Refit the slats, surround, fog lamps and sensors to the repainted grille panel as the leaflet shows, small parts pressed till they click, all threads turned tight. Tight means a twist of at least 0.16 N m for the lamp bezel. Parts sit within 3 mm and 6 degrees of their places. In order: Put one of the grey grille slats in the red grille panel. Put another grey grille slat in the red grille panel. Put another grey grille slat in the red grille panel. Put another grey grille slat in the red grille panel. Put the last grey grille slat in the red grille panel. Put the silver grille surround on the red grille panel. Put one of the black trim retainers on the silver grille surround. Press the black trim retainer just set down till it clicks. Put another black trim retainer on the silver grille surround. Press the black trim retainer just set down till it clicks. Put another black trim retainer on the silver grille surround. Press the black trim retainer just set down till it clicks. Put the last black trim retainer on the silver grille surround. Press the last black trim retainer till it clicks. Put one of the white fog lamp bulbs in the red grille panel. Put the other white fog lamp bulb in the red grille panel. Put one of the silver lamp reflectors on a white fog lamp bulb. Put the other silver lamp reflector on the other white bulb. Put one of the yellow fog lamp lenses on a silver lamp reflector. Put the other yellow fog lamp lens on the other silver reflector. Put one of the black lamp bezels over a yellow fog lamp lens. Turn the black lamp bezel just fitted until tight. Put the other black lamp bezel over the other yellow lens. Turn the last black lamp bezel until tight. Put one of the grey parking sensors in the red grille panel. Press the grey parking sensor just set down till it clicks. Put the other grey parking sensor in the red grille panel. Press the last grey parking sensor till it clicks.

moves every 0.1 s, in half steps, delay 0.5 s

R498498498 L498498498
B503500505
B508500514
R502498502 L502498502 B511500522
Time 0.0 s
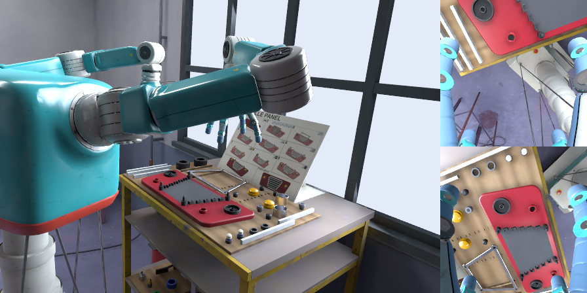C514 R513543463501600500410501544126t500427623i572500623m500572623r428500623e528504394 L446549520500600500589500455126t500573623i573500623m500427623r427500623e377510536

B509501519
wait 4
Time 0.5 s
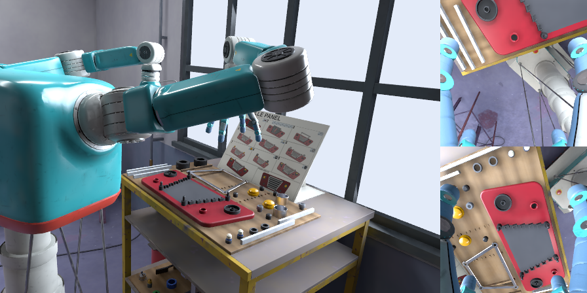C514 R514543468501600500409501542126t500427623i572500623m500572623r428500623e529504397 L445549522500600500590500457126t500573623i573500623m500427623r427500623e376510538

hold
hold
hold
hold
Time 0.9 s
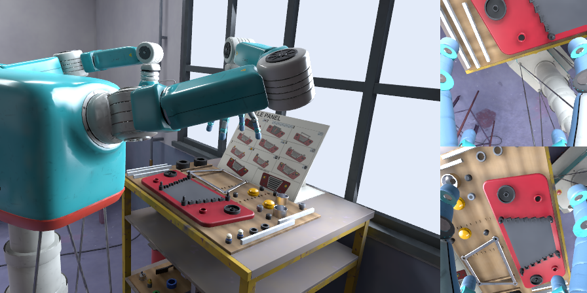C514 R514543472501600500408501540126t500427623i572500623m500572623r428500623e532504404 L444549525500600500591500459126t500573623i573500623m500427623r427500623e374510539

hold
R510504501t500504500i496500500m500496500r504500500 B500500500
R516508501t500512500i488500500m500488500r512500500
R512506501
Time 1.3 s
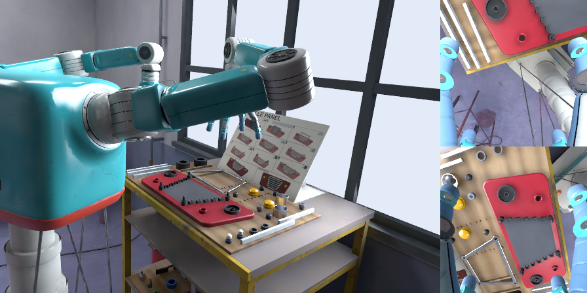C514 R514543473501600500408501540126t500427623i572500623m500572623r428500623e532504404 L444549526500600499591500459126t500573623i573500623m500427623r427500623e374510539

Rt500510499i489500499m500489499r511500499
R500498498t500507499i490500499m500490499r510500499
Rt500506500i489500500m500489500r511500500
Rt500505500i488500500m500488500r512500500
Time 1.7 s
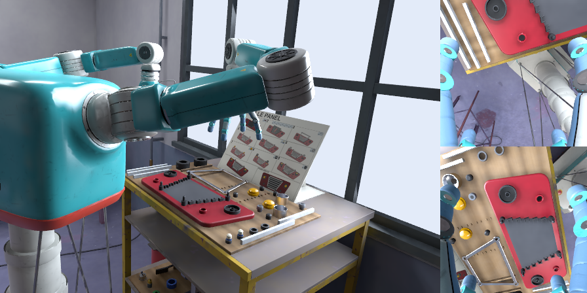C514 R515544473501600500408501540126t500429623i570500624m500570624r430500624e532504404 L444549526500600499591500459126t500573623i573500623m500427623r427500623e374510539

Rt500506500i487500500m500487500r513500500
R498496498t500507500i488500500m500488500r512500500
R498494498t500508500i488500500m500488500r512500500
Rt500509500i488500500m500488500r512500500
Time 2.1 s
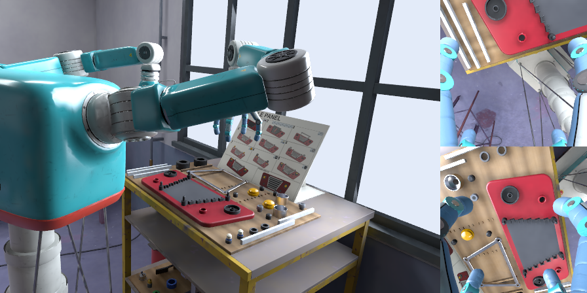C514 R517545473501600500408501540100t500443623i556500623m500556623r444500623e532504404 L444549526500600499591500459126t500573623i573500623m500427623r427500623e374510539

Rt500509500i488500500m500488500r512500500
Rt500510500i488500500m500488500r512500500
Rt500512500i488500500m500488500r512500500
Rt500512500i493500500m500493500r507500500
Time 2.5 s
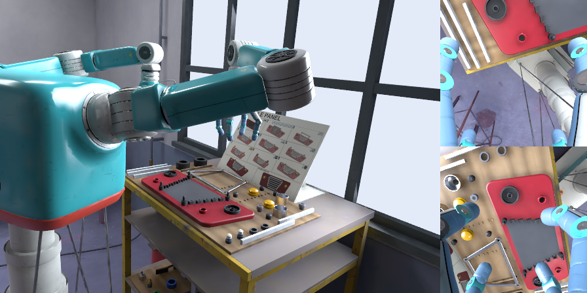C514 R517545473501600500408501540079t500450623i542500623m500542623r458500623e532504404 L444549526500600499591500459126t500573623i573500623m500427623r427500623e374510539

Rt500512500i495500500m500495500r505500500
R500498500t500512500i496500500m500496500r504500500
R502498502500496500500t500505499i490500497m500490497r510500497
R506500505500492502500t500499500i499500500m500499500r501500500
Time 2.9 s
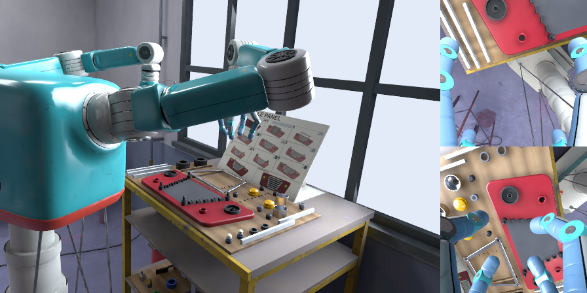C514 R517545473501600500408501540055t500461623i529500623m500529623r471500623e532504404 L444549526500600499591500459126t500573623i573500623m500427623r427500623e374510539

R507502507502486502500t500504499i494500498m500494498r506500498
R511506509502480502500t500516493i481500490m500481490r519500490
R517508512502476504500t500504501i502500501m500502501r498500501
R521508514502472504500t500504499i494500498m500494498r506500498
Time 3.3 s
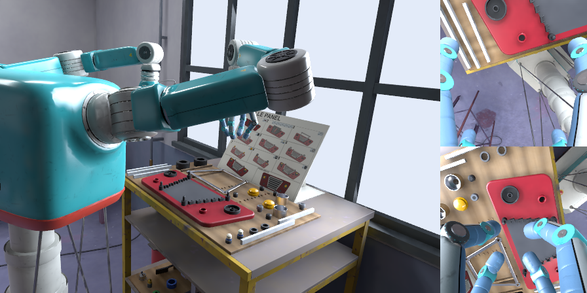C514 R517545473501600500408501540034t500475623i522500623m500522623r478500623e532504404 L444549526500600499591500459126t500573623i573500623m500427623r427500623e374510539

R525512516504468504500t500494504i512500505m500512505r488500505
R526514519504464504500e503504508
R530516519504460502500e501498508
R534518519506456503500
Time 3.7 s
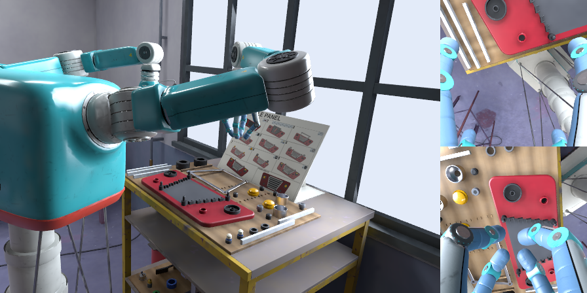C514 R519546475499600500404499528013t500484620i511500619m500511619r489500619e532505405 L444549526500600499591500459126t500573623i573500623m500427623r427500623e374510539

R539522518506454503500
R543526516506452501500
R545528514506450499500
R545528512504450498500e503504512
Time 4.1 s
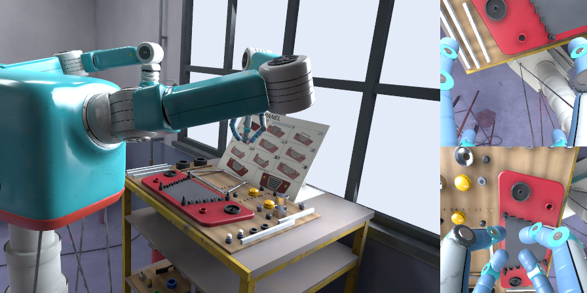C514 R525549479495600501400495503025t500480623i518500622m500518622r482500622e533506407 L444549526500600499591500459126t500573623i573500623m500427623r427500623e374510539

R547530510504450498500
R549530509504448496500
R550532505504448496500
R548530502504450496500e503508512
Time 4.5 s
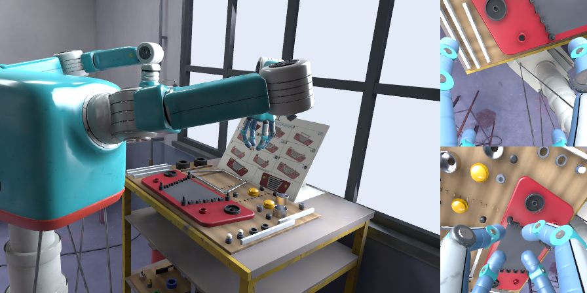C514 R534555484492600503406494468028t500480623i521500623m500521623r479500623e534508410 L444549526500600499591500459126t500573623i573500623m500427623r427500623e374510539

R546530498503452494500e501502510
R544528498503454494500e501504510
R543526496503458494500e503508512
R541524494501460494500e501506508
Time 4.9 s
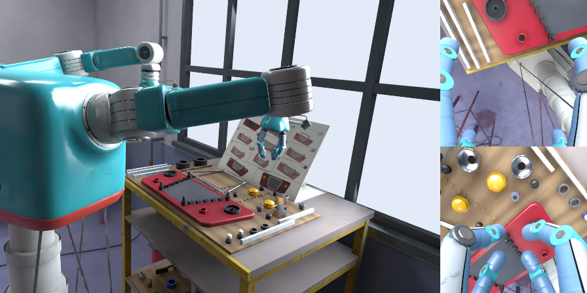C514 R544562486493600503425496434028t500480623i521500623m500521623r479500623e535510413 L444549526500600499591500459126t500573623i573500623m500427623r427500623e374510539

R537522491501464494500
R531518493501468494500
R527516492498472496500
R523510492498478496500
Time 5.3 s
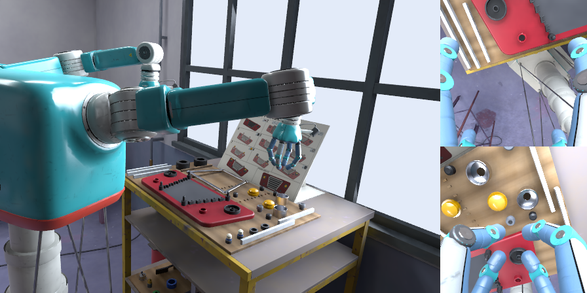C514 R555569486495600502452499412028t500480623i521500623m500521623r479500623e536511416 L444549526500600499591500459126t500573623i573500623m500427623r427500623e374510539

R517508494498484498500
R511504495500488498500
hold
R502498498500498500500
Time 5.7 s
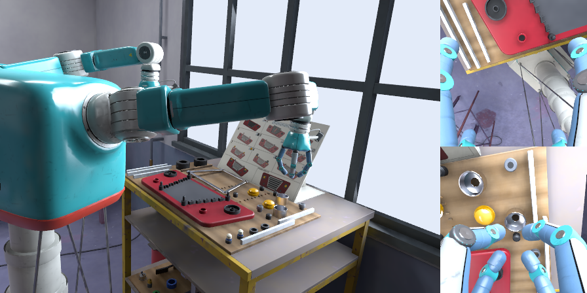C514 R563574485498600501477501403028t500480623i521500623m500521623r479500623e536513417 L444549526500600499591500459126t500573623i573500623m500427623r427500623e374510539

hold
hold
R498494498 L498494500t500499500i499500500m500501500r501500500
R500482498 L490480503t500491500i491500500m500509500r509500500e492482501
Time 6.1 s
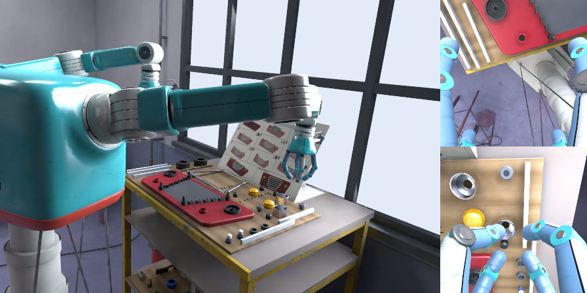C514 R566577484500600500488500401028t500480623i521500623m500521623r479500623e536514418 L444549526500600499591500459126t500573623i573500623m500427623r427500623e374510539

R506472497 L475468510t500488500i488500500m500512500r512500500e471466507
R521486492502500498500 L444472523t500489500i489500500m500511500r511500500e448474523
R533514487 L416484536t500491500i489500500m500511500r511500500
R525550490e503514510 L395494546t500494500i489500500m500511500r511500500
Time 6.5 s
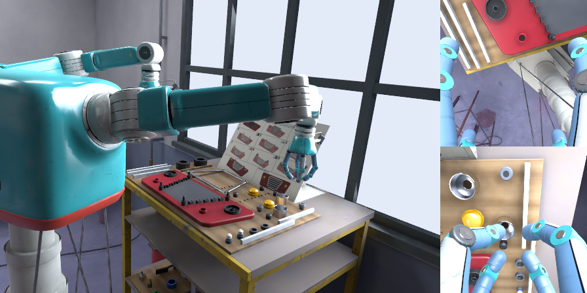C514 R566577484500600500489500401028t500480623i521500623m500521623r479500623e536514419 L444549526500600499591500459126t500573623i573500623m500427623r427500623e374510539

R511574495 L385498552t500495500i489500500m500511500r511500500
R502570496 L381498553t500495500i489500500m500511500r511500500e375494527
R500556496 L381496551t500494500i489500500m500511500r511500500e374484512
R498540498 L381496551502500500500t500493500i489500500m500511500r511500500
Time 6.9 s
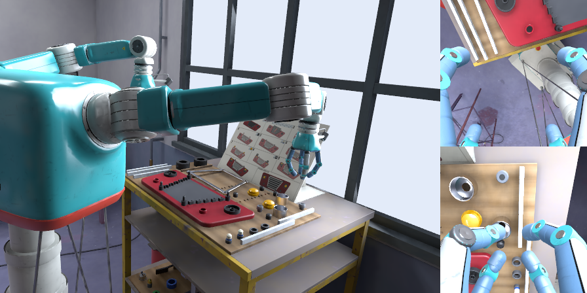C514 R570574483500600501489501401028t500480623i521500623m500521623r479500623e536514418 L435544530500600500591500459108t500561623i561500623m500439623r439500623e368505541

R498526498 L381498551t500492500i488500500m500512500r512500500
R498512500 L381498553t500491500i488500500m500512500r512500500
R500504498 L381498553t500491500i488500500m500512500r512500500
L381496551t500489500i487500500m500513500r513500500
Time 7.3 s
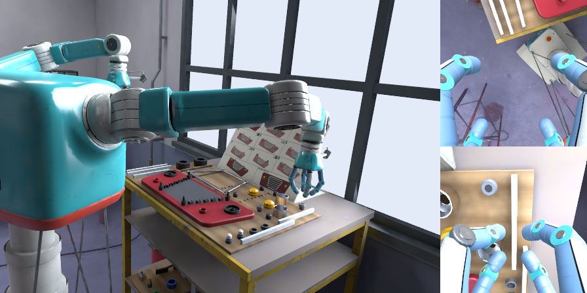C514 R572589482500600500489500401028t500480623i521500623m500521623r479500623e537518420 L411544541500600500591500459089t500554624i548500623m500452623r452500623e343505549

L381500551t500488500i488500500m500512500r512500500
L389520548t500487500i494500500m500506500r506500500
L404546543t500487499i495500499m500505499r505500499e425512461
L441582527502500502500t500495498i492500497m500508497r508500497
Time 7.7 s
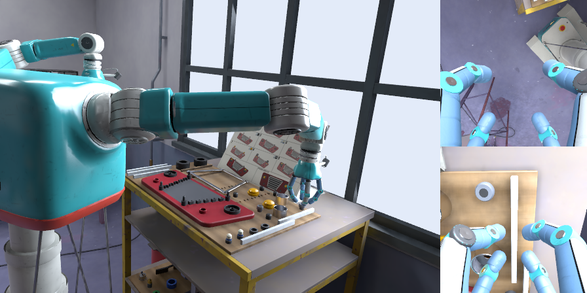C514 R572594482500600500489500401028t500480623i521500623m500521623r479500623e537520421 L385544553501600500591500459066t500544624i536500624m500464624r464500624e316505549

L477608508t500485493i475500488m500525488r525500488
L496602500t500498499i497500499m500503499r503500499
L500582500t500488496i487500493m500513493r513500493
L500558498t500504504i512500506m500488506r488500506
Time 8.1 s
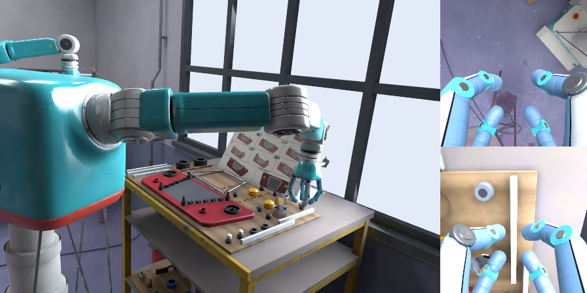C514 R572594482500600501489501401028t500480623i521500623m500521623r479500623e537521422 L360547565501600500591499459041t500530624i524500624m500476624r476500624e294508541

L500540498t500500501i501500501m500499501r499500501
L500520498t500505503i512500505m500488505r488500505
hold
hold
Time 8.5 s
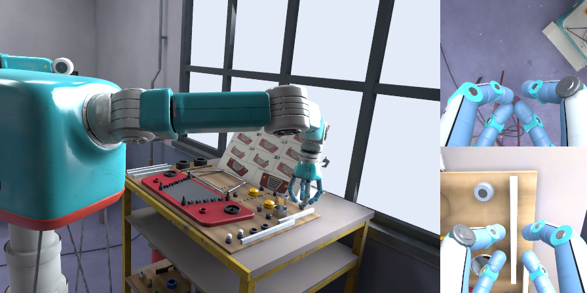C514 R572595482500600500489501401028t500480623i521500623m500521623r479500623e537521421 L355569567500600501591500459017t500520620i511500618m500489618r489500618e287514538

hold
hold
hold
hold
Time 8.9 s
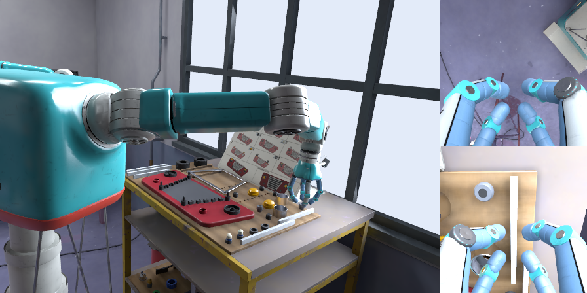C514 R572594482500600501489501401028t500480623i521500623m500521623r479500623e537521421 L355577567500600501591500459024t500521622i517500621m500483621r483500621e287519539

L498494498
hold
hold
hold
R498508498
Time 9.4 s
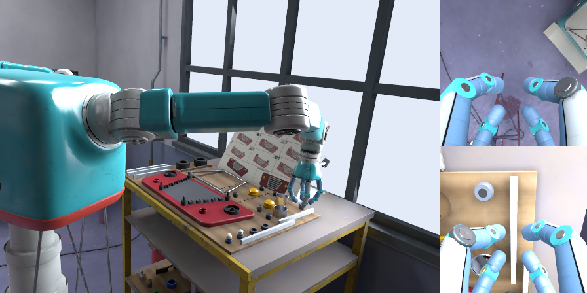C514 R572594482500600501489501401028t500480623i521500623m500521623r479500623e537521421 L355577567500600501591500459030t500522623i522500623m500478623r478500623e287519539

R498518498
R500526498
R500530498498500500500
R498528500
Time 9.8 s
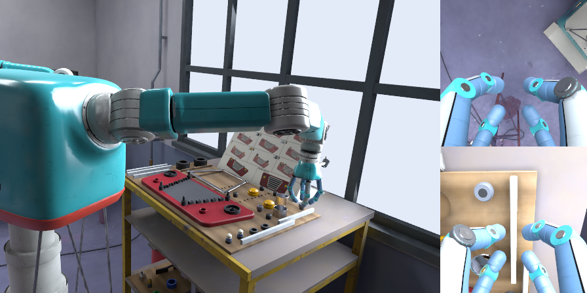C514 R572594482500600501489501401028t500480623i521500623m500521623r479500623e537521421 L355576567500600501591500459030t500522623i522500623m500478623r478500623e287518539

R498518500t500505499i496500500m500496500r504500500
R500510498
R500506498t500505500i495500500m500495500r504500500
Rt500504500i495500500m500495500r505500500
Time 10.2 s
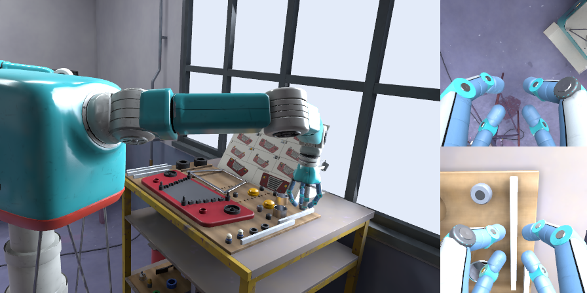C514 R572598482500600501489501401028t500480623i521500623m500521623r479500623e537522422 L355576567500600501591500459030t500522623i522500623m500478623r478500623e287518539

R498500500t500504500i495500500m500495500r505500500
Rt500505500i495500500m500495500r505500500
R498498498500500502500i495500500m500495500r505500500
R500498498t500501500i499500500m500499500r501500500
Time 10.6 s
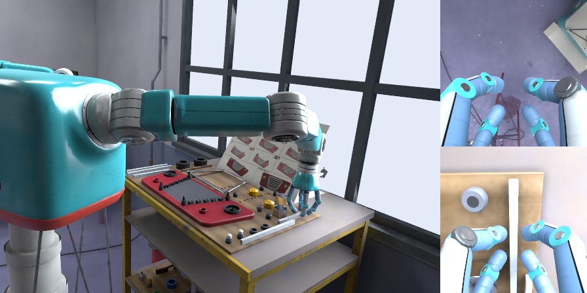C514 R572603482500600500489500401022t500483623i519500623m500519623r481500623e537525424 L355576567500600501591500459030t500522623i522500623m500478623r478500623e287518539

Rt500504497i493500496m500493496r507500496
Rt500508494i487500492m500487492r513500492
Rt500511493i483500490m500483490r517500490
Rr515500491
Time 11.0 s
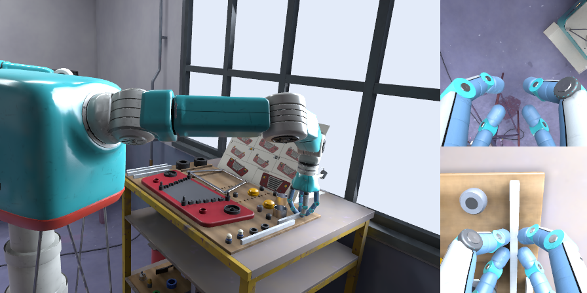C514 R572604482500600500489500401014t500487623i514500623m500514623r486500623e537525424 L355576567500600501591500459030t500522623i522500623m500478623r478500623e287518539

Rt500510495i485500492m500485492r514500492
R498494498
R500476498
R498454500
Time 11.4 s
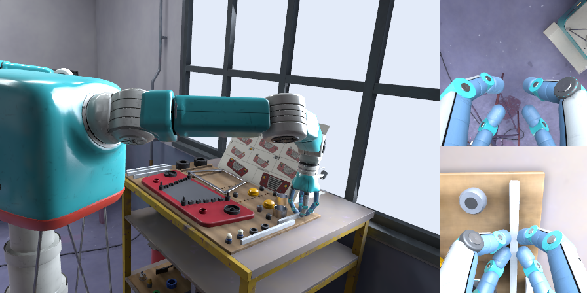C514 R572604482499600499489499401011t500488623i513500623m500512623r488500623e537525424 L355576567500600501591500459030t500522623i522500623m500478623r478500623e287518539

R482434502500506500500
R461426506500516500500
R429446511500530500500
R398474517500544500500
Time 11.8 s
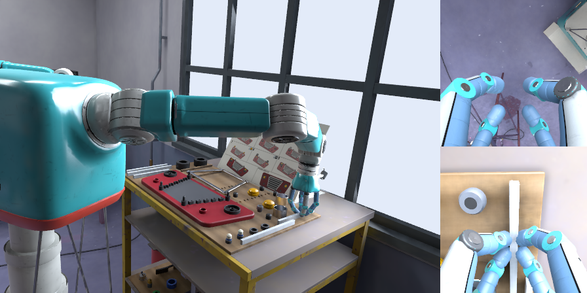C514 R572604482499600499489499401009t500489622i512500622m500512622r489500622e537525424 L355576567500600501591500459030t500522623i522500623m500478623r478500623e287518539

R384490517500554500500
R380494519500562500500
R380498519500568502500e499490516
R380498519500570502500
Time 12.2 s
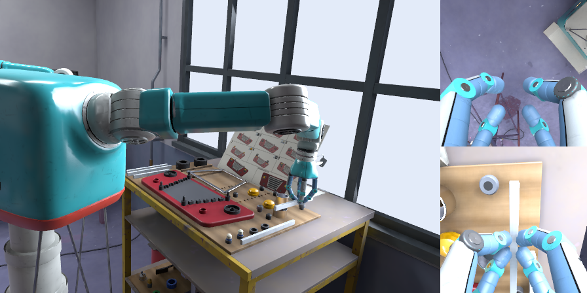C514 R568592483500600500483499401009t500489622i512500622m500512622r489500622e537519420 L355576567500600501591500459030t500522623i522500623m500478623r478500623e287518539

R382496517498570502500 L500498500
R382498517498570502500
R382498517500570500500
R382496517500568500500
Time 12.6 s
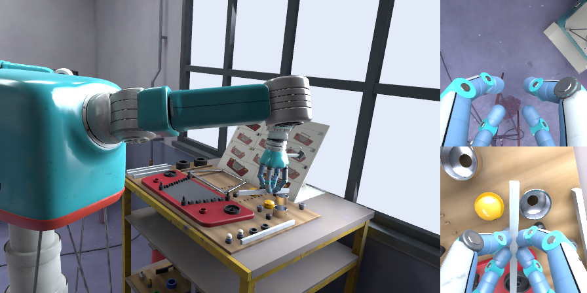C514 R544589487501600500447500415009t500489622i512500622m500512622r489500622e536515417 L355576567500600501591500459030t500522623i522500623m500478623r478500623e287518539

R382496517500562502500e490504569
R386500517498554502500
R406510515498542500500
R431518512500528500500
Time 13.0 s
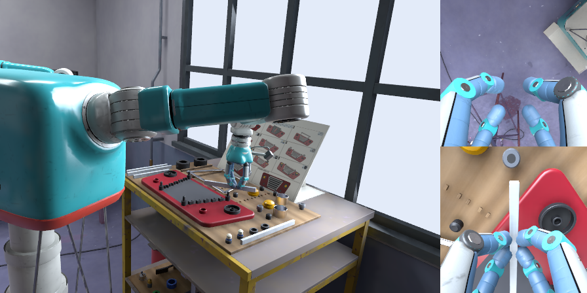C514 R518589491500600500412500452009t500489622i512500622m500512622r489500622e536515424 L355576567500600501591500459030t500522623i522500623m500478623r478500623e287518539

R461526504500514502500
R486526499
R496516498
R500506498
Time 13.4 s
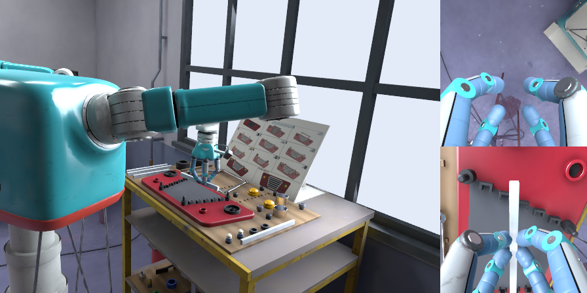C514 R493589495500600500400500496009t500489622i512500622m500512622r489500622e534516439 L355576567500600501591500459030t500522623i522500623m500478623r478500623e287519539

hold
hold
hold
hold
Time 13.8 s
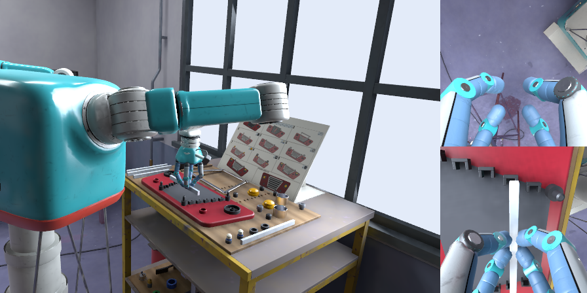C514 R483595497500600499400500509009t500489622i512500622m500512622r489500622e532521448 L355576567500600501591500459030t500522623i522500623m500478623r478500623e287519539

R500498500500500498500
R502500500499500494500
R502504502497500490500
R502504502497500492500
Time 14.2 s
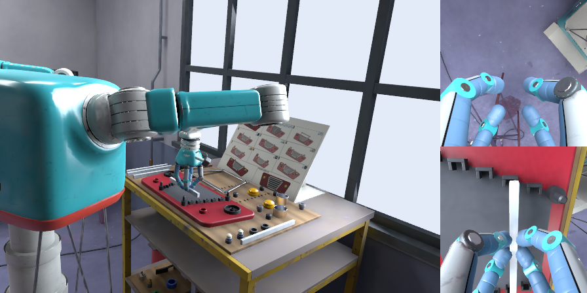C514 R483596497500600500400500509009t500489622i512500622m500512622r489500622e532521448 L355576567500600501591500459030t500522623i522500623m500478623r478500623e287519539

R500504500
R498504500
R496504502502500500500
R496504502
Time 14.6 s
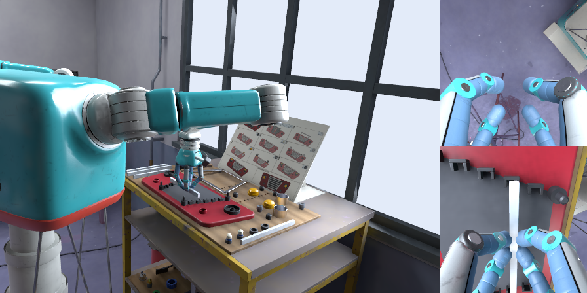C514 R483596497502600499400502509009t500489622i512500622m500512622r489500622e531522449 L355576567500600501591500459030t500522623i522500623m500478623r478500623e287519539

R498504498504500502500
R500506498
R500506498504500502500i485499492r514499493
R500506498504500502500i485499492r514499493
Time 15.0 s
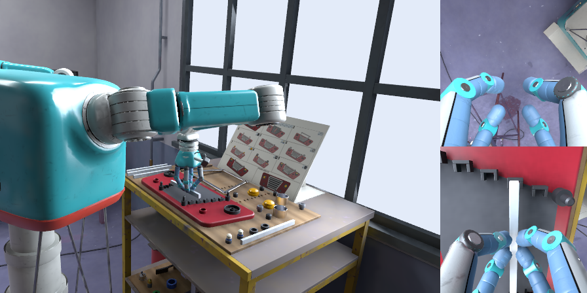C514 R484597498506600498401506509009t500489622i512500622m500512622r489500622e530522451 L355576567500600501591500459030t500522623i522500623m500478623r478500623e287519539

R500506498504500502500i485499492r514499493
R500504498i485499492r514499493
Ri485499492r514499492
Ri485499492r514499492
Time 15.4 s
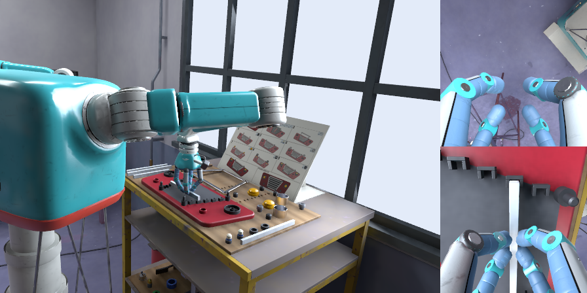C514 R483599498505600500401505509009t500489622i512500622m500512622r489500622e531523451 L355576567500600501591500459030t500522623i522500623m500478623r478500623e287519539

Ri485499492r514499492
Rt500507496i489499494m500489494r510499494
Rt500502499i496500498m500496498r504500498
Rt500499500i501500500m500501500r499500500
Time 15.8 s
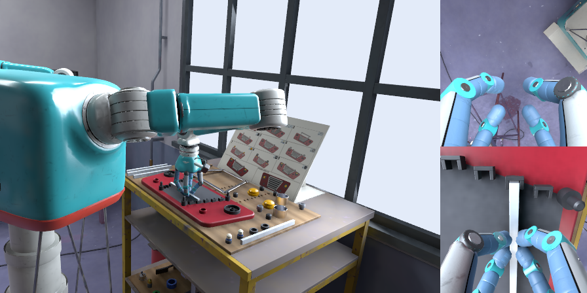C514 R484601498503600502400503509009t500489622i512500622m500512622r489500622e531524449 L355576567500600501591500459030t500522623i522500623m500478623r478500623e287519539

Rt500498500i502500500m500502500r498500500
Rt500497500i503500500m500503500r497500500
Rt500497500i503500500m500503500
Rr498500500
Rr498500500
R500494498t500497500i504500500m500504500r495500500
R500474498t500496500i504500500m500504500
R507454495500498500500m500504500
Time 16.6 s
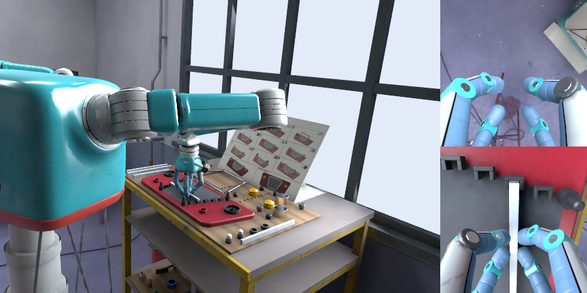C514 R484601498503600502400503509014t500486622i514500623m500514623r486500623e531524449 L355576567500600501591500459030t500522623i522500623m500478623r478500623e287519539

R534450481500484500500e514460453
R566458462500466500500t500498501e519458421
R593474448500446500500i501500500
R606490440500430500500
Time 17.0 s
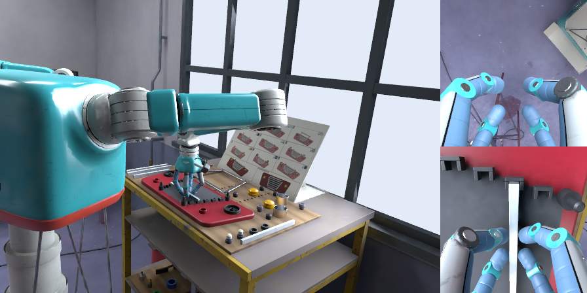C514 R484601498503600502400503509019t500484622i517500623m500516623r484500622e531524449 L355576567500600501591500459030t500522623i522500623m500478623r478500623e287519539

R608496438498422500500
R606498442498420498500r499500501
R604498443500418498500
R604498443500418500500
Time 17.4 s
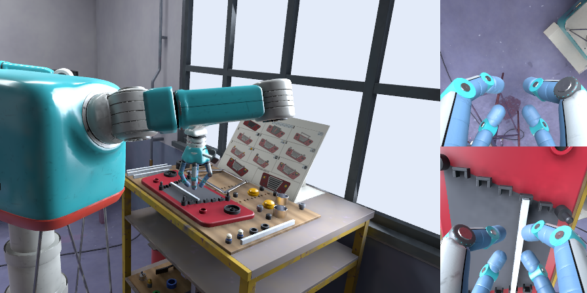C514 R491592494503600502400503496026t500480623i520500623m500520623r480500623e534517439 L355576567500600501591500460030t500522623i522500623m500478623r478500623e287518539

R608498442498418500500
R610498440498420500500
R602498443498432500500
R583502453498450500500
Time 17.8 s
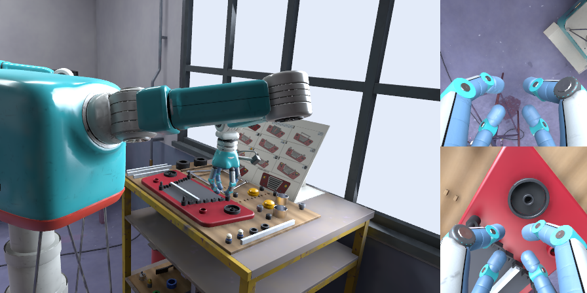C514 R515590481502600502417502444028t500479623i520500623m500520623r480500623e536513415 L355576567500600501591500459030t500522623i522500623m500478623r478500623e287518539

R557510467500468500500
R534516481500482498500
R515514491
R504508496
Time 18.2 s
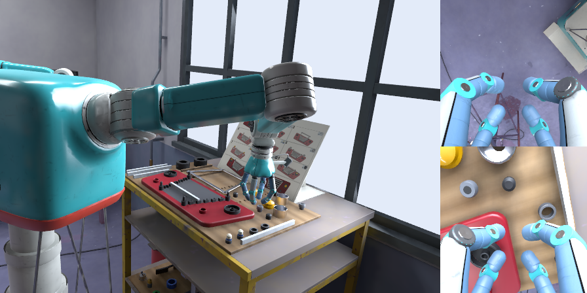C514 R538590468500600501463501407028t500479623i520500623m500520623r479500624e533509401 L355576567500600501591500459030t500522623i522500623m500478623r478500623e287518539

hold
hold
R498500500
R498508500
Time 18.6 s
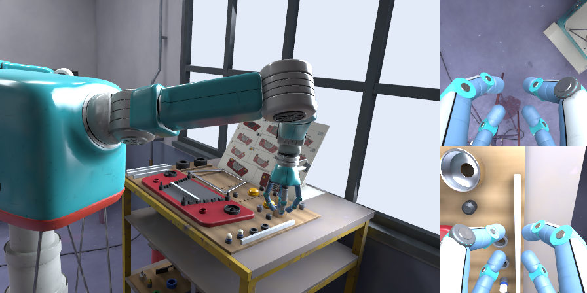C514 R552593460500600500489500401028t500479623i521500623m500520623r479500624e532509397 L355576567500600501591500459030t500522623i522500623m500478623r478500623e287518539

R500518498
R500528498
R500532500
R498528500
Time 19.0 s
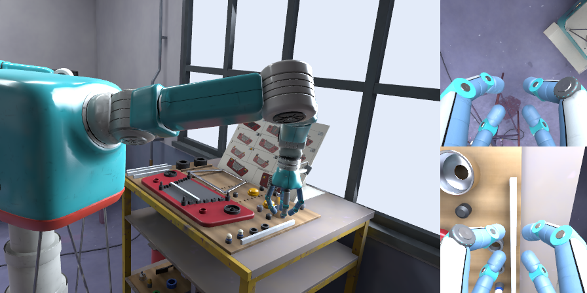C514 R552594460500600500489500401028t500479623i521500623m500520623r479500624e532510397 L355576567500600501591500459030t500522623i522500623m500478623r478500623e287518539

R500518500t500505500i497500501m500497501r505500500
R500512498t500506500i496500501m500496501r506500500
R498506498i495500500m500495500
R498502498t500506500i494500500m500494500r506500500
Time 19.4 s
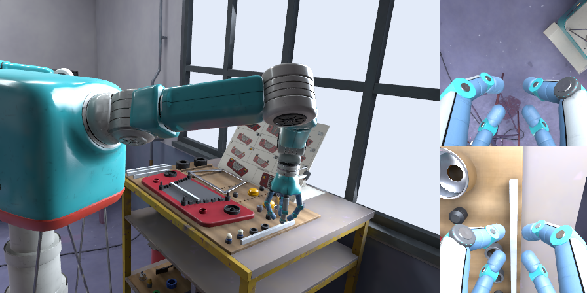C514 R552599460500600499489500401028t500479623i521500623m500520623r479500624e533511399 L355576567500600501591500459030t500522623i522500623m500478623r478500623e287518539

R500500500t500506499i494500499m500494499r506500499
R500500500t500506500i494500500m500494500r506500500
Rt500500499i499500499m500499499r506500499
Rt500503498i495500497m500494497r505500497
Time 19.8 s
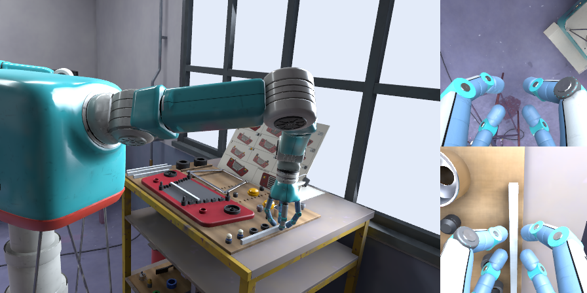C514 R553604460500600500489500401021t500483624i518500624m500518624r483500624e534513401 L355576567500600501591500459030t500522623i522500623m500478623r478500623e287518539

Rt500508495i488500493m500488493r511500493
Rt500512493i482500490m500483490r516500490
Rm500483491
hold
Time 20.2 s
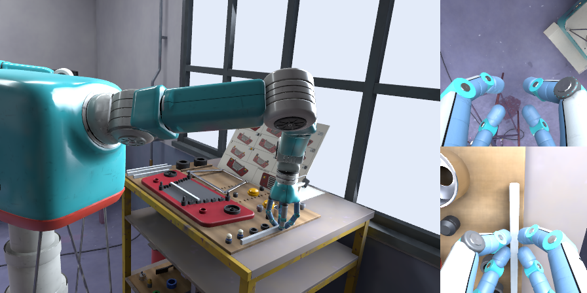C514 R552604460501600500489500401013t500488624i514500624m500514624r487500624e534513401 L355576567500600501591500459030t500522623i522500623m500478623r478500623e287518539

Rt500510495i485500492
R500492498
R500474498
R496452502
R483434514500510500500
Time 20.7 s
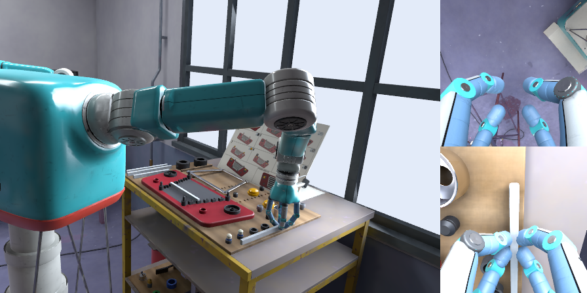C514 R552604460501600500489500401010t500489622i512500622m500512622r489500623e534513401 L355576567500600501591500459030t500522623i522500623m500478623r478500623e287518539

R465426531500526500500
R437448554500550500500e504490524
R415478572498572500500
R406492582498584500500
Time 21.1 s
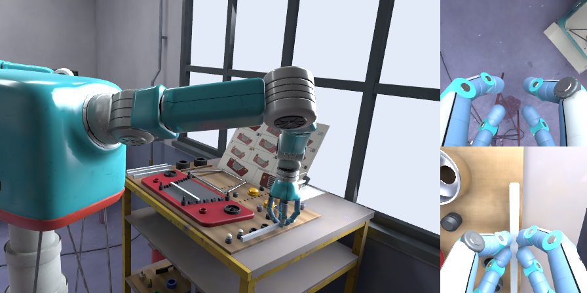C514 R552601460501600500489500401009t500489622i512500622m500512623r489500623e533512400 L355576567500600501591500459030t500522623i522500623m500478623r478500623e287518539

R408498578500590500500
R413498574502592500500
R413498572502592502500
R408498578500590502500
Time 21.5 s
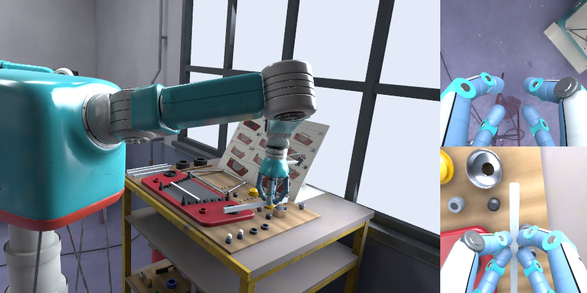C514 R542589469501600500463500407009t500489622i512500622m500512623r489500623e533509400 L355576567500600501591500459030t500522623i522500623m500478623r478500623e287518539

R408500580500584500500e490512608
R421508567500566500500
R441518549502544500500
R468526525502524500500
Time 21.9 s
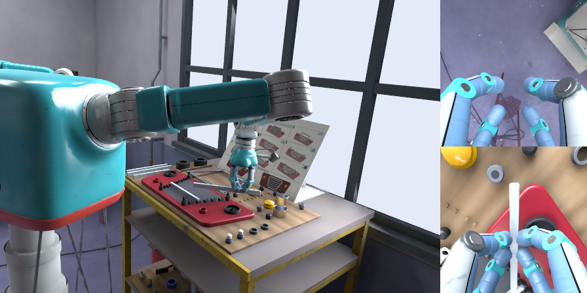C514 R522589486501600500413501450009t500489622i512500622m500512623r489500623e536512417 L355576567500600501591500459030t500522623i522500623m500478623r478500623e287518539

R487528509
R496518500
R500506498
R500500498
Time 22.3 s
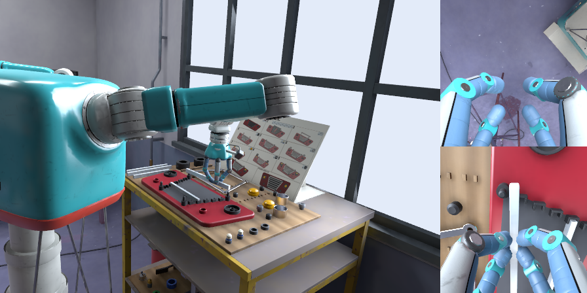C514 R504590502501600500400501503009t500489622i512500622m500512623r489500623e534516438 L355576567500600501591500459030t500522623i522500623m500478623r478500623e287518539

hold
hold
hold
R500496498498500498500
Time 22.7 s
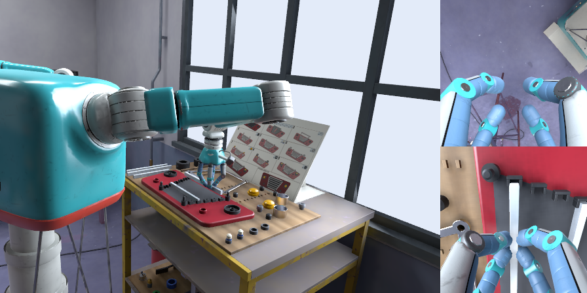C514 R501596505501600501400501510009t500489622i512500622m500512623r489500623e533519444 L355576567500600501591500459030t500522623i522500623m500478623r478500623e287518539

R500496496494500495500
R500498498495500493500
R498502498496500496500
R498504500
R498504502
R496504502502500502500
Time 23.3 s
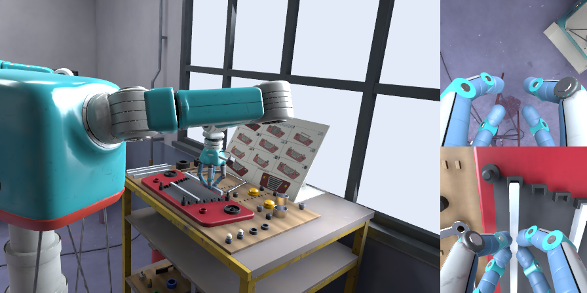C514 R501596505501600500400501509009t500489622i512500622m500512623r489500623e533519444 L355576567500600501591500459030t500522623i522500623m500478623r478500623e287518539

R496504500
R500506498504500502500
R500506498506500505500
R500506498
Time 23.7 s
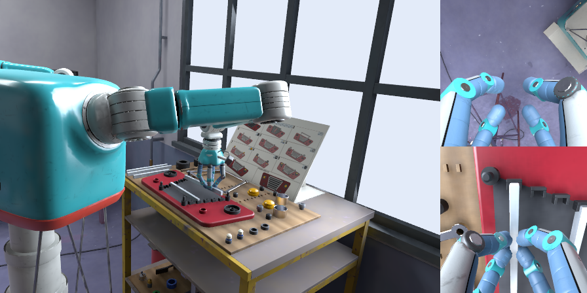C514 R501597504504600497401505509009t500489622i512500622m500512623r489500623e532520446 L355576567500600501591500459030t500522623i522500623m500478623r478500623e287518539

R500508498504500502500
R498506498
hold
hold
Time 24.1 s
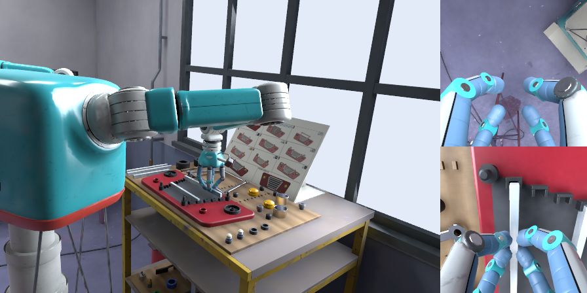C514 R501598505503600498401503510009t500489622i512500622m500512623r489500623e532521446 L355576567500600501591500459030t500522623i522500623m500478623r478500623e287518539

R500498498
R500500498
R500502500i485499492m501484491r515499491
Ri485499492m501484491r515499491
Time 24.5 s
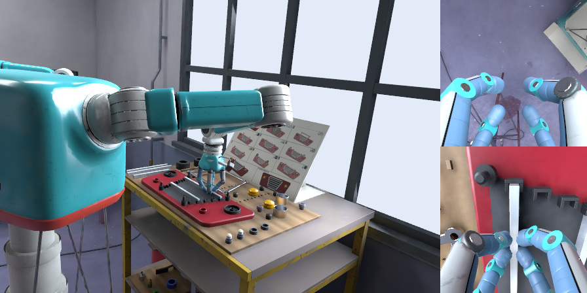C514 R501600505501600501400501510009t500489622i512500622m500512623r489500623e533522444 L355576567500600501591500459030t500522623i522500623m500478623r478500623e287518539

R500498498i485499492m501484491r515499491
Ri485499492m501484491
Ri485499492m501484491
Ri485499492m501484491r514499492
Ri485499492m501484491r515499492
Ri485499492m501484491r515499492
Rt500507497i490499495m501489495r510499495
Rt500502499i498500499m500497499r502500499
Rt500499500i501500500m500501500r499500500
Rt500498500i502500500m500502500r498500500
Rt500497500i503500500m500503500r497500500
Rt500497500i503500500m500503500r497500500
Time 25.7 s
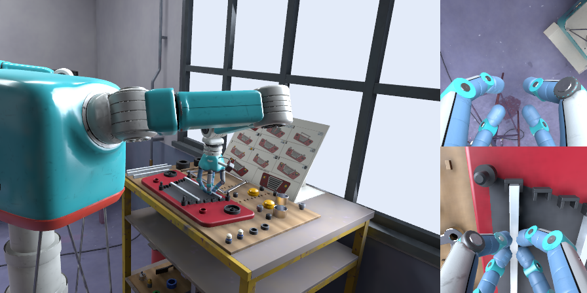C514 R501601505501600501400501510010t500489623i512500622m500512623r489500623e533522444 L355576567500600501591500459030t500522623i522500623m500478623r478500623e287518539

Rt500497500i503500500m500503500r497500500
hold
R498496500t500498500i501500500r498500500
Rr498500500
R498490500t500496500i503500500m500503500r495500500
R498472500t500496500
R491454507500494500500m500503500
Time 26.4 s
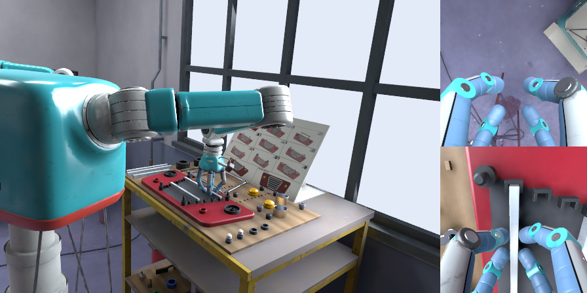C514 R501601505501600501400501510019t500484623i517500623m500517623r484500623e533522444 L355576567500600501591500459030t500522623i522500623m500478623r478500623e287518539

R467452527500480500500
R439460549500462500500
R417478567500442498500
R407492574500428498500
R405496575500418500500
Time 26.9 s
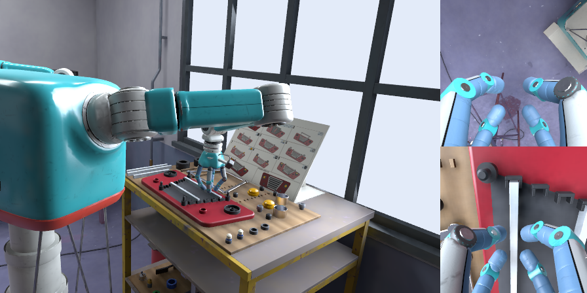C514 R501597505501600501400501509025t500480623i519500623m500519623r480500623e533521444 L355576567500600501591500459030t500522623i522500623m500478623r478500623e287518539

R407498576500414500500e429510594
R407498576502414500500
R407498576502414500500
R405498575500418500500
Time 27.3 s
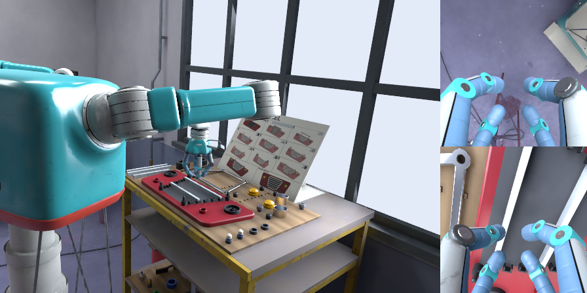C514 R486591517501600501403501475028t500480623i520500623m500521623r479500623e528520456 L355576567500600501591500459030t500522623i522500623m500478623r478500623e287518539

R409498574500426500500
R422500563502442500500
R442506545502462500500
R465514527502480500500
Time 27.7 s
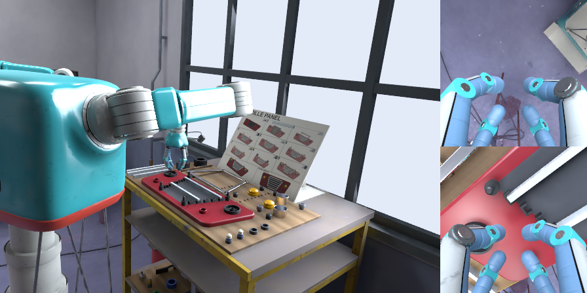C514 R466591534501600501438501422028t500480623i520500623m500521623r479500623e513522476 L355576567500600501591500459030t500522623i522500623m500478623r478500623e287519539

R483516512502490500500
R493510505
R498502502
hold
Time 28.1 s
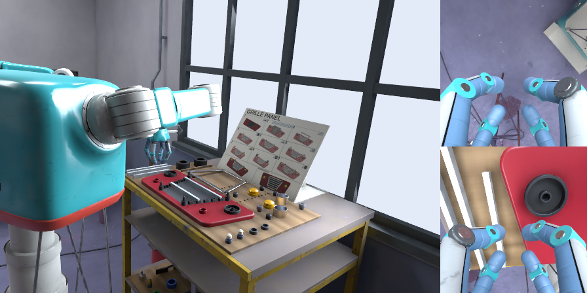C514 R447591549501600500483500402028t500480623i520500623m500521623r479500623e492526491 L355576567500600501591500459030t500522623i522500623m500478623r478500623e287519539

R500498498
hold
hold
R498506498
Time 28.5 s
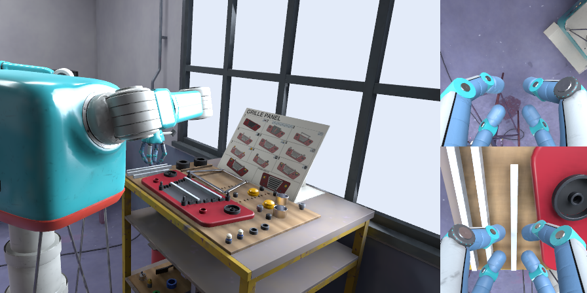C514 R444594552500600500490500401028t500480623i520500623m500521623r479500623e485529494 L355576567500600501591500459030t500522623i522500623m500478623r478500623e287519539

R498518496
R498528496
R496532498
R496526498
R498518498t500504500i497500500m500496500r504500500
R500512498i496500500m500495500r505500500
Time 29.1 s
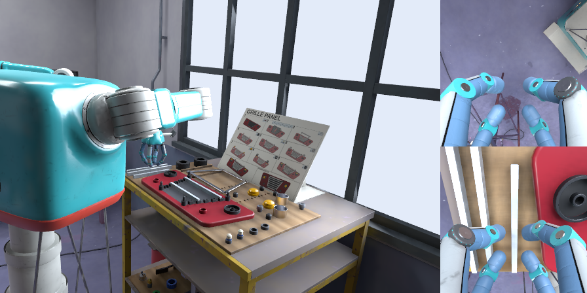C514 R444596552501600500489500401028t500480623i520500623m500521623r479500623e485529494 L355576567500600501591500459030t500522623i522500623m500478623r478500623e287519539

R500506498t500504500m500495500
R500502498t500504500i496500500m500495500r505500500
Rt500504500i496500500m500495500r505500500
Rt500504500i496500500m500495500r505500500
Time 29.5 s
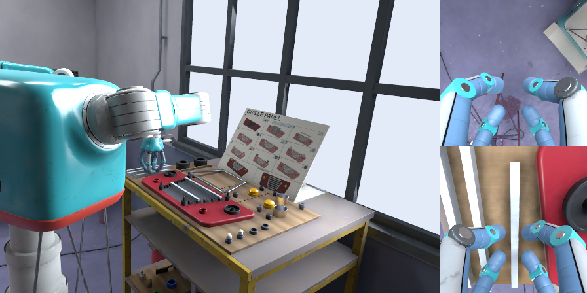C514 R443602552501600500489500401028t500480623i520500623m500521623r479500623e484533494 L355576567500600501591500459030t500522623i522500623m500478623r478500623e287519539

Rt500505500i495500500m500494500r505500500
Rt500499500i495500500m500499499r500500499
Rt500503498i494500497m500493496r507500496
Rt500508495i489500493m500487492r513500492
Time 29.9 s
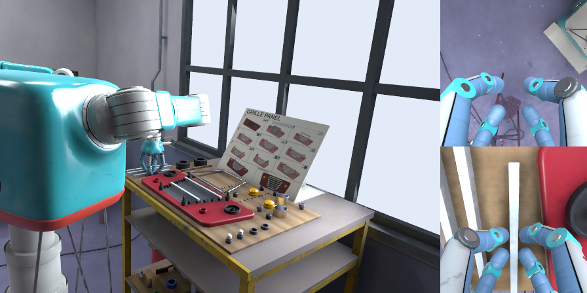C514 R444604551501600500489500401017t500485623i516500623m500515623r485500623e484535494 L355576567500600501591500459030t500522623i522500623m500478623r478500623e287519539

Rt500512493i485500490m500482490r518500490
Rt500511494m500484491
Ri487500493r516500492
R498494500r515500492
R498476500
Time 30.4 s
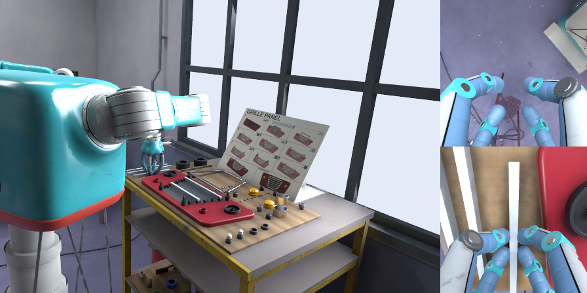C514 R444604551501600500489500401013t500486623i513500624m500513624r486500623e484535494 L355576567500600501591500459030t500522623i522500623m500478623r478500623e287519539

R500454496500498500500
R512432481500488500500
R524424460498474500500
R541446431500450500500
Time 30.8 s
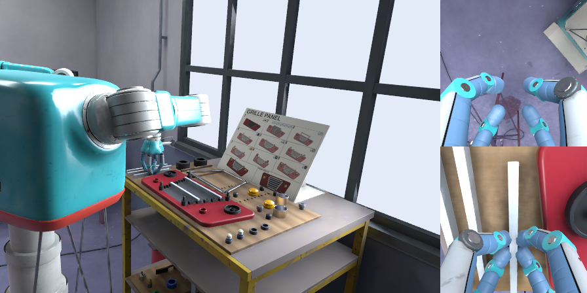C514 R444604551501600500489500401010t500488622i511500622m500511622r488500622e484535494 L355576567500600501591500459030t500522623i522500623m500478623r478500623e287519539

R553476408500426500500
R557492401500414500500
R553496405500412500500
R551498408498412500500
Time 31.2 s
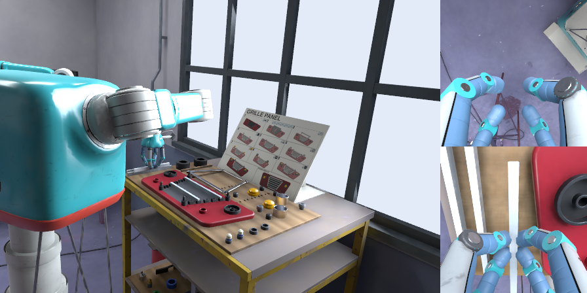C514 R444596550501600500493500400010t500488622i511500622m500511622r488500622e487529493 L355576567500600501591500459030t500522623i522500623m500478623r478500623e287519539

R553498408498412500500
R555498405498412500500e565488424
R555498403500416500500e558484419
R548508414500432500500
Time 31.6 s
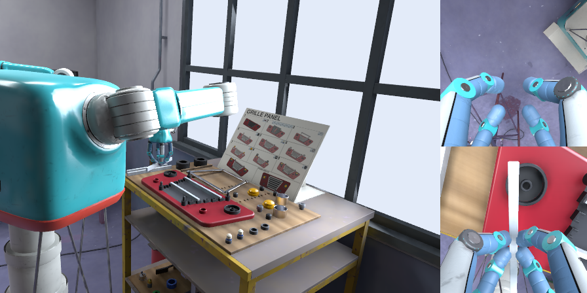C514 R455589533501600501542500409010t500488622i511500622m500511622r488500622e506523482 L355576567500600501591500459030t500522623i522500623m500478623r478500623e287519539

R536518433498454502500
R521524464498476502500
R507528487
R500518496
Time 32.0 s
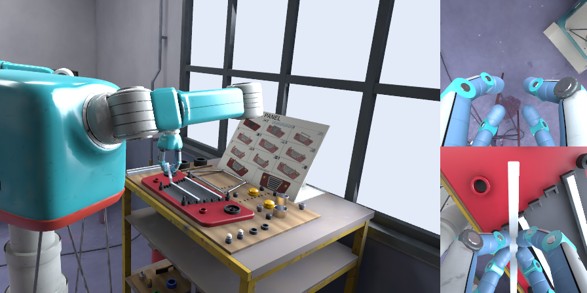C514 R467589513501600500589499454010t500488622i511500622m500511622r488500622e521521467 L355576567500600501591500459030t500522623i522500623m500478623r478500623e287518539

R498506498
hold
hold
hold
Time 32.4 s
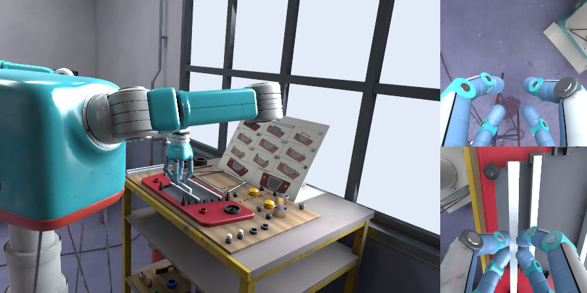C514 R475593498500600500600500490010t500488622i511500622m500511622r488500622e529521454 L355576567500600501591500459030t500522623i522500623m500478623r478500623e287518539

R500500500502500500500
R500502502508500505500i487499493m499485492r516499491
R498504502508500505500i487499493m499485492r516499491
R498506500504500502500i487499493m499485492r515499491
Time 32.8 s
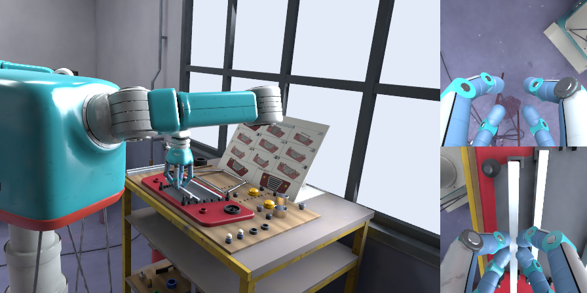C514 R475596498500600500600500490010t500488622i511500622m500511622r488500622e529523454 L355576567500600501591500459030t500522623i522500623m500478623r478500623e287518539

R500506498i487499492m499485491r515499491
R502504496i487499492m499485491r515499491
R503502494i487499492m499485491r515499491
R500504496498500498500i487499493m498485492r515499492
R500506500496500496500i487499493m498485492r515499492
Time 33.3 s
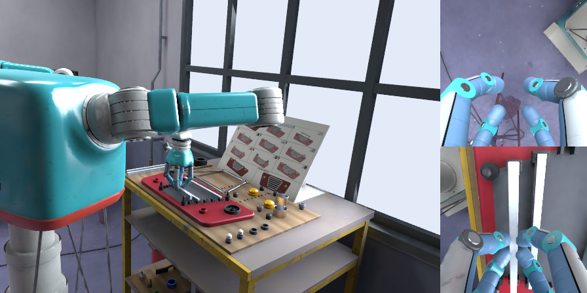C514 R475596498498600503600502490010t500488622i511500622m500511623r489500622e530524452 L355576567500600501591500459030t500522623i522500623m500478623r478500623e287518539

R500506502496500496500i487499493m498485492r515499492
R498504500496500498500i487499493m498485492r515499491
R498506498i487499493m498485492r516499491
R498504500498500498500i487499493m498485492r515499491
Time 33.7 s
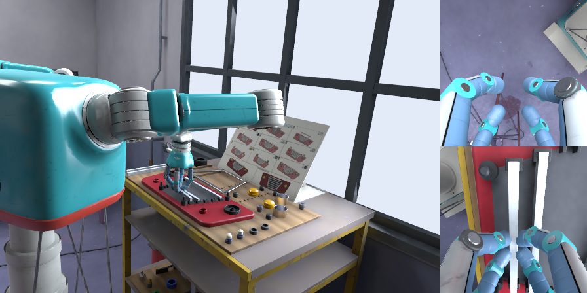C514 R476598498498600503600502490010t500488622i511500622m500511622r489500622e530525452 L355576567500600501591500459030t500522623i522500623m500478623r478500623e287518539

Ri487499493m498485491r515499491
Ri487499492m498485491r515499491
R500498498i487499493m498485492r515499492
Ri487499493m498485492r515499492
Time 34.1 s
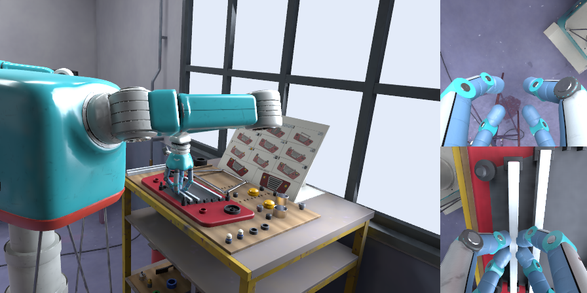C514 R476600498500600501600500490010t500488622i512500622m500511623r488500622e529526454 L355576567500600501591500459030t500522623i522500623m500478623r478500623e287518539

Ri487499493m498485492r515499492
Ri487499493m498485491r515499491
R500500498i487499493m498485491r515499491
Ri487499493m498485492r515499491
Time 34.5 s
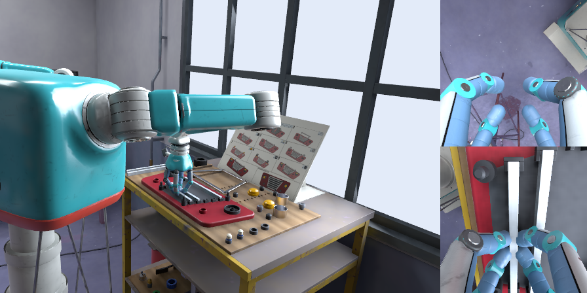C514 R475601498501600500600499490010t500488622i511500622m500511623r489500622e529526455 L355576567500600501591500459030t500522623i522500623m500478623r478500623e287518539

R498502498i487499493m498485492r515499492
Ri487499493m498485492r515499492
R500498498i487499493m498485492r515499492
Ri487499493m498485492r515499492
Ri487499493m498485492r515499492
Ri487499493m498485492r515499491
Ri487499493m498485492r515499491
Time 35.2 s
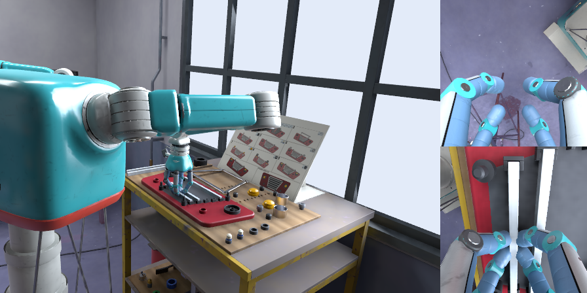C514 R475601498501600500600499490009t500488622i512500622m500511623r489500622e529527455 L355576567500600501591500459030t500522623i522500623m500478623r478500623e287518539

Ri487499493m498485492r515499491
Rt500508496i489499494m498487493r513499493
Rt500503499i495500498m499494498r506499498
R498498500t500499500i501500500m500501500r499500500
Rt500498500i502500500m500502500r498500500
Rt500497500i503500500m500503500r497500500
hold
R500498498i502500500m500502500r498500500
Ri502500500
Rt500499500i503500500m500503500
R500480500i503500500r499500500
R498458504i504500501m500504500
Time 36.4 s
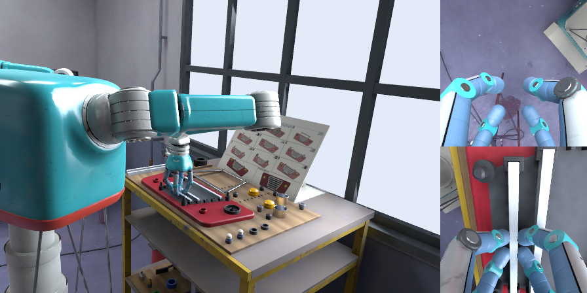C514 R475601498501600500600499490014t500486622i514500622m500514623r486500623e529527455 L355576567500600501591500459030t500522623i522500623m500478623r478500623e287518539

R481450526500488500500t500499500i502500501m500503500r498500500
R463452553500470500500t500498500r498500500
R444468581500450500500r498500500
R433488598500434500500i501500500r498500500
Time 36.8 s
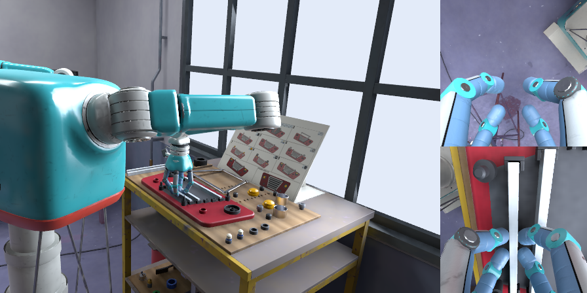C514 R475601498501600500600499490017t500484623i515500622m500514623r484500623e529527455 L355576567500600501591500459030t500522623i522500623m500478623r478500623e287518539

R428498606502424500500
R426498608502416500500t500499500
R426496606502412500500
R428498606502412500500
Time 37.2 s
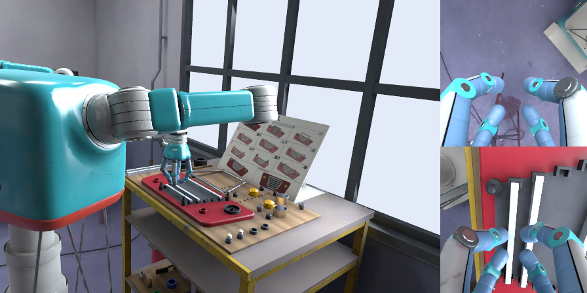C514 R472592504501600500600499501022t500483623i518500623m500518623r483500623e526522460 L355576567500600501591500459030t500522623i522500623m500478623r478500623e287518539

R430498604502418500500
R432498600502426500500
R441498591502438500500
R451502576502454500500
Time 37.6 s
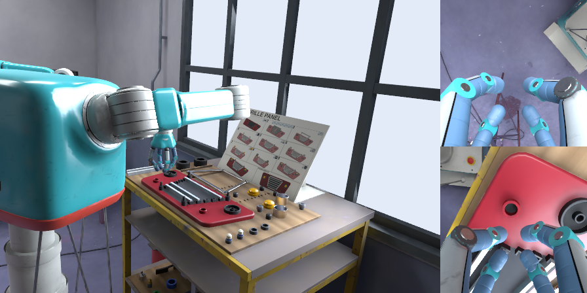C514 R456591527501600500584499554023t500482623i519500623m500519623r481500623e509525480 L355576567500600501591500459030t500522623i522500623m500478623r478500623e287518539

R465508553502470500500
R481516530502484500500
R493514515
R497508506
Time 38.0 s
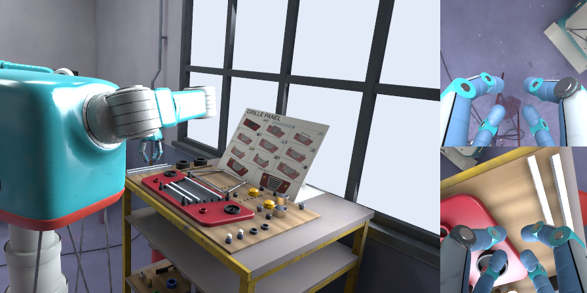C514 R441591550501600499538500592024t500481623i519500623m500519623r481500623e485528494 L355576567500600501591500459030t500522623i522500623m500478623r478500623e287518539

hold
hold
hold
hold
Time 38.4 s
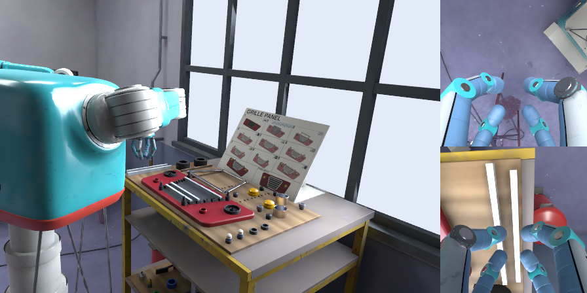C514 R432593562501600499514501599024t500481623i519500623m500519623r481500623e464532498 L355576567500600501591500459030t500522623i522500623m500478623r478500623e287518539

R500500498
R500508498500498500500
R500518496
R498526496500496498500
R498530496
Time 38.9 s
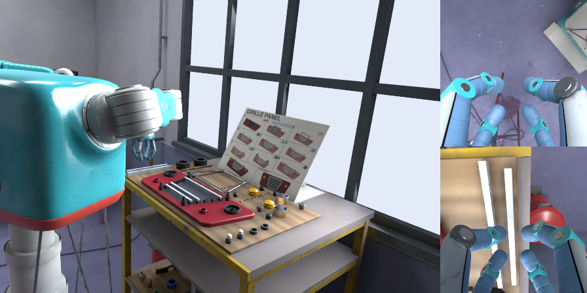C514 R432594563501600500514500599024t500481623i519500623m500519623r481500623e463533498 L355576567500600501591500459030t500522623i522500623m500478623r478500623e287518539

R500526496500498500500
R502518496500498500500t500503500i497500500m500497500r503500500
R500512498i496500500m500496500r504500500
R498506500t500504500
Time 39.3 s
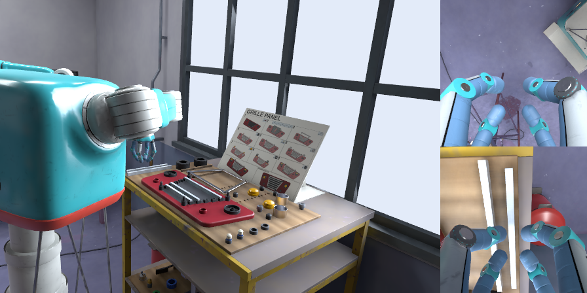C514 R432597563501600500513500599024t500481623i519500623m500519623r481500623e463534498 L355576567500600501591500459030t500522623i522500623m500478623r478500623e287518539

R498502500t500504500i496500500m500496500r504500500
R498500498i496500500m500496500r504500500
Rt500504500i496500500m500496500r504500500
Rt500499500i498500500m500497500r505500500
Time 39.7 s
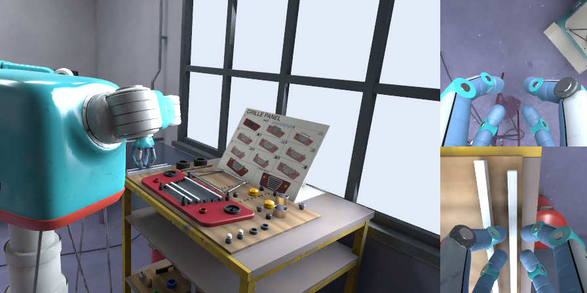C514 R432603562501600500511500599024t500482623i519500623m500518623r481500623e462537497 L355576567500600501591500459030t500522623i522500623m500478623r478500623e287518539

Rt500502499i496500498m500496498r504500498
Rt500506496i490500494m500490494r510500494
Rt500511494i484500490m500484490r515500490
Ri485500492m500485491r515500491
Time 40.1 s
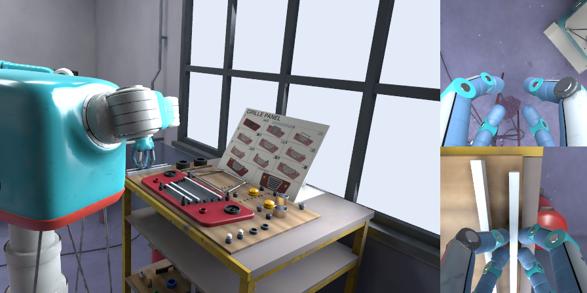C514 R432604562501600500510500599015t500486623i515500623m500514623r486500623e461538497 L355576567500600501591500459030t500522623i522500623m500478623r478500623e287518539

Rm500486492
Ri487500493
R500494498
R500478498
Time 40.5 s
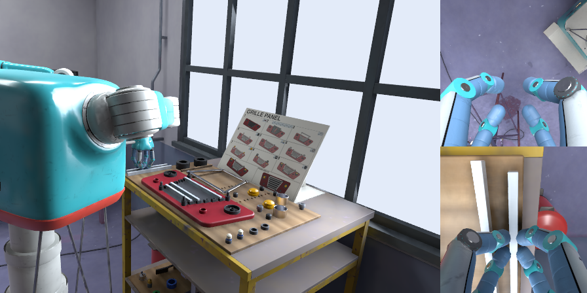C514 R432604562502600500510500599011t500487622i512500622m500512622r488500623e461538497 L355576567500600501591500459030t500522623i522500623m500478623r478500623e287518539

R502456498
R509436489500506500500
R523428474500516500500
R547446452500536500500
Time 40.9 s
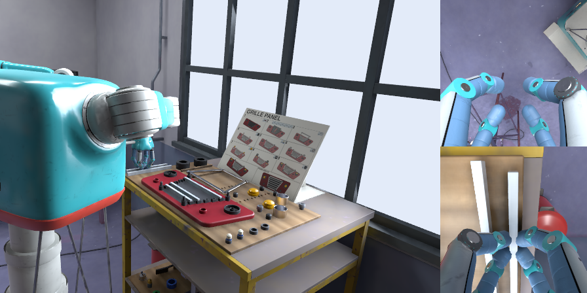C514 R432604562501600500510500599010t500488622i512500622m500512622r489500622e461538497 L355576567500600501591500459030t500522623i522500623m500478623r478500623e287518539

R565472430500554500500
R574488418500566500500
R574494415500574500500
R572496416498578500500
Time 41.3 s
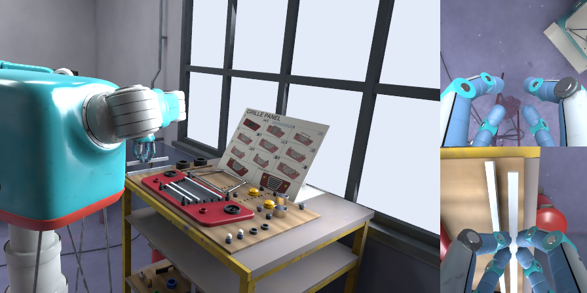C514 R433594561502600500514500599010t500488622i512500622m500512622r489500622e465533498 L355576567500600501591500459030t500522623i522500623m500478623r478500623e287518539

R570498420498580500500
R570498420500580500500
R572498420500578500500
R574498418500576500500e573482424
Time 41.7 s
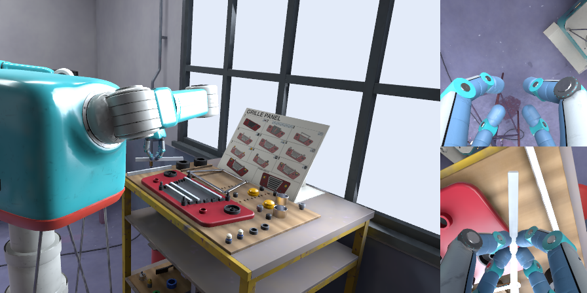C514 R448589546502600501553499585010t500488622i512500622m500512622r489500622e490527492 L355576567500600501591500459030t500522623i522500623m500478623r478500623e287518539

R574498418500570500500
R563506430500554502500
R545518448500536502500
R525526470498518500500
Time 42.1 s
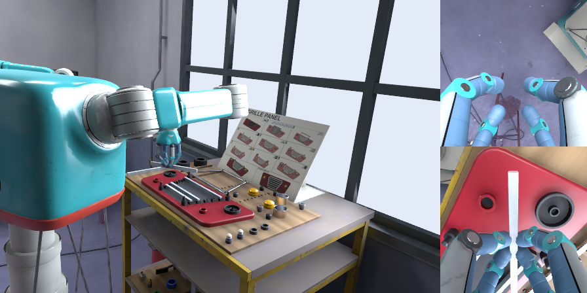C514 R464589529502600501592498540010t500488622i512500622m500512622r489500622e510524479 L355576567500600501591500459030t500522623i522500623m500478623r478500623e287518539

R509526489
R500518498
R500506500
R500500498
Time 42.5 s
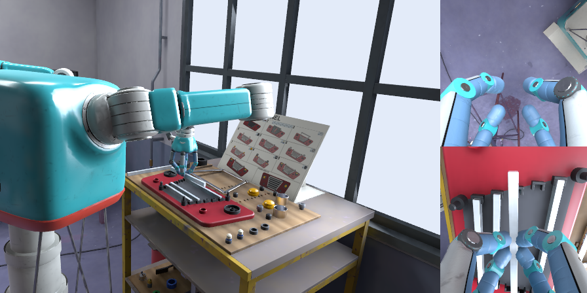C514 R479590513501600501600499494010t500488622i512500622m500512622r489500622e525521461 L355576567500600501591500459030t500522623i522500623m500478623r478500623e287519539

hold
hold
hold
R498498500506500503500
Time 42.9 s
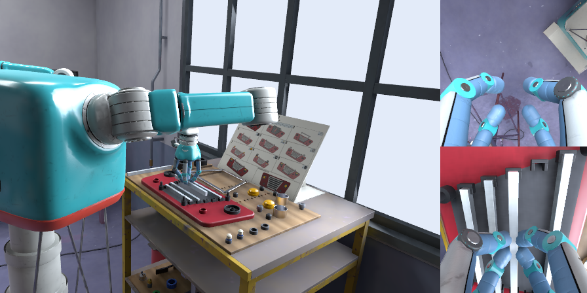C514 R481596510501600500599499490010t500488622i512500622m500512622r489500622e527524458 L355576567500600501591500459030t500522623i522500623m500478623r478500623e287519539

R498498500509500507500
R498502498505500507500
R500504498
R500504498
R502502496
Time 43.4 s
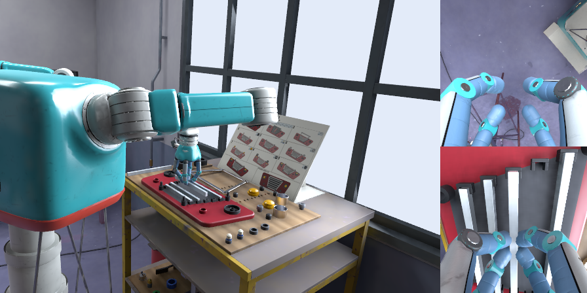C514 R481596510501600500599499490010t500488622i512500622m500512622r489500622e527524458 L355576567500600501591500459030t500522623i522500623m500478623r478500623e287519539

R502504496
R500506498498500498500
R498506500496500496500
R498506500496500496500
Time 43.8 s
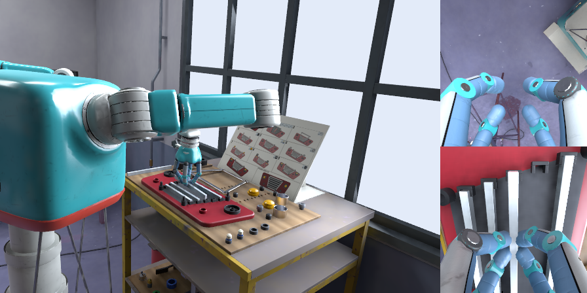C514 R481597510498600504599503490010t500488622i512500622m500512622r489500622e528525456 L355576567500600501591500459030t500522623i522500623m500478623r478500623e287519539

R498506500496500498500
R498506500
R498506498498500498500t500508496i487499493r514499492
R500498498500500500500i488499494r514499492
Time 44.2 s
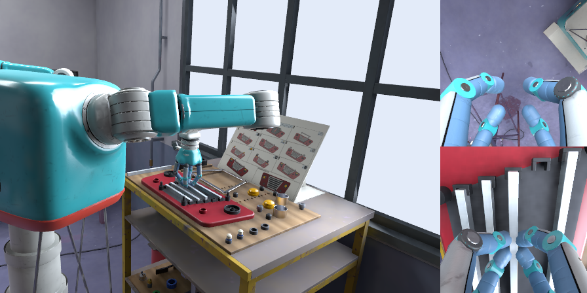C514 R481598510499600503599502490010t500488622i512500622m500512622r489500622e528526456 L355576567500600501591500459030t500522623i522500623m500478623r478500623e287519539

Ri488499494r514499492
Ri487499493r514499492
Ri487499493r514499492
Ri487499493r514499492
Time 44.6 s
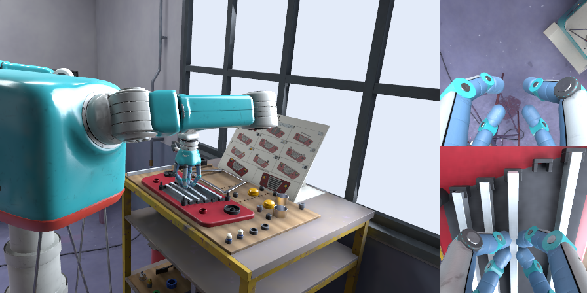C514 R481599510500600501599500490010t500489621i511500622m500512622r489500622e527526458 L355576567500600501591500459030t500522623i522500623m500478623r478500623e287519539

Ri487499493r514499492
Ri487499493r514499492
R500498496i487499493r514499492
R500496496i487499493r514499492
Ri487498493r514498492
R500496498i487498493r514498492
Ri487498493r514498492
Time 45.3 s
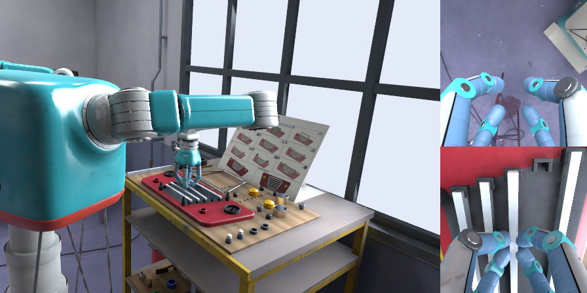C514 R481599510500600501599500490010t500488622i511500622m500512622r489500622e528526457 L355576567500600501591500459030t500522623i522500623m500478623r478500623e287519539

Ri487498493r514498492
Ri487498493r514498492
Ri487498493r514498492
Ri487498493r514498492
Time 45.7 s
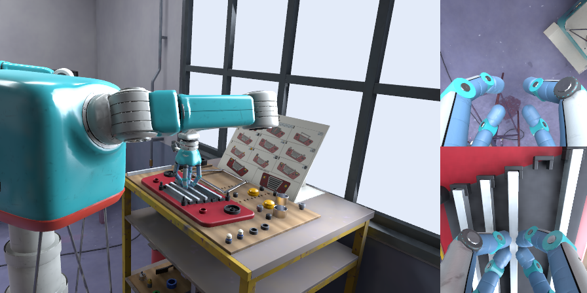C514 R481599510500600501599500490010t500488622i511500622m500512622r489500622e528526457 L355576567500600501591500459030t500522623i522500623m500478623r478500623e287519539

R498500498498502498500i487498493r514498492
R498502500i488498493r514498492
R498504500496500498500i488498494r514498492
R498504500496500496500i488498494r514498492
R498502500i488498494r514498492
Ri487498493r514498492
R500498498i487498493r514498492
Ri487498493r514498492
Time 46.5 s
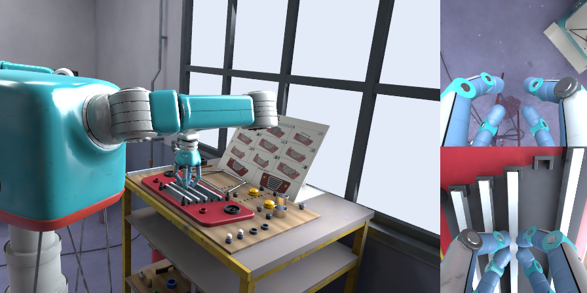C514 R481600510501600500599499489010t500488622i511500622m500512622r489500622e527526458 L355576567500600501591500459030t500522623i522500623m500478623r478500623e287519539

Ri487498493r514498492
Ri487498493r514498492
Ri488498493r514498492
R500500498i488498493r514498492
R500502498i488498493r514498492
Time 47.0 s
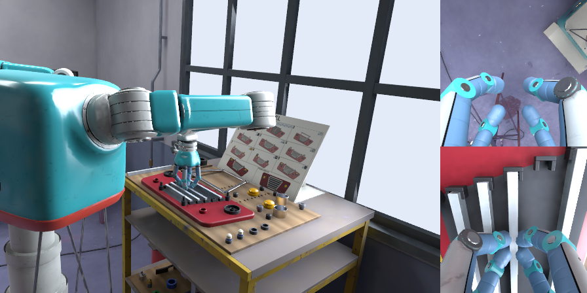C514 R481601510503600498599497489010t500488622i511500622m500512622r489500622e526527459 L355576567500600501591500459030t500522623i522500623m500478623r478500623e287519539

R500502498i488498494r514498492
R500498498i488498494r514498492
Ri488498494r514498492
Ri488498493r514498492
Ri488498493r514498492
Ri488498493r514498492
Ri488498494r514498492
Rt500508496i490498495m500489494r512498493
Rt500503499i496499498m500495498r505499498
Rt500499500i501500500m500501500r499500500
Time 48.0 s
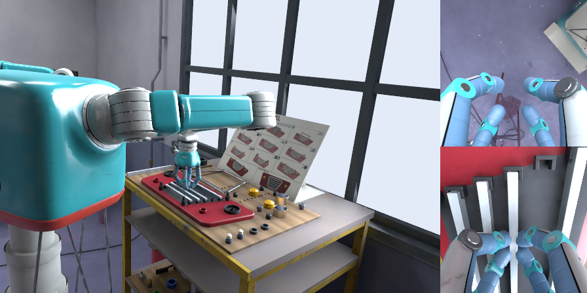C514 R481601510503600498599497489010t500488622i512500622m500512622r489500622e527527459 L355576567500600501591500459030t500522623i522500623m500478623r478500623e287519539

Rt500498500i502500500m500502500r498500500
Rt500497500i502500500m500502500r498500500
Rt500498500
R498496500t500498500i502500500m500502500r498500500
R498482500t500495500i506500500m500506500r493500500
R498462502t500495501i506500501m500507501r492500501
R482450520500514500500m500505501r494500501
R462450545500530500500r497500501
R446466567500550500500
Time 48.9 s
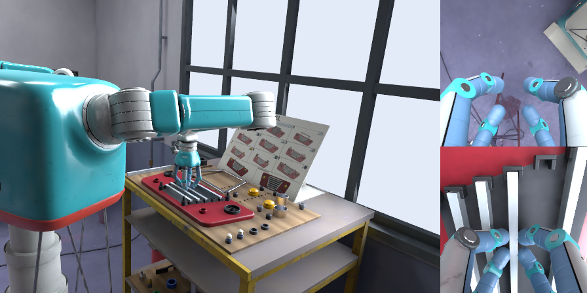C514 R481601510503600498599497489016t500485622i514500622m500514622r486500622e527527459 L355576567500600501591500459030t500522623i522500623m500478623r478500623e287519539

R434486580500570498500t500499500
R432498582502580498500
R434498578502580498500
R437498576502580500500
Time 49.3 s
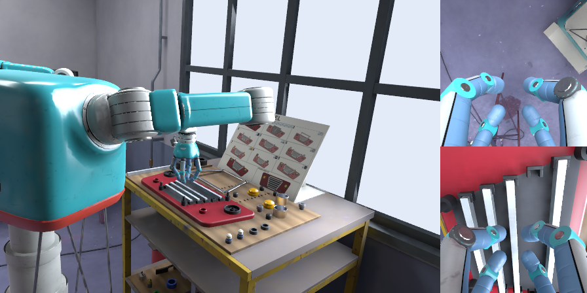C514 R479593513503600498598497482026t500480623i520500623m500520623r479500623e526524461 L355576567500600501591500459030t500522623i522500623m500478623r478500623e287519539

R437496576504582500500
R434496580504582498500
R432498584504580498500
R437500574504566500500
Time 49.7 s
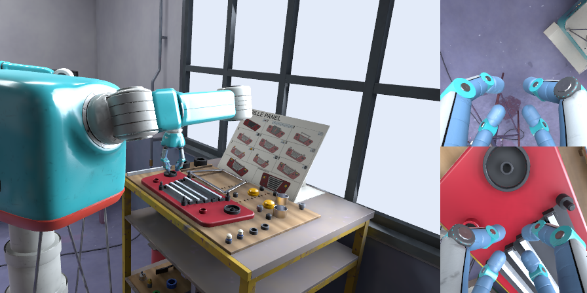C514 R465591530502600498576497435028t500479623i520500623m500520623r479500623e513525476 L355576567500600501591500459030t500522623i522500623m500478623r478500623e287519539

R450504562502548500500
R470510539502528500500
R484516521502514500500
R493514509
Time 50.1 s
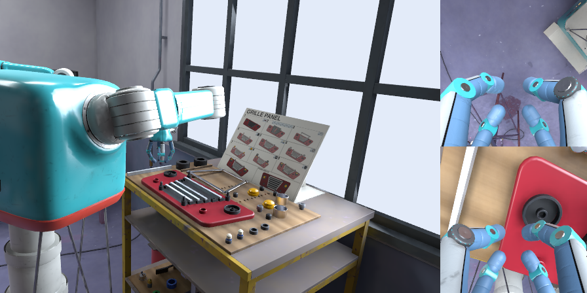C514 R450590548501600498524498403028t500479623i520500623m500520623r479500623e495527489 L355576567500600501591500459030t500522623i522500623m500478623r478500623e287519539

hold
R500500500
hold
hold
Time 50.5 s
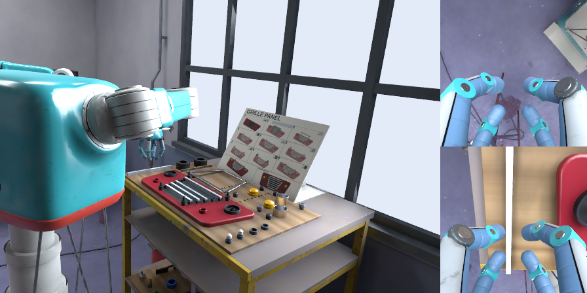C514 R441592560501600499493499400028t500479623i520500623m500520623r479500623e475530496 L355576567500600501591500459030t500522623i522500623m500478623r478500623e287519539

hold
R498506498
R498518498
R498528498
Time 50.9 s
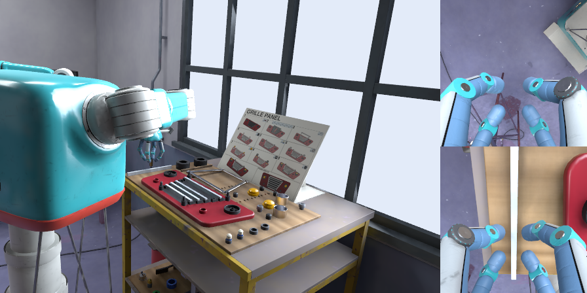C514 R440594561501600500492500400028t500479623i520500623m500520623r479500623e473531497 L355576567500600501591500459030t500522623i522500623m500478623r478500623e287519539

R498530498
R498526498
R500520498t500503500i496500500m500496500r504500500
R500512498t500504500m500495500r505500500
R500506498t500504500i495500500m500495500r505500500
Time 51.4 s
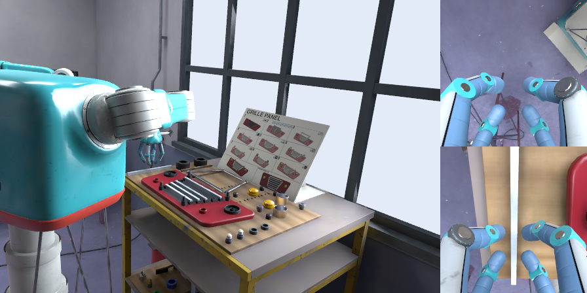C514 R440597561501600500492500400028t500479623i520500623m500520623r479500623e472533497 L355576567500600501591500459030t500522623i522500623m500478623r478500623e287519539

R498502498500502500500t500504500i495500500m500495500r506500500
Rt500504500i495500500m500495500r506500500
Rt500504500i495500500m500495500r506500500
Rt500504501i495500500m500494500r506500500
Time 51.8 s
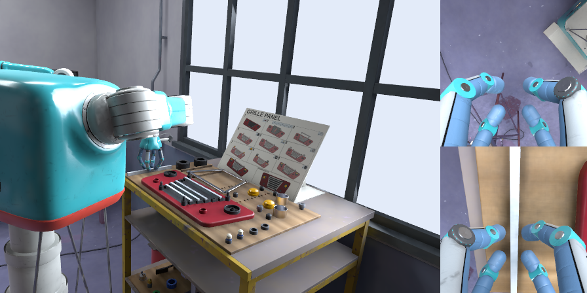C514 R440603560501600500492500400025t500480623i519500623m500519623r480500623e471536497 L355576567500600501591500459030t500522623i522500623m500478623r478500623e287519539

Rt500501500i498500499m500497499r503500499
Rt500504497i492500495m500491495r509500495
Rt500509494i486500491m500485490r515500490
Rt500511493i483500490m500483489r518500489
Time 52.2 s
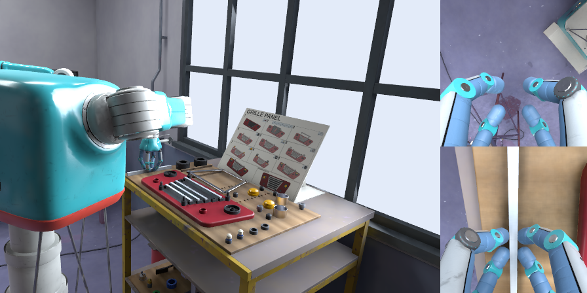C514 R440604560501600499491500400015t500485623i514500623m500514624r486500624e471537497 L355576567500600501591500459030t500522623i522500623m500478623r478500623e287519539

Rt500510495i485500492m500484491r517500490
hold
R500494500
R500476498i486500492
R505456494500498500500
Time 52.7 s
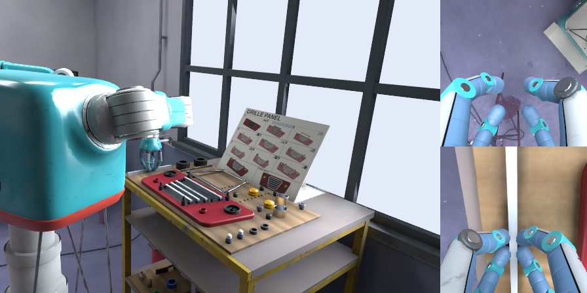C514 R440604560501600499491500400011t500487622i512500622m500512623r488500623e471537497 L355576567500600501591500459030t500522623i522500623m500478623r478500623e287519539

R520442476500486500500
R542442456500470500500
R565462432500448500500
R578484415500430500500
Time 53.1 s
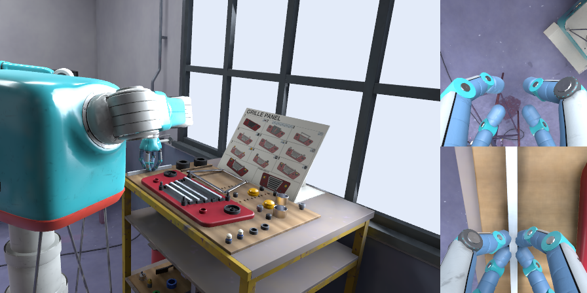C514 R440604560501600499491500400010t500488622i511500622m500511623r488500623e471537497 L355576567500600501591500459030t500522623i522500623m500478623r478500623e287519539

R583496409500420500500
R583496411500416500500
R578496413500414500500
R578496415498414500500
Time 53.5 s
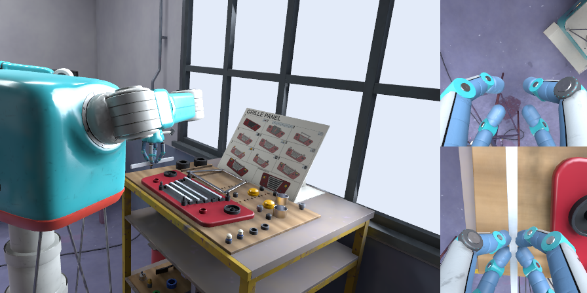C514 R445594556501600500502500400010t500488622i511500622m500511623r488500623e482530495 L355576567500600501591500459030t500522623i522500623m500478623r478500623e287519539

R581498411498414500500e576482415
R580498413500420500500
R571500424500438500500
R556504441498456500500
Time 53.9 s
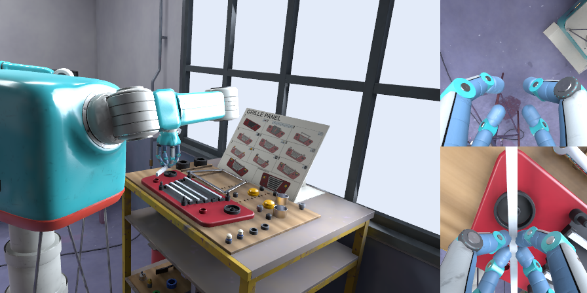C514 R463592537501600501557500418010t500488622i511500622m500511623r488500623e507527481 L355576567500600501591500459030t500522623i522500623m500478623r478500623e287519539

R534512463498474500500
R516516481
R507512491500498500500
R502504496
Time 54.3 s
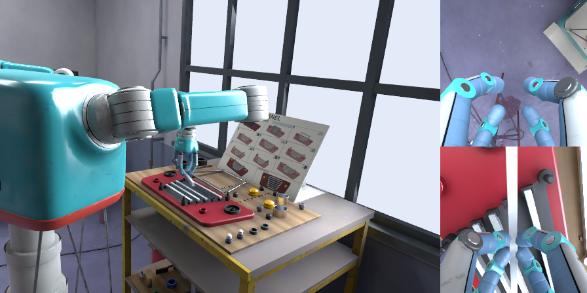C514 R480592519501600501594499467010t500488622i511500622m500511623r488500623e524523463 L355576567500600501591500459030t500522623i522500623m500478623r478500623e287518539

hold
hold
hold
R498500500502500502500
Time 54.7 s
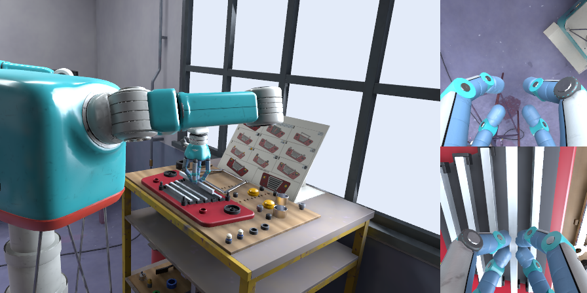C514 R489595510501600500599499488010t500488622i511500622m500511623r488500623e530523453 L355576567500600501591500459030t500522623i522500623m500478623r478500623e287519539

R498504500506500505500
R498506500
R500506498
R500504498
R502502496
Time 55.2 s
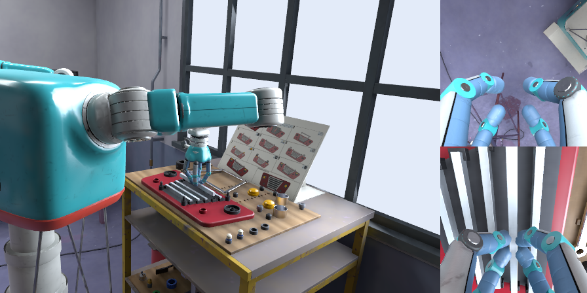C514 R489596509501600500599499489010t500488622i511500622m500511623r488500623e530524452 L355576567500600501591500459030t500522623i522500623m500478623r478500623e287518539

R502502496
R500504498498500498500
R498506500494500495500
R498506500494500495500t500509495i487500493m499485492
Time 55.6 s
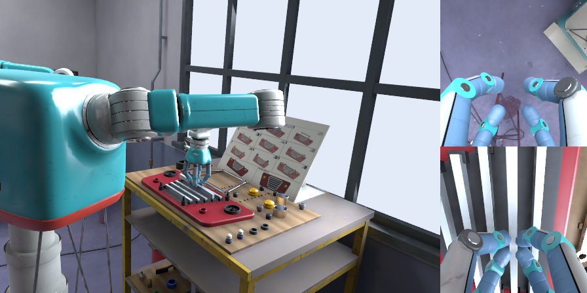C514 R489597509499600503599501489010t500488622i511500622m500511623r488500623e531525451 L355576567500600501591500459030t500522623i522500623m500478623r478500623e287518539

R498506500
R498504498498500498500
R498502498
Rm499485491
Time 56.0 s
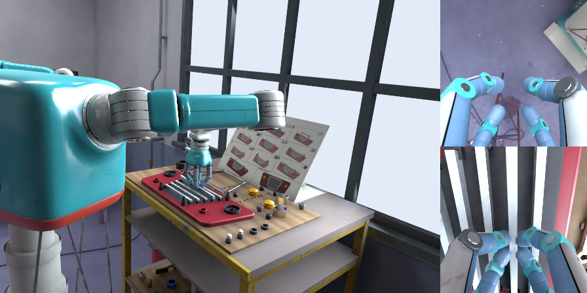C514 R490599509500600502599501489010t500488622i511500622m500511623r488500623e531525451 L355576567500600501591500459030t500522623i522500623m500478623r478500623e287518539

hold
hold
hold
R500500498
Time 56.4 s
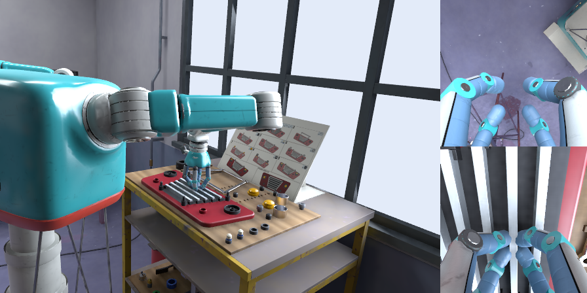C514 R490601509502600499599498489010t500488622i511500622m500511623r488500623e530526454 L355576567500600501591500459030t500522623i522500623m500478623r478500623e287518539

R500502498
R500504498
R500498498
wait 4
Rm499485492
Ri488499494m499486492r515499492
Rt500504498i495500498m499494497r507500497
Rt500499500i501500500m500501500r499500500
Rt500498500i502500500m500502500r498500500
Rt500497500i503500500m500503500r497500500
Rt500497500
Ri502500500r498500500
Ri502500500m500501500r498500500
Rt500501500i503500500m500502500r497500500
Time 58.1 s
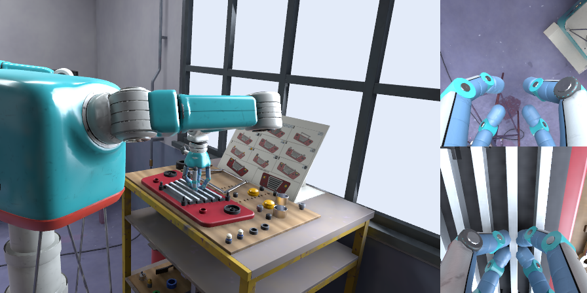C514 R490601509502600499599498489012t500487622i512500623m500512623r488500623e529527454 L355576567500600501591500459030t500522623i522500623m500478623r478500623e287518539

R500484500t500495500i510500500m500509500r489500500
R500464502i512500501m500511500r488500500
R504452520t500494500i508500501m500507500r492500500
R512448547t500497501i503500501r497500501
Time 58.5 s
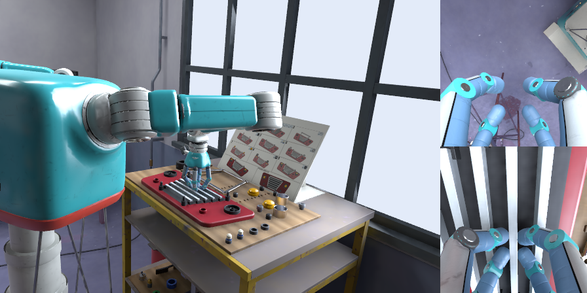C514 R490601509502600499599498489018t500484622i514500622m500515623r486500623e529527454 L355576567500600501591500459030t500522623i522500623m500478623r478500623e287518539

R517462576502498500500r501500501
R523484597i499500500m500499500
R523498595
R519504578502498500500
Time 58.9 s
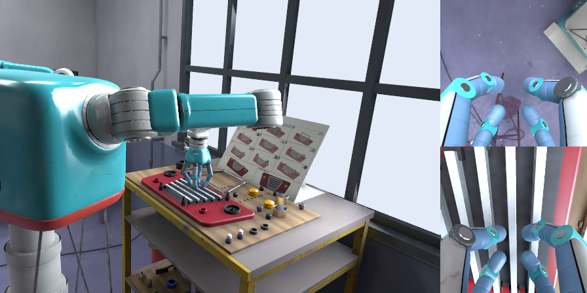C514 R490596510502600499599498489029t500480622i522500622m500522623r478500622e530525453 L355576567500600501591500459030t500522623i522500623m500478623r478500623e287518539

R511510551
R506516525502500500500
R503514508
R502506504
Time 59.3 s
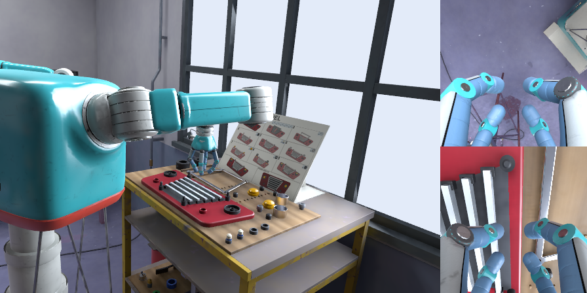C514 R494590527502600499599498489032t500478623i523500623m500523623r477500623e525524462 L355576567500600501591500459030t500522623i522500623m500478623r478500623e287518539

hold
hold
hold
hold
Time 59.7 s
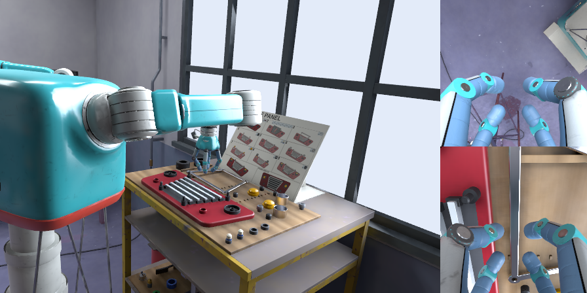C514 R496593537501600500599499490032t500478623i523500623m500522623r477500623e519527470 L355576567500600501591500459030t500522623i522500623m500478623r478500623e287518539

R498508498
R498520496
R500528496
R500530498
R498526498
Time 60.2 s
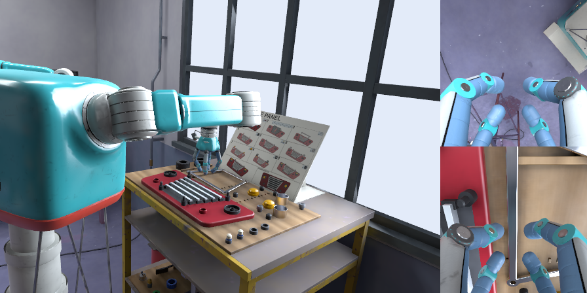C514 R496594538501600500599499490032t500478623i523500623m500522623r477500623e519528470 L355576567500600501591500459030t500522623i522500623m500478623r478500623e287518539

R498518498t500505500i496500500m500497501r505500500
R498512498i495500500m500496501
R498508498t500506500m500496500r506500500
Rt500506500i495500500m500494500r506500500
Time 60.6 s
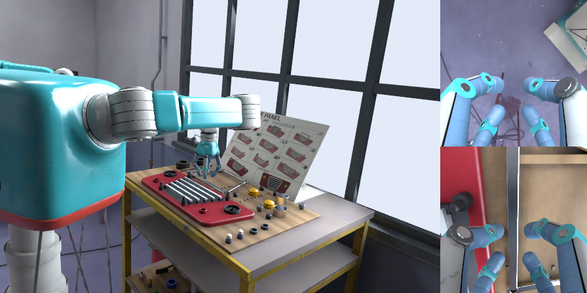C514 R496599537501600500599499490032t500478623i523500623m500522623r477500623e519530470 L355576567500600501591500459030t500522623i522500623m500478623r478500623e287518539

R500500498t500505500i495500500m500494500r506500500
Rt500501500i497500500r506500500
R500498498498500500500t500505498i494500498m500494497r506500497
Rt500513492i483500490m500482489r518500489
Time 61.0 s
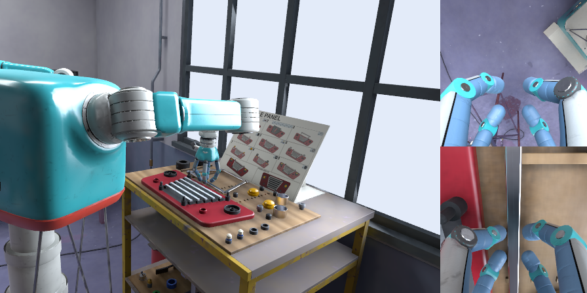C514 R496603537501600500599499490025t500482623i520500623m500520624r481500624e518533471 L355576567500600501591500459030t500522623i522500623m500478623r478500623e287518539

Rt500521487i472500482m500472481r528500480
Rt500522485i470500479m500470479r529500478
Rt500519488
hold
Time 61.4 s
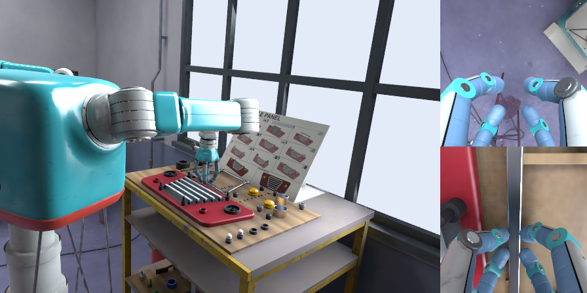C514 R496604537501600500599499490020t500484624i518500624m500517624r485500624e518533471 L355576567500600501591500459030t500522623i522500623m500478623r478500623e287518539

hold
R500476498
R500454498500502500500
R501442494502518500500
R499444486500538500500
R502458482500562498500
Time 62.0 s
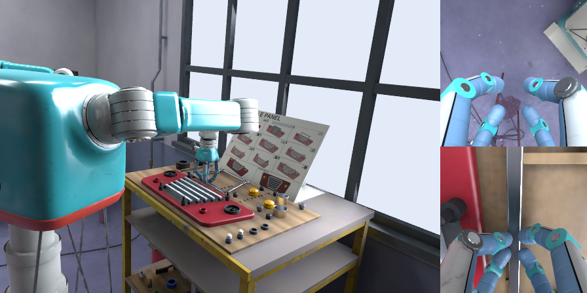C514 R496604537501600499599499490013t500489621i515500622m500515623r487500623e518533471 L355576567500600501591500459030t500522623i522500623m500478623r478500623e287518539

R502474482500580498500e509474487
R502484482498588500500e507482491
R500486482498590500500
R502490480500590498500
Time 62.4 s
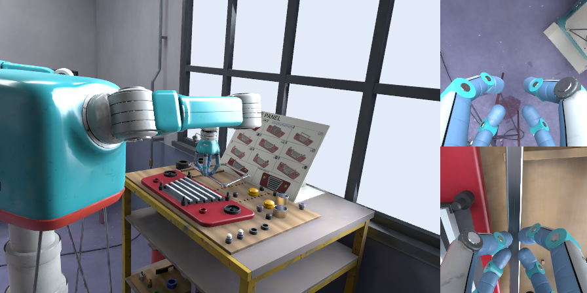C514 R497595536501600500598499480013t500489621i515500622m500515623r487500623e519529470 L355576567500600501591500459030t500522623i522500623m500478623r478500623e287518539

R502492480500588498500
R502494480500590500500
R500496482500590500500
R500496482500590500500
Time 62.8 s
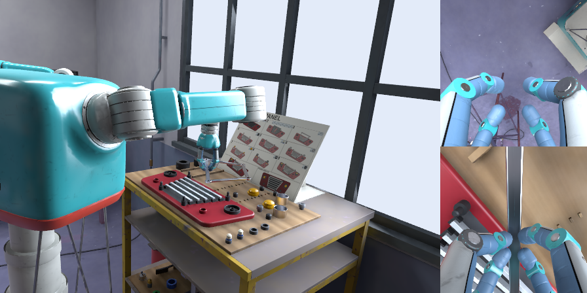C514 R497590533501600498570498428013t500489621i515500622m500515623r487500623e521524467 L355577567500600501591500459030t500522623i522500623m500478623r478500623e287518539

R502496480500590498500
R502496480500590498500
R502496482500590500500e507492487
R500498480500590500500e507492487
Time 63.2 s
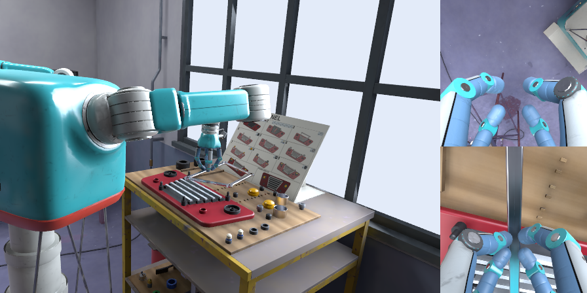C514 R497589529501600499509499400013t500489621i515500622m500515623r487500623e524523464 L355576567500600501591500459030t500522623i522500623m500478623r478500623e287519539

R500498480500590500500e507488485
R502500478500590500500e507490485
R502500478500588500500e507498487
R502500478500576500500e507496485
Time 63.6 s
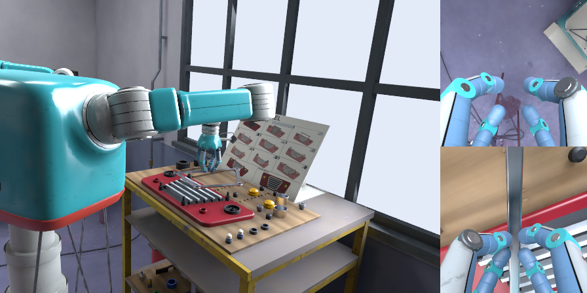C514 R498589525501600499445500417013t500489621i515500622m500515623r487500623e526522460 L355576567500600501591500459030t500522623i522500623m500478623r478500623e287519539

R500502482500558500500e505500490
R499508486498536500500
R501514488500520500500
R501512492
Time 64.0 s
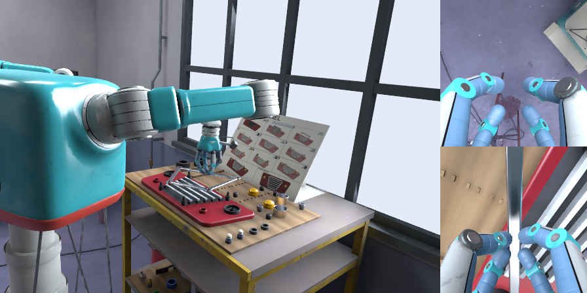C514 R498589521500600500405500470013t500489621i515500622m500515623r487500623e527519457 L355576567500600501591500459030t500522623i522500623m500478623r478500623e287519539

hold
R498498498
hold
hold
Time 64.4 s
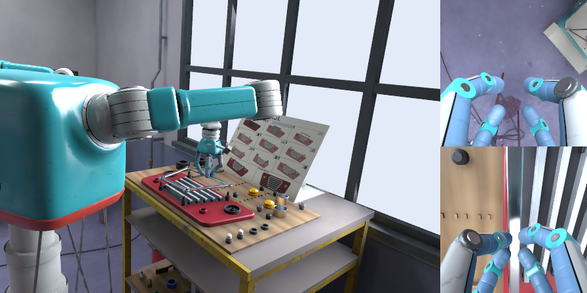C514 R498591517501600500400501508013t500489621i515500622m500515623r487500623e529519454 L355576567500600501591500459030t500522623i522500623m500478623r478500623e287518539

hold
R500498498
R500500498502502502500
R500504496502502504500
R498504496
R498504498
R500506500
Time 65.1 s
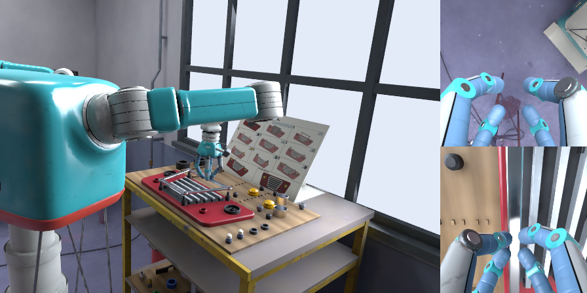C514 R498593517501600500400501509013t500489621i515500622m500515623r487500623e529520454 L355576567500600501591500459030t500522623i522500623m500478623r478500623e287518539

R500506500
R500506498
R498508498
R498508498
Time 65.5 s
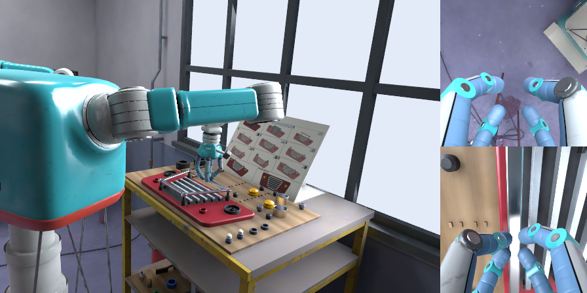C514 R498594516499600501401499510013t500489621i515500622m500515623r487500623e530521453 L355576567500600501591500459030t500522623i522500623m500478623r478500623e287518539

R498508498
hold
hold
hold
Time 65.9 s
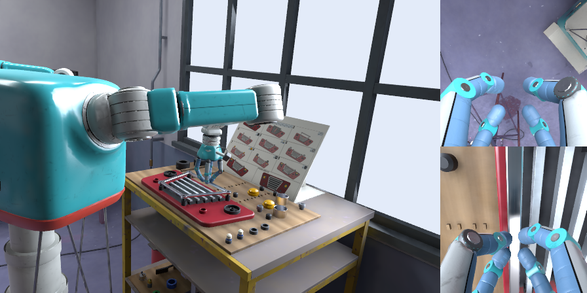C514 R499596517499600501401499510013t500489621i515500622m500515623r487500623e529522453 L355576567500600501591500459030t500522623i522500623m500478623r478500623e287518539

Rt500516490i475500483m500474482r525500482
Rt500505496i487500492m500486492r512500492
Rt500494501i501500499m500501499r497500499
Rt500491502i505500501m500505501r493500501
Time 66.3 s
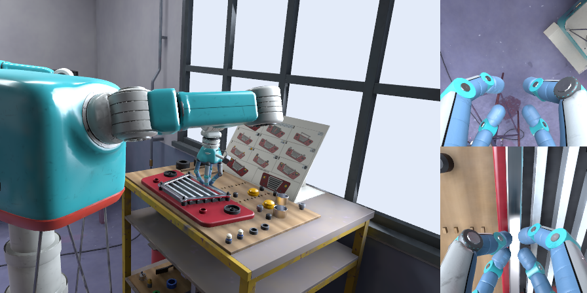C514 R498598516499600501401499510013t500489622i515500622m500515623r487500623e529523454 L355576567500600501591500459030t500522623i522500623m500478623r478500623e287518539

R500498500t500490503i506500502m500506501r492500501
Rt500491502i507500502m500507501r492500501
Rt500496500i503500500m500503500r496500500
Rt500500499i501500500r499500500
R500488498t500502500
R504474498t500501500i499500500m500499500
R520466496500496498500t500502499i495500498m500496498r504500498
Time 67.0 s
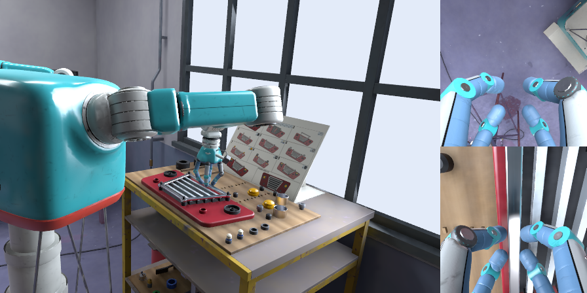C514 R498598517499600501401499510026t500480623i519500623m500519623r481500623e529523454 L355576567500600501591500459030t500522623i522500623m500478623r478500623e287518539

R545468490500492498500t500509496i485500494m500486494r514500494
R569478488500486498500t500504499i495500498m500495498r505500498
R584490486500482498500t500508497i489500495m500489496r511500496
R580500487500482498500t500496502i505500503m500505503r495500503
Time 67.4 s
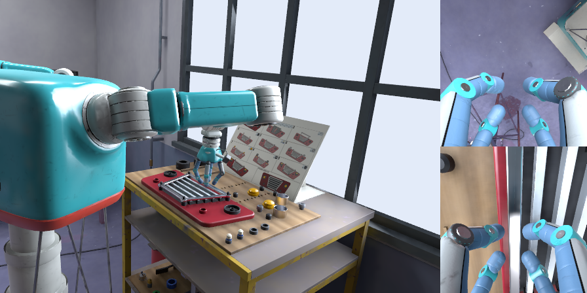C514 R499597517499600501401499510029t500479623i521500623m500521623r479500623e529523454 L355576567500600501591500459030t500522623i522500623m500478623r478500623e287518539

R563506490498486498500t500496502i507500503m500507503r494500503
R541510492m500508504r492500504
R521514494500498500500
R508512497
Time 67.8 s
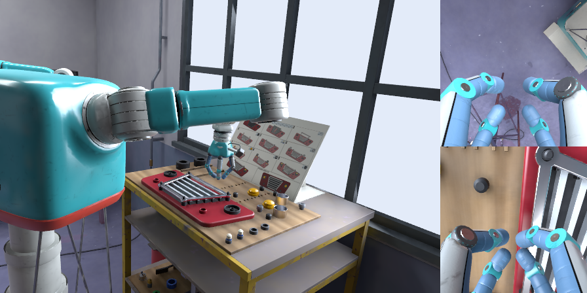C514 R510591515500600501400500502015t500484621i512500620m500513620r487500620e531520448 L355576567500600501591500459030t500522623i522500623m500478623r478500623e287518539

R504506498
R500500500
hold
hold
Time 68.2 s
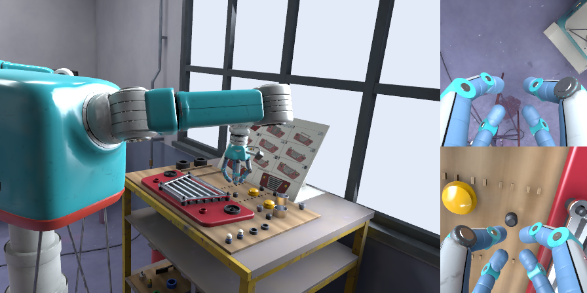C514 R522593513500600500400500494023t500481623i518500622m500518623r482500623e533521444 L355576567500600501591500459030t500522623i522500623m500478623r478500623e287518539

R498508498
R498518498
R500528498
R500532498
R498528498
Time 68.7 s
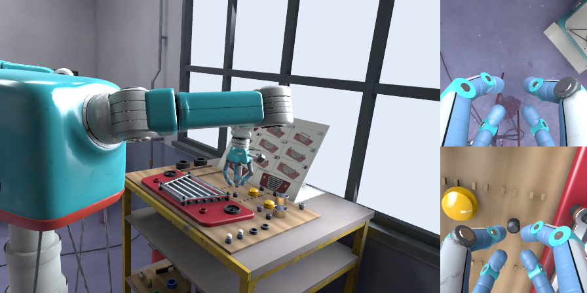C514 R523595513500600500400500494025t500481623i519500623m500519623r481500623e533522444 L355576567500600501591500459030t500522623i522500623m500478623r478500623e287518539

R498518498t500504500i497500500m500495500r504500500e500504504
R500510498t500505500i496500500r505500500e497498506
R500504500m500494500r505500500e500504500
R500502500t500505500i496500500m500494500r506500500e500504500
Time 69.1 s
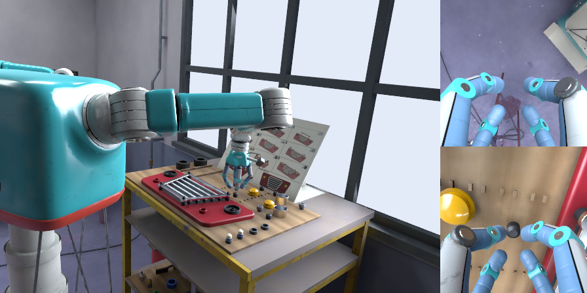C514 R523599513500600500400500494025t500481623i519500623m500519623r481500623e533524444 L355576567500600501591500459030t500522623i522500623m500478623r478500623e287518539

Rt500505500i496500500m500494500r506500500e500504498
Rt500499500i496500501m500499500r506500500
Rt500502498i497500498m500495497r504500497
Rt500506497i492500496m500489494r508500495
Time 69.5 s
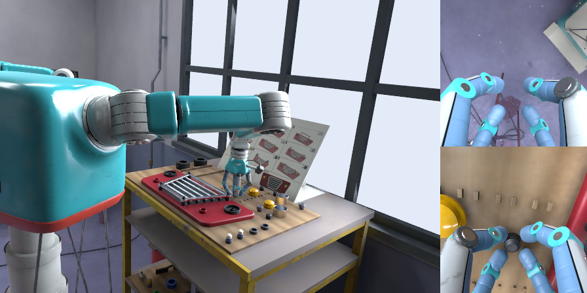C514 R523604512500600500400500494019t500484623i517500623m500516624r483500623e533526445 L355576567500600501591500459030t500522623i522500623m500478623r478500623e287519539

Rt500510495i488500492m500485492r513500492
Rt500510495i487500493
hold
R500494498t500511494i486500492m500484491r514500492
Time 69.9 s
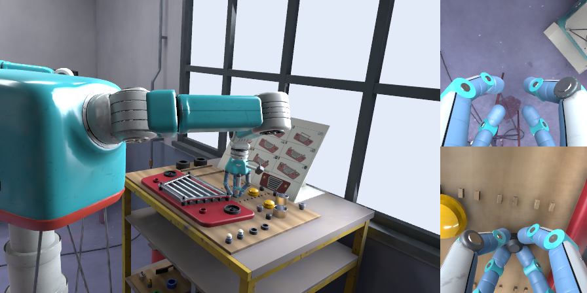C514 R523605513500600500400500494014t500486624i515500624m500514625r487500624e533526445 L355576567500600501591500459030t500522623i522500623m500478623r478500623e287518539

R500478500t500512493i484500491m500482489r516500490
R496456500r517500490
R486434499
R470424497
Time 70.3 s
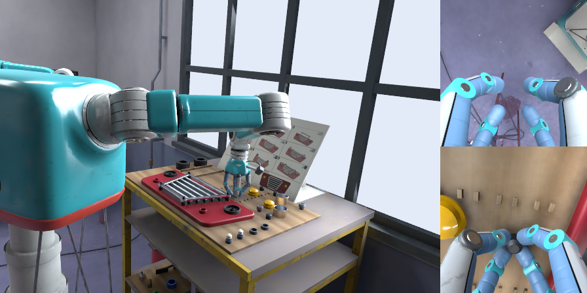C514 R523605513500600500400500494012t500487623i514500622m500512623r488500623e533526445 L355576567500600501591500459030t500522623i522500623m500478623r478500623e287519539

R436444494
R402468491
R388486490e487488531
R384494489
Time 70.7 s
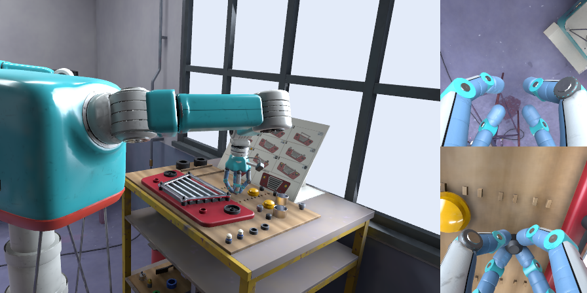C514 R523601513500600500400500494011t500487623i513500622m500512623r489500622e533524445 L355576567500600501591500459030t500522623i522500623m500478623r478500623e287518539

R384496489
R384498489
R384498491
R388498492
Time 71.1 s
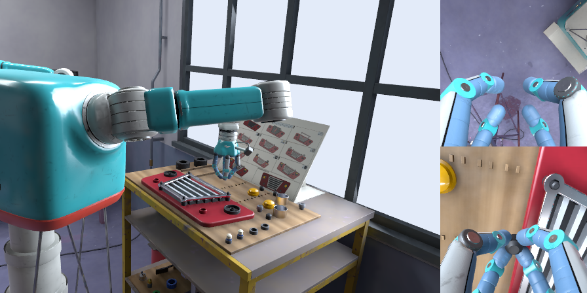C514 R510589512501600500400501494011t500487622i513500622m500512623r489500622e533519445 L355576567500600501591500459030t500522623i522500623m500478623r478500623e287518539

R406500491
R427504491
R452510494e477506532
R476516498e484506519
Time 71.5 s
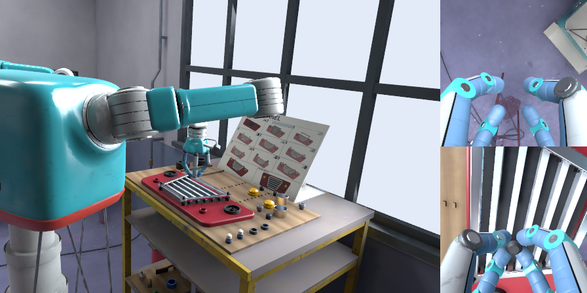C514 R484589510501600501400501494011t500487622i513500622m500512623r489500622e528518455 L355576567500600501591500459030t500522623i522500623m500478623r478500623e287519539

R490512499
R496506498
R500498500500500500500
R500498498
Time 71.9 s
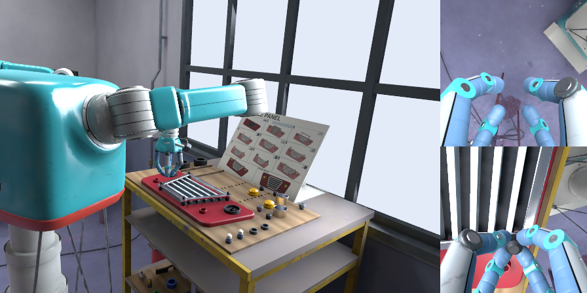C514 R463590508501600501400501494011t500487622i513500622m500512623r489500622e521520467 L355576567500600501591500459030t500522623i522500623m500478623r478500623e287519539

hold
hold
hold
R498502498500500498500
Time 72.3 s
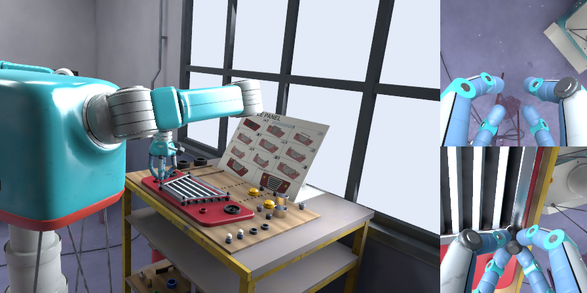C514 R460593508501600501400501494011t500487622i513500622m500512623r489500622e518521470 L355576567500600501591500459030t500522623i522500623m500478623r478500623e287519539

R498506500498500496500i484499491m501482490r516499491
R498508500
R498506498
R500506498
R500506498
hold
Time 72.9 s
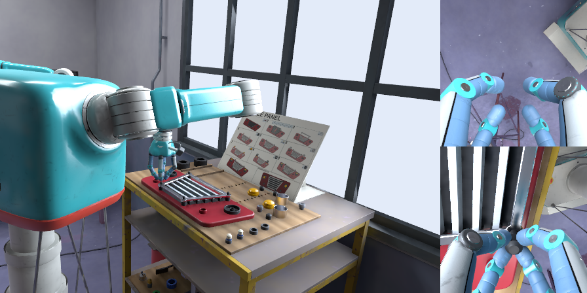C514 R460593508502600501400502494011t500487622i513500622m500512623r489500622e518521470 L355576567500600501591500459030t500522623i522500623m500478623r478500623e287519539

hold
hold
Rt500506497i492499496m501490495r508499496
Rt500499500i500500501m500499500r501500500
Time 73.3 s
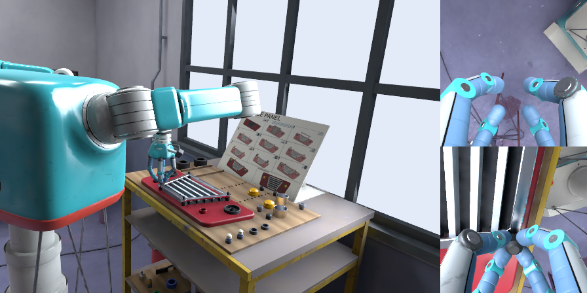C514 R460595508503600500400503494011t500487622i513500622m500512623r489500623e517522471 L355576567500600501591500459030t500522623i522500623m500478623r478500623e287519539

Rt500498500i502500500m500501500r499500500
Rt500497500i503500500m500503500r498500500
Ri503500499m500503499r497500499
hold
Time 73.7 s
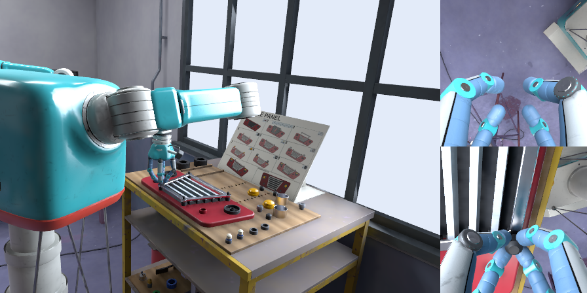C514 R460596508503600500400503494011t500487622i513500622m500512623r488500623e517523471 L355576567500600501591500459030t500522623i522500623m500478623r478500623e287519539

Ri501500500m500503500r497500500
Rt500499500m500503500r497500500
hold
Rt500498500i501500501
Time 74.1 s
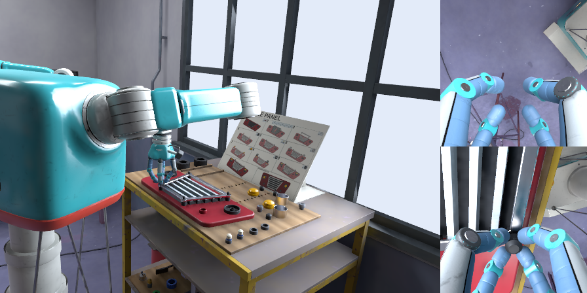C514 R460596508503600500400503494016t500485623i515500623m500514624r486500623e517523471 L355576567500600501591500459030t500522623i522500623m500478623r478500623e287519539

hold
hold
hold
R500492500
R500486500
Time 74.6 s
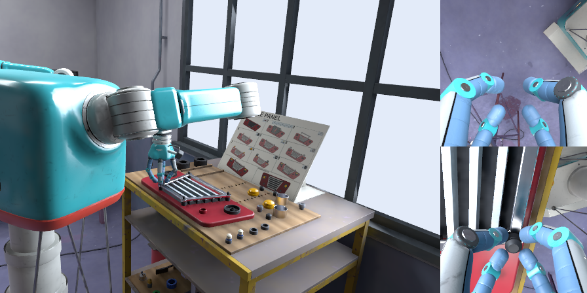C514 R460596508503600500400503494022t500482623i518500623m500518623r482500623e517523471 L355576567500600501591500459030t500522623i522500623m500478623r478500623e287519539

R500480498502500502500
R498478498t500503500i496500500m500496500r503500500
R498482498502500502500t500509501i495500500r504500501
R500490498t500504501i495500500m500495500
Rt500505500i494500500m500495500r504500500
Rt500503500i495500500m500495500r506500500
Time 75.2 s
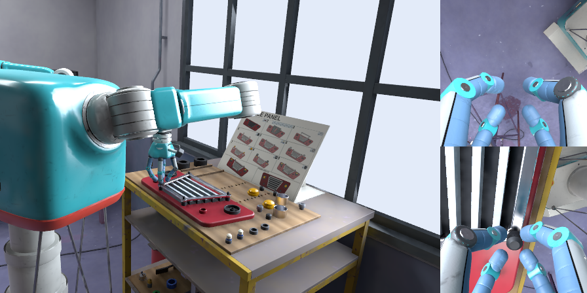C514 R460594508503600500400503494023t500482623i518500623m500518623r482500623e518522471 L355576567500600501591500459030t500522623i522500623m500478623r478500623e287519539

R498500498t500504498i496500498m500497498r504500498
Rt500511494i485500491m500486492r515500492
R500502498t500503499i495500498m500496498r504500498
R500502500t500507496i488500494m500489494r512500494
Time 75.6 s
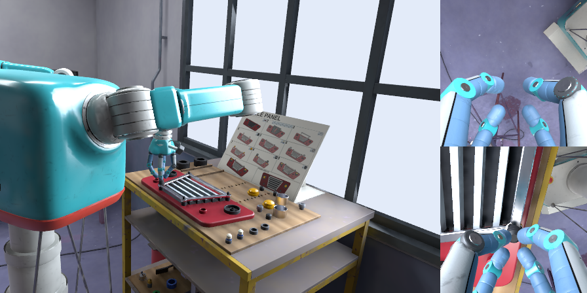C514 R460591508501600501400501494013t500487624i514500623m500514623r485500624e519520470 L355576567500600501591500459030t500522623i522500623m500478623r478500623e287519539

R500506500t500501500i497500500m500498500r502500500
R498512498i498500499m500498500
R498514498t500498501i501500501m500502502r498500501
R498520498t500501499i498500499m500498499r502500499
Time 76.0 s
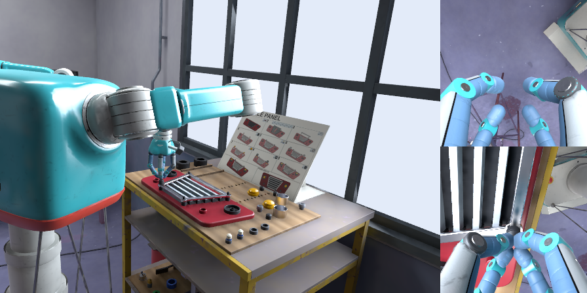C514 R460592508501600501400501494001t500493621i507500621m500508620r492500621e518521470 L355576567500600501591500459030t500522623i522500623m500478623r478500623e287519539

R500524498t500499500i503500502m500501500r499500500
R500528498t500503498i498500500m500495497r505500498
Rt500505498i496500499m500493496r507500497
R498524498
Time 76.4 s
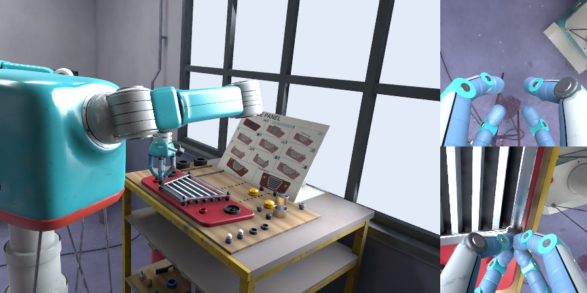C514 R460593508501600501400501494003t500492622i506500621m500508622r492500622e518521470 L355576567500600501591500459030t500522623i522500623m500478623r478500623e287518539

R500514498
R500500498t500504498m500493497
R500488498
R498478498
R498480498t500504498i495500498m500493496r506500497
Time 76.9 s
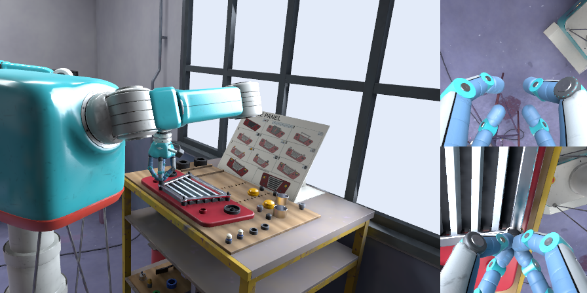C514 R460594508502600502400502494004t500492622i506500619m500509622r492500621e518522470 L354576566500600501591500459030t500522623i522500623m500478623r478500623e287518539

Rt500505497i494500497m500492495r507500496
Rt500506497i493500497m500491495r509500496
Rt500507496i492500495m500490494r510500494
Rt500508496i491500495m500488494r511500494
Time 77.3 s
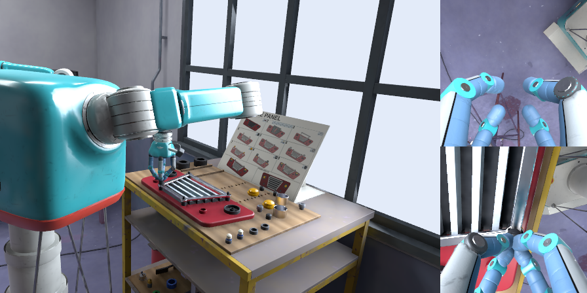C514 R460593508501600501400501494003t500492622i506500620m500508622r493500621e519522470 L355577567500600501591500459030t500522623i522500623m500478623r478500623e287519539

R502492498t500491502i510500503m500508502r490500502
R512478501t500489502i512500503m500510502r488500502
R529470507t500490501m500510501
R561476516500502500500
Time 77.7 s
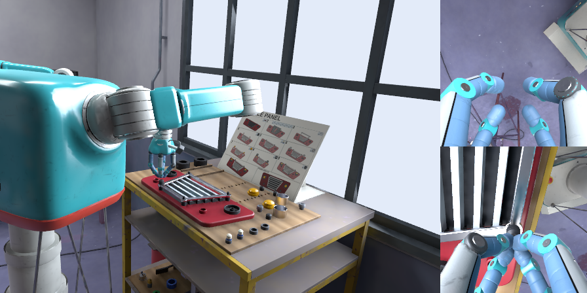C514 R460591508501600501400501494002t500492622i506500621m500508622r494500621e519521470 L355576567500600501591500459030t500522623i522500623m500478623r478500623e287519539

R590486524500504500500
R610494528500504500500
R620498531500504500500i501500500
R622498531500506500500
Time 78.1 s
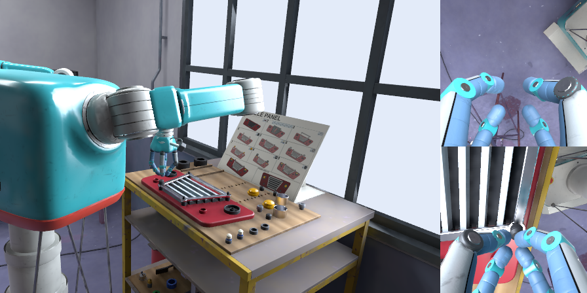C514 R462588509501600501400501494015t500485623i513500623m500513623r487500623e519519469 L355576567500600501591500459030t500522623i522500623m500478623r478500623e287519539

R624500532500506500500
R624498532502506498500
R622498531500506498500
R624498532500506498500
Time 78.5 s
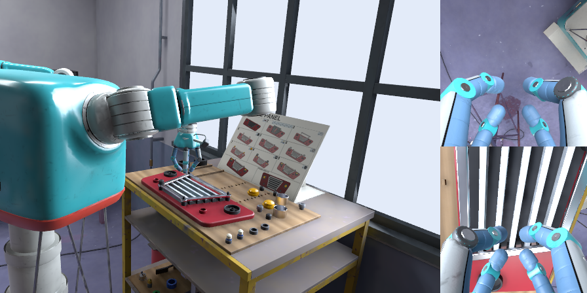C514 R483586514501600501400501497023t500482623i517500623m500518623r482500623e526518460 L355576567500600501591500459030t500522623i522500623m500478623r478500623e287519539

R621500533500506500500
R624500532500506498500
R616504531502504498500
R590518522
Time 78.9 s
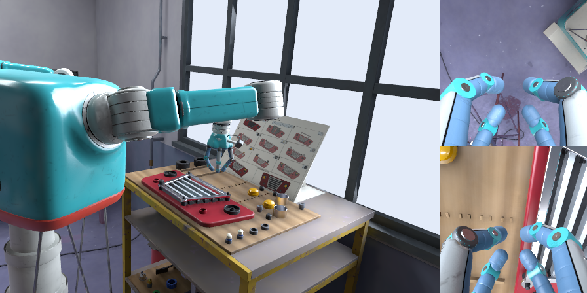C514 R510586521500600500400500501023t500482623i518500623m500518623r482500623e529519453 L355576567500600501591500459030t500522623i522500623m500478623r478500623e287519539

R559530514500502498500
R529534507
R510528503
R500516500
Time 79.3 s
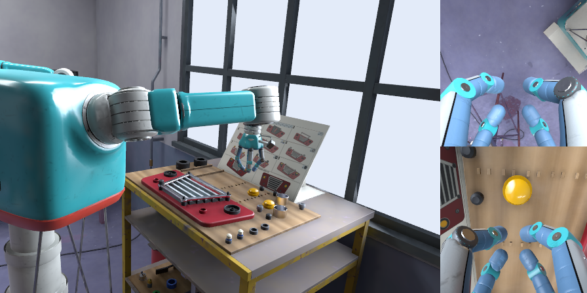C514 R537586528500600500400500506023t500482623i518500623m500518623r482500623e528523456 L355576567500600501591500459030t500522623i522500623m500478623r478500623e287519539

R500504498
hold
hold
R498506498
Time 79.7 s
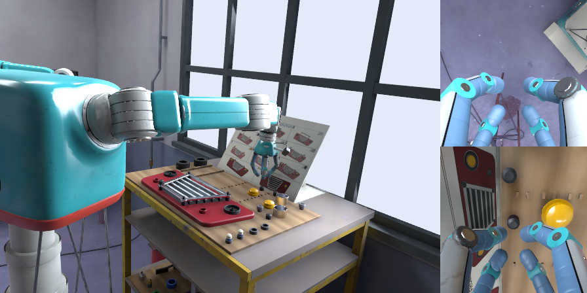C514 R548593531500600500400500507023t500482623i518500623m500518623r482500623e524529463 L355576567500600501591500459030t500522623i522500623m500478623r478500623e287519539

R498518498
R498528498
R498532498
R498528498
R498518500t500504500i495500500m500496500r504500500
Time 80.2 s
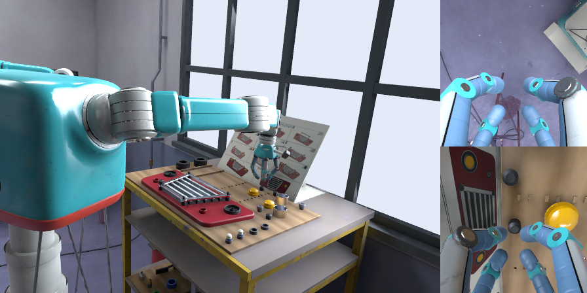C514 R548595531500600500400500507023t500482623i518500623m500518623r482500623e524530464 L355576567500600501591500459030t500522623i522500623m500478623r478500623e287519539

R500510500t500505500m500495500r505500500
R500506498t500505500i495500500r505500500
R498502498t500505500i494500500m500495500r506500500
R498500498t500501500i498500500m500499500r501500500
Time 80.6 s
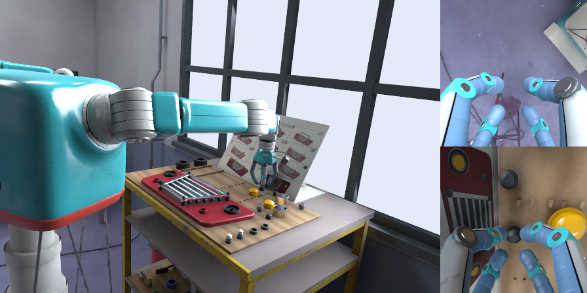C514 R548601531500600500400500507023t500482623i518500623m500518623r482500623e523533464 L355576567500600501591500459030t500522623i522500623m500478623r478500623e287519539

Rt500504498i494500497m500494497r506500497
Rt500507496i489500494m500489494r511500494
Rt500509495i486500492m500486493r514500492
Rm500487493
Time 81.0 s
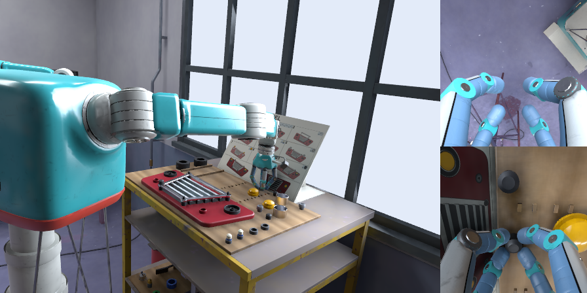C514 R548604531500600500400500507015t500486623i514500624m500515623r485500624e523535465 L355576567500600501591500459030t500522623i522500623m500478623r478500623e287519539

hold
hold
R500476498t500511494i484500490m500484491r516500491
R496454500i483500490r517500490
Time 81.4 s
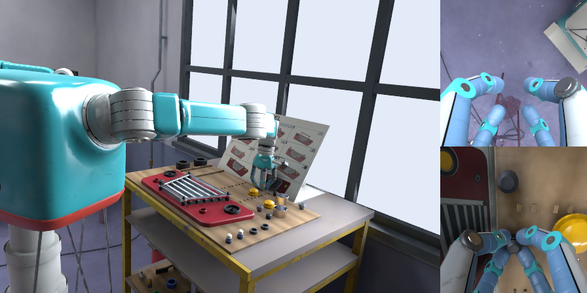C514 R548605531501600500400501507013t500487623i513500623m500513623r487500623e523535465 L355576567500600501591500459030t500522623i522500623m500478623r478500623e287519539

R484430501
R464422503m500483490
R429442505500498502500e507454485
R395470510500494502500e503470494
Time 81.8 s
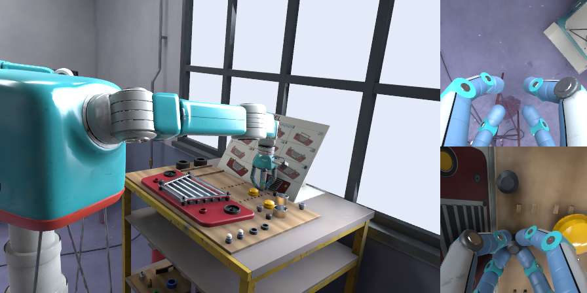C514 R548604531500600500400500507012t500488623i512500623m500513623r487500623e523535465 L355576567500600501591500459030t500522623i522500623m500478623r478500623e287519539

R380488511500494500500e498480504
R378494511500494500500e491488513
R376496511500494500500
R374498510500494502500
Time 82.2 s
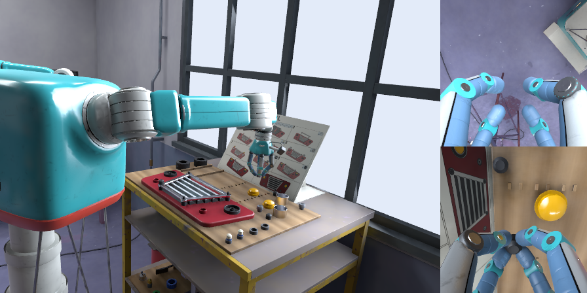C514 R542590532501600500400501507011t500488623i512500623m500513623r487500623e525528462 L355576567500600501591500459030t500522623i522500623m500478623r478500623e287519539

R376496511500494502500
R380496511500494500500
R399500509500496500500
R421504507
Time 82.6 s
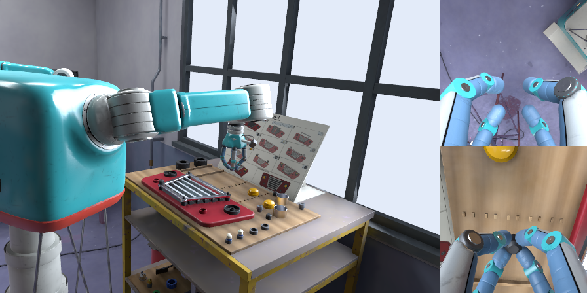C514 R516588534501600500400501502011t500488623i512500623m500513622r487500623e524522463 L355576567500600501591500459030t500522623i522500623m500478623r478500623e287519539

R451512504500498502500
R474516500
R490512499
R496504500
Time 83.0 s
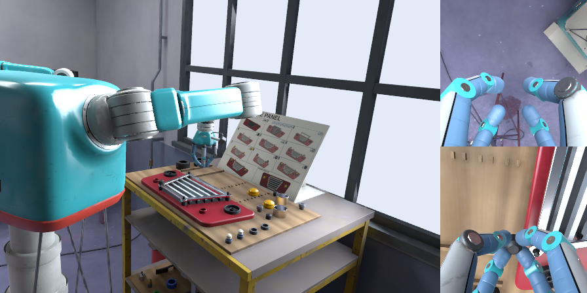C514 R490589537501600500400501498011t500488623i512500623m500513622r487500623e518522470 L355576567500600501591500459030t500522623i522500623m500478623r478500623e287519539

hold
hold
R500498498
hold
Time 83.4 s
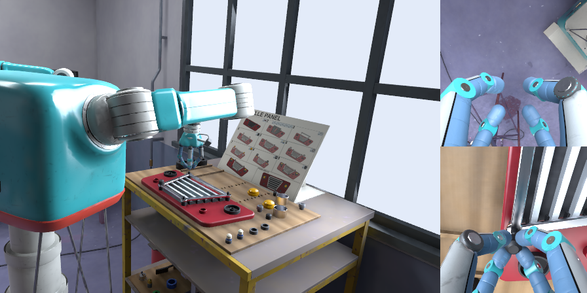C514 R480592538500600500400500497011t500488623i512500623m500513622r487500623e514523475 L355576567500600501591500459030t500522623i522500623m500478623r478500623e287519539

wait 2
R500496498500500498500
R500498496500500496500
R498500496500500496500
R498502496
R500502498
R500506498
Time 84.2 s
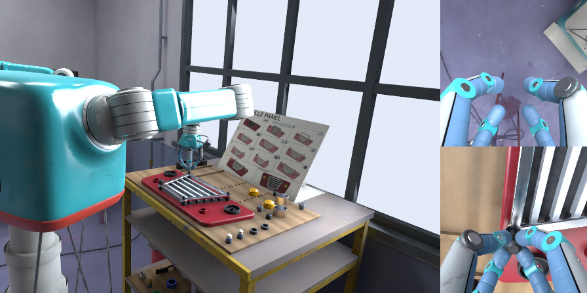C514 R480592538500600500400500497011t500488623i512500623m500513622r487500623e514524476 L355576567500600501591500459030t500522623i522500623m500478623r478500623e287519539

R500506498
R500506498
R500504500
R498502498
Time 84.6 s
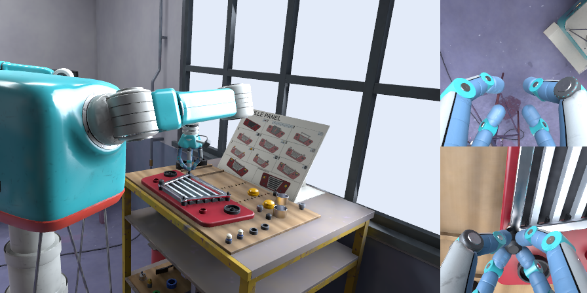C514 R480593538502600500400502497011t500488623i512500623m500513622r487500623e513524476 L355576567500600501591500459030t500522623i522500623m500478623r478500623e287519539

R498498498
hold
hold
Rt500506497i491500496m500492496r509500496
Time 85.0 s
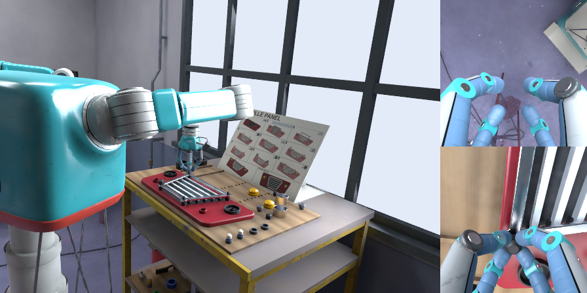C514 R481594538503600500400503497011t500488623i512500623m500513622r487500623e513525476 L355576567500600501591500459030t500522623i522500623m500478623r478500623e287519539

Rt500501500i499500500m500499500r501500500
Rt500498500i501500500m500501500r499500500
Rt500497500i503500500m500502500r497500500
Rt500496499i503500499m500503499r497500499
Ri503500499
Rt500498500i503500500m500502500r498500500
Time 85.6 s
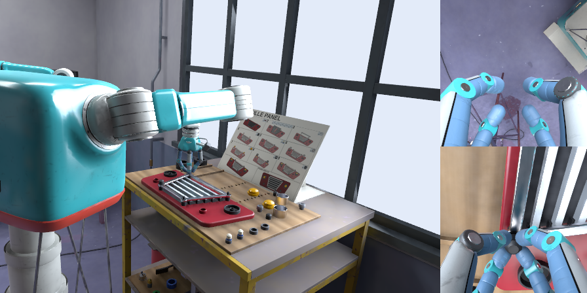C514 R481595538503600500400503497012t500488623i512500623m500513622r487500623e513525476 L355576567500600501591500459030t500522623i522500623m500478623r478500623e287519539

hold
Rm500501501
Rt500499500r499500500
Ri501500500m500501500
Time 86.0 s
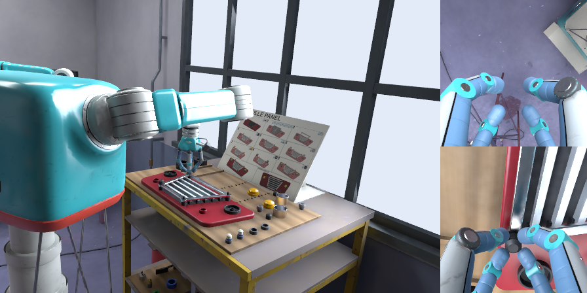C514 R480595538503600500400503497018t500484623i515500623m500515622r484500623e513525476 L355576567500600501591500459030t500522623i522500623m500478623r478500623e287519539

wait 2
R500492498
R500486498
R498482500500500502500
R498480502502500504500t500503500i496500500m500497500r504500500
R500484500t500504500i495500500m500496500
R500490498t500504500r504500500
Rt500504500i495500500m500496500r505500500
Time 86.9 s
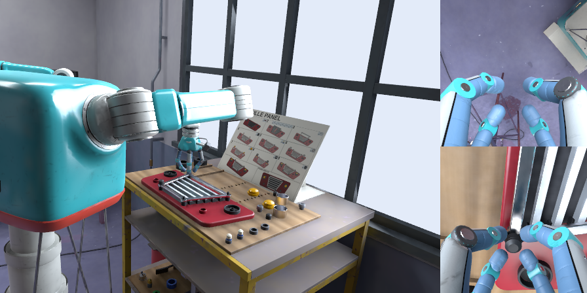C514 R481595538502600500400502497023t500482623i518500623m500518623r482500623e513525476 L355576567500600501591500459030t500522623i522500623m500478623r478500623e287519539

Rt500504500i495500500m500496500r505500500
R500500498t500504500m500496500r505500500
Rt500502499i495500498m500496498r504500498
R500502498t500511494i483500490m500484491r516500490
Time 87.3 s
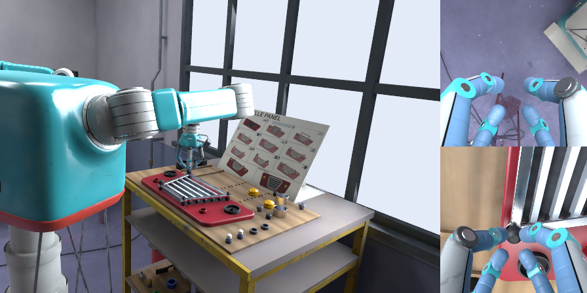C514 R480591538501600501400501497019t500484623i516500623m500516623r484500623e514524475 L355576567500600501591500459030t500522623i522500623m500478623r478500623e287519539

R498502500t500503499i495500498m500496498r505500498
R498506498t500509496i487500492m500487493r513500493
R500510498t500502499i496500498m500496498r504500498
R500514498t500501500i498500500m500498500r502500500
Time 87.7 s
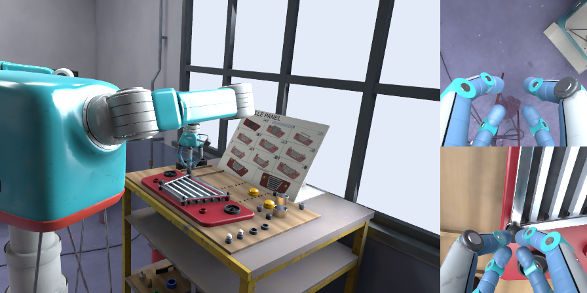C514 R480591538501600501400501497010t500488623i511500623m500512623r489500623e514524475 L355576567500600501591500459030t500522623i522500623m500478623r478500623e287519539

R500520498t500498501i502500502m500502502r498500502
R500524498t500501500i499500501m500498500r501500500
R500530498t500504498i497500499m500494497r506500497
Ri497500499m500493496
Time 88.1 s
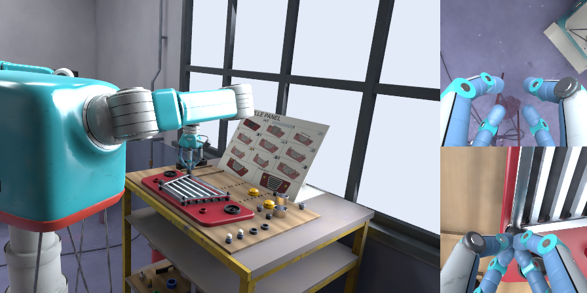C514 R480593538501600501400501497003t500492622i506500621m500508621r494500621e514524475 L355576567500600501591500459030t500522623i522500623m500478623r478500623e287519539

R500526496r506500497
R501512494
R501498492
R501488494
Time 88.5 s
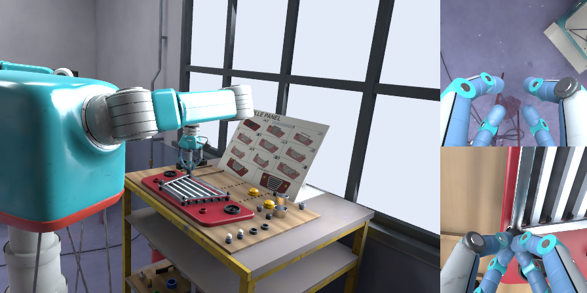C514 R480593538501600502400501497007t500490623i505500620m500510623r493500622e514525476 L354576567500600501591500459030t500522623i522500623m500478623r478500623e287519539

R500478496
R500480498t500505497i498500499m500492496r508500496
Rt500506497i497500499r508500496
Rt500507497i495500498m500490495r509500495
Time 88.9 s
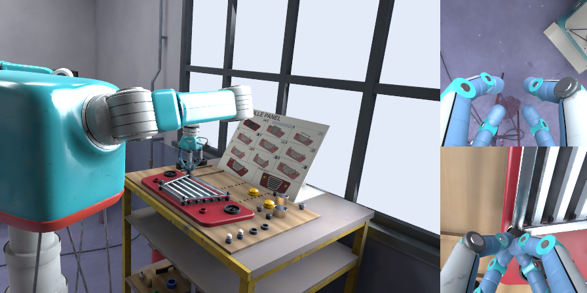C514 R480594539501600502400501497005t500491622i502500618m500509622r492500622e514525476 L355576567500600501591500459030t500522623i522500623m500478623r478500623e287519539

R498496498t500507496i494500497m500489494r510500494
R498496498t500499501i506500504m500501501r498500501
Rt500499501m500501501
hold
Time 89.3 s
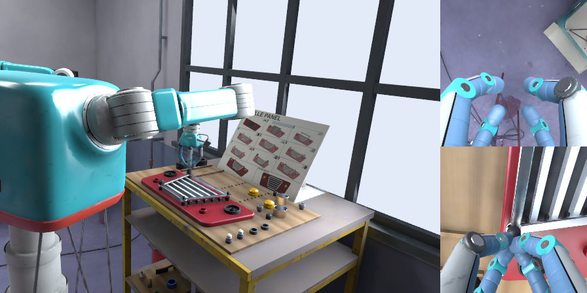C514 R480591538501600501400501497005t500491622i503500619m500509622r493500622e514524475 L355576567500600501591500459030t500522623i522500623m500478623r478500623e287519539

R498504498t500501500m500499500r499500501
R498514498
R498520498
R500518498
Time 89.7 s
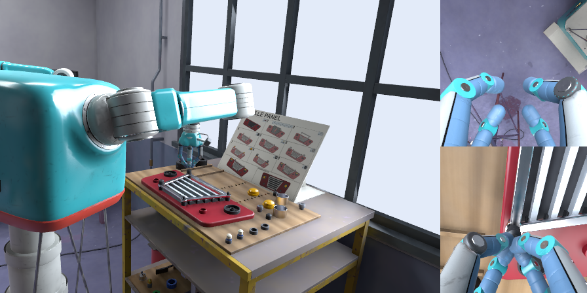C514 R480591538501600501400501497005t500491622i503500620m500509622r493500622e514523475 L355576567500600501591500459030t500522623i522500623m500478623r478500623e287519539

R500520498
R500526498
R500528498
R500532496
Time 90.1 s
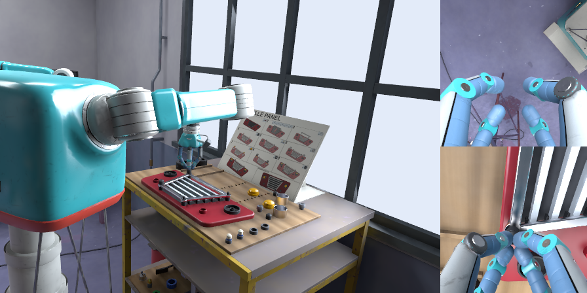C514 R480592538501600501400501497006t500490624i509500623m500510623r491500623e514524475 L355576567500600501591500459030t500522623i522500623m500478623r478500623e287519539

hold
hold
Ri498500500
hold
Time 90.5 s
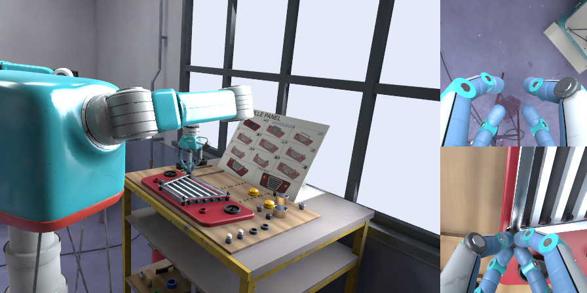C514 R480594538501600502400501497005t500491623i510500623m500509623r491500623e514525476 L354576567500600501591500459030t500522623i522500623m500478623r478500623e287519539

hold
R500514498
R500500498
R500488500m500499500
R500478498i498500499
R500480498
Ri500500499
hold
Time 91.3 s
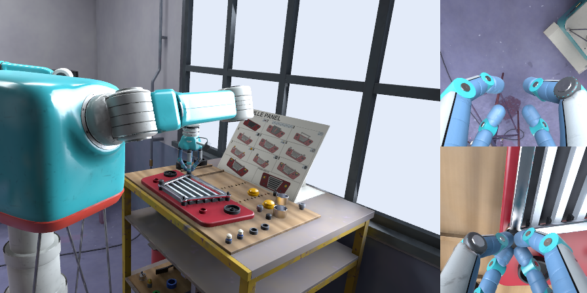C514 R480594538501600501400501497006t500491623i510500623m500510623r491500623e514525476 L354576567500600501591500459030t500522623i522500623m500478623r478500623e287519539

R500496500i501500500
R500494498t500499500m500501500r499500500
R508480497
R525468492500502500500
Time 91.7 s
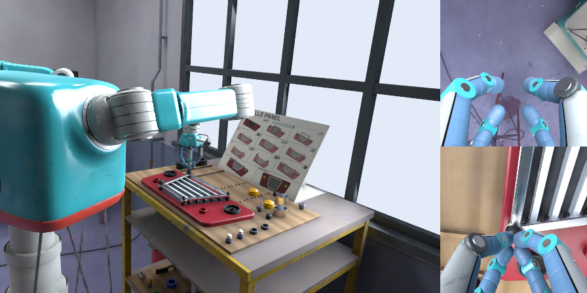C514 R480591538501600501400501497005t500491623i509500623m500509623r491500624e514524475 L355576567500600501591500459030t500522623i522500623m500478623r478500623e287519539

R558474485500504500500
R588486478500506500500
R611494474500508500500
R621496471500510500500
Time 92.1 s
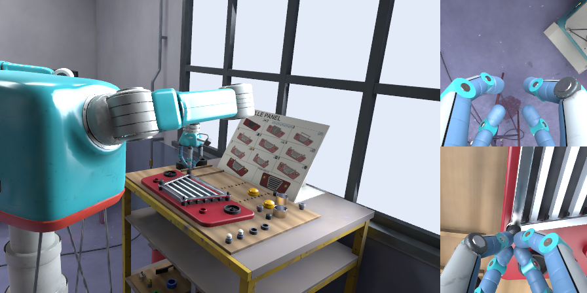C514 R481591538501600501400501497005t500491623i509500623m500509623r491500624e514524475 L355576567500600501591500459030t500522623i522500623m500478623r478500623e287519539

R625498469500512500500
R625498469500514500500
R627498472500514500500
R627498472500512500500
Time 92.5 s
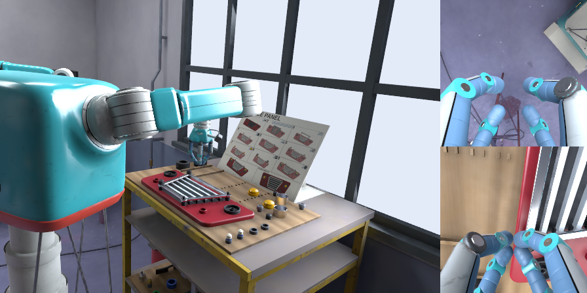C514 R492586536500600501400500500007t500490623i509500623m500510623r490500624e519521469 L355576567500600501591500459030t500522623i522500623m500478623r478500623e287519539

R625498471500512498500
R621498471500510498500
R601506475500508498500
R576514481500506498500
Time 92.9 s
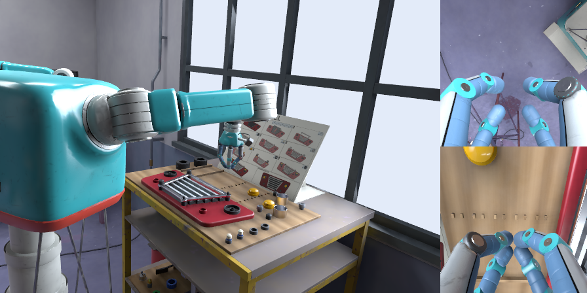C514 R520586529500600500400500509007t500490623i509500623m500510623r490500624e527521458 L355576567500600501591500459030t500522623i522500623m500478623r478500623e287519539

R543522490
R518526496
R504518498
R500506498500500500500
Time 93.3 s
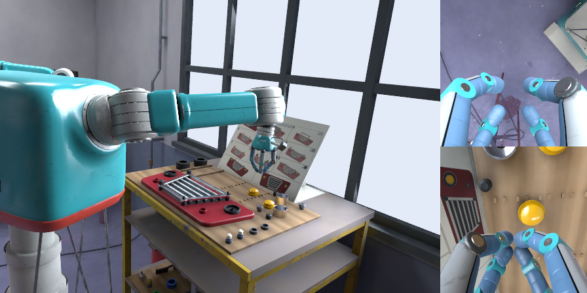C514 R547586523500600500402500517007t500490623i509500623m500510623r490500624e530523453 L355576567500600501591500459030t500522623i522500623m500478623r478500623e287519539

R498500498
hold
hold
hold
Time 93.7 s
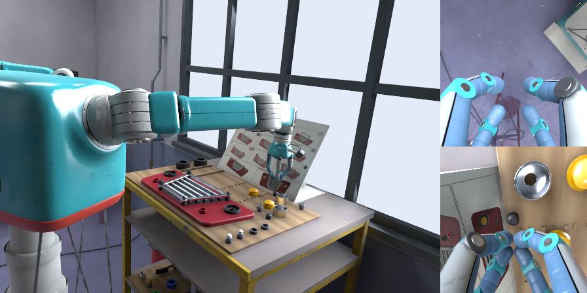C514 R559591520500600500402500520007t500490623i509500623m500510623r490500624e529527455 L355576567500600501591500459030t500522623i522500623m500478623r478500623e287519539

R500508498
R498518498
R498528500
R498532500
R498528498
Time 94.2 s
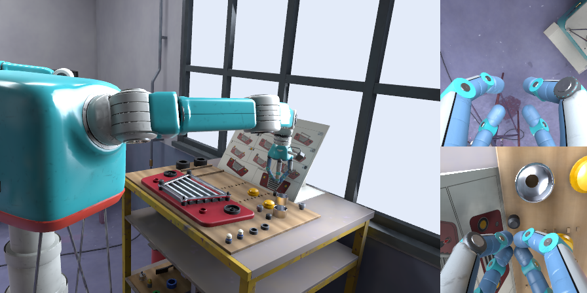C514 R559592520500600500402500520007t500490623i509500623m500510623r490500624e529528455 L355576567500600501591500459030t500522623i522500623m500478623r478500623e287519539

R498518498
R500510498
R500506498
R500502498
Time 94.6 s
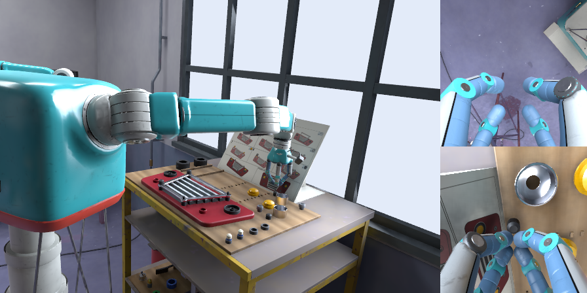C514 R559596520500600500402500520007t500490623i509500623m500510623r490500624e529530455 L355576567500600501591500459030t500522623i522500623m500478623r478500623e287519539

R500500498
R498498498
R494498495
R495498493
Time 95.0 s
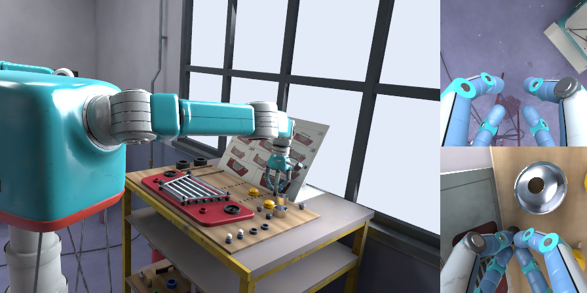C514 R558601520500600500402500520007t500490623i509500623m500510623r490500624e528533456 L355576567500600501591500459030t500522623i522500623m500478623r478500623e287519539

R495496493
R493496493
R493496493
R495498493
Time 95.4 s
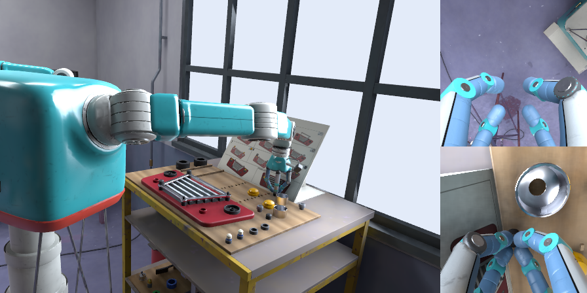C514 R558602520500600500402500520007t500490623i509500623m500510623r490500624e528533456 L355576567500600501591500459030t500522623i522500623m500478623r478500623e287519539

R496496496
R496492498
R498486498t500496500i505500501m500504500r496500500
R500480500t500491500i510500501m500509500r491500500
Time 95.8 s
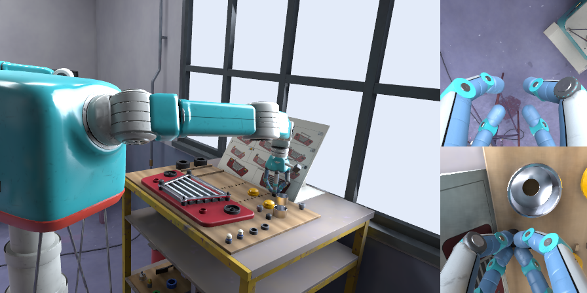C514 R557602519500600500402500520007t500490623i509500623m500510623r490500624e529533454 L355576567500600501591500459030t500522623i522500623m500478623r478500623e287519539

R502476500i509500500
R502478500
R500484500
R498488498
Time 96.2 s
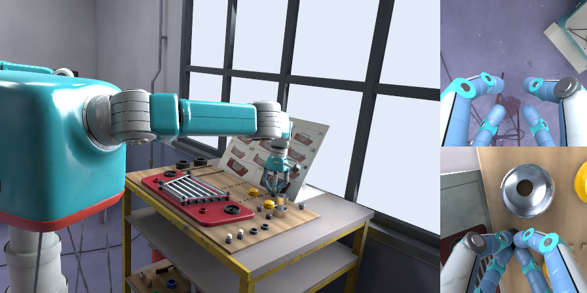C514 R556602519500600500402500520007t500490623i509500623m500510623r490500624e530532453 L355576567500600501591500459030t500522623i522500623m500478623r478500623e287519539

R498492498
hold
hold
R500506498
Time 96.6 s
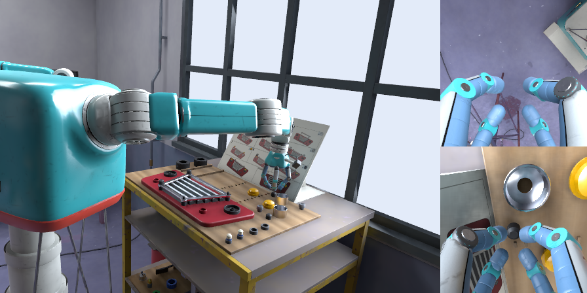C514 R557598519500600500402500520023t500481623i518500623m500518623r482500623e530530453 L355576567500600501591500459030t500522623i522500623m500478623r478500623e287519539

R500516498
R498522498
R498524500
R500522500
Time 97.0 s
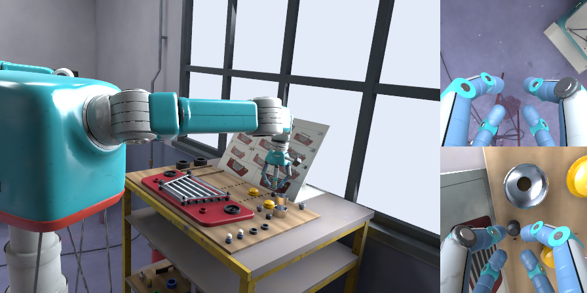C514 R556597519500600500402500520025t500481623i519500623m500519623r481500624e530530452 L355576567500600501591500459030t500522623i522500623m500478623r478500623e287519539

R500516498t500505500i496500500m500495500r505500500
R500508498t500506500i495500500r506500500
R498504498m500494500
Rt500506500i495500500m500494500r506500500
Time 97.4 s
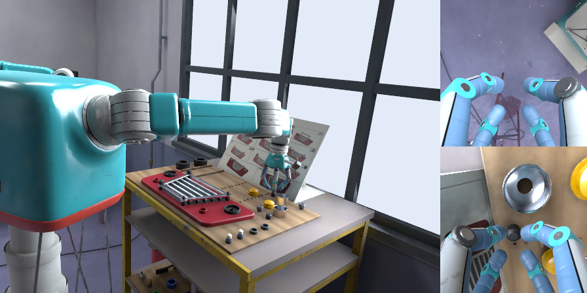C514 R556600519500600500402500520025t500481623i519500623m500519623r481500624e530531453 L355576567500600501591500459030t500522623i522500623m500478623r478500623e287519539

R500500498t500506500i495500500m500494500r506500500
Rt500502499i499500499m500497499r503500499
Rt500504497i494500497m500492496r507500496
Rt500508494i489500493m500487492r512500492
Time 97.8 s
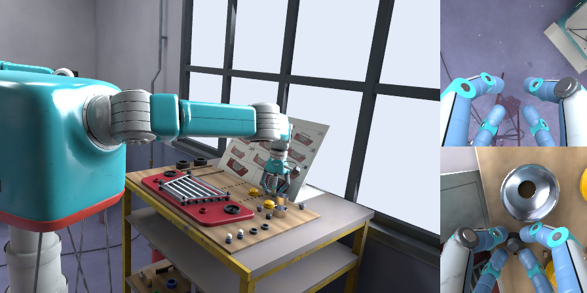C514 R557604519500600500402500520019t500484624i517500623m500516624r484500624e529534454 L355576567500600501591500459030t500522623i522500623m500478623r478500623e287519539

Rt500510494i486500492m500485491r514500491
Ri487500493r513500492
hold
R498492500m500487493r513500494
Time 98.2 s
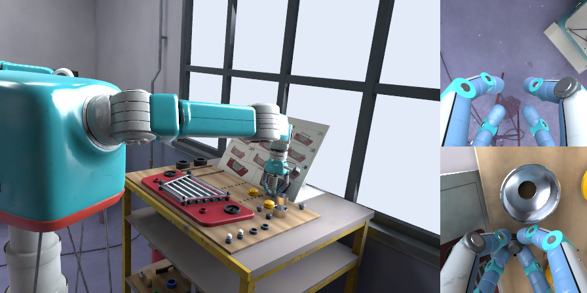C514 R557605519500600500402500520013t500487625i514500624m500514625r487500625e529534454 L355576567500600501591500459030t500522623i522500623m500478623r478500623e287519539

R498474500
R498452498
R494424497
R480410498500498500500e507446487
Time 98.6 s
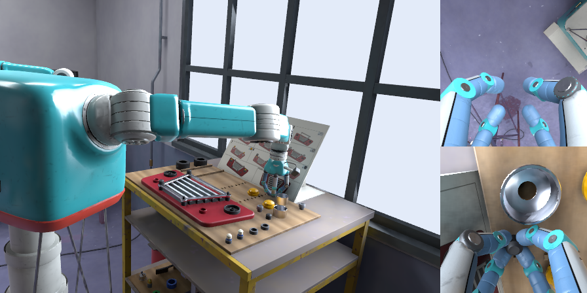C514 R557605519500600500402500520011t500488623i513500622m500512623r488500623e529534454 L355576567500600501591500459030t500522623i522500623m500478623r478500623e287519539

R438426496500494500500
R398456493500490500500
R378480491500488500500
R372490492500486502500
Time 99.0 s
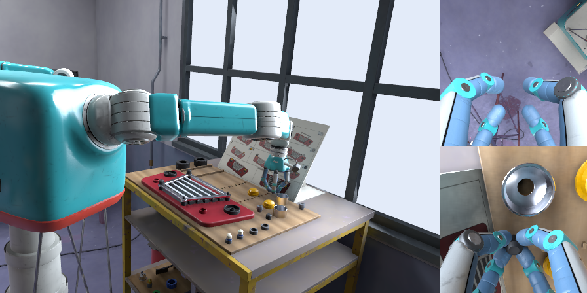C514 R556600519500600500402500520011t500488623i513500622m500512623r488500623e530531453 L355576567500600501591500459030t500522623i522500623m500478623r478500623e287519539

R368496492500486502500
R370496492500486502500
R380496493500488500500
R396498492500490500500
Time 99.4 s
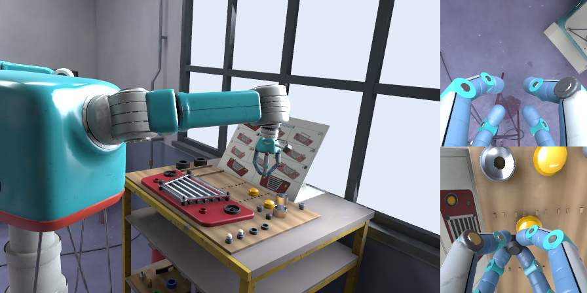C514 R544586518501600500401501516011t500488623i513500622m500513623r488500623e532521447 L355576567500600501591500459030t500522623i522500623m500478623r478500623e287519539

R418498494500492502500
R442498495
R470498495500498500500
hold
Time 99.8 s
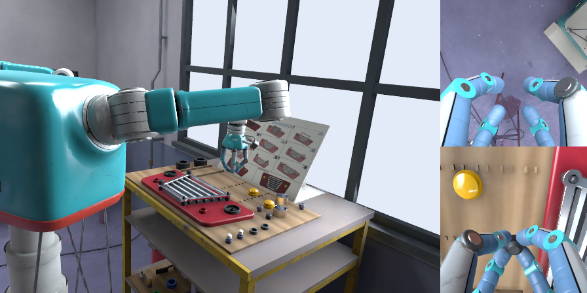C514 R516585517501600501400501505011t500488623i513500622m500513623r488500623e532518447 L355576567500600501591500459030t500522623i522500623m500478623r478500623e287519539

hold
hold
hold
B500500499
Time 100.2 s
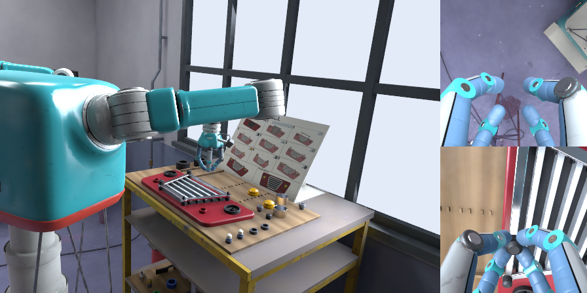C514 R498585516501600501400501500011t500488623i513500622m500513623r488500623e530518452 L355576567500600501591500459030t500522623i522500623m500478623r478500623e287519539

B503500490
B507500474
L502498500 B510499456
L504498500 B513498444
R502498498 L504498500 B515496441
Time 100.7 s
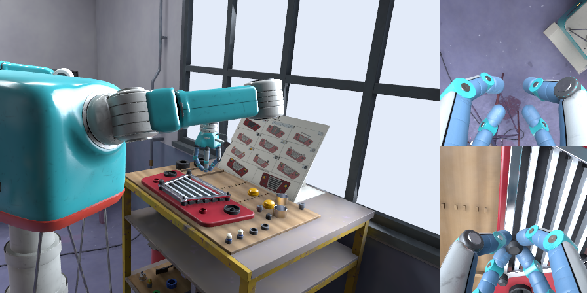C514 R496585516501600501400501499011t500488623i513500622m500513623r488500623e529518452 L355576567500600501591500459030t500522623i522500623m500478623r478500623e287519539

B515495446
B513493459
B510490476
R498498502 B505489494
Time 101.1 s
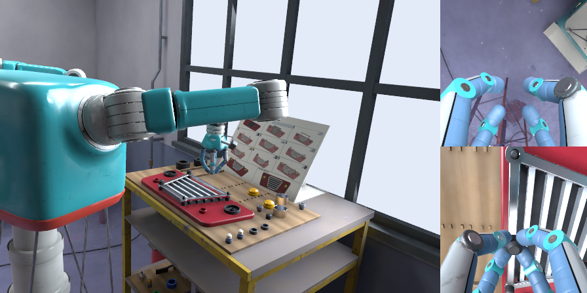C514 R504585509501600501400501509011t500488623i513500622m500513623r488500623e531518445 L368576573500600501587500451030t500522623i522500623m500478623r478500623e295519548

R496496502 L494496497
R494494497500500500500e497490506
Re498490504
L500498500
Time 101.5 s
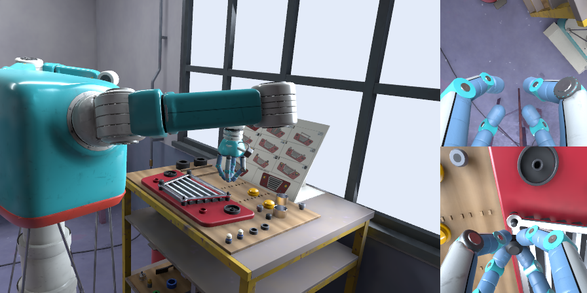C514 R517585494501600501403501526011t500488623i513500622m500513623r488500623e531518425 L394576582500600501577500436030t500522623i522500623m500478623r478500623e320519571

hold
Rm501486493r513500493
hold
hold
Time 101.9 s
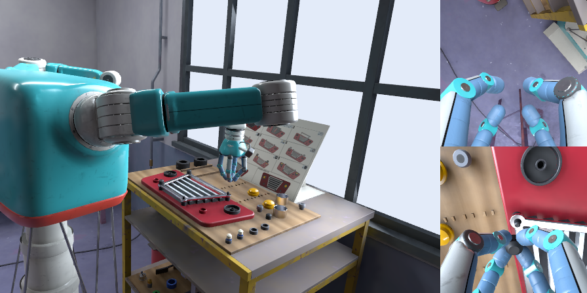C514 R517585495501600500403501526011t500488623i513500622m500513623r488500623e532518426 L394576582500600501577500436030t500522623i522500623m500478623r478500623e322519574

hold
R494512497500496500500 B500500500
R488528495500492500500t500511494i485500492m501482490r517500490
R492534497i484500491m501482489r518500489
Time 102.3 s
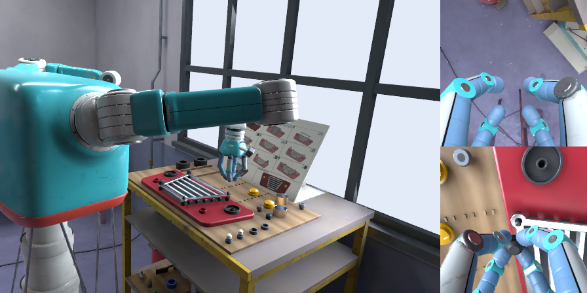C514 R517585496501600500403501526011t500488623i513500622m500513623r488500623e532517426 L394576583500600501577500437030t500522623i522500623m500478623r478500623e321519573

R494526497t500512493m501482489
R496514496m501482489
R498506498
R500500500t500512494m501482489r517500490
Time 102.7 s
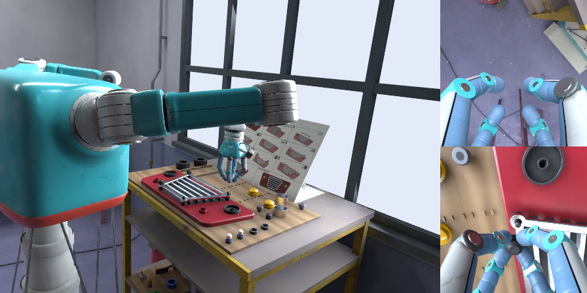C514 R517587496501600500403501524011t500488623i513500622m500513623r488500623e532518427 L394576583500600501577500437030t500522623i522500623m500478623r478500623e322519574

Rm501482489
Rm501482489
Rm501482489
Rm502482489
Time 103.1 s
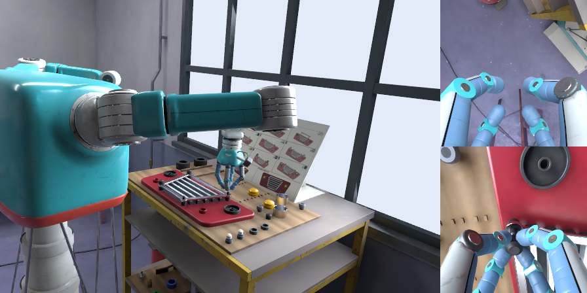C514 R516593495501600500403501522011t500488623i513500622m500512623r489500623e532521427 L394576583500600501577500437030t500522623i522500623m500478623r478500623e321519573

Rm502482489
Rm502482489
R500496498m502482489
Rm502482489
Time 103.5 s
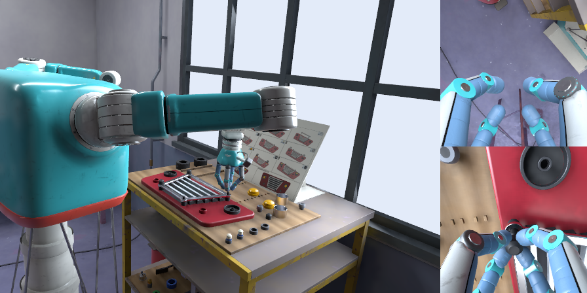C514 R516593495501600500403501522011t500488623i513500622m500512623r489500623e532521427 L394576583500600501577500437030t500522623i522500623m500478623r478500623e321519573

Rm502482489
R498498498m502482489
Rm502482489
Rm502482489
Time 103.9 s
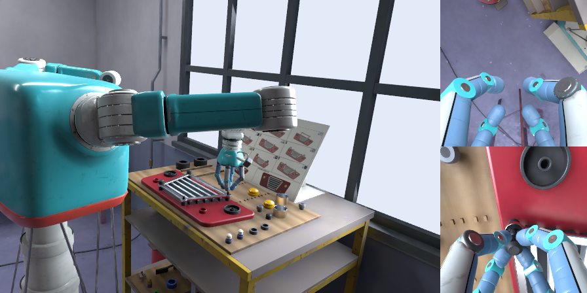C514 R516593495501600500403501522011t500488623i513500622m500512623r489500623e532521427 L394576583500600501577500437030t500522623i522500623m500478623r478500623e321519573

R500500498498500498500m502482489
R500502498m502482489
R498502498498500500500m502482490
R498504498m502482490
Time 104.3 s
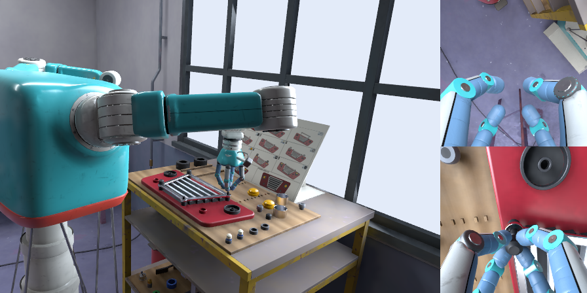C514 R516593495501600500403501522011t500488623i513500622m500512623r489500623e532521427 L394576583500600501577500437030t500522623i522500623m500478623r478500623e321519573

R498506500t501512493m502482490
R500506500m502482489
R500506498m502482489
R498504498m502482489
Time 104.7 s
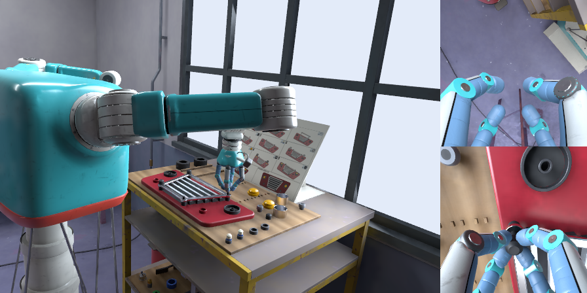C514 R516593495502600499403502522011t500488623i513500622m500512623r489500623e532521428 L394576583500600501577500437030t500522623i522500623m500478623r478500623e321519573

Rm502482489
Rm502482489
Rm502482489
Rt501512493m502482489
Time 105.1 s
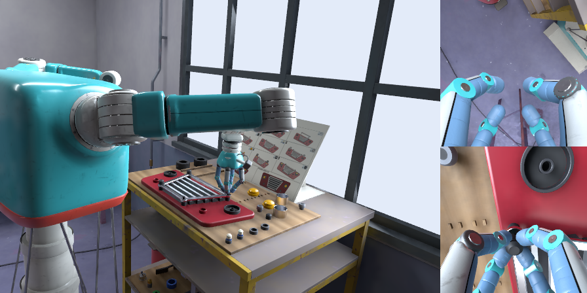C514 R516595495501600499403502522011t500488623i513500622m500512623r489500623e532522428 L394576583500600501577500437030t500522623i522500623m500478623r478500623e321519573

Rt500506497i492500496m501491495r509500496
Rt500500501i499500500m500499500r501500500
Rt500498500i501500500m500501500r499500500
Rt500497500i503500500m500502500r498500500
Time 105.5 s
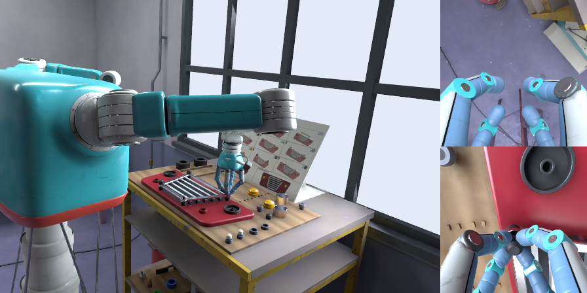C514 R516596495501600499403502522011t500488623i513500622m500512623r489500623e532522428 L394576583500600501577500437030t500522623i522500623m500478623r478500623e321519573

Rt500497499i504500499m500503499r497500499
Rt500497499m500503499r497500499
Ri502500500
Rm500502500r497500500
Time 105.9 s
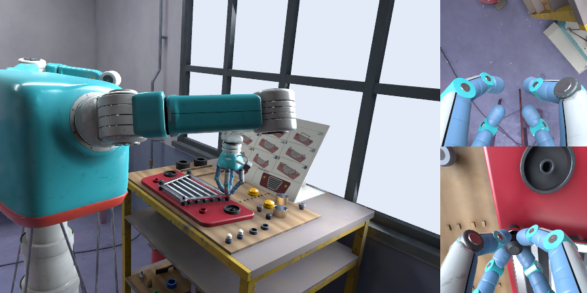C514 R516596495501600499403502522013t500487624i514500623m500513623r487500624e532522428 L394576583500600501577500437030t500522623i522500623m500478623r478500623e321519573

Ri500500501
Rt500499501m500501501
hold
hold
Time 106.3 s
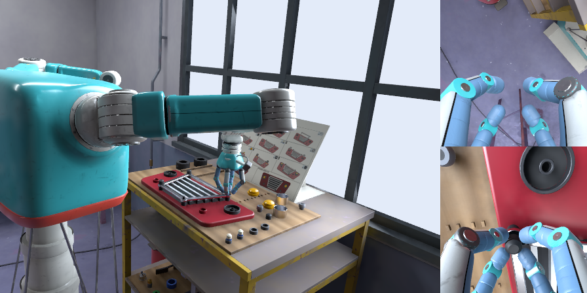C514 R516596495501600499403502522019t500484623i517500622m500516623r485500623e532522428 L394576583500600501577500437030t500522623i522500623m500478623r478500623e321519573

R500492498
R500486498i501500500
R498480500502500500500
R498476500504500500500t500505500i496500500m500495500r504500500
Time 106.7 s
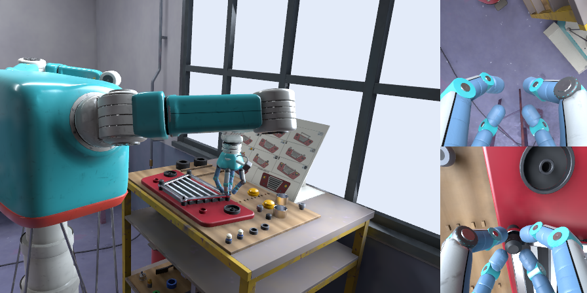C514 R516596495501600499403502522022t500482623i518500623m500518623r482500623e532522428 L394576583500600501577500437030t500522623i522500623m500478623r478500623e321519573

R498480498t500506500m500494500
R500488498i495500500r504500500
Rt500506499i495500500m500494499r505500500
R500498500i495500500r505500500
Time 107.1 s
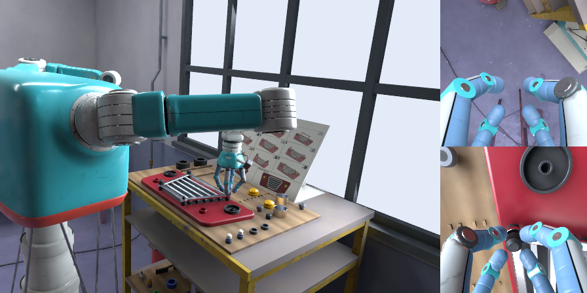C514 R516594495501600499403501522023t500482623i518500623m500518623r482500623e532522428 L394576583500600501577500437030t500522623i522500623m500478623r478500623e321519573

Rt500501500i497500500m500498500r503500500
R498500498t500505498i491500496m500491496r508500496
R498502498t500500501i498500500m500499500r502500500
R498504498t500505497i492500496m500493496r507500496
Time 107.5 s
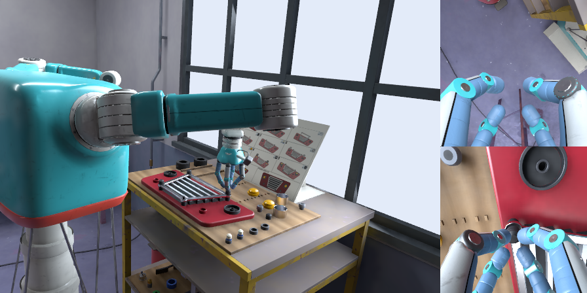C514 R516591495501600500403501522012t500487623i514500623m500513624r486500623e532520426 L394576583500600501577500437030t500522623i522500623m500478623r478500623e321519573

R500506500t500504498m500494497r506500497
R500510500t500499501i501500501m500501501r500500501
R498514498t500498501i502500501
R498518498
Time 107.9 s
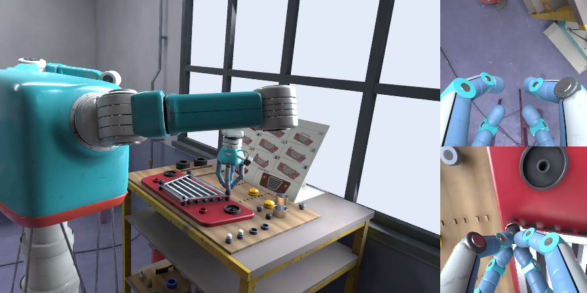C514 R516592495501600500403501523003t500492622i509500622m500508622r491500622e532520426 L394576583500600501577500437030t500522623i522500623m500478623r478500623e321519573

R500526498
R498532496m500501500
Rt500499501
R500526496
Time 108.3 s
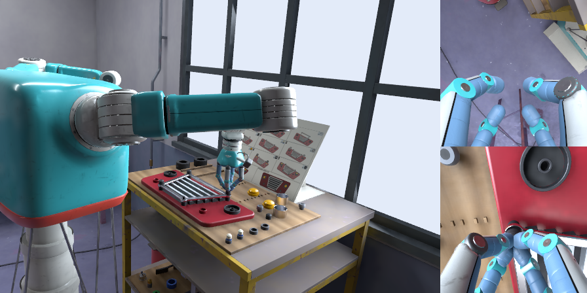C514 R516593495501600501403501523003t500492623i508500622m500508622r491500622e532521427 L394576583500600501577500437030t500522623i522500623m500478623r478500623e321519573

R500512496t500501500i497500499m500497499r504500498
R500498496t500504498i492500496m500492496r509500496
R500484498
R500476498r509500495
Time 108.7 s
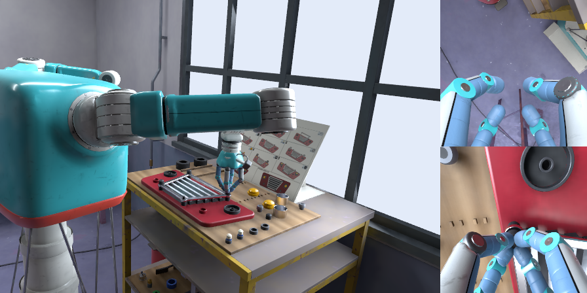C514 R516594495502600502403502523005t500491622i510500623m500509623r491500623e532522427 L393576582501600501577500437030t500522623i522500623m500478623r478500623e321519573

R498478498m500493497
R498490498t500498502i501500502m500502502r498500501
Rr498500501
Ri501500501m500502501
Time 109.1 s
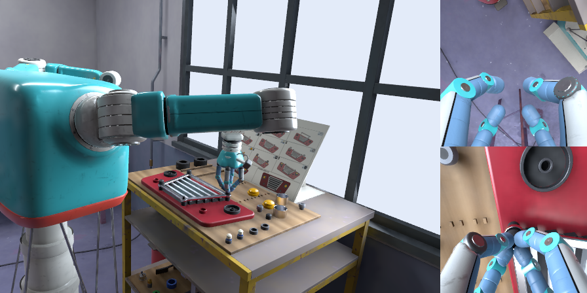C514 R516594495501600500403501522004t500492622i510500623m500509623r491500623e532522427 L394576583500600501577500437030t500522623i522500623m500478623r478500623e321519573

hold
hold
R502486496
R509472493t500499500i501500500m500501500r499500500
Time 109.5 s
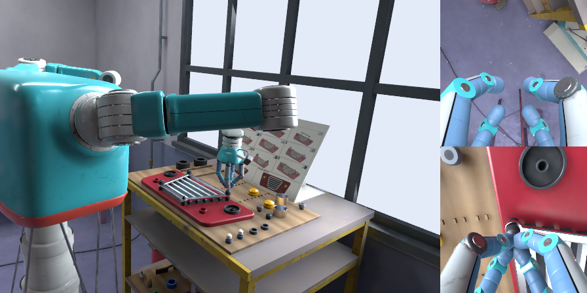C514 R516591495501600500403501523003t500492622i509500623m500508623r492500623e532520426 L394576583500600501577500437030t500522623i522500623m500478623r478500623e321519573

R528472481t500490500i509500500m500510500r490500500
R552480465500498500500i510500500
R569490452
R579496447500498500500
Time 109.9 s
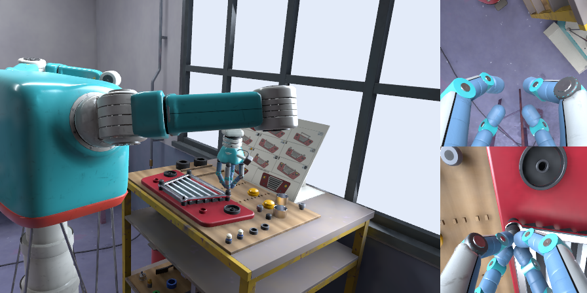C514 R516591495501600500403501523005t500491623i509500623m500509623r491500623e532520426 L394576583500600501577500437030t500522623i522500623m500478623r478500623e321519573

R581500445500496500500
R581504445
R567516454
R545532470
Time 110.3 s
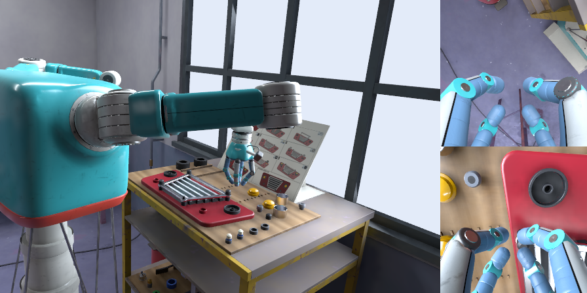C514 R524586489501600500402501522020t500483623i516500623m500516623r484500623e533518420 L394576583500600501577500437030t500522623i522500623m500478623r478500623e321519573

R524536484
R507530495
R498518498
R498506500
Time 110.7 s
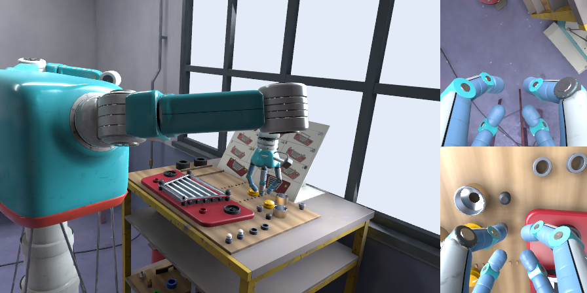C514 R542587478500600500402500520025t500481623i519500623m500519623r481500623e533518408 L394576583500600501577500437030t500522623i522500623m500478623r478500623e321519573

R498500500
hold
hold
R498508498
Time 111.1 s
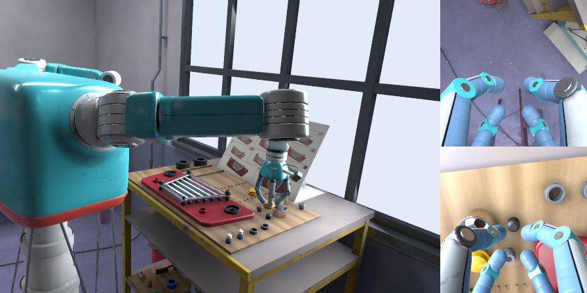C514 R546594475500600500402500520025t500481623i519500623m500519623r481500623e533521406 L394576583500600501577500437030t500522623i522500623m500478623r478500623e321519573

R498520498
R500528500
R500530500e501510508
R498526498e501508508
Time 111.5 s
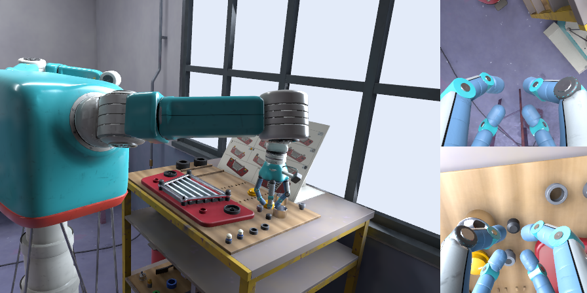C514 R546595475501600500402501520025t500481623i519500623m500519623r481500623e533521406 L394576583500600501577500437030t500522623i522500623m500478623r478500623e321519573

R498518498t500505500i496500500m500496500r505500500e501508508
R498512498t500506500i495500500m500495500r506500500
R500506500i495500500m500495500
R500502500t500506500i495500500m500494500r506500500
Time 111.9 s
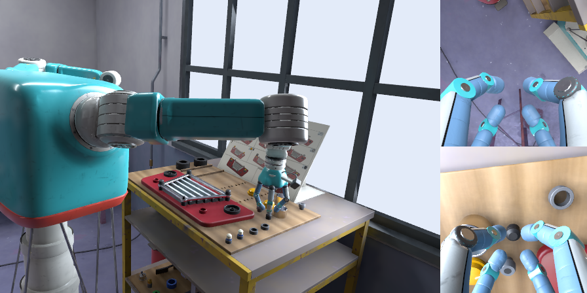C514 R546600475500600500402500520025t500481623i519500623m500519623r481500623e533523407 L394576583500600501577500437030t500522623i522500623m500478623r478500623e321519573

Rt500506500i495500500m500494500r506500500
R498500498t500501500i497500500m500499500r501500500
Rt500504497i494500497m500494496r506500496
Rt500508495i489500494m500488493r511500493
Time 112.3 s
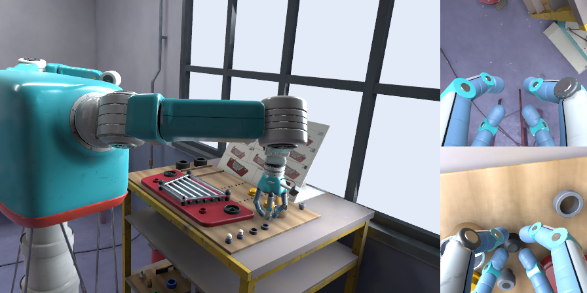C514 R546604475501600500402501520018t500485624i516500623m500516623r484500624e534525408 L394576583500600501577500437030t500522623i522500623m500478623r478500623e321519573

Rt500511494i486500492m500485492r515500492
Rt500510495m500486493
hold
Ri488500493
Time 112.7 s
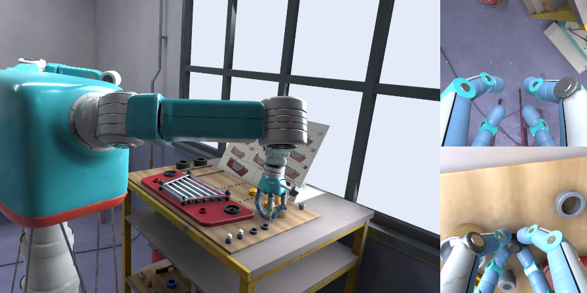C514 R546605475501600500402501520014t500487625i514500624m500514624r487500625e534525408 L394576583500600501577500437030t500522623i522500623m500478623r478500623e321519573

hold
R500486500t500512493i484500490m500483490r517500490
R500468500m500482490r518500490
R492444499i483500491
R480426500t500512493r518500489
R451430504
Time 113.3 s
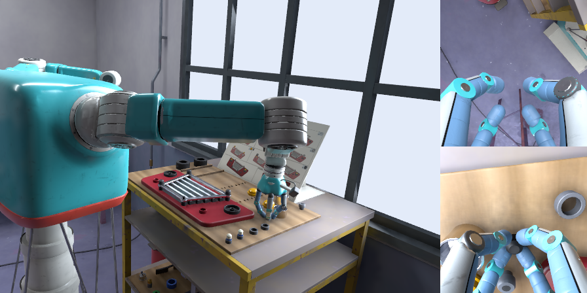C514 R546605475501600500402501520012t500488623i513500623m500513623r488500623e534525408 L394576583500600501577500437030t500522623i522500623m500478623r478500623e321519573

R415454508
R391480508
R383492509500502500500
R383496509e501494532
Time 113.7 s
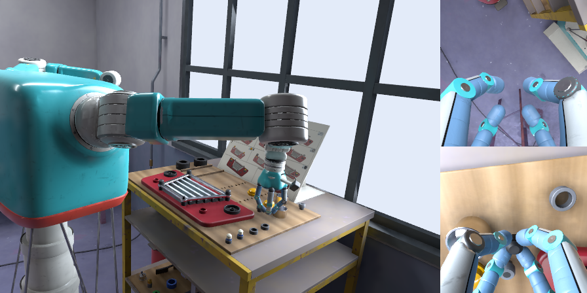C514 R546599475501600500402501520011t500488623i513500622m500513623r488500623e533522407 L394576583500600501577500437030t500522623i522500623m500478623r478500623e321519573

R383496509500502502500
R381496509
R381498507500504502500
R395500506
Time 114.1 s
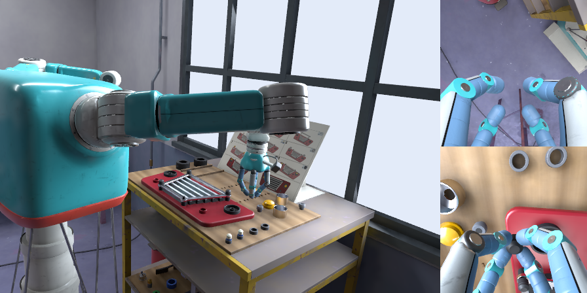C514 R529589476501600500402501520011t500489623i513500623m500513623r488500623e533518406 L394576583500600501577500437030t500522623i522500623m500478623r478500623e321519573

R413502506
R437508504
R464514503
R484514501
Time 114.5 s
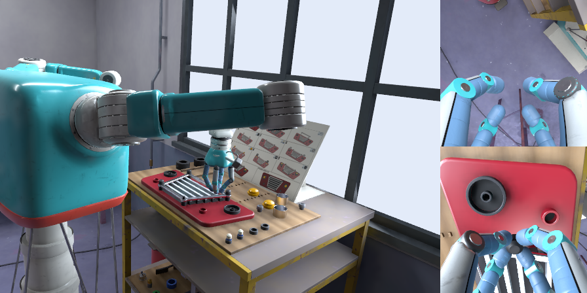C514 R503589479501600500402501521011t500489623i513500623m500513623r488500623e533517415 L394576583500600501577500437030t500522623i522500623m500478623r478500623e321519573

R494508499
Re498496504
hold
R500498498
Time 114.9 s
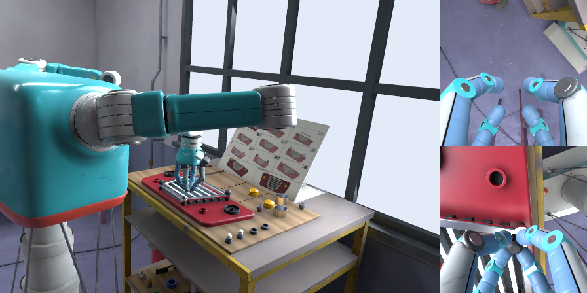C514 R484590481501600501403501523011t500489623i513500623m500513623r488500623e532520428 L394576583500600501577500437030t500522623i522500623m500478623r478500623e321519573

hold
R498498498
R498498500
R500500502498500500500
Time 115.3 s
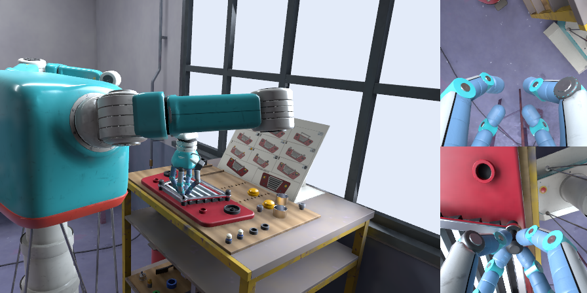C514 R482593481501600501403501523011t500489623i513500623m500513623r488500623e531522431 L394576583500600501577500437030t500522623i522500623m500478623r478500623e321520573

R502502502
R500504500
R500504500
R500504498
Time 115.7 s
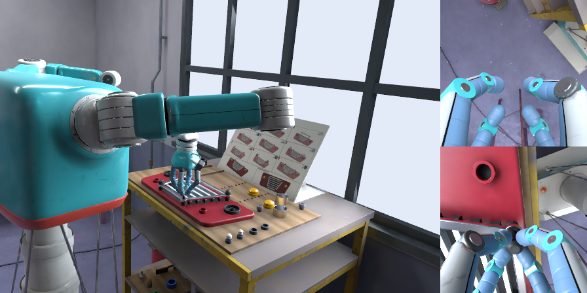C514 R482593481501600501403501523011t500489623i513500623m500513623r488500623e531521431 L394576583500600501577500437030t500522623i522500623m500478623r478500623e321520573

R498506498
R498508498
hold
hold
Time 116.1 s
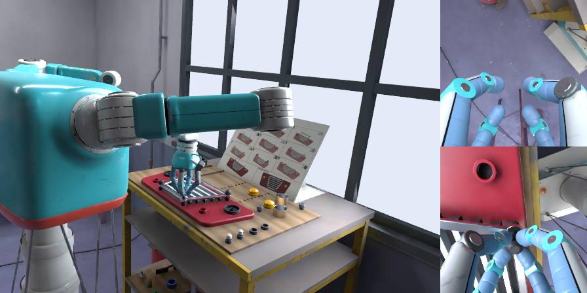C514 R482593481501600500403501523011t500489623i513500623m500513623r488500623e531522432 L394576583500600501577500437030t500522623i522500623m500478623r478500623e321520573

hold
Rt500506497i491500496m500491496r509500496
Rt500501500i499500500m500499500r501500500
Rt500499500i501500500m500501500r499500500
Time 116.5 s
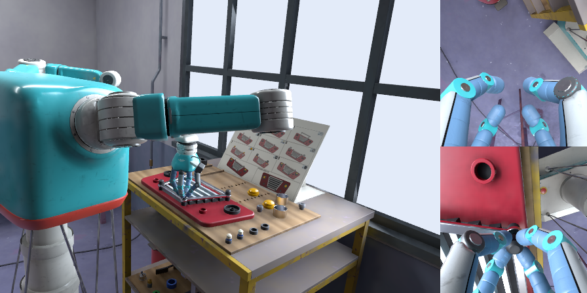C514 R482595481501600500403501523011t500489623i513500623m500513623r488500623e531523432 L394576583500600501577500437030t500522623i522500623m500478623r478500623e321520573

Rt500497500i503500500m500503500r498500500
Rt500496499i504500499m500504499r497500499
R500498500r497500499
Ri502500500m500502500
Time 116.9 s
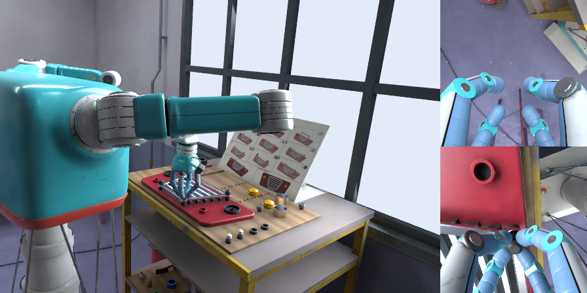C514 R482595481501600500403501523012t500488623i513500623m500513623r488500623e531523432 L394576583500600501577500437030t500522623i522500623m500478623r478500623e321520573

Rt500498500r497500500
R498498498
hold
hold
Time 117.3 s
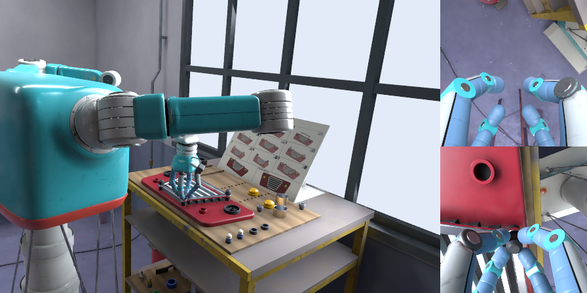C514 R482595481501600500403501523017t500485623i516500623m500516623r485500623e531523432 L394576583500600501577500437030t500522623i522500623m500478623r478500623e321520573

Ri501500500
hold
R500494500
R500490500
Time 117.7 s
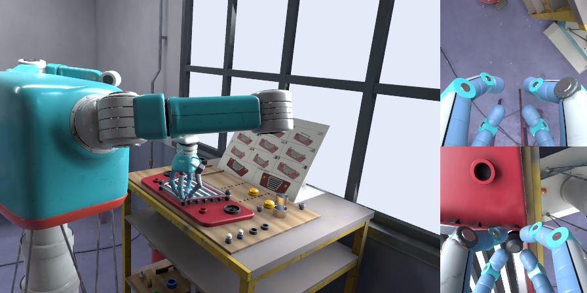C514 R482596481501600500403501523022t500483623i518500623m500518623r482500623e531523432 L394576583500600501577500437030t500522623i522500623m500478623r478500623e321520573

R498484500
R498480498
R498480498502500498500t500504500i495500500m500495500r505500500
R498486498
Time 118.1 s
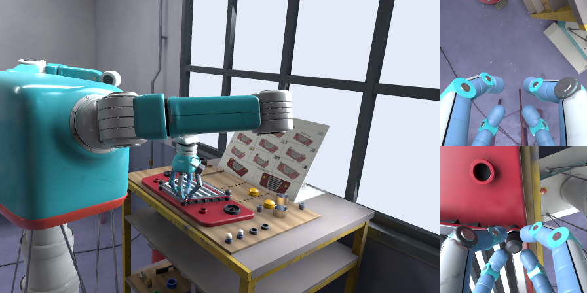C514 R482596481501600500403501523023t500482623i518500623m500518623r482500623e531523432 L394576583500600501577500437030t500522623i522500623m500478623r478500623e321520573

Rt500504500i495500500m500495500
Rt500505500i495500500m500494500r505500500
Ri495500500r505500500
R500500500t500501500i498500499m500498499r501500499
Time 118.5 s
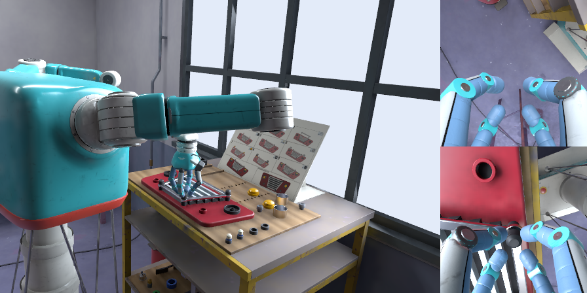C514 R482593481501600500403501523023t500482623i519500623m500518623r482500623e531522432 L394576583500600501577500437030t500522623i522500623m500478623r478500623e321520573

Rt500507496i487500493m500488493r512500494
R498502498t500502500i498500500m500499500r502500500
R498506498t500506497i491500496m500490496r509500496
R498510498t500506497i490500495m500489495r510500495
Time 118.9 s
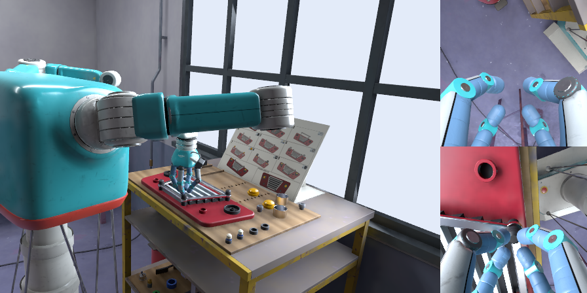C514 R482592481502600501403501523013t500487623i514500623m500513623r486500623e531521431 L394576583500600501577500437030t500522623i522500623m500478623r478500623e321520573

R500512500t500506497i491500495m500490495r509500495
R500516498t500499501i500500501m500499500r500500501
R500524498t500501500i498500499m500497499r502500499
R500532496
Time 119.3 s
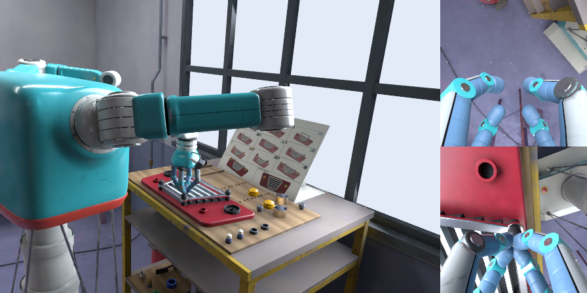C514 R482592481502600501403501523003t500491622i507500621m500508621r492500621e531521431 L394576583500600501577500437030t500522623i522500623m500478623r478500623e321520573

R500536496t500499501i502500502m500502501r498500502
Rt500501499i500500501m500498499r501500500
R502526496t500504498i495500498m500493497r506500498
R502510496
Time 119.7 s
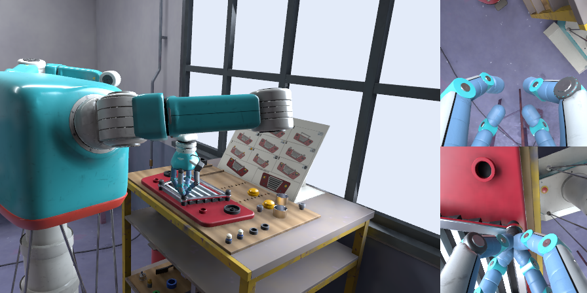C514 R482594481502600501403501523001t500492622i507500621m500507622r493500621e531522432 L394576583500600501577500437030t500522623i522500623m500478623r478500623e321520573

R502496496
R502484496
R500478498
Rt500504497i494500497m500493496r506500496
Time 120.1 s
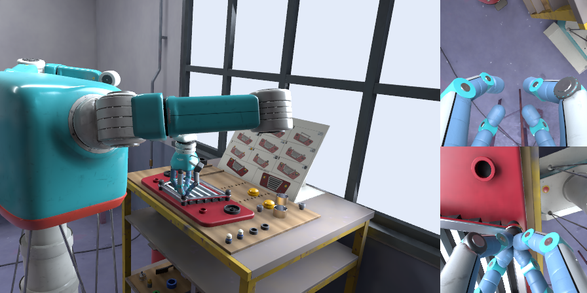C514 R482594481502600502403502523003t500491622i508500621m500508622r492500621e531523432 L394576582501600501577500437030t500522623i522500623m500478623r478500623e321520573

Rt500505497i493500496m500491495r508500495
Rt500506497i492500496m500490495r509500495
Rt500507497i491500495m500489494r510500495
Rt500507496i490500494m500488493r510500494
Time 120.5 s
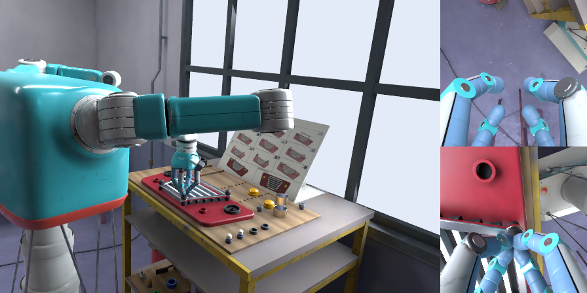C514 R482593481502600501403501523001t500492622i507500621m500507622r493500622e531522431 L394576583500600501577500437030t500522623i522500623m500478623r478500623e321520573

R503486494t500505497i493500496m500491494r508500495
R507472487t500498500i501500500m500500499r499500499
R523472468t500491501i509500502m500509501r491500501
R541480446t500490501i511500502m500511501r489500502
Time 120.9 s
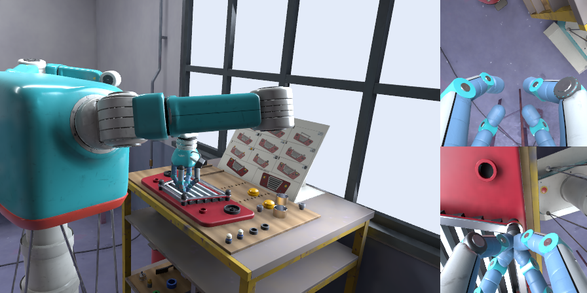C514 R482591481502600501403501523001t500493621i507500621m500507622r493500621e531521431 L394576583500600501577500437030t500522623i522500623m500478623r478500623e321520573

R555490427500498500500t500492501i509500502m500509501r491500502
R564496418
R566498414500498500500r498500501
R566496414500496500500
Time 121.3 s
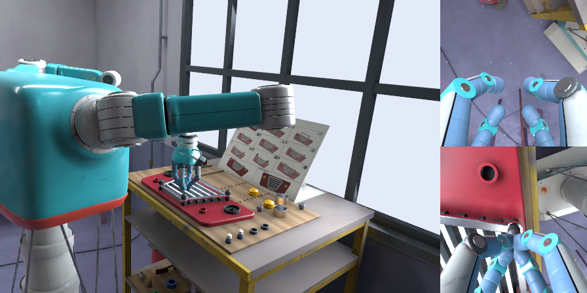C514 R483588480502600501403501523001t500492622i507500621m500507622r493500621e531519429 L394576583500600501577500437030t500522623i522500623m500478623r478500623e321520573

R566498414
R566500414498498500500
R557508425
R543518444
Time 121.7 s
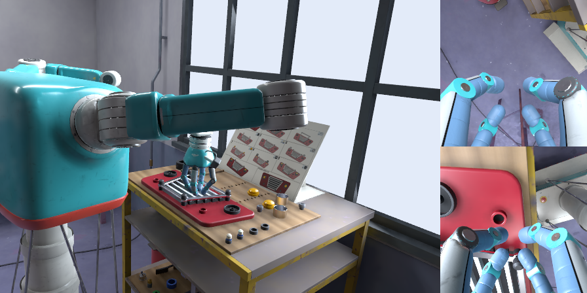C514 R495586466502600501403501522020t500483623i517500623m500517623r483500623e532516406 L394576583500600501577500437030t500522623i522500623m500478623r478500623e321520573

R525524466
R509526487
R502520496
R500508500
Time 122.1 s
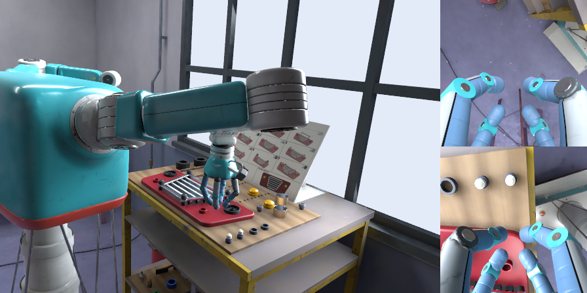C514 R509586446501600500402501520022t500482623i517500623m500517623r482500624e523511379 L394576583500600501577500437030t500522623i522500623m500478623r478500623e321520573

hold
R498498500
hold
hold
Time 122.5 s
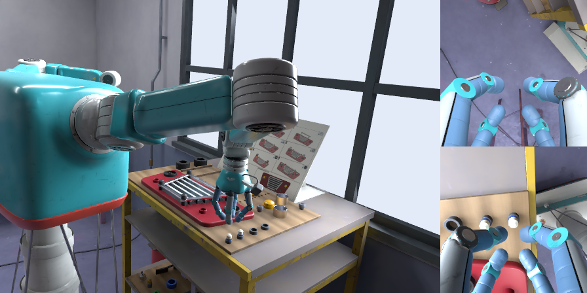C514 R516592438501600500402501520022t500482623i517500623m500517623r482500624e519510372 L394576583500600501577500437030t500522623i522500623m500478623r478500623e321520573

hold
R500508498
R498520498
R498530498
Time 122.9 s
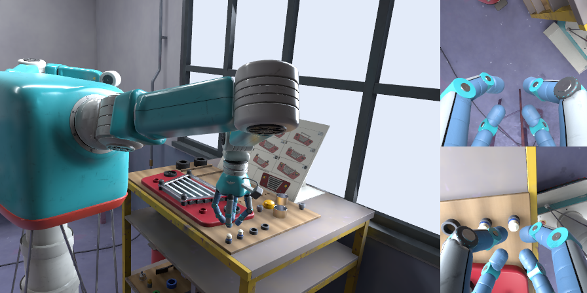C514 R516593438501600500402501520022t500482623i517500623m500517623r482500624e519510372 L394576583500600501577500437030t500522623i522500623m500478623r478500623e321520573

R500532498
R500526498
R498520500t500504500i496500500m500496500r505500500
R498512500t500505500i495500500r506500500
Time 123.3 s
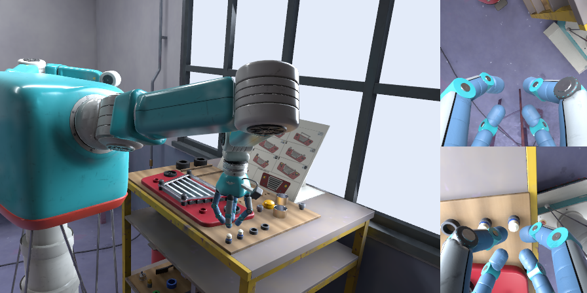C514 R516594438501600500402501520022t500482623i517500623m500517623r482500624e520511372 L394576583500600501577500437030t500522623i522500623m500478623r478500623e321520573

R500506500i495500500m500496500
R500502498t500505500i495500500m500495500r506500499
Rt500505500i495500500m500495500r506500499
R498500500t500505500i494500500m500495500r504500500
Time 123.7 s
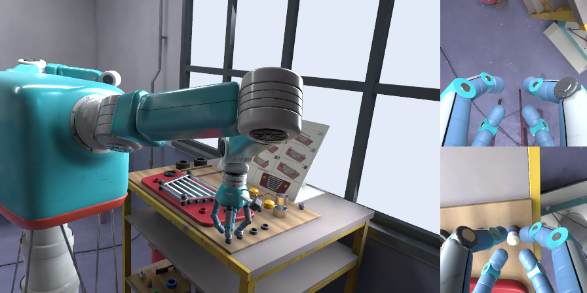C514 R516601438501600500402501520022t500482623i517500623m500517623r482500624e522513374 L394576583500600501577500437030t500522623i522500623m500478623r478500623e321520573

R498500500t500502499i496500498m500497499r504500498
Rt500505497i492500495m500492496r509500495
Rt500508494i487500491m500488492r514500491
Rt500508495i488500493m500489493r513500493
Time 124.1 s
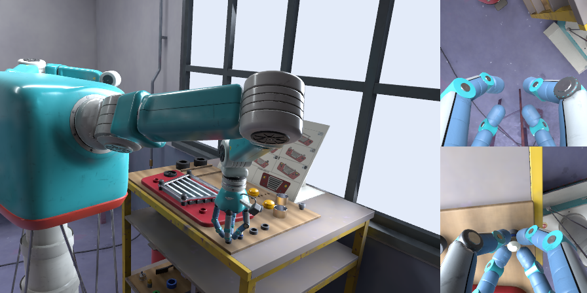C514 R516603438501600500402501520013t500487623i513500623m500513623r488500624e522514375 L394576583500600501577500437030t500522623i522500623m500478623r478500623e321520573

Rt500506497i491500495m500492495r510500495
R500494498t500507496i489500494m500490494r512500493
R500478498t500512493i481500489m500482490r519500488
R500462504t500515490i477500485m500478486r523500484
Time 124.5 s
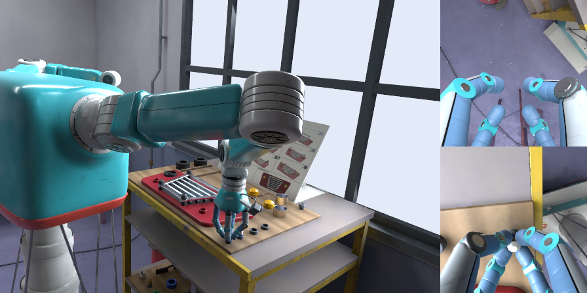C514 R516603438501600500402501520009t500489624i511500624m500512624r489500624e522514375 L394576583500600501577500437030t500522623i522500623m500478623r478500623e321520573

R500448522
R504446545t500515491
R507464573e532506563
R507484595e544516590
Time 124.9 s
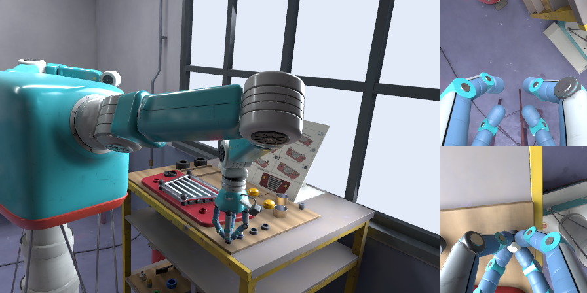C514 R516603438501600500402501520008t500489623i511500623m500511622r490500623e522514375 L394576583500600501577500437030t500522623i522500623m500478623r478500623e321520573

R508494605e541520600
R506498603
R506502587
R504506567
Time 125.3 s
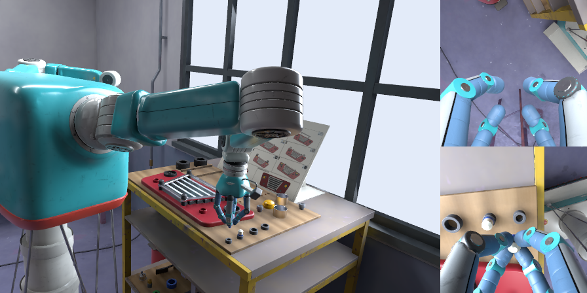C514 R516593443501600500402501520007t500490622i511500623m500511622r490500623e522512376 L394576583500600501577500437030t500522623i522500623m500478623r478500623e321520573

R502512538
R500516518
R499512506
R500504502
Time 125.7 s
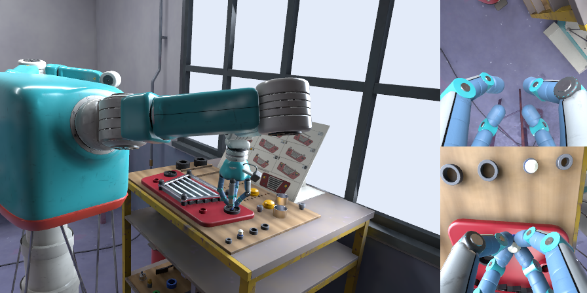C514 R518592465501600499402501520007t500490622i511500623m500511622r490500623e531516397 L394576583500600501577500437030t500522623i522500623m500478623r478500623e321520573

hold
hold
hold
R500500498
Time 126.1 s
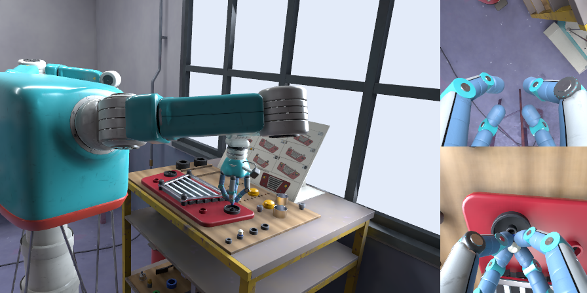C514 R519594475501600499402501520007t500490622i511500623m500511622r490500623e533520408 L394576583500600501577500437030t500522623i522500623m500478623r478500623e321520573

R502502500502500502500
R502504500502500504500
R500506498
R500508498
R500508500
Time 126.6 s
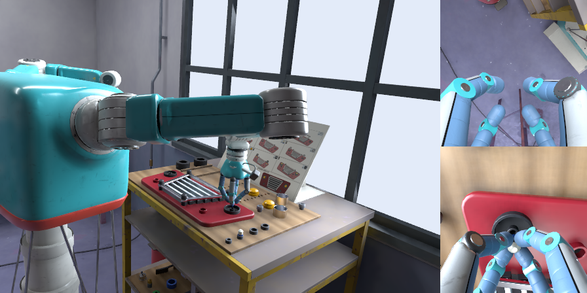C514 R519595476501600500402501520007t500490622i511500623m500511622r490500623e533520408 L394576583500600501577500437030t500522623i522500623m500478623r478500623e321520573

R498504500
hold
hold
hold
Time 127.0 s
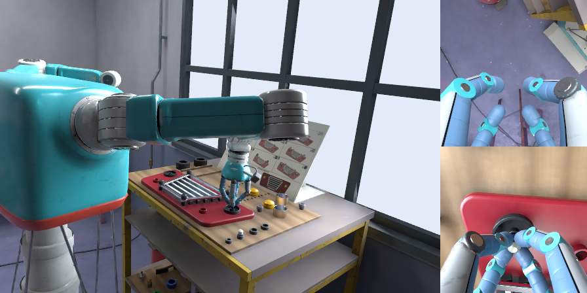C514 R519597476499600500402499520007t500490622i511500623m500511622r490500623e533521408 L394576583500600501577500437030t500522623i522500623m500478623r478500623e321520573

R500504498
R500514498
R500520498
R500526498t500516490i474500482m500476484r525500483
R498526498t500519487i472500479m500473480r528500479
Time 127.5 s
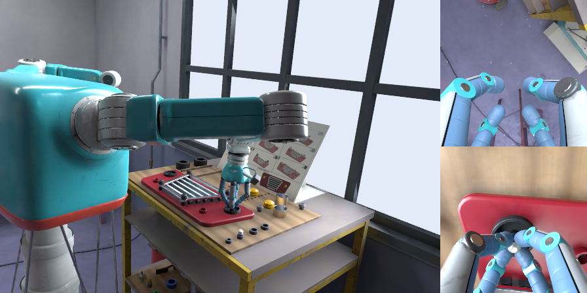C514 R519598476499600500402499520007t500490622i511500623m500511622r490500623e533522408 L394576583500600501577500437030t500522623i522500623m500478623r478500623e321520573

Rt500520486i470500477m500471478r530500477
R500524498
hold
R500524498498500502500
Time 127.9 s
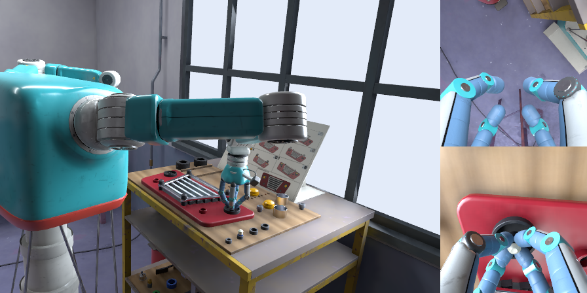C514 R519600476500600501402499520007t500490622i510500622m500510622r491500622e533523408 L394576582501600501577500437030t500522623i522500623m500478623r478500623e321520573

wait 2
R500508498
R500496498t500516490i476500484m500477485r524500484
R500496498t500506497i491500496m500491496r509500496
Rt500499500i501500500m500500499r500500499
Rt500498500i502500500m500502500r498500500
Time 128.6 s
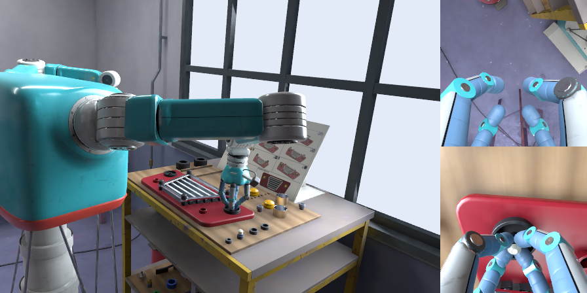C514 R519600476500600501402499520006t500491622i510500622m500510622r491500622e533523408 L394576582501600501577500437030t500522623i522500623m500478623r478500623e321520573

R500498498t500497499i503500499m500503499r498500499
Rt500497499i503500499m500503499r497500499
hold
Rt500498500
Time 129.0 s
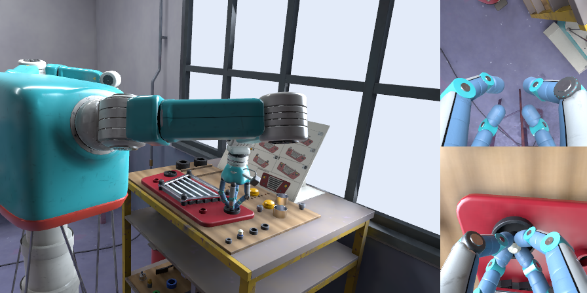C514 R519599476499600500402499520008t500490622i511500623m500511623r490500623e533523408 L394576583500600501577500437030t500522623i522500623m500478623r478500623e321520573

Rt500498501i502500501m500501501r497500501
R498490498m500501501
R499480494t500498501i502500501m500501501
R503458472m500501501r498500501
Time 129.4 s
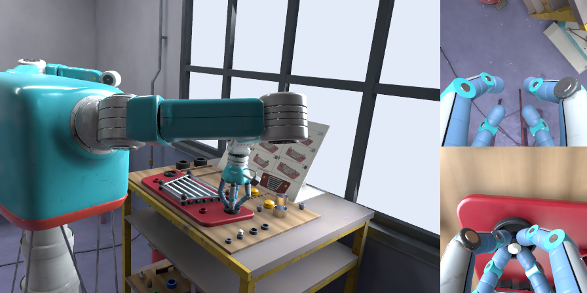C514 R519599476499600500402499520014t500487622i514500622m500514622r487500622e533523408 L394576583500600501577500437030t500522623i522500623m500478623r478500623e321520573

R509442445
R512458411500500498500
R514484389
R512498397
R510504419498500498500
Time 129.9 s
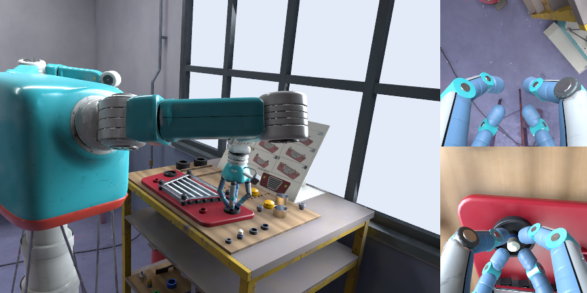C514 R519597475499600500402499520018t500484622i516500623m500516622r484500623e533522407 L394576583500600501577500437030t500522623i522500623m500478623r478500623e321520573

R507512448
R505518472
R501514488
R501504494
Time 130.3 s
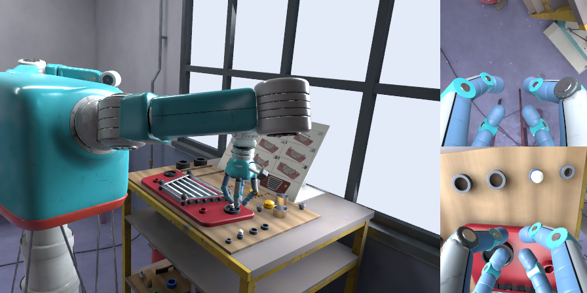C514 R522590457500600500402500520020t500484623i517500623m500517623r483500623e528515388 L394576583500600501577500437030t500522623i522500623m500478623r478500623e321520573

hold
hold
hold
hold
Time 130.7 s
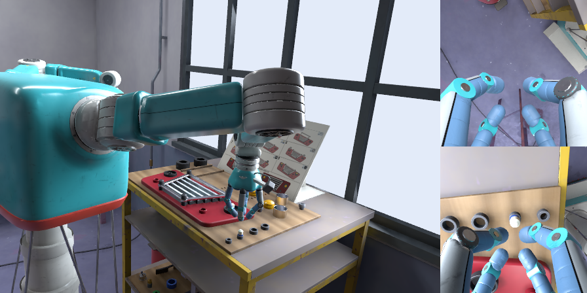C514 R523592445501600500402501520020t500484623i517500623m500517623r483500623e523513378 L394576583500600501577500437030t500522623i522500623m500478623r478500623e321520573

hold
R498498502
hold
R500498500
hold
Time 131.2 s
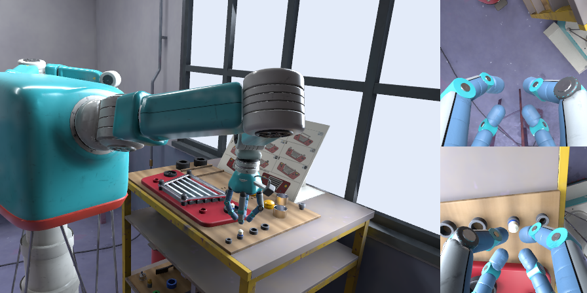C514 R524593444501600499402501520020t500484623i517500623m500517623r483500623e523513377 L394576583500600501577500437030t500522623i522500623m500478623r478500623e321520573

hold
R498508498
R498520498
R498528498
R500532500
R498528500
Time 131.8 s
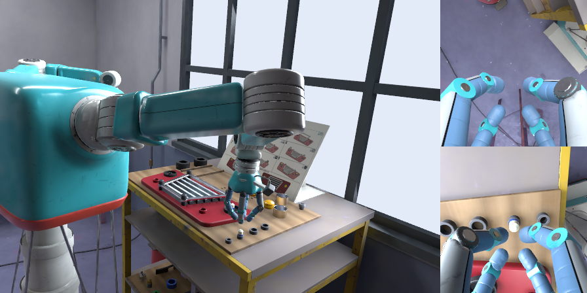C514 R524593445501600500402501520020t500484623i517500623m500517623r483500623e523513378 L394576583500600501577500437030t500522623i522500623m500478623r478500623e321520573

R498520498t500503501i496500500m500496500r505500500
R500510498t500504501i495500500m500495500
R500506500t500504500m500495500r506500500
Rt500506500i495500500m500494500r506500500
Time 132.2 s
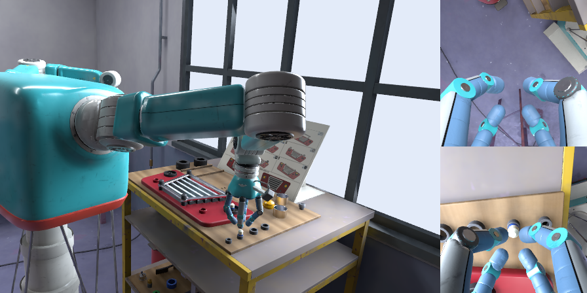C514 R524597444501600499402501520020t500484623i517500623m500517623r483500623e524514378 L394576583500600501577500437030t500522623i522500623m500478623r478500623e321520573

R500500498t500506500i495500500m500494500r506500500
Rt500501499i499500499m500498499r502500499
Rt500503497i494500496m500493496r507500496
Rt500507495i489500494m500488493r512500493
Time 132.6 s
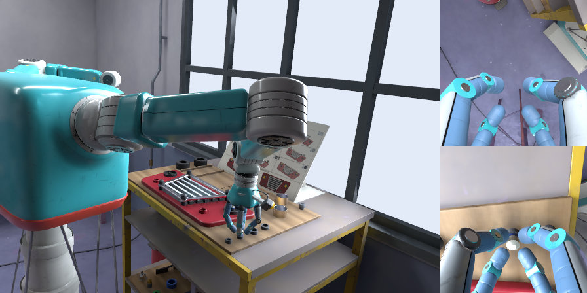C514 R524603444501600499402501520016t500485623i515500623m500515623r485500624e525516380 L394576583500600501577500437030t500522623i522500623m500478623r478500623e321520573

Rt500509495i486500493m500486492r514500492
R498498500i487500493
Re502494504
hold
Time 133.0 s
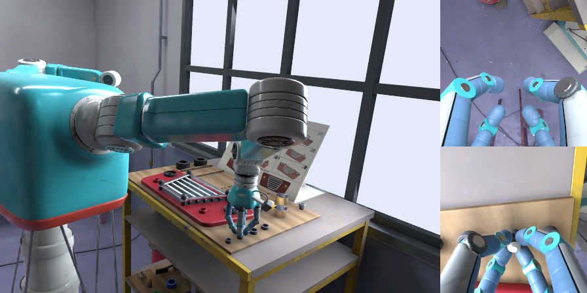C514 R524603444501600500402501520010t500489624i512500624m500512625r489500625e525517380 L394576583500600501577500437030t500522623i522500623m500478623r478500623e321520573

hold
R498476500t500511494i485500491m500484490r517500490
R495454506t500517489i476500483m500475482r526500481
R483444527t500521485i471500477m500470476r531500475
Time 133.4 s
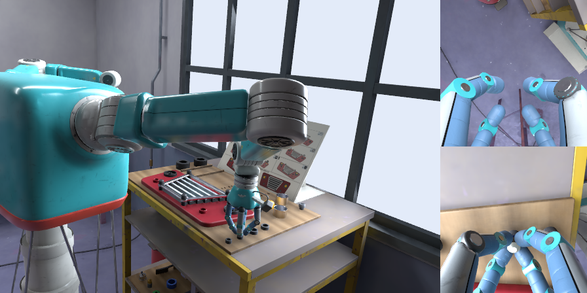C514 R524603444501600499402501520008t500489623i511500623m500511623r490500623e525517380 L394576583500600501577500437030t500522623i522500623m500478623r478500623e321520573

R465446555i471500477
R448468582
R439488599i471500478
R434496606t500520486e532522628
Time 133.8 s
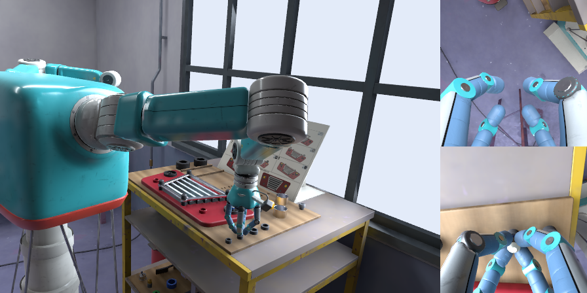C514 R524602445501600500402501520008t500489623i511500623m500511623r490500623e525515380 L394576583500600501577500437030t500522623i522500623m500478623r478500623e321520573

R432498608e522520631
R432498608e507524635
R432498608e494518634
R434498606
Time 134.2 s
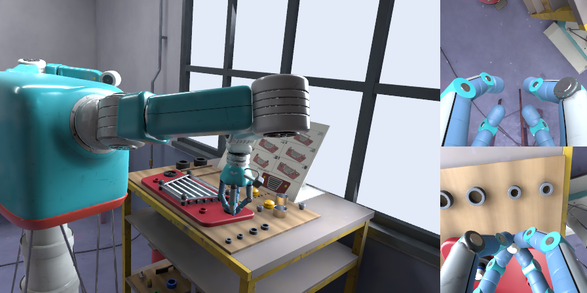C514 R517592456501600500402501520006t500490622i510500622m500510622r490500623e528515389 L394576583500600501577500437030t500522623i522500623m500478623r478500623e321520573

R434498606
R432498606
R432496608
R432498608
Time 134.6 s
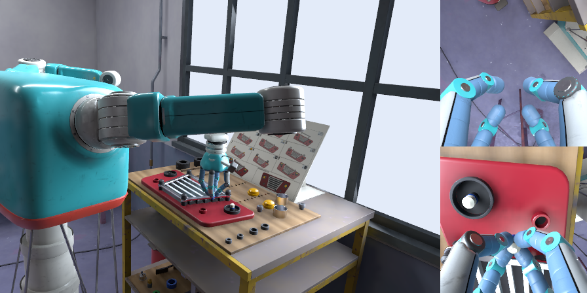C514 R502592480501600500402501520006t500490622i510500622m500510622r490500623e533520417 L394576583500600501577500437030t500522623i522500623m500478623r478500623e321520573

R432498606502498500500
R432498606
R434498604502500500500
R443500589
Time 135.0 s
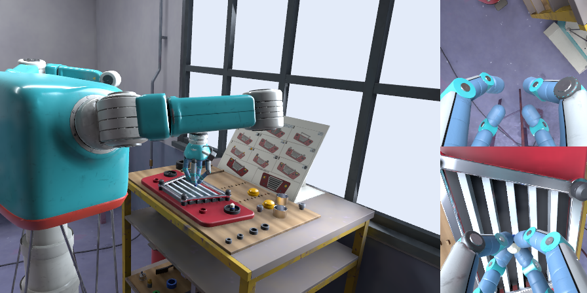C514 R487592504501600499402501520006t500490622i510500622m500510622r490500623e527524445 L394576583500600501577500437030t500522623i522500623m500478623r478500623e321520573

R457504568
R474512544
R486516523
R493512509
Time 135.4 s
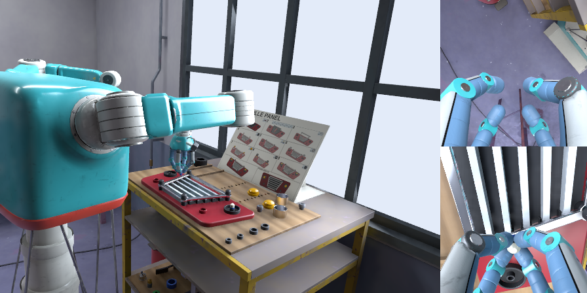C514 R473592528501600500402501520006t500490622i510500622m500510622r490500623e511527468 L394576583500600501577500437030t500522623i522500623m500478623r478500623e321520573

R498504502502500500500
hold
hold
hold
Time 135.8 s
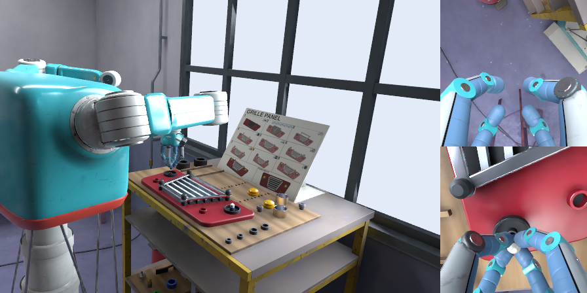C514 R463593543501600500402501520006t500490622i510500622m500510622r490500623e496530480 L394576583500600501577500437030t500522623i522500623m500478623r478500623e321520573

hold
R500502498500500498500
R500506498
R500508500
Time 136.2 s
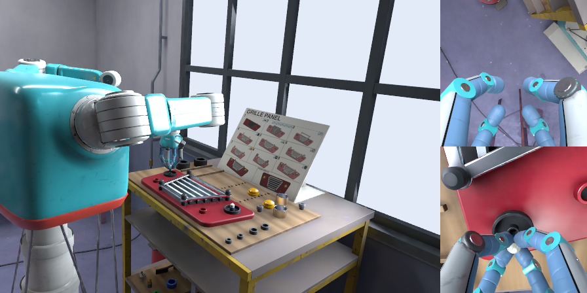C514 R462595545500600500402500520006t500490622i510500622m500510622r490500623e495531481 L394576583500600501577500437030t500522623i522500623m500478623r478500623e321520573

R500508500498500500500
R498508498
R498506498
R500502498
hold
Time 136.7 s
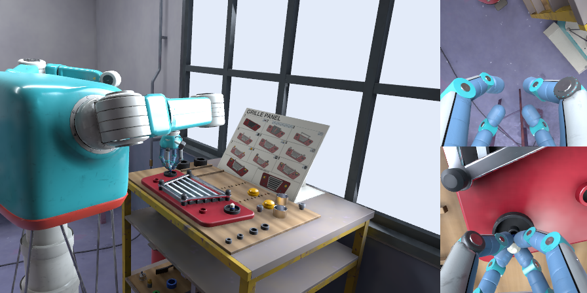C514 R462596545501600500402501520006t500490622i510500622m500510622r490500623e495532481 L394576583500600501577500437030t500522623i522500623m500478623r478500623e321520573

hold
R498498500
R498508500
R500518498
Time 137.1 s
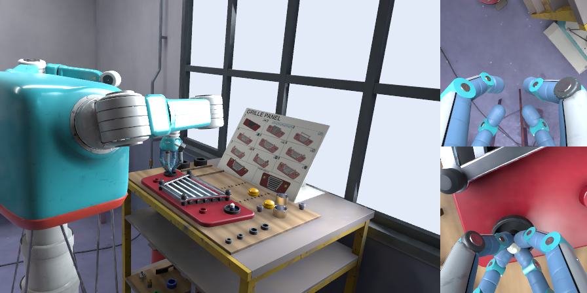C514 R462599545501600499402501520006t500490622i510500622m500510622r490500623e494533481 L394576583500600501577500437030t500522623i522500623m500478623r478500623e321520573

R500524498
R500528498
R500528498
hold
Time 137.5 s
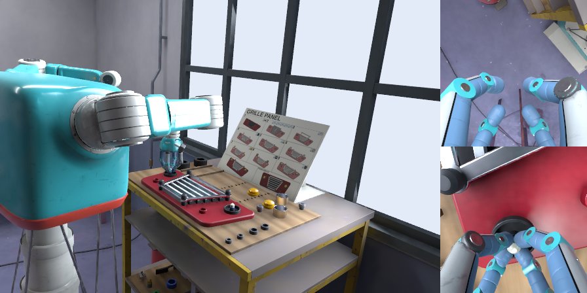C514 R462599545501600500402501520006t500490622i510500622m500510622r490500623e494533481 L394576583500600501577500437030t500522623i522500623m500478623r478500623e321520573

hold
R500510498
R500498498t500516490i477500485m500477484r523500484
R500496498t500506497i491500496m500491496r509500496
R500496498t500499500i501500500m500501500r499500500
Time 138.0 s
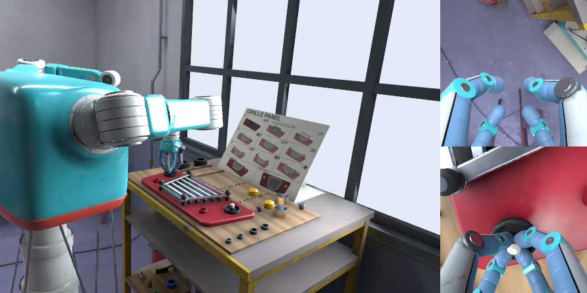C514 R462600545501600500402501520006t500490622i510500622m500510622r491500622e494534481 L394576582500600501577500437030t500522623i522500623m500478623r478500623e321520573

Rt500498500i502500500m500501500r499500500
Rt500497499i503500499m500502499r498500499
Rt500497499i503500499m500503499r497500499
hold
Rt500499500
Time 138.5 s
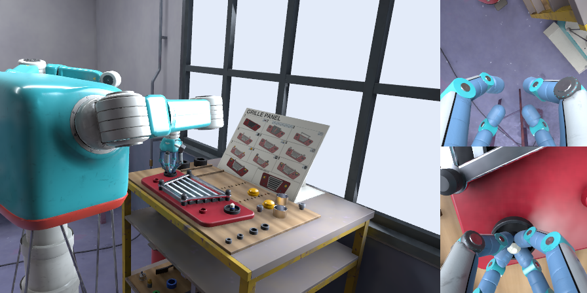C514 R462599545501600499402501520007t500490622i511500622m500510622r490500622e494533481 L394576583500600501577500437030t500522623i522500623m500478623r478500623e321520573

Rt500496501i505500501m500505501r494500501
R498492500t500487501i513500501m500514501r486500501
R502484498t500484501i515500501m500515501r484500501
R517458492m500513501
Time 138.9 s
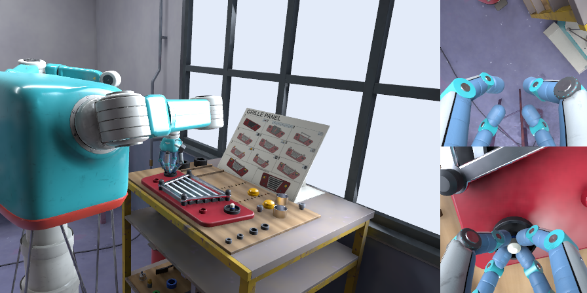C514 R462599545501600499402501520013t500487622i513500622m500513622r487500622e494533481 L394576583500600501577500437030t500522623i522500623m500478623r478500623e321520573

R538438483
R569450472i504500500
R596476461
R611492456500500500500r499500500
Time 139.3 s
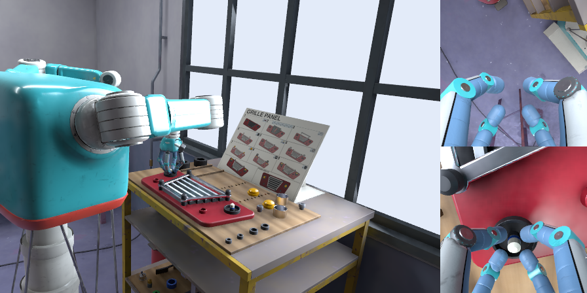C514 R462598545501600499402501520029t500479622i521500622m500521623r479500623e494533481 L394576583500600501577500437030t500522623i522500623m500478623r478500623e321520573

R611496456
R609498456
R611498456
R611498454500500500500
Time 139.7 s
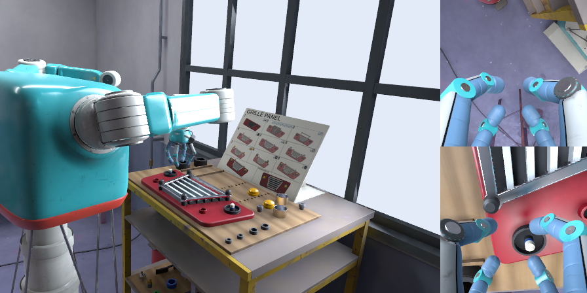C514 R474589540501600500402501520048t500469623i530500623m500531623r470500623e501527477 L394576583500600501577500437030t500522623i522500623m500478623r478500623e321520573

R611498456
R611498456
R609498456
R609498456
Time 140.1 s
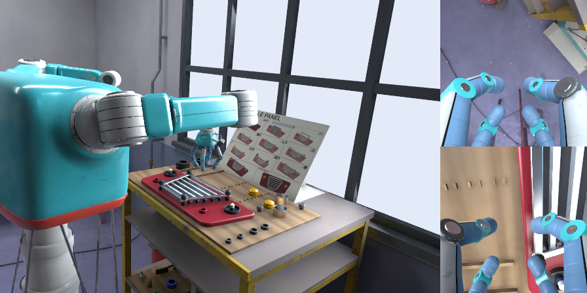C514 R498588531501600500402501520048t500469623i531500623m500531623r469500623e516526463 L394576583500600501577500437030t500522623i522500623m500478623r478500623e321520573

R610496458
R611496456
R609498456
R592500464
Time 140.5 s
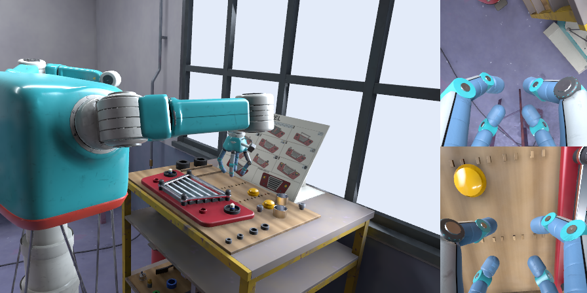C514 R523589521501600500402501520048t500469623i531500623m500531623r469500623e524527450 L394576583500600501577500437030t500522623i522500623m500478623r478500623e321520573

R571504472
R542512482
R521516490
R509512495
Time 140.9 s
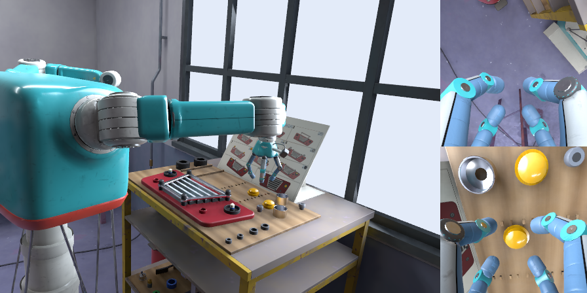C514 R547588512500600500402500520048t500469623i531500623m500531623r469500623e528527443 L394576583500600501577500437030t500522623i522500623m500478623r478500623e321520573

R502504498
hold
hold
R498498498
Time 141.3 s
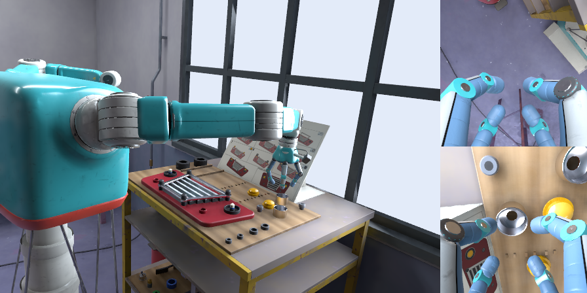C514 R561591506500600500402500520048t500469623i531500623m500531623r469500623e528530442 L394576583500600501577500437030t500522623i522500623m500478623r478500623e321520573

hold
R500502498
R498512500
R498524500
R498530498
R498528498
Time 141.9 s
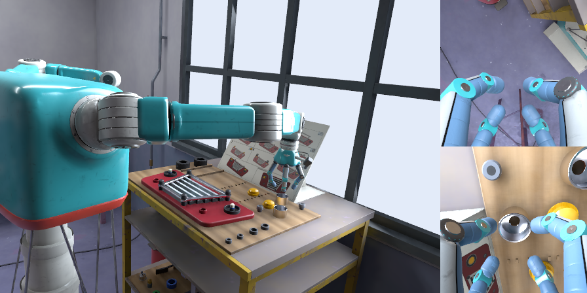C514 R562592506500600500402500520048t500469623i531500623m500531623r469500623e528531442 L394576583500600501577500437030t500522623i522500623m500478623r478500623e321520573

R498522498
R500514500t500504501i496500501m500494500r505500500
R500508500
R498504498t500504500i496500500r505500500
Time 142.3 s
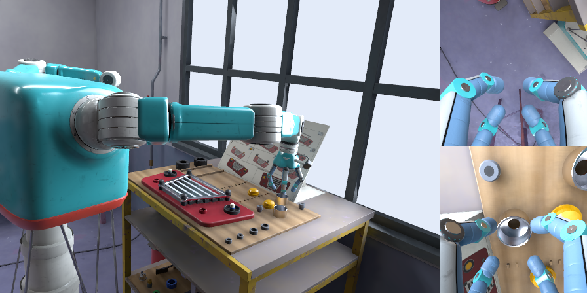C514 R562596506500600500402500520048t500469623i531500623m500531623r469500623e528532442 L394576583500600501577500437030t500522623i522500623m500478623r478500623e321520573

R498502498t500506500i494500500m500494500r505500500
Rt500506500i494500500m500494500r505500500
Rt500501500i497500500m500499500r505500500
Rt500503499i496500499m500495498r504500499
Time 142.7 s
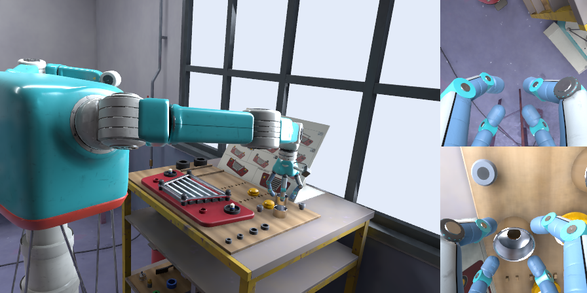C514 R562601506500600500402500520047t500470623i531500623m500530623r469500623e528535443 L394576583500600501577500437030t500522623i522500623m500478623r478500623e321520573

Rt500507497i491500496m500489496r509500497
Rt500511496i486500494m500485494r513500494
Ri485500494m500484494r514500494
hold
R498486500t500510496m500485494
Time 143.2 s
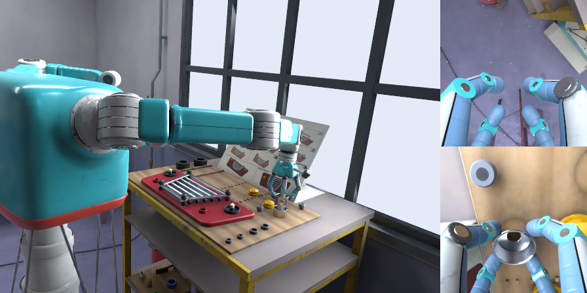C514 R562602506500600500402500520037t500474624i526500624m500525624r475500624e528536443 L394576583500600501577500437030t500522623i522500623m500478623r478500623e321520573

R498466500
R494440501
R486416505
R457422514
R419450531
R392476540
R383490543
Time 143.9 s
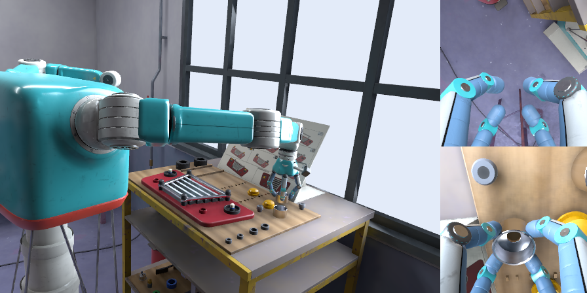C514 R561599506500600500402500520036t500475623i526500623m500524624r476500623e528534443 L394576583500600501577500437030t500522623i522500623m500478623r478500623e321520573

R381496543
R381498543
R381496543
R383496543
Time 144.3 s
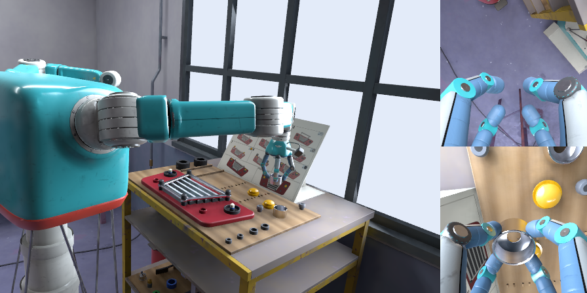C514 R552585510501600500402501520036t500475623i526500623m500524624r476500623e528526441 L394576583500600501577500437030t500522623i522500623m500478623r478500623e321520573

R383498543e464496559
R383498543e458496562
R383496543e452500564
R383496543e446500563
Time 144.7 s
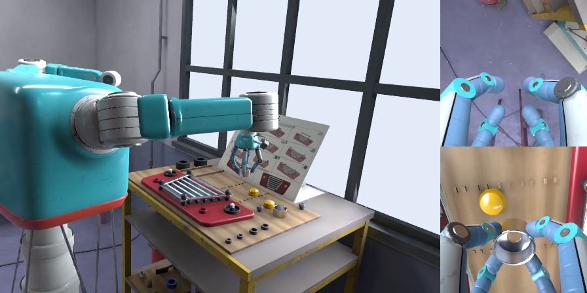C514 R526584520501600500402501520036t500475623i526500623m500524624r476500623e526525448 L394576583500600501577500437030t500522623i522500623m500478623r478500623e321520573

R383496545
R383498543
R394502538
R417512530
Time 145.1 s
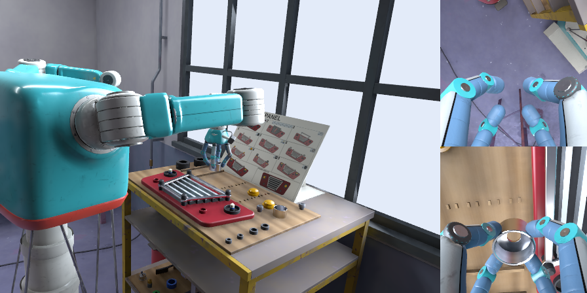C514 R501585530501600500402501520036t500475623i526500623m500524624r476500623e518524460 L394576583500600501577500437030t500522623i522500623m500478623r478500623e321520573

R446522519
R475528508
R492524501
R500512500
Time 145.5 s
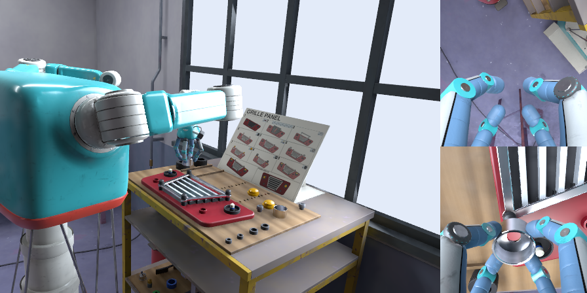C514 R475585540501600500402501520036t500475623i526500623m500524624r476500623e504525474 L394576583500600501577500437030t500522623i522500623m500478623r478500623e321520573

hold
hold
hold
hold
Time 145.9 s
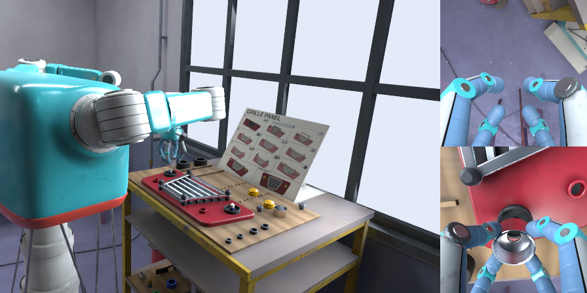C514 R462589545501600500402501520036t500475623i526500623m500524624r476500623e495528481 L394576583500600501577500437030t500522623i522500623m500478623r478500623e321520573

R498498498
R496502500496500498500
R496506500492500495500
R494506501490500495500
R496508502492500495500
R498508500496500496500
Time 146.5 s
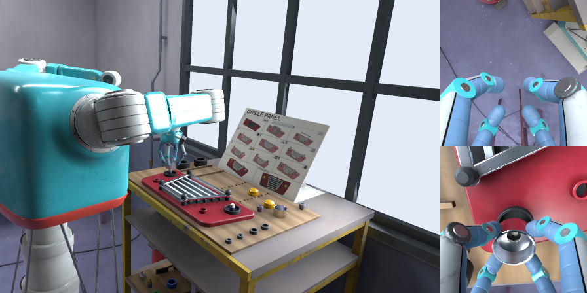C514 R463591545501600500402501520036t500475623i526500623m500524624r476500623e495529481 L394576583500600501577500437030t500522623i522500623m500478623r478500623e321520573

R498508498
R500508498
R500506498
R500504498
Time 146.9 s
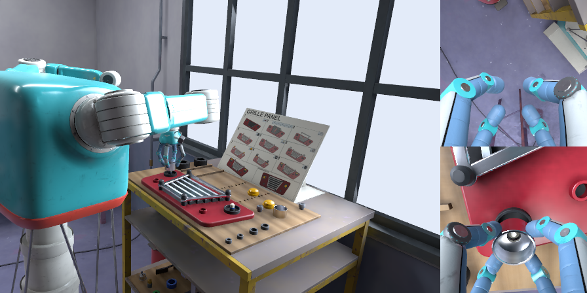C514 R462593545504600494402505520036t500475623i526500623m500524624r476500623e491529483 L394576583500600501577500437030t500522623i522500623m500478623r478500623e321520573

hold
R498500498504500502500
R500502498508500505500
R500502496509500507500
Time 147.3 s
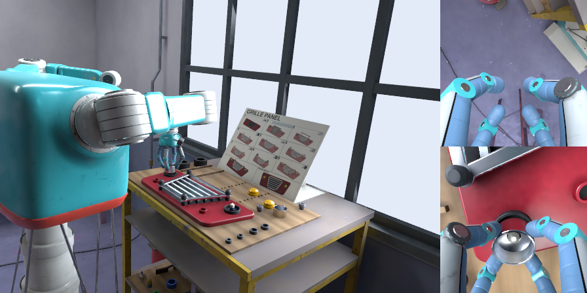C514 R462595545505600493402507520036t500475623i526500623m500524624r476500623e489531484 L394576583500600501577500437030t500522623i522500623m500478623r478500623e321520573

R501504494507500507500
R500506496506500505500
R500506498
hold
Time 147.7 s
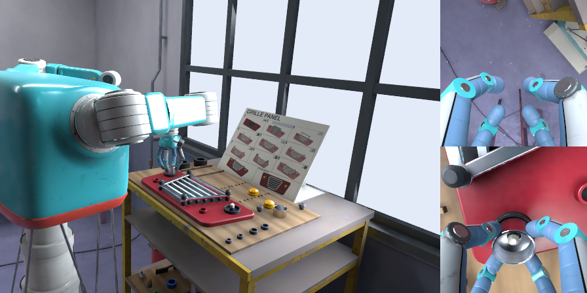C514 R462597545504600495402505520036t500475623i526500623m500524624r476500623e490531484 L394576583500600501577500437030t500522623i522500623m500478623r478500623e321520573

hold
R498498498t500509496i487500495m501487494r512500495
Rt500504498i494500498m500494498r505500498
Rt500499500i501500500m500501500r499500500
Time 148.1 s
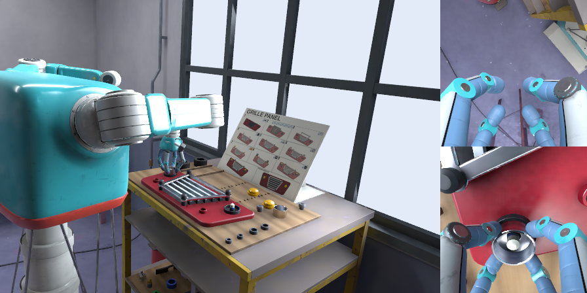C514 R462598545500600500402500520036t500475623i526500623m500524624r476500623e494532481 L394576583500600501577500437030t500522623i522500623m500478623r478500623e321520573

Rt500498500i502500500m500502500r498500500
Rt500497500i503500500m500503500r497500500
R500498500t500496500i504500500m500504500r496500500
Rt500495500i505500500m500506500r494500500
Rt500497500i503500500
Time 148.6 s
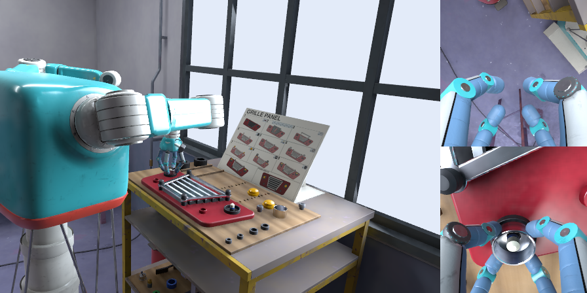C514 R462599545500600500402500520037t500474623i526500623m500525623r476500623e494533481 L394576583500600501577500437030t500522623i522500623m500478623r478500623e321520573

Rr497500500
Rm500501500
hold
R500482498
R502462496
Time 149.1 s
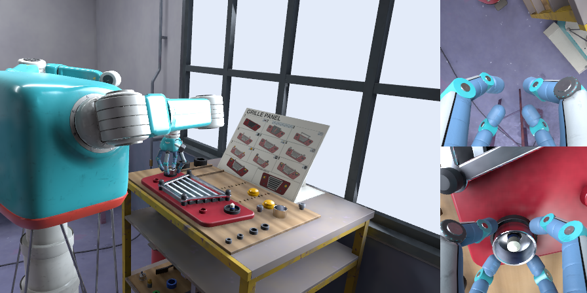C514 R462599545500600500402500520048t500469623i531500623m500530624r470500623e494533481 L394576583500600501577500437030t500522623i522500623m500478623r478500623e321520573

R522452484
R547454466
R573468449
R590486436
R599496431
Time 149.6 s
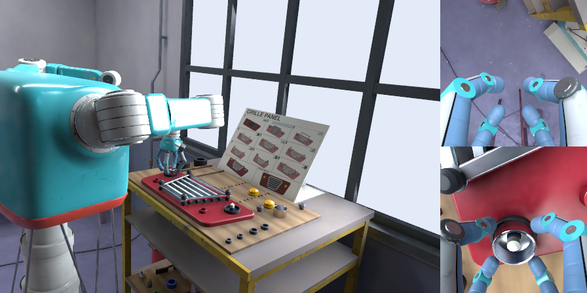C514 R462598545500600500402500520050t500468623i532500623m500532624r468500623e494532481 L394576583500600501577500437030t500522623i522500623m500478623r478500623e321520573

R601498429
R599498431
R599498431
R599498431
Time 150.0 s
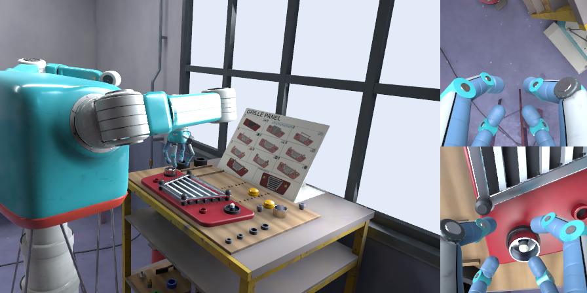C514 R472589538500600501402500520050t500468623i532500623m500532624r468500623e505527474 L394576583500600501577500437030t500522623i522500623m500478623r478500623e321520573

R599498431
R601498431
R601496431
R599496431
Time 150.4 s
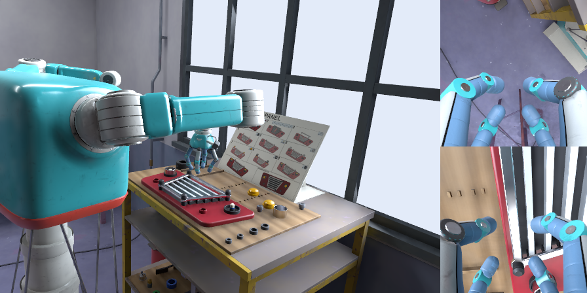C514 R494589523500600501402500520050t500468623i532500623m500532624r468500623e521525456 L394576583500600501577500437030t500522623i522500623m500478623r478500623e321520573

R599498433
R601498433
R599498431
R588498438500500498500
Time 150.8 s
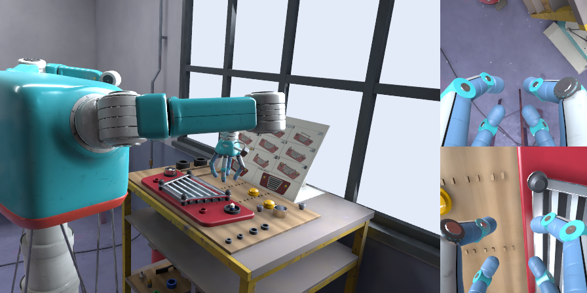C514 R516589508500600500402500520050t500468623i532500623m500532624r468500623e530524438 L394576583500600501577500437030t500522623i522500623m500478623r478500623e321520573

R571502450
R545510468
R526518482
R511514491
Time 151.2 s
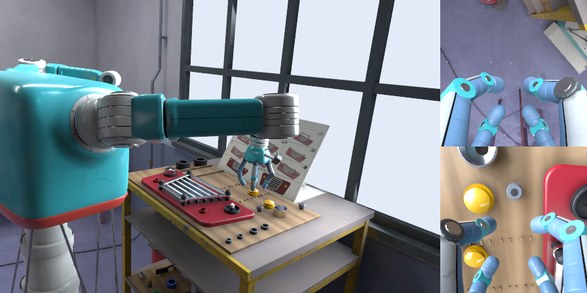C514 R538589493500600500402500520050t500468623i532500623m500532624r468500623e533524422 L394576583500600501577500437030t500522623i522500623m500478623r478500623e321520573

R502506496
hold
hold
R498508500
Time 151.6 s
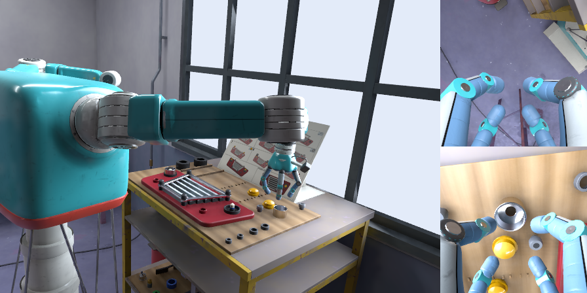C514 R554590482500600500402500520050t500468623i532500623m500532624r468500623e534524414 L394576583500600501577500437030t500522623i522500623m500478623r478500623e321520573

R498520500
R500528498e501506506
R500530498
R498524500
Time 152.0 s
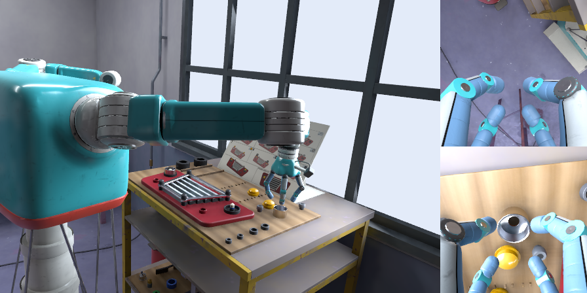C514 R556593481500600500402500520050t500468623i532500623m500532624r468500623e534525413 L394576583500600501577500437030t500522623i522500623m500478623r478500623e321520573

R498518498t500504500i495500500m500495500r505500500
R500512498t500505500i494500500m500494500
R500508498t500505500m500494500r506500500
R498502500t500505500i494500500m500494500r506500500
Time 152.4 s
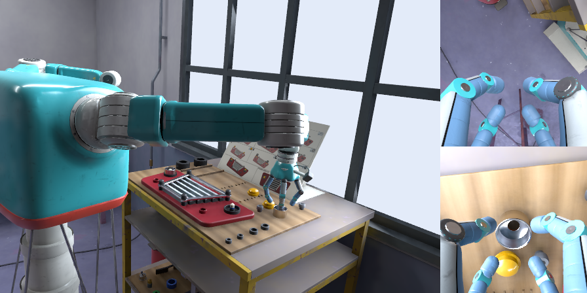C514 R556597481500600500402500520050t500468623i532500623m500532624r468500623e534527414 L394576583500600501577500437030t500522623i522500623m500478623r478500623e321520573

R498500500t500505500i494500500m500494500r506500500
Rt500502500i497500499m500497499r503500499
Rt500505498i492500497m500492497r508500497
Rt500508496i487500494m500487494r513500494
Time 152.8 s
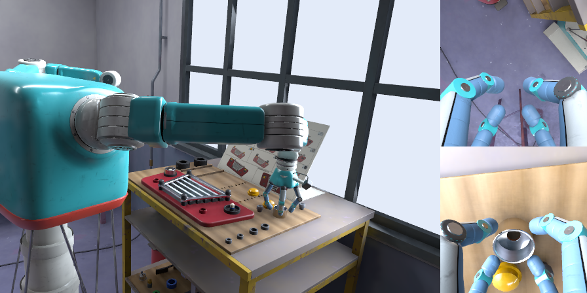C514 R556602481500600500402500520045t500471623i529500623m500529624r471500623e534528415 L394576583500600501577500437030t500522623i522500623m500478623r478500623e321520573

Rt500509496i485500494m500485494r514500494
Ri486500494
hold
R498494498
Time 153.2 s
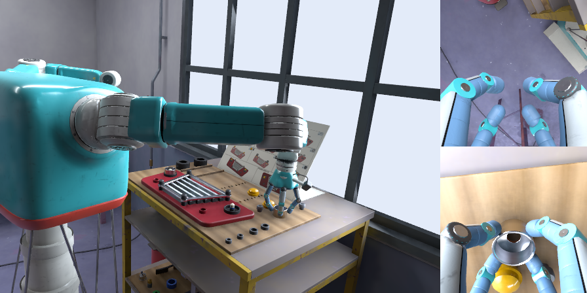C514 R556602481500600500402500520039t500474624i526500624m500526624r474500624e534529415 L394576583500600501577500437030t500522623i522500623m500478623r478500623e321520573

R498478498
R498458500
R484438497
R465430493
R433448490
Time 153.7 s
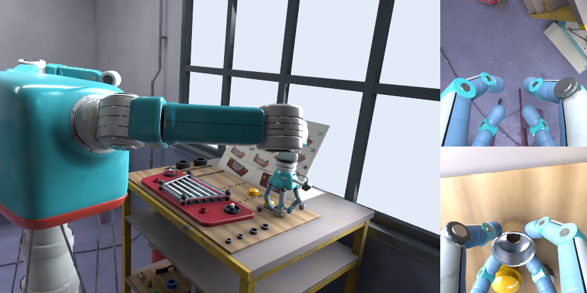C514 R556603481500600500402500520037t500475623i525500623m500525623r475500623e534529415 L394576583500600501577500437030t500522623i522500623m500478623r478500623e321520573

R405472485
R391488482
R391496482
R407500485
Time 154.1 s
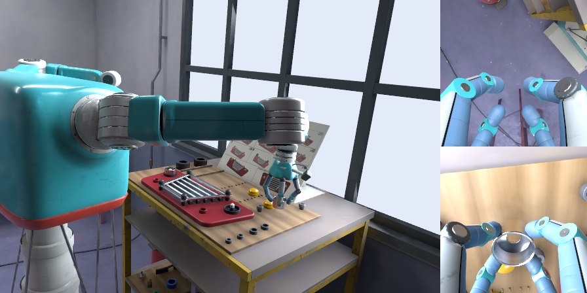C514 R553593481501600500402500520037t500475623i525500623m500525623r475500623e534525413 L394576583500600501577500437030t500522623i522500623m500478623r478500623e321520573

R429504489
R455512492
R476516496
R490512497
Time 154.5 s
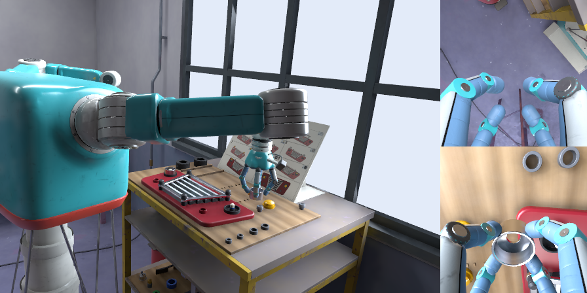C514 R533588478501600500402501520037t500475623i525500623m500525623r475500623e533520407 L394576583500600501577500437030t500522623i522500623m500478623r478500623e321520573

hold
R498500498
hold
hold
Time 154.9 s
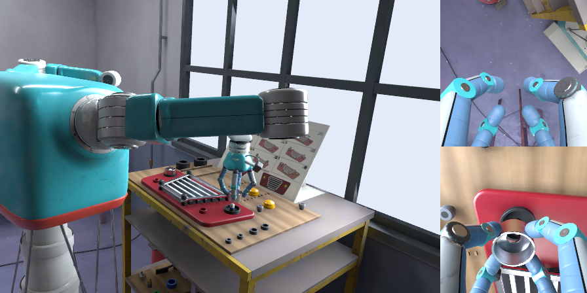C514 R520590476501600500402501520037t500475623i525500623m500525623r475500623e533520406 L394576583500600501577500437030t500522623i522500623m500478623r478500623e321520573

hold
R498500500496500498500
R498502502492500495500
R498506504490500495500
R496508502490500495500
R496508500494500495500
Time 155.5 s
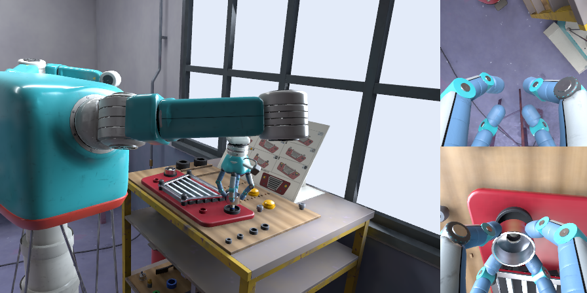C514 R519592476501600500402501520037t500475623i525500623m500525623r475500623e533521407 L394576583500600501577500437030t500522623i522500623m500478623r478500623e321520573

R498508498
R500508498
R500508498e500496502
R498506500e499496506
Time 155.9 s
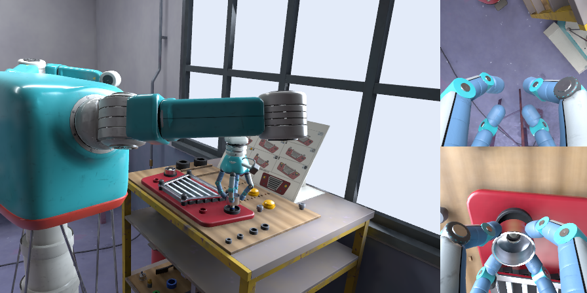C514 R519593476503600495402504520037t500475623i525500623m500525623r475500623e533522410 L394576583500600501577500437030t500522623i522500623m500478623r478500623e321520573

Re500500504
R500500498504500502500
R500502496508500505500
R500502496509500507500
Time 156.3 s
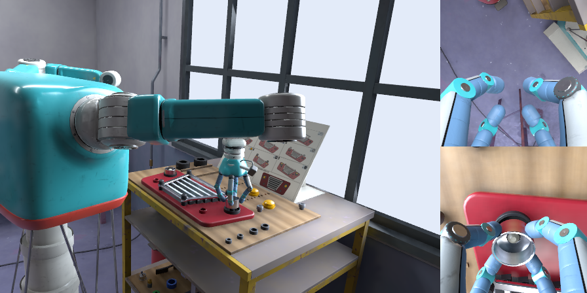C514 R519595476505600493402507520037t500475623i525500623m500525623r475500623e534523412 L394576583500600501577500437030t500522623i522500623m500478623r478500623e321520573

R500504496507500507500
R500506498506500505500
R500506498
R500504498
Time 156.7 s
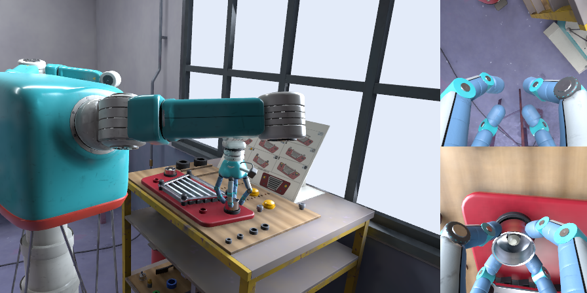C514 R519596476505600494402506520037t500475623i525500623m500525623r475500623e533523412 L394576583500600501577500437030t500522623i522500623m500478623r478500623e321520573

hold
hold
Rt500507497i490500496m500490496r510500496
Rt500502499i497500499m500496499r503500499
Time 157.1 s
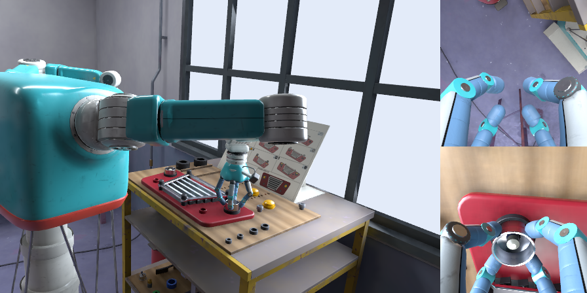C514 R519598476500600499402500520037t500475623i525500623m500525623r475500623e533523408 L394576583500600501577500437030t500522623i522500623m500478623r478500623e321520573

Rt500499500i501500500m500501500r499500500
Rt500498500i502500500m500502500r498500500
Rt500497500i503500500m500503500r497500500
Rt500496500i504500500m500504500r496500500
Rt500496500i505500500m500505500r496500500
hold
Ri502500500m500502500
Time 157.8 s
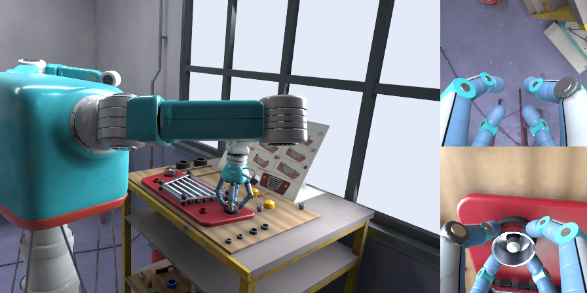C514 R519599476500600500402500520041t500473623i527500623m500527623r473500623e533524408 L394576583500600501577500437030t500522623i522500623m500478623r478500623e321520573

hold
R500494500t500503500i496500500m500496500r503500500
R502476502i495500499m500494499r505500499
R510456505i497500500m500496500r503500500
R536454523t500502500i496500499m500495499r504500499
R566466542t500506498i491500497m500491497r509500497
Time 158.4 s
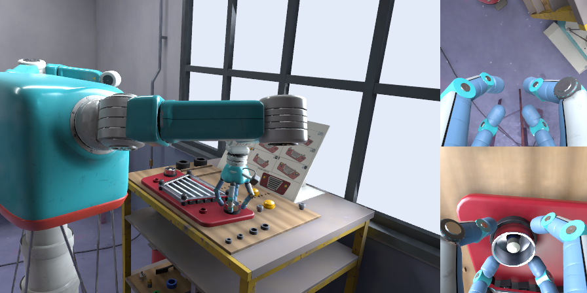C514 R519599476500600500402500520049t500469623i532500623m500532623r469500623e533524408 L394576583500600501577500437030t500522623i522500623m500478623r478500623e321520573

R591482561500500498500t500501500i500500501m500501500r500500501
R602494568t500499501i502500501r498500501
R589500558
R570504545
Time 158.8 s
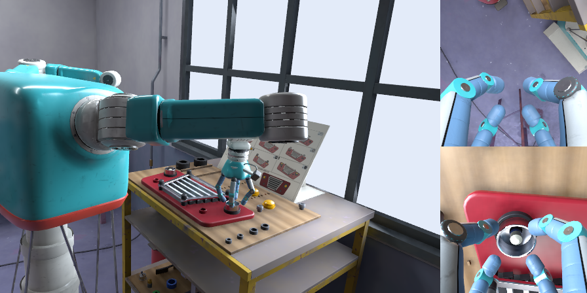C514 R520594476500600500402500520043t500472623i528500623m500528623r472500623e533522408 L394576583500600501577500437030t500522623i522500623m500478623r478500623e321520573

R546512526
R523518514
R510514505
hold
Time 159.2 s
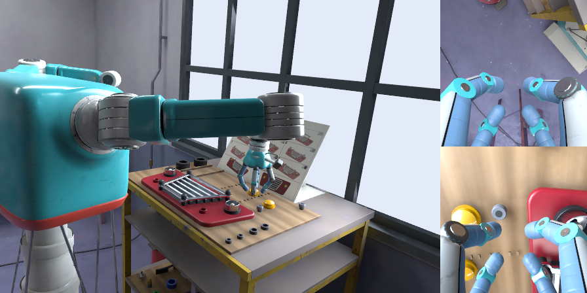C514 R538590488500600500402500520038t500474623i525500623m500525622r475500623e533523417 L394576583500600501577500437030t500522623i522500623m500478623r478500623e321520573

hold
R498498500
hold
hold
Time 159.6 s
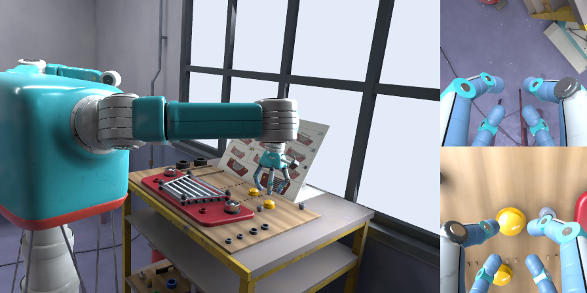C514 R549593495500600500402500520042t500472624i527500623m500528623r473500623e533527426 L394576583500600501577500437030t500522623i522500623m500478623r478500623e321520573

R498508498
R498518498
R498528498
R498532500
R500528498
R500518498t500505500i496500500m500496500r504500500
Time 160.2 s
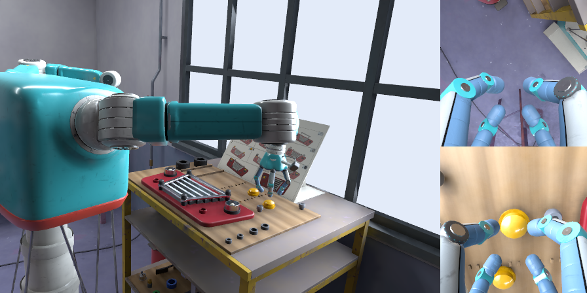C514 R549594496501600500402501520042t500472624i527500623m500528623r473500623e533528426 L394576583500600501577500437030t500522623i522500623m500478623r478500623e321520573

R498510498t500506500i495500500m500495500r505500500
R498506498t500506500i495500500
Rt500506500i495500500m500495500r505500500
R500500500t500506500i495500500m500495500r505500500
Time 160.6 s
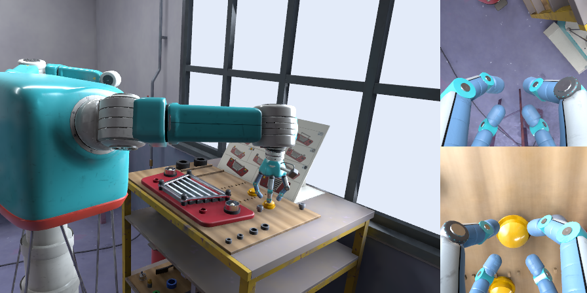C514 R549600496500600500402500520042t500472624i527500623m500528623r473500623e533531427 L394576583500600501577500437030t500522623i522500623m500478623r478500623e321520573

Rt500501499i499500500m500500499r505500500
Rt500504498i495500498m500495498r505500498
R498500498t500508496i490500495m500489495r509500495
Rt500511495i485500493m500485494r513500493
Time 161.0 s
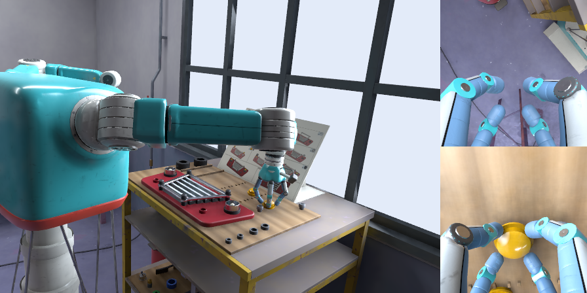C514 R549603495501600500402501520033t500477624i524500623m500524623r476500623e533532427 L394576583500600501577500437030t500522623i522500623m500478623r478500623e321520573

Ri486500494
hold
R500496500t500509496
R500480500
R496458498e501474492
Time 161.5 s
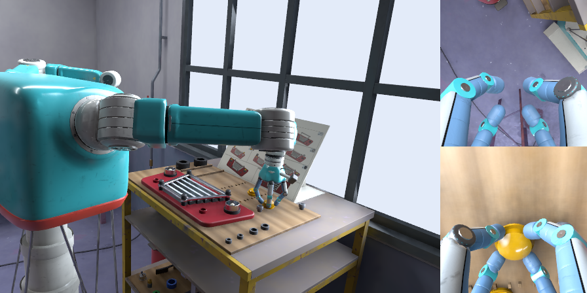C514 R549603496501600500402501520030t500479623i522500623m500523623r478500623e533532427 L394576583500600501577500437030t500522623i522500623m500478623r478500623e321520573

R489436491e502458482
R475426484e503460472
R447442467e504466454 Le500502500
R420466448e503472444
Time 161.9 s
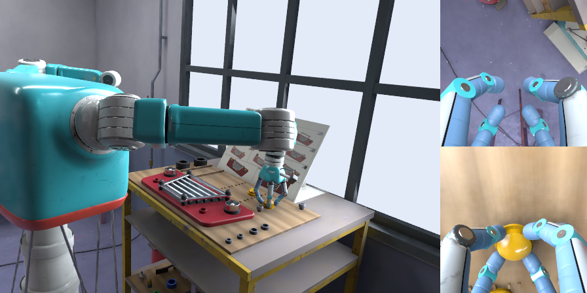C514 R549603496500600499402500520030t500480623i522500623m500523623r478500623e533532427 L394576583500600501577500437030t500522623i522500623m500478623r478500623e321520573

R407484439e501480442
R407494439e499484446
R420502448e498490458
R439504460e496492474
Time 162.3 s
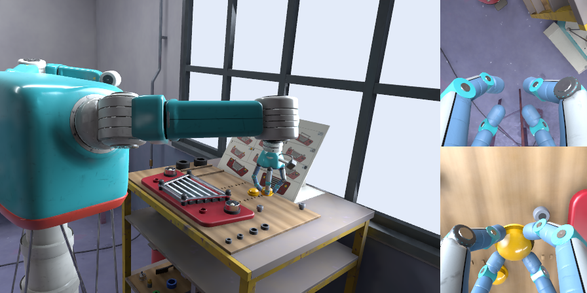C514 R545590493501600500402501520030t500480623i522500623m500523623r478500623e533525424 L394576583500600501577500437030t500522623i522500623m500478623r478500623e321520573

R462510474e499500486
R479516488
R490512495
R496506496
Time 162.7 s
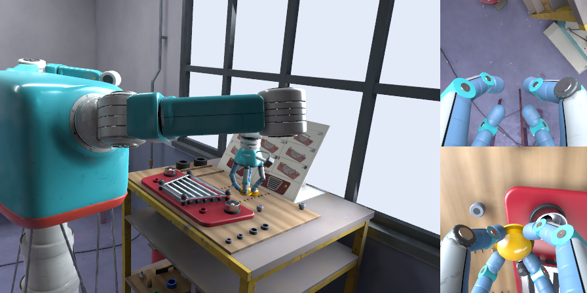C514 R526588481501600500402501520030t500480623i522500623m500523623r478500623e533520411 L394576583500600501577500437030t500522623i522500623m500478623r478500623e321520573

Ri486501494r514501494
hold
Ri486501494r514501494
R498498500i486501494r514501494
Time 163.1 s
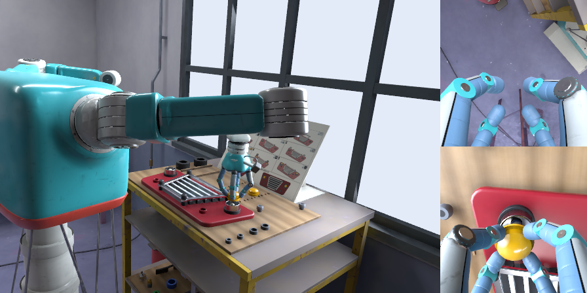C514 R519591476501600500402501520030t500480623i522500623m500523623r478500623e533520407 L394576583500600501577500437030t500522623i522500623m500478623r478500623e321520573

Ri486501494r514501494
R498498498494500497500i486502494r514502494
R500500498489500493500i486502494r514502494
R500502500489500493500i486502494r514502494
R498504500490500495500i486502494r514502494
R498504500i486502494r514502494
R498502500i486502494r514502494
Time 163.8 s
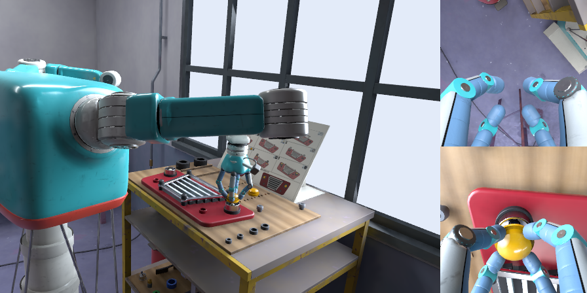C514 R519592476501600500402501520030t500480623i522500623m500523623r478500623e533520407 L394576583500600501577500437030t500522623i522500623m500478623r478500623e321520573

R498500502i486502494r514502494
R496500502i486502494r514502494
R498500500504500500500i486502494r514502494
R498500498508500503500i486502494r514502494
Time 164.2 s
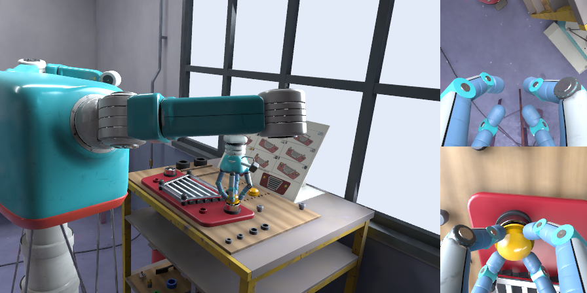C514 R519593476505600492402507520030t500480623i522500623m500523623r478500623e533521412 L394576583500600501577500437030t500522623i522500623m500478623r478500623e321520573

R500500496510500505500i486502494r514502494
R502502496509500507500i486502494r514502494
R502502496508500505500i486502494r514502494
R500502496506500505500i486502494r514502494
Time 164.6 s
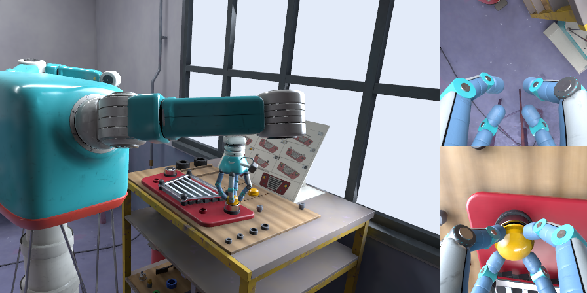C514 R519593476505599491402507520030t500480623i522500623m500523623r478500623e533522413 L394576583500600501577500437030t500522623i522500623m500478623r478500623e321520573

Rt500508497i486502494m500485494r514502494
Ri486502494r514502494
Ri486502494r514502494
Ri486502494r514502494
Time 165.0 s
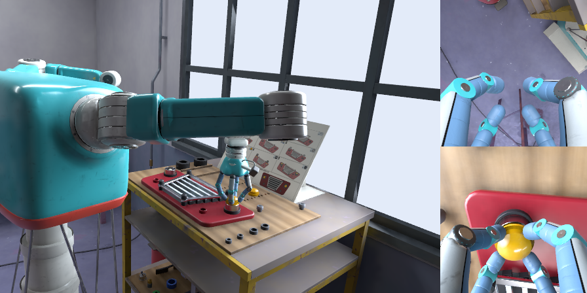C514 R519594476502600498402503520030t500480623i522500623m500523623r478500623e533522409 L394576583500600501577500437030t500522623i522500623m500478623r478500623e321520573

Rt500506498i489502496m500489496r511502496
Rt500502499i496501499m500496499r504501499
Rt500499500i501500500m500501500r499500500
Rt500498500i502500500m500502500r498500500
Rt500497500i504500500m500504500r496500500
Rt500496500i505500500m500505500r495500500
Rt500493500i505500500m500505500
Rt500495500m500502500
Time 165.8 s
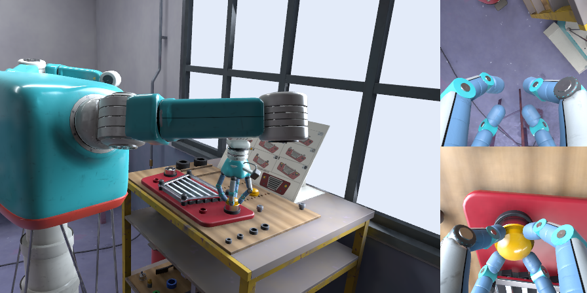C514 R519595476500600500402500520030t500479623i522500623m500523623r478500623e533522407 L394576583500600501577500437030t500522623i522500623m500478623r478500623e321520573

Rm500501500r498500500
hold
R500494500t500501500i499500500m500499500r501500500
R502478502i499500500r501500500
R505460511
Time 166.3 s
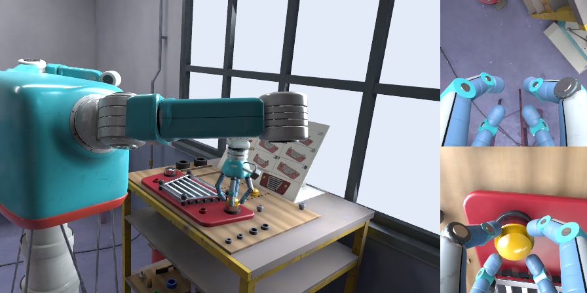C514 R519595476500600500402500520042t500473623i527500623m500528623r473500623e533522407 L394576583500600501577500437030t500522623i522500623m500478623r478500623e321520573

R518458540
R534470571
R545484599
R552494611500500498500
R554498615e482512609
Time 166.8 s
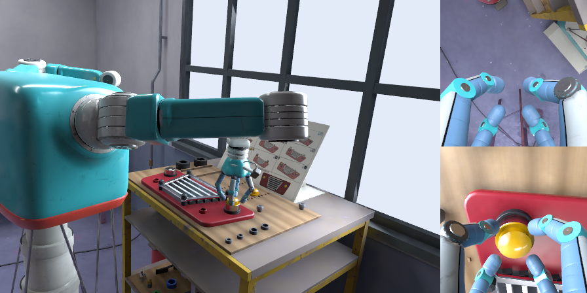C514 R519593476500600500402500520043t500472623i528500623m500528623r472500623e533521407 L394576583500600501577500437030t500522623i522500623m500478623r478500623e321520573

R550500611e474514610 Le498502500
R542508592
R532520567
R519528538
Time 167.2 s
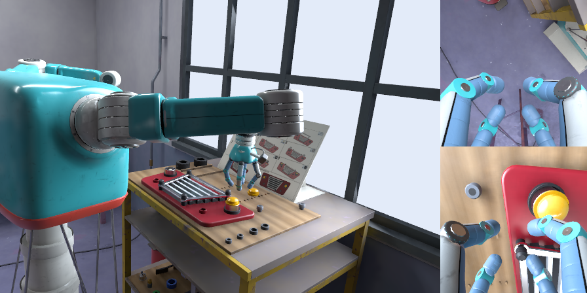C514 R526587490500600500402500520042t500473623i528500623m500528623r473500623e533522419 L394576583500600501577500437030t500522623i522500623m500478623r478500623e321520573

R507528513
R502518502
R500506500502500498500
hold
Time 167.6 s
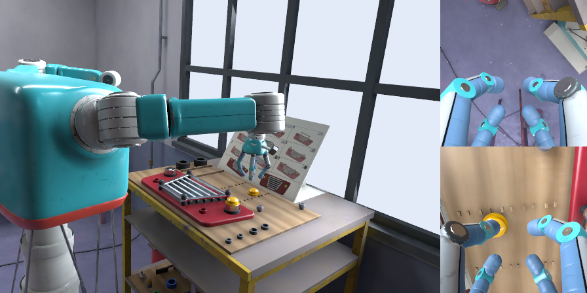C514 R536587514500600499402500520042t500473623i528500623m500528623r473500623e528526442 L394576583500600501577500437030t500522623i522500623m500478623r478500623e321520573

hold
hold
hold
hold
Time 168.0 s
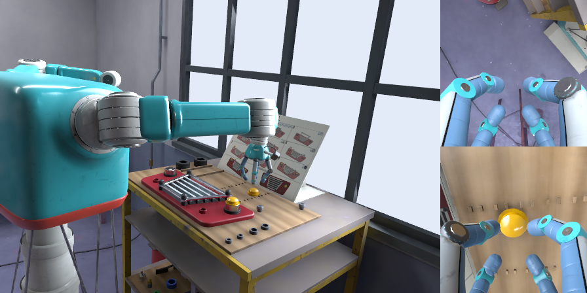C514 R539593519500600500402500520042t500473623i528500623m500528623r473500623e525530449 L394576583500600501577500437030t500522623i522500623m500478623r478500623e321520573

R498496496
hold
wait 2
R498508500
R498520500
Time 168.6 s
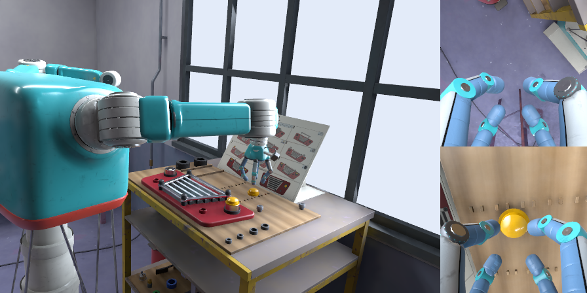C514 R539594519501600500402500520042t500473623i528500623m500528623r473500623e525530449 L394576583500600501577500437030t500522623i522500623m500478623r478500623e321520573

R500528498
R500530498
R498526498
R498518500t500505500i496500500m500496500r504500500
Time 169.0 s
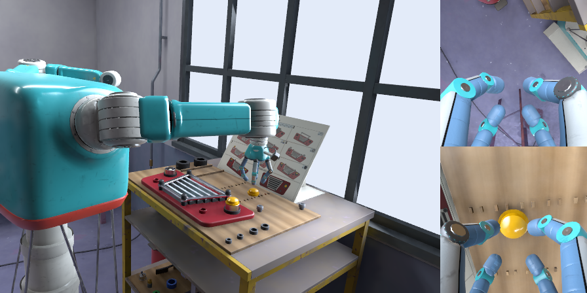C514 R539593519501600500402500520042t500473623i528500623m500528623r473500623e526530448 L394576583500600501577500437030t500522623i522500623m500478623r478500623e321520573

R500512500t500506500i495500500m500495500r505500500
R500506498i495500500m500495500r505500500
R498502498t500506500i495500500m500495500r505500500
Rt500506500i495500500m500495500r505500500
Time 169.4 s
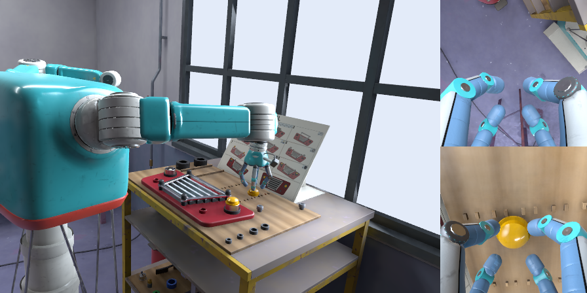C514 R539600519500600500402500520042t500473623i528500623m500528623r473500623e525533449 L394576583500600501577500437030t500522623i522500623m500478623r478500623e321520573

Rt500501500i495500500m500499500r503500500
Rt500504498i495500498m500494498r505500498
Rt500507496i490500495m500489495r510500495
Rt500511495i486500493m500485493r515500493
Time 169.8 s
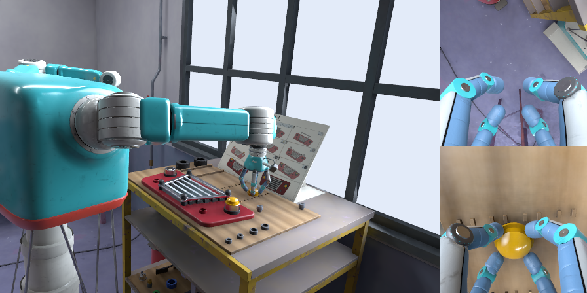C514 R539603519500600500402500520033t500478623i524500623m500524623r476500623e525535449 L394576583500600501577500437030t500522623i522500623m500478623r478500623e321520573

hold
Rt500509496r514500494
R500494498
R500478498
R496454500
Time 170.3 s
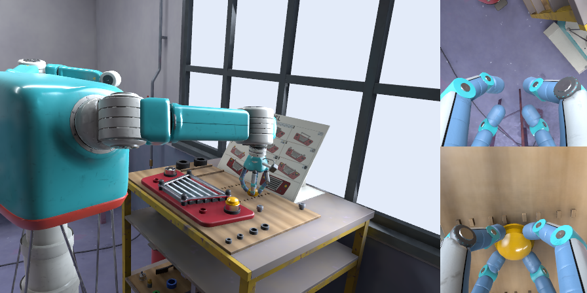C514 R539603519501600500402500520029t500480623i522500623m500523623r478500623e525535449 L394576583500600501577500437030t500522623i522500623m500478623r478500623e321520573

R484432504
R465422511
R432442522
R399472531
R384490537
R382494537
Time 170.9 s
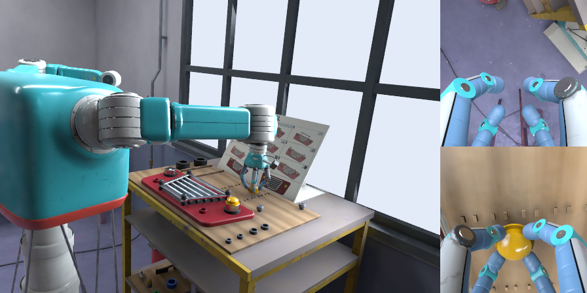C514 R539599519501600500402500520029t500480623i522500623m500523623r478500623e525533449 L394576583500600501577500437030t500522623i522500623m500478623r478500623e321520573

R382496535
R382496535
R384498537
R382498537
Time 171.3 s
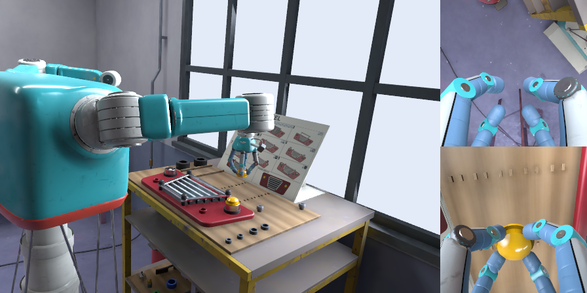C514 R525588524501600501402501520029t500480623i522500623m500523623r478500623e524526451 L394576583500600501577500437030t500522623i522500623m500478623r478500623e321520573

R382496537
R386496536
R405500529
R426504523
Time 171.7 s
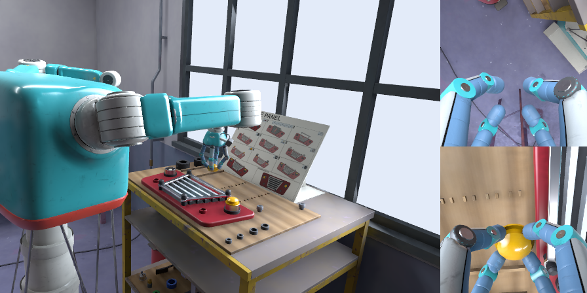C514 R499587532501600500402501520029t500480623i522500623m500523623r478500623e516526462 L394576583500600501577500437030t500522623i522500623m500478623r478500623e321520573

R453512514
R475516506
R490512501
R496504500
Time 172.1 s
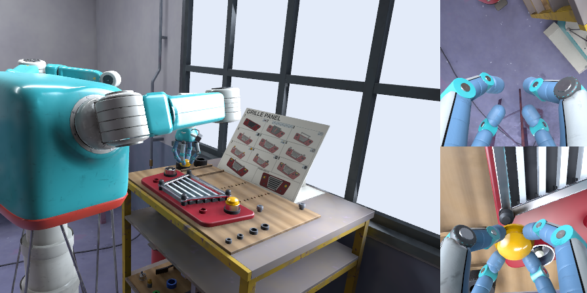C514 R474587541501600500402501520029t500480623i522500623m500523623r478500623e503526475 L394576583500600501577500437030t500522623i522500623m500478623r478500623e321520573

hold
hold
R500498498498500500500i486501494r514501494
R500500500492500497500i486501494r514501494
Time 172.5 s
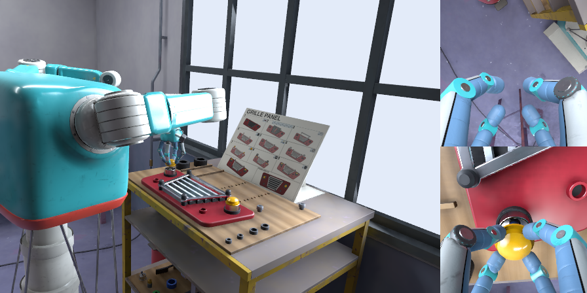C514 R462590545501600500402501520029t500480623i522500623m500523623r478500623e495528481 L394576583500600501577500437030t500522623i522500623m500478623r478500623e321520573

R500500500489500493500i486501494r514501494
R500500500489500491500i486501494r514501494
R500502500491500493500i486502494r514502494
R498504500i486502494r514502494
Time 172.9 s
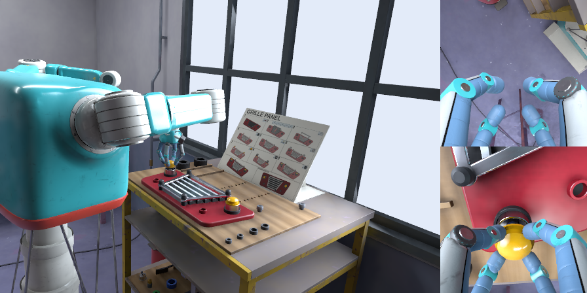C514 R462591545501600500402501520029t500480623i522500623m500523623r478500623e495529481 L394576583500600501577500437030t500522623i522500623m500478623r478500623e321520573

R498504500i486502494r514502494
R498500502i486502494r514502494
R498498502i486502494r514502494
R498498500504500502500i486502494r514502494
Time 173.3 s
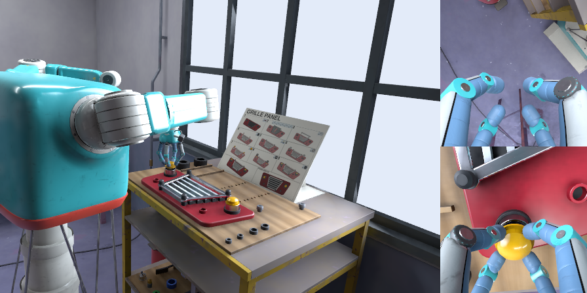C514 R462592545506600493402507520029t500480623i522500623m500523623r478500623e490529483 L394576583500600501577500437030t500522623i522500623m500478623r478500623e321520573

R498500498508500505500i486502494r514502494
R500502496508500505500i486502493r514502493
R500502496510500505500i486502493r514502493
R501502494508500505500i486502494r514502494
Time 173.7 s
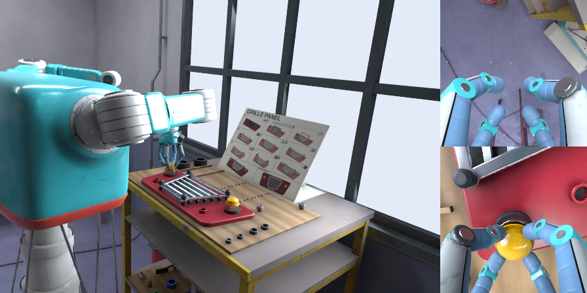C514 R462593545506599491402508520029t500480623i522500623m500523623r478500623e488530484 L394576583500600501577500437030t500522623i522500623m500478623r478500623e321520573

R503502494506500505500i486502494m500485493r514502494
Ri486502494r514502494
Ri486502494r514502494
Ri486502494r514502494
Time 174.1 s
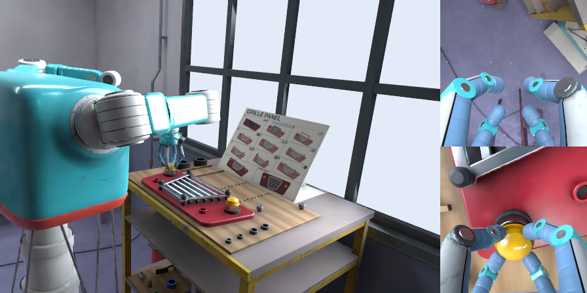C514 R462594545503600496402504520029t500480623i522500623m500523623r478500623e491530483 L394576583500600501577500437030t500522623i522500623m500478623r478500623e321520573

Ri486502494r514502494
Rt500506498i489502496m500489496r511502496 Lt500505500i505500500m500495500r495500500
Rt500502499i496501499m500496499r504501499 Lt500513500i514500500m500486500r486500500
Rt500499500i501500500m500501500r499500500 Lt500517500i517500500m500483500r483500500
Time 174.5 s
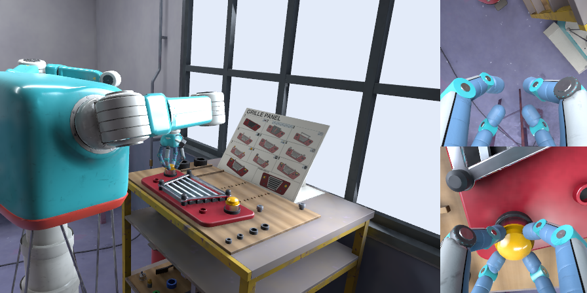C514 R462595545501600500402501520029t500480623i522500623m500523623r478500623e495531481 L394576583500600501577500437030t500522623i522500623m500478623r478500623e321520573

Rt500498500i502500500m500502500r498500500
Rt500497500i504500500m500504500r496500500 Lt500507500
Rt500496500i505500500m500505500r495500500
Rt500493500i505500500m500505500r495500500
Rm500503500
hold
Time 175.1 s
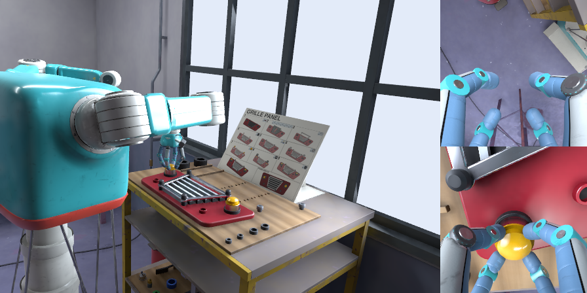C514 R462594545501600500402501520030t500479623i522500623m500523623r478500623e495531481 L394576583500600501577500437050t500532623i531500623m500469623r469500623e321520573

hold
R498494498 L500494498
R498476498 L508480499500498500500
R500454498 L524468498500492500500
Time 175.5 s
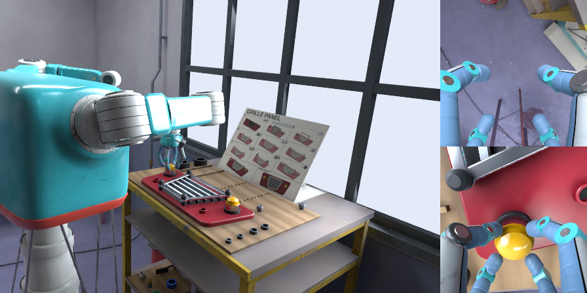C514 R462594545501600500402501520039t500475624i527500623m500528624r474500623e495530481 L394576583500600501577500437065t500539623i539500623m500461623r461500623e321520573

R507430493 L555472495500480500500
R518420482 L585484494500464498500
R542436456 L607492494500448498500
R567462428 L619496493500438500500
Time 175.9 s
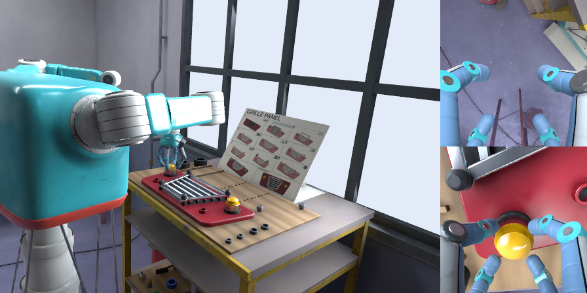C514 R462594545501600500402501520045t500471624i528500623m500529624r472500623e495530481 L394576583500600501577500437065t500539623i539500623m500461623r461500623e321520573

R579482411 L623498491500432500500e624500502
R581492407 L623498491500428498500e623500491
R581496409 L621496491500424498500
R581496411500500500500 L619496491500424498500
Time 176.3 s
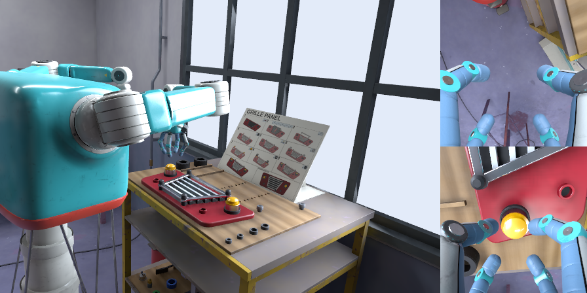C514 R465579542501600500402501520045t500471624i528500623m500529624r472500623e498523479 L409571582501600500589500454065t500539623i539500623m500461623r461500623e333520577

R581500409 L619498493500430498500
R583498409 L619502493500436498500
R581498411 L601530493500446498500
R581496411 L581560495502458498500
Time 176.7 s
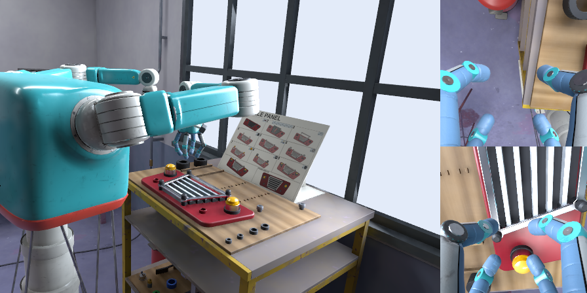C514 R483576523501600500402501520045t500471624i528500623m500529624r472500623e516519462 L436571581500600500600500505065t500539623i539500623m500461623r461500623e359522577

R581496411 L544574498502476498500
R578496413e507484398 L512570499
R565496426 L498554502
R552496443 L498536502500500500500
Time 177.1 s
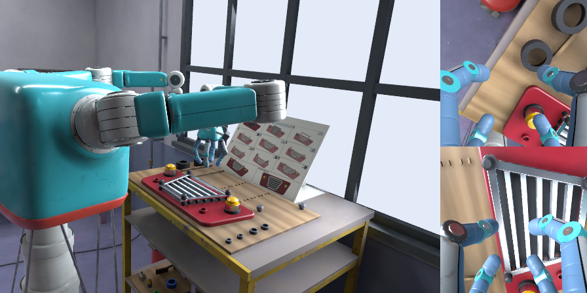C514 R501576503501600501402501520045t500471624i528500623m500529624r472500623e528518440 L462572579500600499585500553065t500539623i539500623m500461623r461500623e387522568

R538498457 L500518500
R527498470 L498506500
R512498483
R503498494
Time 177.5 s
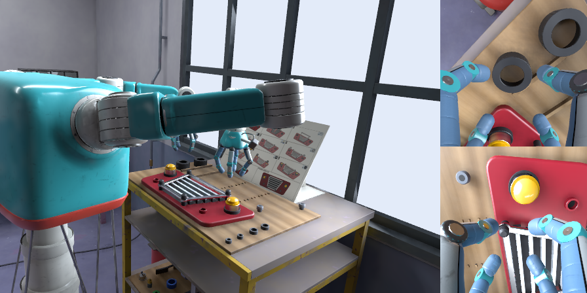C514 R519576484501600500402501520045t500471624i528500623m500529624r472500623e533516416 L470588578501600500576500565065t500539623i539500623m500461623r461500623e400530559

L500496498
hold
L498498498
L498508496
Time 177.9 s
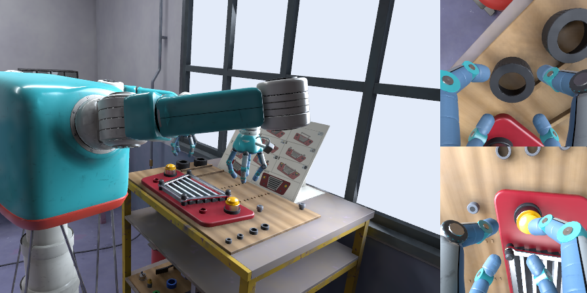C514 R526576476500600500402500520045t500471624i528500623m500529624r472500623e532515404 L470592579501600500576500565065t500539623i539500623m500461623r461500623e400533558

L498520496
L499530494
L497534494
L498528496
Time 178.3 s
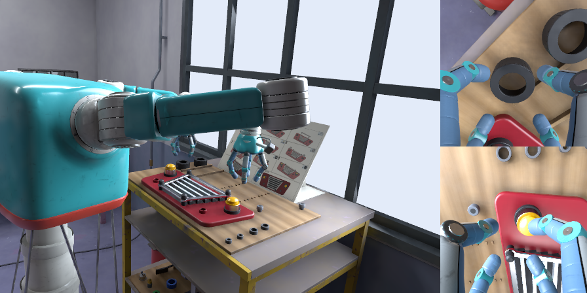C514 R526576476501600500402501520045t500471624i528500623m500529624r472500623e532515404 L470592579501600500576500565065t500539623i539500623m500461623r461500623e400533558

L498520498t500496500i496500500m500504500r504500500
L498512498t500495500i495500500m500505500r505500500
L498506498
L500502498t500495500i495500500m500505500r505500500
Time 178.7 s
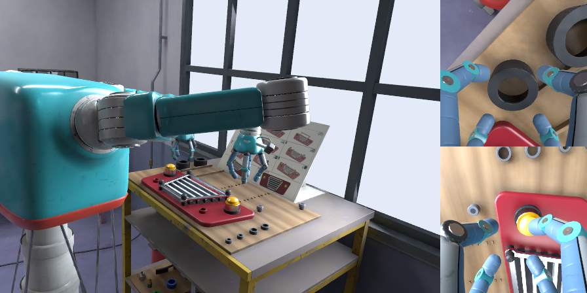C514 R526576476501600500402501520045t500471624i528500623m500529624r472500623e532515404 L470597578501600500576500565065t500539623i539500623m500461623r461500623e400536558

L500500500t500495500i495500500m500505500r505500500
Lt500500501m500499500r501500500
Lt500496499i493500499m500507499r507500499
Lt500490497i486500496m500515496r515500496
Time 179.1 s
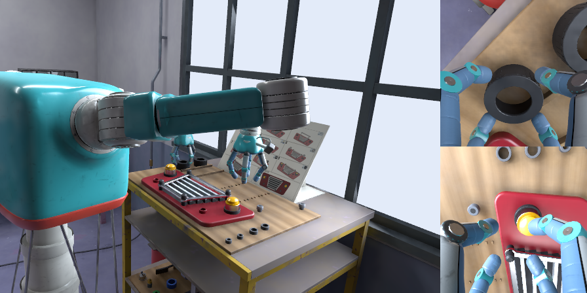C514 R526576476501600500402501520045t500471624i528500623m500529624r472500623e532515404 L470602578501600500576500565058t500536623i536500623m500464623r464500623e400539558

Lt500485495i480500493m500522493r521500493
L498498498
Lm500520493
hold
L498494500
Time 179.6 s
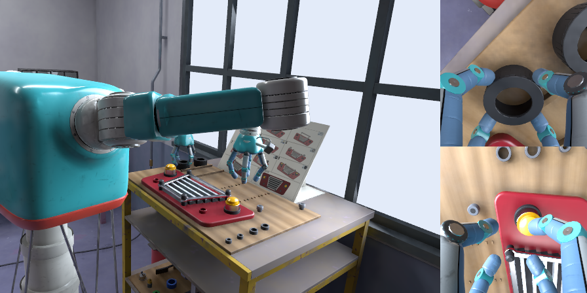C514 R526576476501600500402501520045t500471624i528500623m500529624r472500623e532515404 L470602578501600500576500565054t500533623i533500623m500466623r466500623e401539557

L498476500
L500452498500498500500
L499426488500488500500
L494416477500474500500
L490434461500448500500
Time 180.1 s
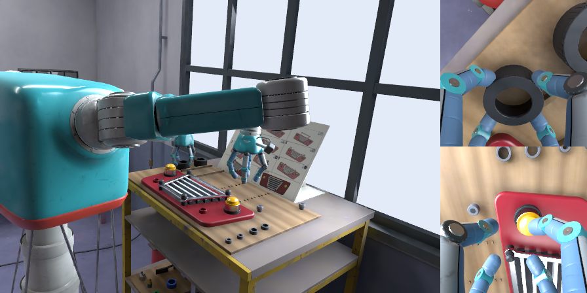C514 R526576476501600500402501520045t500471624i528500623m500529624r472500623e532515404 L470603577501600500576500565052t500532623i533500623m500467623r467500623e400539557

L485462444500422500500
L486482438500412498500
L486494438500408498500
L486498438498408500500
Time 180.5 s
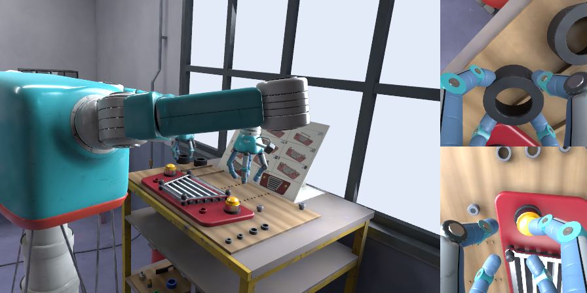C514 R526576476501600500402501520045t500471624i528500623m500529624r472500623e532515404 L470594577501600500573500568052t500532623i533500623m500467623r467500623e399534559

L485498440498408500500
L484500436498408500500
L484506436498412500500
L487520445498430500500
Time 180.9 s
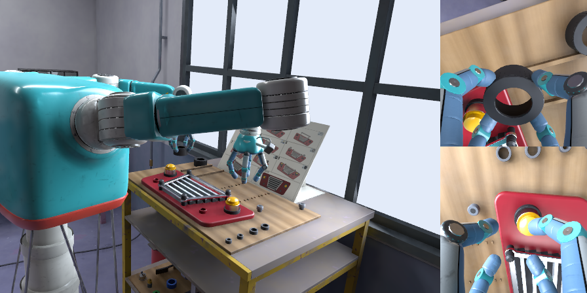C514 R526576476501600500402501520045t500471624i528500623m500529624r472500623e532515404 L467584566501600500530499595052t500532623i533500623m500467623r467500623e394528563

L490534457500454500500
L492538475500476500500
L497532490
L498520498
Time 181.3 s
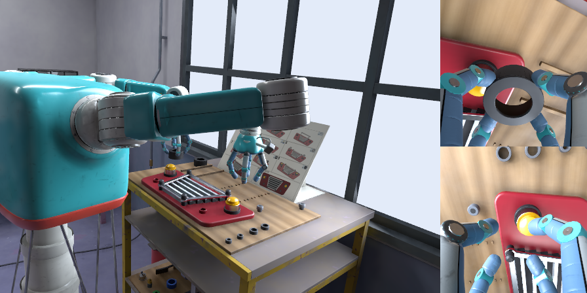C514 R526576476501600500402501520045t500471624i528500623m500529624r472500623e532515404 L464585553501600500463500593052t500532623i533500623m500467623r467500623e392528565

L500506500
hold
hold
L498498498
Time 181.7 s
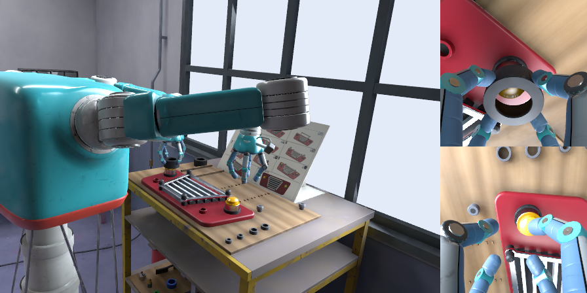C514 R526576476501600500402501520045t500471624i528500623m500529624r472500623e532515404 L462591544501600500431500573052t500532623i533500623m500467623r467500623e392531565

L496500496
L494502495
L494504497
L496506498
L498506498
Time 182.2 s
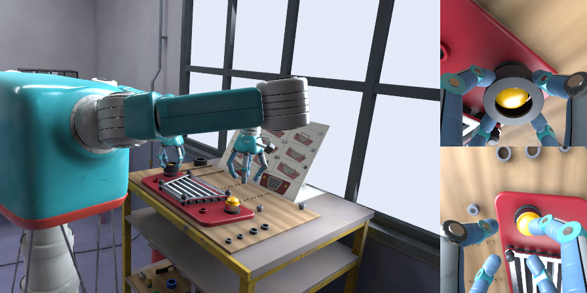C514 R526576476501600500402501520045t500471624i528500623m500529624r472500623e532515404 L462594544501600500431500572052t500532623i533500623m500467623r467500623e392533565

L500504498
L500502500
L498500498
hold
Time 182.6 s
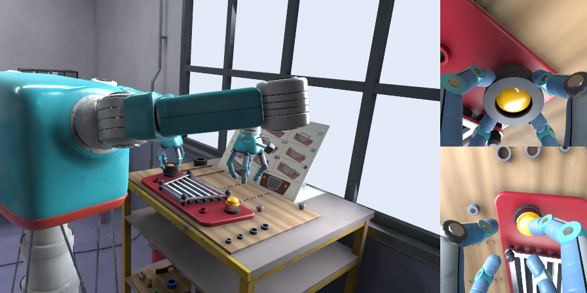C514 R526576476501600500402501520045t500471624i528500623m500529624r472500623e532515404 L461595543501600500431500572052t500532623i533500623m500467623r467500623e392533565

hold
L498500498500520500500
L498500498500544500500
L498500498498572500500
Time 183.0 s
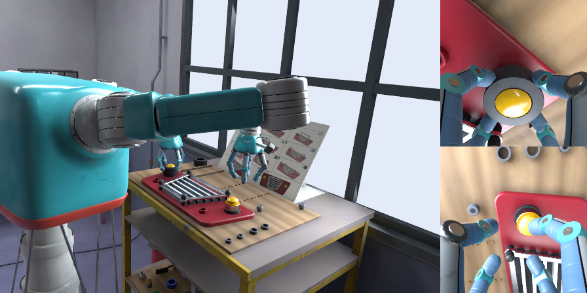C514 R526576476501600500402501520045t500471624i528500623m500529624r472500623e532515404 L461597543501600500431500572052t500532623i532500623m500467623r467500623e392534565

L498500498500596500500
L498500498500608500500
L498500498500610500500
L498500498500610502500
L498500498500610502500
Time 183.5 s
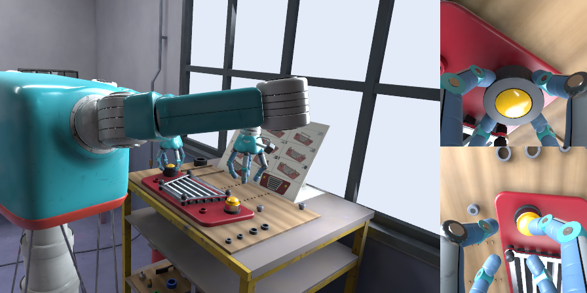C514 R526576476501600500402501520045t500471624i528500623m500529624r472500623e532515404 L461597543501600500443500582052t500532623i532500623m500467623r467500623e392534565

L498500498500610500500
L498500498500610500500
L498500498500610502500
L498500498500610502500
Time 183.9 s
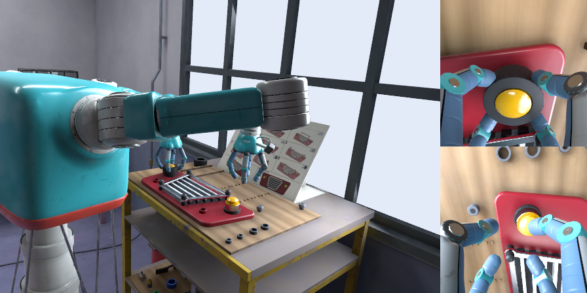C514 R526576476501600500402501520045t500471624i528500623m500529624r472500623e532515404 L461597543501600499515501599052t500532623i532500623m500467623r467500623e392534565

L498500498500610500500
L498500498500610500500
L498500498500610502500
L498500498500610502500
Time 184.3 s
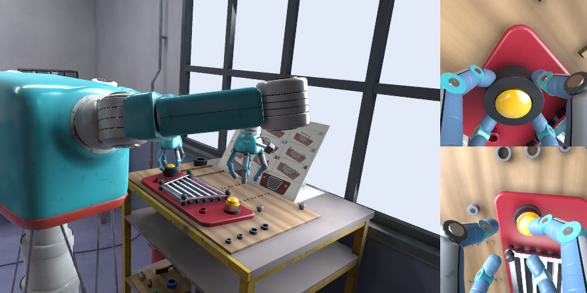C514 R526576476501600500402501520045t500471624i528500623m500529624r472500623e532515404 L461597543500600499583500556052t500532623i532500623m500467623r467500623e392534565

L498500498500610500500
L498500498500608500500
L498500500502608502500
L498500500502610502500
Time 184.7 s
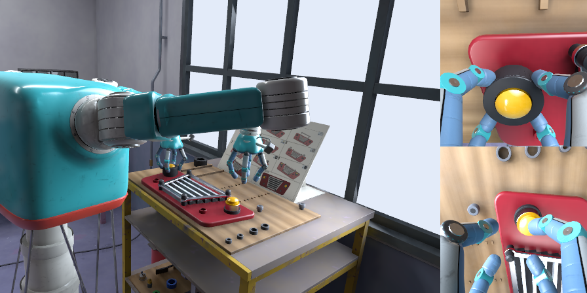C514 R526576476501600500402501520045t500471624i528500623m500529624r472500623e532515404 L461597543500600500597500477052t500532623i532500623m500467623r467500623e392533564

L498500500500610500500
L498500500500608500500
L498500500502608500500
L498500500502610500500
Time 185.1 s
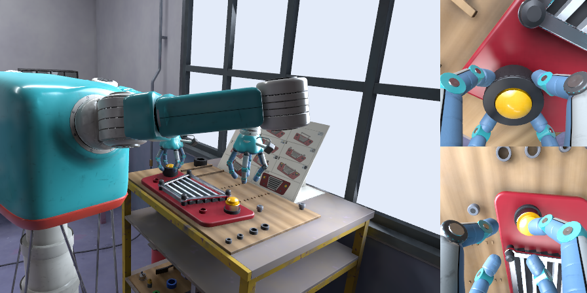C514 R526576476501600500402501520045t500471624i528500623m500529624r472500623e532515404 L461597543500600500549500413052t500532623i532500623m500467623r467500623e393533564

L498500500500610500500
L498500500500606502500
L498500500502590500500
L498500500502572500500t500490497i486500496m499515496r515500496
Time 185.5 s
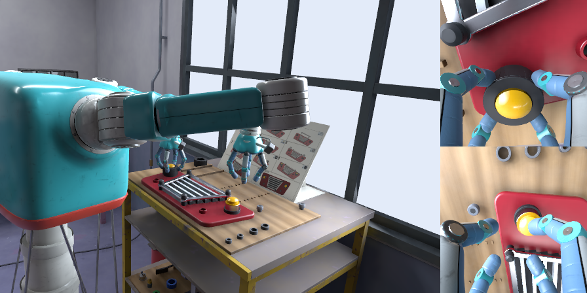C514 R526576476501600500402501520045t500471624i528500623m500529624r472500623e532515404 L461597543500600500470500405052t500532623i532500623m500467623r467500623e392533564

L498500500500550500500t500497499i495500499m500505499r505500499
L500500500500526500500t500501500i501500500m500499500r499500500
L498500500500494500500t500502500i502500500m500498500r498500500
L498500498502464500500t500503500i503500500m500497500r497500500
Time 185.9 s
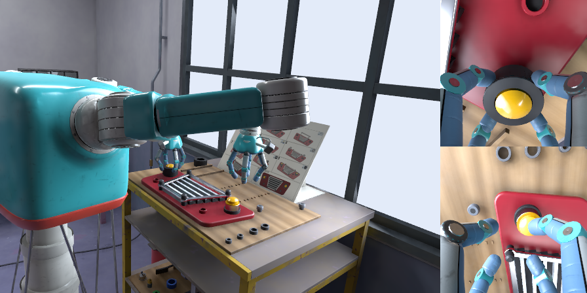C514 R526576476501600500402501520045t500471624i528500623m500529624r472500623e532515404 L461597543500600500410500457052t500532623i532500623m500467623r467500623e392533565

L498500500502432500500t500503500i503500500m500497500r497500500
L500498500500408498500t500503500r497500500
L500496500500398498500i502500500r498500500
L498496498500398500500m500499500
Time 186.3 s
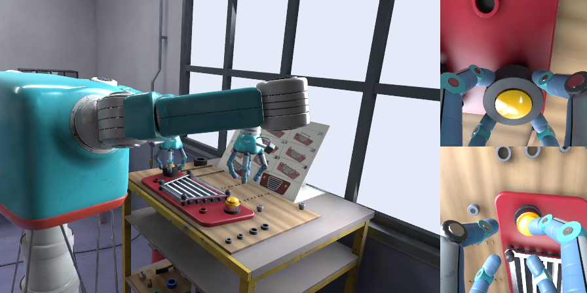C514 R526576476501600500402501520045t500471624i528500623m500529624r472500623e532515404 L461597543501600500400501494054t500533623i533500623m500466623r466500623e392533565

L498496498500398500500t500501500
L500496498500398498500i501500500m500499500
L500498500500398498500
L498498500500396500500
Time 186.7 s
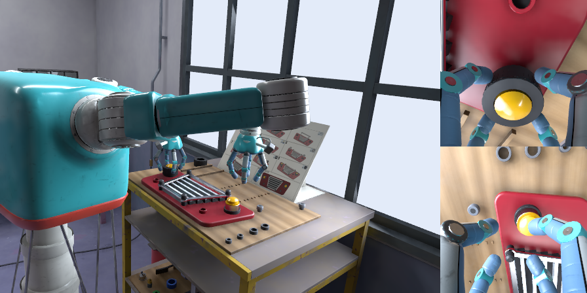C514 R526576476501600500402501520045t500471624i528500623m500529624r472500623e532515404 L461598543501600501413501450060t500537623i536500623m500463623r463500623e392533565

L498498498500398500500
L498496498500398498500
L498496500500398498500
L500498500500398500500
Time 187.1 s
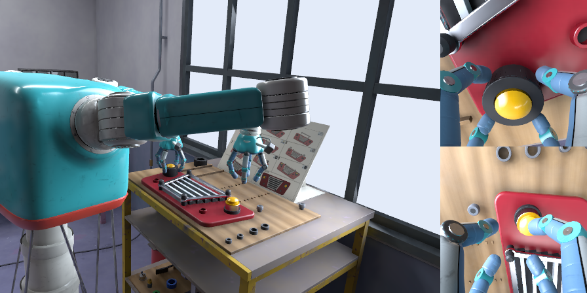C514 R526576476501600500402501520045t500471624i528500623m500529624r472500623e532515404 L461597543500600501472501404062t500538623i537500623m500462623r462500623e393533564

L500498498500396500500
L498498498500396500500
L498498500500398498500
L498496500500400498500
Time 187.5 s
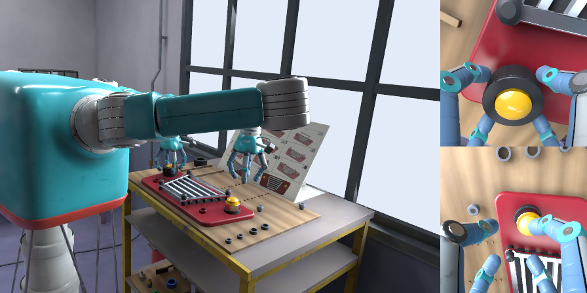C514 R526576476501600500402501520045t500471624i528500623m500529624r472500623e532515404 L461598543499600501547501412063t500538623i538500623m500462623r462500623e393533564

L498496498500414500500
L498498498500430500500t500496500i496500500m500504500r504500500
L500498498500452500500m500505500r505500500
L500496500500470500500t500496500i496500500
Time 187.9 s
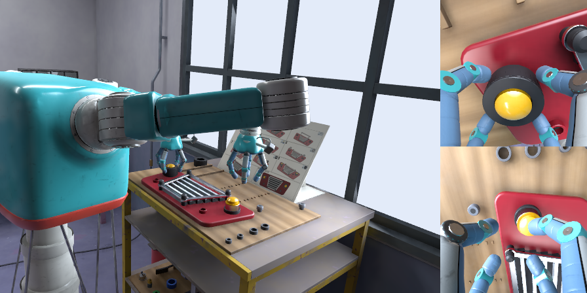C514 R526576476501600500402501520045t500471624i528500623m500529624r472500623e532515404 L461598543499600500596501471063t500538623i538500623m500462623r462500623e393534564

Lt500496500i496500500m500505500r505500500
L498498500502496500500t500501500i496500500m500505500r500500501
Lt500498499m500504499r504500499
L498498500500500500500t500492498i489500497m500511497r512500496
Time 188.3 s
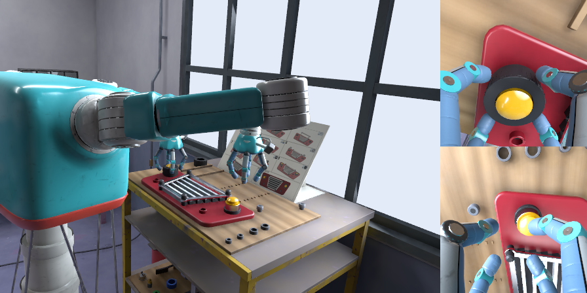C514 R526576476501600500402501520045t500471624i528500623m500529624r472500623e532515404 L461598543499600499594501534062t500538623i538500623m500462623r462500623e392534565

L498498500500504500500t500486496i482500494m500518494r520500493
L498498500500520500500t500485496i481500493m500520493r521500493
L498496500500540500500
L498496500500568500500t500487496i482500494
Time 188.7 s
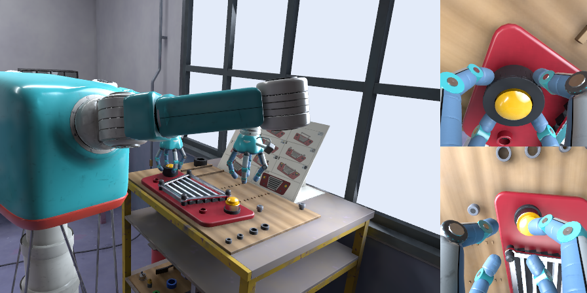C514 R526576476501600500402501520045t500471624i528500623m500529624r472500623e532515404 L461598543499600499588501547055t500534623i534500623m500466623r466500623e392534565

L498496498500590500500
L498496498500600500500
L498496498500602502500
L498496498500604502500
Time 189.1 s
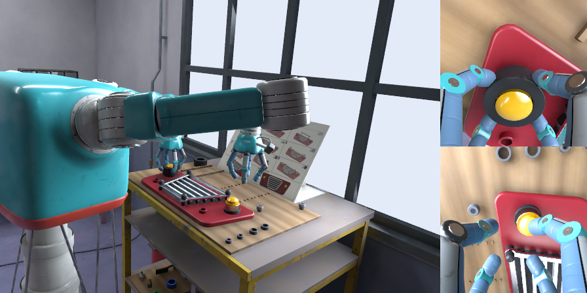C514 R526576476501600500402501520045t500471624i528500623m500529624r472500623e532515404 L461598543499600499591501541052t500533623i532500622m500468623r467500623e392534565

L498496498500604500500
L498496498500602500500
R498496498 L498496498500602500500
L498496498500602500500
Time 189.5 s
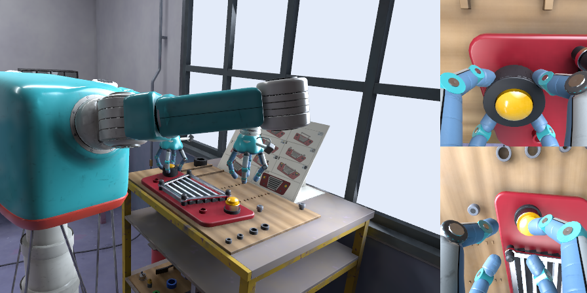C514 R526576476501600500402501520045t500471624i528500623m500529624r472500623e532515404 L461598543499600500598501481052t500533623i532500622m500468623r467500623e392534565

L498496498500604500500
L498496498502604500500
L498496498502602500500
L498496498500602502500
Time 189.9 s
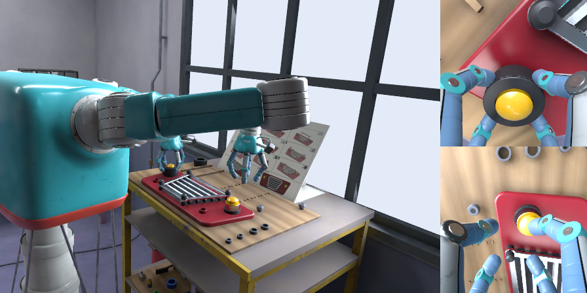C514 R526576476501600500402501520045t500471624i528500623m500529624r472500623e532515404 L461598543499600500557501418052t500533623i533500622m500468623r468500623e393534564

L498496498500604502500
L496496498500602500500
L496496500500600500500
L498496500502588500500
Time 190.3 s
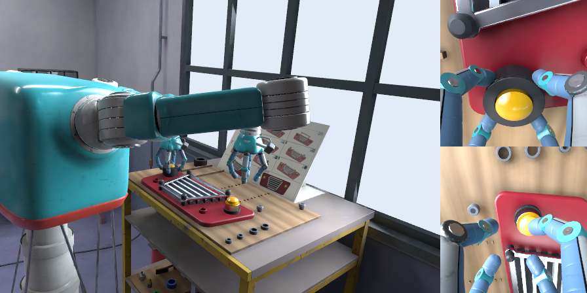C514 R526576476501600500402501520045t500471624i528500623m500529624r472500623e532515404 L461598543500600501483501401052t500533623i533500622m500468623r467500623e392533565

L498496500502570500500t500490497i486501496m499515496r515501496
L496496500500548500500t500497499i495500499m500505499r505500499
L498496500500526500500t500501500i501500500m500499500r499500500
L498496500500494500500t500502500i502500500m500498500r498500500
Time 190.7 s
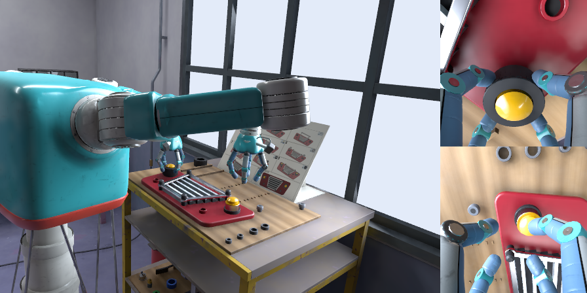C514 R526576476501600500402501520045t500471624i528500623m500529624r472500623e532515404 L461598543500600500419501441052t500533623i533500622m500468623r467500623e392533565

L498496500500464500500t500503500i503500500m500497500r497500500
L498498500500430500500t500503500r497500500
L498498498500406500500i502500500m500498500
L498498498500396500500t500501500
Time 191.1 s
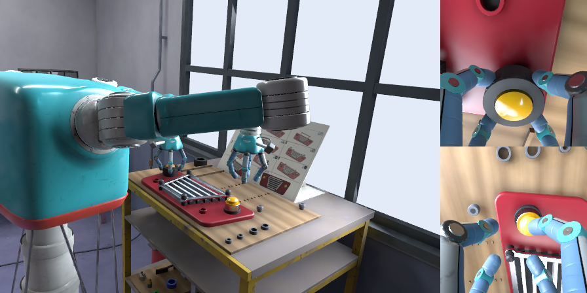C514 R526576476501600500402501520045t500471624i528500623m500529624r472500623e532515404 L461598543501600500400501491052t500533623i533500623m500467623r467500623e392533565

L498496498500394500500t500501500m500498500r499500500
L500496498500392500500i501500500r499500500
L500498498500392498500i501500500r499500500
L500498498502394498500r499500500
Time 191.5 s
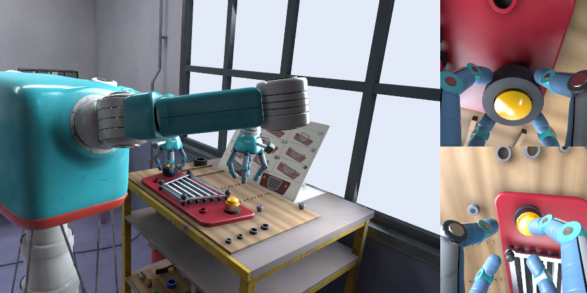C514 R526576476501600500402501520045t500471624i528500623m500529624r472500623e532515404 L461598543501600500406501467058t500536623i536500623m500464623r464500623e392533565

L498496500500394500500
L498496500500394500500
L498498500500394500500
L500498498500394498500
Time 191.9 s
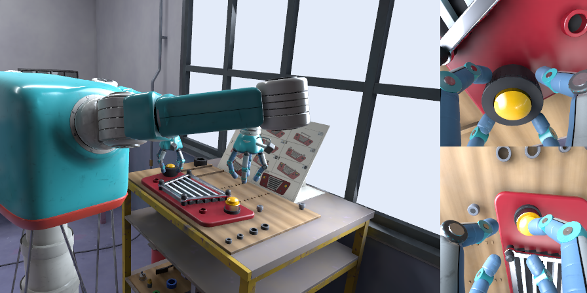C514 R526576476501600500402501520045t500471624i528500623m500529624r472500623e532515404 L461598543500600500458500409061t500538623i537500623m500463623r463500623e392533565

L500498498500392498500
L498496498500392500500
L498496500500394500500
L498498500500394500500
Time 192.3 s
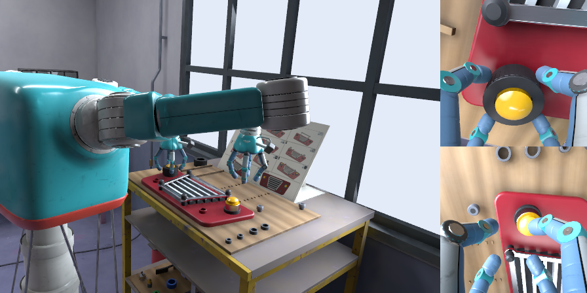C514 R526576476501600500402501520045t500471624i528500623m500529624r472500623e532515404 L461598543499600501536501407062t500538623i538500623m500462623r462500623e393534564

L498498500500394500500
L498498498500394500500
L500496498500396500500
L500496498502410500500
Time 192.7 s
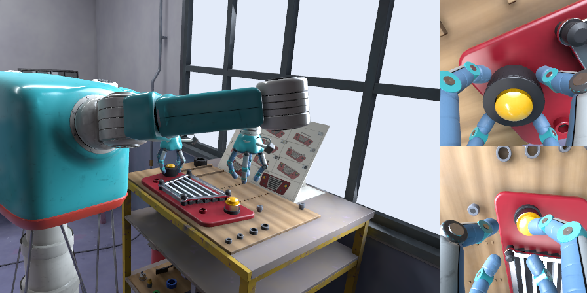C514 R526576476501600500402501520045t500471624i528500623m500529624r472500623e532515404 L461598543499600500592501462062t500538623i538500623m500462623r462500623e393534564

L498498500502430500500t500497500i496500500m500504500r504500500
L498498500500452498500t500496500m500505500r505500500
L498496500500474498500i496500500
L498496498500504500500t500496500i496500500m500505500r505500500
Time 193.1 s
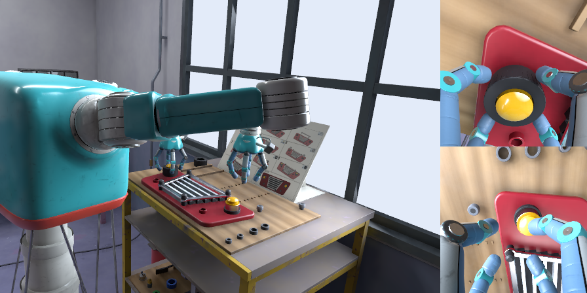C514 R526576476501600500402501520045t500471624i528500623m500529624r472500623e532515404 L461598543499600499592501539062t500538623i538500623m500462623r462500623e392535565

L500496498500536500500t500501500i496500500m500501500r499500500
L500498498500568500500i499500500
L498498498500592500500t500495499i493500498m500508498r508500498
L500496498500600500500t500489497i485500495m500516495r517500495
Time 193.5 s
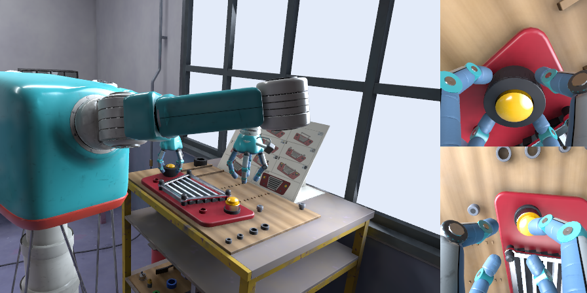C514 R526576476501600500402501520045t500471624i528500623m500529624r472500623e532515404 L461598543500600499558501581058t500536623i536500623m500464623r464500623e392535565

L500496500500602500500t500485496i479500493m500521493r522500493
L500496500500604500500
L500496498502604500500
L500496498502602500500
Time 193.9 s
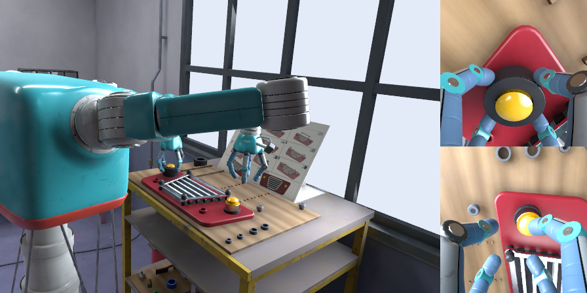C514 R526576476501600500402501520045t500471624i528500623m500529624r472500623e532515404 L461598543500600499576501565056t500536623i534500623m500466623r464500623e392535565

L498496498500602500500
L498496498500602500500
L498496498500604502500
L498496498500604502500
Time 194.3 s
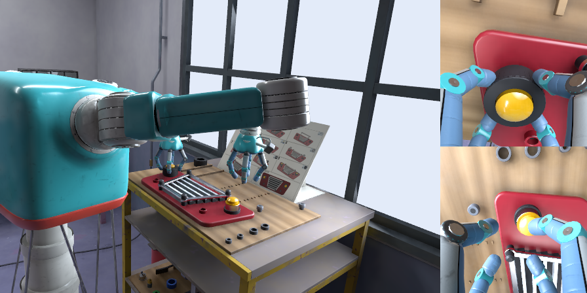C514 R526576476501600500402501520045t500471624i528500623m500529624r472500623e532515404 L461598543499600499600501494052t500533623i532500622m500468623r467500623e392535564

L498496498500602500500
L498496498500602500500
L498496498500602500500
L498496498500604500500
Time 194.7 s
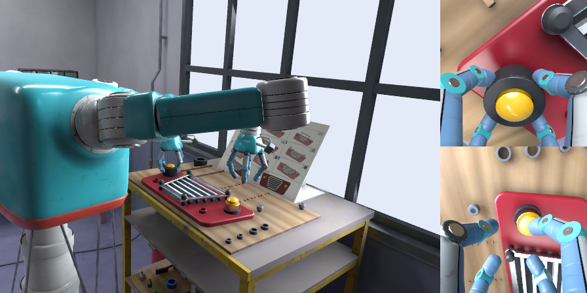C514 R526576476501600500402501520045t500471624i528500623m500529624r472500623e532515404 L461598543499600500568501426052t500533623i532500622m500468623r467500623e392534564

L496496498502600500500
L496496498502586500500
L496496498500570502500
L496496498500550502500
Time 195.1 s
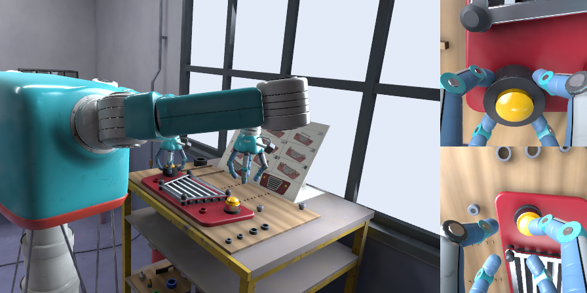C514 R526576476501600500402501520045t500471624i528500623m500529624r472500623e532515404 L461598543500600501497501400052t500533623i532500622m500468623r467500623e392534564

L496496498502530500500
L496496498502514500500
hold
Lm501520493
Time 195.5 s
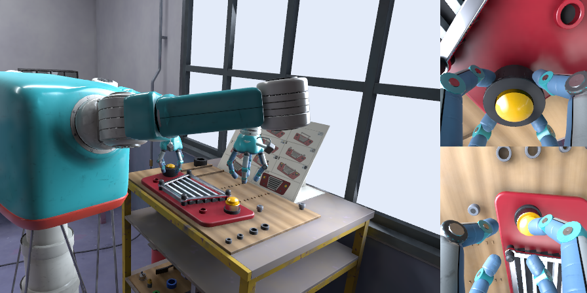C514 R526576476501600500402501520045t500471624i528500623m500529624r472500623e532515404 L461598543501600501431501427052t500533623i532500622m500468623r467500623e392533565

L496496500500500500500
Lm501520493
Lm501520493
L496496498500502500500m501520493
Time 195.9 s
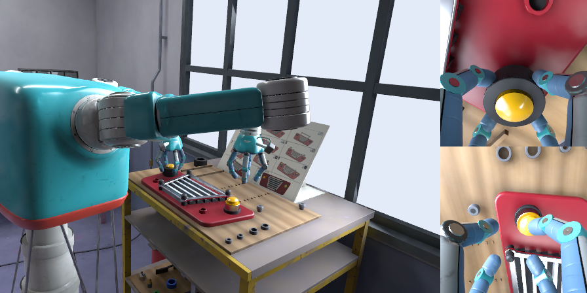C514 R526576476501600500402501520045t500471624i528500623m500529624r472500623e532515404 L461598543501600501415501447052t500533623i532500622m500468623r467500623e392533565

L496496498500516500500m502520493
L496496500500530500500m502520493
L496496500502534500500m502520493
L496496498502528500500m502520493
L496496500500516500500m502520493
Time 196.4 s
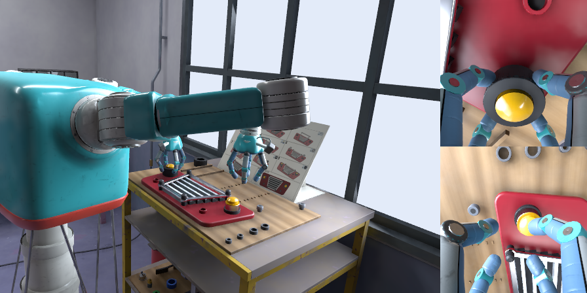C514 R526576476501600500402501520045t500471624i528500623m500529624r472500623e532515404 L461598543501600501415501448052t500533623i532500622m500468623r467500623e392533565

L496496500500506500500m502520493
Lm502520493r519499494
Lm502520493r519499494
Lt500490497i485499496m502515495r515499496
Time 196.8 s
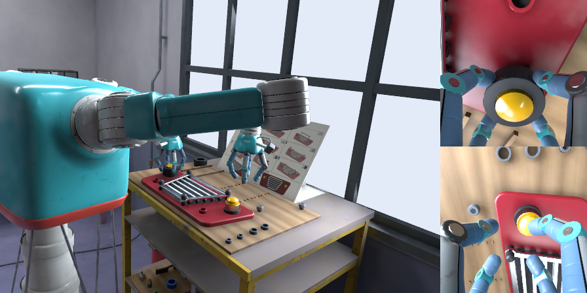C514 R526576476501600500402501520045t500471624i528500623m500529624r472500623e532515404 L461598543501600501407501464052t500533623i532500622m500468623r467500623e392533565

Lt500497499i495500499m501505499r505500499
Lt500501500i501500500m500499500r499500500
Lt500502500i502500500m500498500r498500500
Lt500503500i503500500m500497500r497500500
Lt500504500i504500500m500497500r496500500
Lt500503500m500497500
Lm500497500r497500500
Lt500501500i502500500m500497500
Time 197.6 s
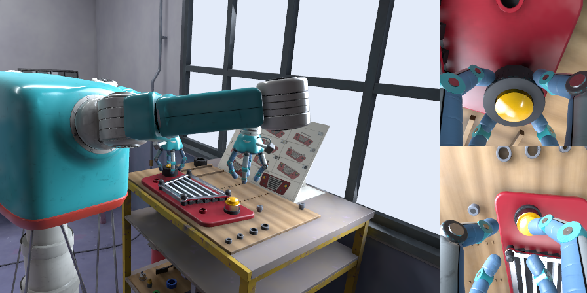C514 R526576476501600500402501520045t500471624i528500623m500529624r472500623e532515404 L461598543501600500404501471055t500535623i534500623m500466623r466500623e392533565

hold
L500494498
L500476498
L496456502500498500500
L478442518500484500500
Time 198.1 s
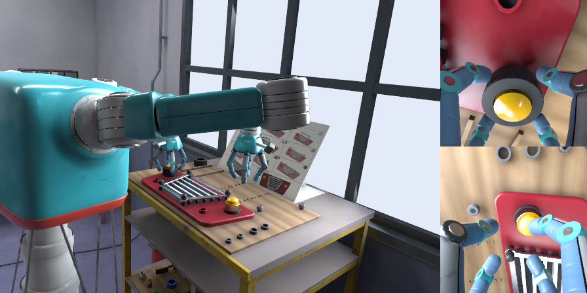C514 R526576476501600500402501520045t500471624i528500623m500529624r472500623e532515404 L461598543501600501404501471062t500538623i538500623m500462623r462500623e392533565

L456442536500466500500
L435460556500444500500
L419484569500426500500
L417496571500418500500
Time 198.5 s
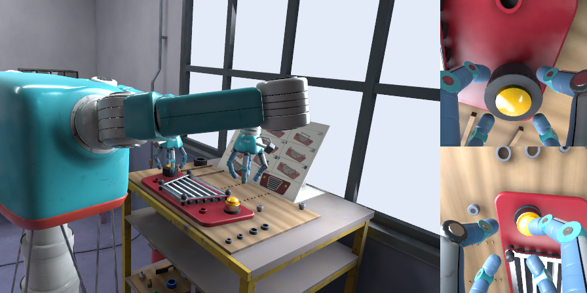C514 R526576476501600500402501520045t500471624i528500623m500529624r472500623e532515404 L461595543501600501404501471064t500539623i539500623m500461623r461500623e392532565

L422498565500416498500
L428496562500416498500
L430496560500416500500
L432498558500416500500
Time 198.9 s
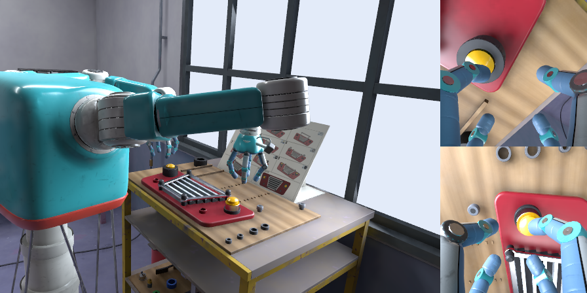C514 R526576476501600500402501520045t500471624i528500623m500529624r472500623e532515404 L450586553501600501419501442064t500539623i539500623m500461623r461500623e382526570

L435498556500416500500
L435498554498416500500e438488502
L435496554500416498500
L435496556500416498500
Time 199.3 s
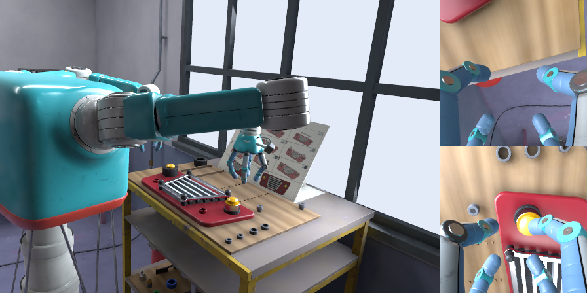C514 R526576476501600500402501520045t500471624i528500623m500529624r472500623e532515404 L434586568501600501469502405064t500539623i539500623m500461623r461500623e363525577

L435498556500416500500
L432498558500416500500
L428498560500416500500
L426496563500416498500
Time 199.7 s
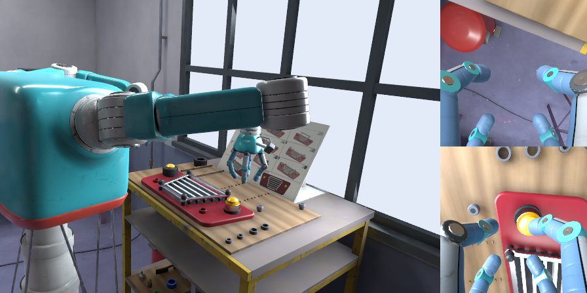C514 R526576476501600500402501520045t500471624i528500623m500529624r472500623e532515404 L419586580500600501533501405064t500539623i539500623m500461623r461500623e349523578

L424496565500418498500
L424498565498424500500
L430496562500434500500
L443496549500452500500
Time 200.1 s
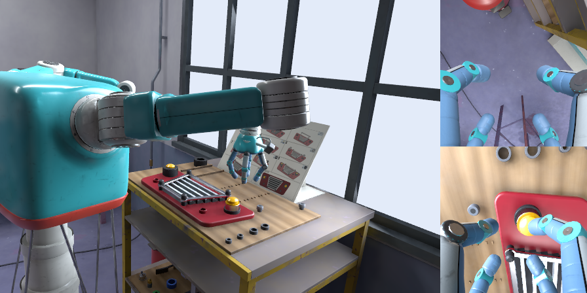C514 R526576476501600500402501520045t500471624i528500623m500529624r472500623e532515404 L405586593500600500583500444064t500539623i539500623m500461623r461500623e336521577

L459496534500470500500
L478498516500486500500e492490495
L492498503e498490498
L498496498502500500500e500498500
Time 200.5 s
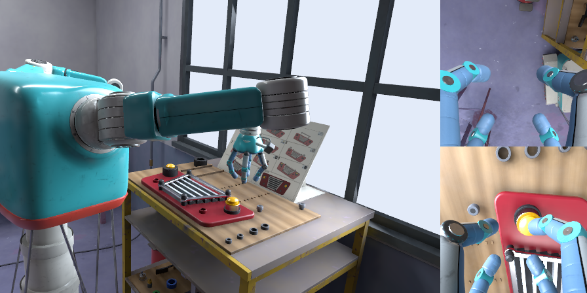C514 R526576476501600500402501520045t500471624i528500623m500529624r472500623e532515404 L389586608501600499600499501064t500539623i539500623m500461623r461500623e325521575

hold
L500498500500500500500
hold
hold
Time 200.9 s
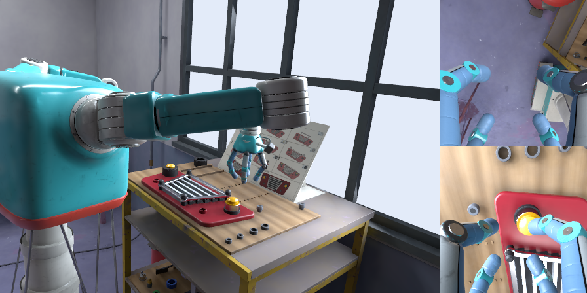C514 R526576476501600500402501520045t500471624i528500623m500529624r472500623e532515404 L381586614501600499598499521064t500539623i539500623m500461623r461500623e322520574

hold
hold
B500500497
B499500489
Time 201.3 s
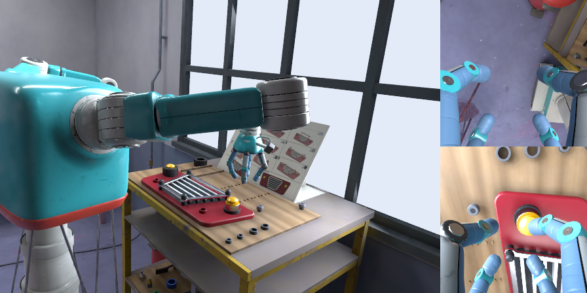C514 R526576476501600500402501520045t500471624i528500623m500529624r472500623e532515404 L381586615501600500598499521064t500539623i539500623m500461623r461500623e322520573

B499500476
B498499463
R500498496 L502496498 B497498453
B496497444
L502498500 B496496436
R500498498 B496494428
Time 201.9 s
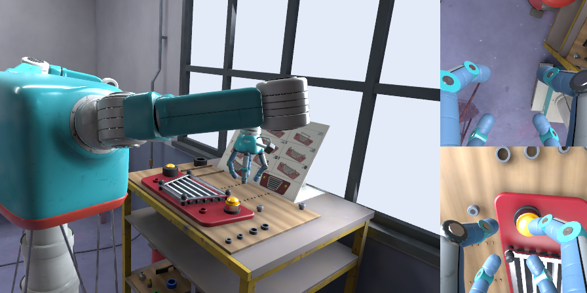C514 R526576475501600500402501521045t500471624i528500623m500529624r472500623e531515402 L383586615501600500598499520064t500539623i539500623m500461623r461500623e323520574

L502498498 B496492424
R500498498500502500500 B496490421
B496487420
B496485423
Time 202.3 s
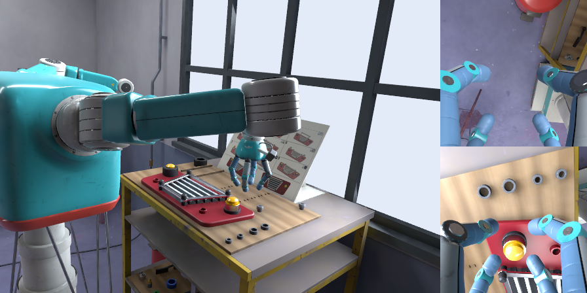C514 R527576457501600500406501533045t500471624i528500623m500529624r472500623e522515385 L403586615501600500600499507064t500539623i539500623m500461623r461500623e338520583

B496482426
B497480431
B498478437
L500498500 B499476446
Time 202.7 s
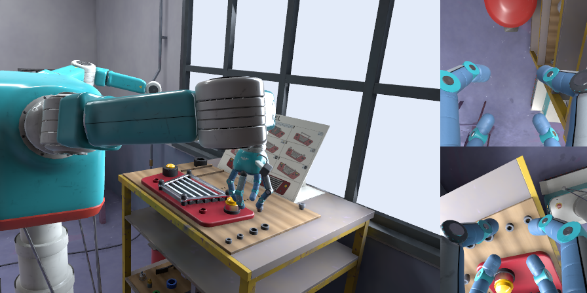C514 R523576429501600500415501553045t500471624i528500623m500529624r472500623e504515360 L436586609501600500599499486064t500539623i539500623m500461623r461500623e366520592

B501474455
L498498500 B503473469
R502498502 B504471488
R502498504500498500500 L498498504
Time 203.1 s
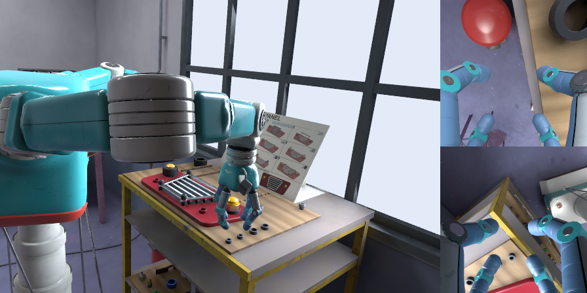C514 R514576404501600500428501569045t500471624i528500623m500529624r472500623e481515340 L465586598501600499594499466064t500539623i539500623m500461623r461500623e393520595

L494496503
hold
hold
L498498500
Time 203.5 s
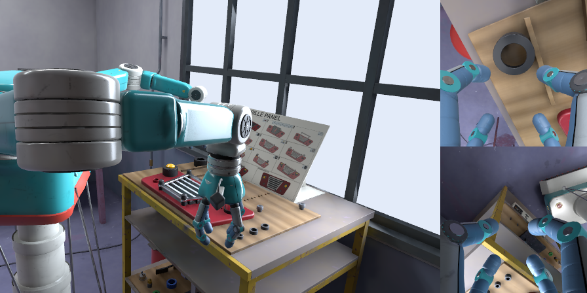C514 R507576389500600500437501578045t500471624i528500623m500529624r472500623e465515330 L483586588501600499589499454064t500539623i539500623m500461623r461500623e411520595

hold
hold
hold
L500482500500494500500 B500500500
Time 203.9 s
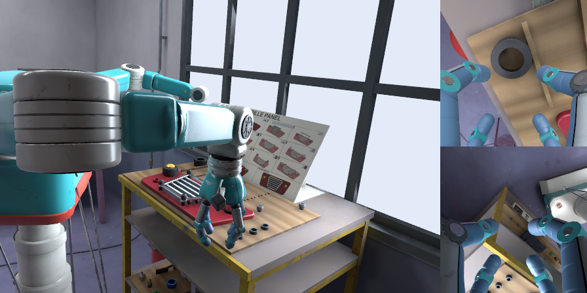C514 R507576389500600500437501577045t500471624i528500623m500529624r472500623e466515330 L483586589501600499589499454064t500539623i539500623m500461623r461500623e411520595

L502470502500486500500
L502472498500464498500
L508484503500440500500
L510492505500426500500
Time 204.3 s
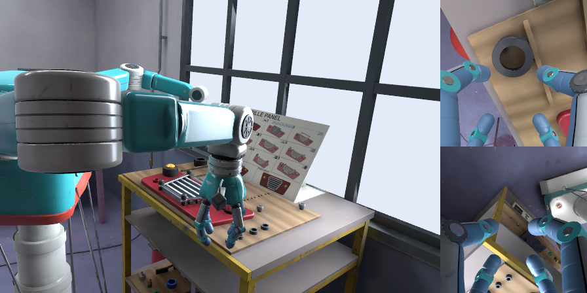C514 R508576390500600500437501577045t500471624i528500623m500529624r472500623e466515331 L482586589501600499589499455064t500539623i539500623m500461623r461500623e410520595

R500498502 L508494505500418500500
R496496500 L506496505500414500500
R496496498 L508500503500414500500
L510504501500416500500
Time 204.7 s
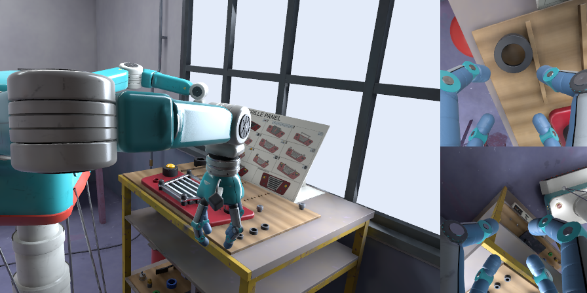C514 R506576389501600500437501577045t500471624i528500623m500529624r472500623e466515330 L482581589501600500595499467064t500539623i539500623m500461623r461500623e410518594

L506506501500414500500e506498497
L502508502500414498500
L502510502500418498500
L502524502500440500500
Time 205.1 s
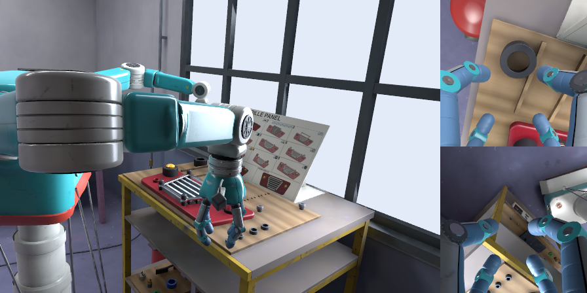C514 R507576390500600500436501577045t500471624i528500623m500529624r472500623e466515331 L485581590500600500596500527064t500539623i539500623m500461623r461500623e412518594

L502536500500464500500
L500538500500484500500
L500530502
L498516500500500500500
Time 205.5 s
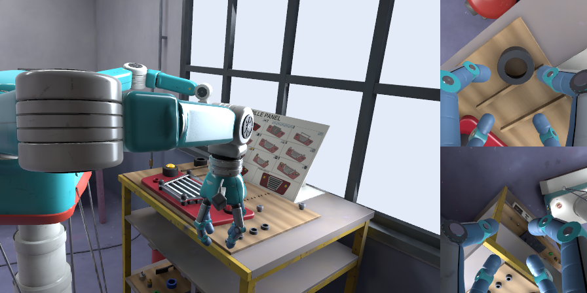C514 R508576390500600500436501577045t500471624i528500623m500529624r472500623e466515331 L487582591501600500561500579064t500539623i539500623m500461623r461500623e414518593

L498506500
hold
hold
hold
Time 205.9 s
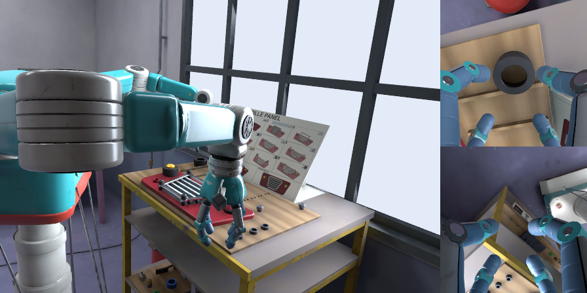C514 R508576390500600500436501577045t500471624i528500623m500529624r472500623e466515331 L487590591500600500533500594064t500539623i539500623m500461623r461500623e416521593

L498508500
L498518500
L498528500
L498532500
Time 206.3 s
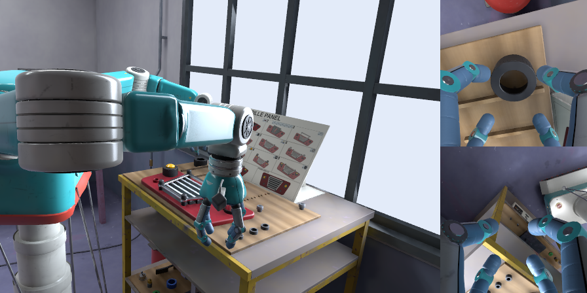C514 R508576390500600500436501577045t500471624i528500623m500529624r472500623e466515331 L487593591500600500533500594064t500539623i539500623m500461623r461500623e416523593

L498526502
L498518502t500497500i496500500m500504500r504500500
L498512500t500496500i495500500m500505500r505500500
L498506500
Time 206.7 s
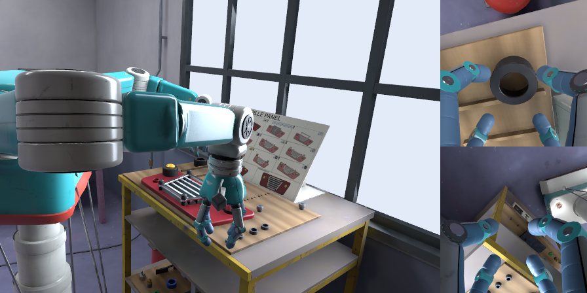C514 R508576390500600500436501577045t500471624i528500623m500529624r472500623e466515331 L487595591500600500533500594064t500539623i539500623m500461623r461500623e416524593

L500502500t500496500i495500500m500505500r505500500
Lt500496500i496500500m500505500r505500500
L498498500i501500500m500502500r502500500
Lt500498500i496500499m500504499r504500499
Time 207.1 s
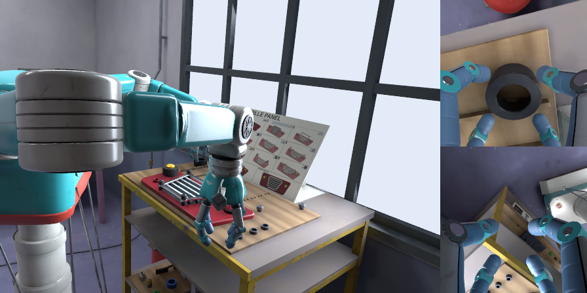C514 R508576390500600500436501577045t500471624i528500623m500529624r472500623e466515331 L487601591500600500533500594064t500538623i538500623m500461623r462500623e417526593

Lt500493499i488500497m500513497r512500497
Lt500488496i480500493m500520493r519500493
Lt500487496i479500493m500521493r521500493
hold
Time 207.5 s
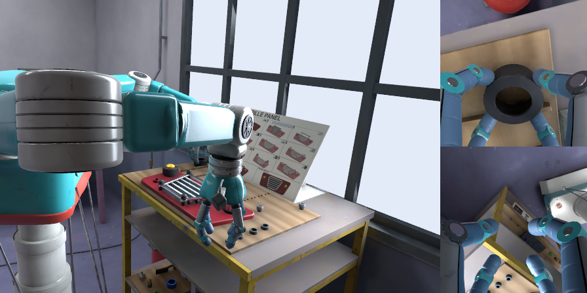C514 R508576390500600500436501577045t500471624i528500623m500529624r472500623e466515331 L487602591500600500533500594054t500534623i534500623m500466623r466500623e417527593

L498494500
L498476500
L500452498
L503428488500498500500e496462498
L507416471500494500500
L516434433500490500500
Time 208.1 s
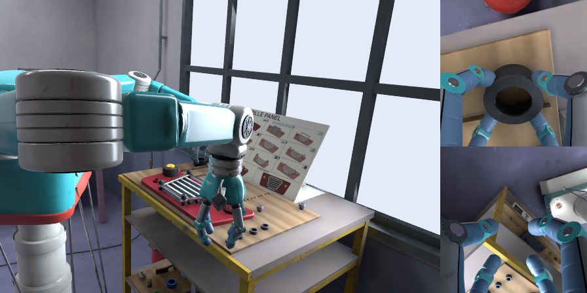C514 R508576390500600500436501577045t500471624i528500623m500529624r472500623e466515331 L487602591500600500533500594051t500532623i533500622m500467623r468500623e417527593

L526464398500486500500
L533486379500482500500
L534494377500478500500
L532498376498476500500
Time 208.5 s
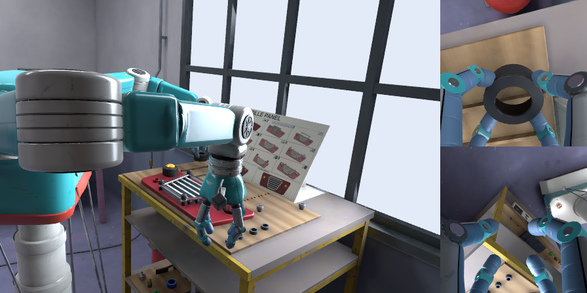C514 R508576390500600499436501577045t500471624i528500623m500529624r472500623e466515331 L487593590500600500532500595051t500532623i533500622m500467623r468500623e416522593

L532498376498476500500
L532496376500476500500
L532496376500474500500e564494438
L532498376498474498500e565494430
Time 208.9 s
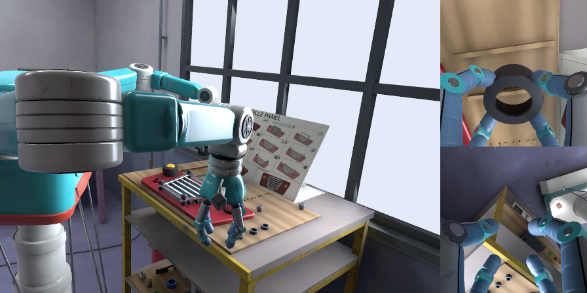C514 R508576390500600500436501577045t500471624i528500623m500529624r472500623e466515331 L493584571500600500522500597051t500532623i533500622m500467623r468500623e423519589

L532498376498474498500e561502425
L531496378500474500500e560506415
L531496378500476500500e555506409
L532498376500476500500e549508400
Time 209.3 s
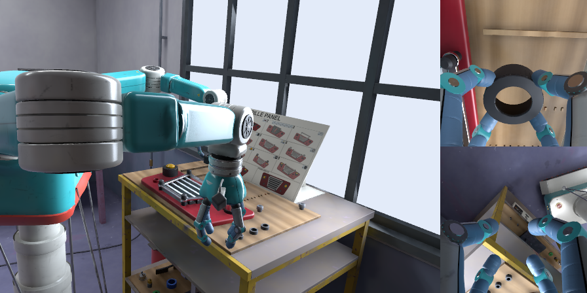C514 R508576390500600499436501577045t500471624i528500623m500529624r472500623e466515331 L500584544500600500505500600051t500532623i533500622m500467623r468500623e437519579

Re500498500 L532496376498478498500e544510394
L530498376498480498500
L529504382500482500500
L522520410500488500500
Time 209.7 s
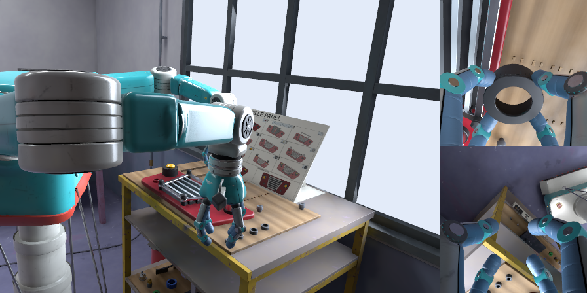C514 R508576390500600499436501577045t500471624i528500623m500529624r472500623e466515331 L507584517500600500485500599051t500532623i533500622m500467623r468500623e451519562

L514536441500494498500
L507540472500496498500
L501532490
L498518498
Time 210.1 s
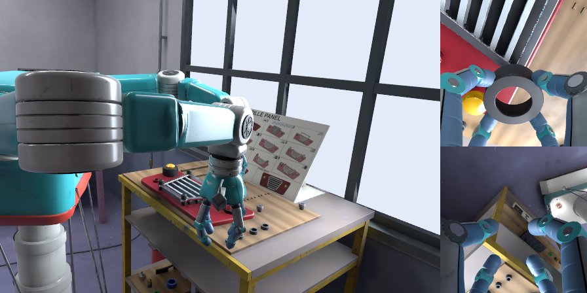C514 R508576390500600499436501577045t500471624i528500623m500529624r472500623e466515331 L514585489500600499468501595051t500532623i533500622m500467623r468500623e460521538

L498506502
hold
hold
hold
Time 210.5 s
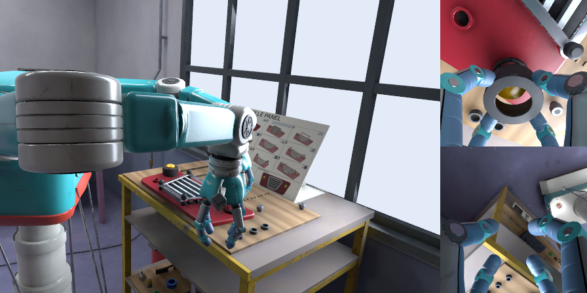C514 R508576390500600499436501577045t500471624i528500623m500529624r472500623e466515331 L518592475500600500462500593051t500532623i533500622m500467623r468500623e463527521

L498498498
L494500497
L494502497
L496504500
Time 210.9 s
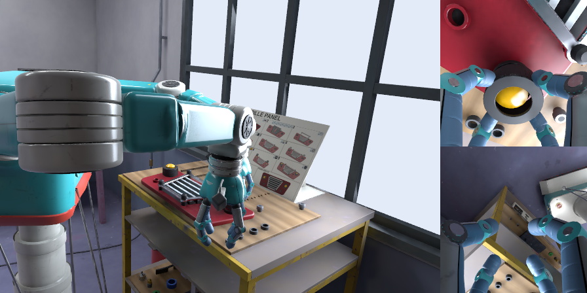C514 R508576390500600500436501577045t500471624i528500623m500529624r472500623e466515331 L518594475500600500462500593051t500532623i533500622m500467623r468500623e463529521

L498506500
L498504500
L498502500
L500500500
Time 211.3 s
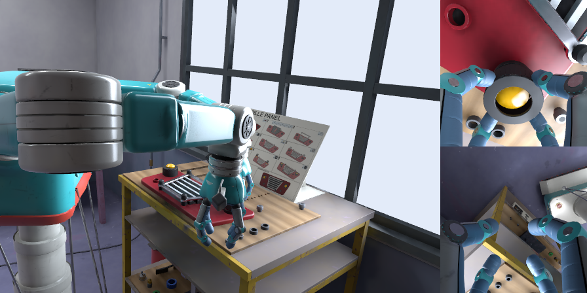C514 R508576390500600500436501577045t500471624i528500623m500529624r472500623e466515331 L517595474500600500462500593051t500532623i533500622m500467623r468500623e463529521

Lt500487495i481500494
hold
hold
L500500500500520500500
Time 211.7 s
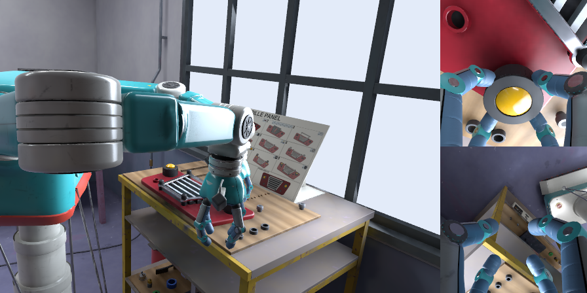C514 R508576390500600500436501577045t500471624i528500623m500529624r472500623e466515331 L517596474500600500462500593051t500532623i533500622m500467623r468500623e463530521

L500500500500544500500
L500500500502572500500
L500500500502596500500
L500500500500608500500
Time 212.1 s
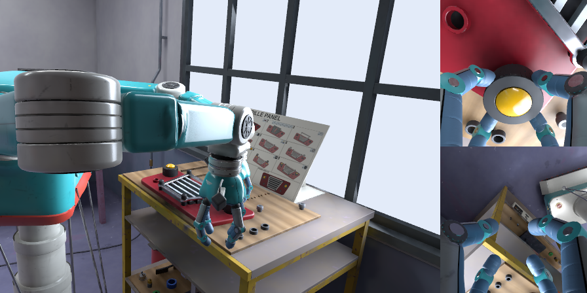C514 R507576390500600500436501577045t500471624i528500623m500529624r472500623e466515331 L517597474500600500462500593051t500532622i533500622m500467623r468500623e463530521

L500500500500610500500
L500500500500610500500
L498500500502612500500
L500500500502610500500
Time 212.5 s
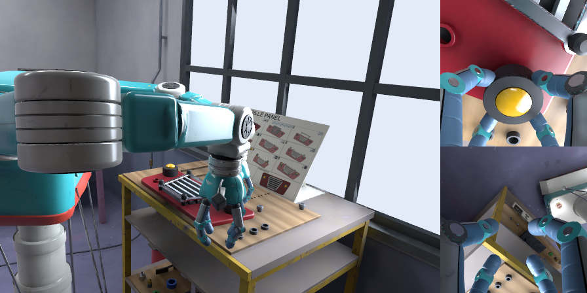C514 R507576390500600500436501577045t500471624i528500623m500529624r472500623e466515331 L517597474500600500492500600051t500532622i533500622m500467623r468500623e463530521

L500500500500610500500
L500500500500610500500
L500500500500610500500
L500500500500608500500
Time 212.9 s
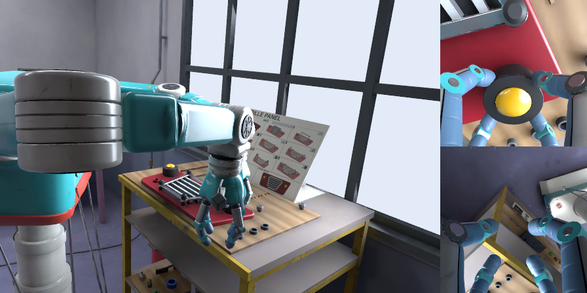C514 R507576390500600500436501577045t500471624i528500623m500529624r472500623e466515331 L517597474500600500567500575051t500532622i533500622m500467623r468500623e463531521

L500500500500608500500
L500500500500610500500
L500500500500610500500
L500500500500608500500
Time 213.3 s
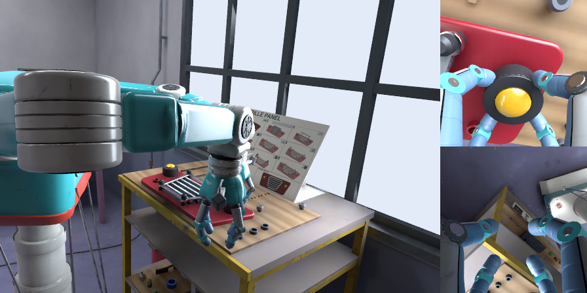C514 R507576390500600500436501577045t500471624i528500623m500529624r472500623e466515331 L517597474500600500600500501051t500532622i533500622m500467623r468500623e463532521

L500500500500608500500
L500500500500610500500
L500500500500610500500
L500500500500610500500
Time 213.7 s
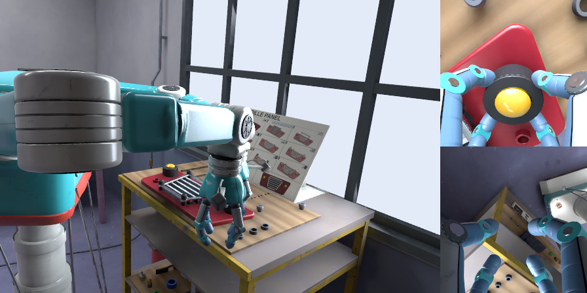C514 R507576390500600500437501577045t500471624i528500623m500529624r472500623e466515331 L517597474500600500569500427051t500532622i533500622m500467623r468500623e463532521

L500500500500610500500
L500500500500608500500
L500500500500608500500
L500500500500610500500
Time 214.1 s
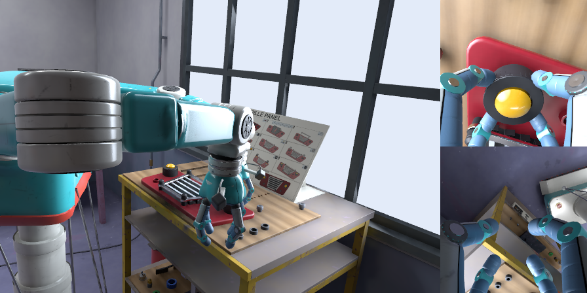C514 R507576390500600500437501577045t500471624i528500623m500529624r472500623e466515331 L517597474500600500493500400051t500532622i532500622m500467623r468500623e463533522

L500500500500606500500
L500500500500590500500
L500500500500572500500t500490497i485500496m501515495r515500495
L500500500500550500500t500497499i495500499m500505499r505500499
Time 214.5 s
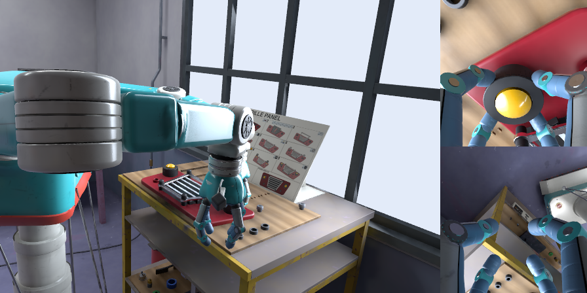C514 R507576390500600500437501577045t500471624i528500623m500529624r472500623e466515331 L517597474500600500423500437051t500532622i533500622m500468623r468500623e463533522

L500500500500526500500t500501500i501500500m500499500r499500500
L500500500500494500500t500502500i502500500m500498500r498500500
L498500500500464500500t500503500i503500500m500497500r497500500
L498500500500432500500m500497500r497500500
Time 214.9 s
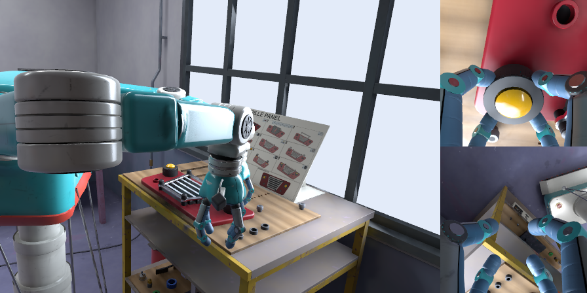C514 R507576390500600500437501577045t500471624i528500623m500529624r472500623e466515331 L517597474500600500400500508051t500532622i533500622m500468623r468500623e463534522

L498498500500408500500t500502500i502500500
L498496500500400500500t500501500i501500500
L498496498500398498500i501500500m500498500r498500500
L498496500500398498500i501500500
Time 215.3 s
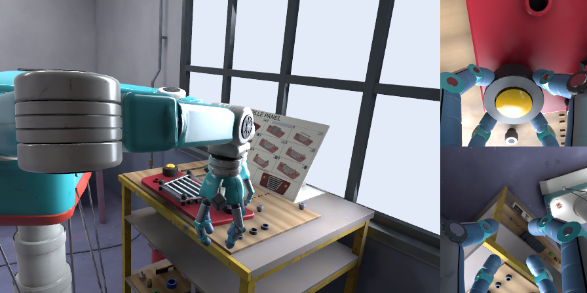C514 R507576390500600500437501577045t500471624i528500623m500529624r472500623e466515331 L517597474500600500404500528055t500534622i535500623m500466623r466500623e463534522

L498496500500398500500t500501501
L498496500498398500500i501500500
L498498500500398500500
L498498502500396500500t500501500
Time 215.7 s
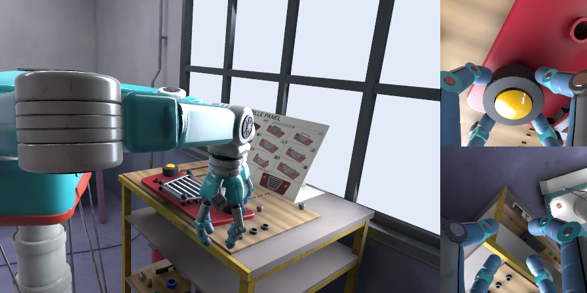C514 R508576390500600500437501577045t500471624i528500623m500529624r472500623e466515331 L517597475500600500406499467060t500537622i537500623m500463623r464500623e463534522

L498498500500396498500
L498496500500398498500
L498496500500398500500
L498496500500398500500
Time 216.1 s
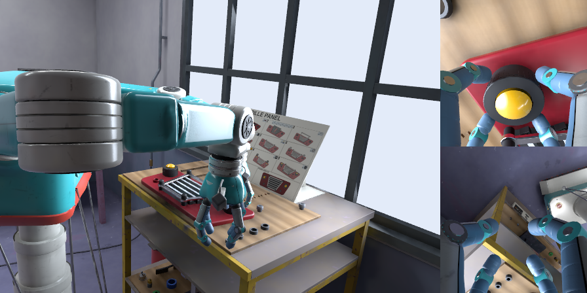C514 R508576390500600500437501577045t500471624i528500623m500529624r472500623e466515331 L517597474500600500455500410062t500538623i537500623m500462623r462500623e463533522

L498498498500398498500
L498498498498398498500
L498496500498400500500
L498496502500412500500
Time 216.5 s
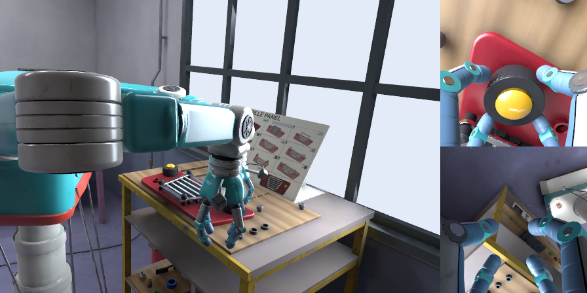C514 R508576390500600500437501577045t500471624i528500623m500529624r472500623e466515331 L517597475500600500531500405063t500539623i538500623m500462623r462500623e463533522

L498496500500430500500t500496500i497500500m500504500r504500500
L498498498500452500500t500495500i496500500m500505500
L500498500500470500500r504500500
L498496500500486500500t500495500i496500500m500505500r504500500
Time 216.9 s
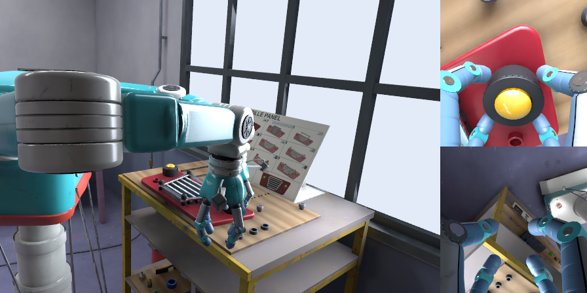C514 R508576390500600500437501577045t500471624i528500623m500529624r472500623e466515331 L517597474500600500588500453063t500539623i538500623m500462623r462500623e463532522

L498496500t500495500i496500500m500500501r504500500
Lt500501500i496500500r499500500
Lt500497499i496500499m500506498r505500499
L498498500500504500500t500491497i488500497m500515495r513500496
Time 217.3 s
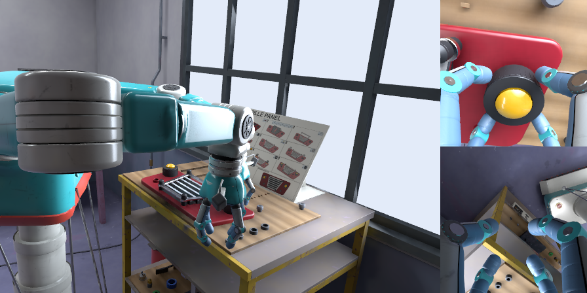C514 R508576390500600500437501577045t500471624i528500623m500529624r472500623e466515331 L517597474500600500600500505058t500536623i536500623m500464623r464500623e463532522

L498498500500520500500t500485495i481500493m500521492r521500493
L498496500500540500500t500485495i481500493m500520493r521500493
L498496500500568500500i481500494
L498496500500590500500
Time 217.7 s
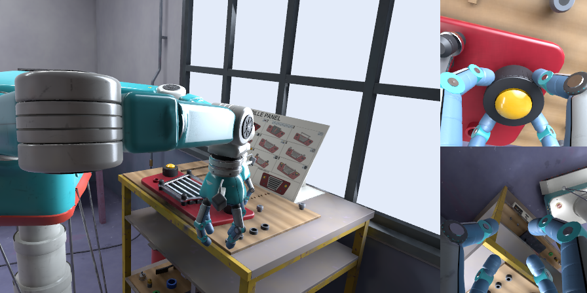C514 R508576390500600500437501577045t500471624i528500623m500529624r472500623e466515331 L517597474500600500599500512055t500533623i534500623m500465624r466500623e463532522

L498496500500600500500
L498496500500602500500
L498496500500604500500
L498496500500604500500
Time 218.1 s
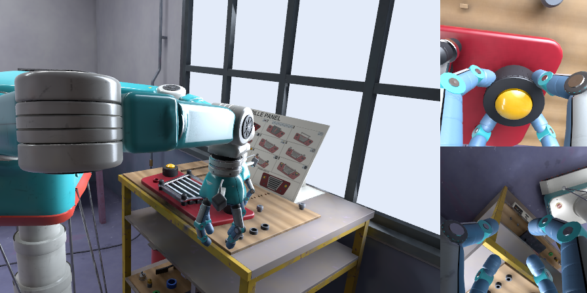C514 R508576390500600500437501577045t500471624i528500623m500529624r472500623e466515331 L517598474500600500600500496051t500532623i532500622m500467623r467500622e463532522

L498496500500602500500
L498496500500602500500
L498496500502602500500
L498496500502602500500
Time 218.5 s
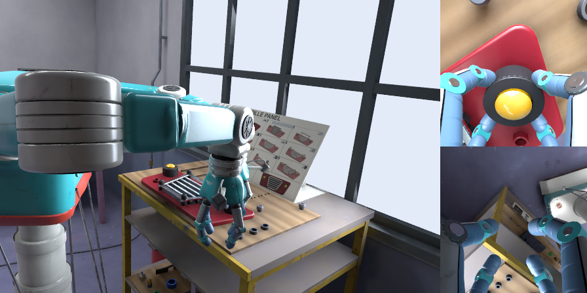C514 R508576390500600500437501577045t500471624i528500623m500529624r472500623e466515331 L517598474500600500573500431051t500532623i532500622m500467623r467500622e463533522

L498496500500604500500
L498496502500604500500
L498496502500602500500
L498496500502602500500
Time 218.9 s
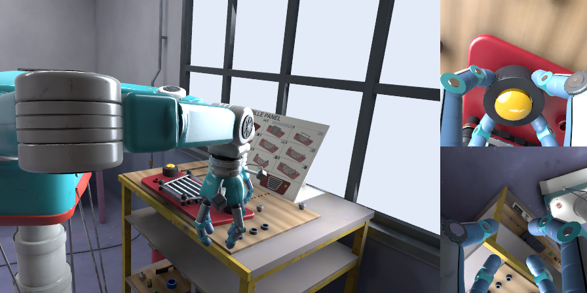C514 R508576390500600500437501577045t500471624i528500623m500529624r472500623e466515331 L517598474500600499504499400051t500532623i532500622m500467623r467500622e463533522

L498496500502602500500
L498496502500600500500
L498496502500586500500
L498496500500570500500t500490497i485501496m500515496r515501496
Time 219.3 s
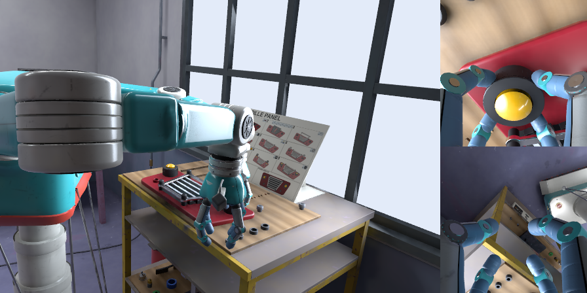C514 R508576390500600500437501577045t500471624i528500623m500529624r472500623e466515331 L517598474500600500432500426051t500532623i532500622m500468623r467500622e463533522

L498496500502550500500t500496499i495500499m500505499r505500499
L498496500502528500500t500501500i501500500m500499500r499500500
L498496500500496500500t500502500i502500500m500498500r498500500
L498496500500462500500t500503500i503500500m500497500r497500500
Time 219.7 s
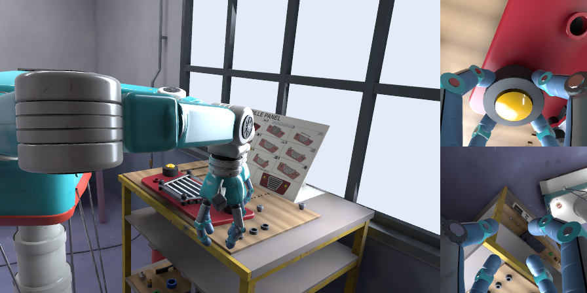C514 R508576390500600500437501577045t500471624i528500623m500529624r472500623e466515331 L517598474500600500400500493051t500532623i532500622m500467623r467500622e463534522

L498496500500430498500t500503500i503500500m500497500r497500500
L498498500500406498500
L500498500498396500500i502500500
L498498500498394500500t500501500m500499500
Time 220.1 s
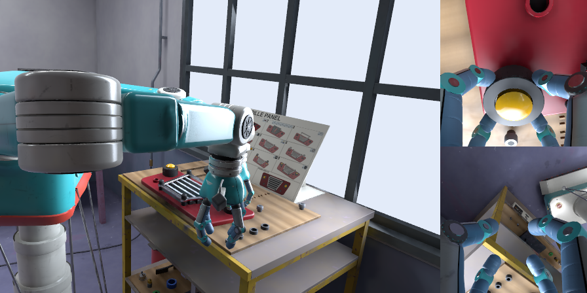C514 R508576390500600500437501577045t500471624i528500623m500529624r472500623e466515331 L517598474500600500405500531053t500533623i533500623m500466623r466500623e463534522

L498496500500392500500t500501500m500499500r499500500
L498496500500394500500i501500500
L498498500500394498500t500501500m500499500
L498498500500394498500
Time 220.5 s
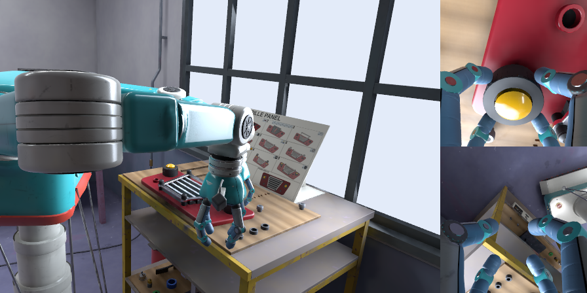C514 R508576390500600500437501577045t500471624i528500623m500529624r472500623e466515331 L517598474500600500401500485060t500536623i536500623m500463623r463500623e463534522

L498496500500394500500
L498496500500392500500
L498498500500392500500
L498498500498394498500
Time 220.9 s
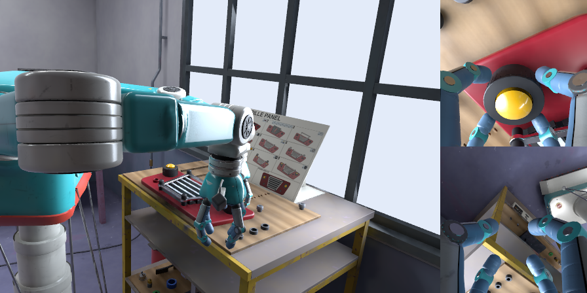C514 R508576390500600500437501577045t500471624i528500623m500529624r472500623e466515331 L517598474500600500443499418062t500537623i537500623m500462623r463500623e463533522

L498496500500394498500
L498496500500394500500
L498496498500394500500
L500496500500394498500
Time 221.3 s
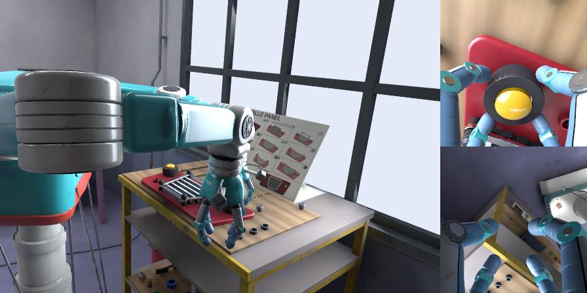C514 R508576390500600500437501577045t500471624i528500623m500529624r472500623e466515331 L517598475500600500520500402063t500538623i538500623m500462623r462500623e463533522

L500496500500392498500
L498498500498396500500
L498498500498412500500
L498498500500430500500t500496500i496500500m500504500r504500500
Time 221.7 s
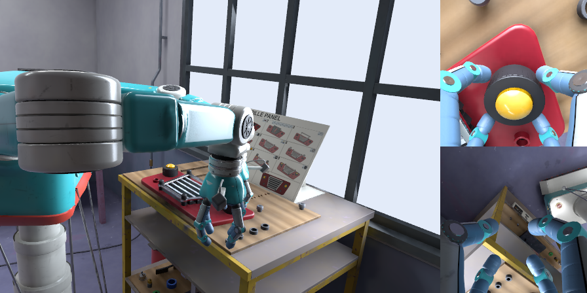C514 R508576390500600500437501577045t500471624i528500623m500529624r472500623e466515331 L517598475500600500584500446063t500538623i538500623m500462623r462500623e463532522

L498496500500450500500m500505500
L498496500500472500500t500496500i496500500r505500500
L498496500500506500500t500496500i496500500m500505500r504500500
L498498500500536500500t500496500i496500500m500500501r500500501
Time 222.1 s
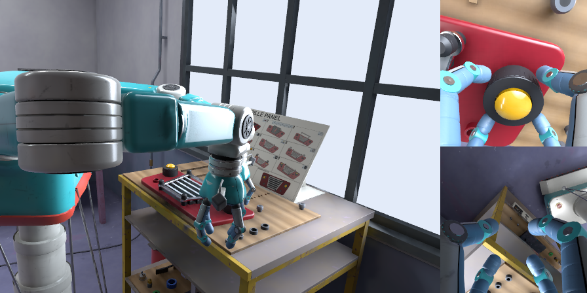C514 R508576390500600500437501577045t500471624i528500623m500529624r472500623e466515331 L517598474500600500598500522063t500538623i538500623m500462623r462500623e463532522

L498498500502568500500t500499500i497500500m500503500r503500500
L498498500502592500500t500494498i490500497m500511497r511500497
L498498500500600500500t500489496i483500494m500520493r520500493
L498498500500602500500t500486495i480500493m500521492r521500492
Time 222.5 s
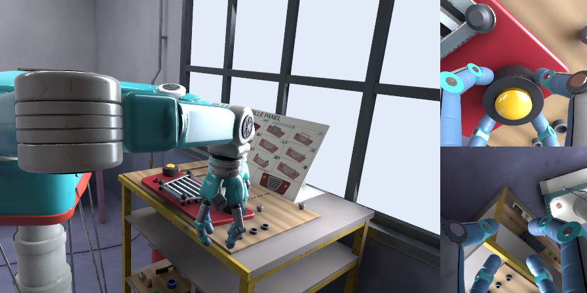C514 R508576390500600500437501577045t500471624i528500623m500529624r472500623e466515331 L517598474500600500582500558056t500535623i535500623m500465623r465500623e463531522

L498496500500604500500t500487496i481500494m500520493
L498496500500604500500r520500493
L498496500500602500500
L498496500500602500500
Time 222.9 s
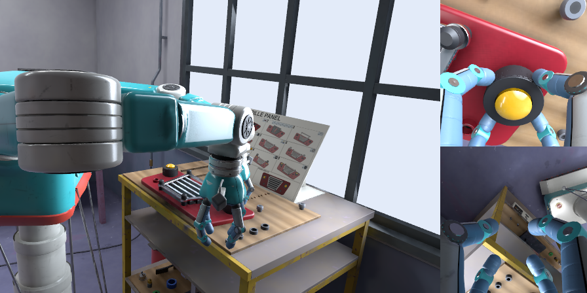C514 R508576390500600500437501577045t500471624i528500623m500529624r472500623e466515331 L517598474500600501599500515054t500533623i533500623m500466623r466500623e463532521

L498496500502602500500
L498496500502604500500
L498496500500604500500
L498496502500602502500
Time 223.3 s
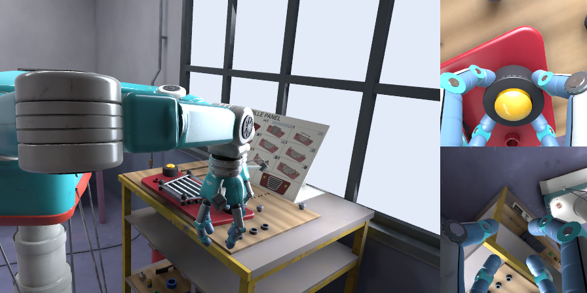C514 R508576390500600500437501577045t500471624i528500623m500529624r472500623e466515331 L517598474500600500581500442051t500532622i532500622m500467623r467500623e463532522

L498496502502602500500
L498496500502602500500
L498496502500602500500
L498496502500600500500
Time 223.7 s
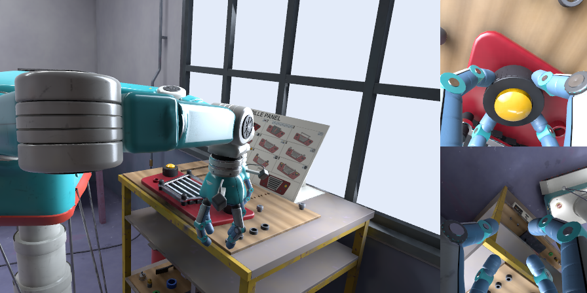C514 R508576390500600500437501577045t500471624i528500623m500529624r472500623e466515331 L517598474500600500517500402051t500532622i532500622m500467623r467500623e463533522

L498496500502588500500
L498496500502570500500
L498496502500548500500
L498496502500530500500
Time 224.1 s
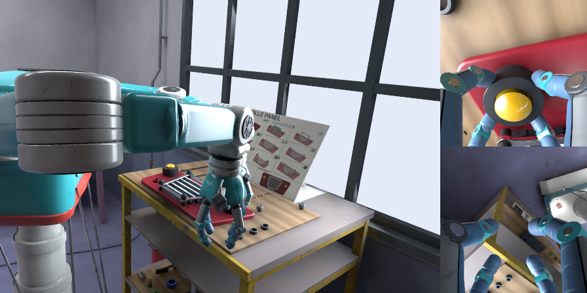C514 R508576390500600500437501577045t500471624i528500623m500529624r472500623e466515331 L517598474500600500444500417051t500532622i532500622m500467623r467500623e463533522

L498496500502516500500
hold
hold
Rt500505500i495500500m500495500r505500500 Lt500491498i486500496m499515496r515500496
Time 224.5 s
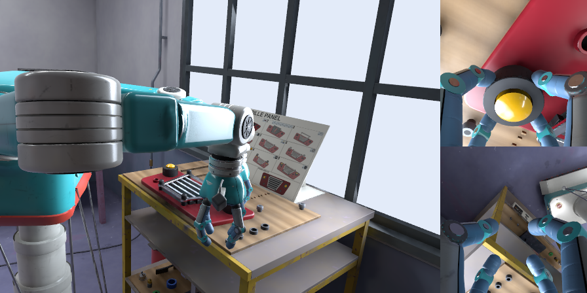C514 R508576390500600500437501577045t500471624i528500623m500529624r472500623e466515331 L517598474500600500405500468051t500532622i532500622m500467623r467500623e463534522

Rt500506500i494500500m500494500 Lt500497499i495500499m500505499r505500499
Rt500506500r505500500 Lt500501500i501500500m500499500r499500500
Rt500502499i497500499m500497499r503500499 Lt500502500i502500500m500498500r498500500
Rt500506498i492500497m500492497r508500497 Lt500503500i503500500m500497500r497500500
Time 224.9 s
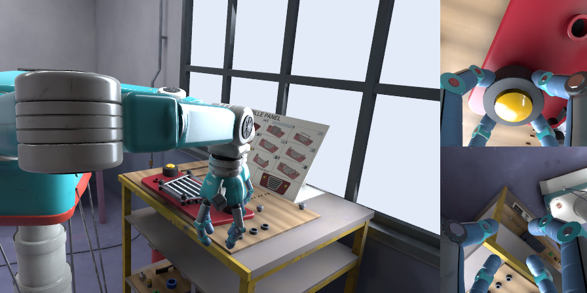C514 R508576390500600500437501577045t500471624i528500623m500529624r472500623e466515331 L517598474499600500402499482051t500532622i532500622m500467623r467500623e463534522

Rt500503499i497500499m500496499r503500499 Lt500504500i504500500m500496500r496500500
Rt500505499i493500498m500493498r507500498
Rt500507497i491500496m500490496r509500496 Li503500500m500497500r497500500
Rt500498501i502500501m500502501r498500501 Lt500502500r498500500
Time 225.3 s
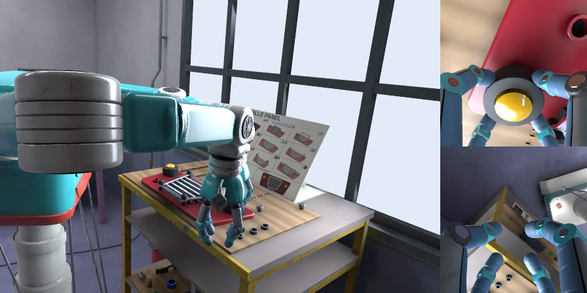C514 R508576390500600500437501577035t500476624i524500623m500524624r476500623e466515331 L517598474500600500402500481054t500533623i533500623m500466623r466500623e463534522

Li502500500
R500494498 L498494500m500499500
R503482494t500498501 L498476500r499500500
R507470485 L498454500
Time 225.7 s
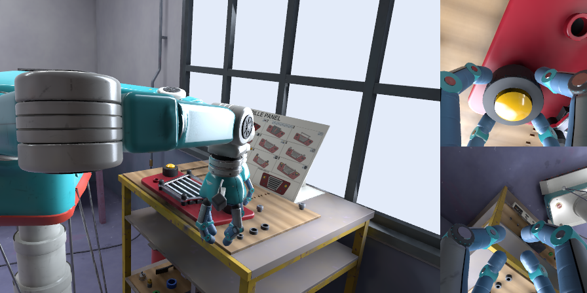C514 R508576390500600500437501577025t500480622i519500622m500519622r481500622e466515331 L517598474500600500402500482061t500537623i537500623m500463623r463500623e463534522

R522472460 L498428504
R538482437 L491412513
R550492420500502500500 L474424542
R554496413 L455446576
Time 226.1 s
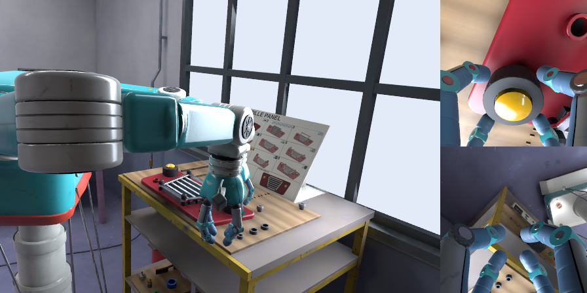C514 R508576390500600500437501577027t500479623i520500622m500519622r480500622e466515331 L517598474500600500402500482064t500539623i539500623m500461623r461500623e463534522

R555498411500502498500 L443472599498500500500
R557498409 L438490605
R557504409500502498500 L436496607
R552512414 L436498607
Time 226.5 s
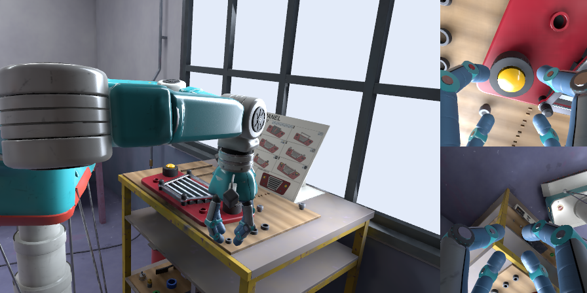C514 R513571381500600500437500577028t500479623i521500623m500521623r479500623e463514328 L516584476500600500402500482065t500539623i539500623m500461623r461500623e463526525

R536536435498502498500 L436498607
R522558460 L436498607502502502500
R510558483e510514505 L438498605
R503544494e504508502 L438498607
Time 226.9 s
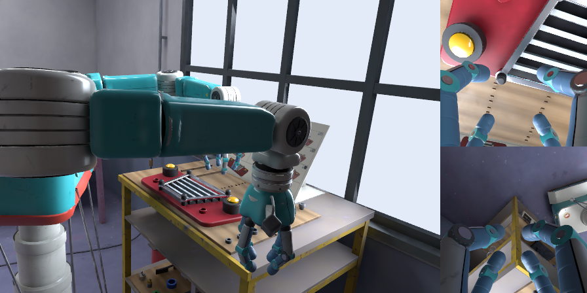C514 R525571362500600500438500578029t500479623i521500623m500521623r479500623e461515326 L505577496501600499402500482065t500539623i539500623m500461623r461500623e457520550

R498520500e502506500 L438496607
R496506502500500500500e502506500 L438496603
L448496588
R498496500 L457498570
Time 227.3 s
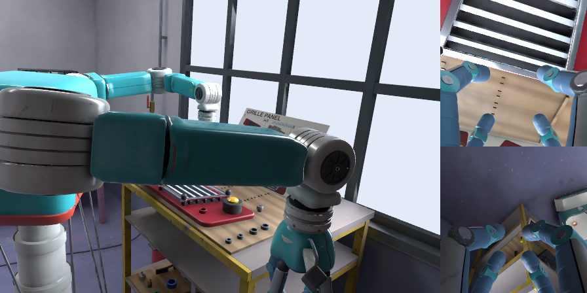C514 R534579347501600500439500579029t500479623i521500623m500521623r479500623e464520327 L492577519500600500402500483065t500539623i539500623m500461623r461500623e442519573

L469498551
L479498534
L488498517
hold
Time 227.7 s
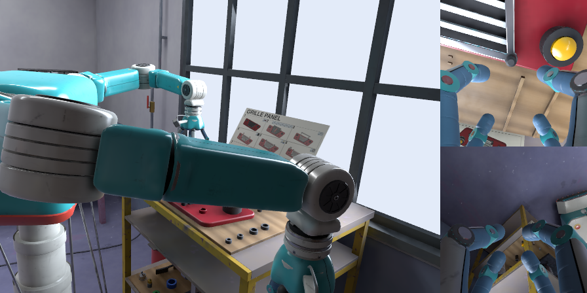C514 R534586347501600500439500579029t500479623i521500623m500521623r479500623e465521328 L478577543500600500401500483065t500539623i539500623m500461623r461500623e422517589

hold
hold
B500500502
B500500509
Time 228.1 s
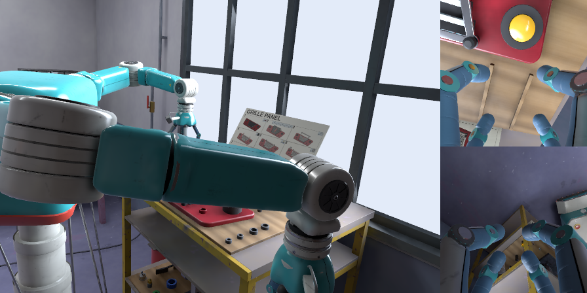C514 R534586347501600500439500579029t500479623i521500623m500521623r479500623e465521328 L471577555500600500401500483065t500539623i539500623m500461623r461500623e410516594

B499500520
R498498502 B499500532
R498496502 L496496502 B499501541
R502498502 B499503548
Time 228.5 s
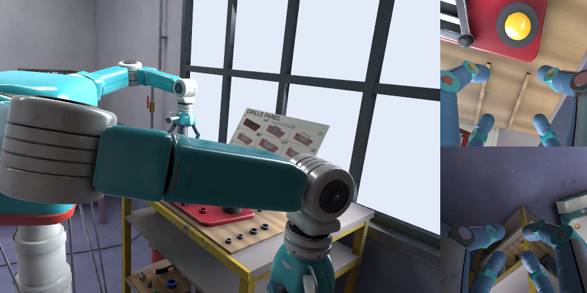C514 R534586347501600500439500579029t500479623i521500623m500521623r479500623e465521328 L471577555500600500401500483065t500539623i539500623m500461623r461500623e410516594

B499504557
R500498502 L498498500 B498505564
R500496502 B498507569
L498498500 B498510574
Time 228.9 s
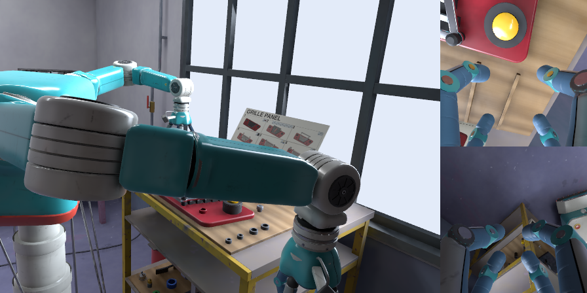C514 R539586354501600500435500576029t500479623i521500623m500521623r479500623e471521331 L465577559500600500403500478065t500539623i539500623m500461623r461500623e402516595

B498512577
B497514578
B496517576
B496520574
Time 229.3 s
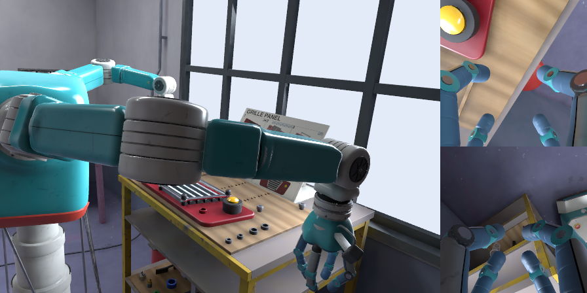C514 R553586378501600500423500564029t500479623i521500623m500521623r479500623e490521345 L447577568500600500407500462065t500539623i539500623m500461623r461500623e379516593

R500498502 B496522574
L500498502 B496525570
B497527567
B498530563
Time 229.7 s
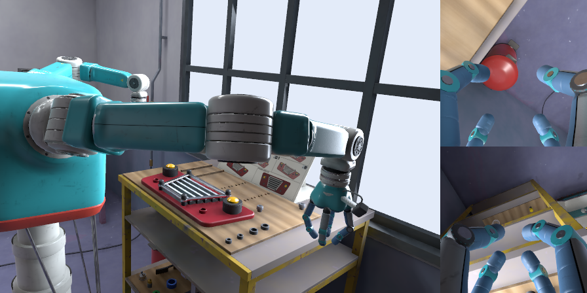C514 R567586417501600501411500545029t500479623i521500623m500521623r479500623e512521370 L419577577500600500419500442065t500539623i539500623m500461623r461500623e347516586

R498498500 B500531555
L500498500 B501533549
R500498498 B503535538
B504536527
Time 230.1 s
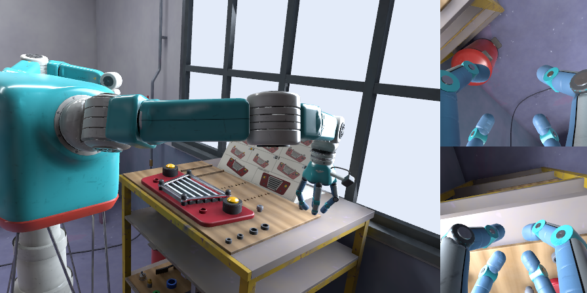C514 R571586454500600501403500525029t500479623i521500623m500521623r479500623e528521396 L393577579500600500433500426065t500539623i539500623m500461623r461500623e320516572

B504537511
R503498494 L504498498
hold
hold
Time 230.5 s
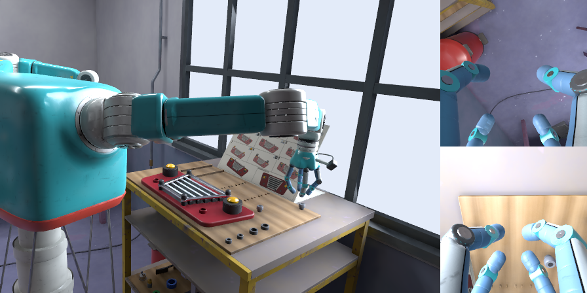C514 R568586481500600501400500509029t500479623i521500623m500521623r479500623e535521417 L372577576500600500445500416065t500539623i539500623m500461623r461500623e302516558

hold
hold
hold
hold
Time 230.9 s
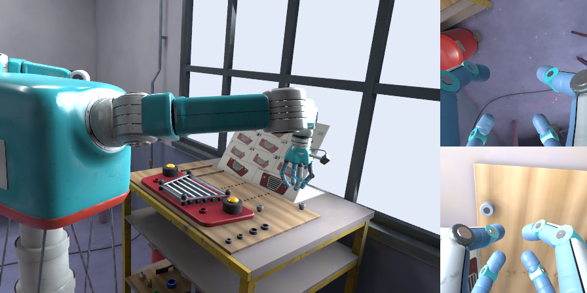C514 R567586490500600501400500504029t500479623i521500623m500521623r479500623e537521425 L366577575500600500450500413065t500539623i539500623m500461623r461500623e297516553

hold
R504482500 B500500500
R512468505
R528480521500502500500
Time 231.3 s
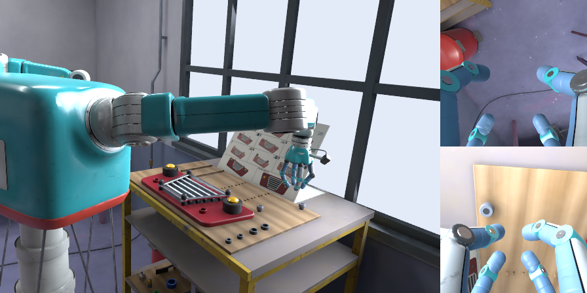C514 R567586490500600501400500504029t500479623i521500623m500521623r479500623e537521425 L366577575500600500450500413065t500539623i539500623m500461623r461500623e297516553

R552506523498506500500 L502498500
R542538520498506500500 L506500503
R518548506
R502540500
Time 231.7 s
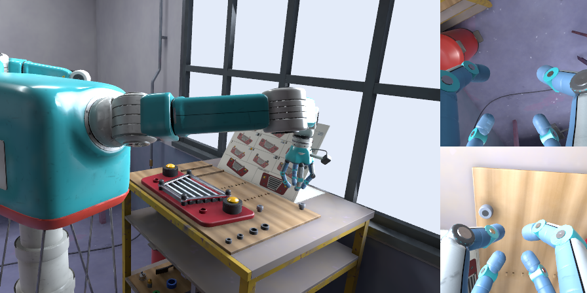C514 R568585490500600500400500504029t500479623i521500623m500521623r479500623e537521424 L366577575500600500450500413065t500539623i539500623m500461623r461500623e297516553

R500530502 L496496498
R500518504500498500500 L498498500
R498504502
R498498498
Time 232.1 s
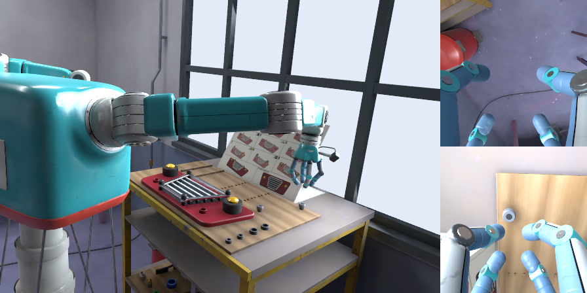C514 R575586494500600500400500507029t500479623i521500623m500521623r479500623e536524433 L367577576500600500450500413065t500539623i539500623m500461623r461500623e297516553

hold
R500498500
hold
hold
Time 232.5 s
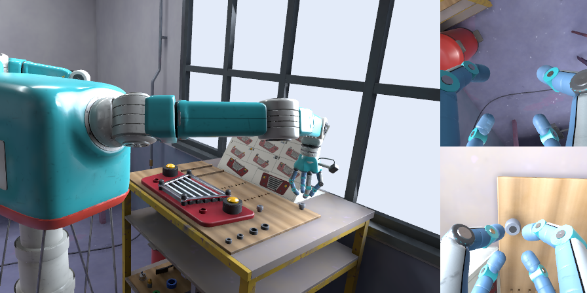C514 R576594495500600499400500507029t500479623i521500623m500521623r479500623e536528435 L366577576500600500450500413065t500539623i539500623m500461623r461500623e297516553

R498506498
R498518498
R500528500
R500532500
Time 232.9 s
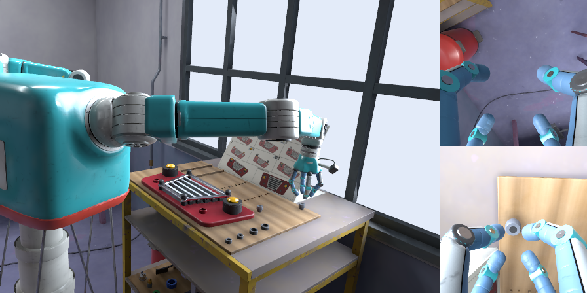C514 R576594495500600500400500507029t500479623i521500623m500521623r479500623e536528436 L366577575500600500450500413065t500539623i539500623m500461623r461500623e297516553

R498526500
R498518498t500504500i497500500m500497500r503500500
R500512498t500505500i496500500m500496500r504500500
R500506498t500505500m500496500
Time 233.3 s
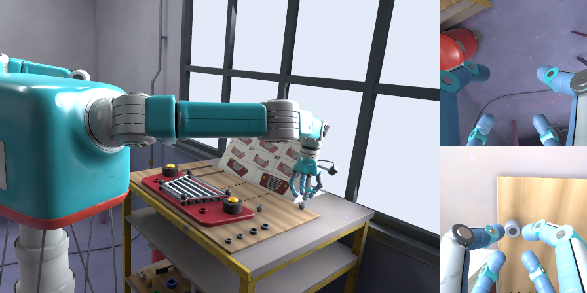C514 R576596495500600500400500507029t500479623i521500623m500521623r479500623e536529436 L366577575500600500450500413065t500539623i539500623m500461623r461500623e297516553

R498502500t500505500i496500500m500496500r504500500
R498500500t500505500i496500500m500496500r504500500
Rt500505500i496500500m500495500r504500500
Rt500500499i496500500m500501500r499500500
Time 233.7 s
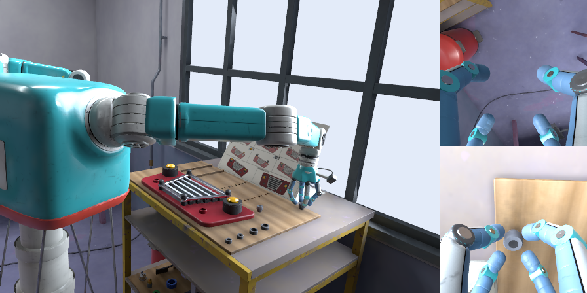C514 R576602495500600500400500507028t500479623i521500623m500521623r479500623e536532437 L366577575500600500450500413065t500539623i539500623m500461623r461500623e297516553

Rt500503498i497500499m500496498r503500499
Rt500507496i492500496m500491495r508500496
Rt500510496i490500494m500487494r512500494
Rt500507497i492500496m500490496r509500496
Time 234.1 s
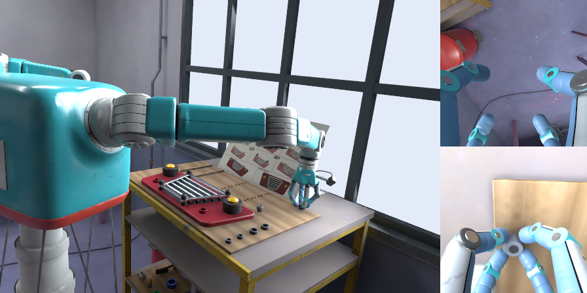C514 R576604495500600500400500507018t500485624i516500623m500517623r483500623e536533437 L366577575500600500450500413065t500539623i539500623m500461623r461500623e297516553

R500494498t500508496i490500495m500488495r511500495
R500474498t500509495i489500494m500487493r512500494
R496450498t500510495i488500494m500486493r513500494
R484426495
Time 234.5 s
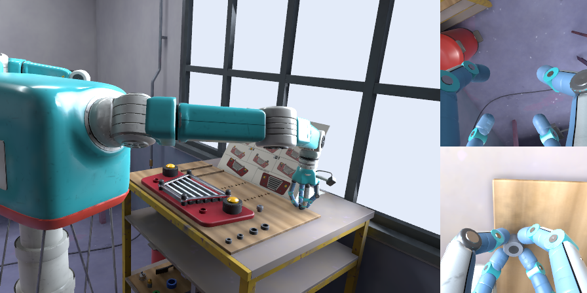C514 R576604495500600500400500507017t500486623i515500623m500516623r484500623e536533437 L366577575500600500450500413065t500539623i539500623m500461623r461500623e297516553

R467416489i488500493m500486493r513500493
R432440478i487500493m500485493r514500493
R401470467t500511495
R383488459t500512494i486500492m500484491r515500492
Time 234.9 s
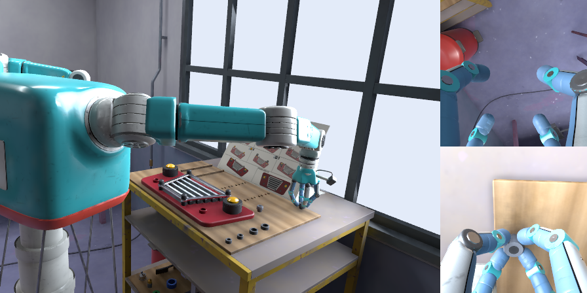C514 R576602495500600500400500507016t500486623i514500623m500516623r485500622e536532437 L366577575500600500450500413065t500539623i539500623m500461623r461500623e297516553

R374494456t500513493i484500491m500482490r517500491
R371498458
R371498458
R371498458
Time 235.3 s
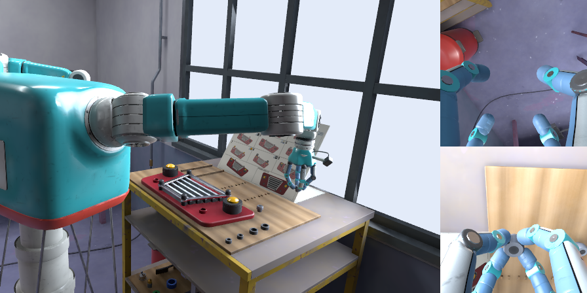C514 R568587493501600500400501507016t500487623i514500622m500515623r485500622e537523428 L366577575500600500450500413065t500539623i539500623m500461623r461500623e297516553

R371498458
R373498458e497488494
R375500458e499492506
R399514466
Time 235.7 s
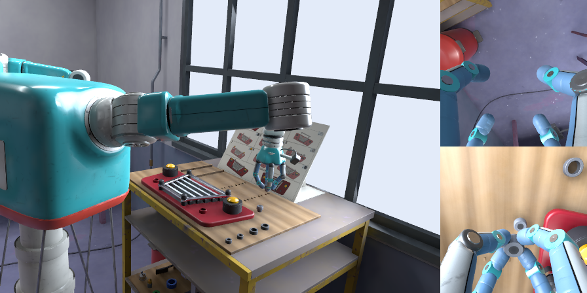C514 R542586484502600500400502507015t500487623i514500622m500515623r485500622e536517414 L366577575500600500450500413065t500539623i539500623m500461623r461500623e297516553

R430534475
R461540486
R484536495
R496524500
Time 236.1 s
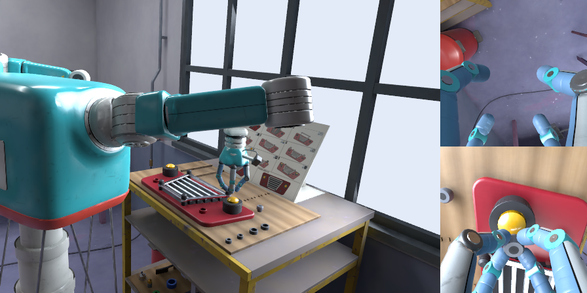C514 R514586476502600500400502506015t500487623i514500622m500515623r485500622e535514409 L366577575500600500450500413065t500539623i539500623m500461623r461500623e297516553

R500510500
hold
hold
hold
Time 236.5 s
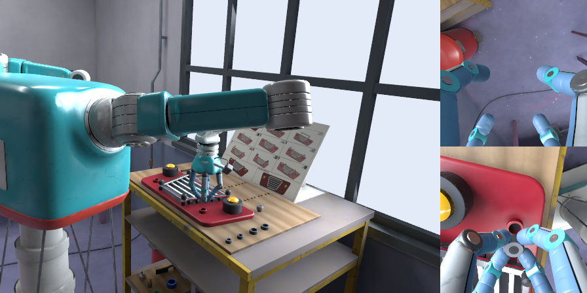C514 R498593470502600500400502506015t500487623i514500622m500515623r485500622e536518414 L366577575500600500450500413065t500539623i539500623m500461623r461500623e297516553

R502498498502500502500
R504500498504500504500
R502502498504500502500
R500502498
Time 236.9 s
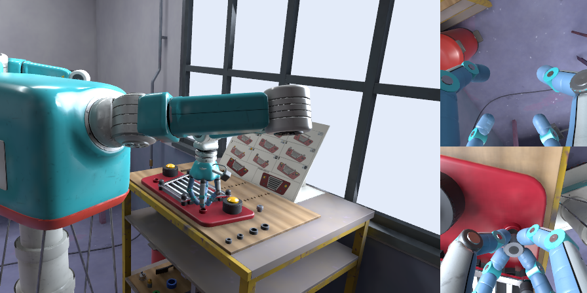C514 R497596471501600500400501506015t500487623i514500622m500515623r485500622e536520415 L366577575500600500450500413065t500539623i539500623m500461623r461500623e297516553

R498504498
R500506500
R500506500
R498506500
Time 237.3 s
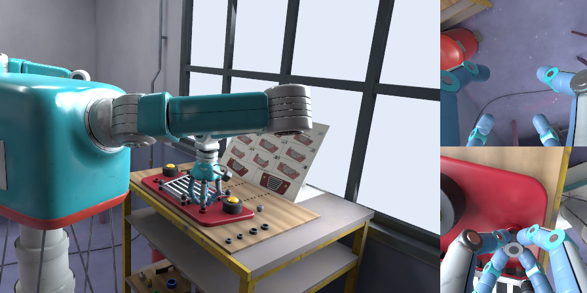C514 R498597471500600501400500506015t500487623i514500622m500515623r485500622e536519413 L366577575500600500450500413065t500539623i539500623m500461623r461500623e297516553

R498504498
hold
hold
Rt500511494i487500493m499485492r514500492
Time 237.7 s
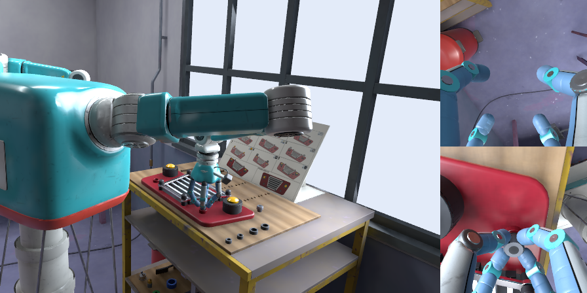C514 R498598470500600502400500506015t500487623i514500622m500515623r485500622e536520413 L366577575500600500450500413065t500539623i539500623m500461623r461500623e297516553

Rt500505498i494500497m500493497r506500497
Rt500499500i501500500m500501500r499500500
Rt500498500i502500500m500502500r498500500
Rt500497500i503500500m500503500r497500500
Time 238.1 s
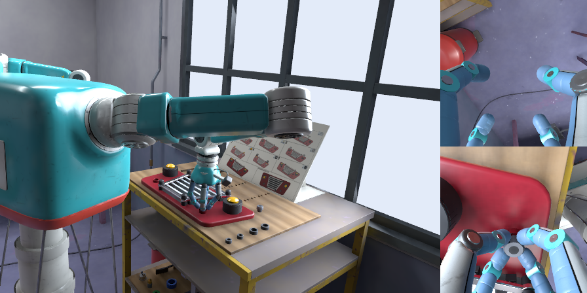C514 R498599470500600502400500507015t500487623i514500622m500515623r485500622e536521413 L366577575500600500450500413065t500539623i539500623m500461623r461500623e297516553

Rt500496500i504500500m500503500r497500500
Ri503500500
Rt500497500m500501500r499500500
hold
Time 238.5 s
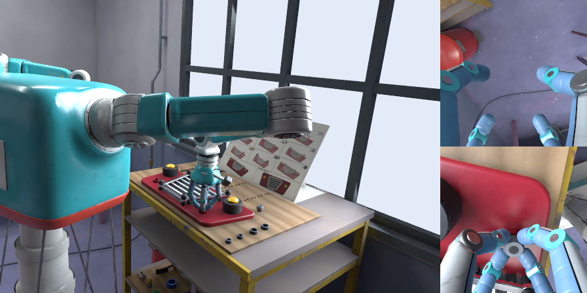C514 R498599470500600502400500506017t500486623i515500622m500516623r484500623e536521413 L366577575500600500450500413065t500539623i539500623m500461623r461500623e297516553

Ri501500501
Rt500499500m500501500r499500501
hold
Ri501500500r499500500
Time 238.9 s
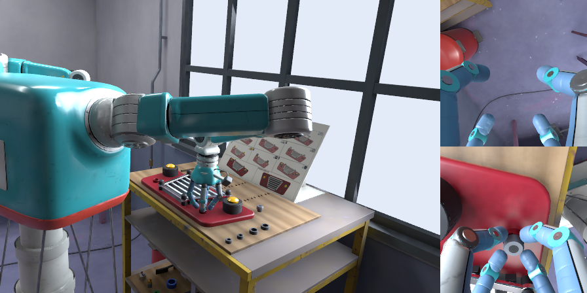C514 R498599470500600502400500506024t500482623i518500622m500519623r481500623e536521413 L366577575500600500450500413065t500539623i539500623m500461623r461500623e297516553

hold
R500494500
R500488500
R498482500498500500500
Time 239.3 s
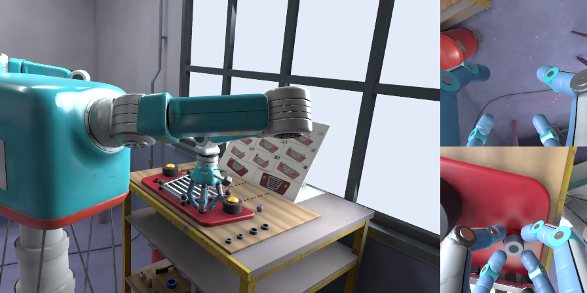C514 R498599470500600502400500506026t500480623i520500623m500520623r481500623e536521413 L366577575500600500450500413065t500539623i539500623m500461623r461500623e297516553

R496478500496500498500t500503500i497500500m500498500r502500500
R498482502t500511500i489500500m500489500r510500500
R498488500t500507497i491500496m500491496r508500496
Rt500502500i498500500m500498500r501500500
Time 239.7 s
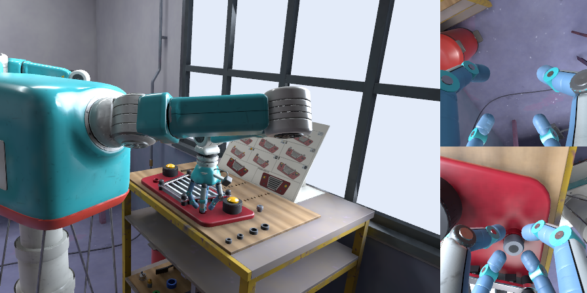C514 R498599471500600502400500506027t500480623i520500623m500520623r480500623e536521413 L366577575500600500450500413065t500539623i539500623m500461623r461500623e297516553

Rt500504500i495500500m500495500r504500500
R500498500t500502501i499500502m500499502r500500502
R500500500t500504500i496500501m500497501r503500501
Ri497500500m500497500r504500500
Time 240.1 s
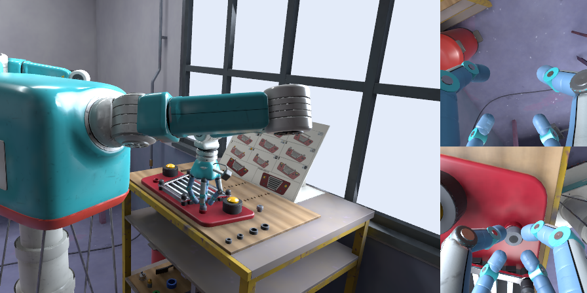C514 R497595471501600500400501506022t500483624i518500623m500519623r481500623e536519414 L366577575500600500450500413065t500539623i539500623m500461623r461500623e297516553

R500500498t500511493i483500490m500484490r516500491
R500500498t500501500i499500500m500498500r502500500
R500502498t500504498i493500496m500493496r506500497
R498506500t500501500i497500499m500498499r501500500
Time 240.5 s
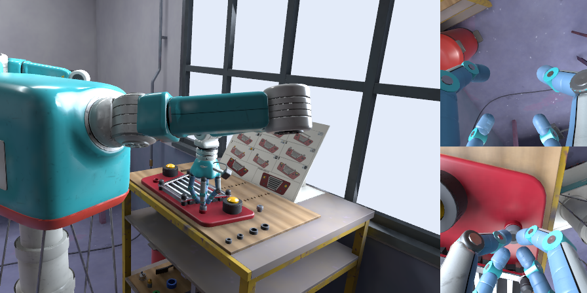C514 R497595471501600500400501506010t500489623i512500623m500512623r487500623e536519414 L366577575500600500450500413065t500539623i539500623m500461623r461500623e297516553

R498512500t500499501i501500501m500501501r499500501
R498514498i502500501
R500516498r499500501
R500526498t500498501i502500501
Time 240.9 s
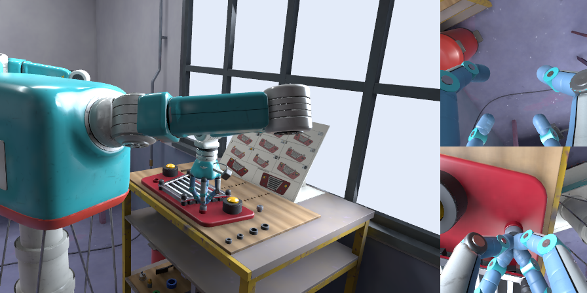C514 R497595471501600500400501506001t500493621i507500622m500507621r492500621e536519414 L366577575500600500450500413065t500539623i539500623m500461623r461500623e297516553

R500534498r499500501
R500536498t500498502i503500502m500502502
Rt500499501i500500501m500499500r501500500
R504500502500500500500t500503498i494500497m500494497r506500497
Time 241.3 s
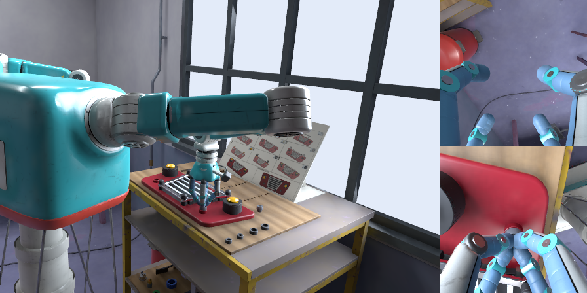C514 R497597471501600501400501506002t500492622i508500622m500508622r491500622e537520415 L366577575500600500450500413065t500539623i539500623m500461623r461500623e297516553

Rt500507497i489500494m500489494r511500494
Rt500508496i487500493m500487493r512500493
hold
Rt500505497i492500495m500492495r508500495
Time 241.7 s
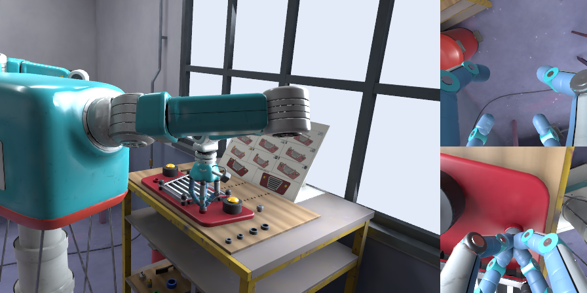C514 R497597471502600501400502506002t500492622i508500622m500508622r491500622e537521415 L366577575500600500450500413065t500539623i539500623m500461623r461500623e297516553

R500492498t500503498i494500497m500494497r506500497
R504474498t500497500i502500499m500501499r499500499
R522460506t500489501i510500501m500511501r490500501
R552464519t500487502i514500502m500514502r486500502
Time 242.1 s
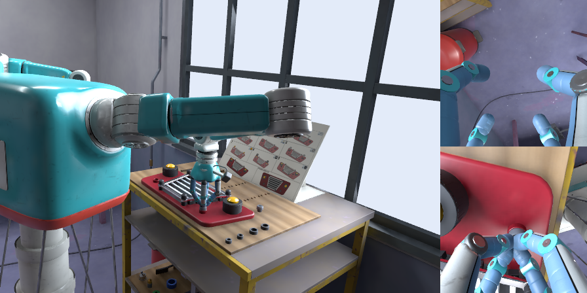C514 R498597472502600501400502506000t500493622i507500621m500507621r493500621e537521415 L366577575500600500450500413065t500539623i539500623m500461623r461500623e297516553

R580476530t500489501i512500502
R599488535m500508501
R609496536
R611500538500500500500
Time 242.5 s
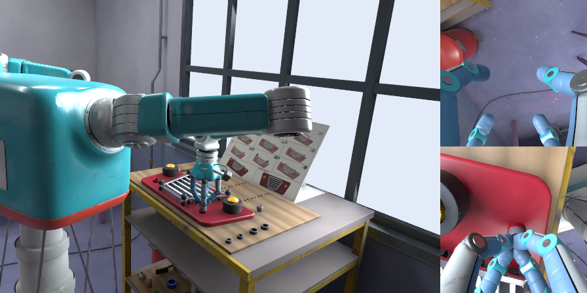C514 R498595471502600501400502506002t500492622i507500622m500507622r492500621e536520414 L366577575500600500450500413065t500539623i539500623m500461623r461500623e297516553

R601502536
R584504528498500500500
R560508520
R533514511e502504518
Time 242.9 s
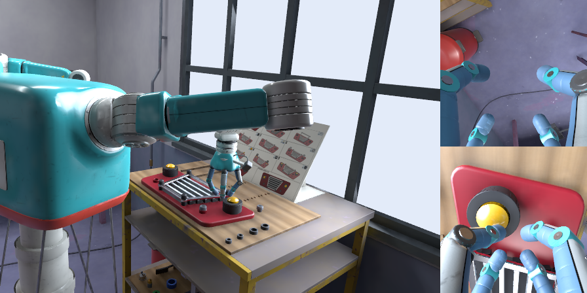C514 R514590477502600501400501506027t500480623i520500623m500520623r480500623e535517410 L366577575500600500450500413065t500539623i539500623m500461623r461500623e297516553

R516516503
R506508501
R500502500
hold
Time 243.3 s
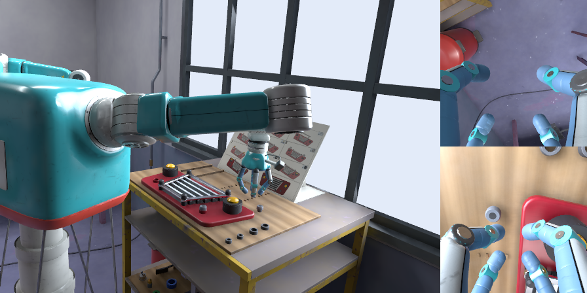C514 R536591485500600500400500506029t500479623i521500623m500521623r479500623e536519414 L366577575500600500450500413065t500539623i539500623m500461623r461500623e297516553

hold
hold
R500508498
R500520498
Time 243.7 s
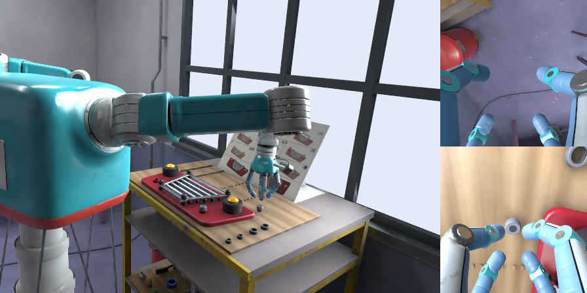C514 R541594486501600500400501506029t500479623i521500623m500521623r479500623e537520417 L366577575500600500450500413065t500539623i539500623m500461623r461500623e297516553

R498528498
R498532498
R500526500502502500500
R500520498t500504500i495500500m500496500r505500500
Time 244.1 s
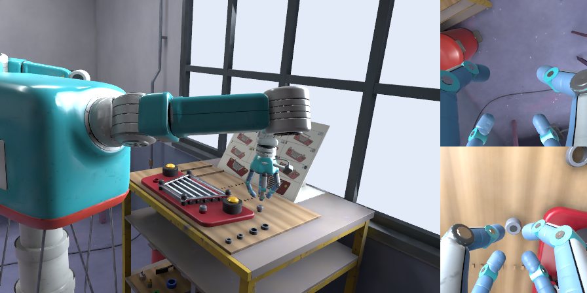C514 R541594486501600500400501506029t500479623i521500623m500521623r479500623e537520417 L366577575500600500450500413065t500539623i539500623m500461623r461500623e297516553

R500512498500500500500r506500500
R498506498t500504500i494500500m500495500
R498502498t500504500i494500499m500495500r506500499
Rt500504500i494500499m500495500r506500499
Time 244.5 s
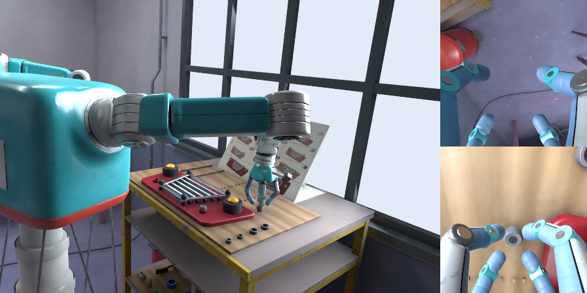C514 R541601486501600500400501506029t500479623i521500623m500521623r479500623e537523418 L366577575500600500450500413065t500539623i539500623m500461623r461500623e297516553

Rt500504500i499500499m500495500r501500499
R500500500t500501499i496500498m500497498r504500498
Rt500505497i491500496m500493496r509500496
Rt500508495i486500493m500488493r514500493
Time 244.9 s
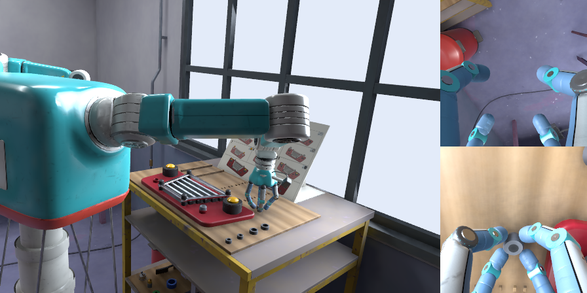C514 R541604486501600500400501507021t500483623i516500624m500518623r483500624e537524419 L366577575500600500450500413065t500539623i539500623m500461623r461500623e297516553

Rt500509496i485500493m500487494r515500493
Ri486500493
Rm500488494
hold
R498486498t500510495i483500491m500484492r517500491
R498466500t500511494i482500490m500483491r518500490
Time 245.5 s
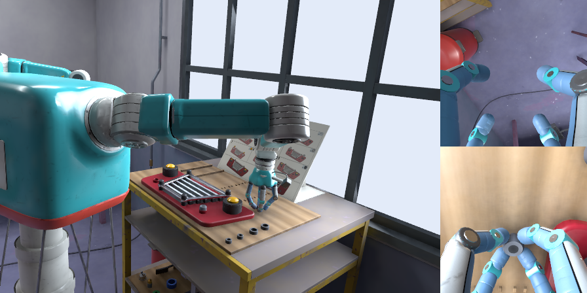C514 R541604486501600500400501507017t500485623i515500623m500515623r485500623e537524419 L366577575500600500450500413065t500539623i539500623m500461623r461500623e297516553

R487450511
R463444529
R437456548
R418476565
R407492572
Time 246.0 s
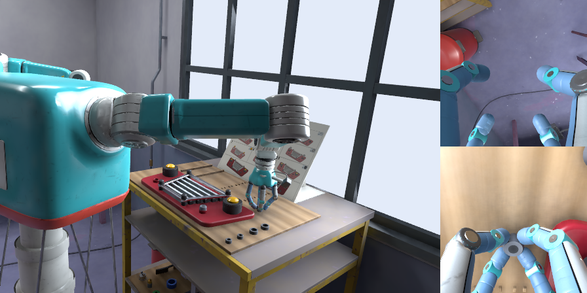C514 R541603486501600500400501507016t500485623i514500623m500515623r485500623e537524418 L366577575500600500450500413065t500539623i539500623m500461623r461500623e297516553

R403498573e489514591
R401498573e483512595
R399496569e477510592
R394498556
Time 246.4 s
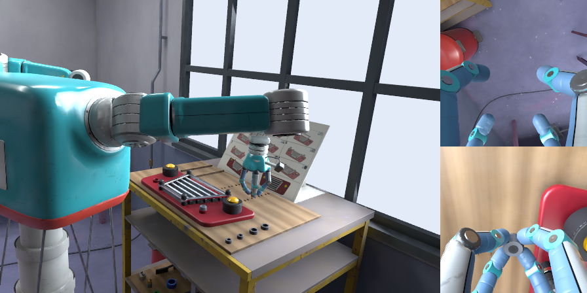C514 R533593492501600500400501507015t500486622i514500623m500514623r485500623e537522422 L366577575500600500450500413065t500539623i539500623m500461623r461500623e297516553

R388498542
R383496527
R380496521
R378496519
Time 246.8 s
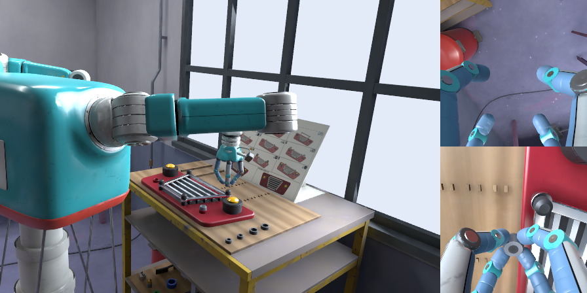C514 R512593509501600500400501507015t500486622i514500623m500514623r485500623e535525441 L366577575500600500450500413065t500539623i539500623m500461623r461500623e297516553

R380496517
R392498516
R411502512
R437508508
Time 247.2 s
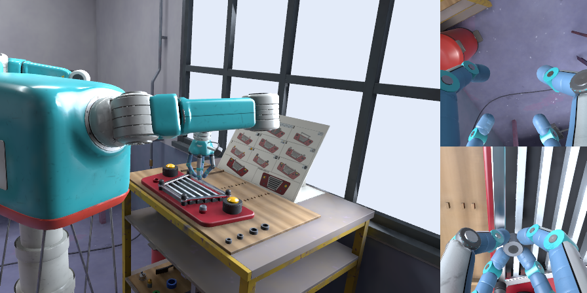C514 R488593519501600500400501507015t500486622i514500623m500514623r485500623e528527460 L366577575500600500450500413065t500539623i539500623m500461623r461500623e297516553

R463516505
R484516501
R494508499
hold
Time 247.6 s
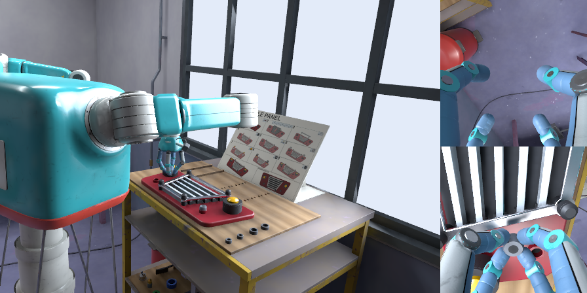C514 R462593523501600501400501507015t500486622i514500623m500514623r485500623e516529476 L366577575500600500450500413065t500539623i539500623m500461623r461500623e297516553

R498498498
hold
hold
hold
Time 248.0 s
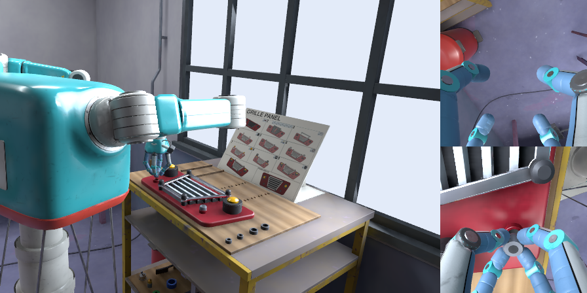C514 R453596525501600501400501507015t500486622i514500623m500514623r485500623e510532482 L366577575500600500450500413065t500539623i539500623m500461623r461500623e297516553

R500500498
R500502498
R500506498502500498500
R498506498
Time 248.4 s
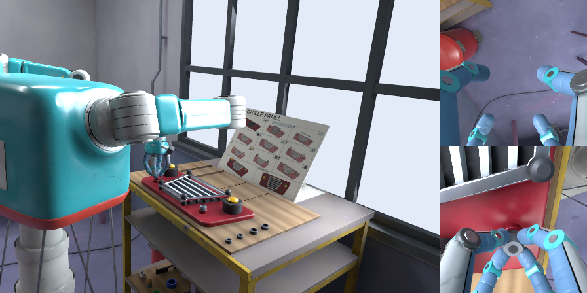C514 R453596525501600501400501507015t500486622i514500623m500514623r485500623e510532482 L366577575500600500450500413065t500539623i539500623m500461623r461500623e297516553

R498506498
R498506500
R500504498
R500500498
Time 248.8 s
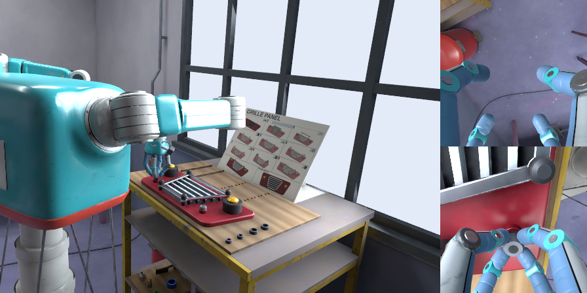C514 R453597525501600501400501507015t500486622i514500623m500514623r485500623e510533482 L366577575500600500450500413065t500539623i539500623m500461623r461500623e297516553

hold
hold
Rt500506497i491500496m500491496r510500496
Rt500501500i499500500m500499500r501500500
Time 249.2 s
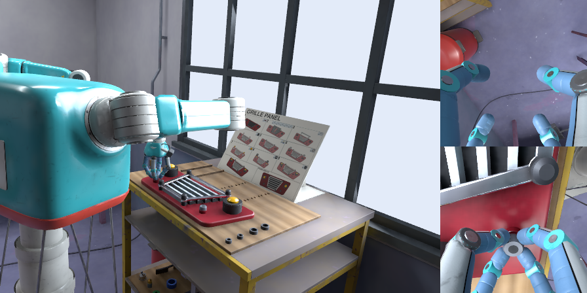C514 R453599525502600502400502507015t500486622i514500623m500514623r485500623e510534482 L366577575500600500450500413065t500539623i539500623m500461623r461500623e297516553

Rt500498500i501500500m500501500r499500500
Rt500497500i503500500m500503500r497500500
Rt500497499i503500499m500503499r497500499
hold
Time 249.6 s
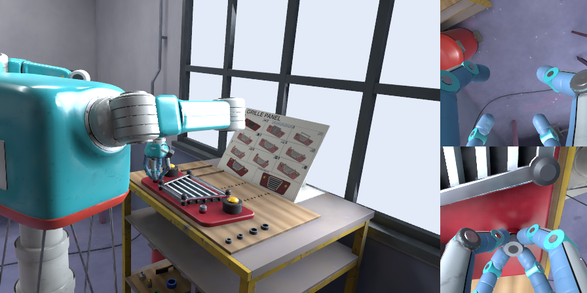C514 R453599525502600502400502507015t500486622i514500623m500514623r485500623e510534482 L366577575500600500450500413065t500539623i539500623m500461623r461500623e297516553

Rt500499500i502500500
Rt500499500i503500500m500502500r498500500
hold
Rt500499500
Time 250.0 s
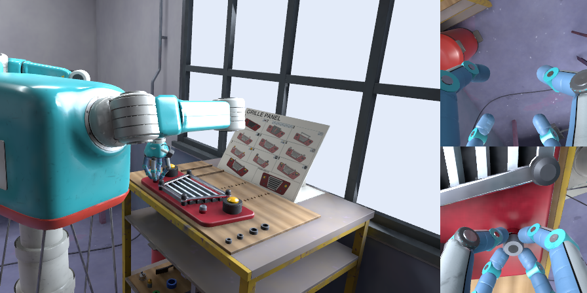C514 R453599525502600502400502507020t500483623i516500623m500516623r483500624e510534482 L366577575500600500450500413065t500539623i539500623m500461623r461500623e297516553

hold
hold
R500492498
R500486498
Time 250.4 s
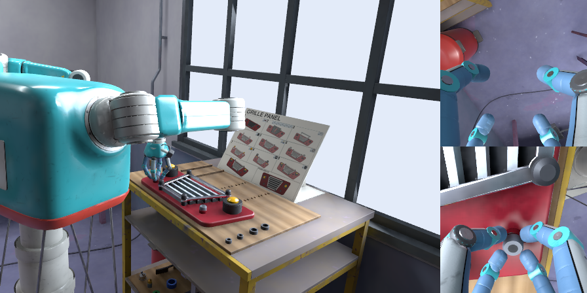C514 R453599525502600502400502507024t500481622i518500623m500519622r481500623e510534482 L366577575500600500450500413065t500539623i539500623m500461623r461500623e297516553

R498480500
R498478500498500502500t500503500i497500500m500497500r504500500
R498482500t500510500i489500500m500489500r511500500
R500488500500500500500t500506497i489500495m500490495r511500495
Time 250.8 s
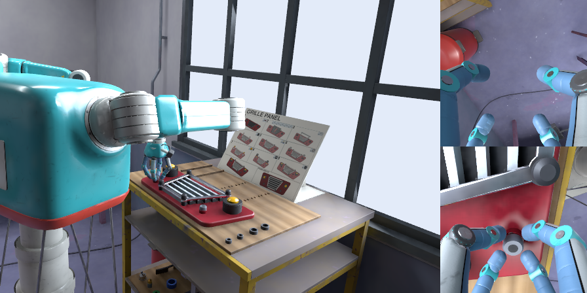C514 R453599525502600502400502507026t500481622i520500623m500520623r480500623e510534482 L366577575500600500450500413065t500539623i539500623m500461623r461500623e297516553

Rt500501501i498500500m500499500r503500500
Rt500503501i496500501m500497501r504500500
Rt500501502i501500503m500501503r500500502
R498500498t500504500i497500501m500498501r503500501
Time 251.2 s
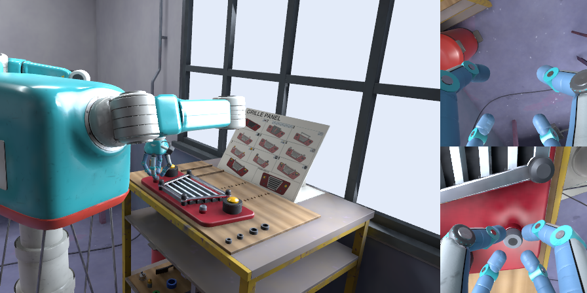C514 R453596525501600501400501507025t500481622i520500623m500519623r480500623e510532482 L366577575500600500450500413065t500539623i539500623m500461623r461500623e297516553

Rt500506497i491500496m500491496r509500496
R498502498t500516490i476500484m500477485r523500485
Rt500503499i495500498m500495498r505500498
R500502498t500503499i495500498m500495498r505500498
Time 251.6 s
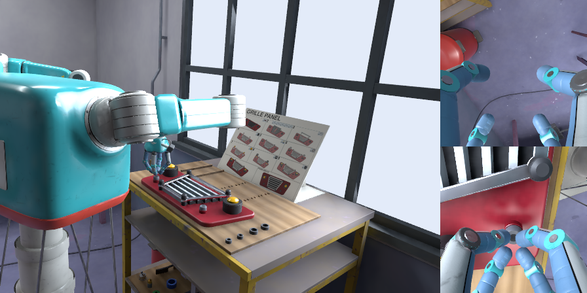C514 R453595525501600501400501507014t500486623i513500622m500513622r488500622e510531482 L366577575500600500450500413065t500539623i539500623m500461623r461500623e297516553

R500506500t500499501i499500500m500499500r501500500
R500512500t500499501i502500501m500501501r497500501
R498514498t500501500i498500499m500498499r502500499
R498518498t500502499m500497499r503500499e498504502
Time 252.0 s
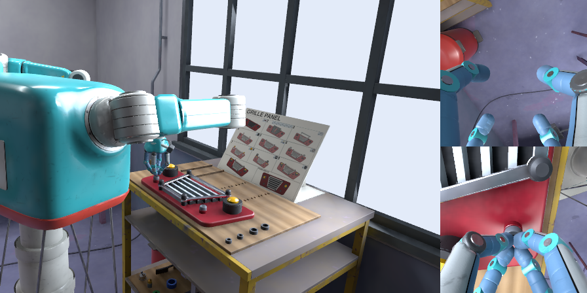C514 R453595525501600501400501507002t500492621i506500621m500507621r494500621e510532482 L366577575500600500450500413065t500539623i539500623m500461623r461500623e297516553

R498528498t500504498i495500498m500495498r505500498
R498534496i494500497m500494497r506500497
R498534496
R500532496
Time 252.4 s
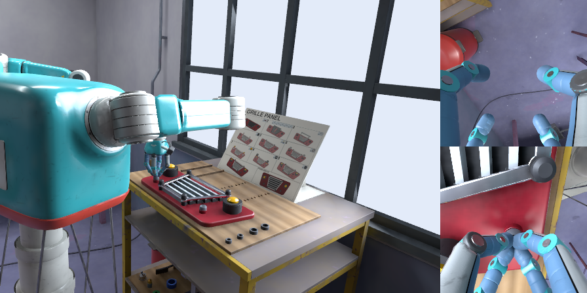C514 R453597525501600501400501507004t500491622i507500622m500508622r493500622e510533482 L366577575500600500450500413065t500539623i539500623m500461623r461500623e297516553

R500518496
R500502496
R500488498
R498478498t500504498
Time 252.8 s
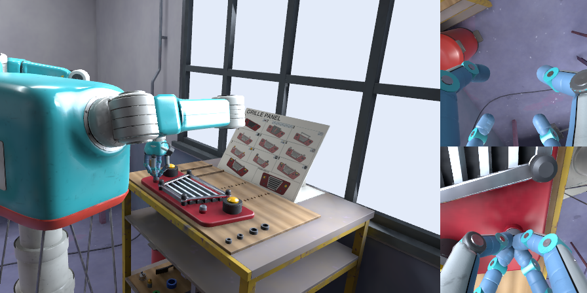C514 R453597525502600502400501507004t500491622i507500621m500508621r494500621e509532482 L366577575500600500450500413065t500539623i539500623m500461623r461500623e297516553

R498480498t500505498i494500497m500493497r507500497
Rt500505497i492500496m500492496r508500496
Rt500506497i491500495m500490495r509500495
R500496498t500499501i503500502m500501502r497500502
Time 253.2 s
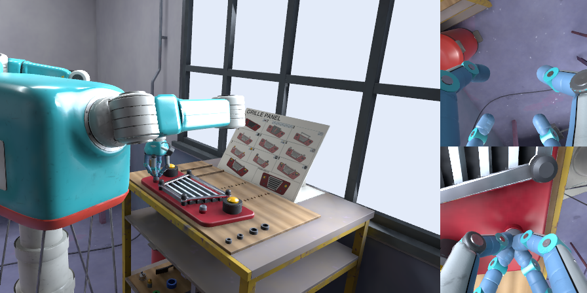C514 R453597525502600501400501507004t500491622i506500621m500508621r494500621e510532482 L366577575500600500450500413065t500539623i539500623m500461623r461500623e297516553

hold
Rm500501501
R500484500
R500462500t500499500i502500500m500501500r498500500
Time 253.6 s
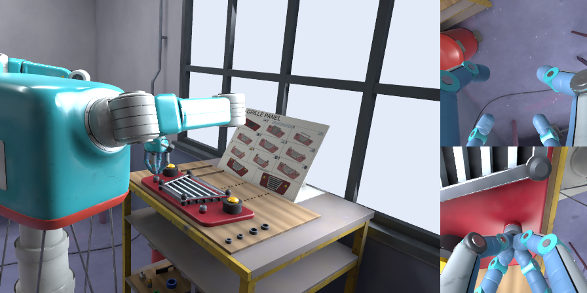C514 R453595525501600501400501507003t500492622i506500621m500508622r494500622e510531482 L366577575500600500450500413065t500539623i539500623m500461623r461500623e297516553

R506436497t500491500i510500500m500510500r490500500
R517416492t500482500i518500500m500518500r482500500
R548428476t500480500i521500500m500521500r479500500
R586456462t500485500
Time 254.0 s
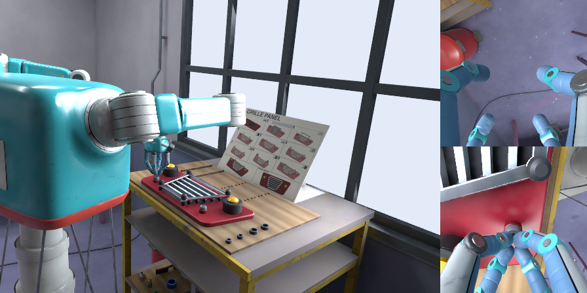C514 R453594525501600501400501507006t500490623i509500623m500510624r492500623e510530482 L366577575500600500450500413065t500539623i539500623m500461623r461500623e297516553

R609480452r490500500
R613492450
R613498450
R613500450
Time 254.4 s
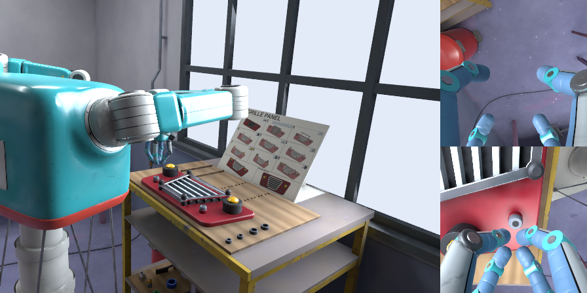C514 R454582524501600501400501507019t500483623i516500623m500516623r485500623e511523480 L366577575500600500450500413065t500539623i539500623m500461623r461500623e297516553

R613498450
R613498450
R600498457
R582498465
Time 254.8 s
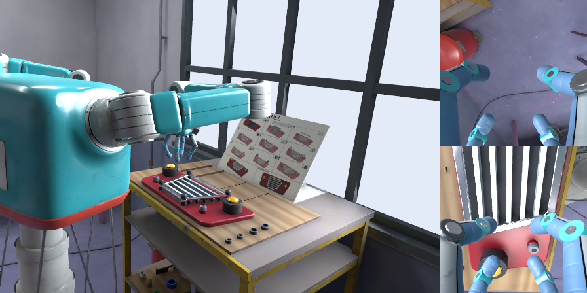C514 R476576515501600501400501507049t500468623i531500623m500531623r469500623e526520462 L366577575500600500450500413065t500539623i539500623m500461623r461500623e297516553

R559498473
R542496480e501488470
R525496488
hold
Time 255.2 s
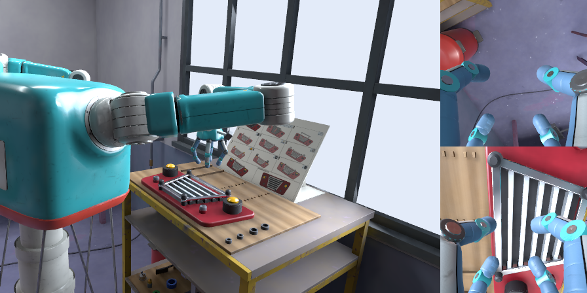C514 R501576504501600501400501507050t500468623i532500623m500532623r468500623e535519440 L366577575500600500450500413065t500539623i539500623m500461623r461500623e297516553

hold
hold
hold
hold
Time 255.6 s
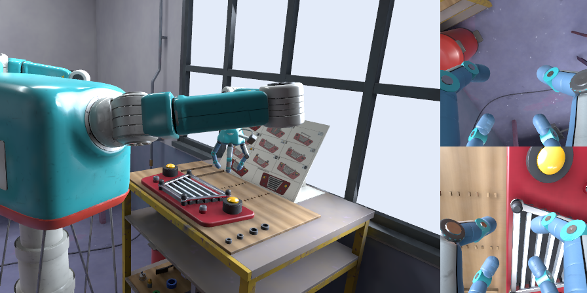C514 R516576498501600500400501507050t500468623i532500623m500532623r468500623e536518428 L366577575500600500450500413065t500539623i539500623m500461623r461500623e297516553

hold
hold
hold
hold
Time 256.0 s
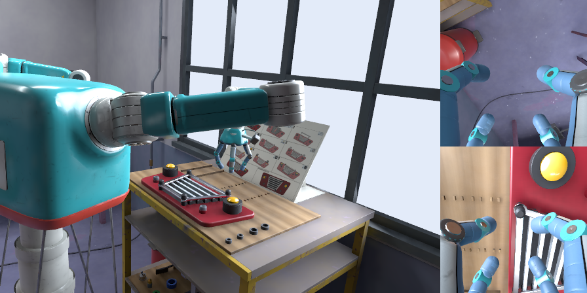C514 R517576497501600500400501507050t500468623i532500623m500532623r468500623e536517428 L366577575500600500450500413065t500539623i539500623m500461623r461500623e297516553

hold
hold
hold
hold
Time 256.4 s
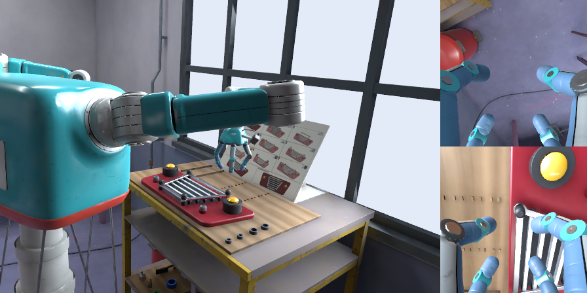C514 R517576497501600500400501507050t500468623i532500623m500532623r468500623e536517428 L366577575500600500450500413065t500539623i539500623m500461623r461500623e297516553

done
